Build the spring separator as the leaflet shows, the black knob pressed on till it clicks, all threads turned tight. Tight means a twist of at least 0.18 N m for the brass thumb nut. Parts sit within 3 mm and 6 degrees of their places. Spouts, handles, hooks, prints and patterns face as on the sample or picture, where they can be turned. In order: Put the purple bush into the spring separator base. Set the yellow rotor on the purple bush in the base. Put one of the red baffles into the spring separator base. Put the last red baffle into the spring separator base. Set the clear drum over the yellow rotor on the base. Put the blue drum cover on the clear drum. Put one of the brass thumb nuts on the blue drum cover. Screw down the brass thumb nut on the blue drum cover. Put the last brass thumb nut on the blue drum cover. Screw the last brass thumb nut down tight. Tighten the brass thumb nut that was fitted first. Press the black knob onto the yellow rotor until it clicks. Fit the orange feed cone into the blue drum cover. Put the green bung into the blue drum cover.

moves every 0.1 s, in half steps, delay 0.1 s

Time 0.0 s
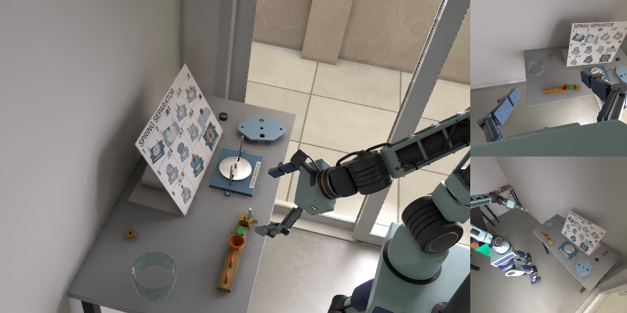C545 R535724436440573532522476595138e657650441

hold
B500499500
B501497500
B502494500
B504490500
B505487500
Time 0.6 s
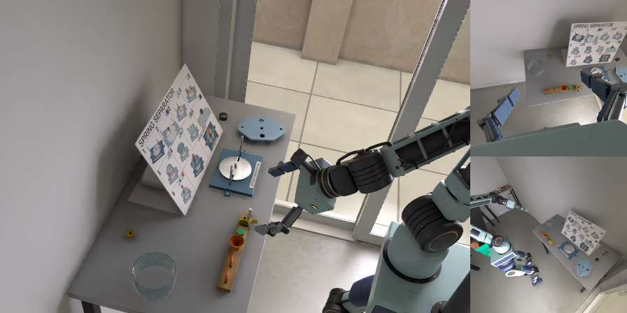C545 R535724437440573532522476595138e657650443

B506484500
B506481500
B507479500
B509476500
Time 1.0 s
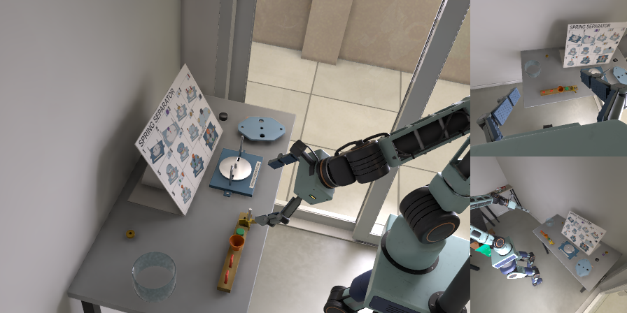C545 R535724445440573532522476595138e658650450

B510473500
B511471500
B511469500
B511467500
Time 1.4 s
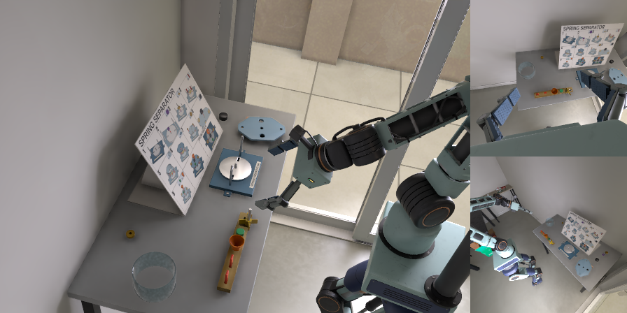C545 R536724457440573532522476595138e658650462

B512465500
B513464500
B513464501
B514462501
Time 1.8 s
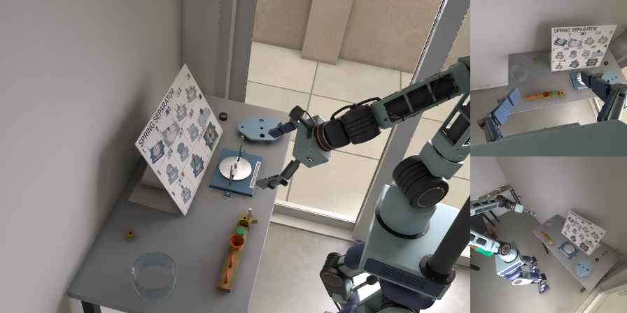C545 R537724473440573532522476595138e659650478

B514461500
B514461500
B514460500
B514461500
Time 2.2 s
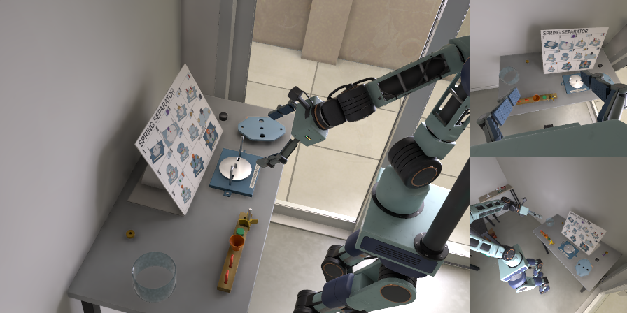C545 R538724490440573532522476595138e660650496

B514461500
B514462500
B513463500
B513464500
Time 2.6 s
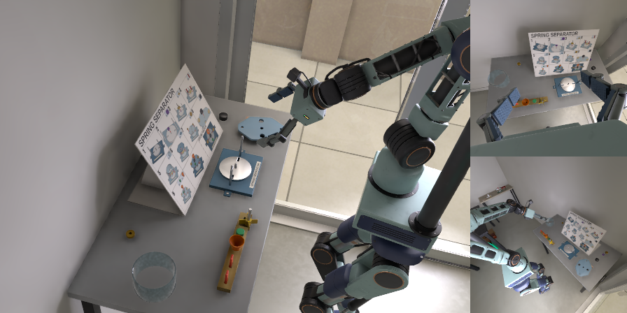C545 R539724508440573532522476595138e661650514

B512466500
B512467500
B511468500
B511471500
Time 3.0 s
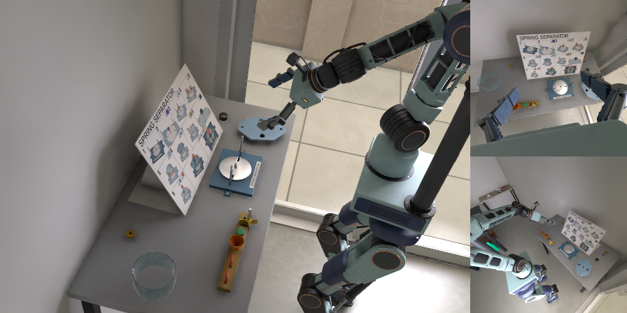C545 R539724524439573532522476595138e662650530

B510473500
B509475500
B508478500
B507480501
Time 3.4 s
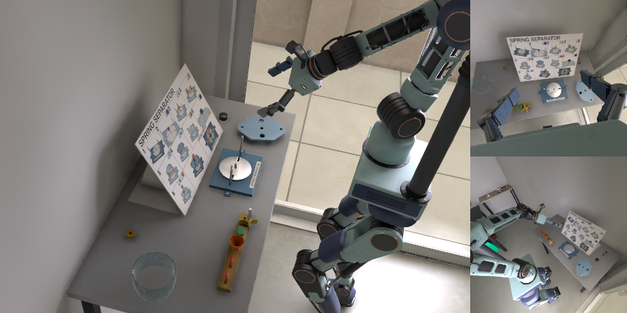C545 R540724537440573532522476595138e662650542

B506483501
B505486500
B504490499
B502493500
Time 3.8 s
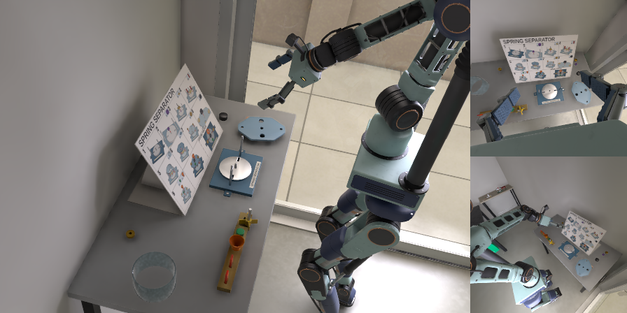C545 R541724545439573532522476595138e663650551

B501496500
hold
hold
hold
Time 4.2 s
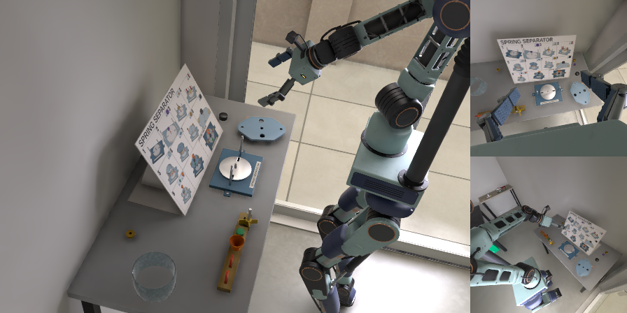C545 R541724548439573532522476595138e663650553

hold
hold
R499500498
R496502493496500501500
R489504485492498503500
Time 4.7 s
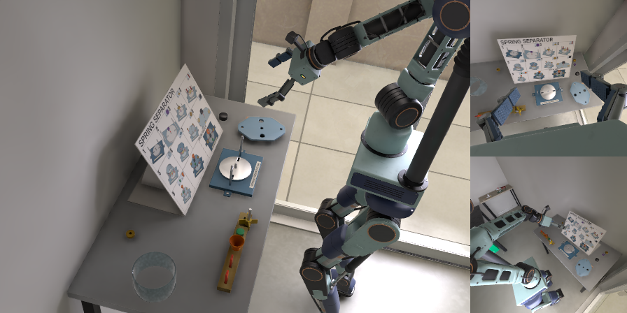C545 R541724547439573532522476595138e663650553

R483506474487496504500
R478508465483496506500
R473508456478496509500
R466506448474494511500
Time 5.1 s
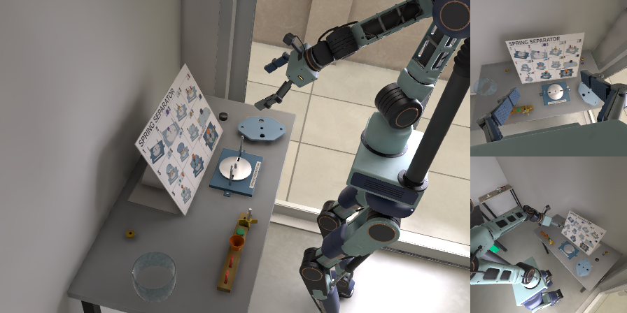C545 R537725542437574524521486597138e661650553

R461502441470494512500
R457496434465494514500
R454490431461496517500
R450482426456496519500
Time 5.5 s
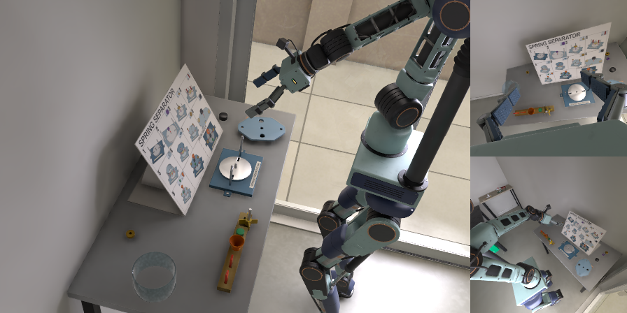C545 R529726529430571506517509598138e657649552

R446476427454498520500
R437478445454502520500
R427508490465508514500
R422552545480514504500
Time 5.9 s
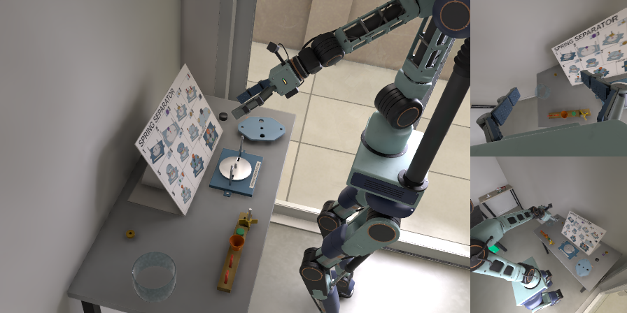C545 R517722515421559483513543589138e650648551

R428586581493516498500
R439598596499516496500
R447604608502518493500e399514468
R458602613504516492500e399522464
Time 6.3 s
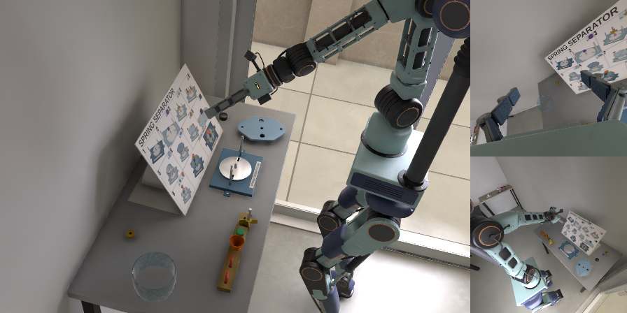C545 R502737528419557487522551583138e631648545

R470602611506514494500e401528461
R480600616508514493500e403536463
R490596617509512491500e405542462
R502592615509510491500e407548461
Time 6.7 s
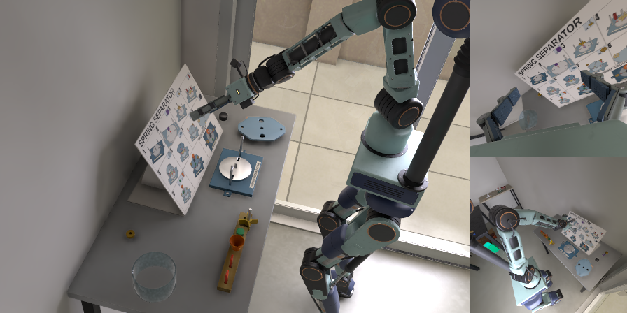C545 R494759552422562497534547582138e609654538

R513584609511510490500e413554461
R523578606513508489500e418560462
R527570601513506487500e425564464
R533558594511504488500e432568466
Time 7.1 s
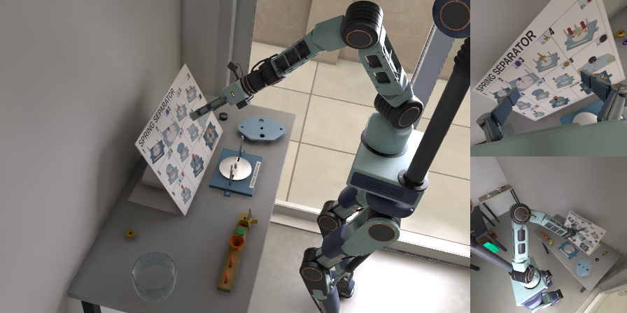C545 R496778575427568507542538583138e590666530

R538550589512504485500e437570468
R542542583512502485500e441570469
R541532573509502484500e449570473
R544526568509502484500e455570473
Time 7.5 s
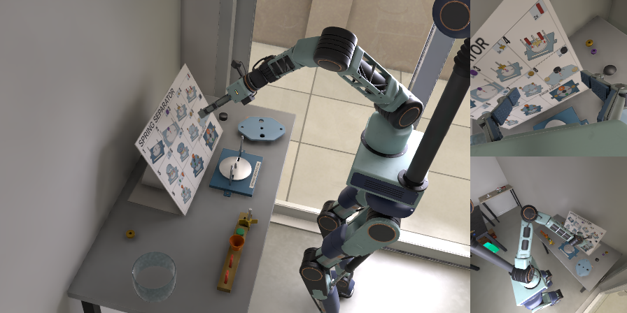C545 R504789595434574514547527584138e576681524

R542520558509502484500e461568473
R542516551509500484500e465566478
R539510546509500484500e471564482
R536506539508502487500e477558482
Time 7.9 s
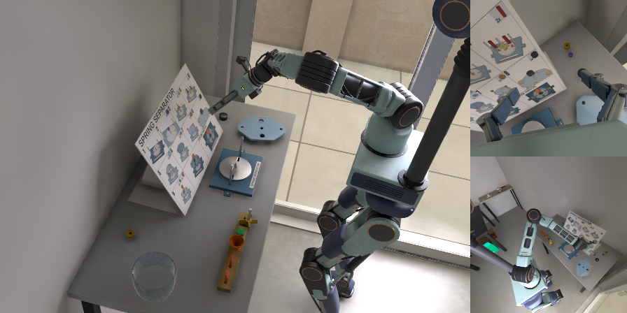C545 R513794608443580519550515585138e567695519

R532502532506502487500e480554485
R527500525504500488500e484548489
R524500522505500490500e487542492
R520498516506502492500e492534488
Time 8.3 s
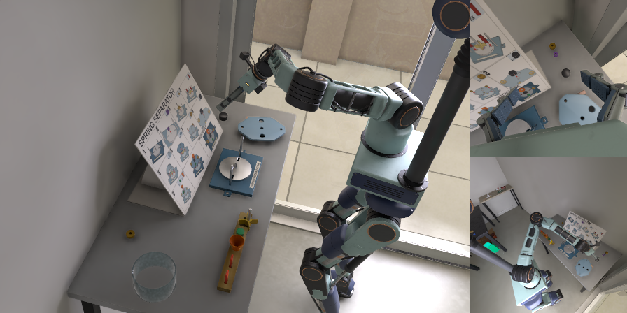C545 R520795615451584523551506586138e563707516

R516498511504502492500e494528494
R511500509502500493500e494522496
R507500508e496514499
R505500503
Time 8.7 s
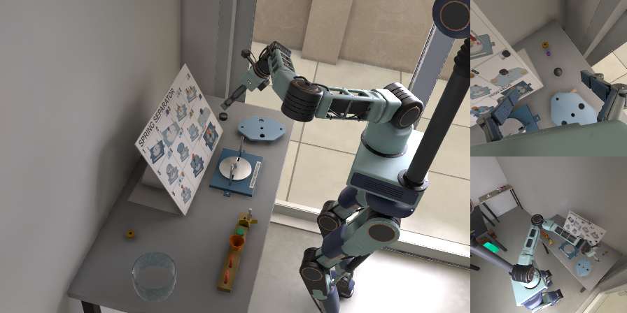C545 R524794618456586526552500586138e561713515

hold
hold
hold
R503504527500500500460
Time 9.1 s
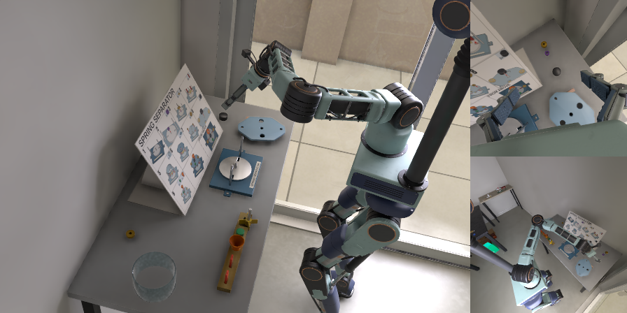C545 R524794618457586526552500586138e561714515

R503512554500500500460
R501522580500500500460e471522573
R492530591500500500460e470532588
R474538587500500500460e475538584
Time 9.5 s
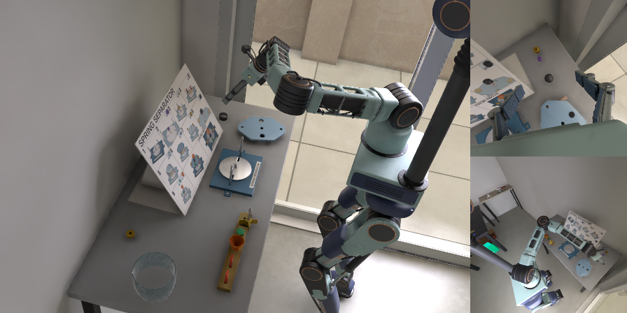C545 R524798631457586526552500586114e557716525

R453544573502500499460
R430546542502500499460
R415546511503502501462
R409548486e494544496
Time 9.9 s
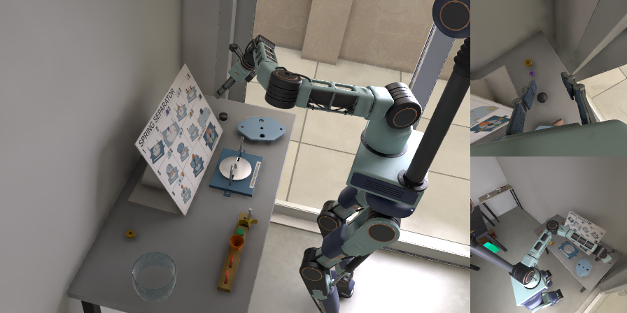C545 R512807644458587526552500586056e553724541

R414548470e496544487
R435546469
R456542477
R479524488
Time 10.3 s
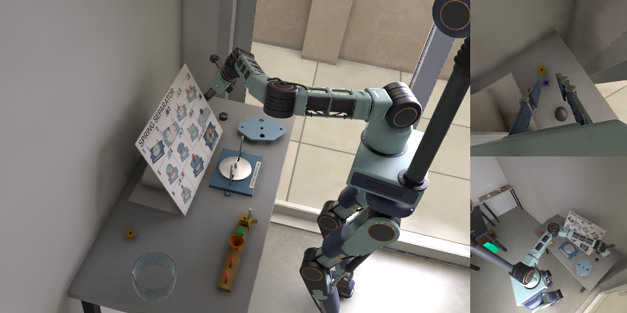C545 R497817639458587527552499585039e552732540

R492508494
R499500498
hold
R500502500
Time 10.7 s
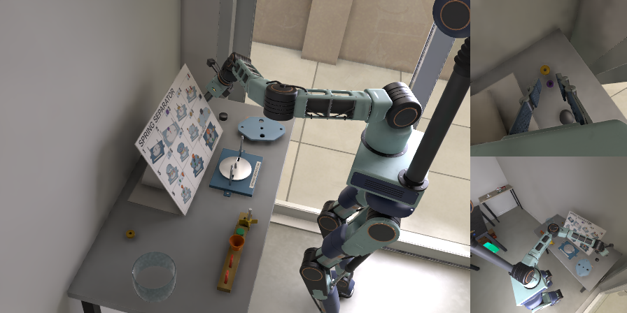C545 R495819638457586527552499585039e552734539

R499512498
R499524498
R499526498
R500522500
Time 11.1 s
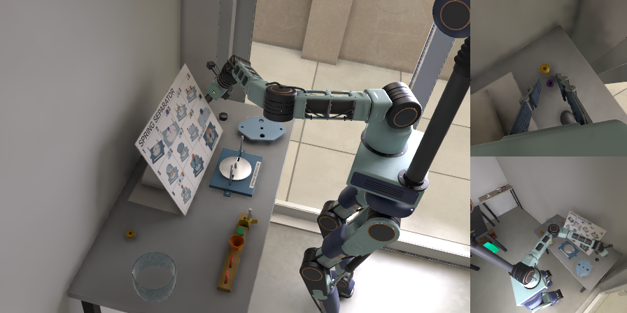C545 R495823638457586527552499585039e552736539

hold
R500504500
hold
R500500500500500500469
hold
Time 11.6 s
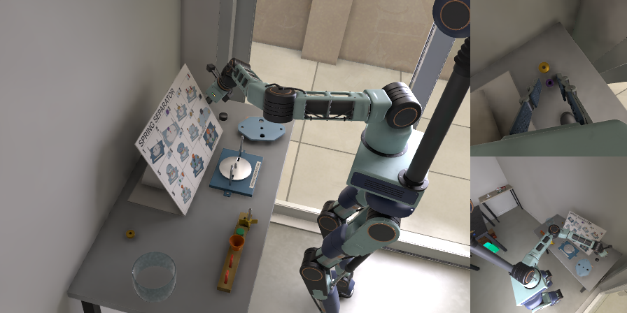C545 R495825638457586527552499585039e552737540

hold
hold
hold
hold
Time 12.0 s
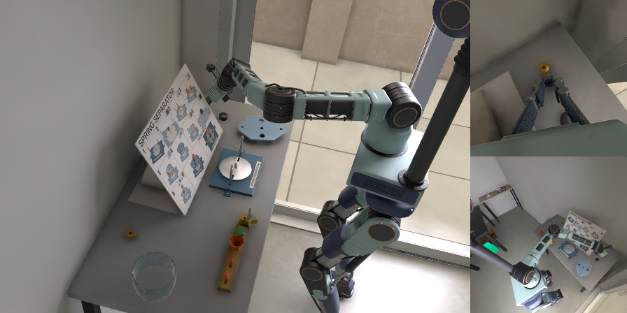C545 R495825638457586527552499585019e552737540

hold
hold
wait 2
R500472500
R500442500500498500500e501472496
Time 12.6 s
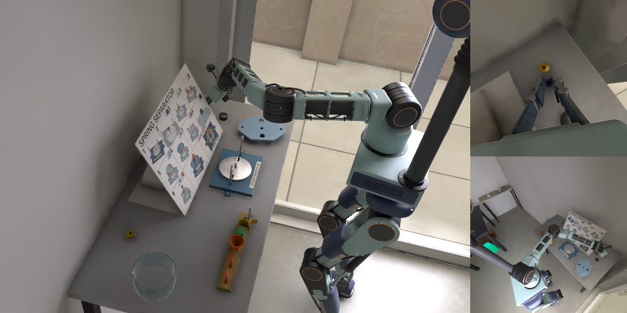C545 R495824638457586527552499585019e552737540

R499414498499494498500e503458495
R504402499497490499500e504446501
R521402493498488501500
R543412484500488500500
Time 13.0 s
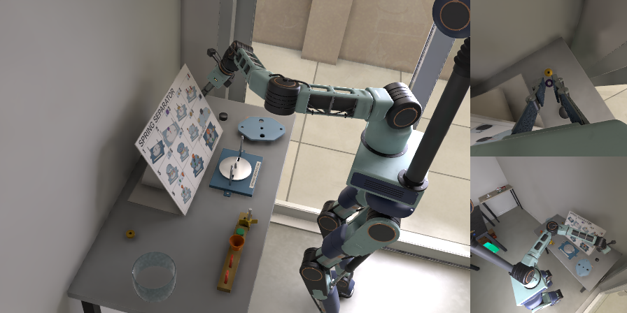C545 R496805638456586525548499588019e552728538

R565432466500488500500
R577456451499488498500e518456452
R580474436499488498500e520466441
R571486422499488498500e524468433
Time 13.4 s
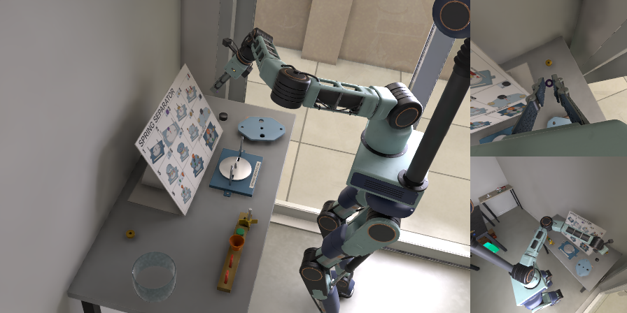C545 R510792630454586521540499592019e556716531

R556494410499488498500e528474425
R543500401497486499500e531482422
R528500394497486499500e538484418
R517500393499488498500e544488418
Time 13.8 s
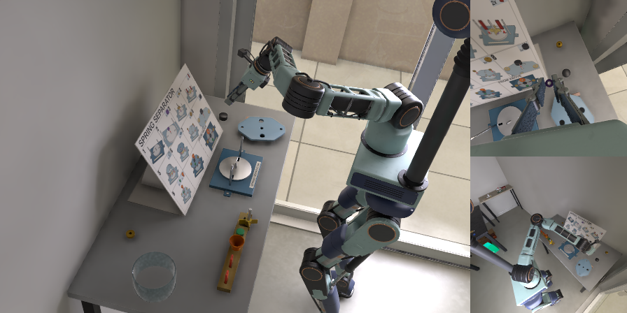C545 R522791610452586516531500595019e562710515

R508502392499488498500e550490416
R504502391500488500500e556492420
R502502392500488500500e562494420
R504506391499488498500e565500424
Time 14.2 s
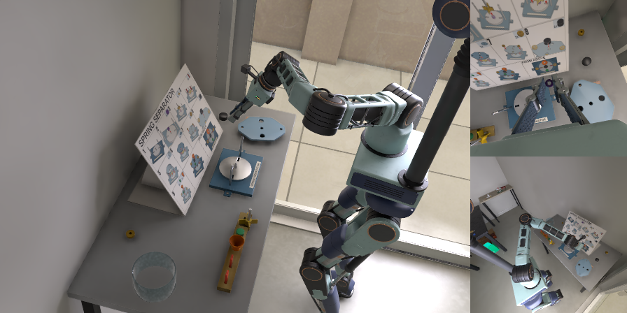C545 R524791586451586512523499597019e573708497

R509518394497486499500e563504430
R514532403498486501500e558510441
R516556421498488501500e539528453
R516574446500490500500
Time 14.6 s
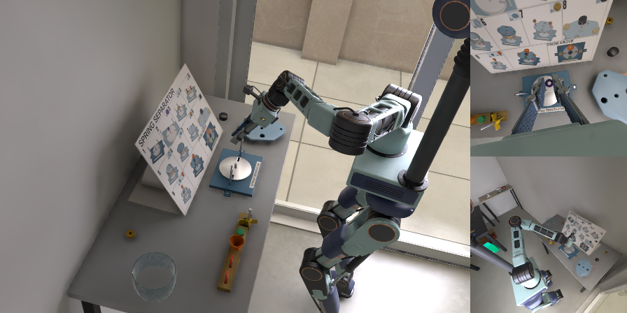C545 R526796564450586507513500599019e588709481

R510576473
R504562492499496498500
R500536500
hold
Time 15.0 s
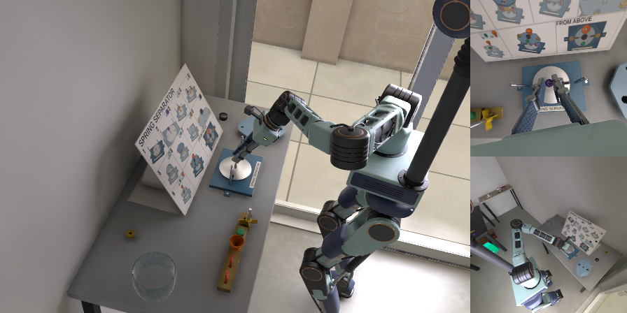C545 R528811559450587505509500600019e588718477

hold
hold
R500506500
R500514500
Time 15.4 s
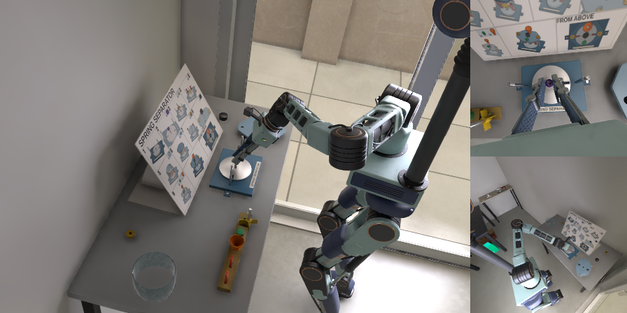C545 R528811559450587505509500600019e588719477

R500518500e497522497
R500520500
R500520500
R502522499
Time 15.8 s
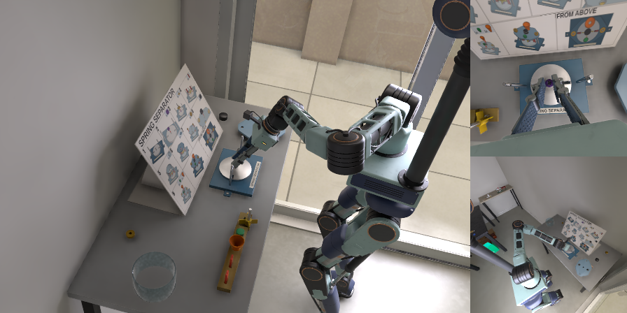C545 R528815559450586505509500600019e587722477

R502528499500500500500
R502528499
R502520499499500498500
hold
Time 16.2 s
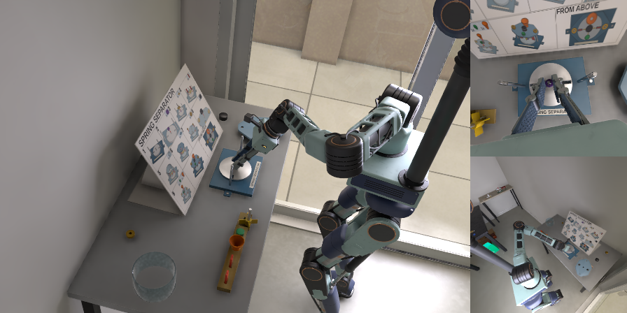C545 R528818559449586505509500600019e586725477

hold
hold
R500514500
R500520500
R500522500
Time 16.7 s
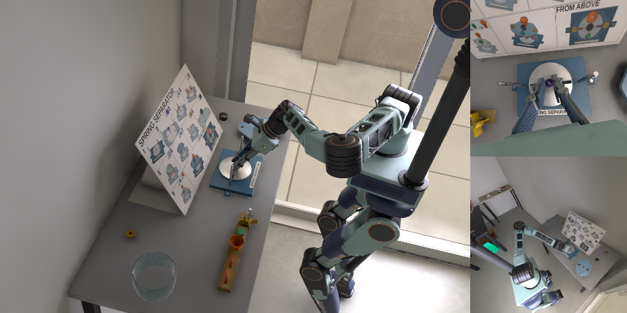C545 R528819559449586505509500600019e586725477

R502522499
hold
hold
R502514499
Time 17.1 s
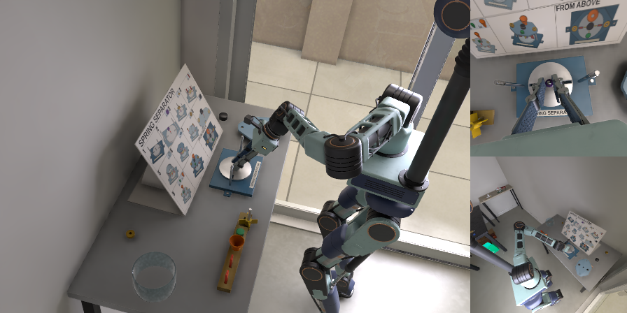C545 R528819559448585505509500600019e586726477

R502508499
R500504500
R500500500499500496513
R502500499499500498500
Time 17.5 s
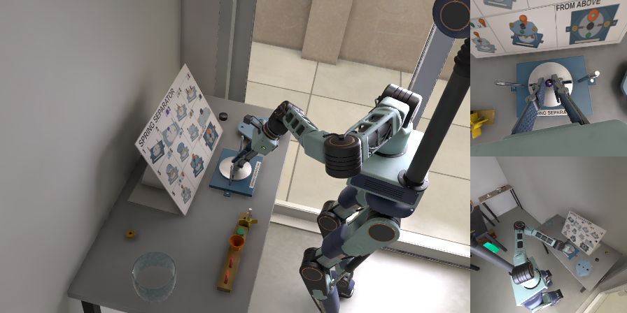C545 R528819559449586505509500600019e586726477

R500498500
hold
hold
Re494470513
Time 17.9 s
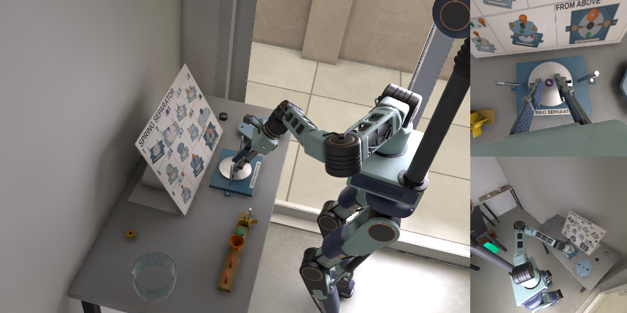C545 R528819559450586504509500600032e586725477

Re486436528
R501500502e484422539
Re485422543
Re487426549
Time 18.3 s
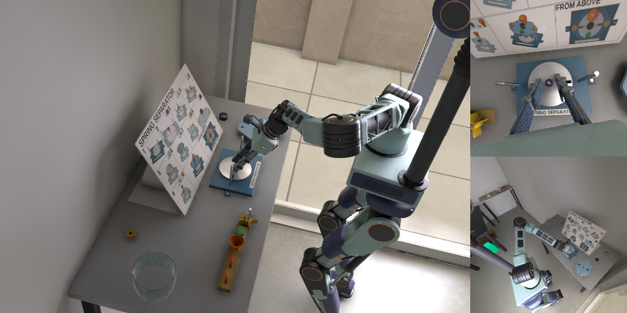C545 R528819559449586504509500600032e583714482

R500500500e489430550
Re490434552
Re491438556
Re492444558
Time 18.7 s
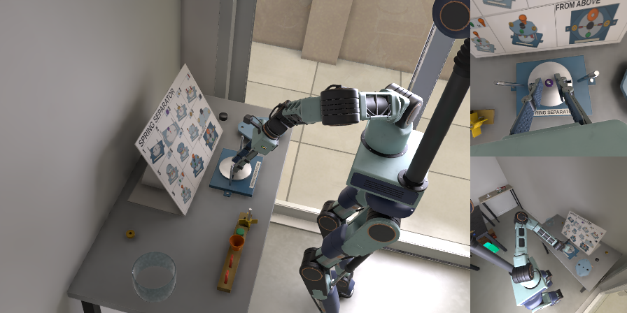C545 R528819559449586505509500600032e581699493

R502502499e494450557
Re496454556
R500494500e499454555
R500470500e519444544
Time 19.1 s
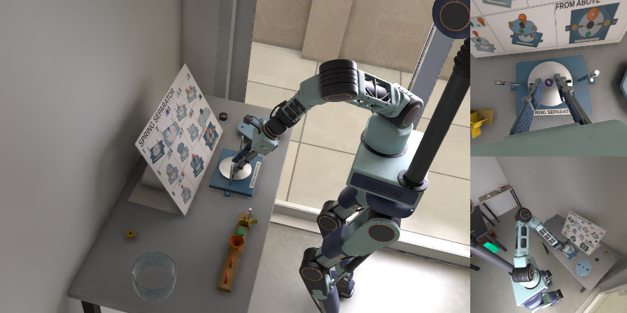C545 R528819559449586505509500600032e579689505

R500444500499496498500e540430539
R501418497499490498500
R501404489499486498500
R507412464499486498500
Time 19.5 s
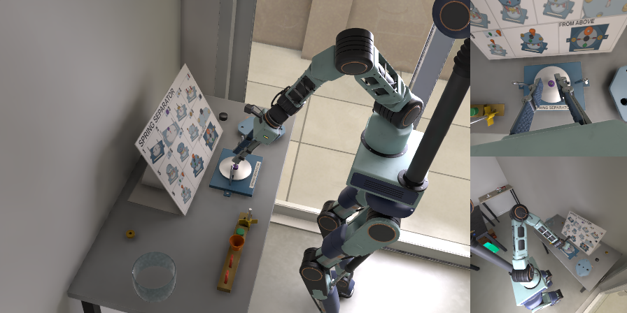C545 R528805558450587502504500600032e587674515

R511432437499486498500
R515462413499484498500
R517482398501484497500
R519498392501484497500
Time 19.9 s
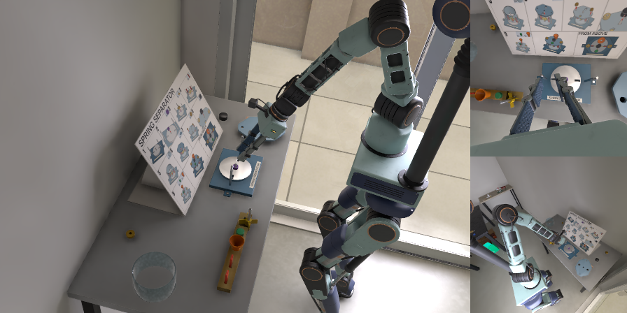C545 R531792544451587497493500600032e606658525

R519506392499484498500
R519512392499484498500
R518514397499484498500
R517518398499484498500
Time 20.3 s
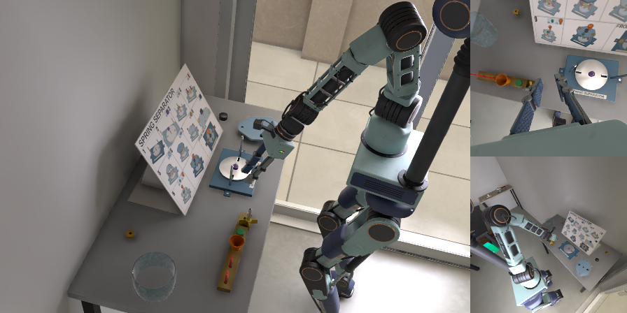C545 R535794520453588492481499598032e613657520

R515524406499486498500
R513534430
R507536464498496501500
R500522487
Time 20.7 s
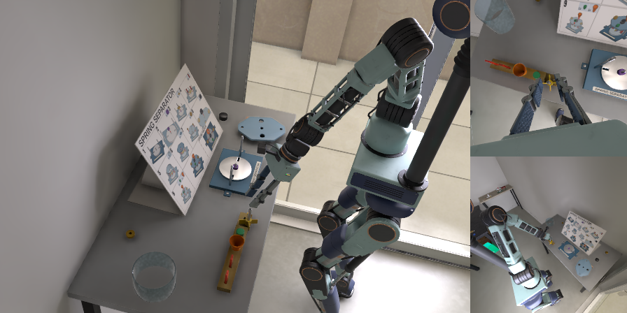C545 R539800503455588488474499596032e614661509

hold
R500500500
hold
R500504500
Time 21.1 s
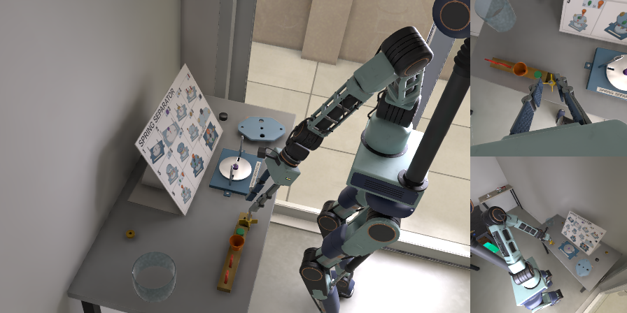C545 R539802502454588487473500596032e614664504

R500520500
R500538500
R500548500
R501548502
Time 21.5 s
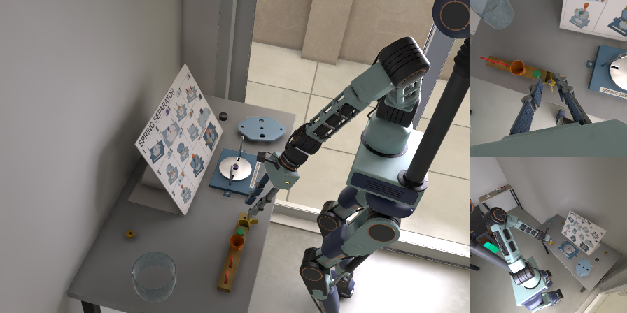C545 R539807502455588487473500596032e612668499

R501538502
R500526500
R500512500
hold
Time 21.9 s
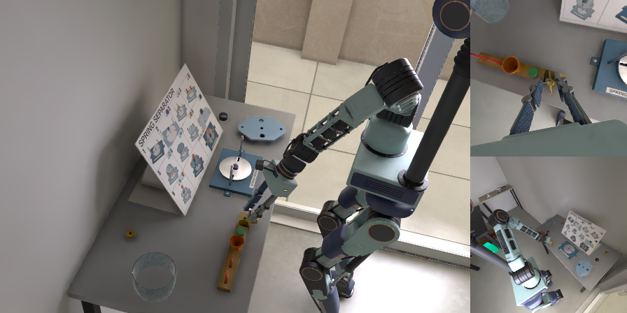C545 R539815502454588487473500596032e609676490

R500500500500500500468
hold
hold
hold
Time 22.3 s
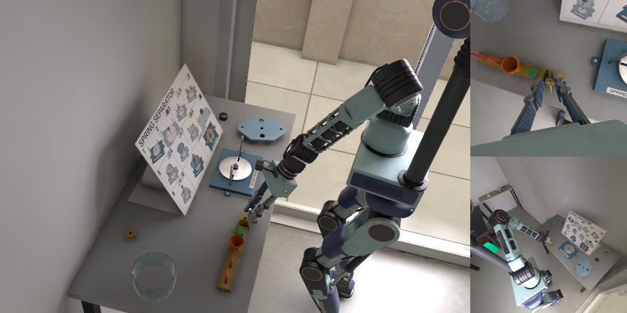C545 R539815502454588487473500596019e609677490

hold
hold
hold
hold
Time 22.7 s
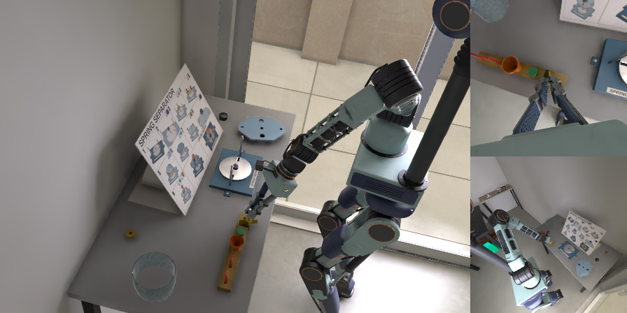C545 R539815502454588487473500596008e609677490

R500478500
R500452500
R501428502500502500500
R498416507500506500500
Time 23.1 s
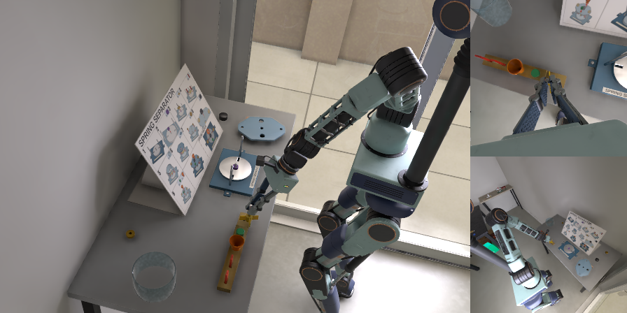C545 R539808502454588487473500596008e611672494

R496418525500510500500
R494430544499510498500
R491444549499508498500
R490464546500506500500
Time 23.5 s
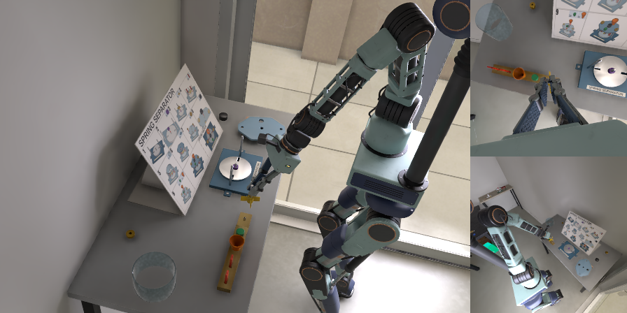C545 R537791509454588490480500598008e616656518

R494480538500506500500
R495488535500506500500
R494486538500506500500e499492549
R494486540500504500500e499494555
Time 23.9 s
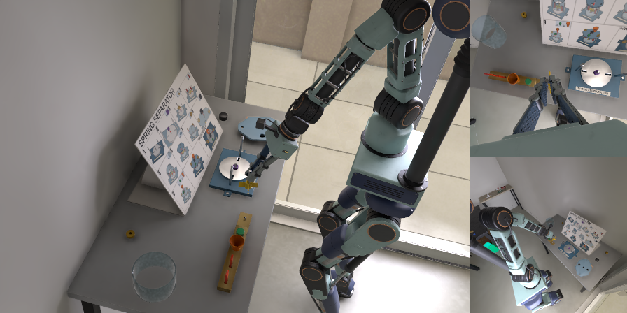C545 R536786517453588492484500599008e617652533

R490484552500506500500e502494552
R489486567500508500500e505496547
R489488573498510501500e508498542
R487490582500510500500e507500540
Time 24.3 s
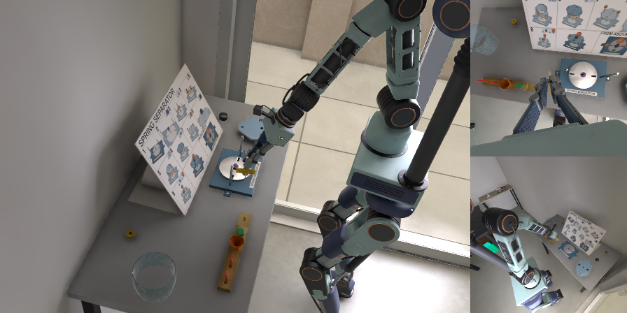C545 R534783530453588495489500599008e617651544

R485490589500510500500
R483502596500512500500
R483518602500514500500
R485532577500512500500
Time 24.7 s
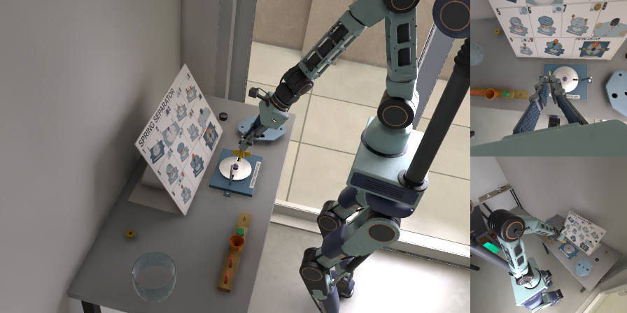C545 R530783549453588498497501600008e617651554

R493542542502508499500
R498544520503506501500
R500544513503506501500
R499548511502506499500
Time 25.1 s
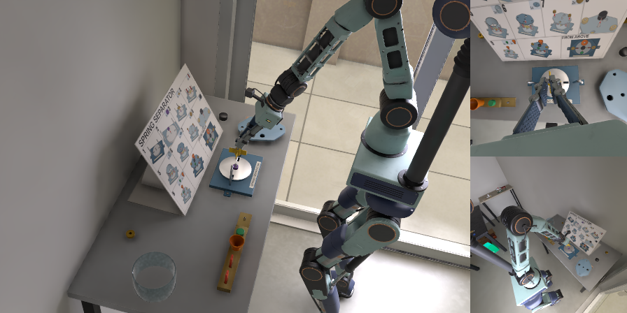C545 R529792558452588501503501600008e607655553

R498554507
R499544503
R501520502
R503504501
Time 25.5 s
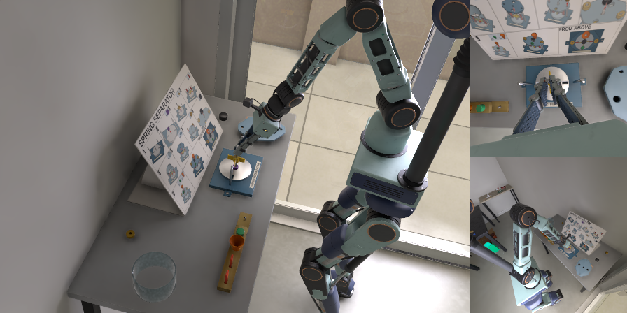C545 R528802559453588502505500600008e596660545

hold
hold
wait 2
R501500497
hold
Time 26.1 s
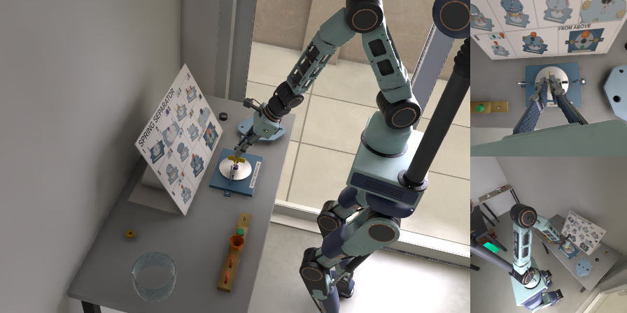C545 R529802559453588502505500600008e595661545

hold
hold
R498508501
R498514501
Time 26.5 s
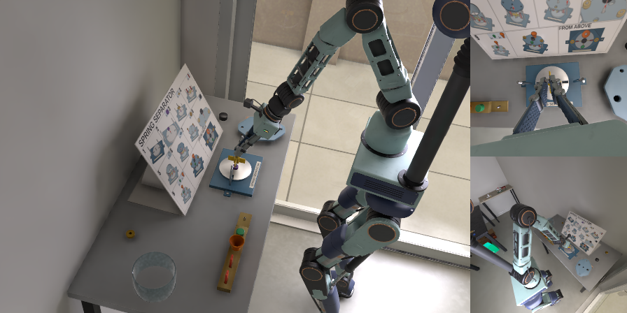C545 R529802559453588502505500600008e595661544

R500518500
R500518500
R500518500
R499516498
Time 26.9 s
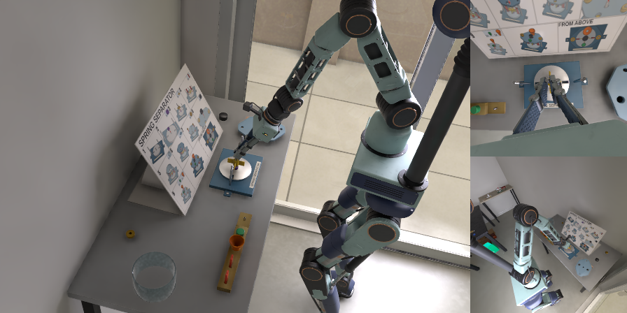C545 R528806559453588502505500600008e592663543

R500508500
hold
hold
R500502500500500500515
hold
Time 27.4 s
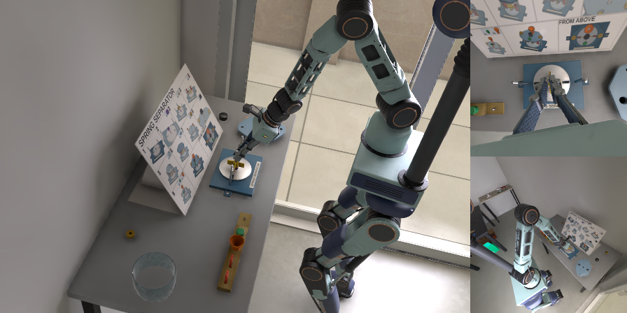C545 R528808559453588502505500600008e590665542

hold
R500500500
hold
hold
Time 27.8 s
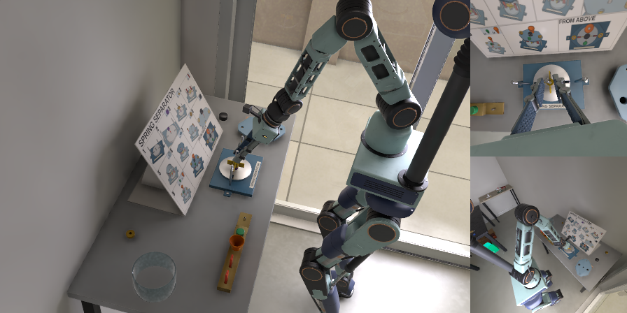C545 R528808559453588502505500600023e589665542

R500484500
R500458500
R501438491499504498500
R497426473499512496500
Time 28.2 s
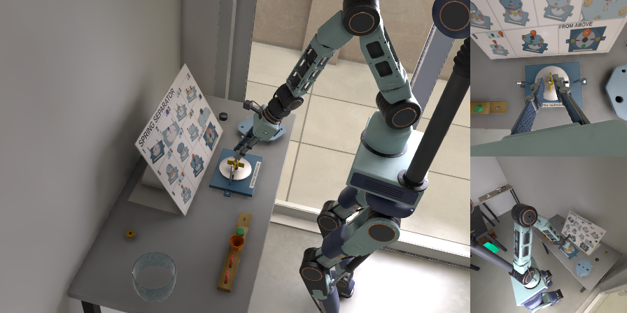C545 R529802559453588503506500600023e594662543

R494438458500522494500
R495466441499530492500
R494492432497536491500
R494502430497538491500
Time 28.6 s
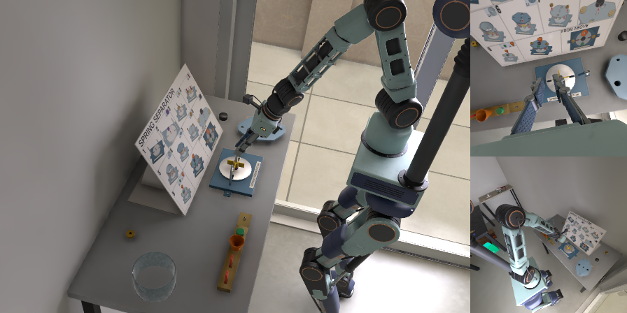C545 R528792548458590510523500597023e606656540

R496506432497538491500
R496508432497536491500
R496508432495536491500
R494508432495536491500
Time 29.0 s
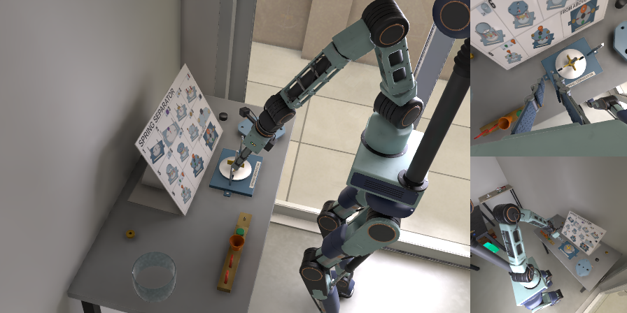C545 R527793533469593518550500587023e604659526

R496508432493536492500
R496508430493538492500
R495508434493536492500
R494508432492536494500
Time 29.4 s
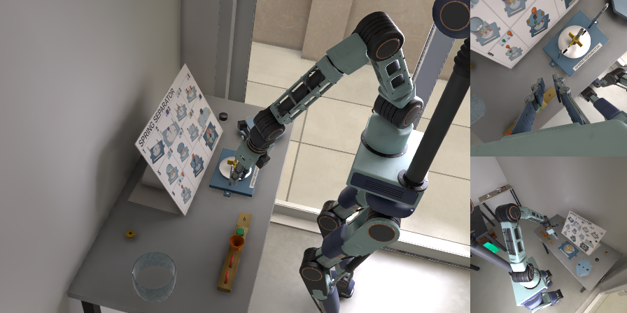C545 R526794518481596520572500569023e600663518

R494508432490536495500
R496508432490536495500
R496508432490536495500
R496508430491536497500
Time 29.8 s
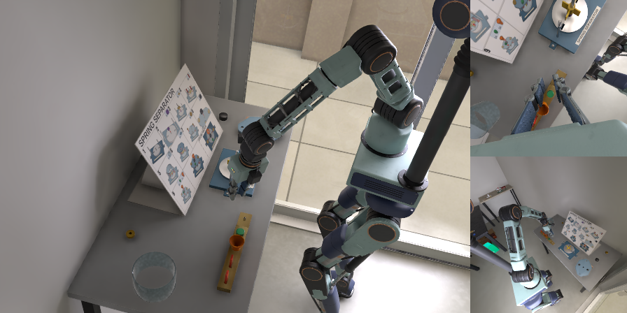C545 R526796503490598518588500547023e596669512

R494508432491536497500
R494508432491536497500
R494508432489536497500
R496508432489538499500e493524473
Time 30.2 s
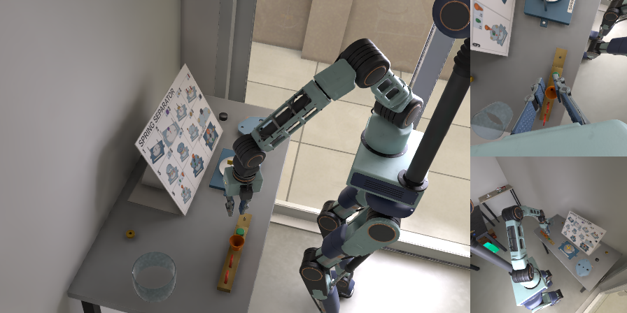C545 R525798489497599513598500521023e592675506

R494506430489538499500e495524472
R494508430489536499500e494524475
R494512430488536502500e494524477
R495516428488536502500
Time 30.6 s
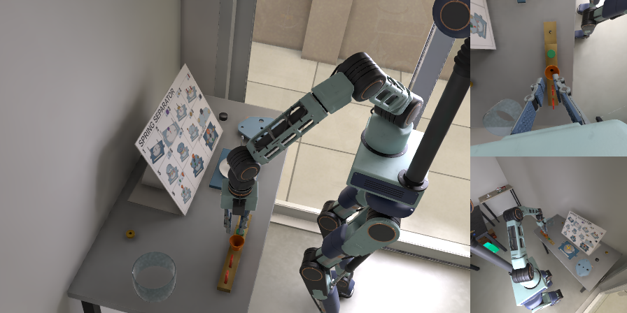C545 R524799474501600506600500493023e590681500

R495524434491530503500
R495536453494516502500
R497534472
R499518490498502501500
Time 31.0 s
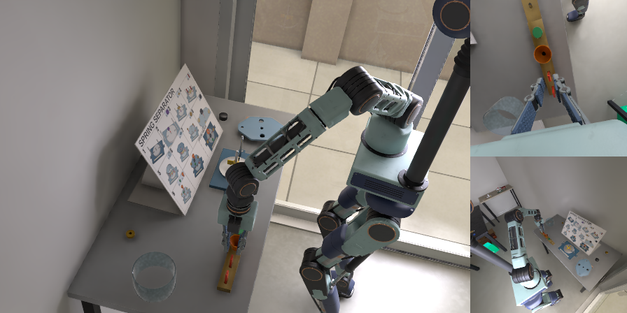C545 R523806461500600500597500476023e589687494

hold
hold
R500500500
R500508500
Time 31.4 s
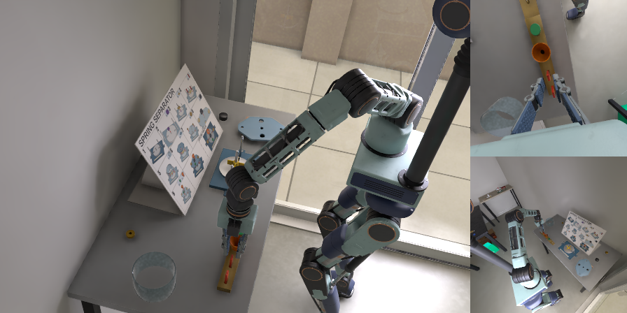C545 R523807461500600500597500475023e588689494

R500520500
R498528501
R498530501
R500528500
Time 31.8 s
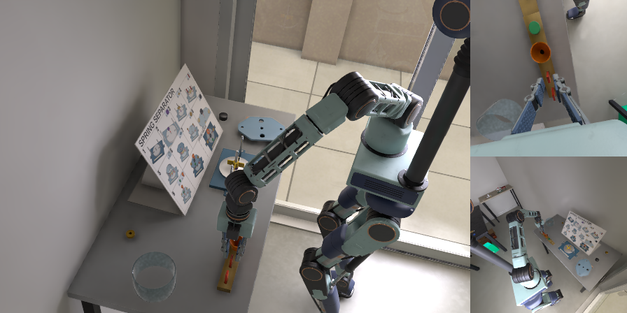C545 R523811460500600500597500475023e587690493

R500522500
R500514500
hold
hold
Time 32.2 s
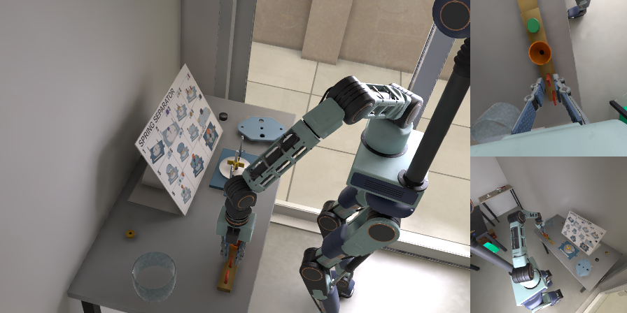C545 R523815460500600500597500475023e586693492

R500500500500500500476
hold
hold
hold
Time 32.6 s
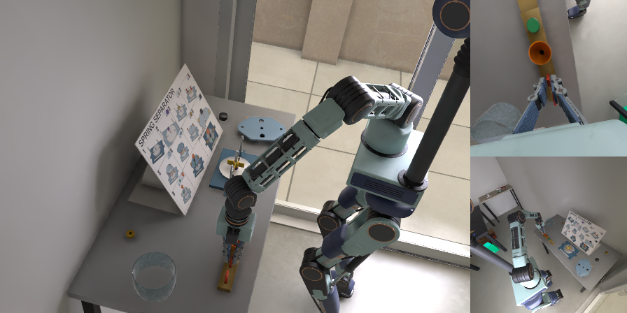C545 R523815460500600500597500475006e586693492

hold
hold
hold
hold
R500476500
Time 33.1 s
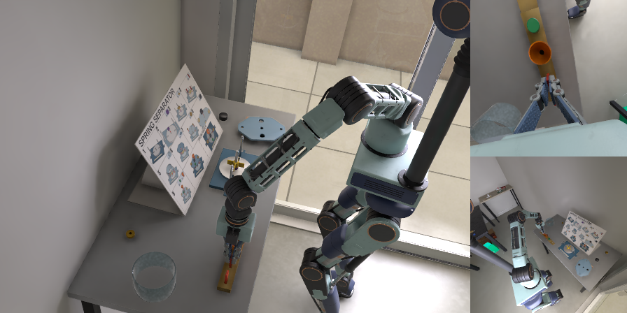C545 R523815460500600500597500475005e586693492

R501450502
R501424510e523460513
R501414521
R503418547
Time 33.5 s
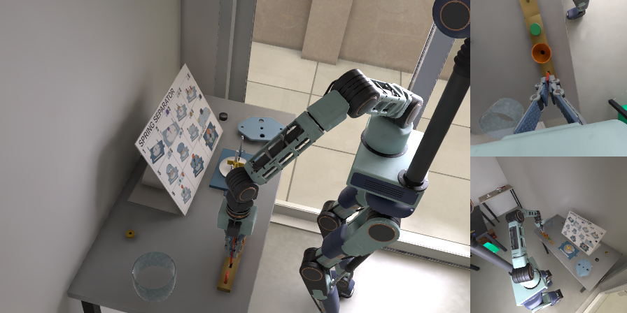C545 R523806461500600499597500475005e589688494

R506434576
R506452593
R506466601
R507480603
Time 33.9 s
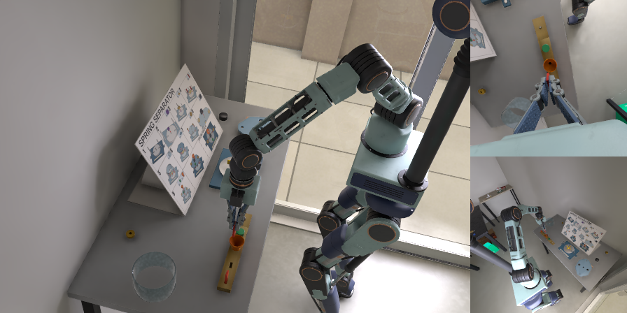C545 R524791476499600499597501475005e593675504

R508484605e512468542
R508484605
R509484604
R508486605
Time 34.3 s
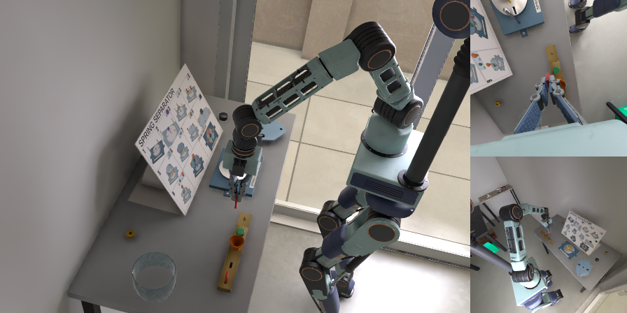C545 R525787499499600499597500475005e596667515

R508486605
R508486605
R507486603e506486536
R508486605e505488534
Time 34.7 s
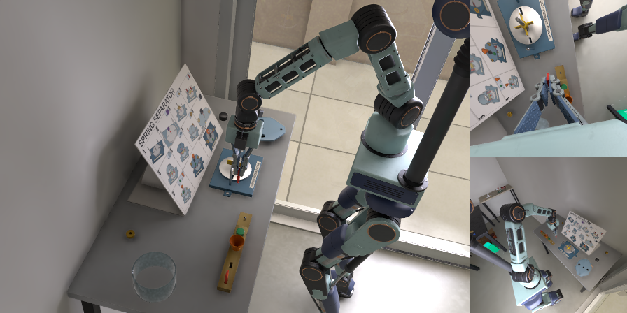C545 R527784521499600499597500475005e598662526

R508486607e504490537
R508488605
R508492605
R508502605
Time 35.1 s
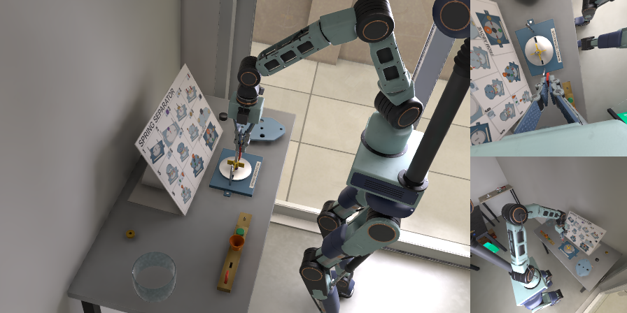C545 R528781544500600499597500475005e599660534

R508516601
R506544582
R503572560
R502594531e442540509
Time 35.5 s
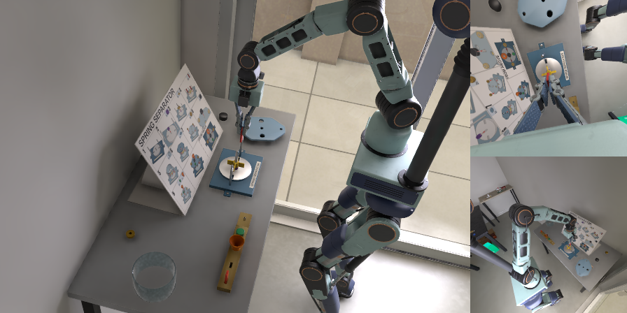C545 R529785565500600499597500475005e595661542

R501598510
R500584500
R499562498
R501532497
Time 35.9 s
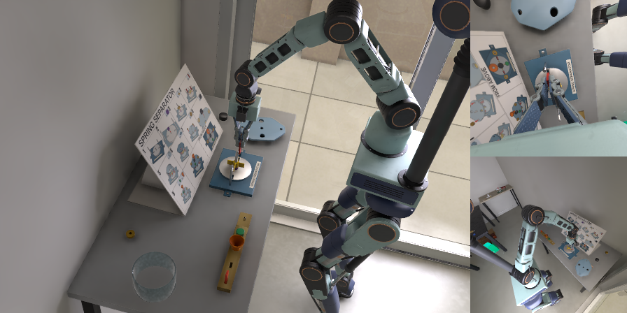C545 R529805570500600500597500475005e583670544

R501510497
R500500500500500500500
hold
hold
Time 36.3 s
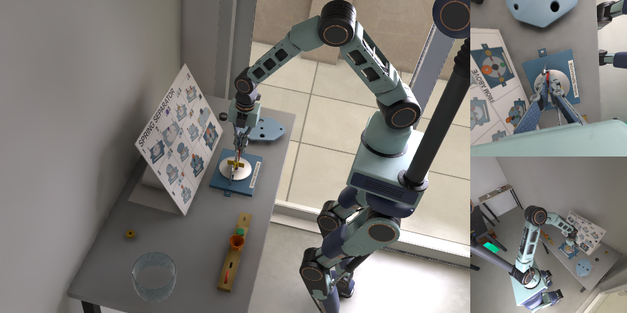C545 R530809569500600500597500475005e580672545

R498506501
R498512501
R498516501
R500516500
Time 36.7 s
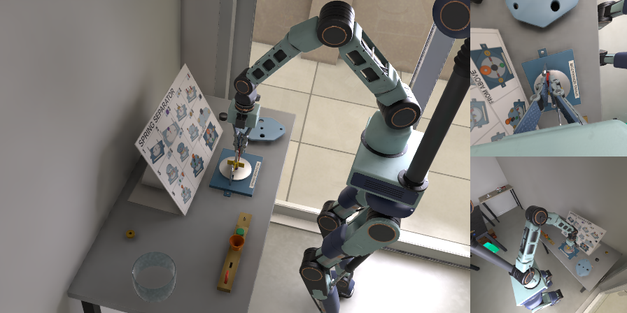C545 R529810569500600500597500475005e579673545

R499516498
R499514498
R500508500
hold
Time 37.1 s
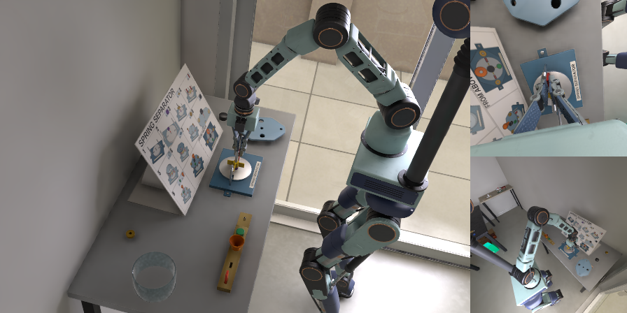C545 R529813569500600500597500475005e578675545

hold
R500504500500500500514
hold
hold
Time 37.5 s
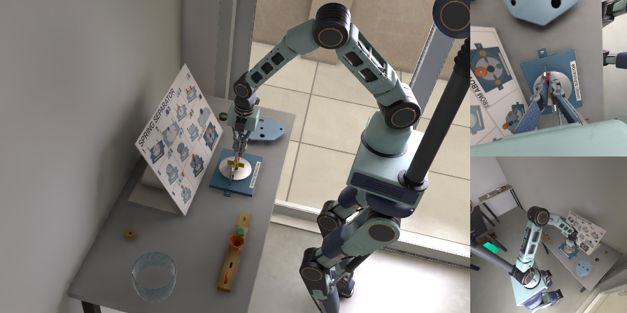C545 R529814569500600500597500475008e578675546

hold
R500484500
R500458500
R499428498500500500504e539464483
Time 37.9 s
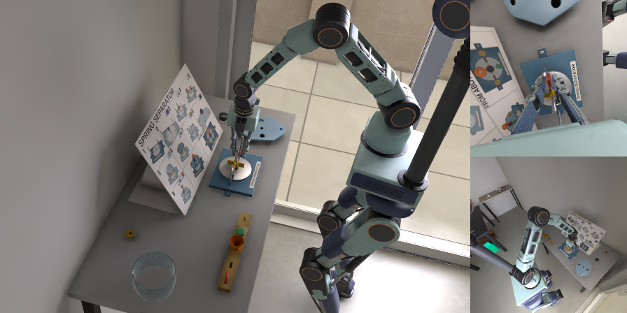C545 R529813569500600500597500475020e578674546

R499406492
R497408472
R494426439
R491456410
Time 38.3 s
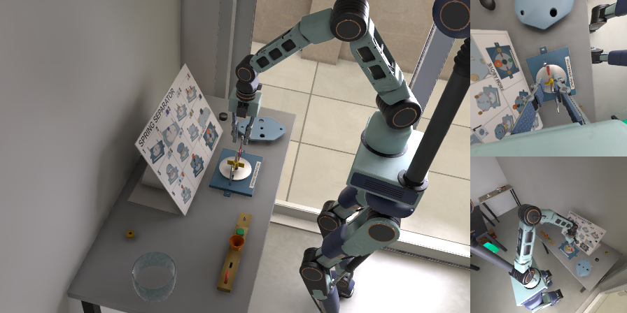C545 R529795567499600500597500475024e589665542

R489480392
R489500390
R490508387e502510449
R491514389e498514448
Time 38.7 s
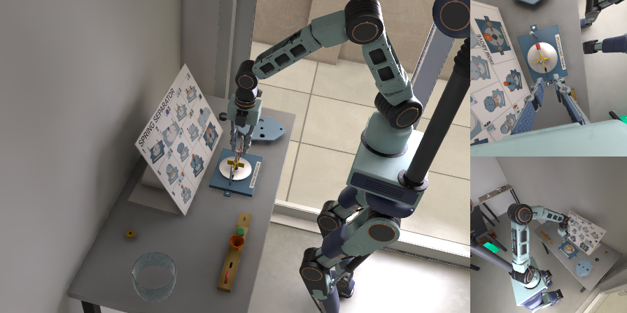C545 R527789545500600500597500475024e594663534

R490514387e496514451
R491514389e494516451
R489514390
R490514387
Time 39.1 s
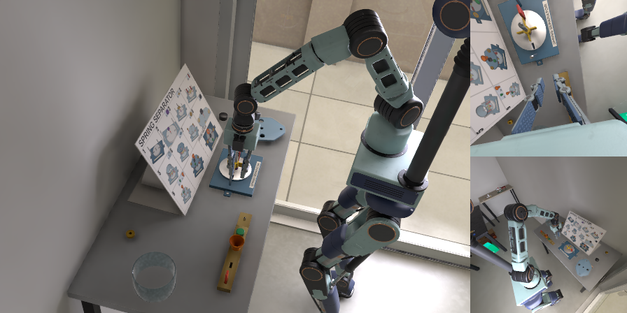C545 R525792521500600500597500475024e593666522

R489512392
R489512392
R491514391
R491514389e496538444
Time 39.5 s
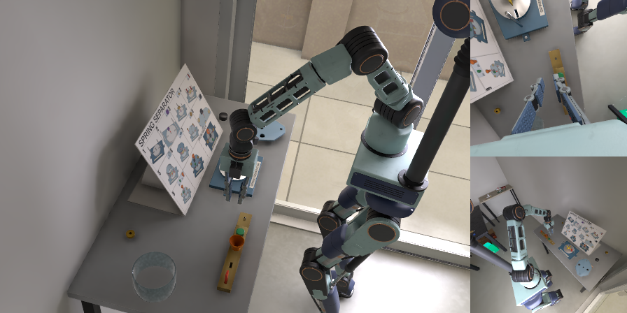C545 R523795497500600500597500475024e591672512

R491514389
R489514390
R489514390
R489516392
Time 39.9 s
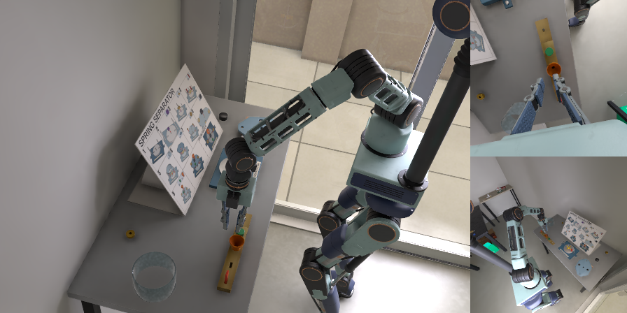C545 R521798473501600500597500475024e590681500

R490520394
R491530410
R496540442
R497534472
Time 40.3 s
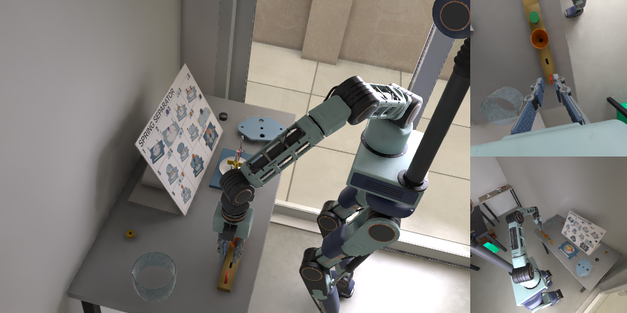C545 R520802451501600500597499475024e587694490

R497516491
hold
hold
hold
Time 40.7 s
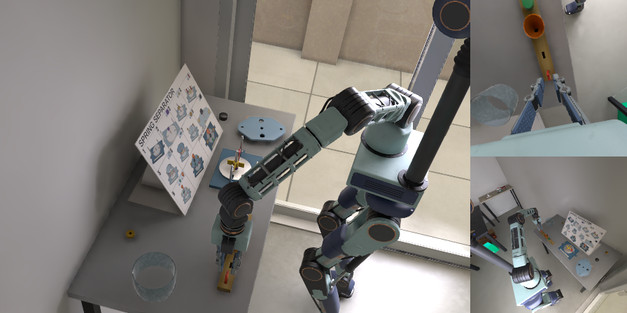C545 R519807447500600500597500475024e586698488

hold
hold
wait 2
R499512503e503508491
R499526503e501514489
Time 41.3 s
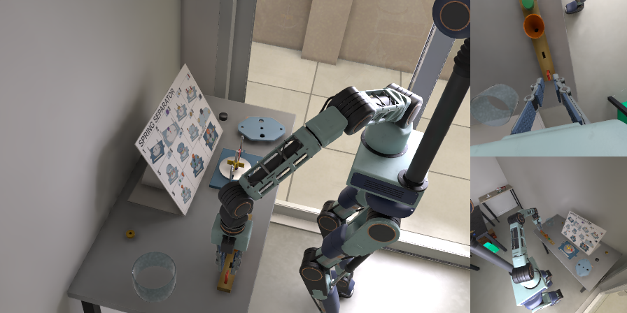C545 R519807447500600500597500475024e586698488

R500534500e496518493
R501530497
R502524499
R500518500
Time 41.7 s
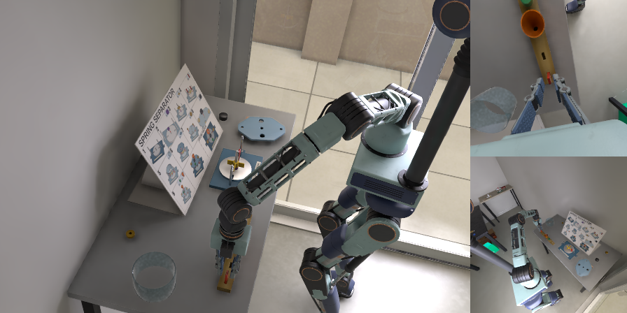C545 R519813447500600500597500475024e586701487

hold
R500502500
R500500500500500500476
hold
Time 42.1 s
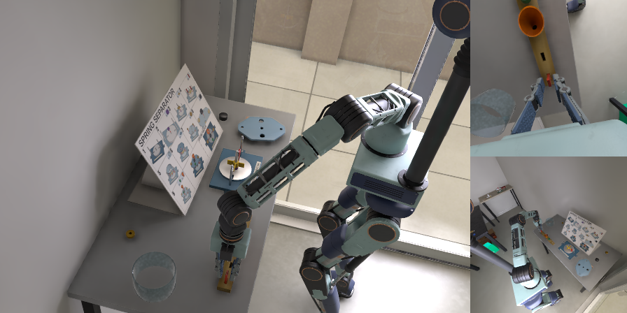C545 R519815447500600500597500475024e585703486

hold
hold
hold
hold
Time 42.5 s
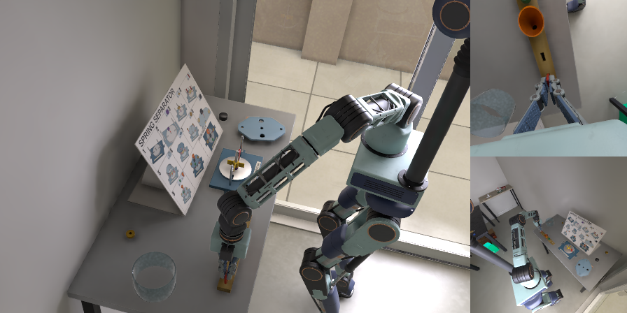C545 R519815447500600500597500475005e585703486

hold
hold
R500478500
R499454504
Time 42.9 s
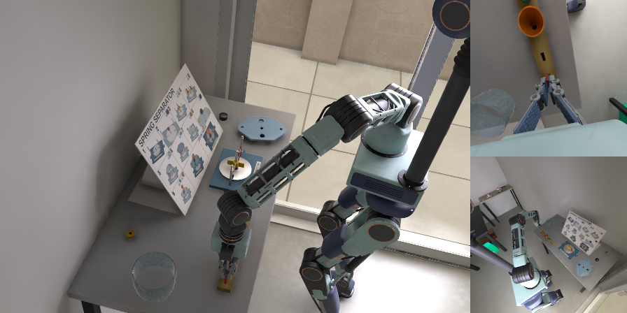C545 R519815447500600500597500475005e585703486

R503434527
R504432551
R504442577
R504456594
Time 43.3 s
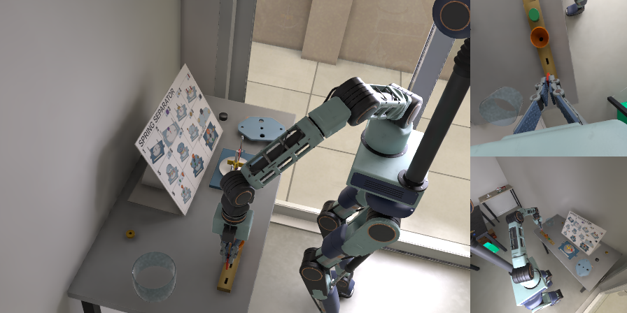C545 R520801455500600499597500475005e588692491

R506468599
R506472601e514452542
R507476603
R506476601
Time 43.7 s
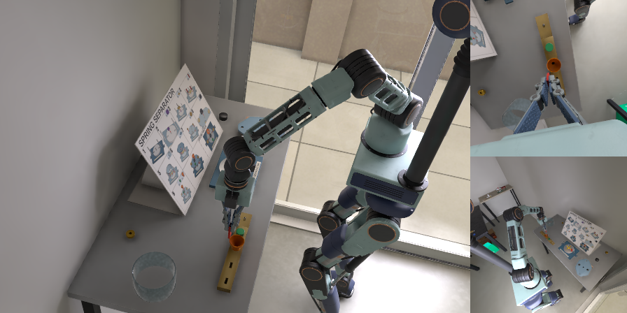C545 R521794477500600499597500475005e591680501

R504474602
R505474604
R506476601
R506476601
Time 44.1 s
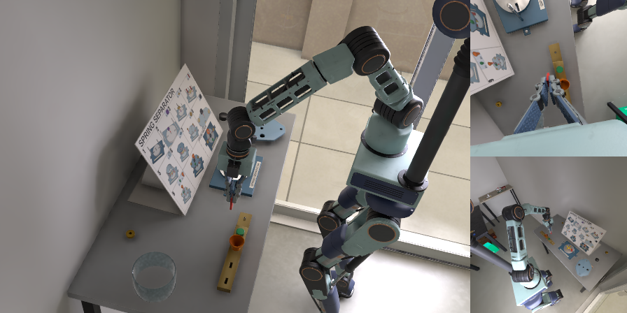C545 R522789499500600499597500475005e593671513

R507474603e513474540
R506476601
R506478599
R505482604
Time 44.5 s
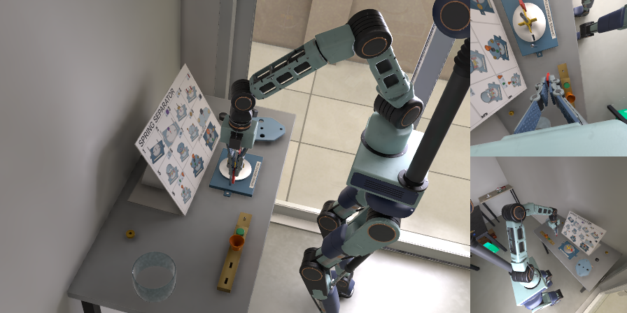C545 R523784521500600499597500475005e595665522

R507492603
R506506599
R504538581
R502570558e461524509
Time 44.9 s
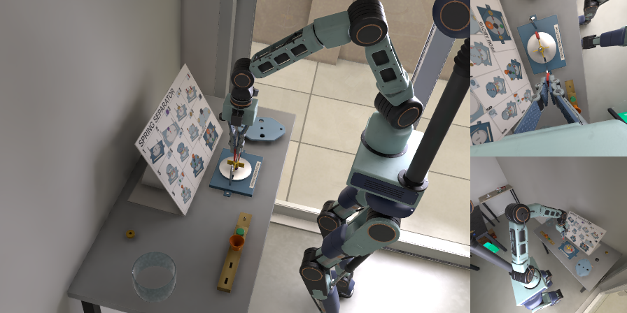C545 R524783543500600499597500475005e595662532

R501592529e451536497
R501598508e448540496
R500582500e457536497
R502560499
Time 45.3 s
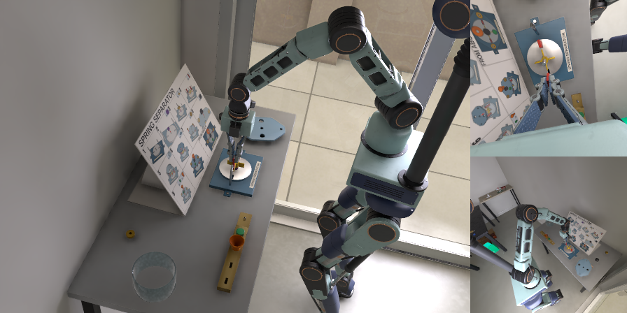C545 R524803548501600500597499475005e585670533

R502532499
hold
hold
hold
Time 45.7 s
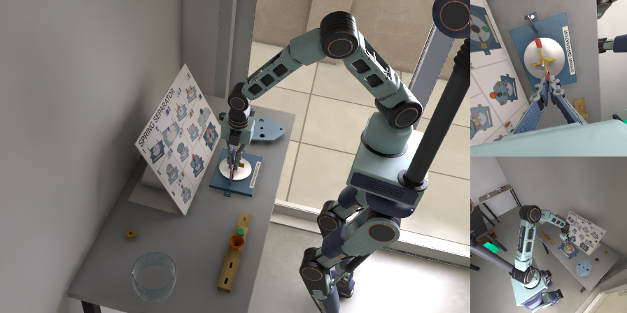C545 R524809548500600500597500475005e580673533

R500506500
R498514501
R497516499
R499516498
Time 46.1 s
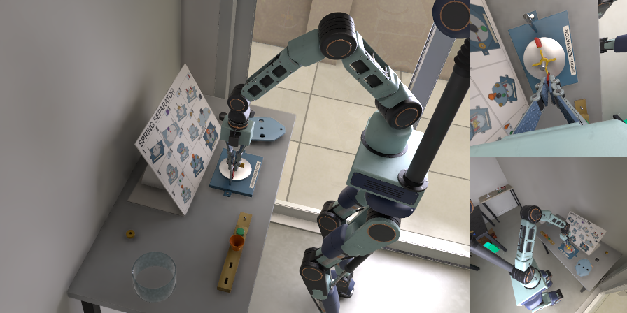C545 R524811548500600500597500475005e579674533

R502516499
R500514500
R500508500
hold
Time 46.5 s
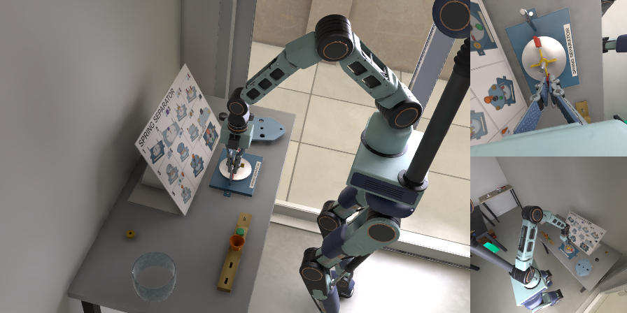C545 R524813548500600500597500475005e578676533

hold
R500504500500500500514
hold
hold
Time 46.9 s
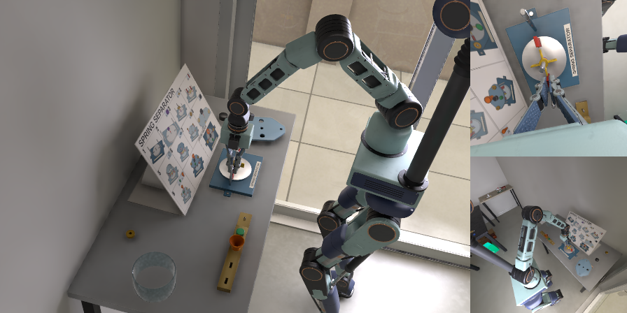C545 R524814548500600500597500475008e578676533

hold
hold
hold
R500484500
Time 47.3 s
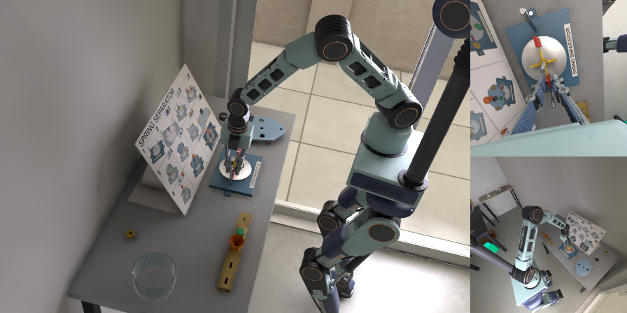C545 R524814548500600500597500475020e577676533

R500458500
R499432498502492499540
R499418496506480498540
R491416484510472499540e543468477
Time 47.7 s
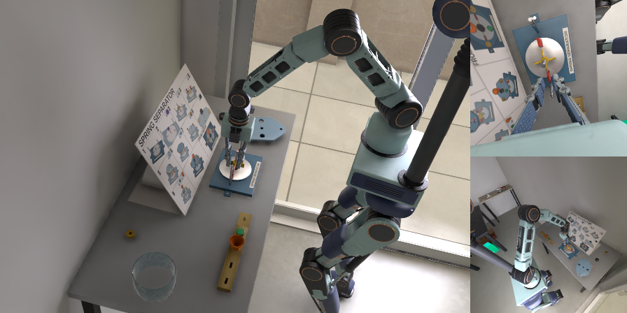C545 R524803548500600501598500479027e582672533

R480432465512468498540e531482467
R470454447512466498540e515498463
R465476438512466498540
R463490432513466500540
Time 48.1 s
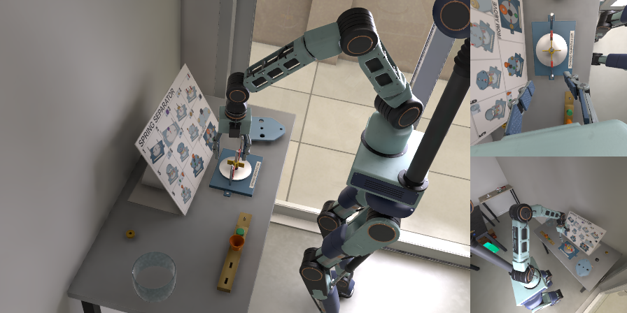C545 R519790540500600509600500503081e589667528

R461498429511464503540
R461504429511464503536
R460508429512464504500
R460510429510464505500
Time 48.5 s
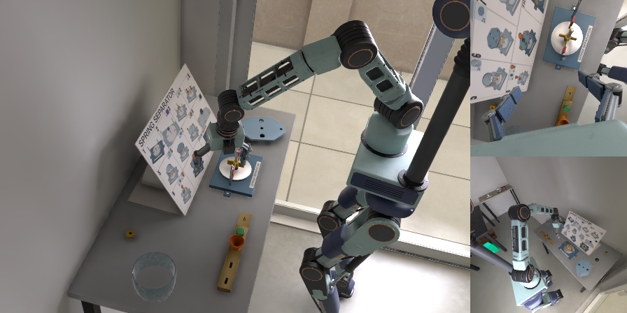C545 R511790525495598518595500530137e588671520

R460510431510466505500e494528456
R461508433511466507500
R461510429509466508500
R461510429509466508500
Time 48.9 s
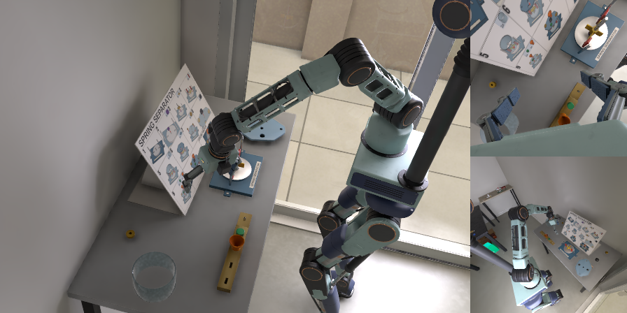C545 R503792509486596523584500554138e586678510

R460510431509466508500
R461510429507464508500
R461508429508464510500
R460508431506466511500
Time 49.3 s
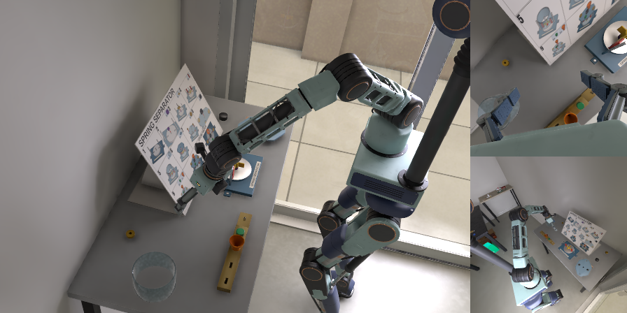C545 R494794494474594524567500574138e584684503

R460510429506466511500e500530468
R460510429506466511500
R461510427506464511500
R462508430504464511500
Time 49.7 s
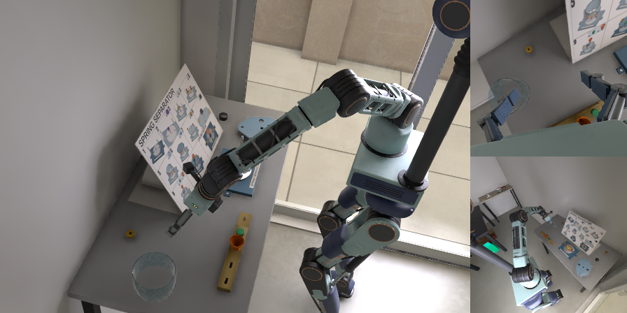C545 R486796478462590520546500589138e583691497

R460508431502466512500
R460508429503466514500
R461510429502464512500
R460512425500464513500
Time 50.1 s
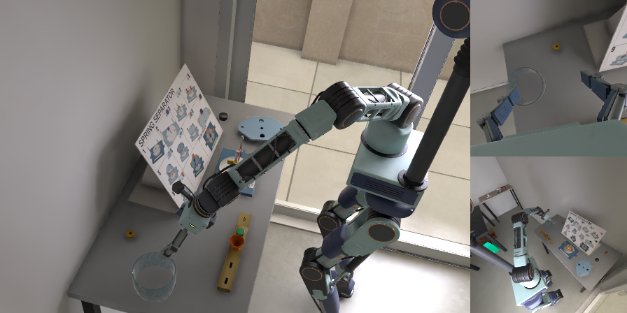C545 R477798462450586511522500598138e581698493

R458518425500468513500
R463528434499476511500
R475538456499486504500
R486534477499494503500
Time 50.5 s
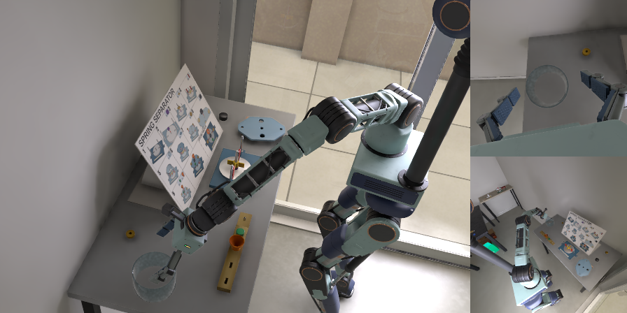C545 R470803448443582501501500600138e578708491

hold
hold
hold
hold
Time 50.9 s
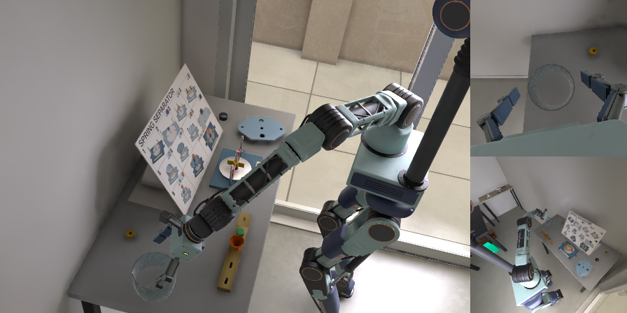C545 R469806446442582500500500600138e576713490

R500514500
R500526500
R500540500
R500542500
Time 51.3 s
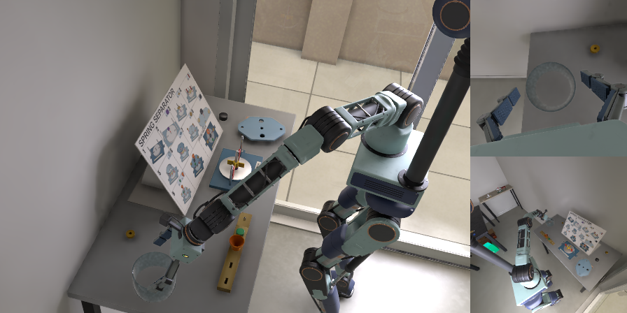C545 R469810446442582500500500600138e576715490

R502538499
R500526500
R500514500
hold
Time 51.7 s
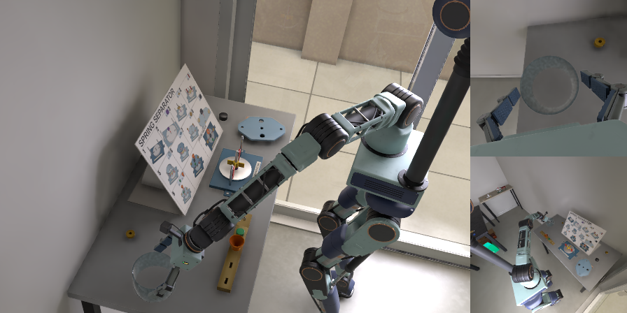C545 R469817446442582500500500600138e575720489

hold
R500498500500500500478
hold
hold
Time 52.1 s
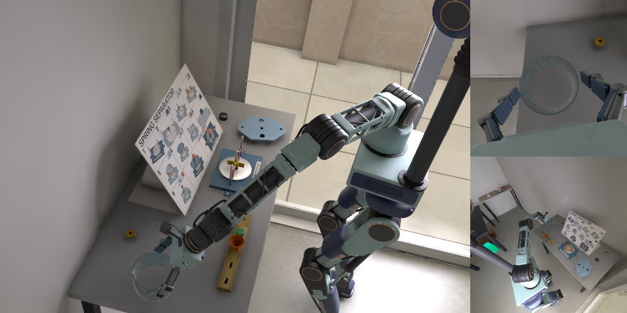C545 R469817446442582500500500600134e575721489

hold
hold
hold
R500500500500500500495
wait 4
R500472500e508482497
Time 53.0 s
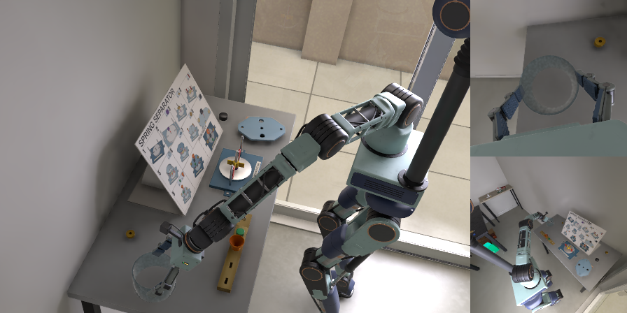C545 R469817446442582500500500600120e575721489

R501444504500504500500
R511422520500510500500
R522418541500518500500
R533428563500522500500
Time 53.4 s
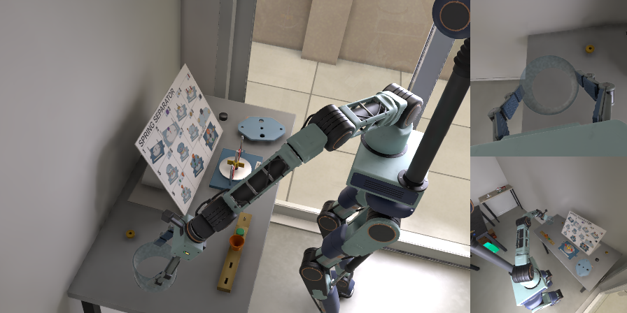C545 R470805449442581502505501600120e577713489

R543446578501524497500
R547464590501526497500
R547474592502526499500
R549482596502526499500e542448501
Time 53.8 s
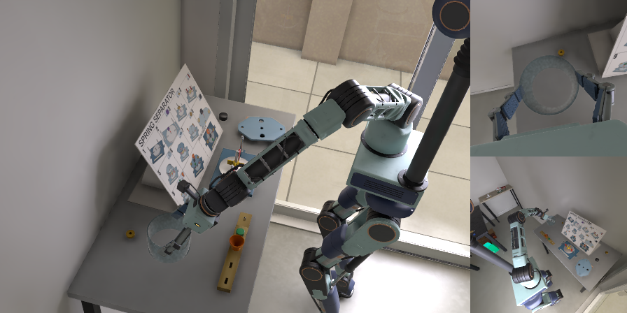C545 R479794466444582512523501597120e586695491

R548484594502524499500
R551484597502526499500
R551484597501526497500
R550484593501526497500
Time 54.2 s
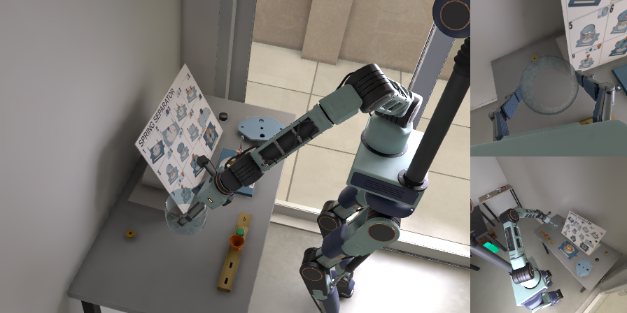C545 R490790487447582522540501592120e595683492

R550484593502526499500
R551484595502526499500e531472511
R549484596502524499500e527474512
R549484596502524499500e523472518
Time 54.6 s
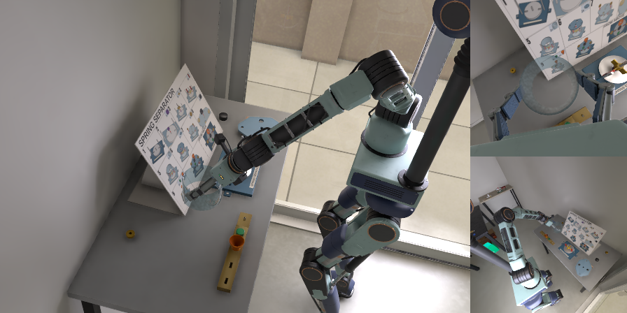C545 R501787508452582532556501583120e601676496

R550484593502524499500e521474518
R551484595501526497500e519476519
R551484595499526498500
R550486593500526500500
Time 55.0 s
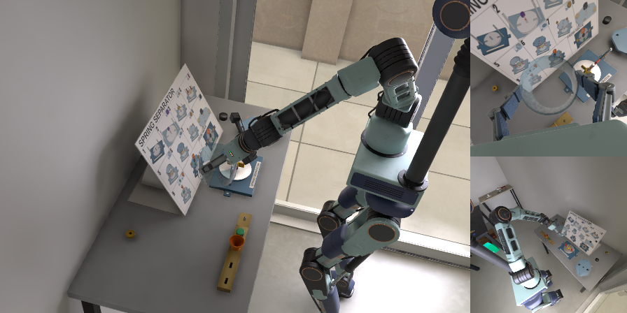C545 R511783528459582540570501571120e606670500

R551488595502526499500
R548498594502524499500
R547514592502524499500
R540542575502522499500
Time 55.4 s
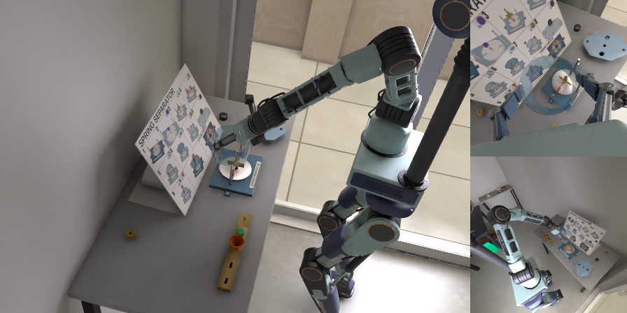C545 R522782549467582547582501557120e609665506

R530566553502518499500
R516570528500512500500e455546466
R505560509e463542472
R502534499e480524485
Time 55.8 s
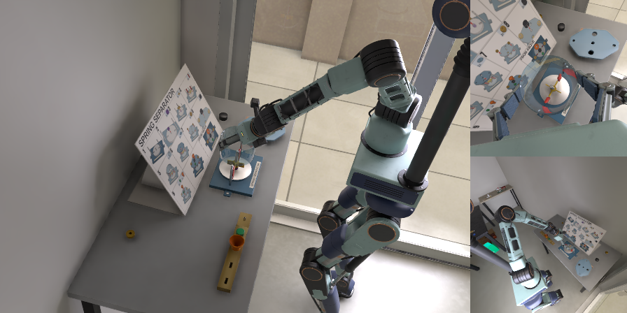C545 R527795559472582550588501547120e601671501

R499510498
hold
hold
R500508500
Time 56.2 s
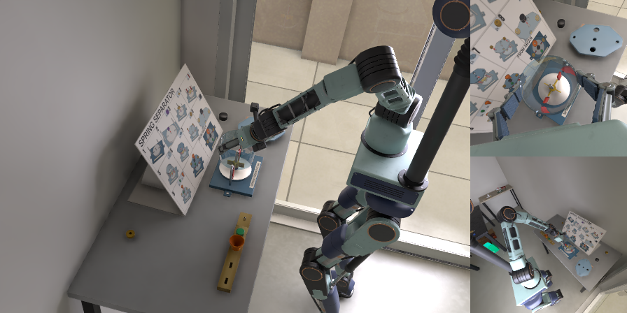C545 R527798558472582550588501547120e599675499

R501520502
R500534500502500499500
R499542498
R499544498
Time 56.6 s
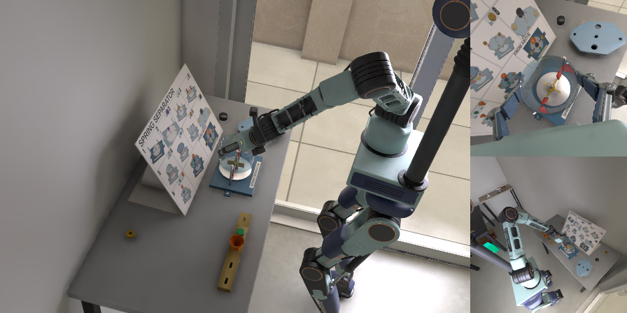C545 R527804559473582551588500547120e596678498

R500542500
R500534500
R500524500
R503520501
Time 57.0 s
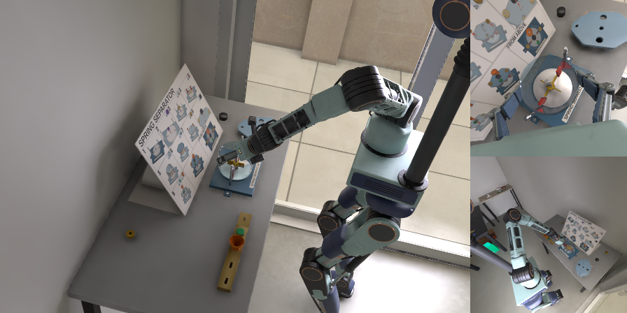C545 R527812558473582551588500547120e592685494

R502516499
R500510500
hold
hold
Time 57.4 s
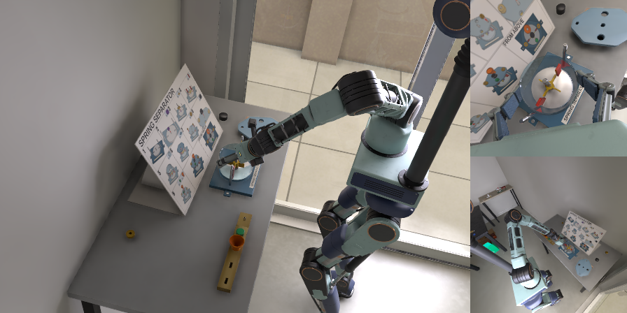C545 R527814559473582551588500547120e590687493

R500506500497500499516
hold
R500502500500500500500
hold
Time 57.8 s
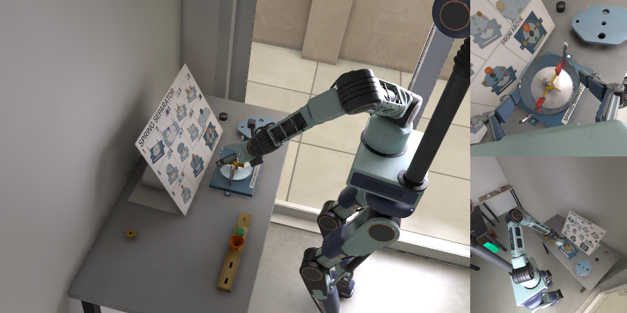C545 R527815559473582550588500547136e590687494

R500484500
R500460500
R502438506500494500500
R508424518497484499500
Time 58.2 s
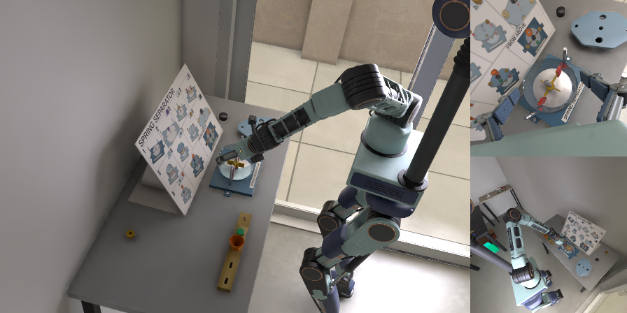C545 R527809558472582550588500548136e592684495

R515430537497474499500
R523450558497468499500
R531472568497464497500
R535488573497464497500
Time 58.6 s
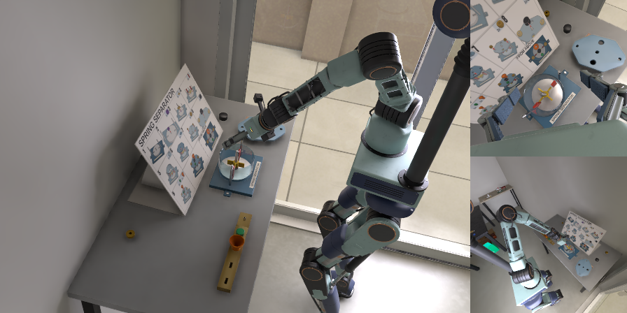C545 R531796568464583542576501565136e600670506

R536496577499464496500
R536502577499464496500e479484577
R533508575497466497500
R533510575497466497500
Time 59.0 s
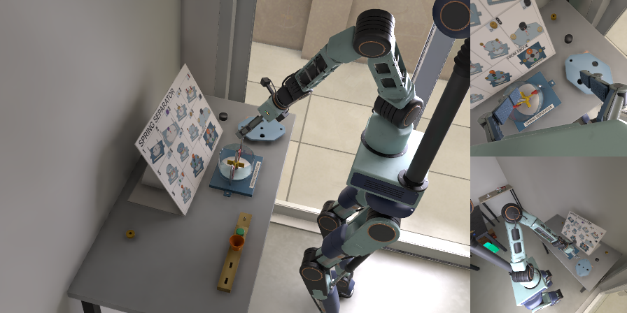C545 R538796584456585529555500583136e598664521

R535512573499464496500
R535516573499464496500
R534524571499466496500
R533536569499466496500
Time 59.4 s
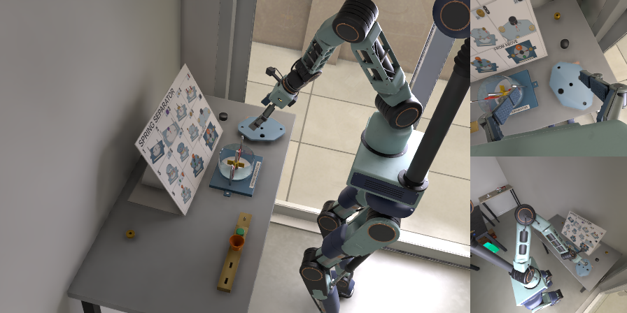C545 R546799601452586515530500595136e589665539

R528550558501464496500
R521566544501464496500
R513570525499474496500
R508566510499486498500e453566537
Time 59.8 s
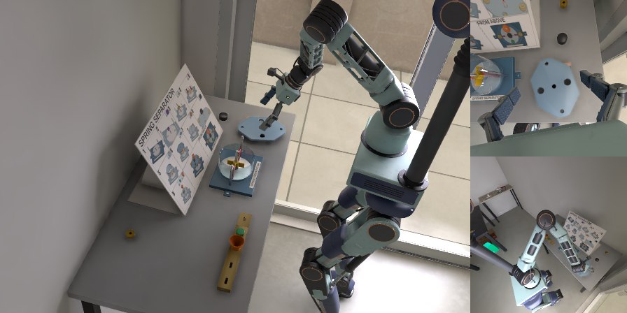C545 R551811612452588502504500600136e575677556

R501544502e469546515
R499520498502500499500
R500504500
R500500500500500500500
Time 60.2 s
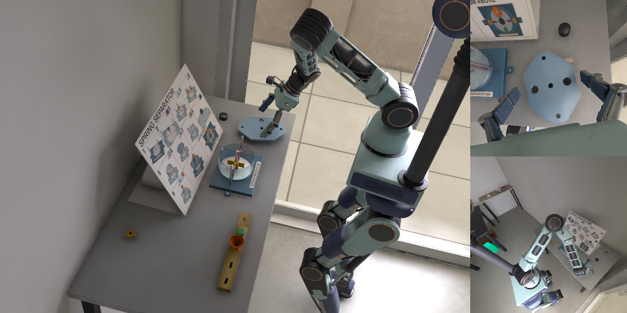C545 R551819612453588500500500600136e568687561

hold
hold
R500512500
R500524500
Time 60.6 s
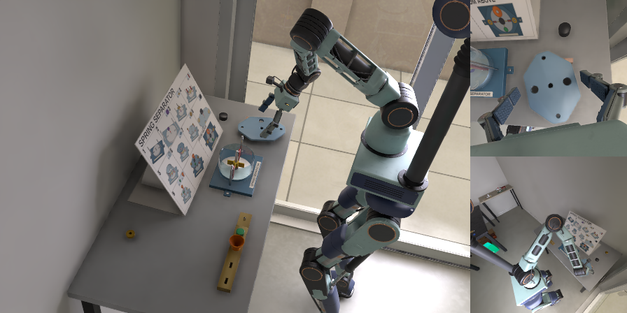C545 R551819612453588500500500600136e568688561

R501528502
R500522500
R499514498
R500504500
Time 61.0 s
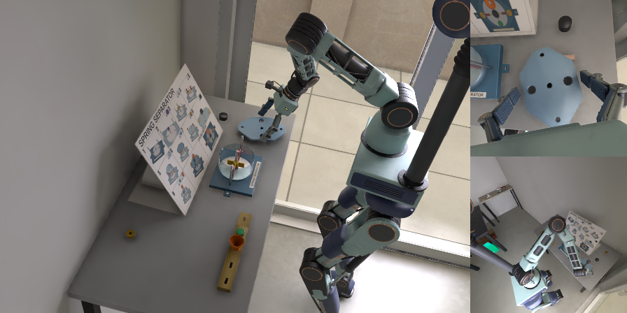C545 R551824612453588500500500600136e566692563

hold
R502498499500500500477
R500500500
hold
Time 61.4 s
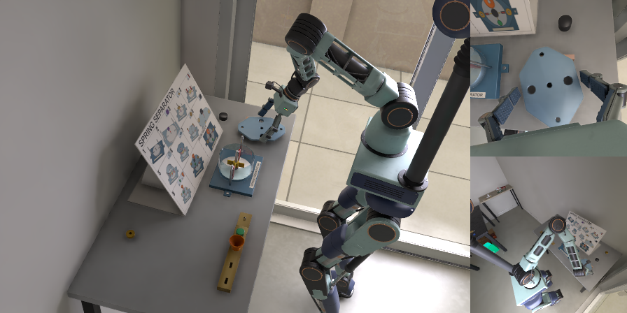C545 R551824612453588500500500600133e565692563

hold
hold
hold
hold
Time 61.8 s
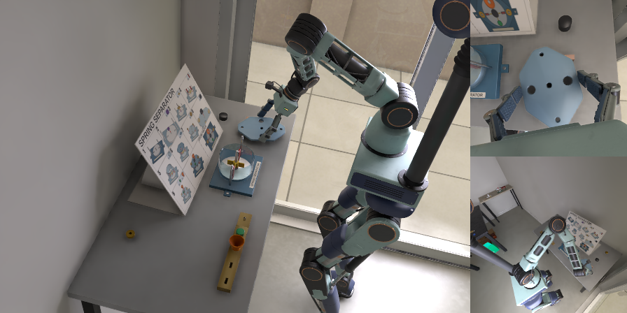C545 R551824613453588500500500600127e565692563

hold
R500474500500494500500
R500446500500488500500
R499430498500478500500
R498426494500470500500
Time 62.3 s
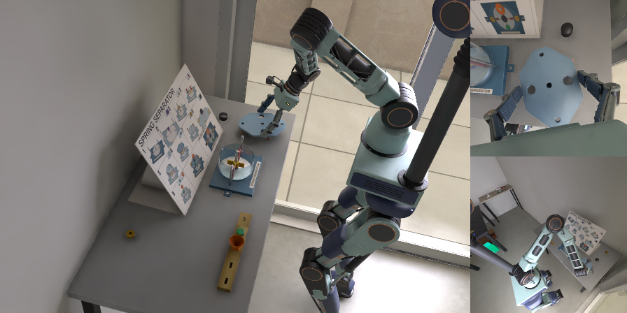C545 R551817612453588497494500600127e568688562

R493428485500464500500e531458485
R487436473500462500500
R478448459500462500500
R475456449498464501500
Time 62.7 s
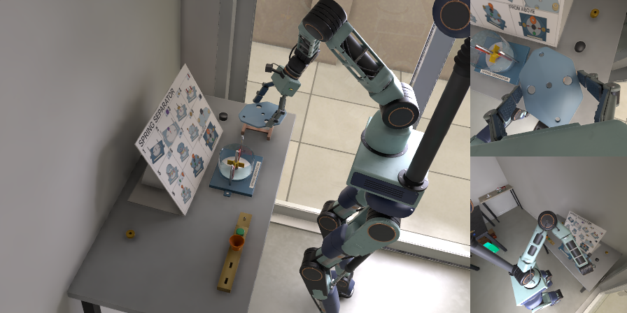C545 R550802608456588485467500595127e575678559

R472466442498464501500
R471474438500462500500
R470478436501462502500e506492468
R470482436498464501500
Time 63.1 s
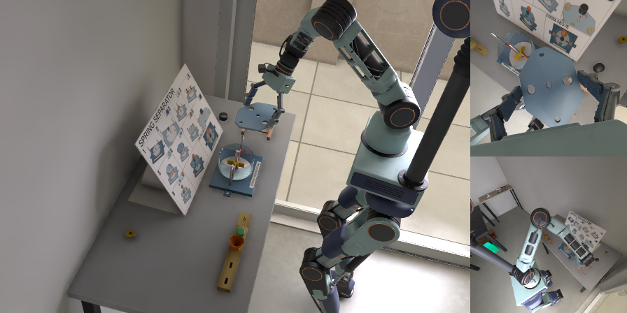C545 R543796595462588473442500582127e580673553

R470486434498464501500
R468488435500464500500
R469488432501462502500
R470488434498464501500
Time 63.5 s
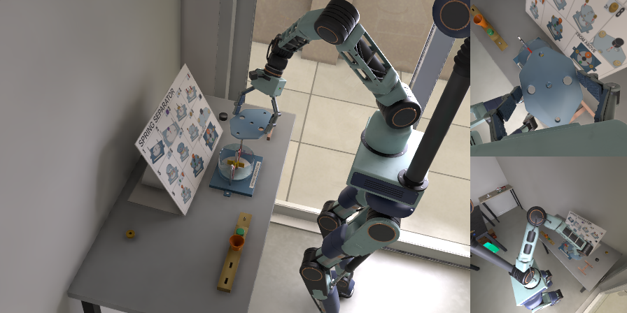C545 R537793581471589464422500563127e580672546

R468490435498464501500e494508475
R470496436498464501500e491512472
R470506434501462502500
R471516438500466500500
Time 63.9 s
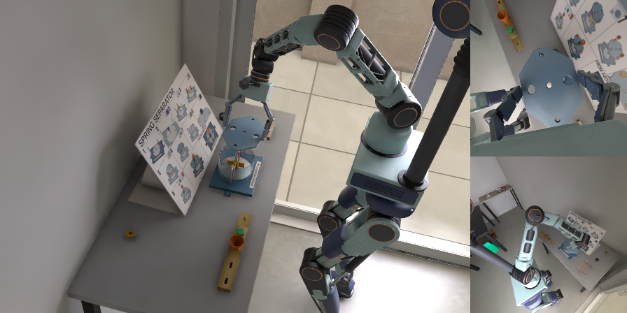C545 R531791567482588457408500539127e579673541

R479532454498478501500
R489542474498488501500
R495530491
hold
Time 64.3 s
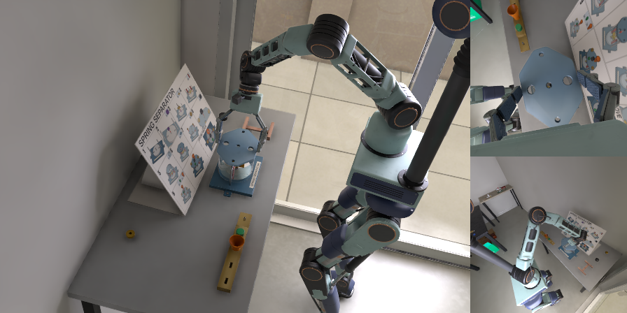C545 R527799558489588454403501524127e575678538

hold
R503498501
hold
R501506502
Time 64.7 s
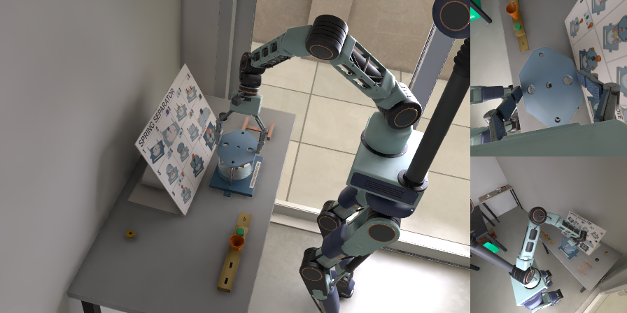C545 R527799558489588454403500525127e574679538

R501512502
R501516502
R501516502
R501516502
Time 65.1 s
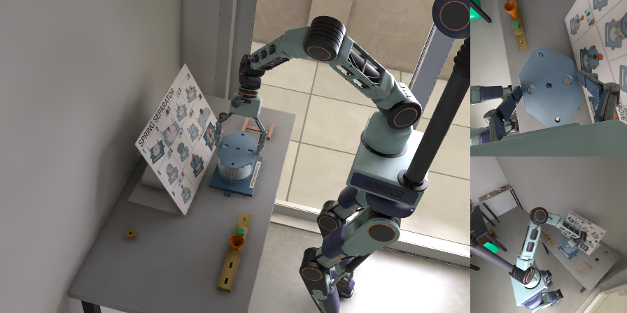C545 R527802559489588454403500525127e573680539

R500516500
R500516500
R500516500
R500516500
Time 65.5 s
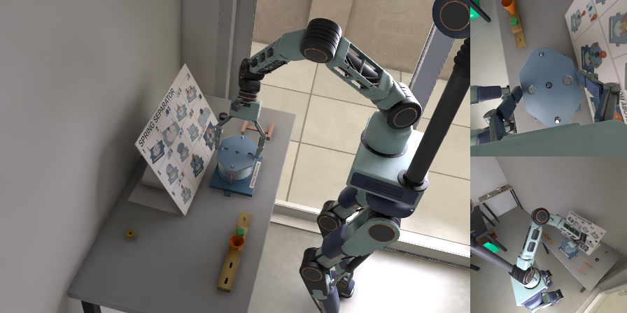C545 R527806559489588454403500525127e571682539

R500514500e492512494
hold
hold
R502504499500502500511
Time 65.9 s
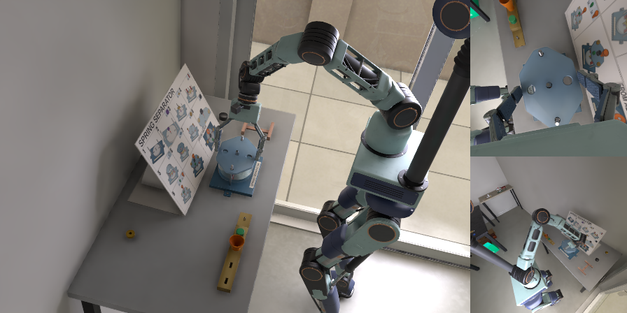C545 R526808559488588454403500525127e570684539

hold
hold
hold
R501496502
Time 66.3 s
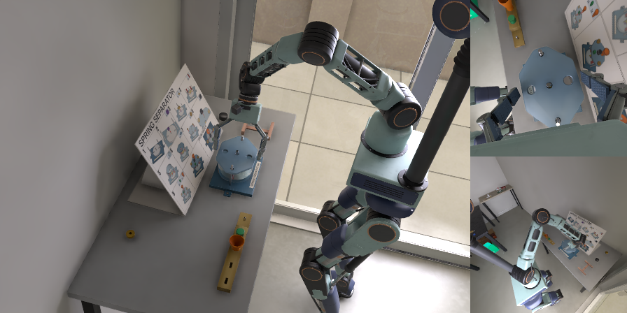C545 R527808558488588454403500526138e570684539

R503474508
R509454520500504500460
R520450548500514500460
R528458579500524500460
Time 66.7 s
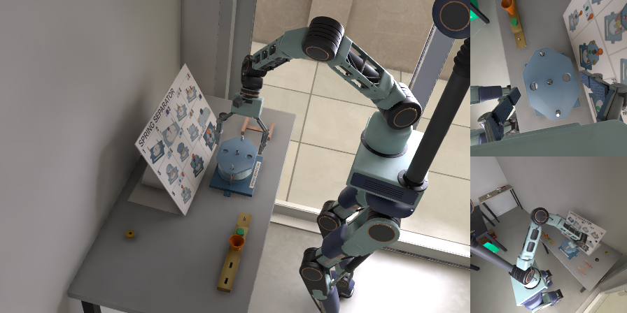C545 R528802562487588455404500528132e572681540

R532472597497530499460e508488542
R528482604497532499460e501498546
R520490605500534500460e497504549
R513490608500536500462e496508550
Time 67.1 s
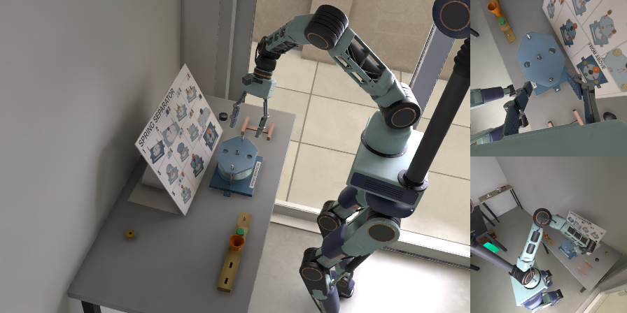C545 R534796583477588458413500549077e575678548

R501490605500538500500e493512549
R489490601501538502500e494516544
R479492595501538502500
R471492590500538500500
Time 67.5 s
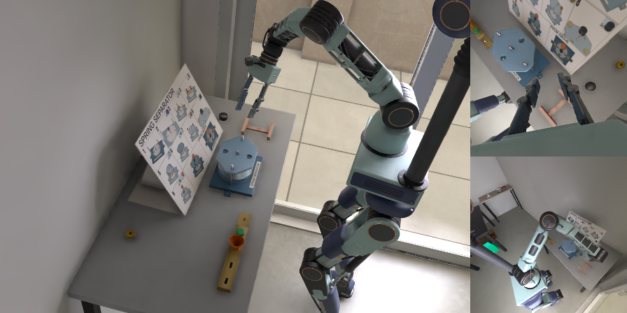C545 R534794605465587466430500571047e573680559

R458490582500538500500
R446490579501538502500
R436492574501536504500
R426492569501538502500e480532511
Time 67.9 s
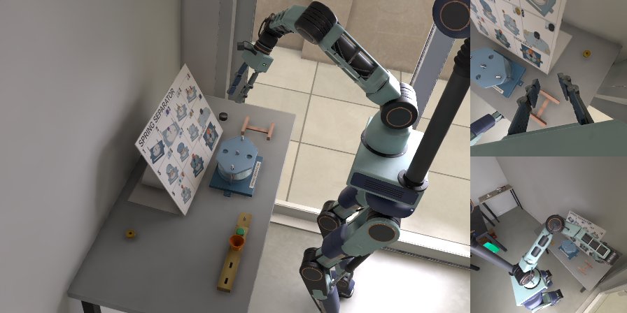C545 R524792623457587476452501588047e571685566

R415496560501538502500e476536504
R406500554501536502500e476540504
R401508550501536504500
R403518543503534503500
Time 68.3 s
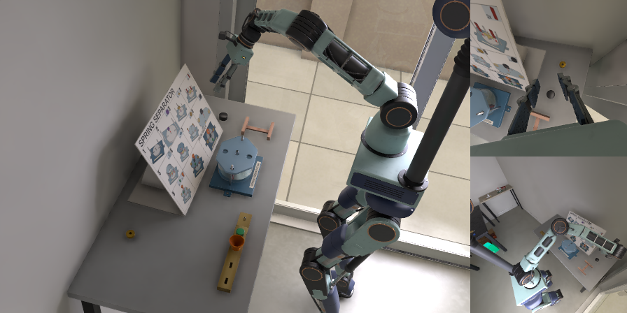C545 R505791636452587488478501598047e567693569

R410538532503534503500
R423560523503536503500
R453582511501536504500
R482590504501532502500
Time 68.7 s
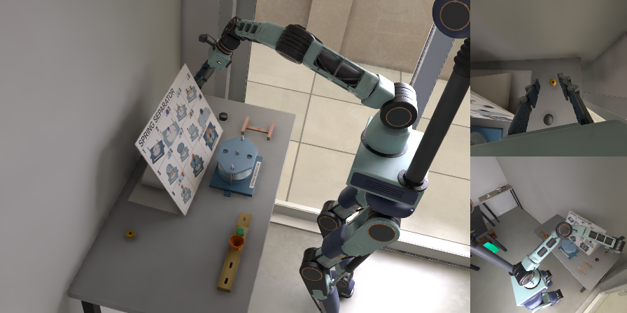C545 R487801643449586501503501600047e561705570

R496584501503522501500
R499564498503510501500
R501536497
hold
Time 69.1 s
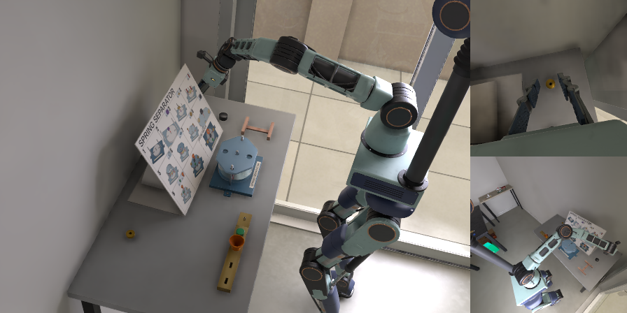C545 R486817643449586508517500599047e557714568

hold
hold
R500518500
R500534500e494526502
R500534500
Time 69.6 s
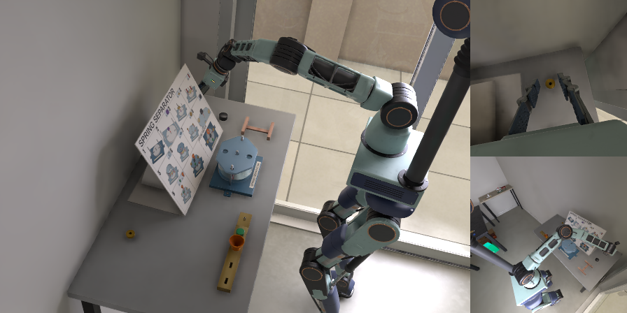C545 R486818643449586509517500599047e557715569

R499524498
hold
R500504500
hold
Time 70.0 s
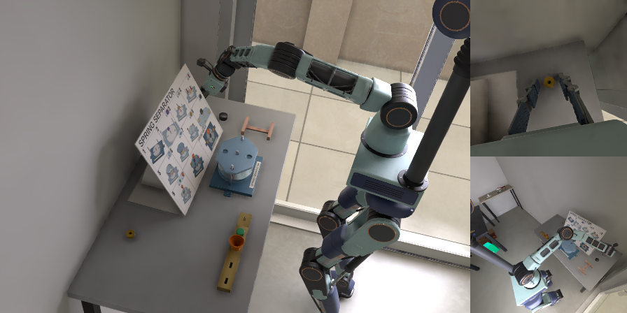C545 R486824643449586509517500599047e556719569

R500500500500500500466
hold
R500500500
hold
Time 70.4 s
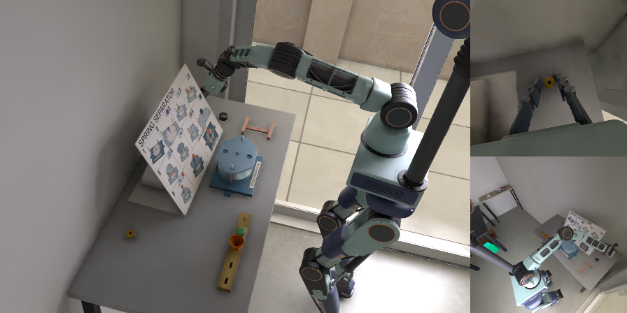C545 R486824643449586509517500599031e556719569

hold
hold
hold
hold
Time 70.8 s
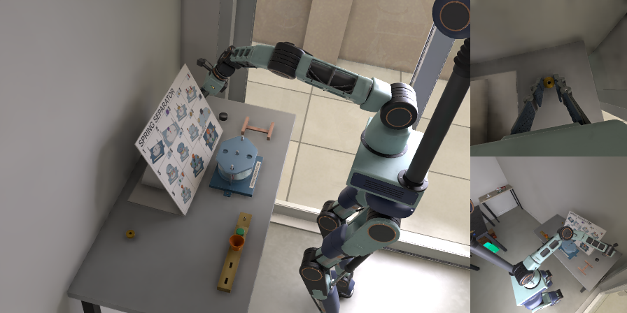C545 R486824643449586509517500599026e556719569

R515478499
R535458499
R565450493500498500500
R591462489
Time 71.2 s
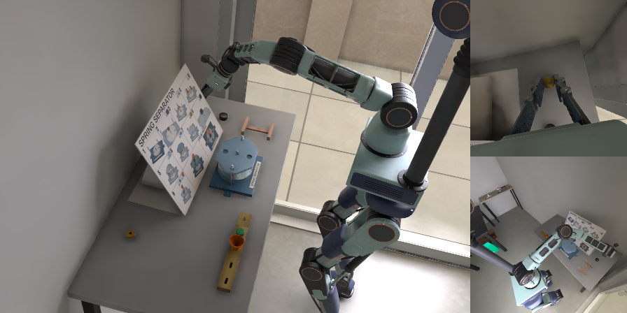C545 R492818642449585509517500599026e557714568

R604466484
R604468476497496499500e522440484
R598470465
R597468455499496498500
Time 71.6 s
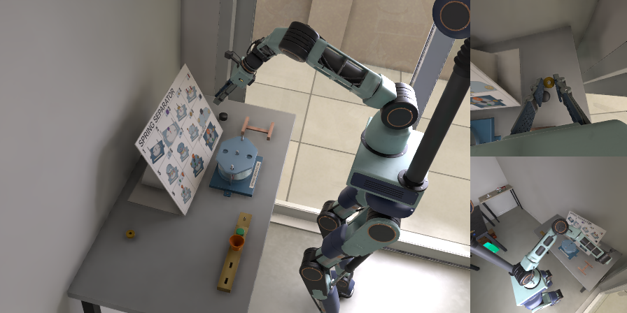C545 R514811638448585508515500599026e562700565

R590466441499496498500
R576464430499496498500
R561464418499496498500e537438446
R547464408e542440437
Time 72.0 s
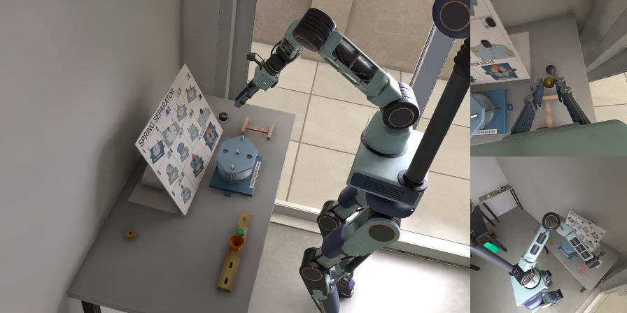C545 R532803625448585507513500599026e569685557

R532464399497496499500e551438432
R516466396e558442432
R501468394499496498500e564444432
R491472391e569450435
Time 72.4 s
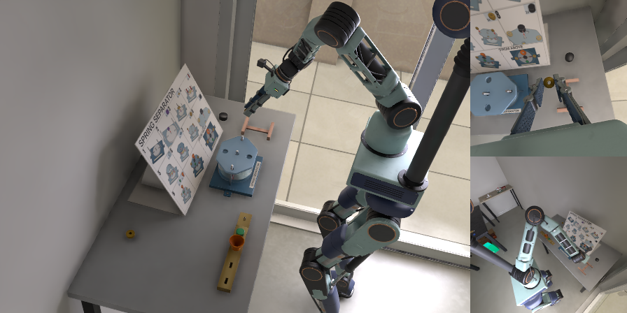C545 R538796604448586506511500599026e580672543

R481478392e565460442
R477486398498498501500e556472452
R479506423
R485522450
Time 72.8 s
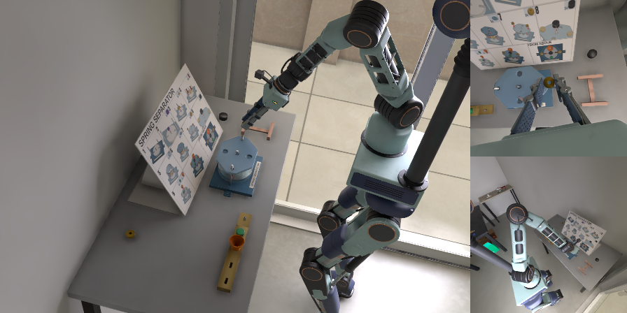C545 R534792581449586505509500600026e594663530

R492518477
hold
hold
R498500501
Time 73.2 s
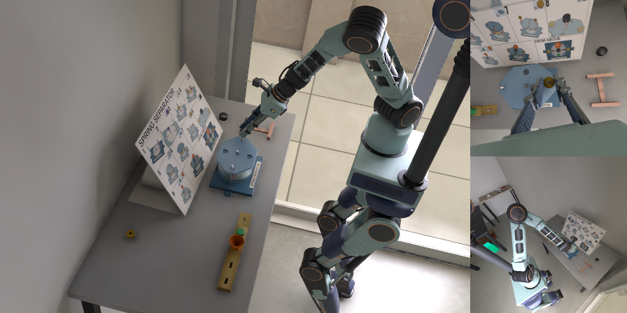C545 R533795577449586504509501600026e593665526

hold
R498508501
R498514501
R498518501
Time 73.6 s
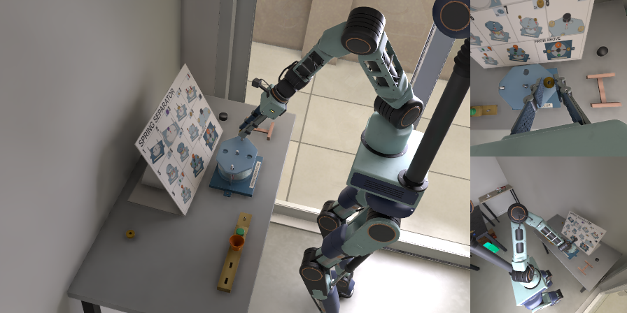C545 R533796577449586504509501600026e592666526

R501518502
R500518500
R500518500
R500510500
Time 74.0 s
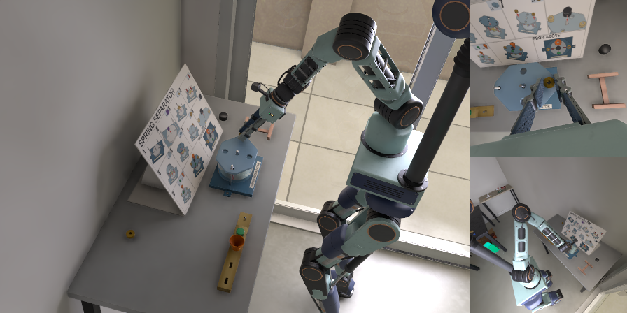C545 R533800577449586504509501600026e588669525

hold
hold
R500506500502500499513
hold
hold
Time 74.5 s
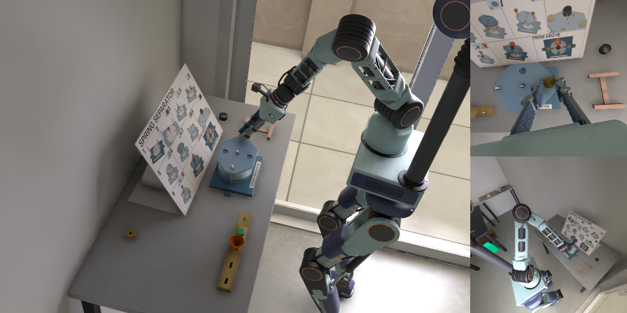C545 R533800577448585504509500600026e587670525

R498500501
hold
hold
R499500498499498496504
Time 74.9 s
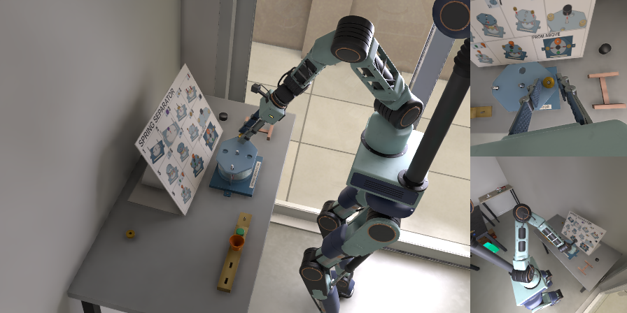C545 R533801577449586505509500600039e587670524

R499500498499494490500
R500500500501490483500
R498500501501488477500
R496500499501486472500
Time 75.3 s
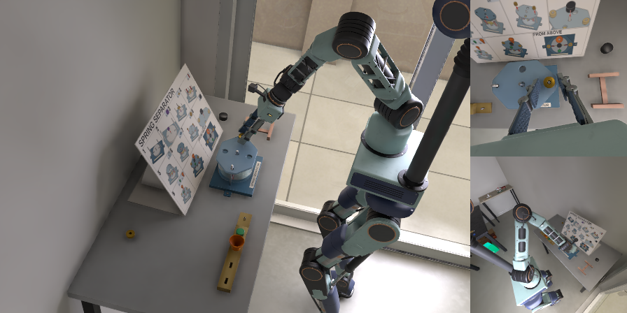C545 R532801577454589503505500600043e588669527

R496500501503484472500
R498500501503482470500
R498500501502482468500
R498500501502484468500
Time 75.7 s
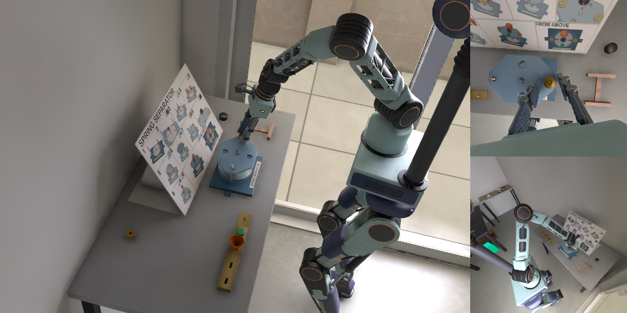C545 R531801577474597500493498600043e585671526

R500500500501486472500
R501500502501488477500
R501500502501490483500
R500502500501494489500
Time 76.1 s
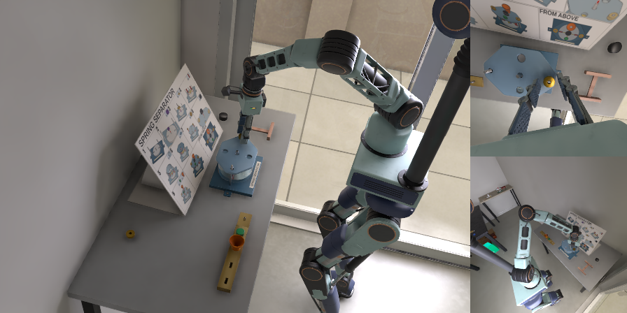C545 R531800577495600499482500598043e579679521

hold
R500500500
hold
hold
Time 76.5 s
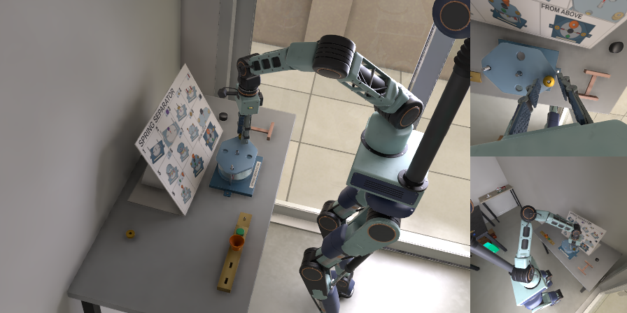C545 R531801577500600500479500598043e577681520

R500500500500462500500
R500500500500424500500e506484519
R500500500500410500500
R500500500500410500500
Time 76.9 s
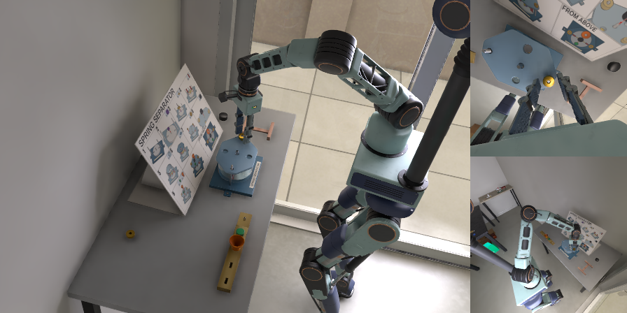C545 R531801577500600500446500584043e578680522

R500500500500410500500
R500500500500408500500
R500500500500410500500
R500500500498408501500
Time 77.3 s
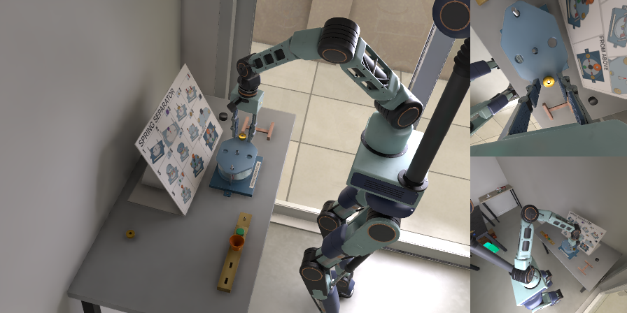C545 R531801577500600500405500531043e580675529

R500500500498410501500
R500500500500414500474e506490523
R500500500500438500500
R500502500500468500500
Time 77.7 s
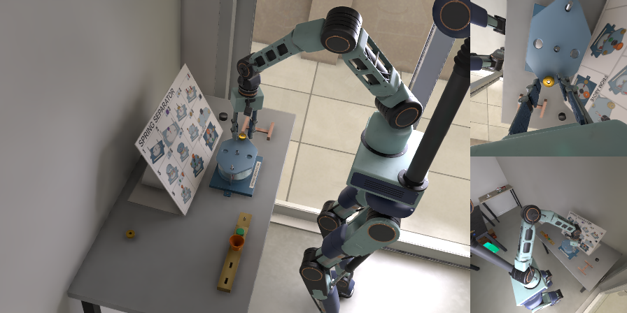C545 R531801577500600500406500467038e582672536

R500500500500528500500
R500502500500580500500
R500502500500602500500
R500502500500606500500
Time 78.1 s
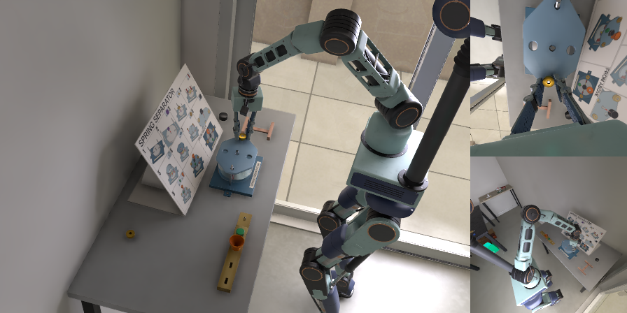C545 R531801577499600500400499496026e581672534

R500502500500608500500
R500502500500608500500
R500502500500608500500e485530456
R500502500502606499500
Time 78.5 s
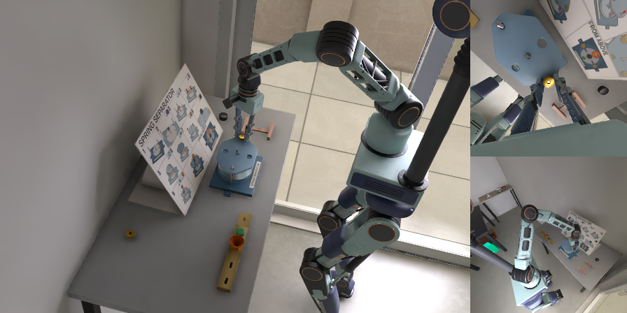C545 R531801577499600500428500570026e579676527

R500502500501606497500
R500502500500606500500
R500502500500604500500
R500502500500604500500
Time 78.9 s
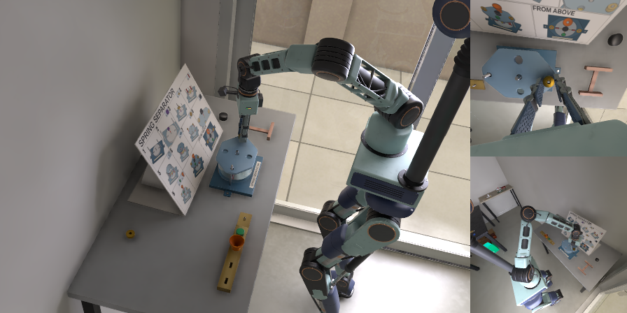C545 R531801577499600500500500600026e576683519

R500502500500606500500e489536466
R500502500499608498500
R500502500499606498500
R500502500500608500500
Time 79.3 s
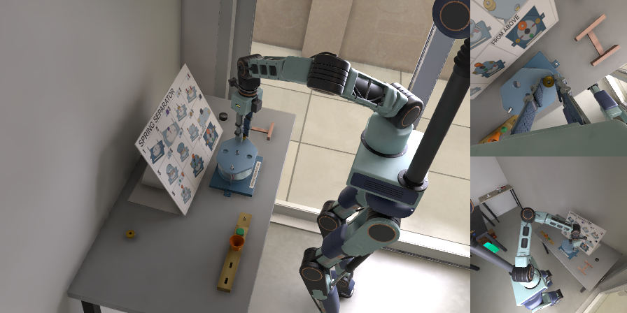C545 R531801577500600500571500571026e574690512

R500502500502606499500e491536473
R500502500500606500500
R500502500500608500500
R499502498500608500500e492536477
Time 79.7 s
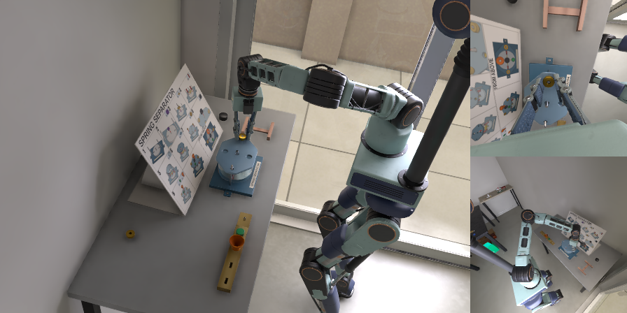C545 R531801577500600500600500498026e572696507

R499502498500606500500
R499502498499606498500
R500502500500604500500
R500502500500604500500e495532485
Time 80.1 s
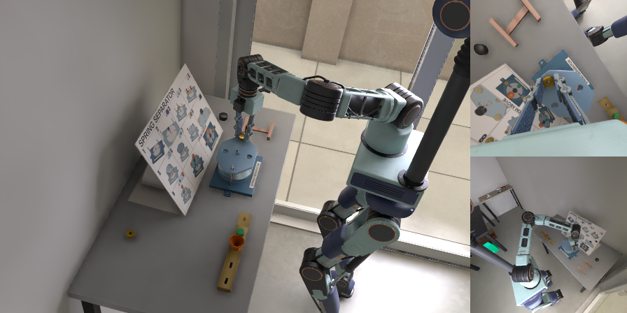C545 R531801577500600500569500427026e571703504

R500502500499606498500
R499502498499608498500
R499502498500606500500e495526491
R500502500500608500500
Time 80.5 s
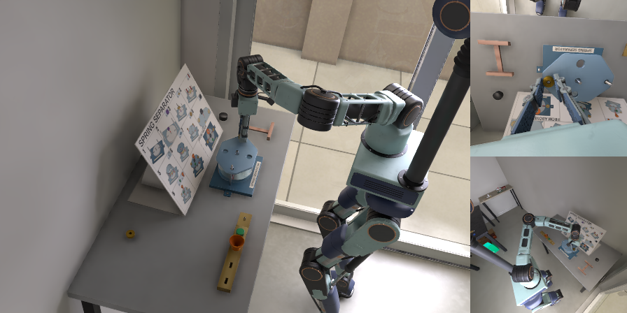C545 R531801577500600500496500400026e570709501

R500502500500606500500
R500502500500600500511e496526493
R500502500500562500500
hold
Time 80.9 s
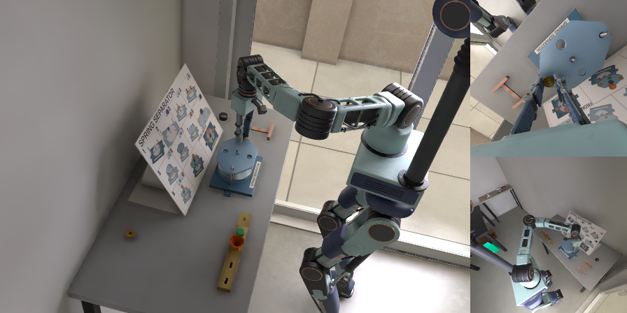C545 R531802577500600500430500428030e569714499

hold
hold
hold
R500500500500456500500
R500498500500410500500
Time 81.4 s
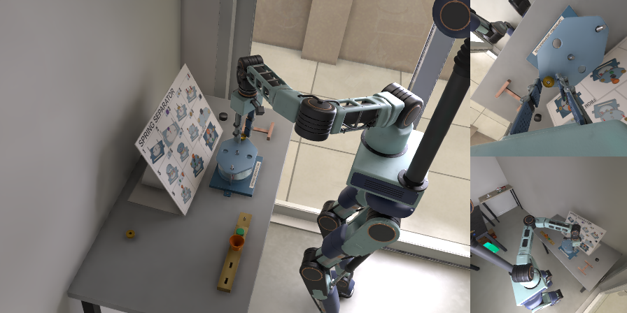C545 R531802577500600500427500431037e569715499

R500498500500394500500e503480508
R500500500500392500500
R500500500500394500500
R500500500500392500500
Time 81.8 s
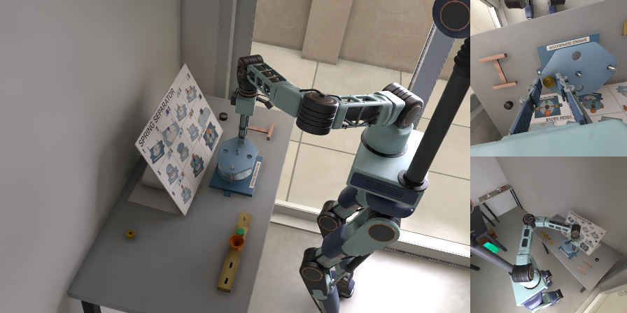C545 R531801577500600500491500400037e570710500

R500500500500392500500e505476509
R499500498500392500500
R500498500500394500500
R500498500500392500500e506474511
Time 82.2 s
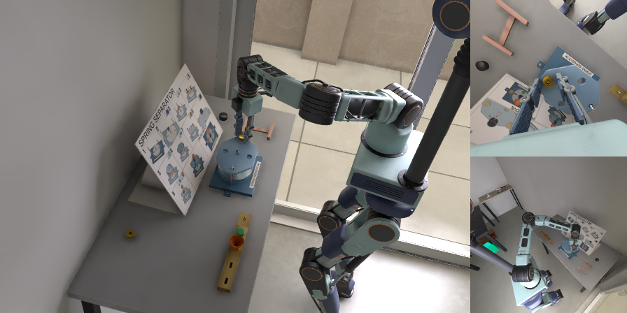C545 R531801577500600500565500424037e571704503

R501500502500390500500
R500500500500392500500
R500500500500392500500
R500500500500394500500e508472516
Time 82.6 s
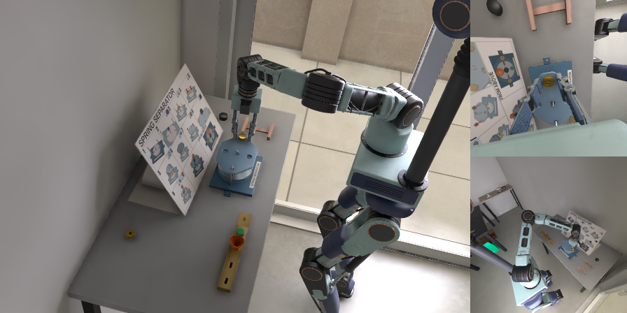C545 R531801577500600500600500495037e572698507

R500500500500394500500
R500500500500392500500
R500500500500392500500
R500500500500394500500e510470524
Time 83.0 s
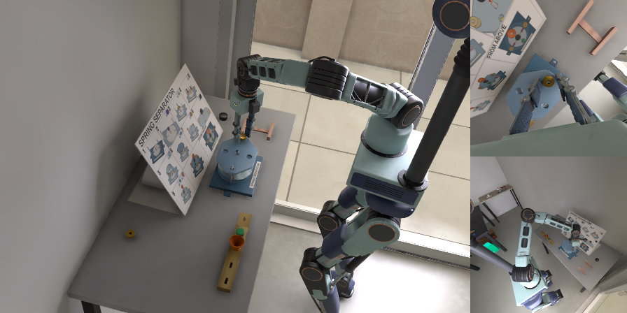C545 R531801577500600500573500569037e574691511

R500500500500392500500
R500500500500392500500
R500498500498392501500e510470530
R500498500498392501500
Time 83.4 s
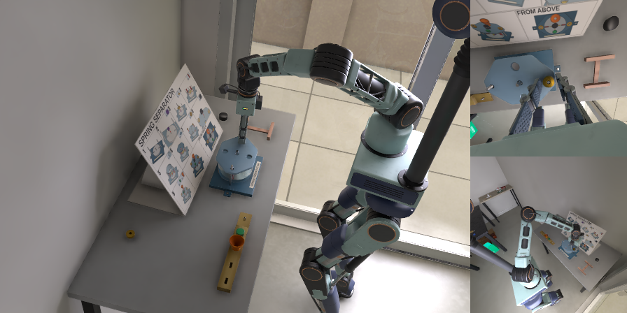C545 R531801577500600500501500600037e576684517

R500500500500392500500
R500500500500392500500
R499500498500392500500
R500500500500394500500
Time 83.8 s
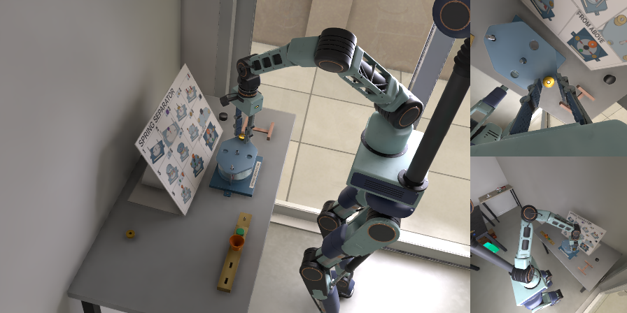C545 R531801577500600500428500570037e578678525

R500500500500392500500e511480534
R500500500498392501500
R500500500498394501500
R501500502500398500480
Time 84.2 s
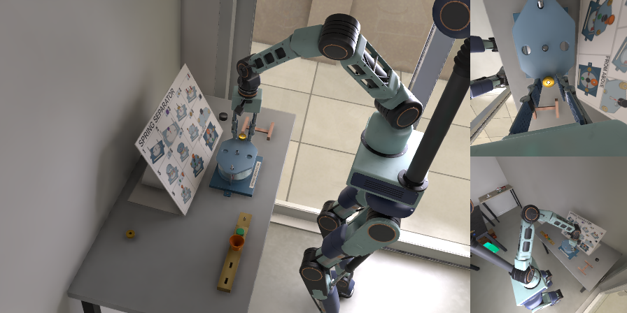C545 R531801577499600500400499497037e581673533

R500498500500424500500
R499500498500464500500
R500500500500528500500
R500500500500582500500e489516466
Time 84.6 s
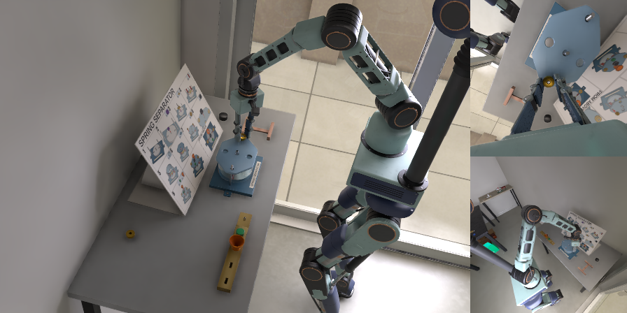C545 R531801577499600500416499446027e582671539

R500500500500606500500
R500500500500608500500
R500500500500608500500
R500500500500608500500
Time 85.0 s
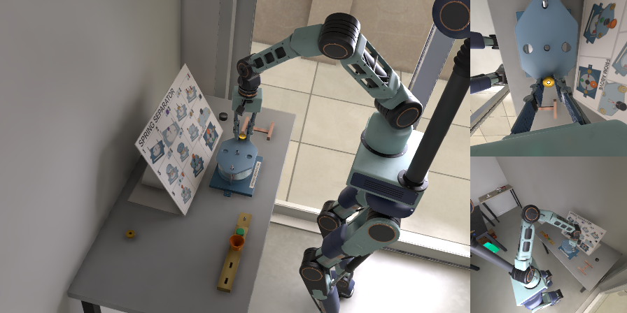C545 R531801577499600500401499512026e580674531

R500500500500610500500
R500500500502610499500e485530456
R500500500502610499500
R500500500500610500500
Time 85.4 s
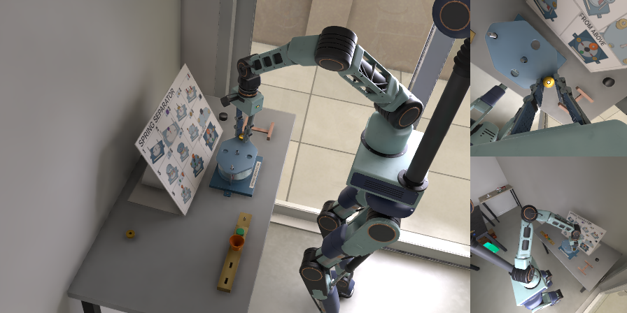C545 R531801577499600500441500580026e578679523

R500500500500608500500
R500500500500608500500e488536464
R500500500500608500500
R500500500499610498500
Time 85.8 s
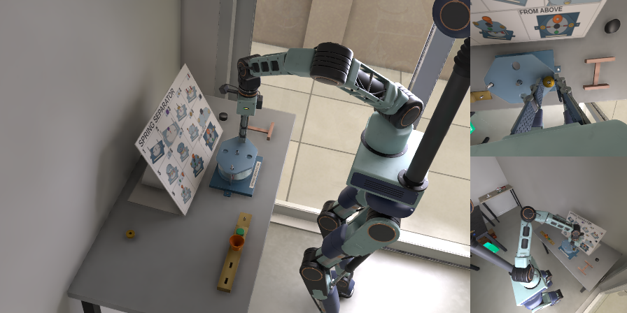C545 R531801577499600500518500598026e575686516

R500500500500608500500
R500500500500608500500e491534472
R500500500500610500500
R500500500500606500500
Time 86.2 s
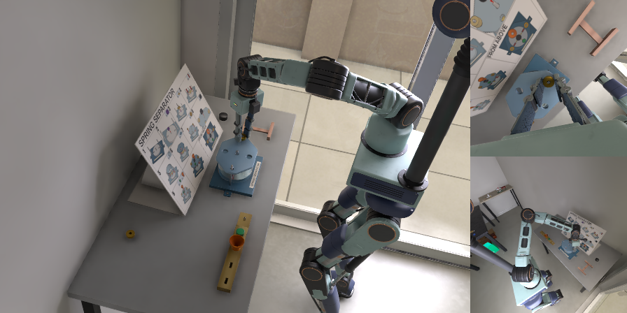C545 R531802577500600500585500553026e573693510

R500500500500608500500
R499500498500608500500e493536479
R499500498500608500500
R499500498500610500500
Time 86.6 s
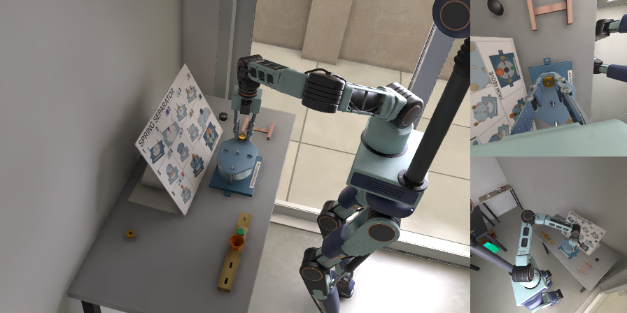C545 R531802577500600500597500476026e571700505

R500500500500608500500e493532485
R500500500500610500500
R500500500500610500500
R500500500500608500500
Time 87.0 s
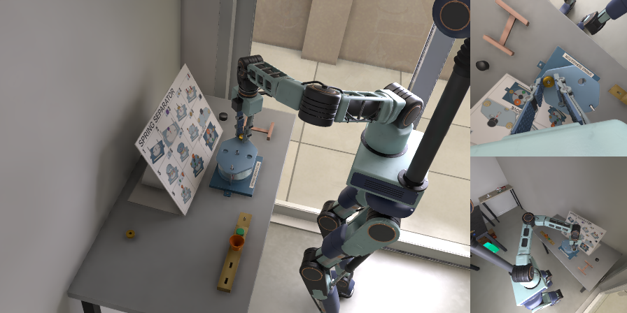C545 R531802577500600500549500413026e570707502

R500500500500610500500e495528491
R500500500500608500500
R500500500500608500500e496526493
R500500500500600500510
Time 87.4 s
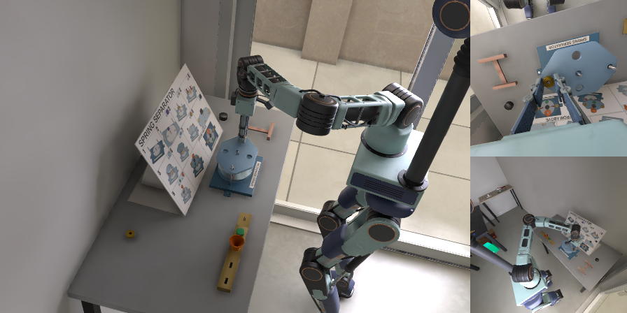C545 R531802577500600500470500405026e569712500

R500500500500564500500
hold
R500500500500504500500
R500500500
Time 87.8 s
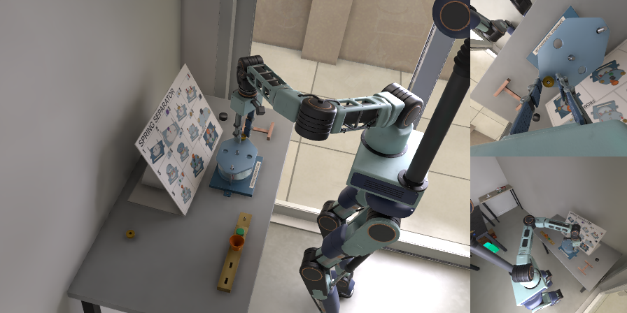C545 R531802577500600500429500429037e569715499

hold
hold
R500500500500454500500e501494502
R500500500500410500500
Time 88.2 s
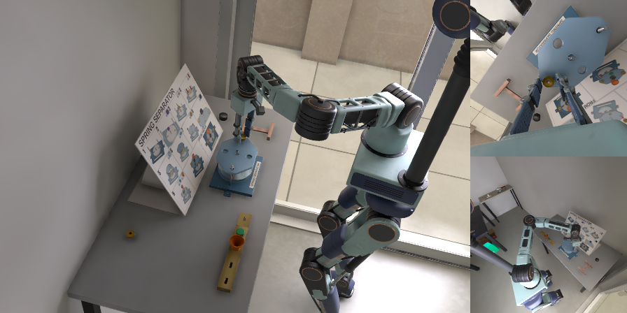C545 R531802577500600500432500427037e569715499

R500500500500394500500e503480508
R500500500500392500500
R500500500500394500500
R500500500500394500500e503478509
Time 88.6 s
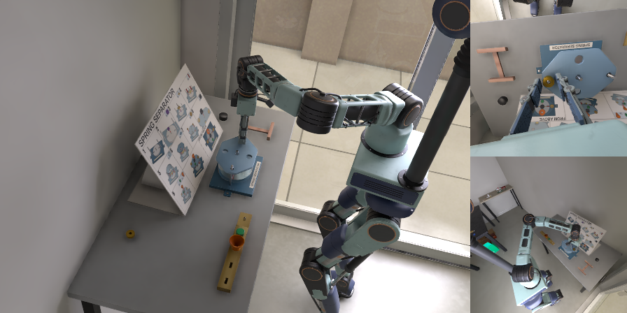C545 R531802577500600500504500400037e570710500

R500498500500394500500
R500500500500394500500
R500500500500394500500e504476511
R500500500500394500500
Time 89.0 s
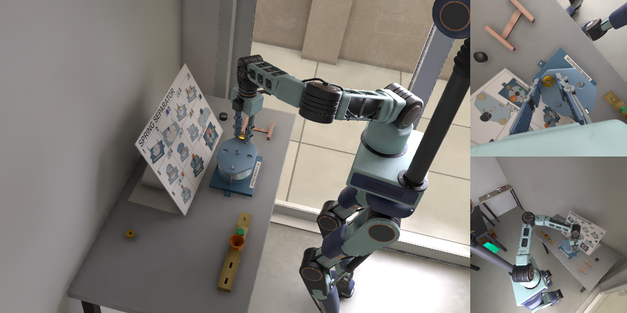C545 R531802577500600499574500433037e570704503

R500500500502394499500
R500500500500392500500
R500498500500392500500e507472515
R500498500500392500500
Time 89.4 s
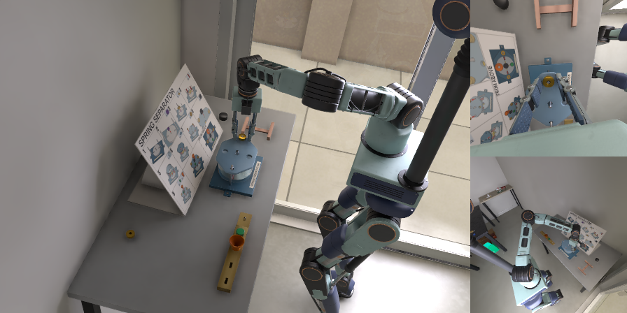C545 R531802577500600499600500507037e572698506

R502500499500394500500
R500500500500394500500
R500500500500392500500e509470522
R500500500500392500500
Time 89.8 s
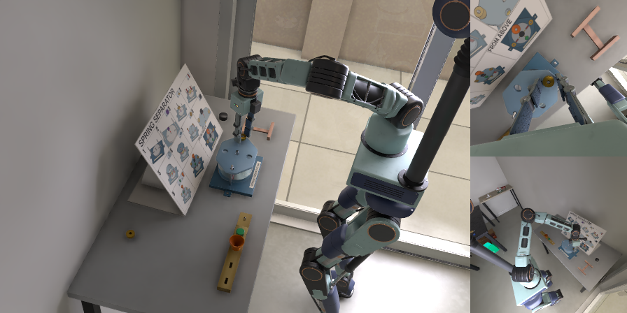C545 R531802577500600500565500576037e573692511

R500500500500392500500
R500500500500392500500
R500500500500394500500e509472528
R500500500500394500500
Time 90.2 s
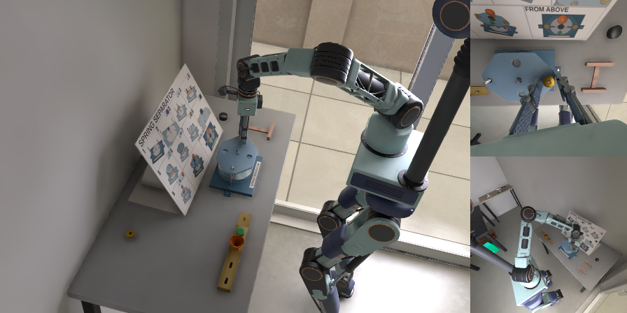C545 R531802577500600500489500599037e576685517

R500498500500396500500
R500498500498394501500
R500500500498392501500e509476535
R501500502500394500500
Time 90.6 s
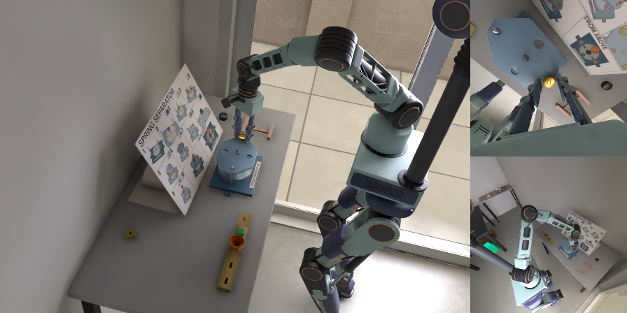C545 R531801577499600500421500562037e578678524

R500500500500394500500
R500500500500392500500
R500500500500394500500
R500500500500400500480
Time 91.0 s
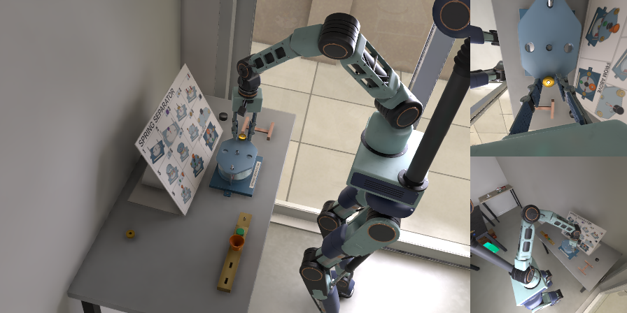C545 R531801577499600500401499486037e580674532

R500500500500428500500
R500500500500468500500
R500500500500528500500
R500500500500580500500e489516468
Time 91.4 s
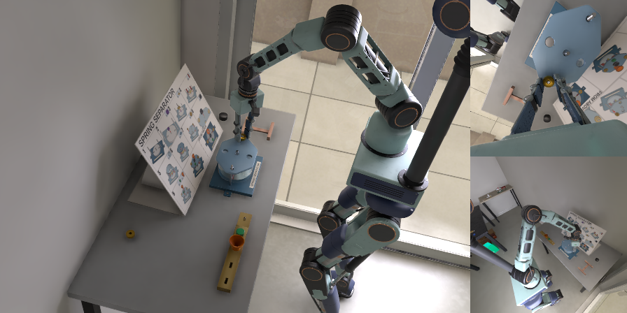C545 R531801577499600500414499449027e582671538

R500500500500604500500
R500500500500608500500
R500500500500608500500
R500500500500608500500
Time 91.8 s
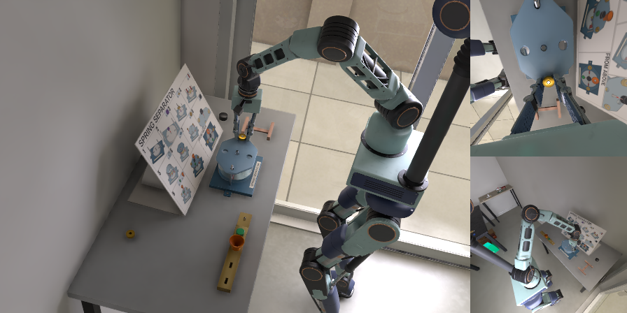C545 R531802577499600500402500522026e580675530

R500500500500608500500e486528458
R500500500500608500500
R500500500500608500500
R500500500500610500500
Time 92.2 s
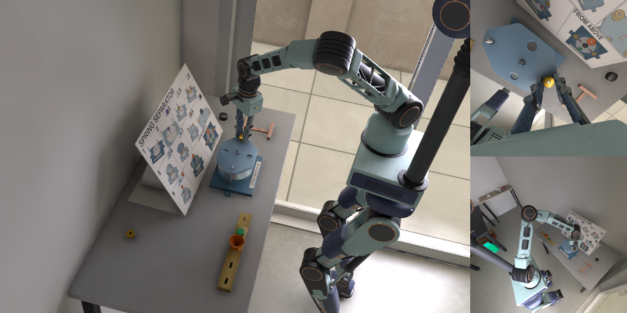C545 R531802577499600500449500586026e577680522

R500500500500608500500
R500500500500608500500e488536464
R500500500500608500500
R500500500500610500500
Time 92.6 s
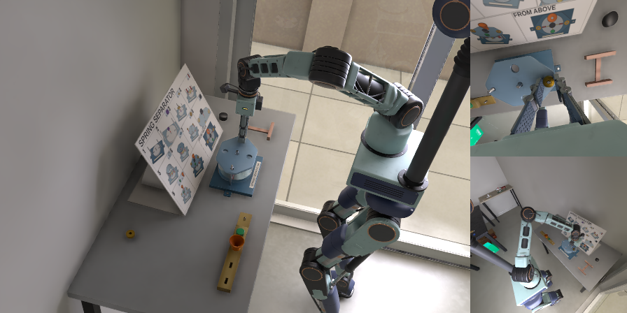C545 R531802577499600500526500596026e575687515

R500500500500610500500
R500500500500608500500
R500500500500608500500e490538476
R500500500500608500500
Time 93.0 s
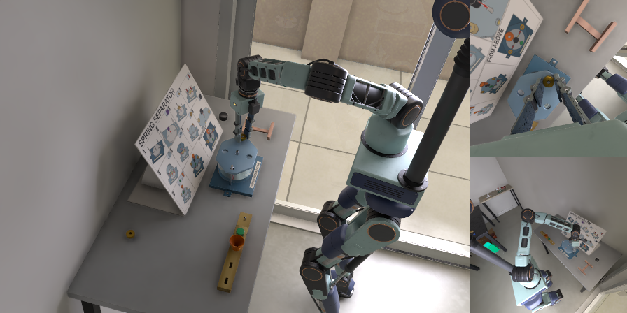C545 R531802577500600500588500547026e573693509

R500500500500608500500
R500500500500610500500
R500500500500610500500e492534484
R500500500500608500500
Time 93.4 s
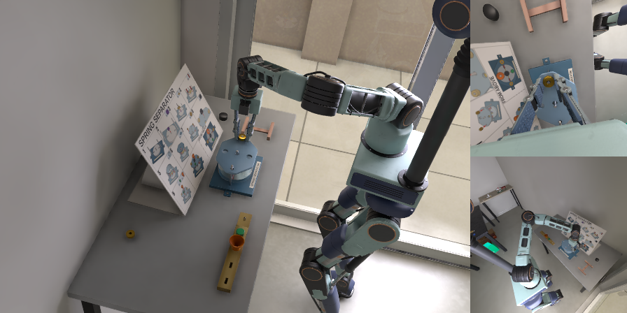C545 R531802577500600500595500468026e571700505

R500500500500608500500
R500500500500608500500e494530487
R500500500500606500500
R500500500500610500500
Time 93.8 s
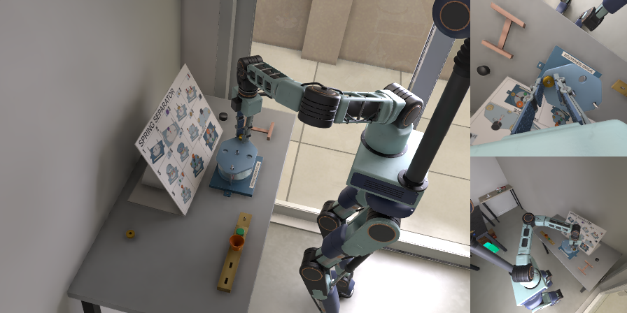C545 R531802577500600500542500409026e570707502

R500500500500608500500e495526491
R500500500500606500500
R500500500500610500500e497526491
R500500500500602500511
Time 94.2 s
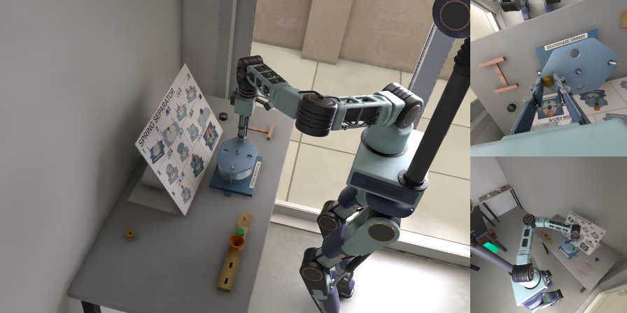C545 R531802577500600500463500407026e569712500

R500500500500564500500
hold
hold
hold
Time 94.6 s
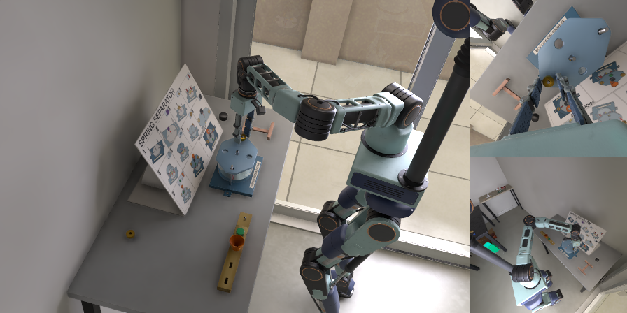C545 R531802577500600500431500428037e569715499

R502500499500500500500
hold
R500500500
hold
R500500500500492500500
R500500500500456500500
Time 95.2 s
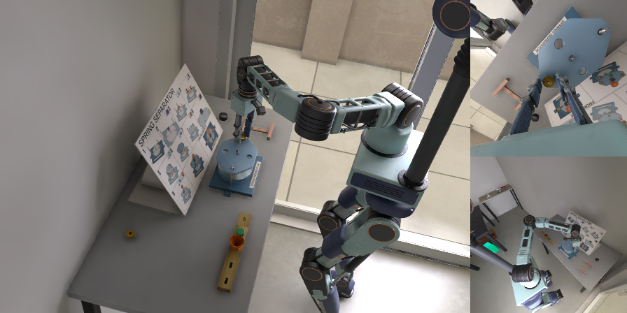C545 R531802577500600500431500428037e569715499

R500500500500418500500e501488504
R500500500500400500500
R500500500500394500500
R500498500500396500500e503482508
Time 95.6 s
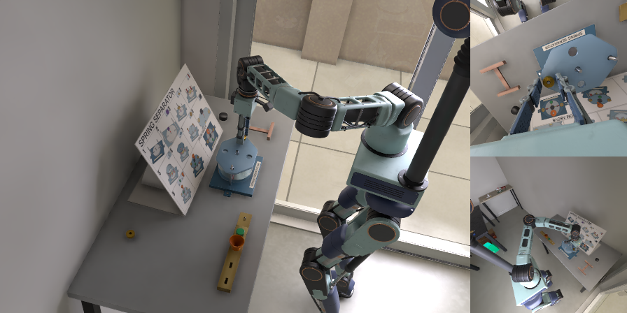C545 R531802577500600500475500403037e569712500

R500498500500394500500
R500500500500394500500
R500500500500402500480
R498500501500428500500
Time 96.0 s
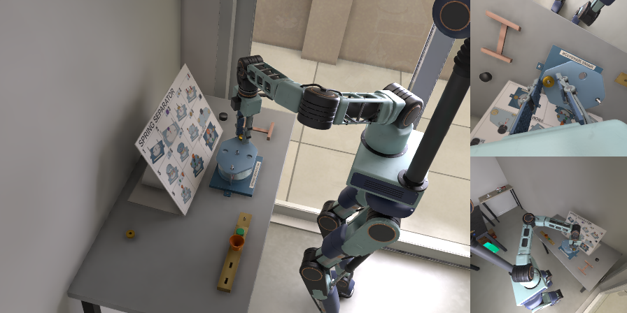C545 R531802577500600499551500414037e570707502

R500500500500466500500
R500500500500522500500e499512492
R500500500502572499500
R500500500502594499500
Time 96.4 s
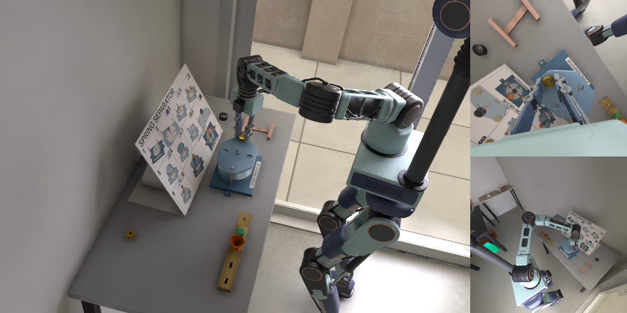C545 R531802577500600499570500429027e570705503

R500500500500598500500
R500500500500596500500e496526489
R500500500500596500500
R500500500500598500500
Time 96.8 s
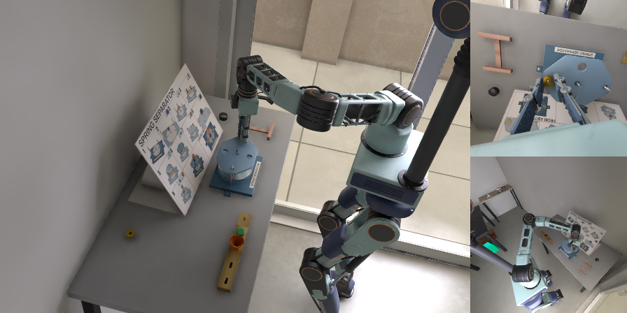C545 R531802577500600500507500400026e569710501

R500500500502596499500e499522490
R500500500502596499500
R500500500500590500510
R500500500502558499500
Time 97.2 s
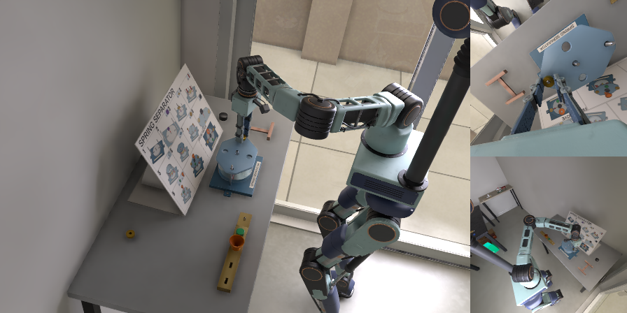C545 R531802577500600499439500421026e569715499

R500500500502520499500
hold
hold
hold
hold
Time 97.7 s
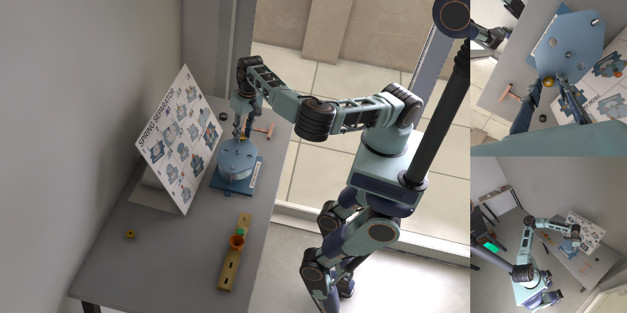C545 R531802577500600500421500439037e569716499

hold
R500500500500500500503
R500500500500476500500e500500500
R500500500500436500500
R500500500500408500500e501486504
R500500500500398500500
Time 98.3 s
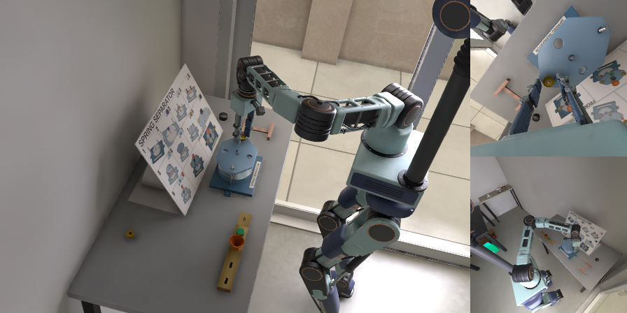C545 R531802577500600500436500423040e569715499

R499500498500396500500
R500500500500398500500e503478509
R502500499499396498500
R500500500500396500500e503480509
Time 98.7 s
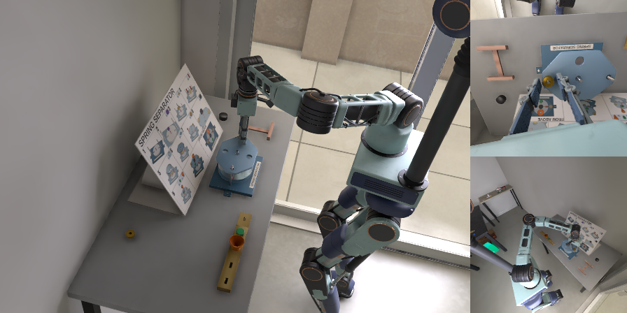C545 R531802577500600500507500400040e570710501

R500498500500396500500
R500500500500398500500
R500500500500396500500e504476511
R500500500500398500500
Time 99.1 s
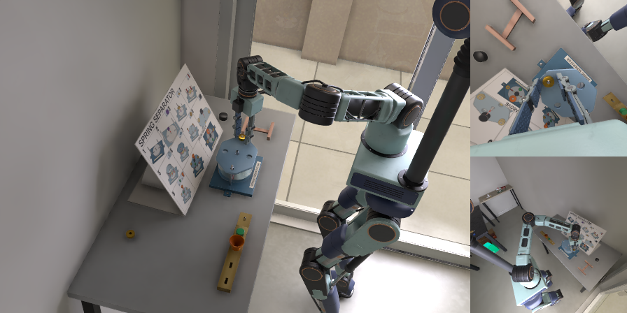C545 R531802577500600500575500434040e570705503

R500500500500398500500
R500500500500398500500e506474513
R500500500500398500500
R499500498500396500500
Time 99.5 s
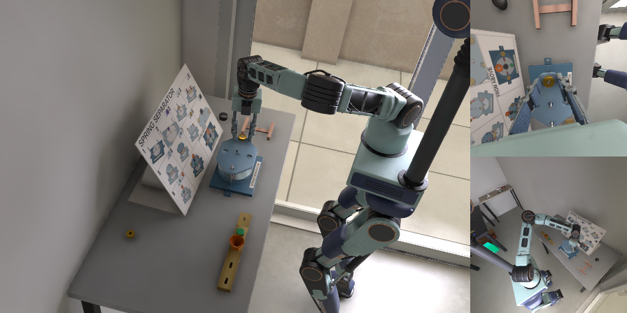C545 R531802577500600500600500504040e571699506

R498484501500420500500
R497458497500462500500
R487446473503484501508e530476475
R471452438506484504500e541486451
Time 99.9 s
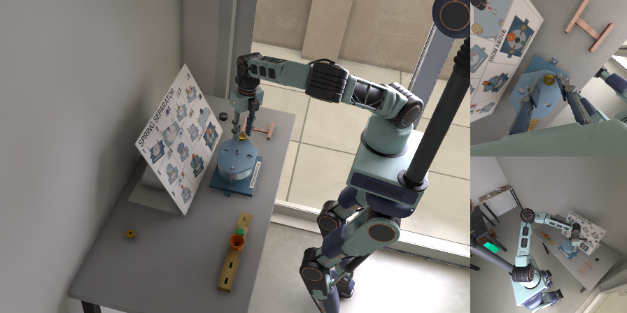C545 R531798577500600500582500557040e574692509

R461470410508476506500e547492440
R461490401508474506500e547498440
R462502399506472506500e546504442
R465506396507472508500e546506447
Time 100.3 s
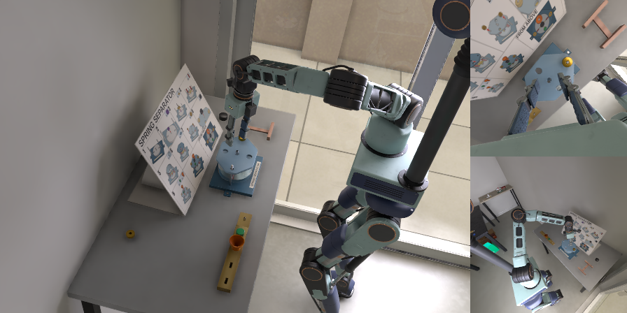C545 R524791560496600505572500569048e584690497

R467506393505472509500e546508449
R466506391505472509500
R465508396505470509500
R463508396505470509500
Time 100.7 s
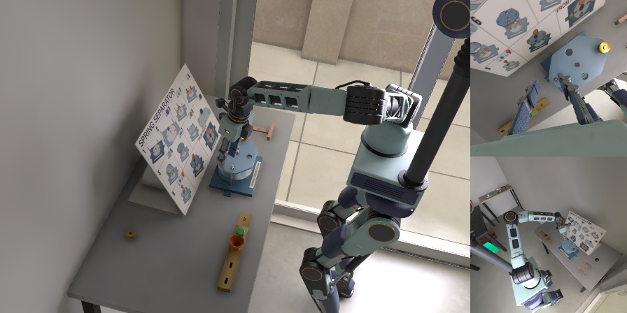C545 R516792536488599508556500583048e594692486

R460506398504470511500
R454506399504470511500
R447506404504470511500
R440508408502470512500
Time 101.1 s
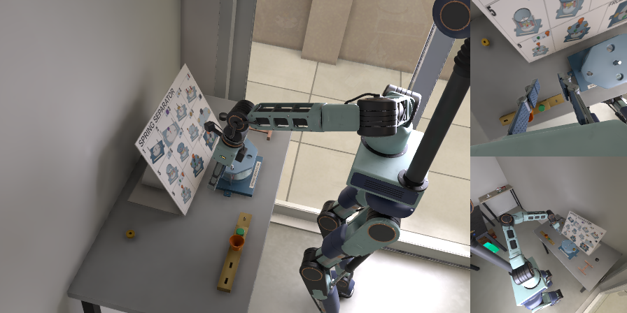C545 R508794514479597508536500593048e600695479

R429508414500468513500e485530492
R419506428500468513500
R408506438500468513500
R401506451500470513500
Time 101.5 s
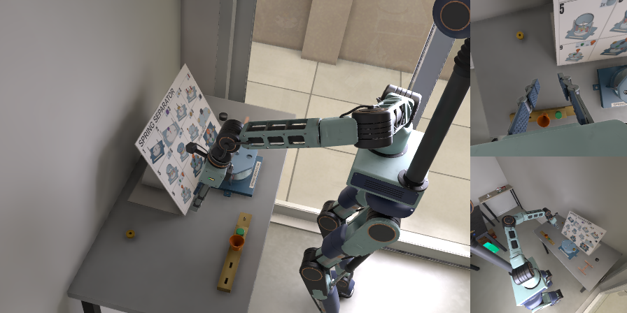C545 R493795495470595504513500599048e597702478

R396510465497472511500
R391514477497474511500
R389520490497476511500
R390528499497476511500
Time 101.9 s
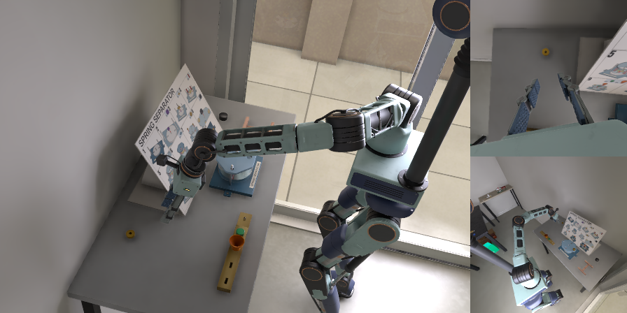C545 R471797486463593497492500600048e583711484

R399544506497476509500
R415562511495478510500
R441570511494484508500
R471568508496492506500
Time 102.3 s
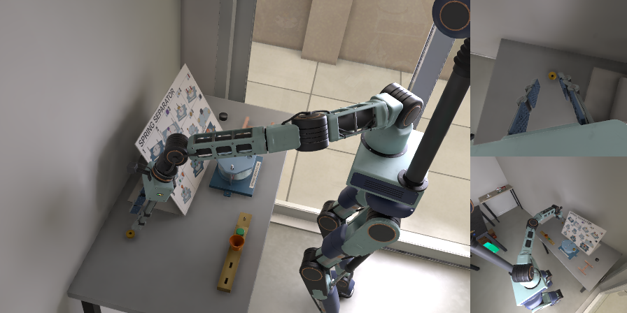C545 R450807486458590489475500597048e566727499

R492548503499496504500
R499522503
R499504503
R499500503
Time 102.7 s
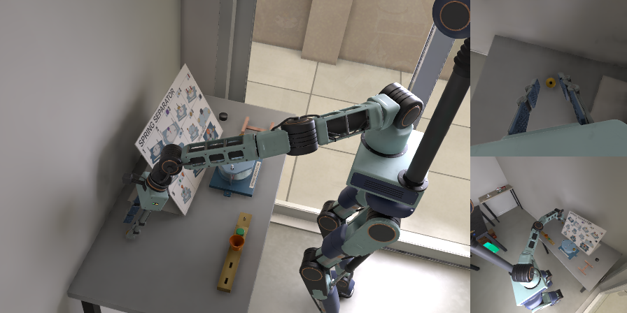C545 R447817486456589487470500596048e563735504

hold
hold
R500516500
R500532500
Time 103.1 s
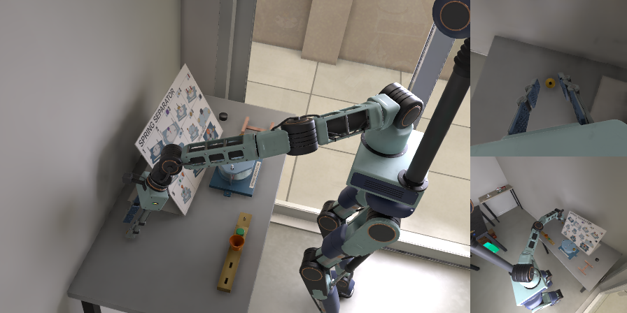C545 R447817486456589487471500596048e563735504

R500536500
R500526500
R500512500
hold
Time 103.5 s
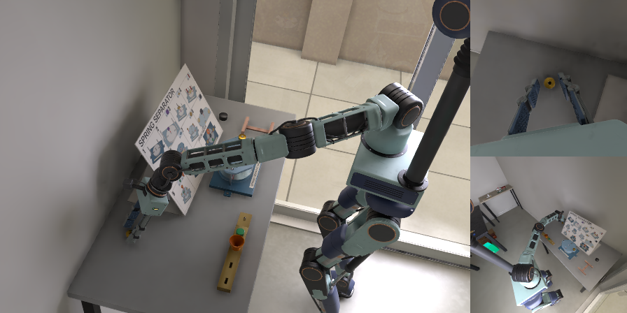C545 R447823486456589487471500596048e562739505

hold
R500500500500500500465
hold
hold
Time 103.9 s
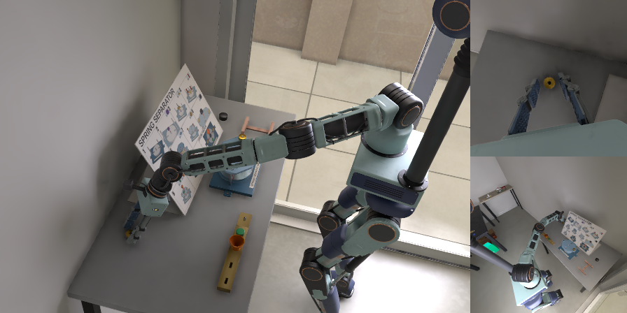C545 R447824486456589487471500596044e562739505

hold
hold
hold
hold
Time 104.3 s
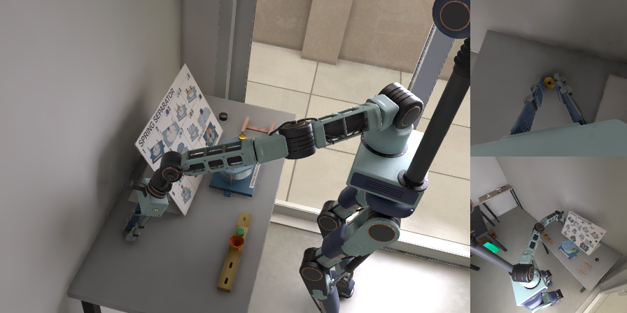C545 R447824486456589487471500596026e562739505

hold
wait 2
R504474501
R511446501
R535428499
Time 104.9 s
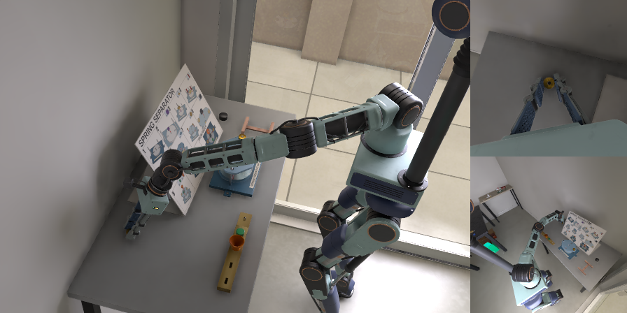C545 R447820487456589486471500596026e562738504

R564430502500502500500
R583440504
R594454509501502497500
R601466517
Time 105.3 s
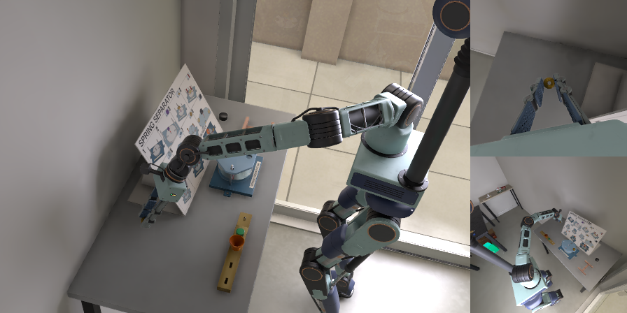C545 R461806487455588486471501596026e573717492

R601472523
R601474532e563422485
R597478537501502497500
R591478546
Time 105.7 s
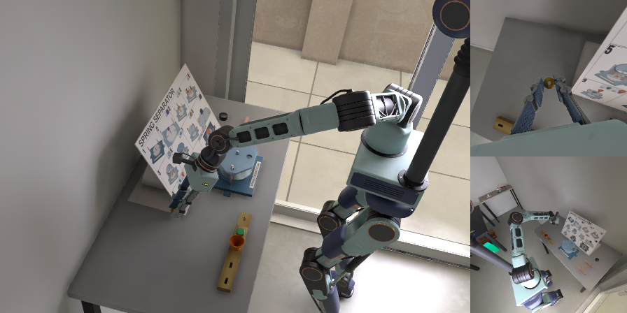C545 R483800493455588486472500596026e588697487

R588478555
R582478563
R578478571501502497500
R570478576e530448539
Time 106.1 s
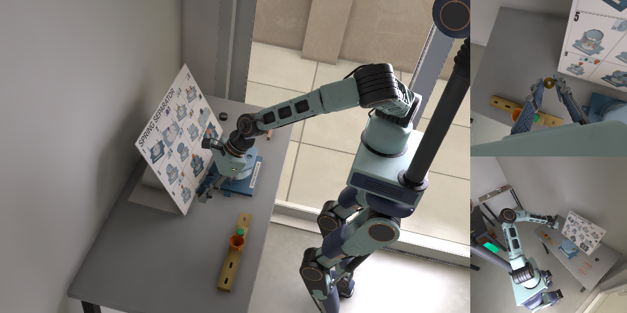C545 R502796505456589487472500596026e598681492

R563478582e524454540
R559480588500502500500e517456545
R552480594e512460549
R547488596e501472548
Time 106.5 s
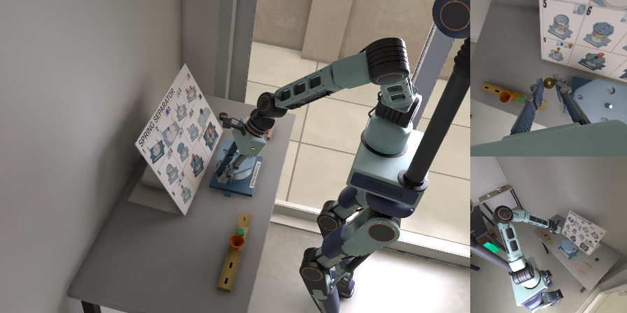C545 R516791523455589487474500596026e604670502

R539498592501502497500
R527518569
R514532542
R503524516
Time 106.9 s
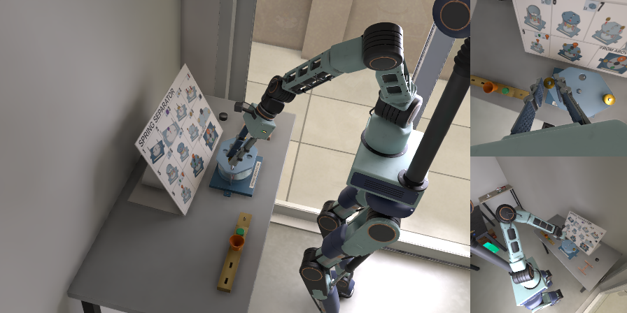C545 R523792540456589488474501597026e602666510

R502510506
hold
hold
R499508498
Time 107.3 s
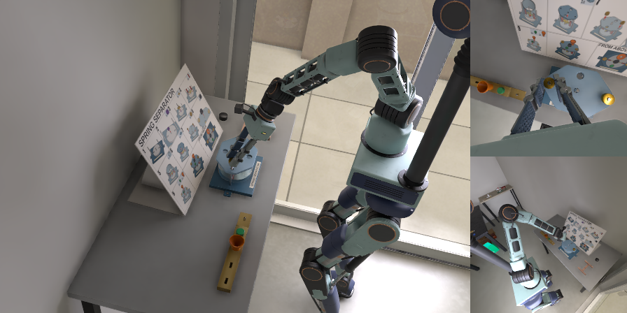C545 R523795541456589488474500597026e599668510

R499514498
R500518500
R501518502
R500518500
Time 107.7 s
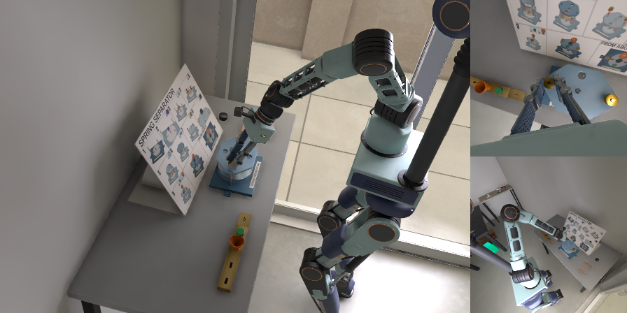C545 R523798541456589488475500597026e597670509

R500518500
hold
R500506500
hold
hold
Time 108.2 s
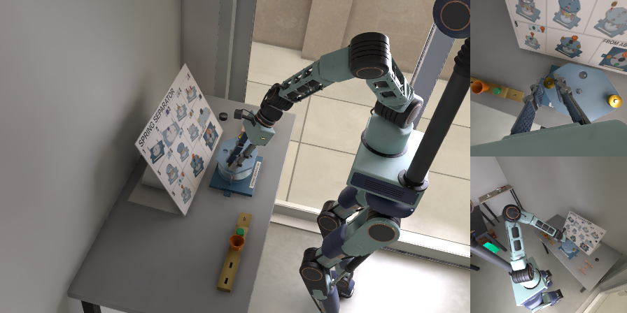C545 R523800541456589488475500597026e595671509

R500506500500500500513
hold
hold
hold
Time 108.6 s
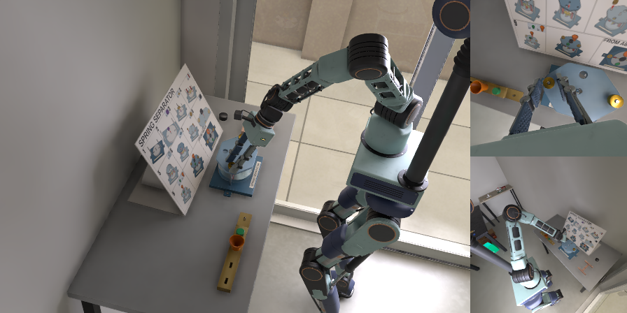C545 R523801541456589488475500597039e594672508

R500500500501498497504
R499500498502494493500
R499500498504490486500
R497498499508488480500
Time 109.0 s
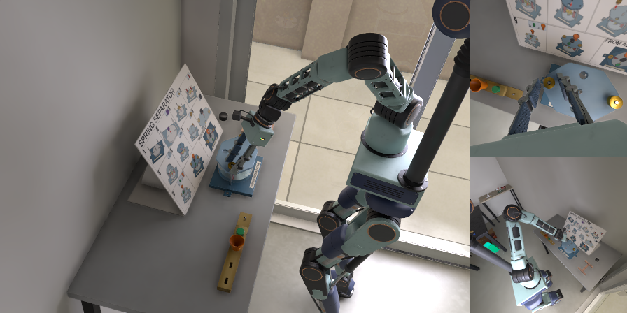C545 R523801541459591488472500596043e594672509

R498500501511486477500
R498500501511484475500
R498500501510482473500
R498500501511482475500
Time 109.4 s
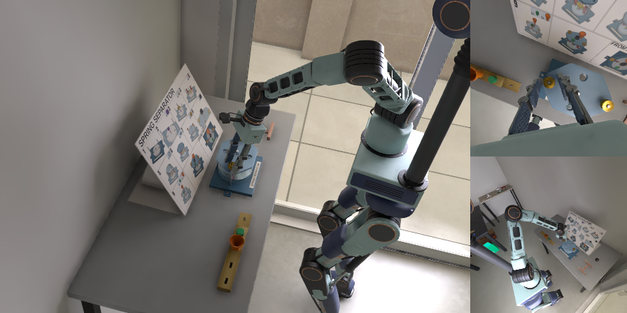C545 R522801541477597492461499592043e592675506

R500500500511484475500
R500500500510486478500
R498500501509488482500
R498500501506490487500
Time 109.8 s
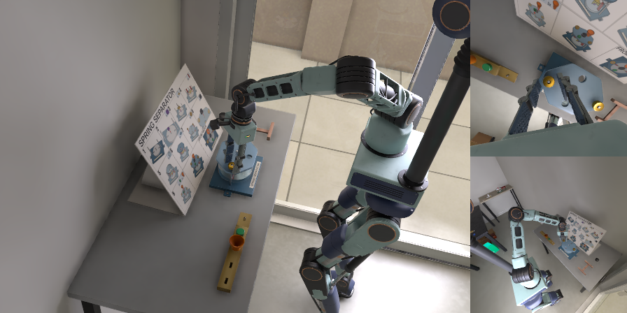C545 R522800541495600498450499587043e587683501

R500500500504494492500
hold
hold
R500500500498462501500e498494507
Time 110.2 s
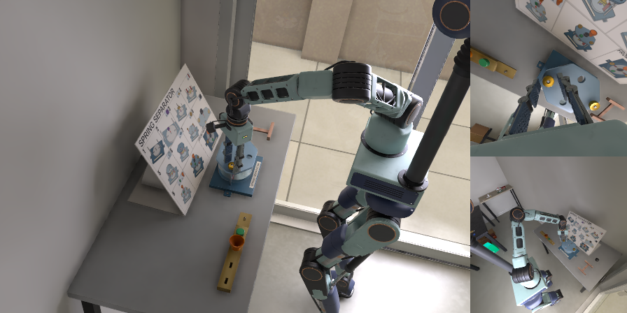C545 R522800541500600500447500585043e586686499

R499500498500426500500
R500502500500412500500
R500500500500410500500
R501500502500412500500
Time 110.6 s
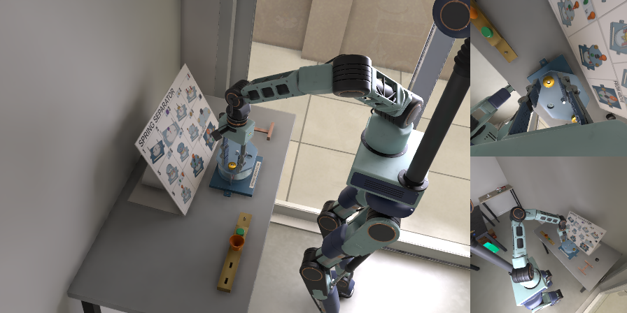C545 R522801541500600500412500547043e586683503

R500500500500412500500
R500500500500410500500
R500500500500410500500
R500500500500412500500e501486527
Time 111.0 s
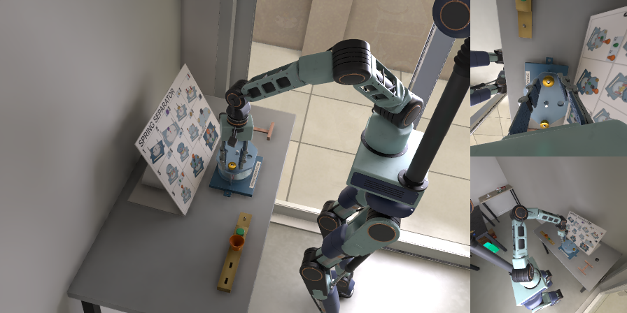C545 R522801541499600500402499482043e585678510

R500500500499416498474
R499500498500438500500
R500500500500470500500
R502500499500526500500
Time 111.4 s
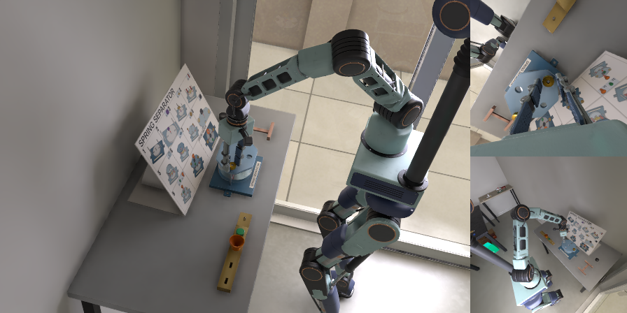C545 R522801541499600500424499435031e585675516

R500500500500578500500
R500500500500604500500
R500500500500606500500e499526458
R500500500500604500500
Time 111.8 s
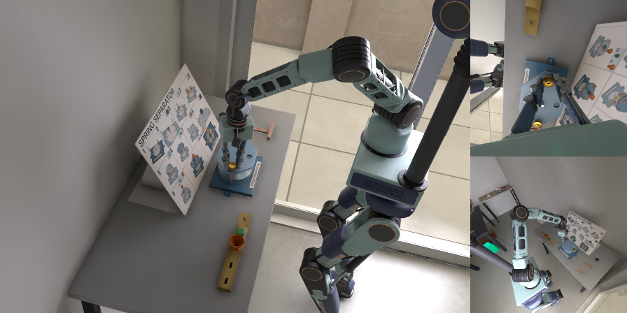C545 R522801541500600500401499485026e585677512

R500500500500606500500
R500500500500608500500
R500500500502606499500e499530460
R500500500502606499500
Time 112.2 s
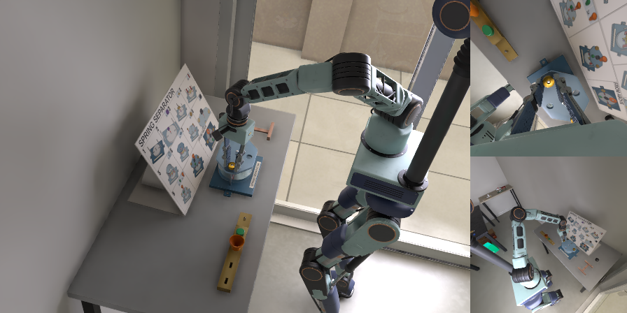C545 R522801541500600499420500560026e585682504

R500500500500606500500
R500500500500604500500e500532468
R500500500500606500500
R500500500500606500500
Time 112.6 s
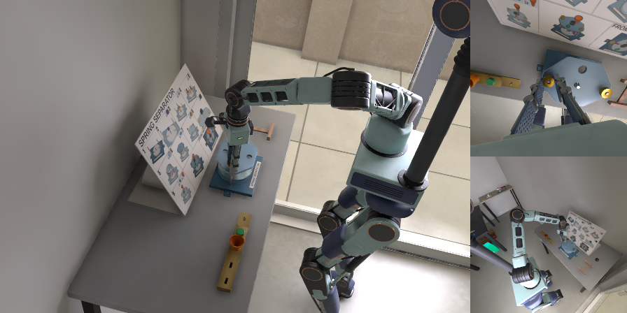C545 R522801541500600500486500599026e585689496

R500500500500608500500
R500500500500606500500e497536473
R500500500500606500500
R500500500500604500500
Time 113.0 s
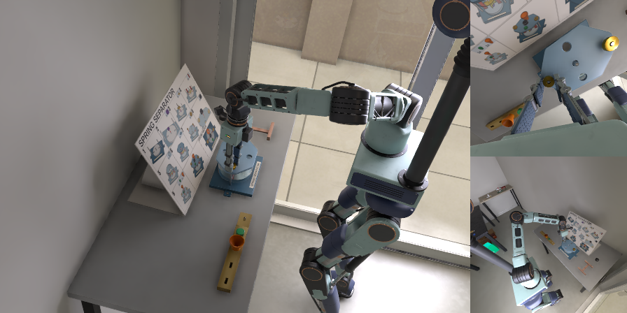C545 R522801541500600500561500580026e585696491

R500500500500606500500
R500500500500604500500e498534482
R500500500500606500500
R500500500500608500500
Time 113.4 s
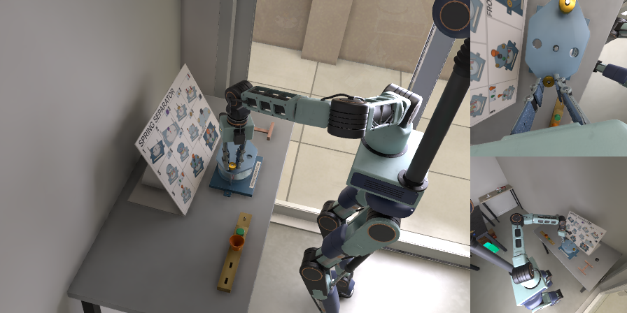C545 R522801541500600500599500513026e585702487

R500500500500606500500
R500500500500606500500e497530486
R500500500500604500500
R500500500500608500500
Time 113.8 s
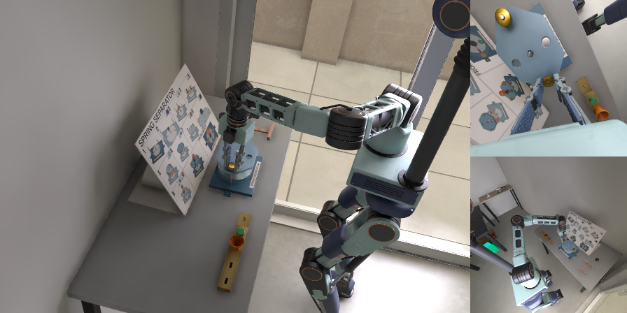C545 R522801541500600500579500439026e585708484

R500500500500608500500e497526492
R500500500500604500500
R500500500500606500500
R500500500500606500500e498522494
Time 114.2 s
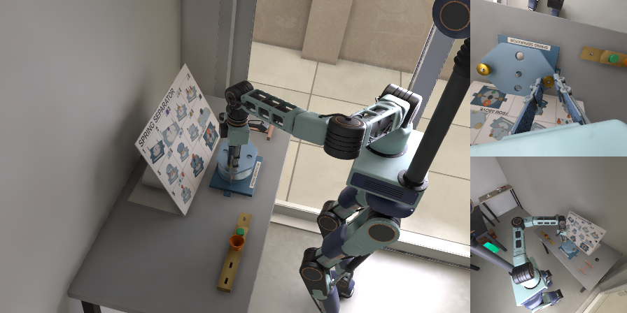C545 R522801541500600500512500401026e585713482

R500500500500600500511
R500500500500562500500
R500502500500524500500
hold
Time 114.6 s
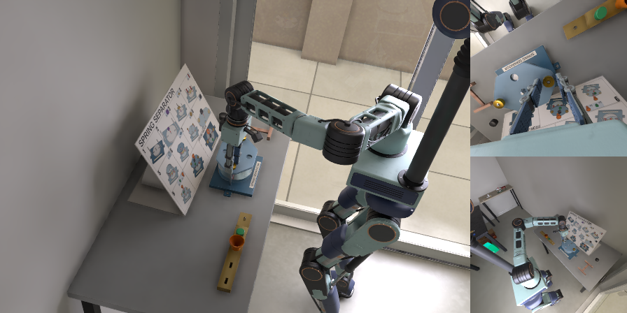C545 R522801541500600500456500410037e585717480

R500500500
hold
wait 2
R500500500500454500500e499496503
R500500500500410500500
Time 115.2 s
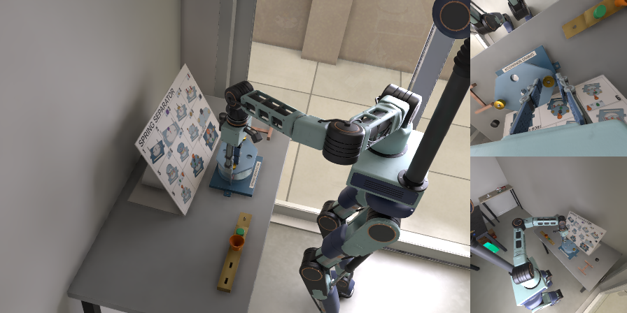C545 R522801541500600500459500409037e585717480

R500500500500396500500
R500500500500394500500e500482506
R500500500500392500500
R500500500500392500500
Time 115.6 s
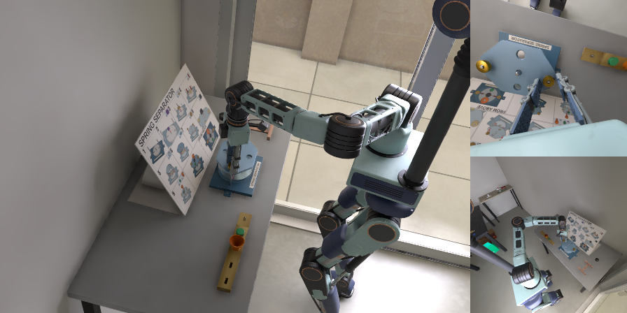C545 R522801541500600500536500407037e585713482

R500500500500394500500e501478508
R501500502500392500500
R500500500500392500500
R500498500500394500500e502476512
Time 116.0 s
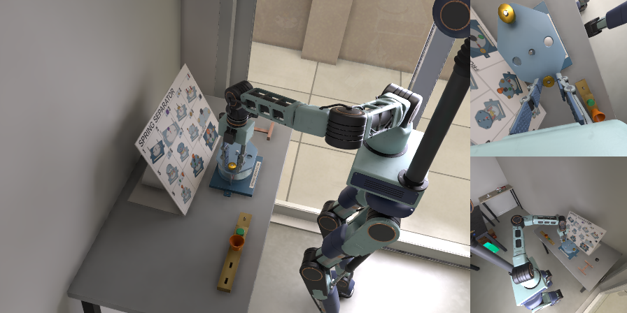C545 R522801541500600499592500461037e585708484

R500498500500394500500
R500500500500392500500
R500500500500392500500e503472514
R500500500501394502500
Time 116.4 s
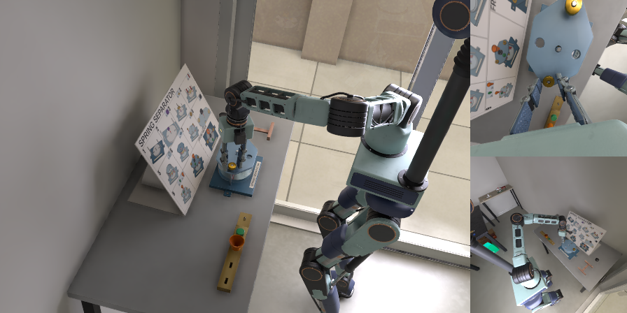C545 R522801541500600499592500539037e585702487

R500500500500394500500
R500498500500392500500e502472518
R500500500500394500500
R502500499500394500500
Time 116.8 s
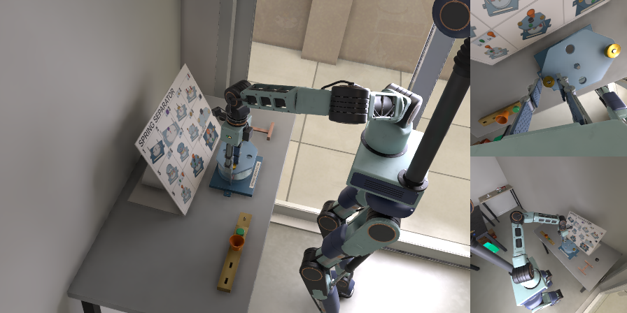C545 R522801541500600500536500593037e585695491

R500500500500392500500
R500500500500392500500e503470527
R500500500500392500500
R500500500500394500500
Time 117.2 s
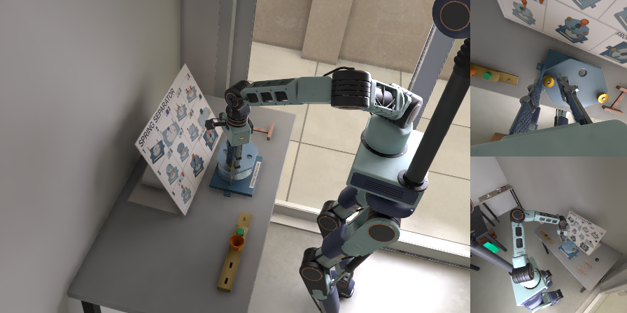C545 R522801541500600500458500591037e585689497

R500498500498392501500e499472530
R500498500498394501500
R500500500500394500500
R500500500500392500500
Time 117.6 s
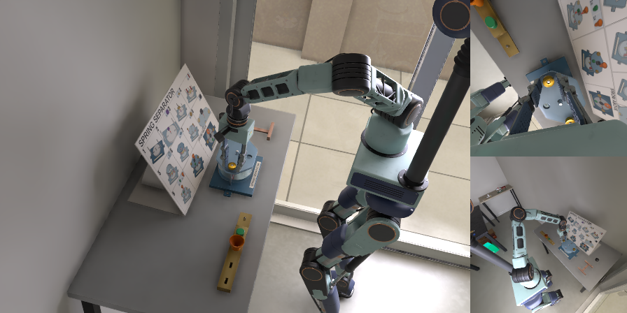C545 R522801541500600500405500532037e585683504

R500500500500394500500
R500500500500394500500
R500500500500392500500
R500500500500398500480e500484532
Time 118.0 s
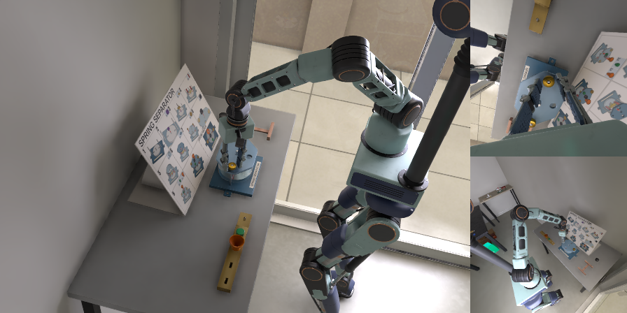C545 R522801541500600500411500454037e585677512

R500500500500426500500
R500500500500466500500
R500500500500528500500
R500500500500582500500
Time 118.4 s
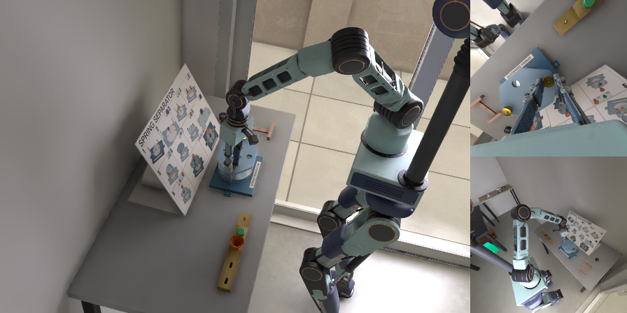C545 R522801541499600500438500422027e585674517

R500500500500606500500
R500500500500608500500e499524458
R500500500500608500500
R500500500500608500500
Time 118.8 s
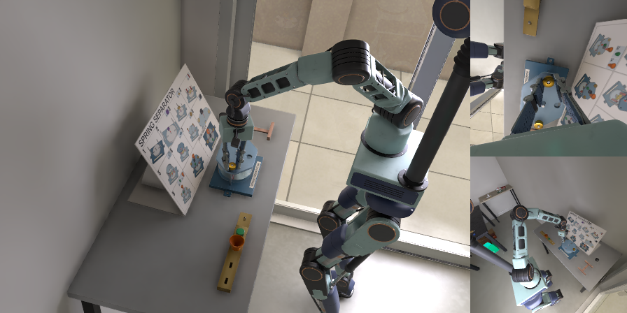C545 R522801541500600500401500488026e585678510

R500500500500608500500
R500500500500610500500e501532460
R500500500502610499500
R500500500502608499500
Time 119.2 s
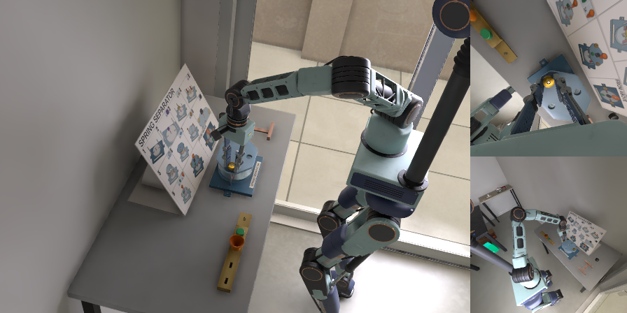C545 R522801541500600499423500564026e585684502

R500500500500608500500
R500500500500608500500
R500500500500606500500e500534468
R500500500500608500500
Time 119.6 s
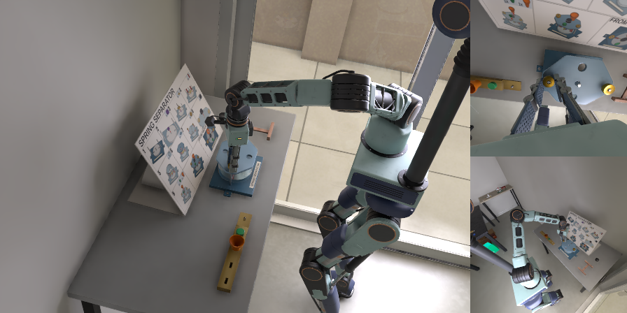C545 R522801541500600500493500600026e585690496

R500500500500610500500
R500500500500608500500
R500500500500610500500e500534475
R500500500500608500500
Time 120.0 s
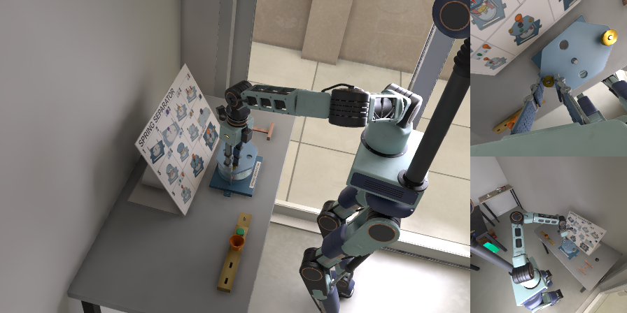C545 R522801541500600500569501573026e585697490

R500500500500606500500
R500500500500610500500e499532484
R500500500500608500500
R500500500500608500500
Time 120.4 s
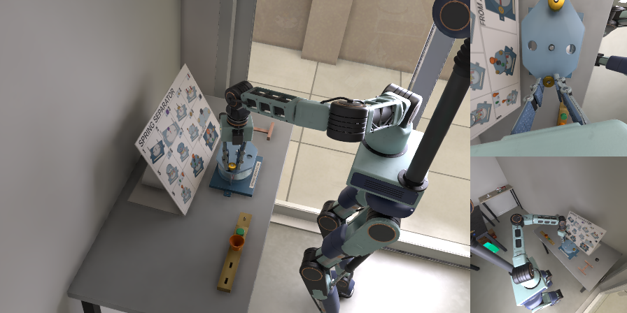C545 R522802541500600500600500500026e585704486

R500500500500608500500e498528488
R500500500500610500500
R500500500500608500500
R500500500500610500500e499526490
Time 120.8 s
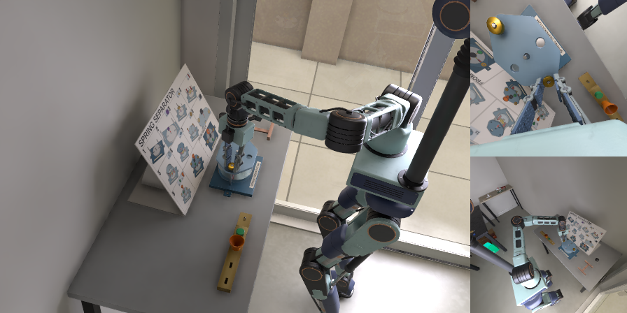C545 R522802541500600500569500427026e585710483

R500500500500608500500
R500500500500608500500
R500500500500608500500e496524495
R500500500500602500511
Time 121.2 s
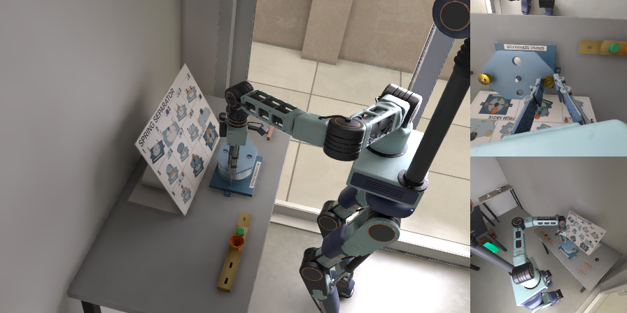C545 R522802541500600500495500400026e585714481

R500500500500564500500
hold
hold
hold
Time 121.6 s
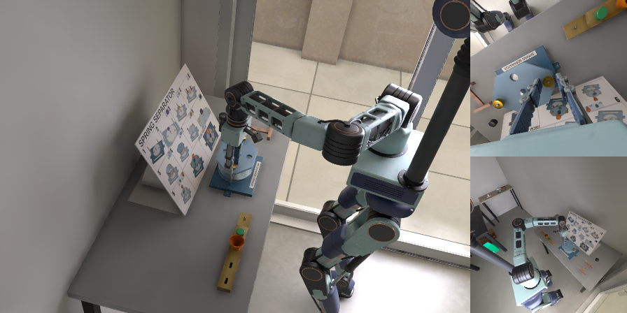C545 R522802541500600500457500409037e585717480

hold
R500500500500456500500
R500500500500412500500e499488504
R500500500500394500500
R500500500500392500500
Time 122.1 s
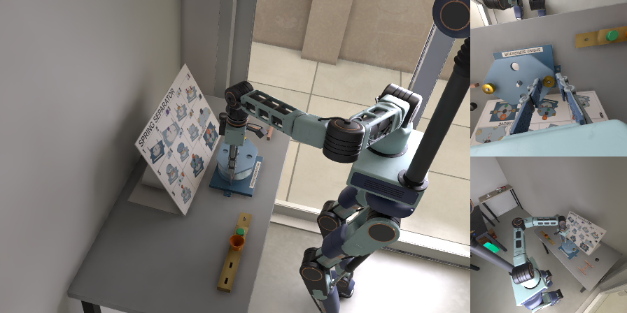C545 R522802541500600500498500400037e585716481

R500498500500392500500e501480508
R500500500500394500500
R500500500500394500500
R500498500500392500500e499476511
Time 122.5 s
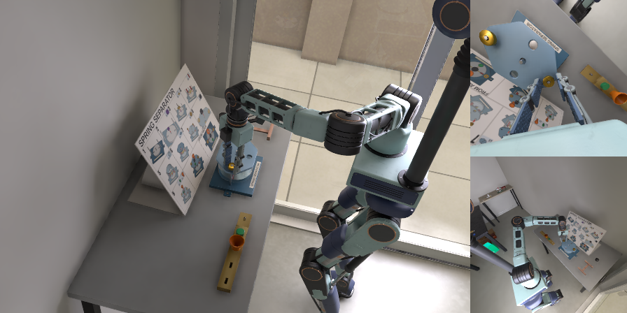C545 R522802541500600500570500429037e585711483

R500500500500392500500
R500500500500392500500
R500500500500392500500e502476512
R500498500500392500500
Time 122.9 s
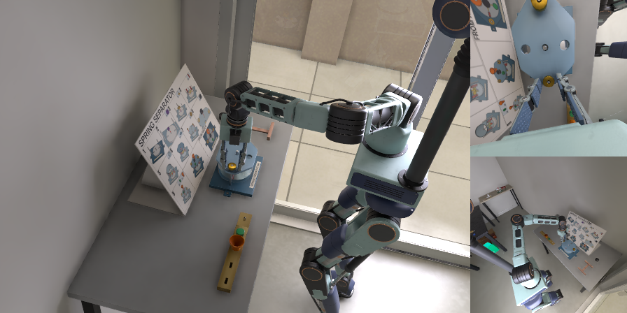C545 R522801541500600499600500501037e585705485

R500500500500394500500
R501500502500392500500e503472514
R500500500500392500500
R499500498500394500500
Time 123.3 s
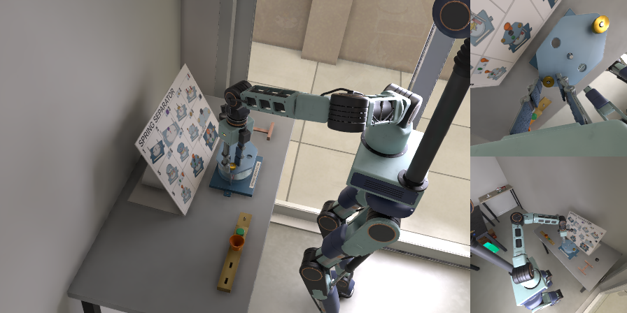C545 R522802541500600500568500573037e585699489

R500500500500394500500
R500500500500394500500e503472520
R500498500498392501500
R500500500498392501500
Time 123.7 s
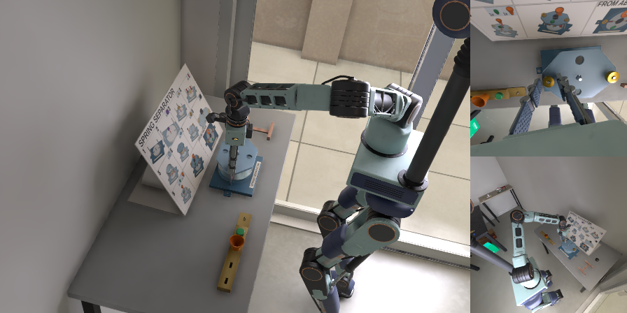C545 R522802541500600500495500600037e585693493

R501500502500394500500e502472525
R502500499500396500500
R499500498500394500500
R501500502500394500500
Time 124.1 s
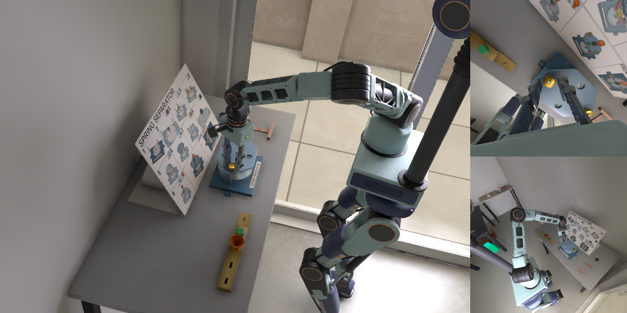C545 R522801541500600500425500566037e585686500

R500500500500392500500e500474532
R500500500500394500500
R500500500500396500500
R500498500498394501500
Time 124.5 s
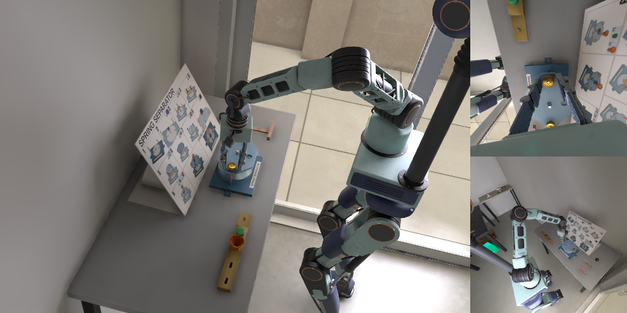C545 R522802541500600500400500492037e585680507

R500498500498392501500e501480535
R500500500500400500480
R500500500500428500500
R500500500500464500500
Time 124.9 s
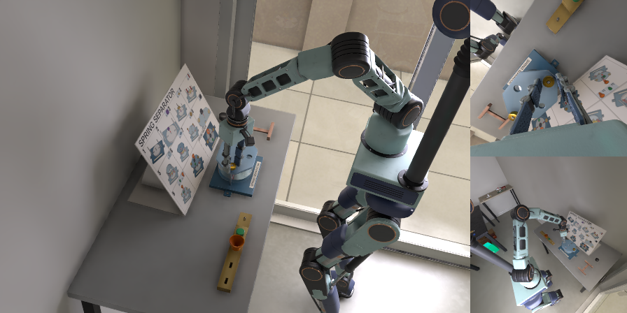C545 R522801541499600500433499426034e585676514

R500500500500526500500
R500500500500580500500
R500502500500606500500
R500502500500608500500e498526456
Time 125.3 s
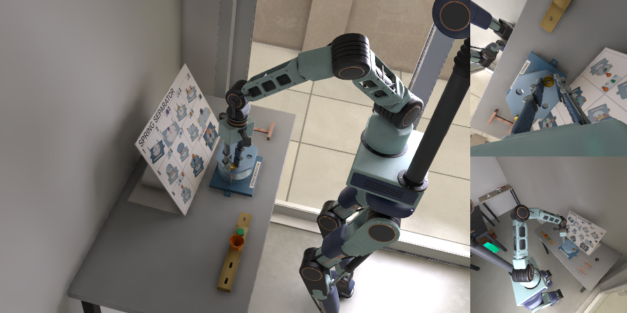C545 R522801541499600500414499449026e585676514

R500502500500610500500
R500502500502610499500
R500502500500608500500
R500502500500608500500
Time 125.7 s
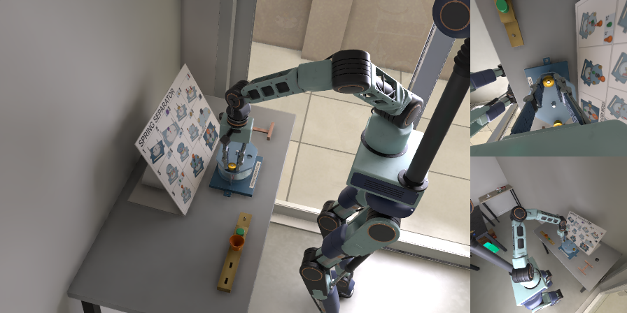C545 R522801541499600500404499528026e585681505

R500502500499608498500e498534463
R500502500499608498500
R500502500502606499500
R500502500500610500500
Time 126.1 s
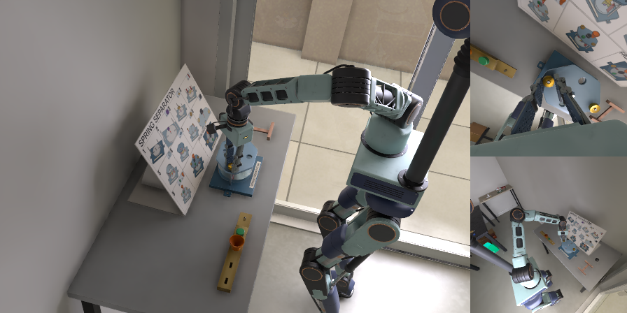C545 R522801541499600500453500588026e585688498

R500502500499610498500e498536469
R500502500499608498500
R500502500500606500500
R500502500500610500500
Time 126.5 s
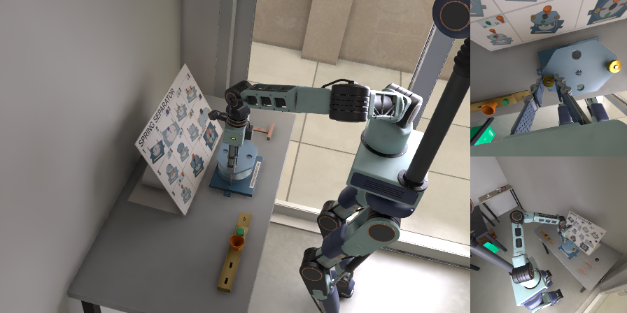C545 R522802541500600500532500595026e585695492

R500502500500610500500e499536477
R500502500500610500500
R500502500500610500500
R500502500500606500500e497530484
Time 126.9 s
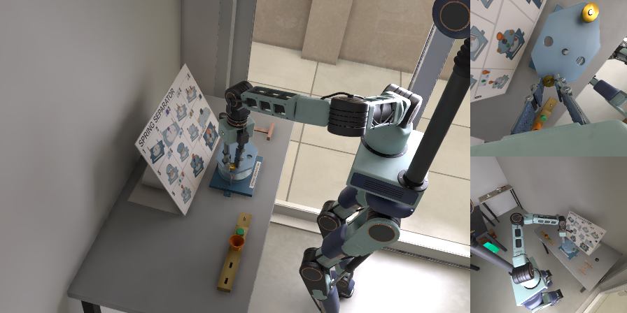C545 R522802541500600500591500542026e585701487

R500502500500610500500
R500502500500610500500
R500502500500610500500e498530488
R500502500500608500500
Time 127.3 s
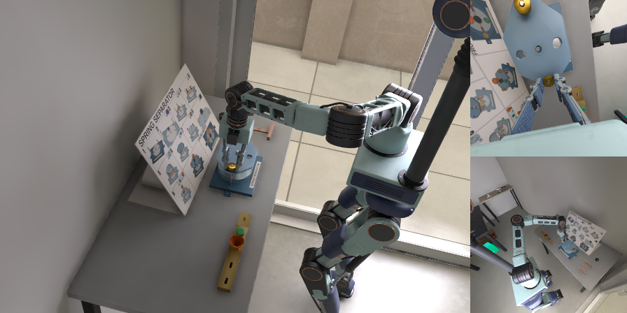C545 R522802541500600500593500462026e585707484

R500502500500606500500
R500502500500608500500e499528490
R500502500500608500500
R500502500500610500500
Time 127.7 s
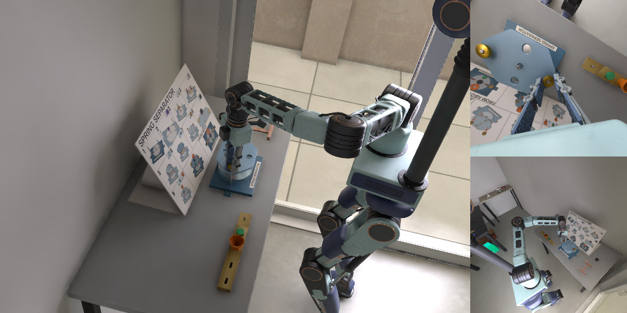C545 R522802541500600500537500407026e585713482

R500502500500608500500e498522494
R500502500500602500510
R500502500500564500500
R500500500500522500500
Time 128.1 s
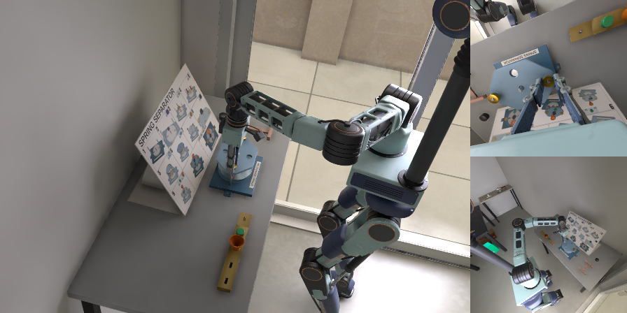C545 R522802541500600500463500407029e585717480

R500500500500504500500
hold
hold
hold
R501500502500456500500e499496503
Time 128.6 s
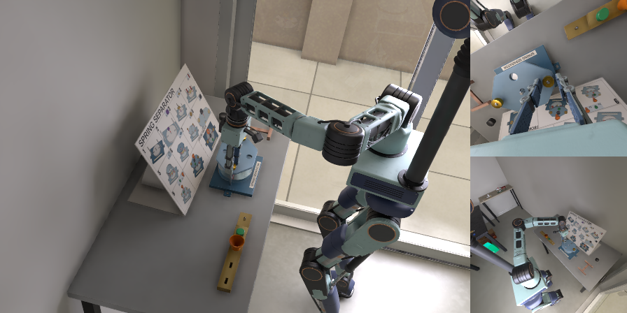C545 R522802541500600500459500409037e585717480

R501500502500412500500
R500500500500394500500e500482506
R499498498500394500500
R500498500500396500500e500482506
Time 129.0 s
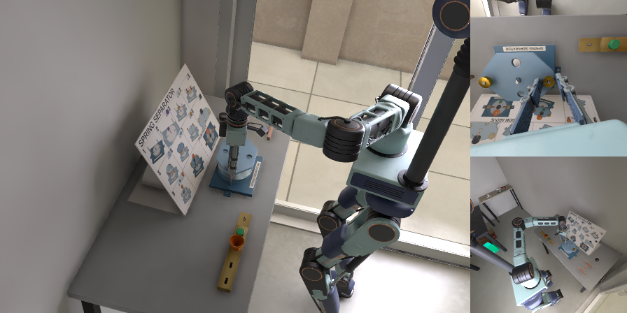C545 R522802541500600500510500401037e585715481

R500500500500396500500
R500502500500394500500
R500500500500394500500e503478508
R500498500500394500500
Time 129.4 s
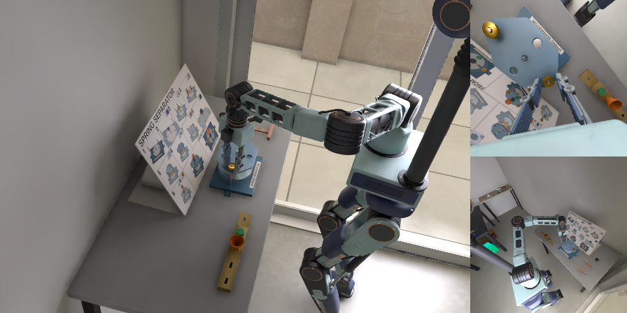C545 R522802541500600500578500437037e585710483

R500498500500394500500
R501500502500396500500e501476510
R500500500500394500500
R500500500500396500500
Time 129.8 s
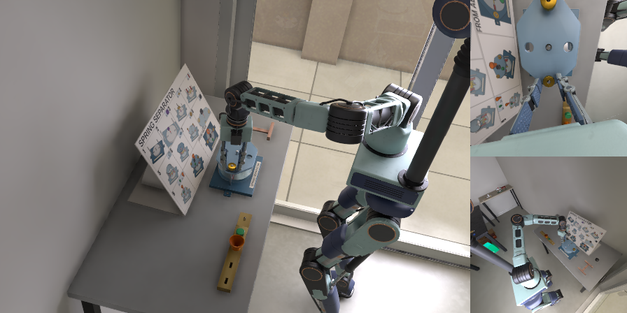C545 R522802541500600499599500511037e585705486

R500498500500396500500
R500500500500394500500e503474514
R500500500500394500500
R500500500500396500500
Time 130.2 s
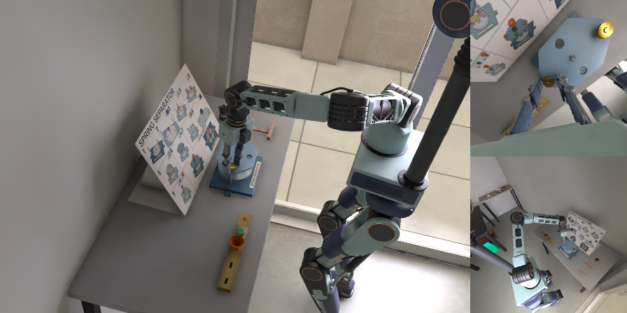C545 R522802541500600500562500579037e585699489

R500500500500396500500e503472520
R500500500500396500500
R500500500500396500500
R500500500498394501500e502470525
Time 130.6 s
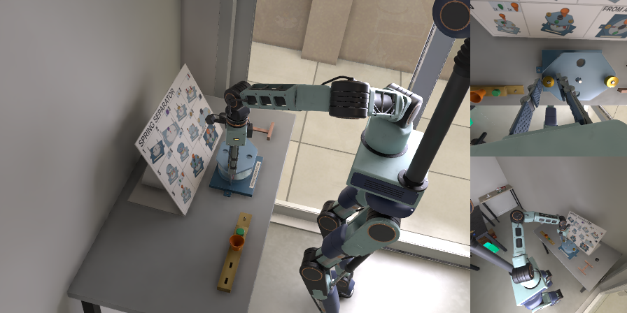C545 R522802541500600500488500599037e585692494

R500500500498394501500
R500500500500394500500
R500498500500394500500
R502500499500396500500
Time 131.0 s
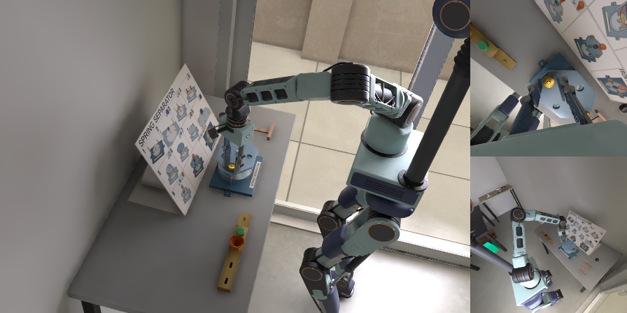C545 R522802541500600500421500561037e585686500

R500500500500394500500e502476531
R500500500500396500500
R500500500500396500500
R500498500500394500500
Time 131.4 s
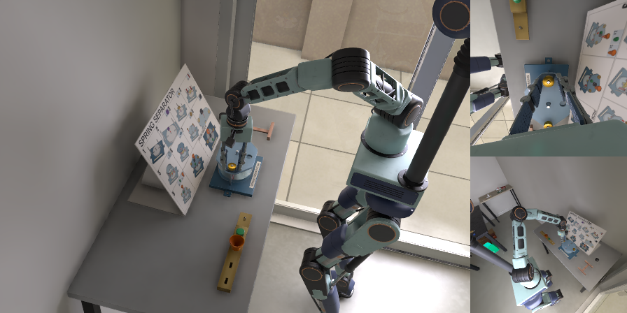C545 R522802541500600500401500488037e585680507

R500500500500402500480e498482532
R500500500500428500500
R500500500499466498500
R500500500499528498500
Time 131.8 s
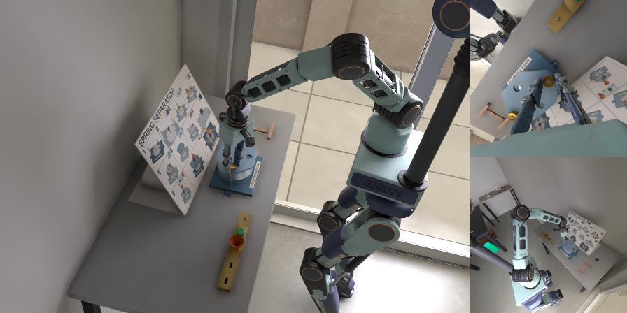C545 R522802541499600500432500427029e585676514

R500500500500580500500
R500500500500604500500e501522460
R500500500500610500500
R500500500500610500500
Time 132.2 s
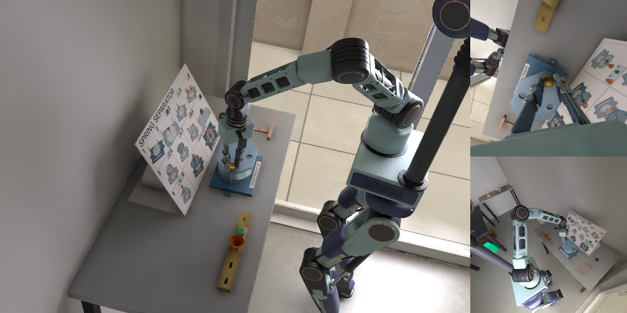C545 R522802541500600500407500463026e585679510

R500500500502608499500
R500500500502608499500e501530460
R500500500502610499500
R500500500502610499500
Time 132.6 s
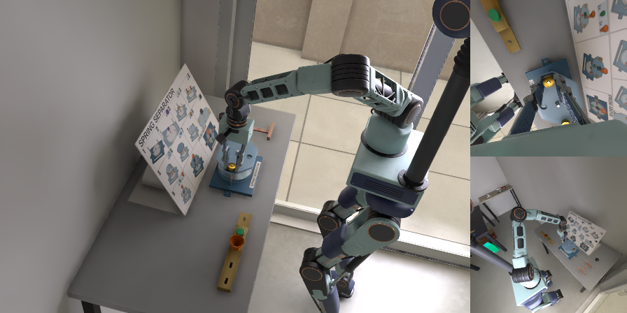C545 R522802541500600499409500542026e585684502

R500500500500608500500e501534464
R500500500500608500500
R500500500502608499500
R500500500502606499500
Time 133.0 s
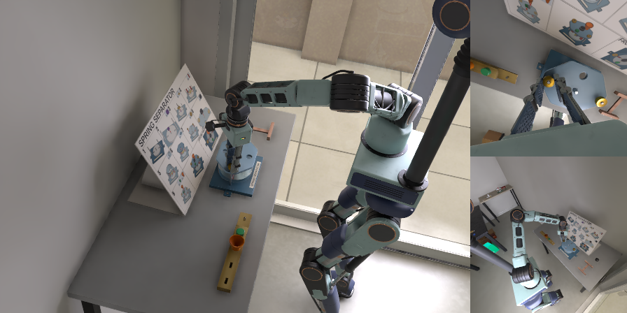C545 R522802541500600499469501595026e585691495

R500500500502608499500
R500500500502608499500e498536475
R500500500502608499500
R500500500502610499500
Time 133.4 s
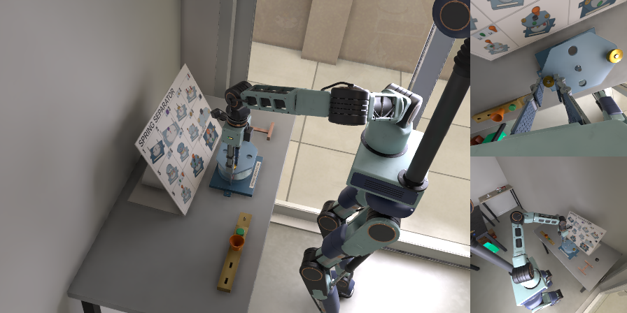C545 R522802541500600499546501589026e585697490

R500500500500608500500e499534479
R500500500500608500500
R500500500502608499500
R500500500499610498500e497530486
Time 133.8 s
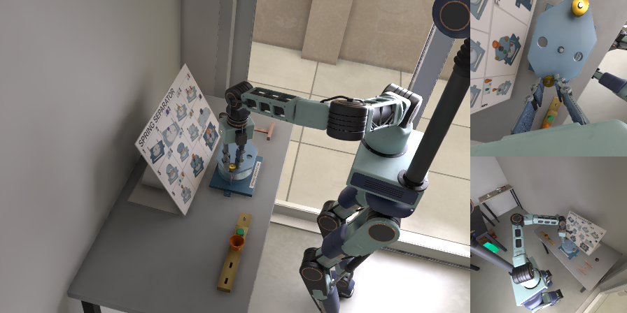C545 R522802541499600500596501527026e585704486

R500500500499608498500
R500500500500608500500
R500500500500608500500e497524492
R500500500499608498500
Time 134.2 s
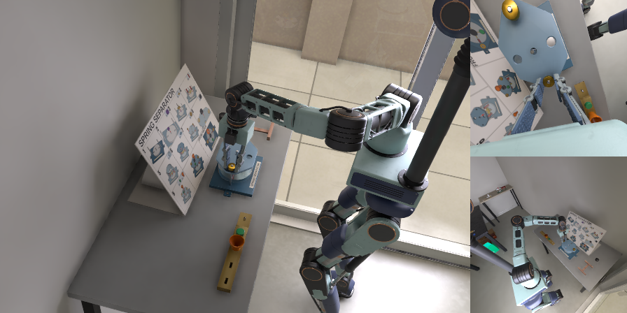C545 R522802541499600500586500449026e585709483

R500500500499606498500e497526492
R500500500500608500500
R500500500500608500500
R500500500500610500500e498520494
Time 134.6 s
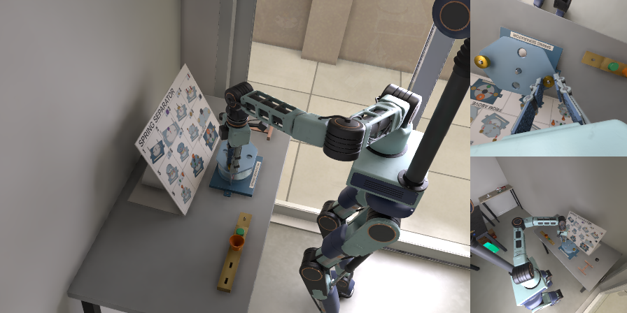C545 R522802541500600500523500403026e585715481

R500500500500602500500
R500500500500576500500
R500500500500542500500
R500500500500518500500
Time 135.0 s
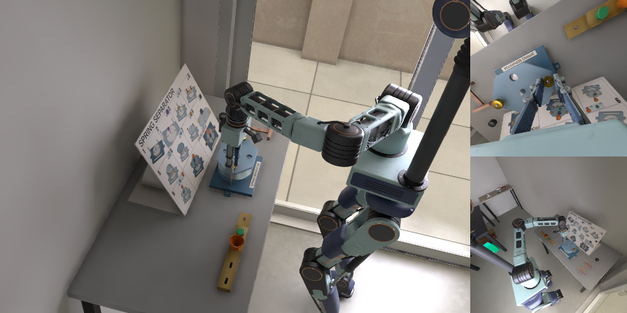C545 R522802541500600500454500411026e584718480

hold
hold
R500500500500500500513
hold
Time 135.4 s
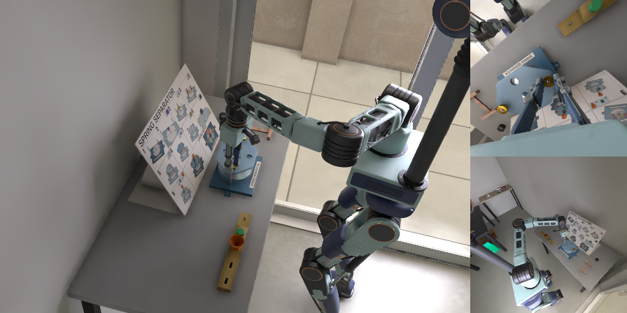C545 R522802541500600500447500415026e584718480

hold
hold
hold
hold
R500500500500456500500e500500500
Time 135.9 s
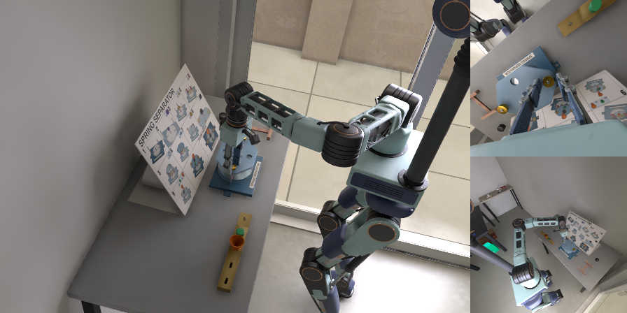C545 R522802541500600500447500415039e584718480

R500500500500412500500
R500500500500396500500
R500500500500398500500e500482506
R500500500500398500500
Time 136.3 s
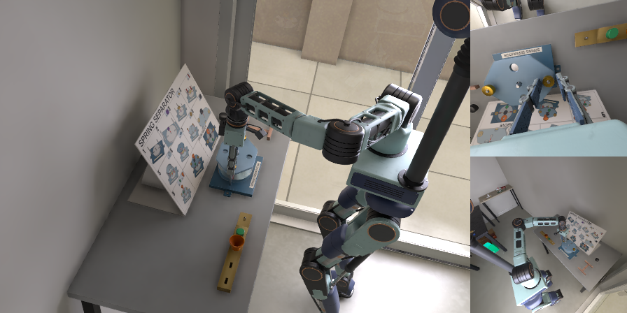C545 R522802541500600500495500400039e585716481

R500500500500396500500e500482506
R502498499500396500500
R500500500500394500500
R500500500500394500500e501480508
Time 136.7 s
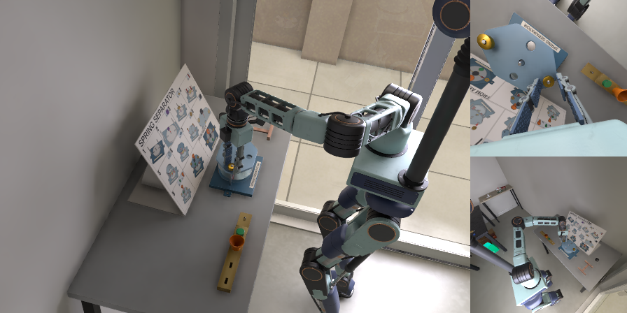C545 R522802541500600500566500425039e585712482

R500500500500396500500
R500498500500398500500
R500498500500394500500e502474512
R500500500500396500500
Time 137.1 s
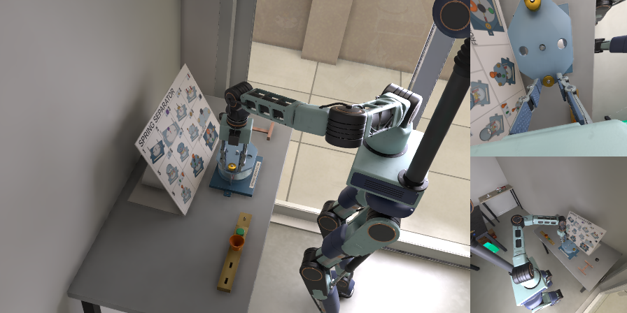C545 R522802541500600500600500494039e585706485

R500502500500396500500e502476512
R500500500500396500500
R500500500500400500478
R500498500500428500500e501482510
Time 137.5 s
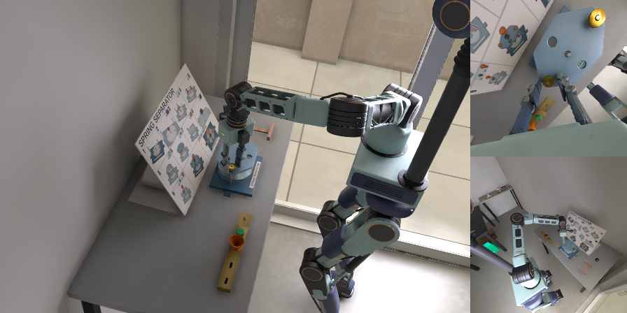C545 R522802541500600500575500566039e585701488

R500498500500466500500
R500500500500528500500
R500500500500580500500
R500500500500602500500e500530481
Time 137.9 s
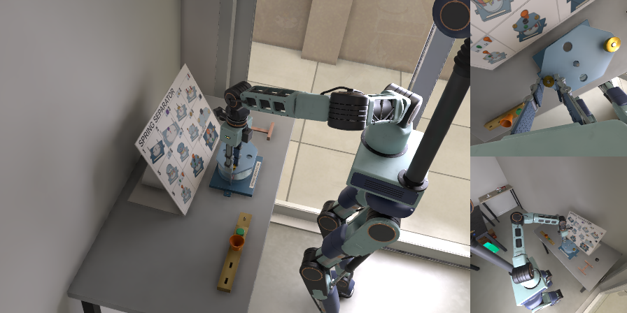C545 R522802541500600500558500582026e585699489

R500500500500606500500
R500500500500608500500
R500500500502606499500e501530483
R500500500502606499500
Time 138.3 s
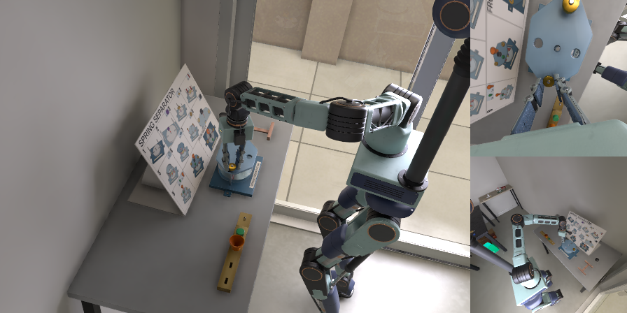C545 R522802541500600499599500517026e585705486

R500500500500600500500
R500500500500574500500e499520492
R500500500500544500500
R500500500500518500500
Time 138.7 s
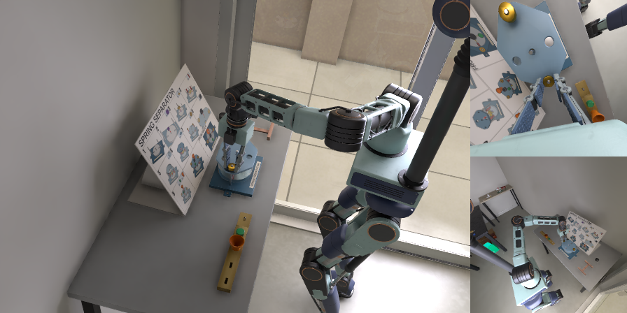C545 R522802541500600500586500450026e585710483

hold
hold
R500500500500534500500
R500500500500568500500
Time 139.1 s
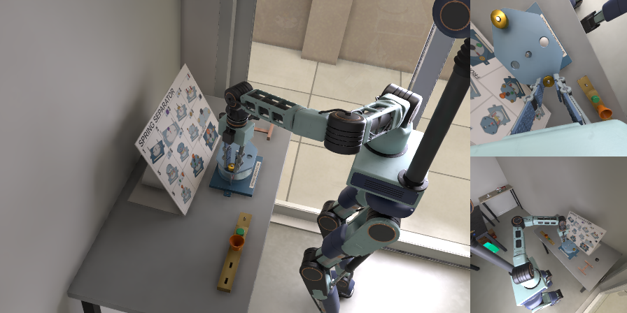C545 R522802541500600500582500443026e585711483

R500500500500582500500e499522492
R500500500500580500500
R500500500500560500500
R500500500500538500500
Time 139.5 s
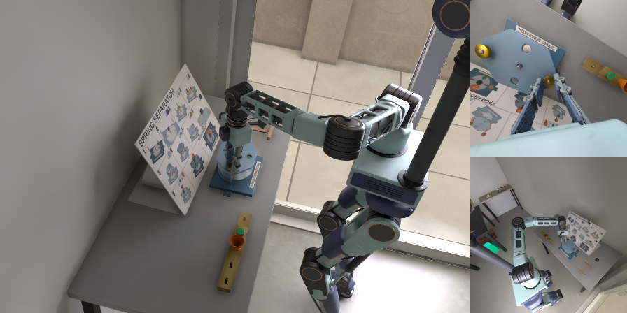C545 R522802541500600500541500409026e585714481

R500500500500520500500
hold
hold
R500500500500504500513
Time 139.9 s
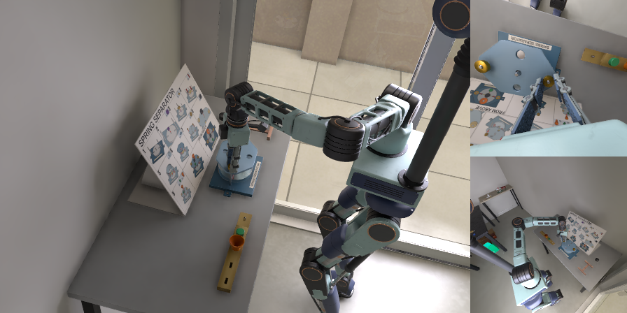C545 R522802541500600500526500403026e585715481

hold
hold
hold
R500496500
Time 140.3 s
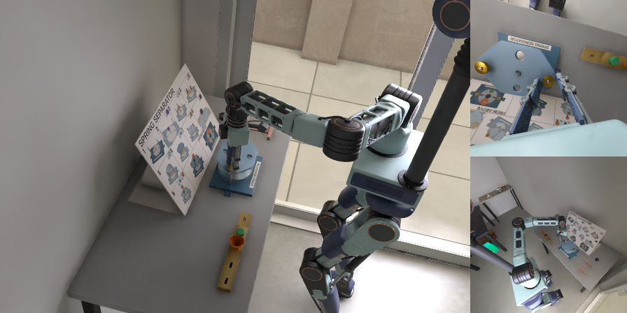C545 R522802541500600500524500403039e585715481

R501476504500496500500
R503456509500492500506
R508456529500480500500
R512468549500470500500e486480521
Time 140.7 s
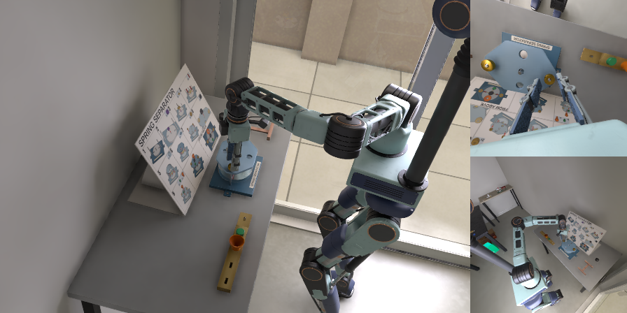C545 R522797542500600500527500404039e585712482

R516482560500466500500
R516492562500464500500
R517496564500464500500
R518500566499464498500
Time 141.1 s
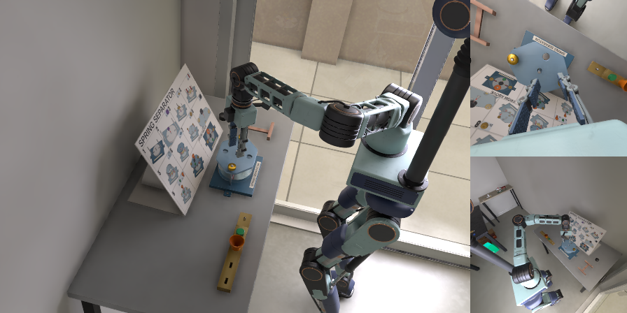C545 R525792554499600500549500413045e581707487

R518502566502462499500
R518504566502464499500
R517514564500466500500e471498539
R515526563500468500500
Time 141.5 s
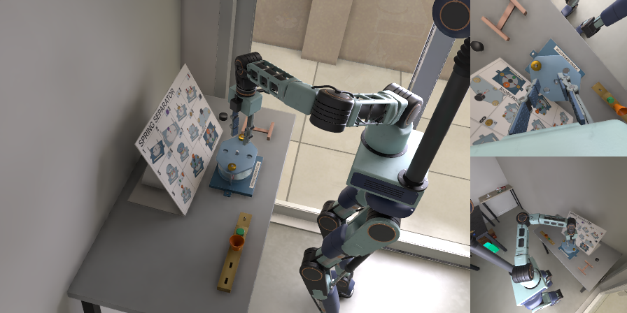C545 R529793568500600500571500430045e576703496

R509540541500480500500
R505546515
R503532501
hold
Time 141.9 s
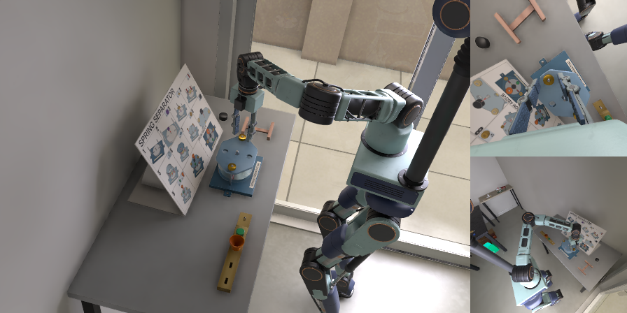C545 R531801577500600499581499441045e570706503

R500500500
hold
hold
hold
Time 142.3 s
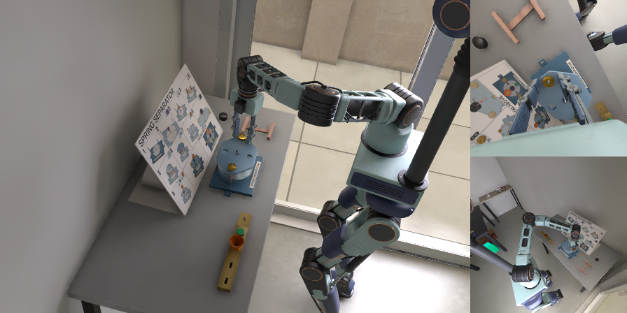C545 R531802577500600499581500441045e570706502

R500500500500458500500
R500500500500416500500e504482507
R500500500500400500500
R498500501500400500500
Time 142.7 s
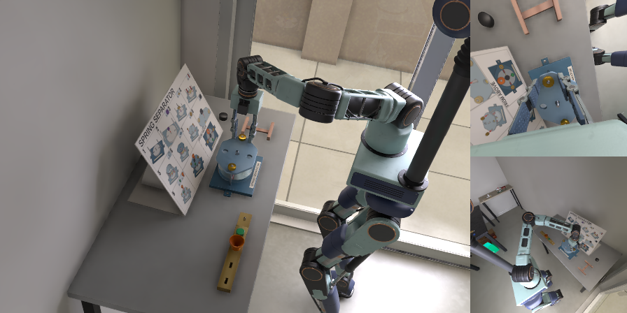C545 R531802577500600500597500477045e570704503

R498498501500400500500e506474513
R500498500500400500500
R502500499500400500500
R500500500500402500500e507472515
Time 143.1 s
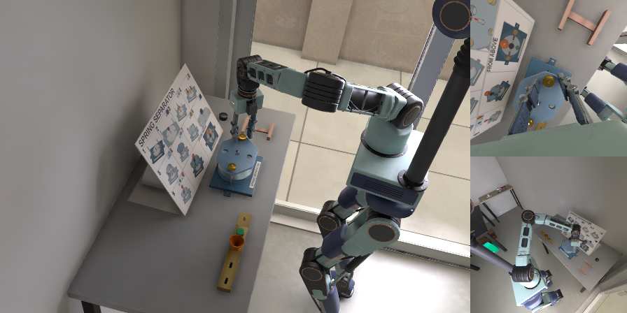C545 R531802577500600500587500550045e572699506

R500500500500400500500
R500500500500400500500
R500500500498400501500e509472520
R500500500498400501500
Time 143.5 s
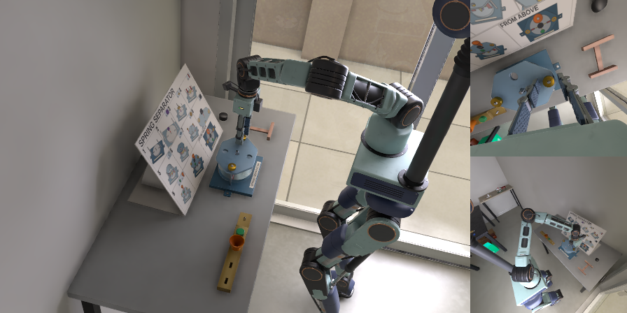C545 R531802577500600500530500595045e573692511

R500500500500400500500
R500498500500400500500
R500500500500398500500e509472527
R500500500500402500500
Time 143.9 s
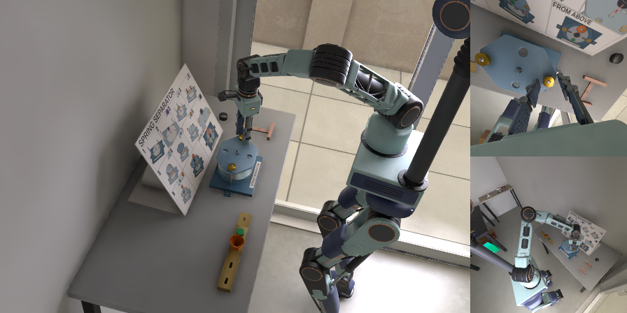C545 R531802577500600500456500590045e575686516

R500500500500402500500
R500500500498400501500
R500500500498402501500e510478530
R500500500500400500500
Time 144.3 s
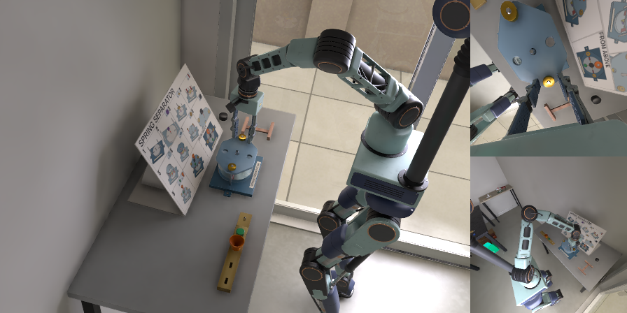C545 R531802577500600500407500536045e577680523

R499500498500400500500
R500498500500406500472
R498498501500430500500
R500500500500468500500
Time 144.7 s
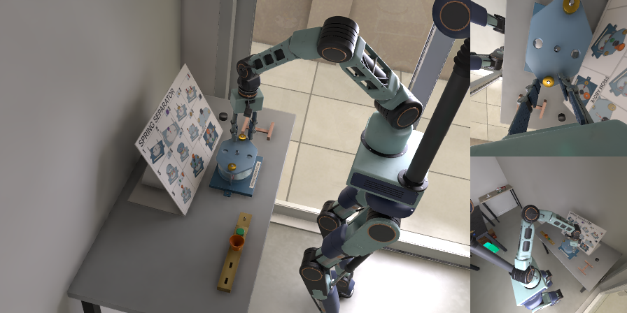C545 R531802577500600500406500467042e580675530

R500500500500526500500
R500500500500576500500
R500502500500600500500e487524460
R500502500500604500500
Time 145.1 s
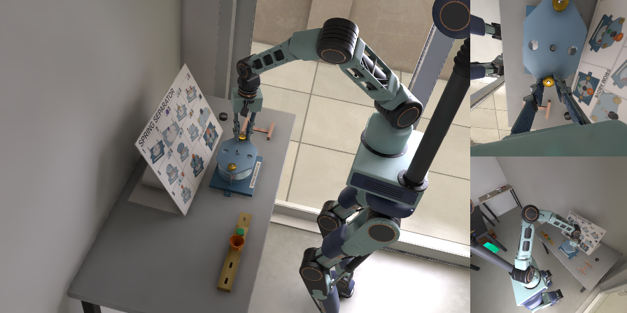C545 R531802577500600500400500494026e579676529

R500502500500606500500
R500502500500606500500
R500502500502604499500e487532462
R500502500502602499500
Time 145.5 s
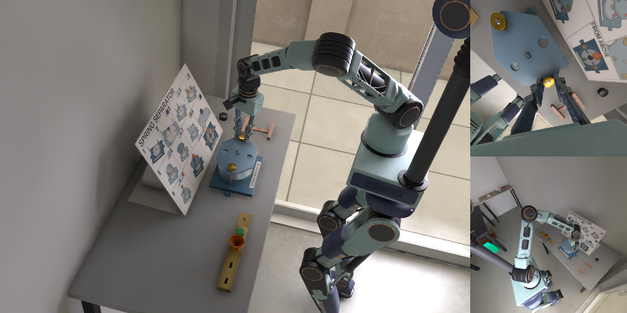C545 R531802577499600500426500567026e577681522

R500502500500604500500
R500502500500604500500e489534466
R500502500500606500500
R500502500500604500500
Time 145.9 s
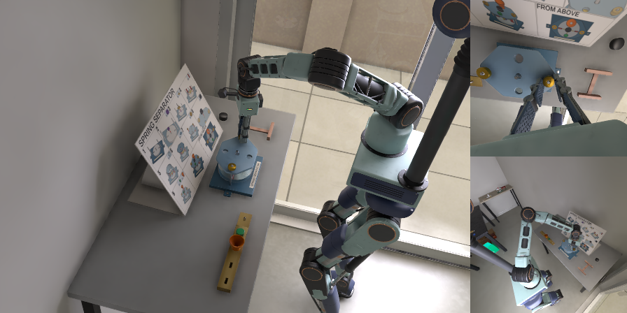C545 R531802577499600500493500600026e574688514

R500502500499604498500
R500502500499604498500e489536474
R500502500500604500500
R500502500502604499500
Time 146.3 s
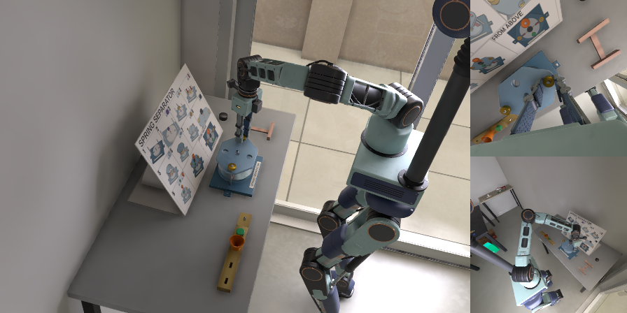C545 R531802577500600500565501576026e572694509

R500502500502606499500e493534479
R500502500500606500500
R500502500500606500500e494534481
R500502500500604500500
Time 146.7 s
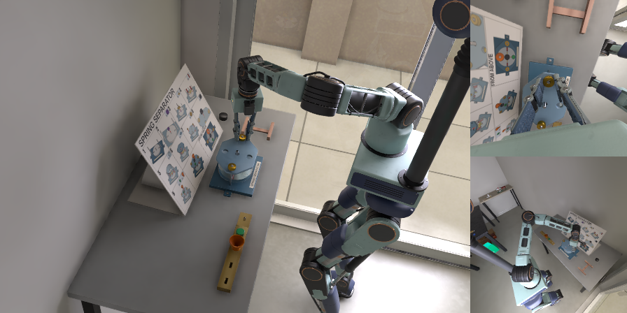C545 R531802577499600500600501507026e571701505

R500502500499604498500
R500502500499606498500e494530487
R500502500499606498500
R500502500499606498500
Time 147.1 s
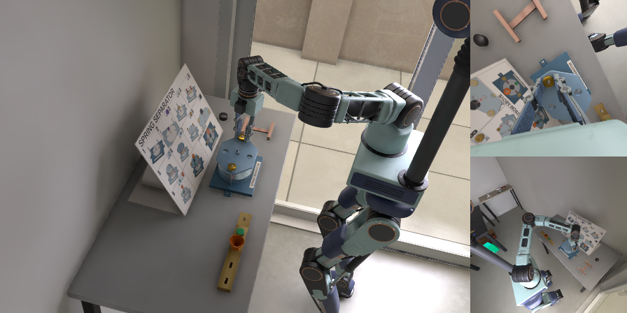C545 R531802577500600500577500436026e570707502

R500500500499606498500e495526491
R500500500500604500500
R500500500500606500500
R500500500500608500500e496524495
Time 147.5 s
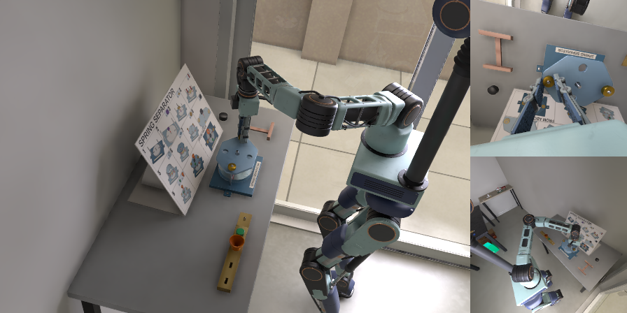C545 R531802577500600500510500400026e569712500

R500500500500606500500
R500500500500600500500e496522495
R500500500500572500500
R500500500500542500500
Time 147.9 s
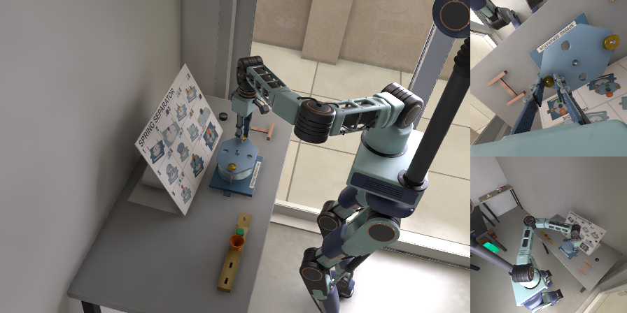C545 R531802577500600500440500420026e569717499

R500500500500520500500
hold
hold
R500500500500502500513
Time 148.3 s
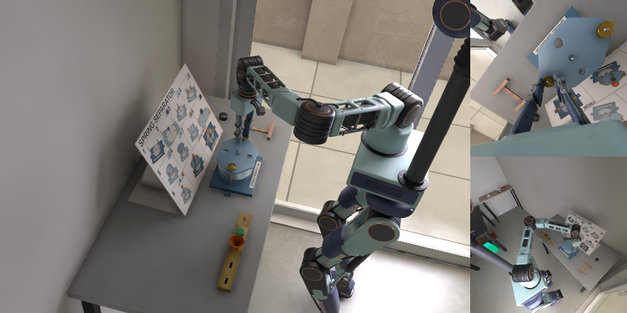C545 R531802577500600500430500428026e568717498

hold
hold
hold
hold
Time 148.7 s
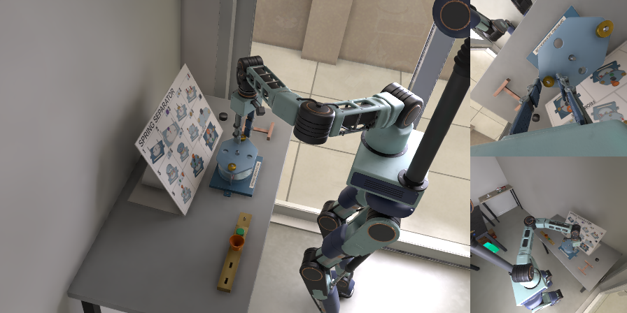C545 R531802577500600500430500429039e568717498

hold
R500500500500456500500
R500500500500414500500e501488504
R500500500500398500500
R500500500500396500500
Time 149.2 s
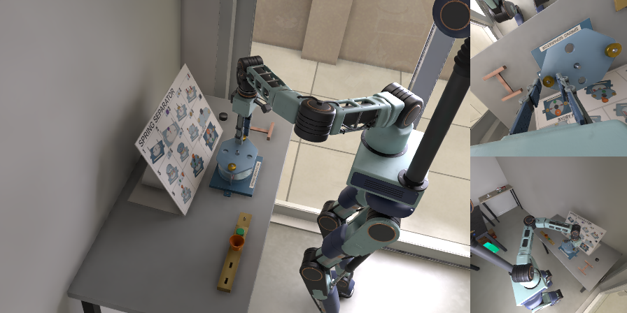C545 R531802577500600500464500407039e569716499

R500500500500396500500e503480508
R500500500500396500500
R500500500500396500500e504482505
R500500500500394500500
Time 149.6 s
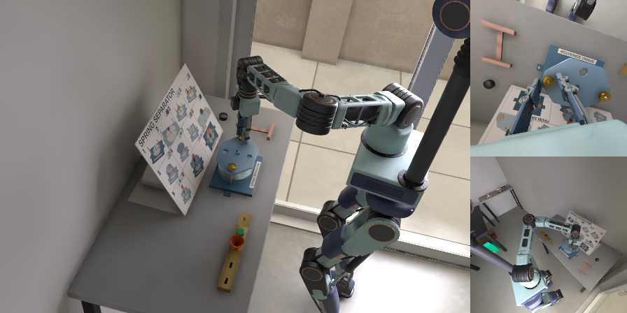C545 R531802577500600500539500408039e569711500

R500500500500396500500
R499498498500398500500e505476509
R500500500500398500500
R500500500500394500500
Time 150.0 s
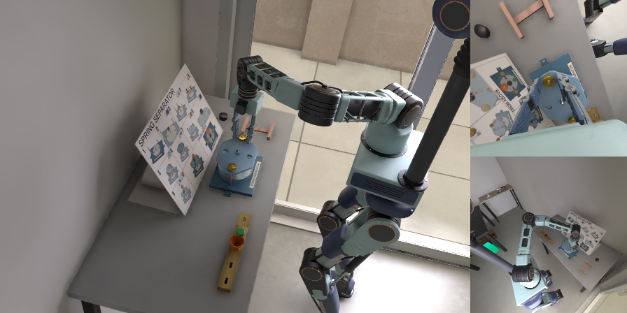C545 R531802577500600500593500462039e570706502

R500500500500394500500e504476511
R500494500500402500500
R499474503502440499500
R497452511503474501515
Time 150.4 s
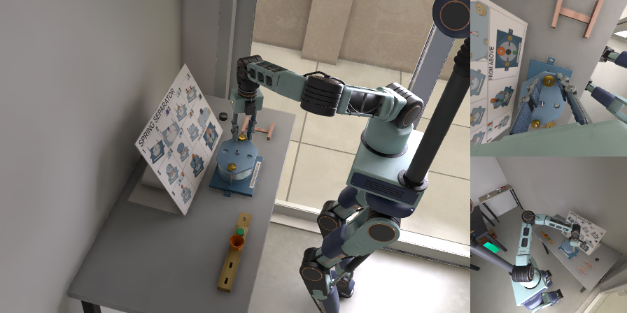C545 R531801577500600500594500533039e571701505

R490452539508484506500
R484464571515478508500
R478482592520474508500
R475496597520472510500e478506537
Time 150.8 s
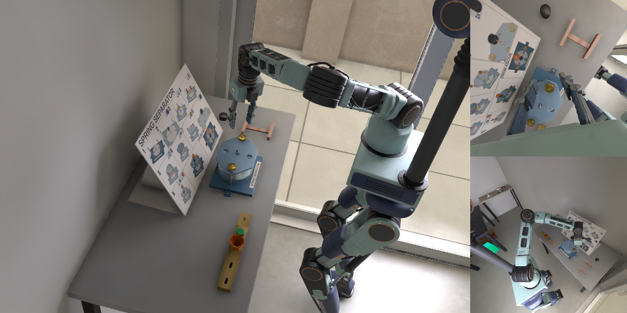C545 R528792588496600508588500548054e572695508

R475508597519472513500e477506544
R477512596518472515500e478500549
R475514597518472515500
R476520592518474515500
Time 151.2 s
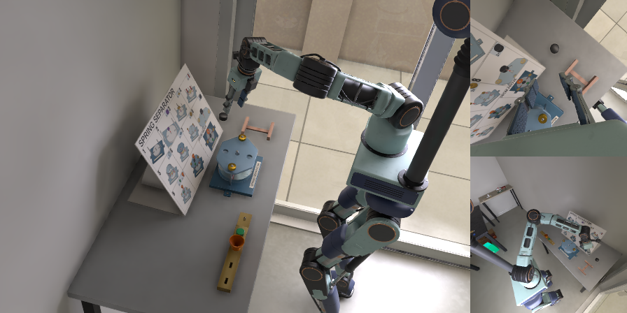C545 R523794609483597518575500566054e567696518

R477532590516472518500
R479546583515472518500e479508577
R482566561515472518500e478522566
R487582538513474519500e477536556
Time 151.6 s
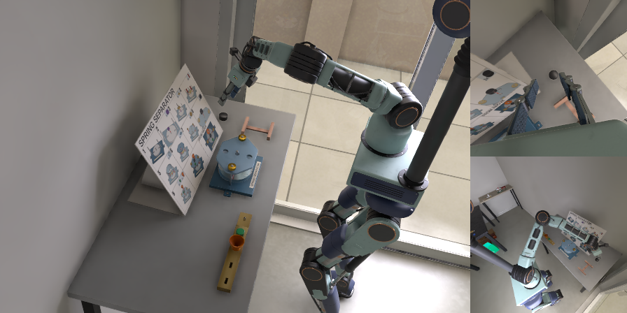C545 R518802627468592524560501580054e563697533

R496574518508484512500
R502558506504494507500
R501534497
R502514499
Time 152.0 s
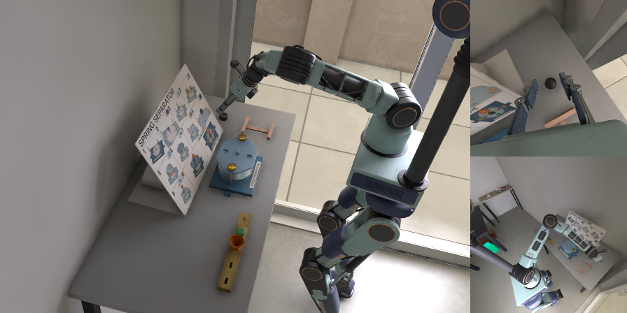C545 R517816630458588524551501586054e558704542

hold
hold
R499512498
R499524498
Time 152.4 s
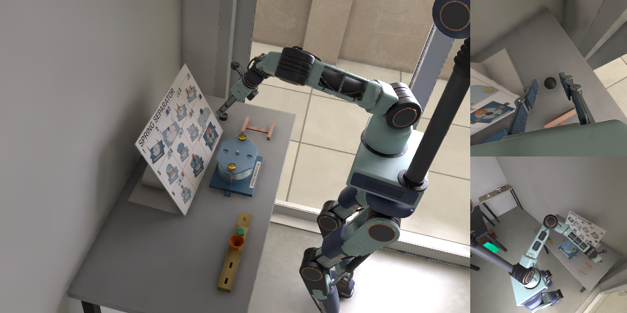C545 R517817631458587525552501586054e558705542

R500530500
R500528500
R500524500
R499516498
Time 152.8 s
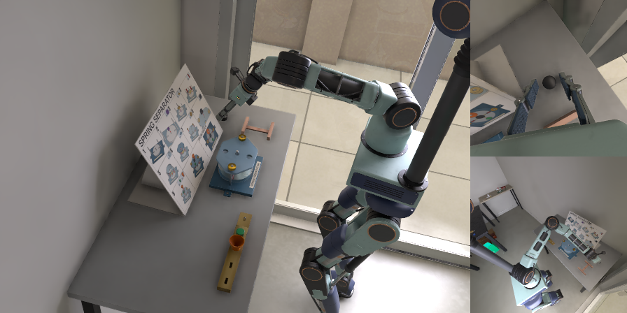C545 R517823631458587525552501586054e556709543

R500508500
hold
hold
R499500498500500500466
hold
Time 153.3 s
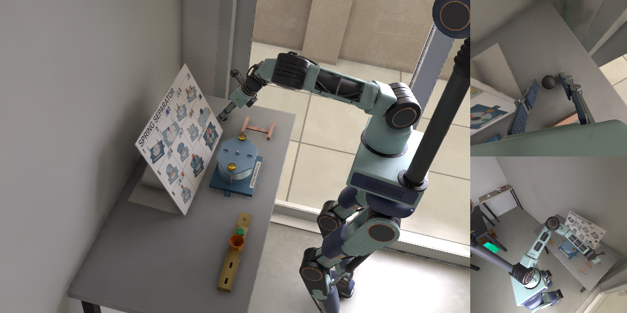C545 R517825631458587525552501586054e556711543

R500500500
hold
hold
hold
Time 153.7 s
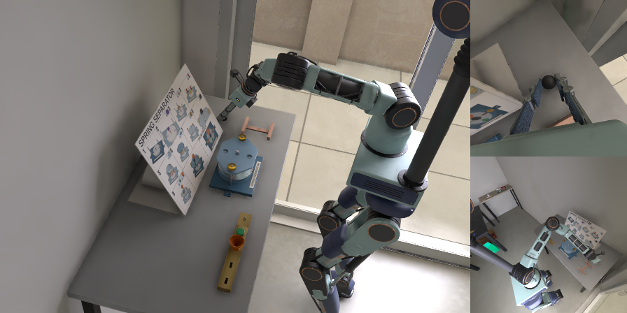C545 R517825630458587525552501586033e556711543

hold
hold
R500472500500498500500
R500440500500496500500e513462489
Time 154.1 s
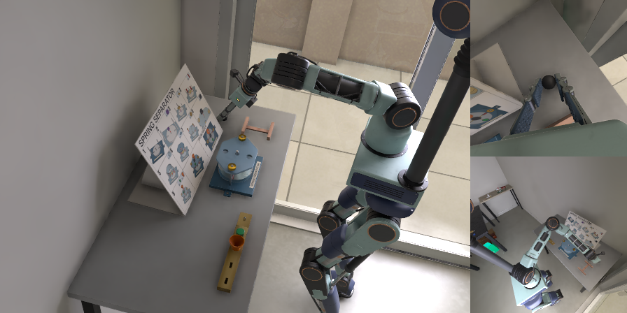C545 R517825630458587525552501586033e556711543

R501414496499490498500
R502404487499484498500
R506406462500480500500
R510422434500480500500
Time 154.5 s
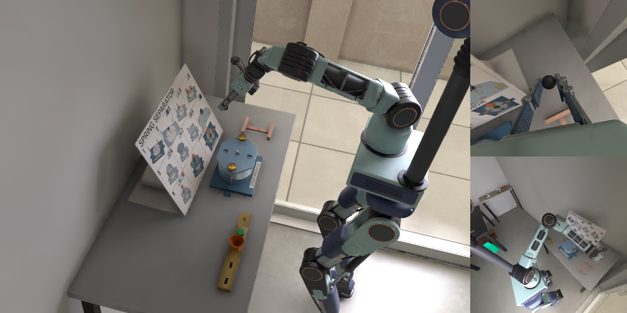C545 R517808629457588522545500589033e560699541

R512446410500482500500e542444437
R513466399500482500500e543454433
R515478392500480500500e548458436
R516484389499480498500e551460439
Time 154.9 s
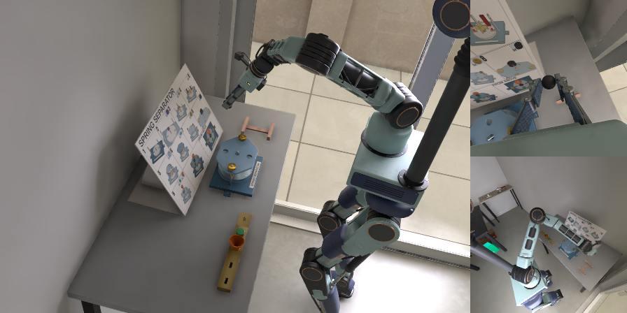C545 R520795612454587516532500595033e570686529

R516490389499480498500e553464444
R515490392498480501500e554466448
R517490391498480501500e559468451
R517492391499480498500e563468454
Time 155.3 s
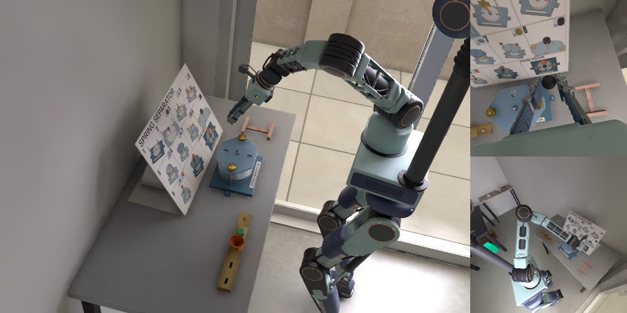C545 R524792588452587509518500598033e582678516

R515496394499482498500e560474459
R514504396498482501500e554482461
R511520425498488501500e523502469
R506534456
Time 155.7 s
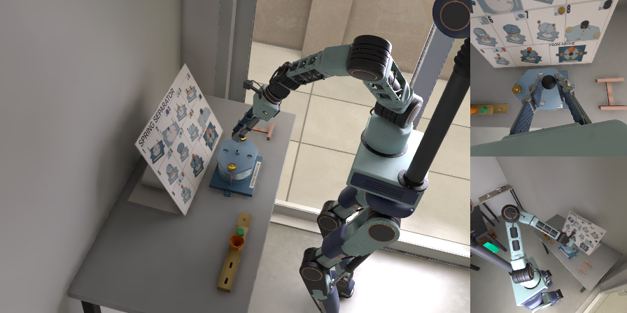C545 R527791565451587502504500600033e595672506

R501526483
R501510497
hold
hold
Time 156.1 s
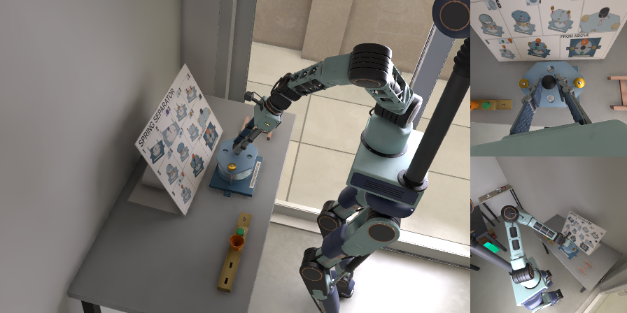C545 R528796559451587500502500600033e595675503

R500504500
R500510500
R500514500
R500516500
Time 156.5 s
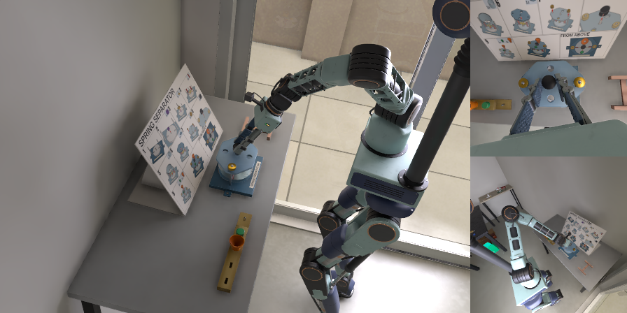C545 R528797559451587500502501600033e594676503

R500514500
R500512500
hold
hold
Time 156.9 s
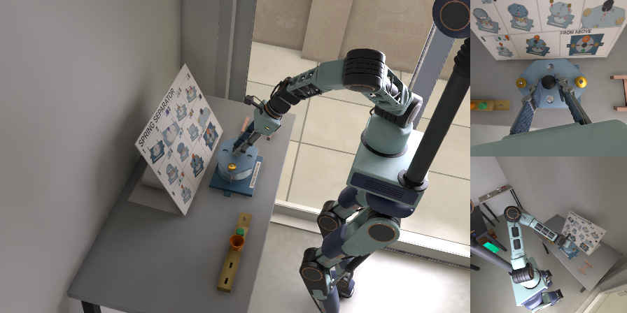C545 R528800559451587500502501600033e591678502

hold
R500508500
R500516500
R500522500
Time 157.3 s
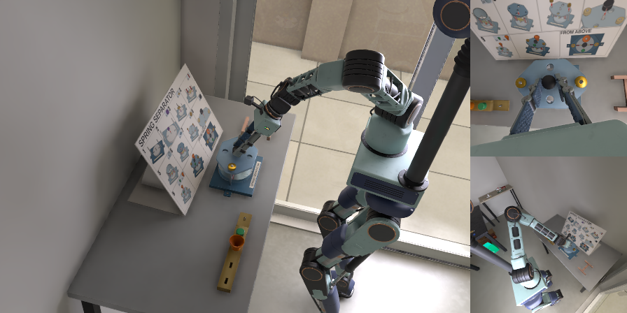C545 R528800559451587500502501600033e591678502

R500526500
R500528500
hold
hold
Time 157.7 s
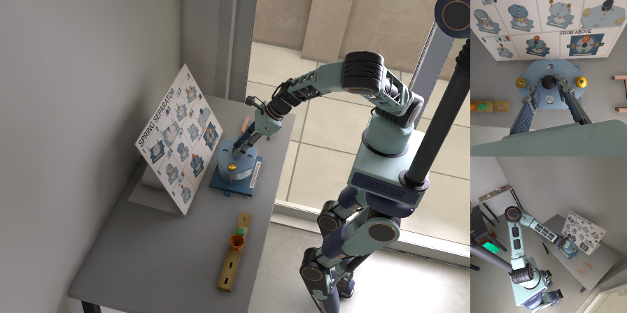C545 R528800559449586500502501600033e590679502

R500530500
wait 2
R500522500
R500514500
R500506500
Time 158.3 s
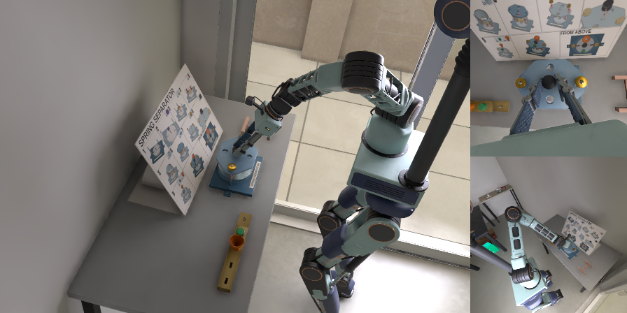C545 R528800559450586500502501600033e590679502

R500502500501498496515
R500500500
R500498500
hold
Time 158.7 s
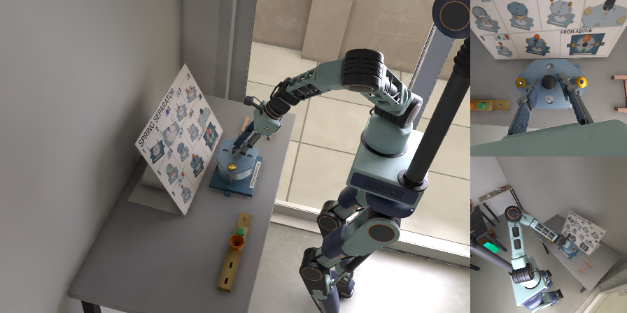C545 R528800559451587500501501600048e591678502

R500496500
R499472498e524480503
R499450490500498500514
R500448456500490500500
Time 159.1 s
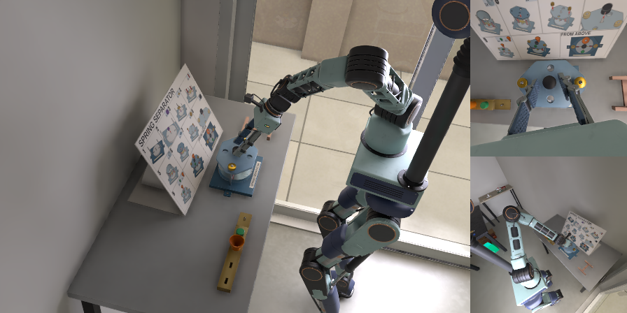C545 R528796559452587500501501600048e593676503

R499460420502480499500
R498482398501476497500e558478483
R497498389499474498500e542494475
R496508387499472498500e534500474
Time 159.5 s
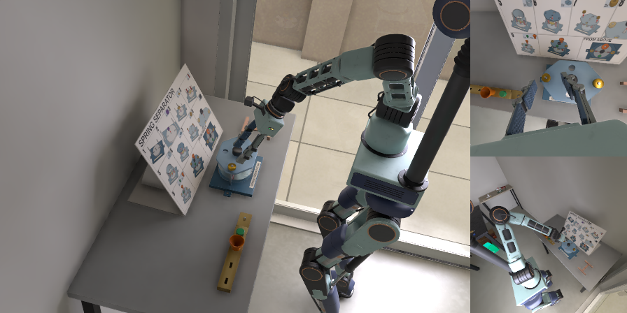C545 R528789541453588494487500599062e607668503

R498508391500472500500e528502476
R498508391500474500500e524504477
R500508392499474498500e520508477
R499508391499474498500e518510477
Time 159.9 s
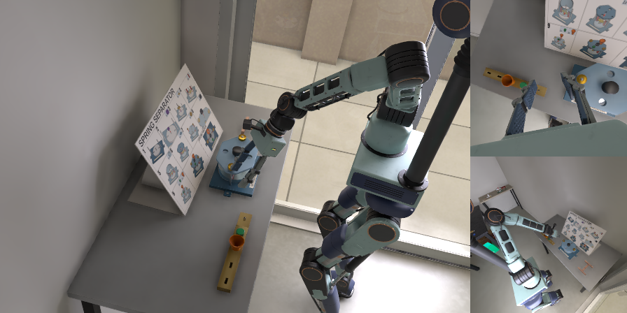C545 R528791517456588485467499594062e614668497

R498510391499474498500e513514477
R498514391499472498500e508520474
R498520393498472501500e503524470
R499536403498474501500e492534465
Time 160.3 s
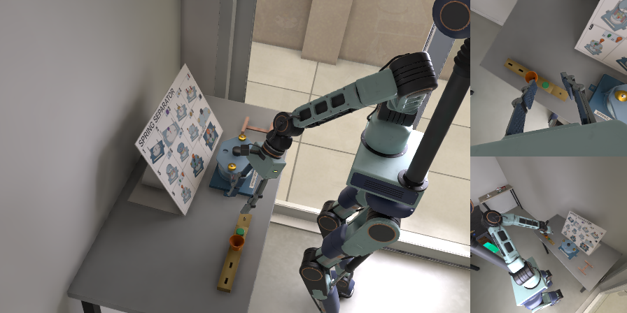C545 R528794493461589477448500586062e617672491

R499552416500476500500e483544461
R498560444500484500500e478546465
R500554475e479540473
R500532494e485524486
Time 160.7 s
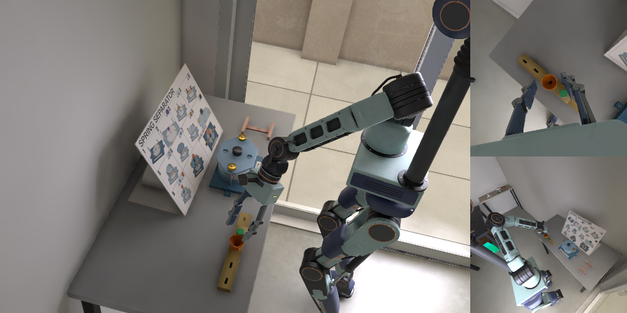C545 R528805477465589472437500578062e615680483

Re494508496
hold
hold
R501518502
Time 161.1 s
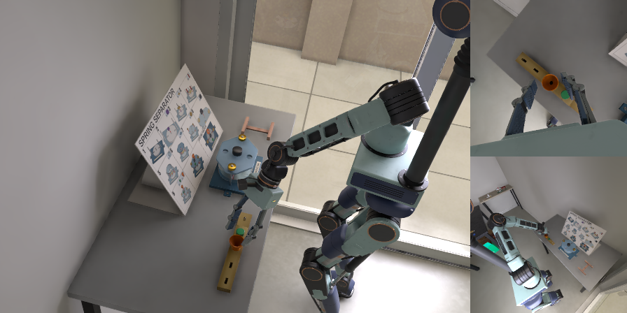C545 R528807477464589471437500578062e613683481

R501536502
R501538502
R500528500
R500514500
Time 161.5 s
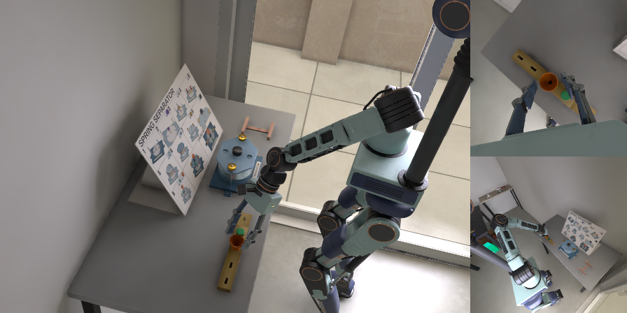C545 R528814477464589471437500578062e611687479

R500506500
hold
R500500500499498498478
hold
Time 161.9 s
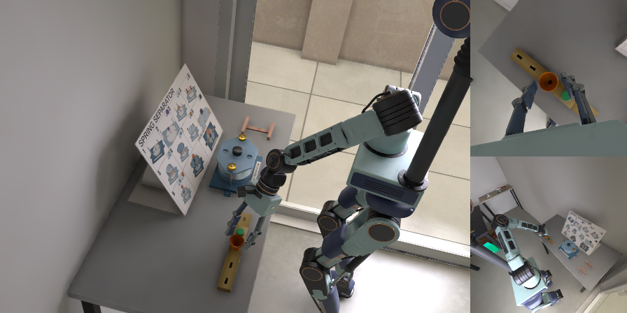C545 R528815477465589471437500577062e610689478

R500500500500500500500
hold
R500500500
hold
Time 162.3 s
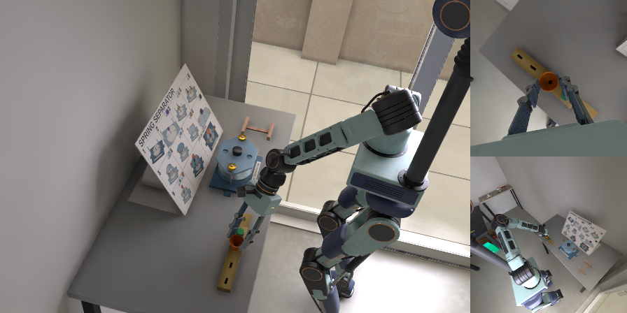C545 R528815477465589471436500577045e609689479

R500500500500500500494
R500500500
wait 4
R500474500e513484506
R500446500500502500500
R500420506500506500500
R496408520500512500500e538432544
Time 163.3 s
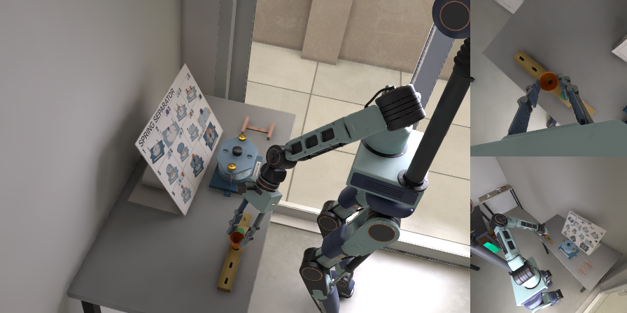C545 R528810477465589471437500578045e612685481

R495414548500516500500e532440546
R491428575500518500500e520450546
R489450594500518500500e503464541
R489466605502518499500e491474537
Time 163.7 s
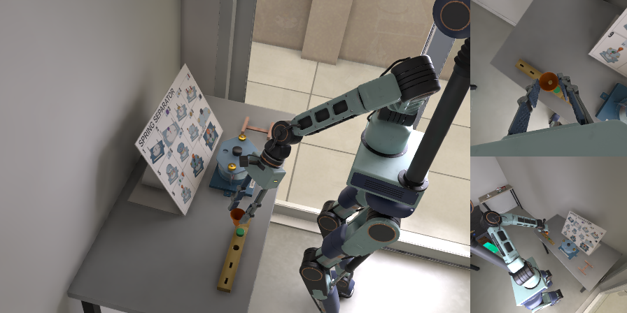C545 R527791487461589475446500584045e618672491

R488478609502518499500e483484531
R489484611500518500500e476490529
R489486611500518500500
R487486612502520499500
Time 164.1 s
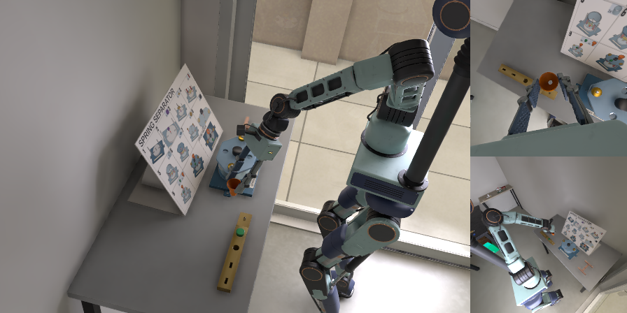C545 R524785510459589480457500590045e615667498

R487486612502520499500
R488486609500518500500e466500524
R489488611500518500500e461506523
R488494609502518499500e456510525
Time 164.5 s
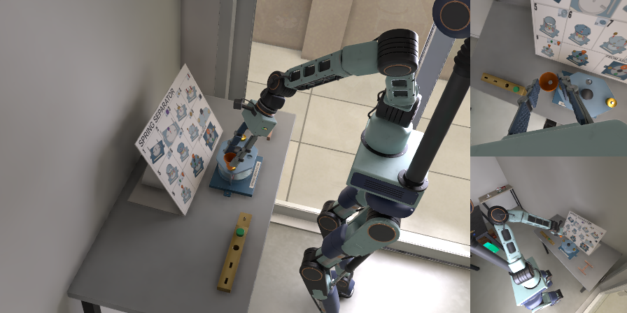C545 R521782535456589486470501596045e608666505

R490512609502518499500e443518525
R490530598500518500500
R492546566
R496550531503504501500
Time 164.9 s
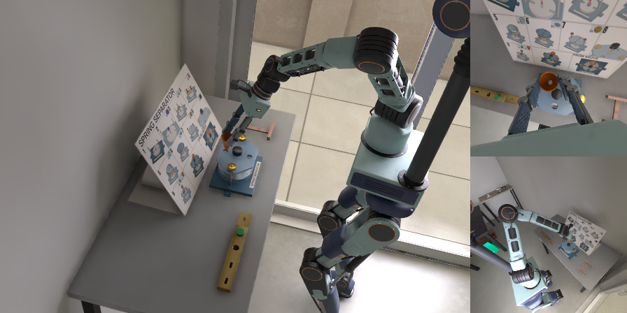C545 R519785558455589491483501599045e596669511

R499534511
R503512501502502499500
R502500499
hold
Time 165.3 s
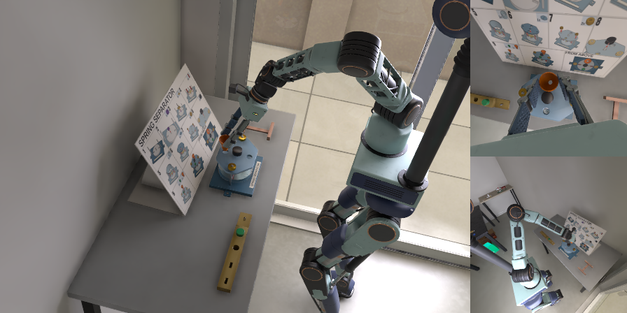C545 R518792562455589493485500599045e590673512

R499500498
R500506500
R502514499
R502518499
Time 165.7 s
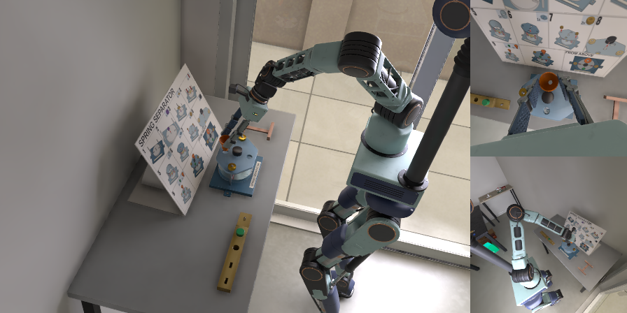C545 R518792562455589494486500599045e589673512

R500518500
R500518500
R500516500
Re492510496
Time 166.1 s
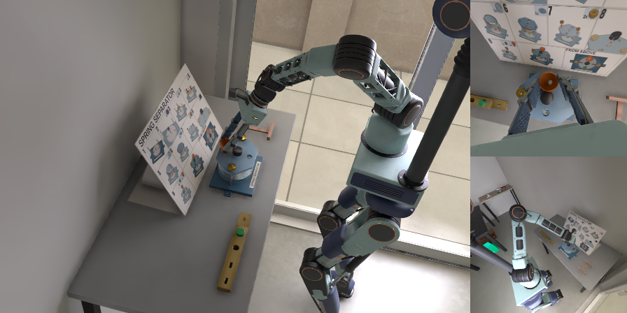C545 R518796562455589493486500599045e587676512

hold
hold
R500504500500500500515
hold
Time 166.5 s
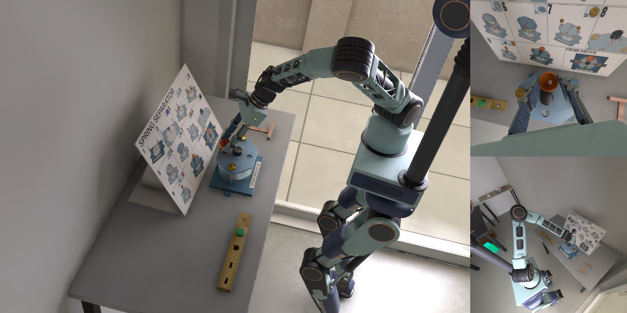C545 R518797562455589493486500599045e586677511

hold
hold
R500496500
R501474497
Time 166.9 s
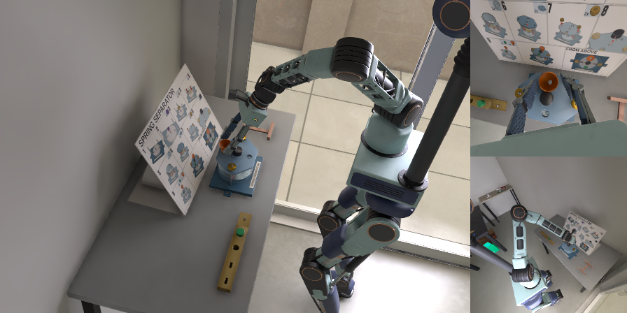C545 R518797562455589493486500599060e586677511

R503452489500498500484
R507450458500492500500
R511464425499486498500e559470476
R515484405499484498500e555482469
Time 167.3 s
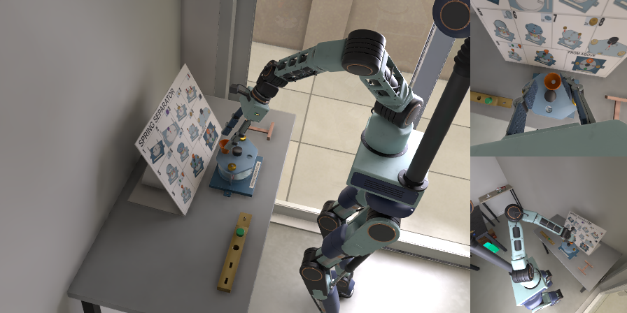C545 R519789558455589492483500599054e593671511

R517502398500482500500e549488469
R516512396500482500500e541492472
R518516395500482500500e535496473
R516516396500482500500e534498474
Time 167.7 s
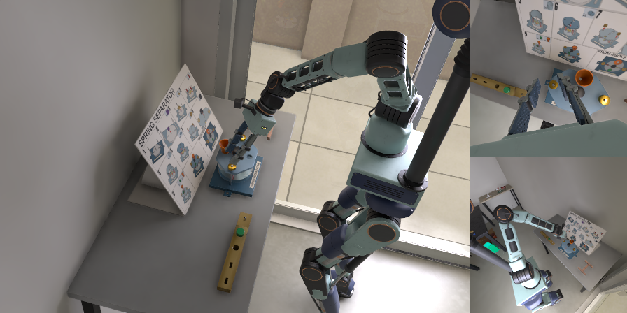C545 R523788537457589487471500596044e604668505

R517516398498482501500e532502475
R517516398498482501500e527506474
R518520397500482500500e524510471
R515530400500482500500e514518466
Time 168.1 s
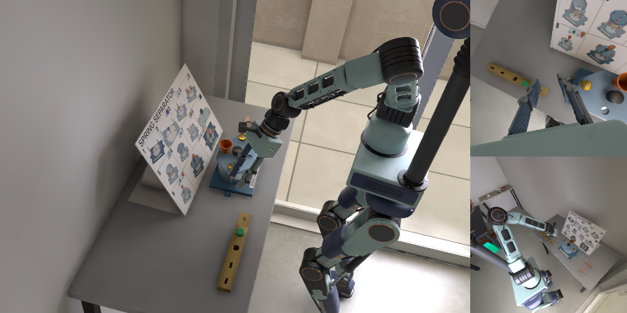C545 R526792514459589481458500591044e611668499

R515542406498482501500e504530461
R512560422498482501500e489544453
R510574442500484500500e477558449
R504572467500490500500e472560454
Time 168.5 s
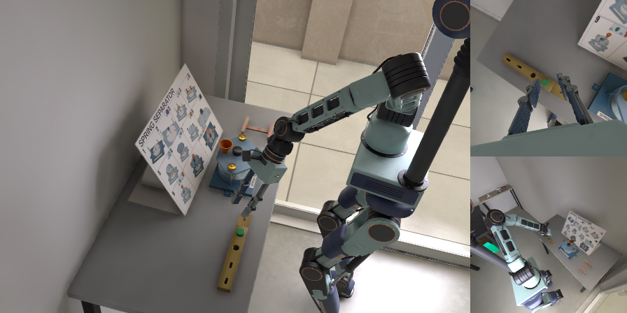C545 R530801494461589476447500585044e613674490

R501556491498496501500e475550468
R501530502498498501500e484528484
R501510502e494510496
Re499502498
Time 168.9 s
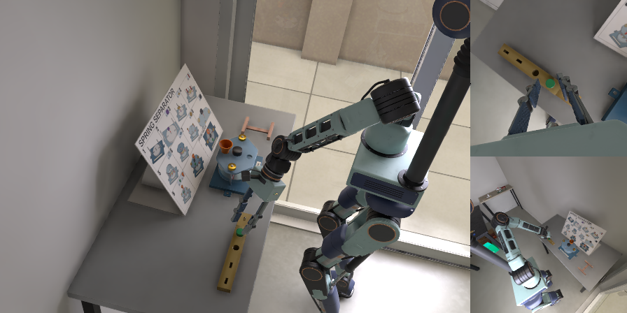C545 R530813490463589474443500582044e608685483

hold
R500502500
R500516500
R500528500
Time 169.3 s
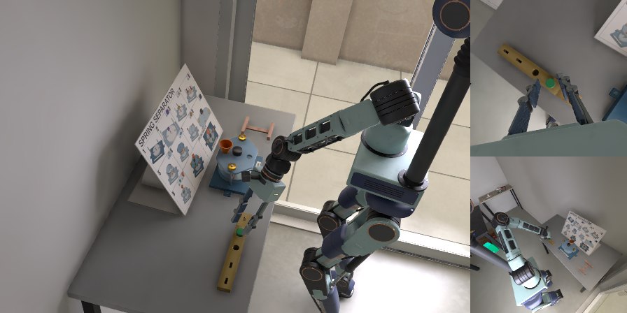C545 R531814490463589474443500582044e608685482

R500532500
R500524500
R500514500
hold
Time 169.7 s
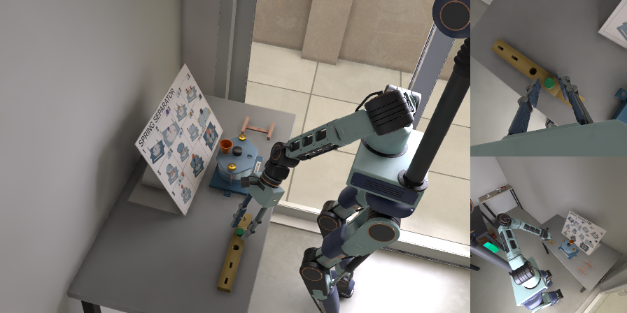C545 R531820490463589474443500582044e606690480

hold
R501498502500500500468
hold
R500500500
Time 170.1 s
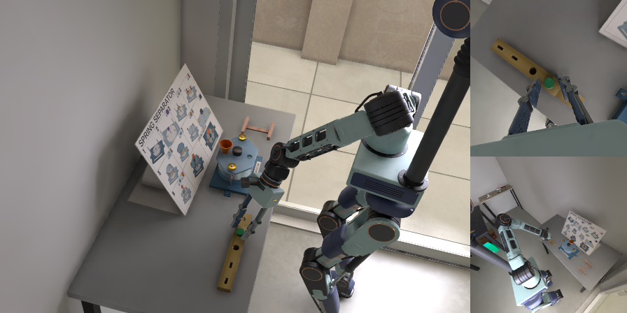C545 R531820490463589473443500582040e605691479

hold
hold
hold
hold
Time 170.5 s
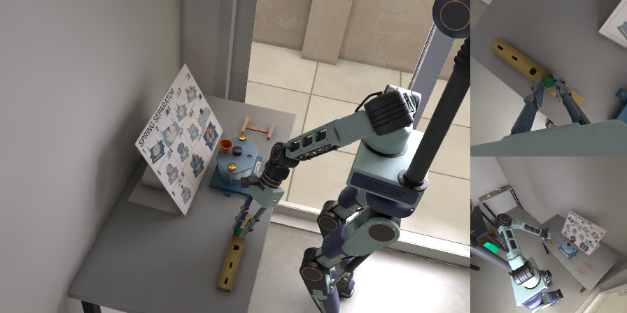C545 R531820490463589474443500582024e605691479

hold
R500476500
R501450504500502500500
R503428522499508498500e528436539
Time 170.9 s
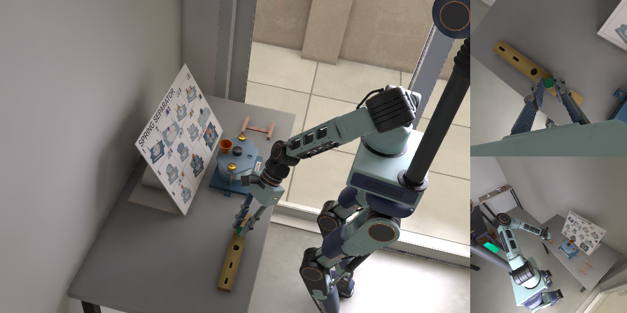C545 R531816490462589474443500582024e606689480

R502420546500516500500
R507430571500522500500
R511446591500524500500
R511462602500526500500e507460546
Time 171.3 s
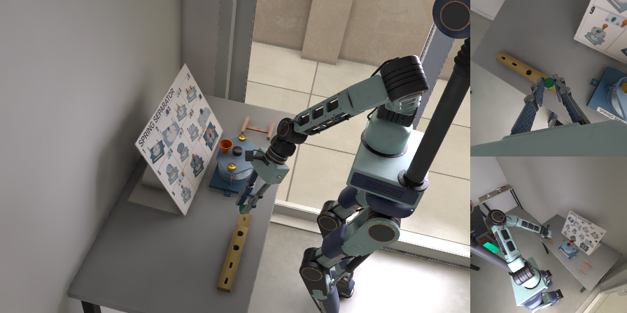C545 R532801502459589478454500589024e612674491

R511472604501526497500e500472538
R510476606502526499500e496476537
R511476610500526500500e494476540
R513476609500526500500e492480539
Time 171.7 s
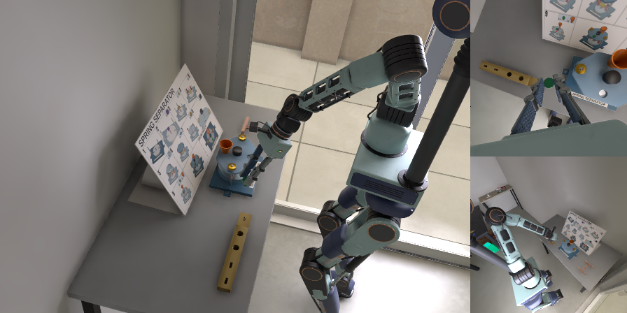C545 R534794525456589486471501596024e613667500

R513478608502526499500e489482537
R512488606502524499500e480492530
R511500602502522499500e467506521
R508522573502516499500e451524504
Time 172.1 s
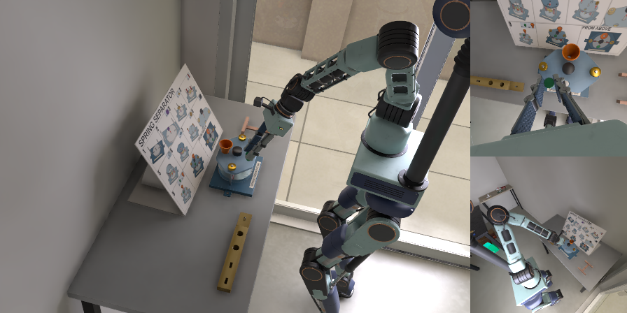C545 R537791548455589494490501599024e609663508

R504538539e446534489
R503530516
R501510504
hold
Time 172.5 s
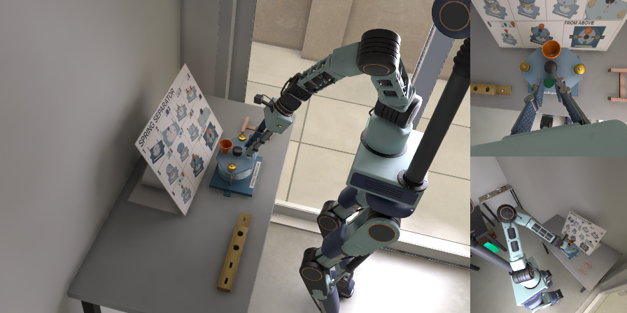C545 R538796556455589497495500600024e600668508

hold
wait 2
R499500498
hold
hold
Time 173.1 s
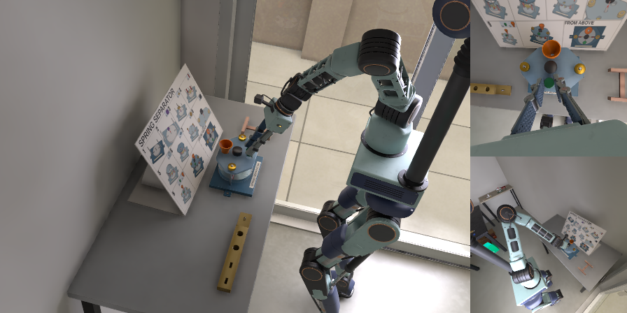C545 R538796556455589497494500600024e600668508

hold
R502506499
R504512501
R503516501
R501516502
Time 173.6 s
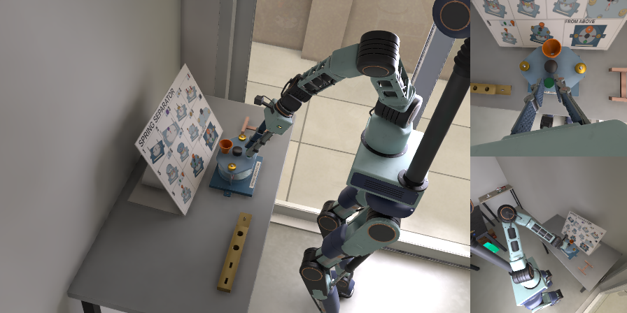C545 R538798556455589497494500600024e599670507

R500516500
R500514500
R500514500
hold
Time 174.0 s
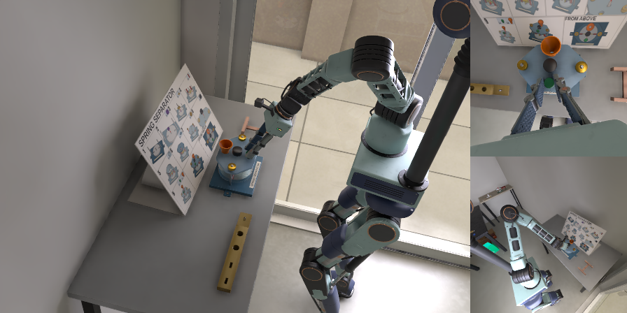C545 R538800556454589497495500600024e596672506

hold
hold
R502512499
R502518499
R500522500499500498500
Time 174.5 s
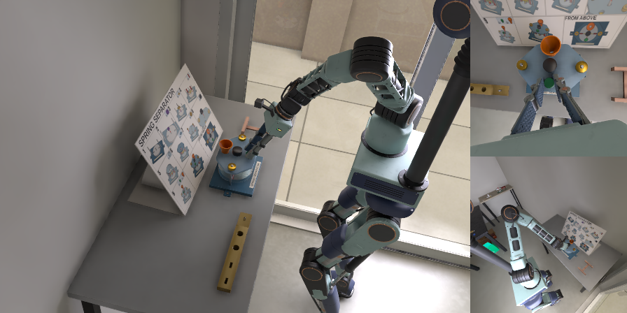C545 R538801556454589497495500600024e595673506

R500522500
hold
hold
R499514498
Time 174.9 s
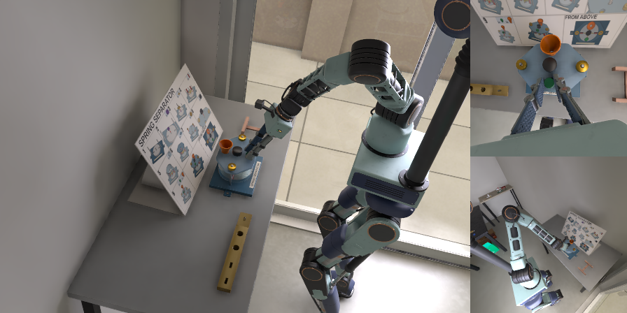C545 R538802556453588497495500600024e594674506

R500508500
R500504500
R500500500499500498512
hold
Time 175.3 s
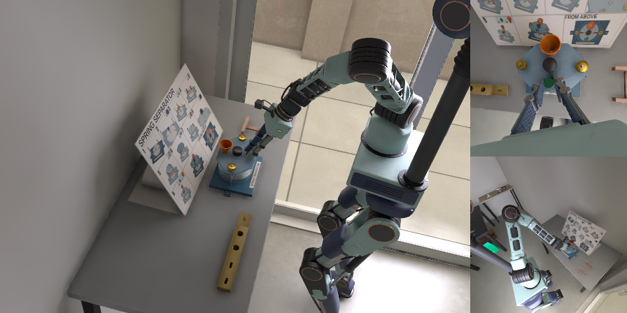C545 R538802556454589497495500600024e594673506

hold
hold
R500496500
R500482500
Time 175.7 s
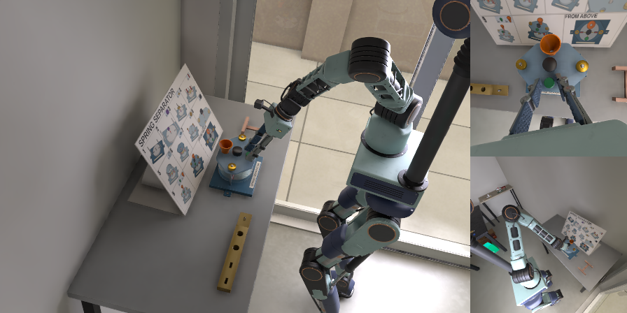C545 R538802556454589497495501600036e594673506

R500466500500500500540e535470511
R500446500500500500540e558452523
R499430498500500500540e578440537
R500424500500500500540e583440542
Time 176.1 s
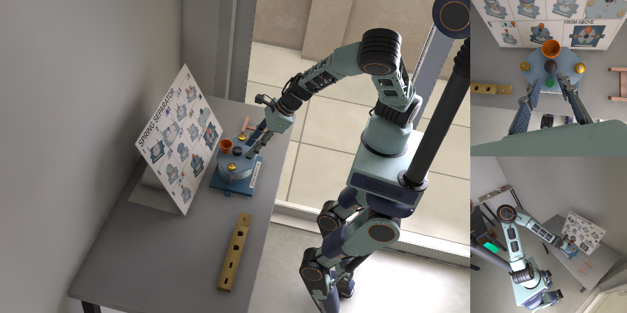C545 R538794556454589497495501600049e602667509

R500430500502500499528e575454534
R498448501e557472519
R500466500500500500500e534490506
R500484500e516496499
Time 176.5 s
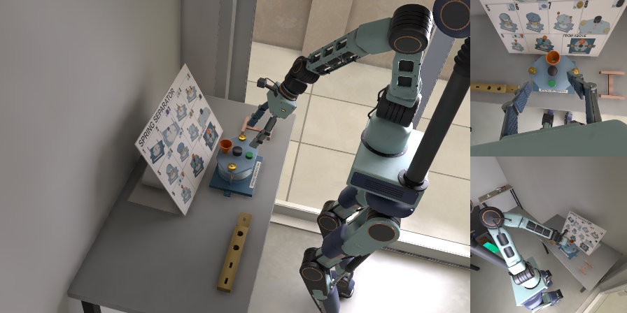C545 R538780556454589498495500600090e618656517

Re504498499
R500500500
R500500500
hold
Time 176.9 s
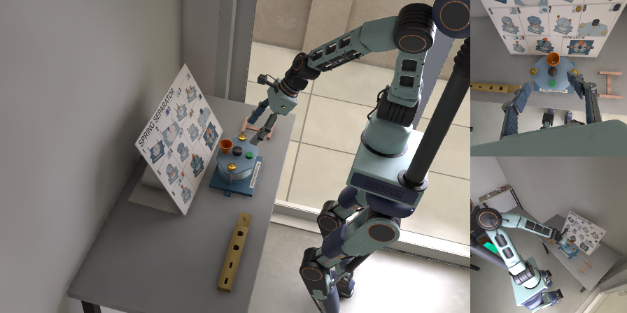C545 R538778557454589497495500600090e620656517

hold
hold
hold
hold
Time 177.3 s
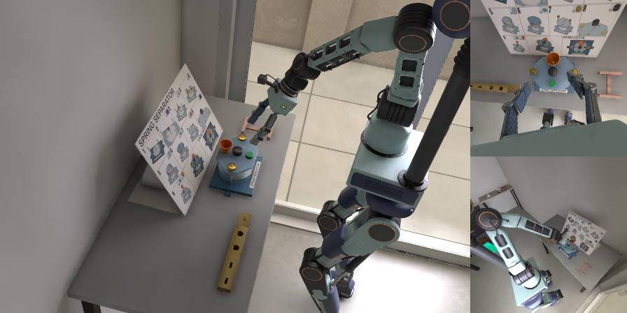C545 R538778556454589497495500600090e620656517

hold
hold
hold
hold
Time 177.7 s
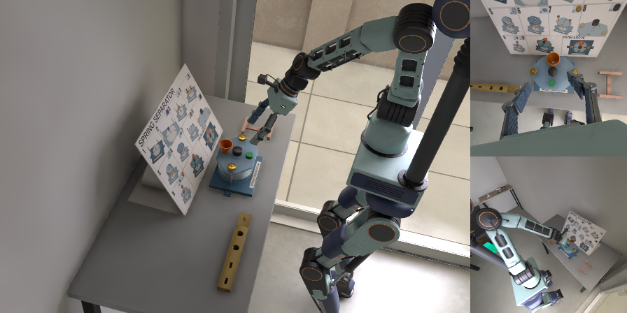C545 R538778556454589497495500600090e620656517

done
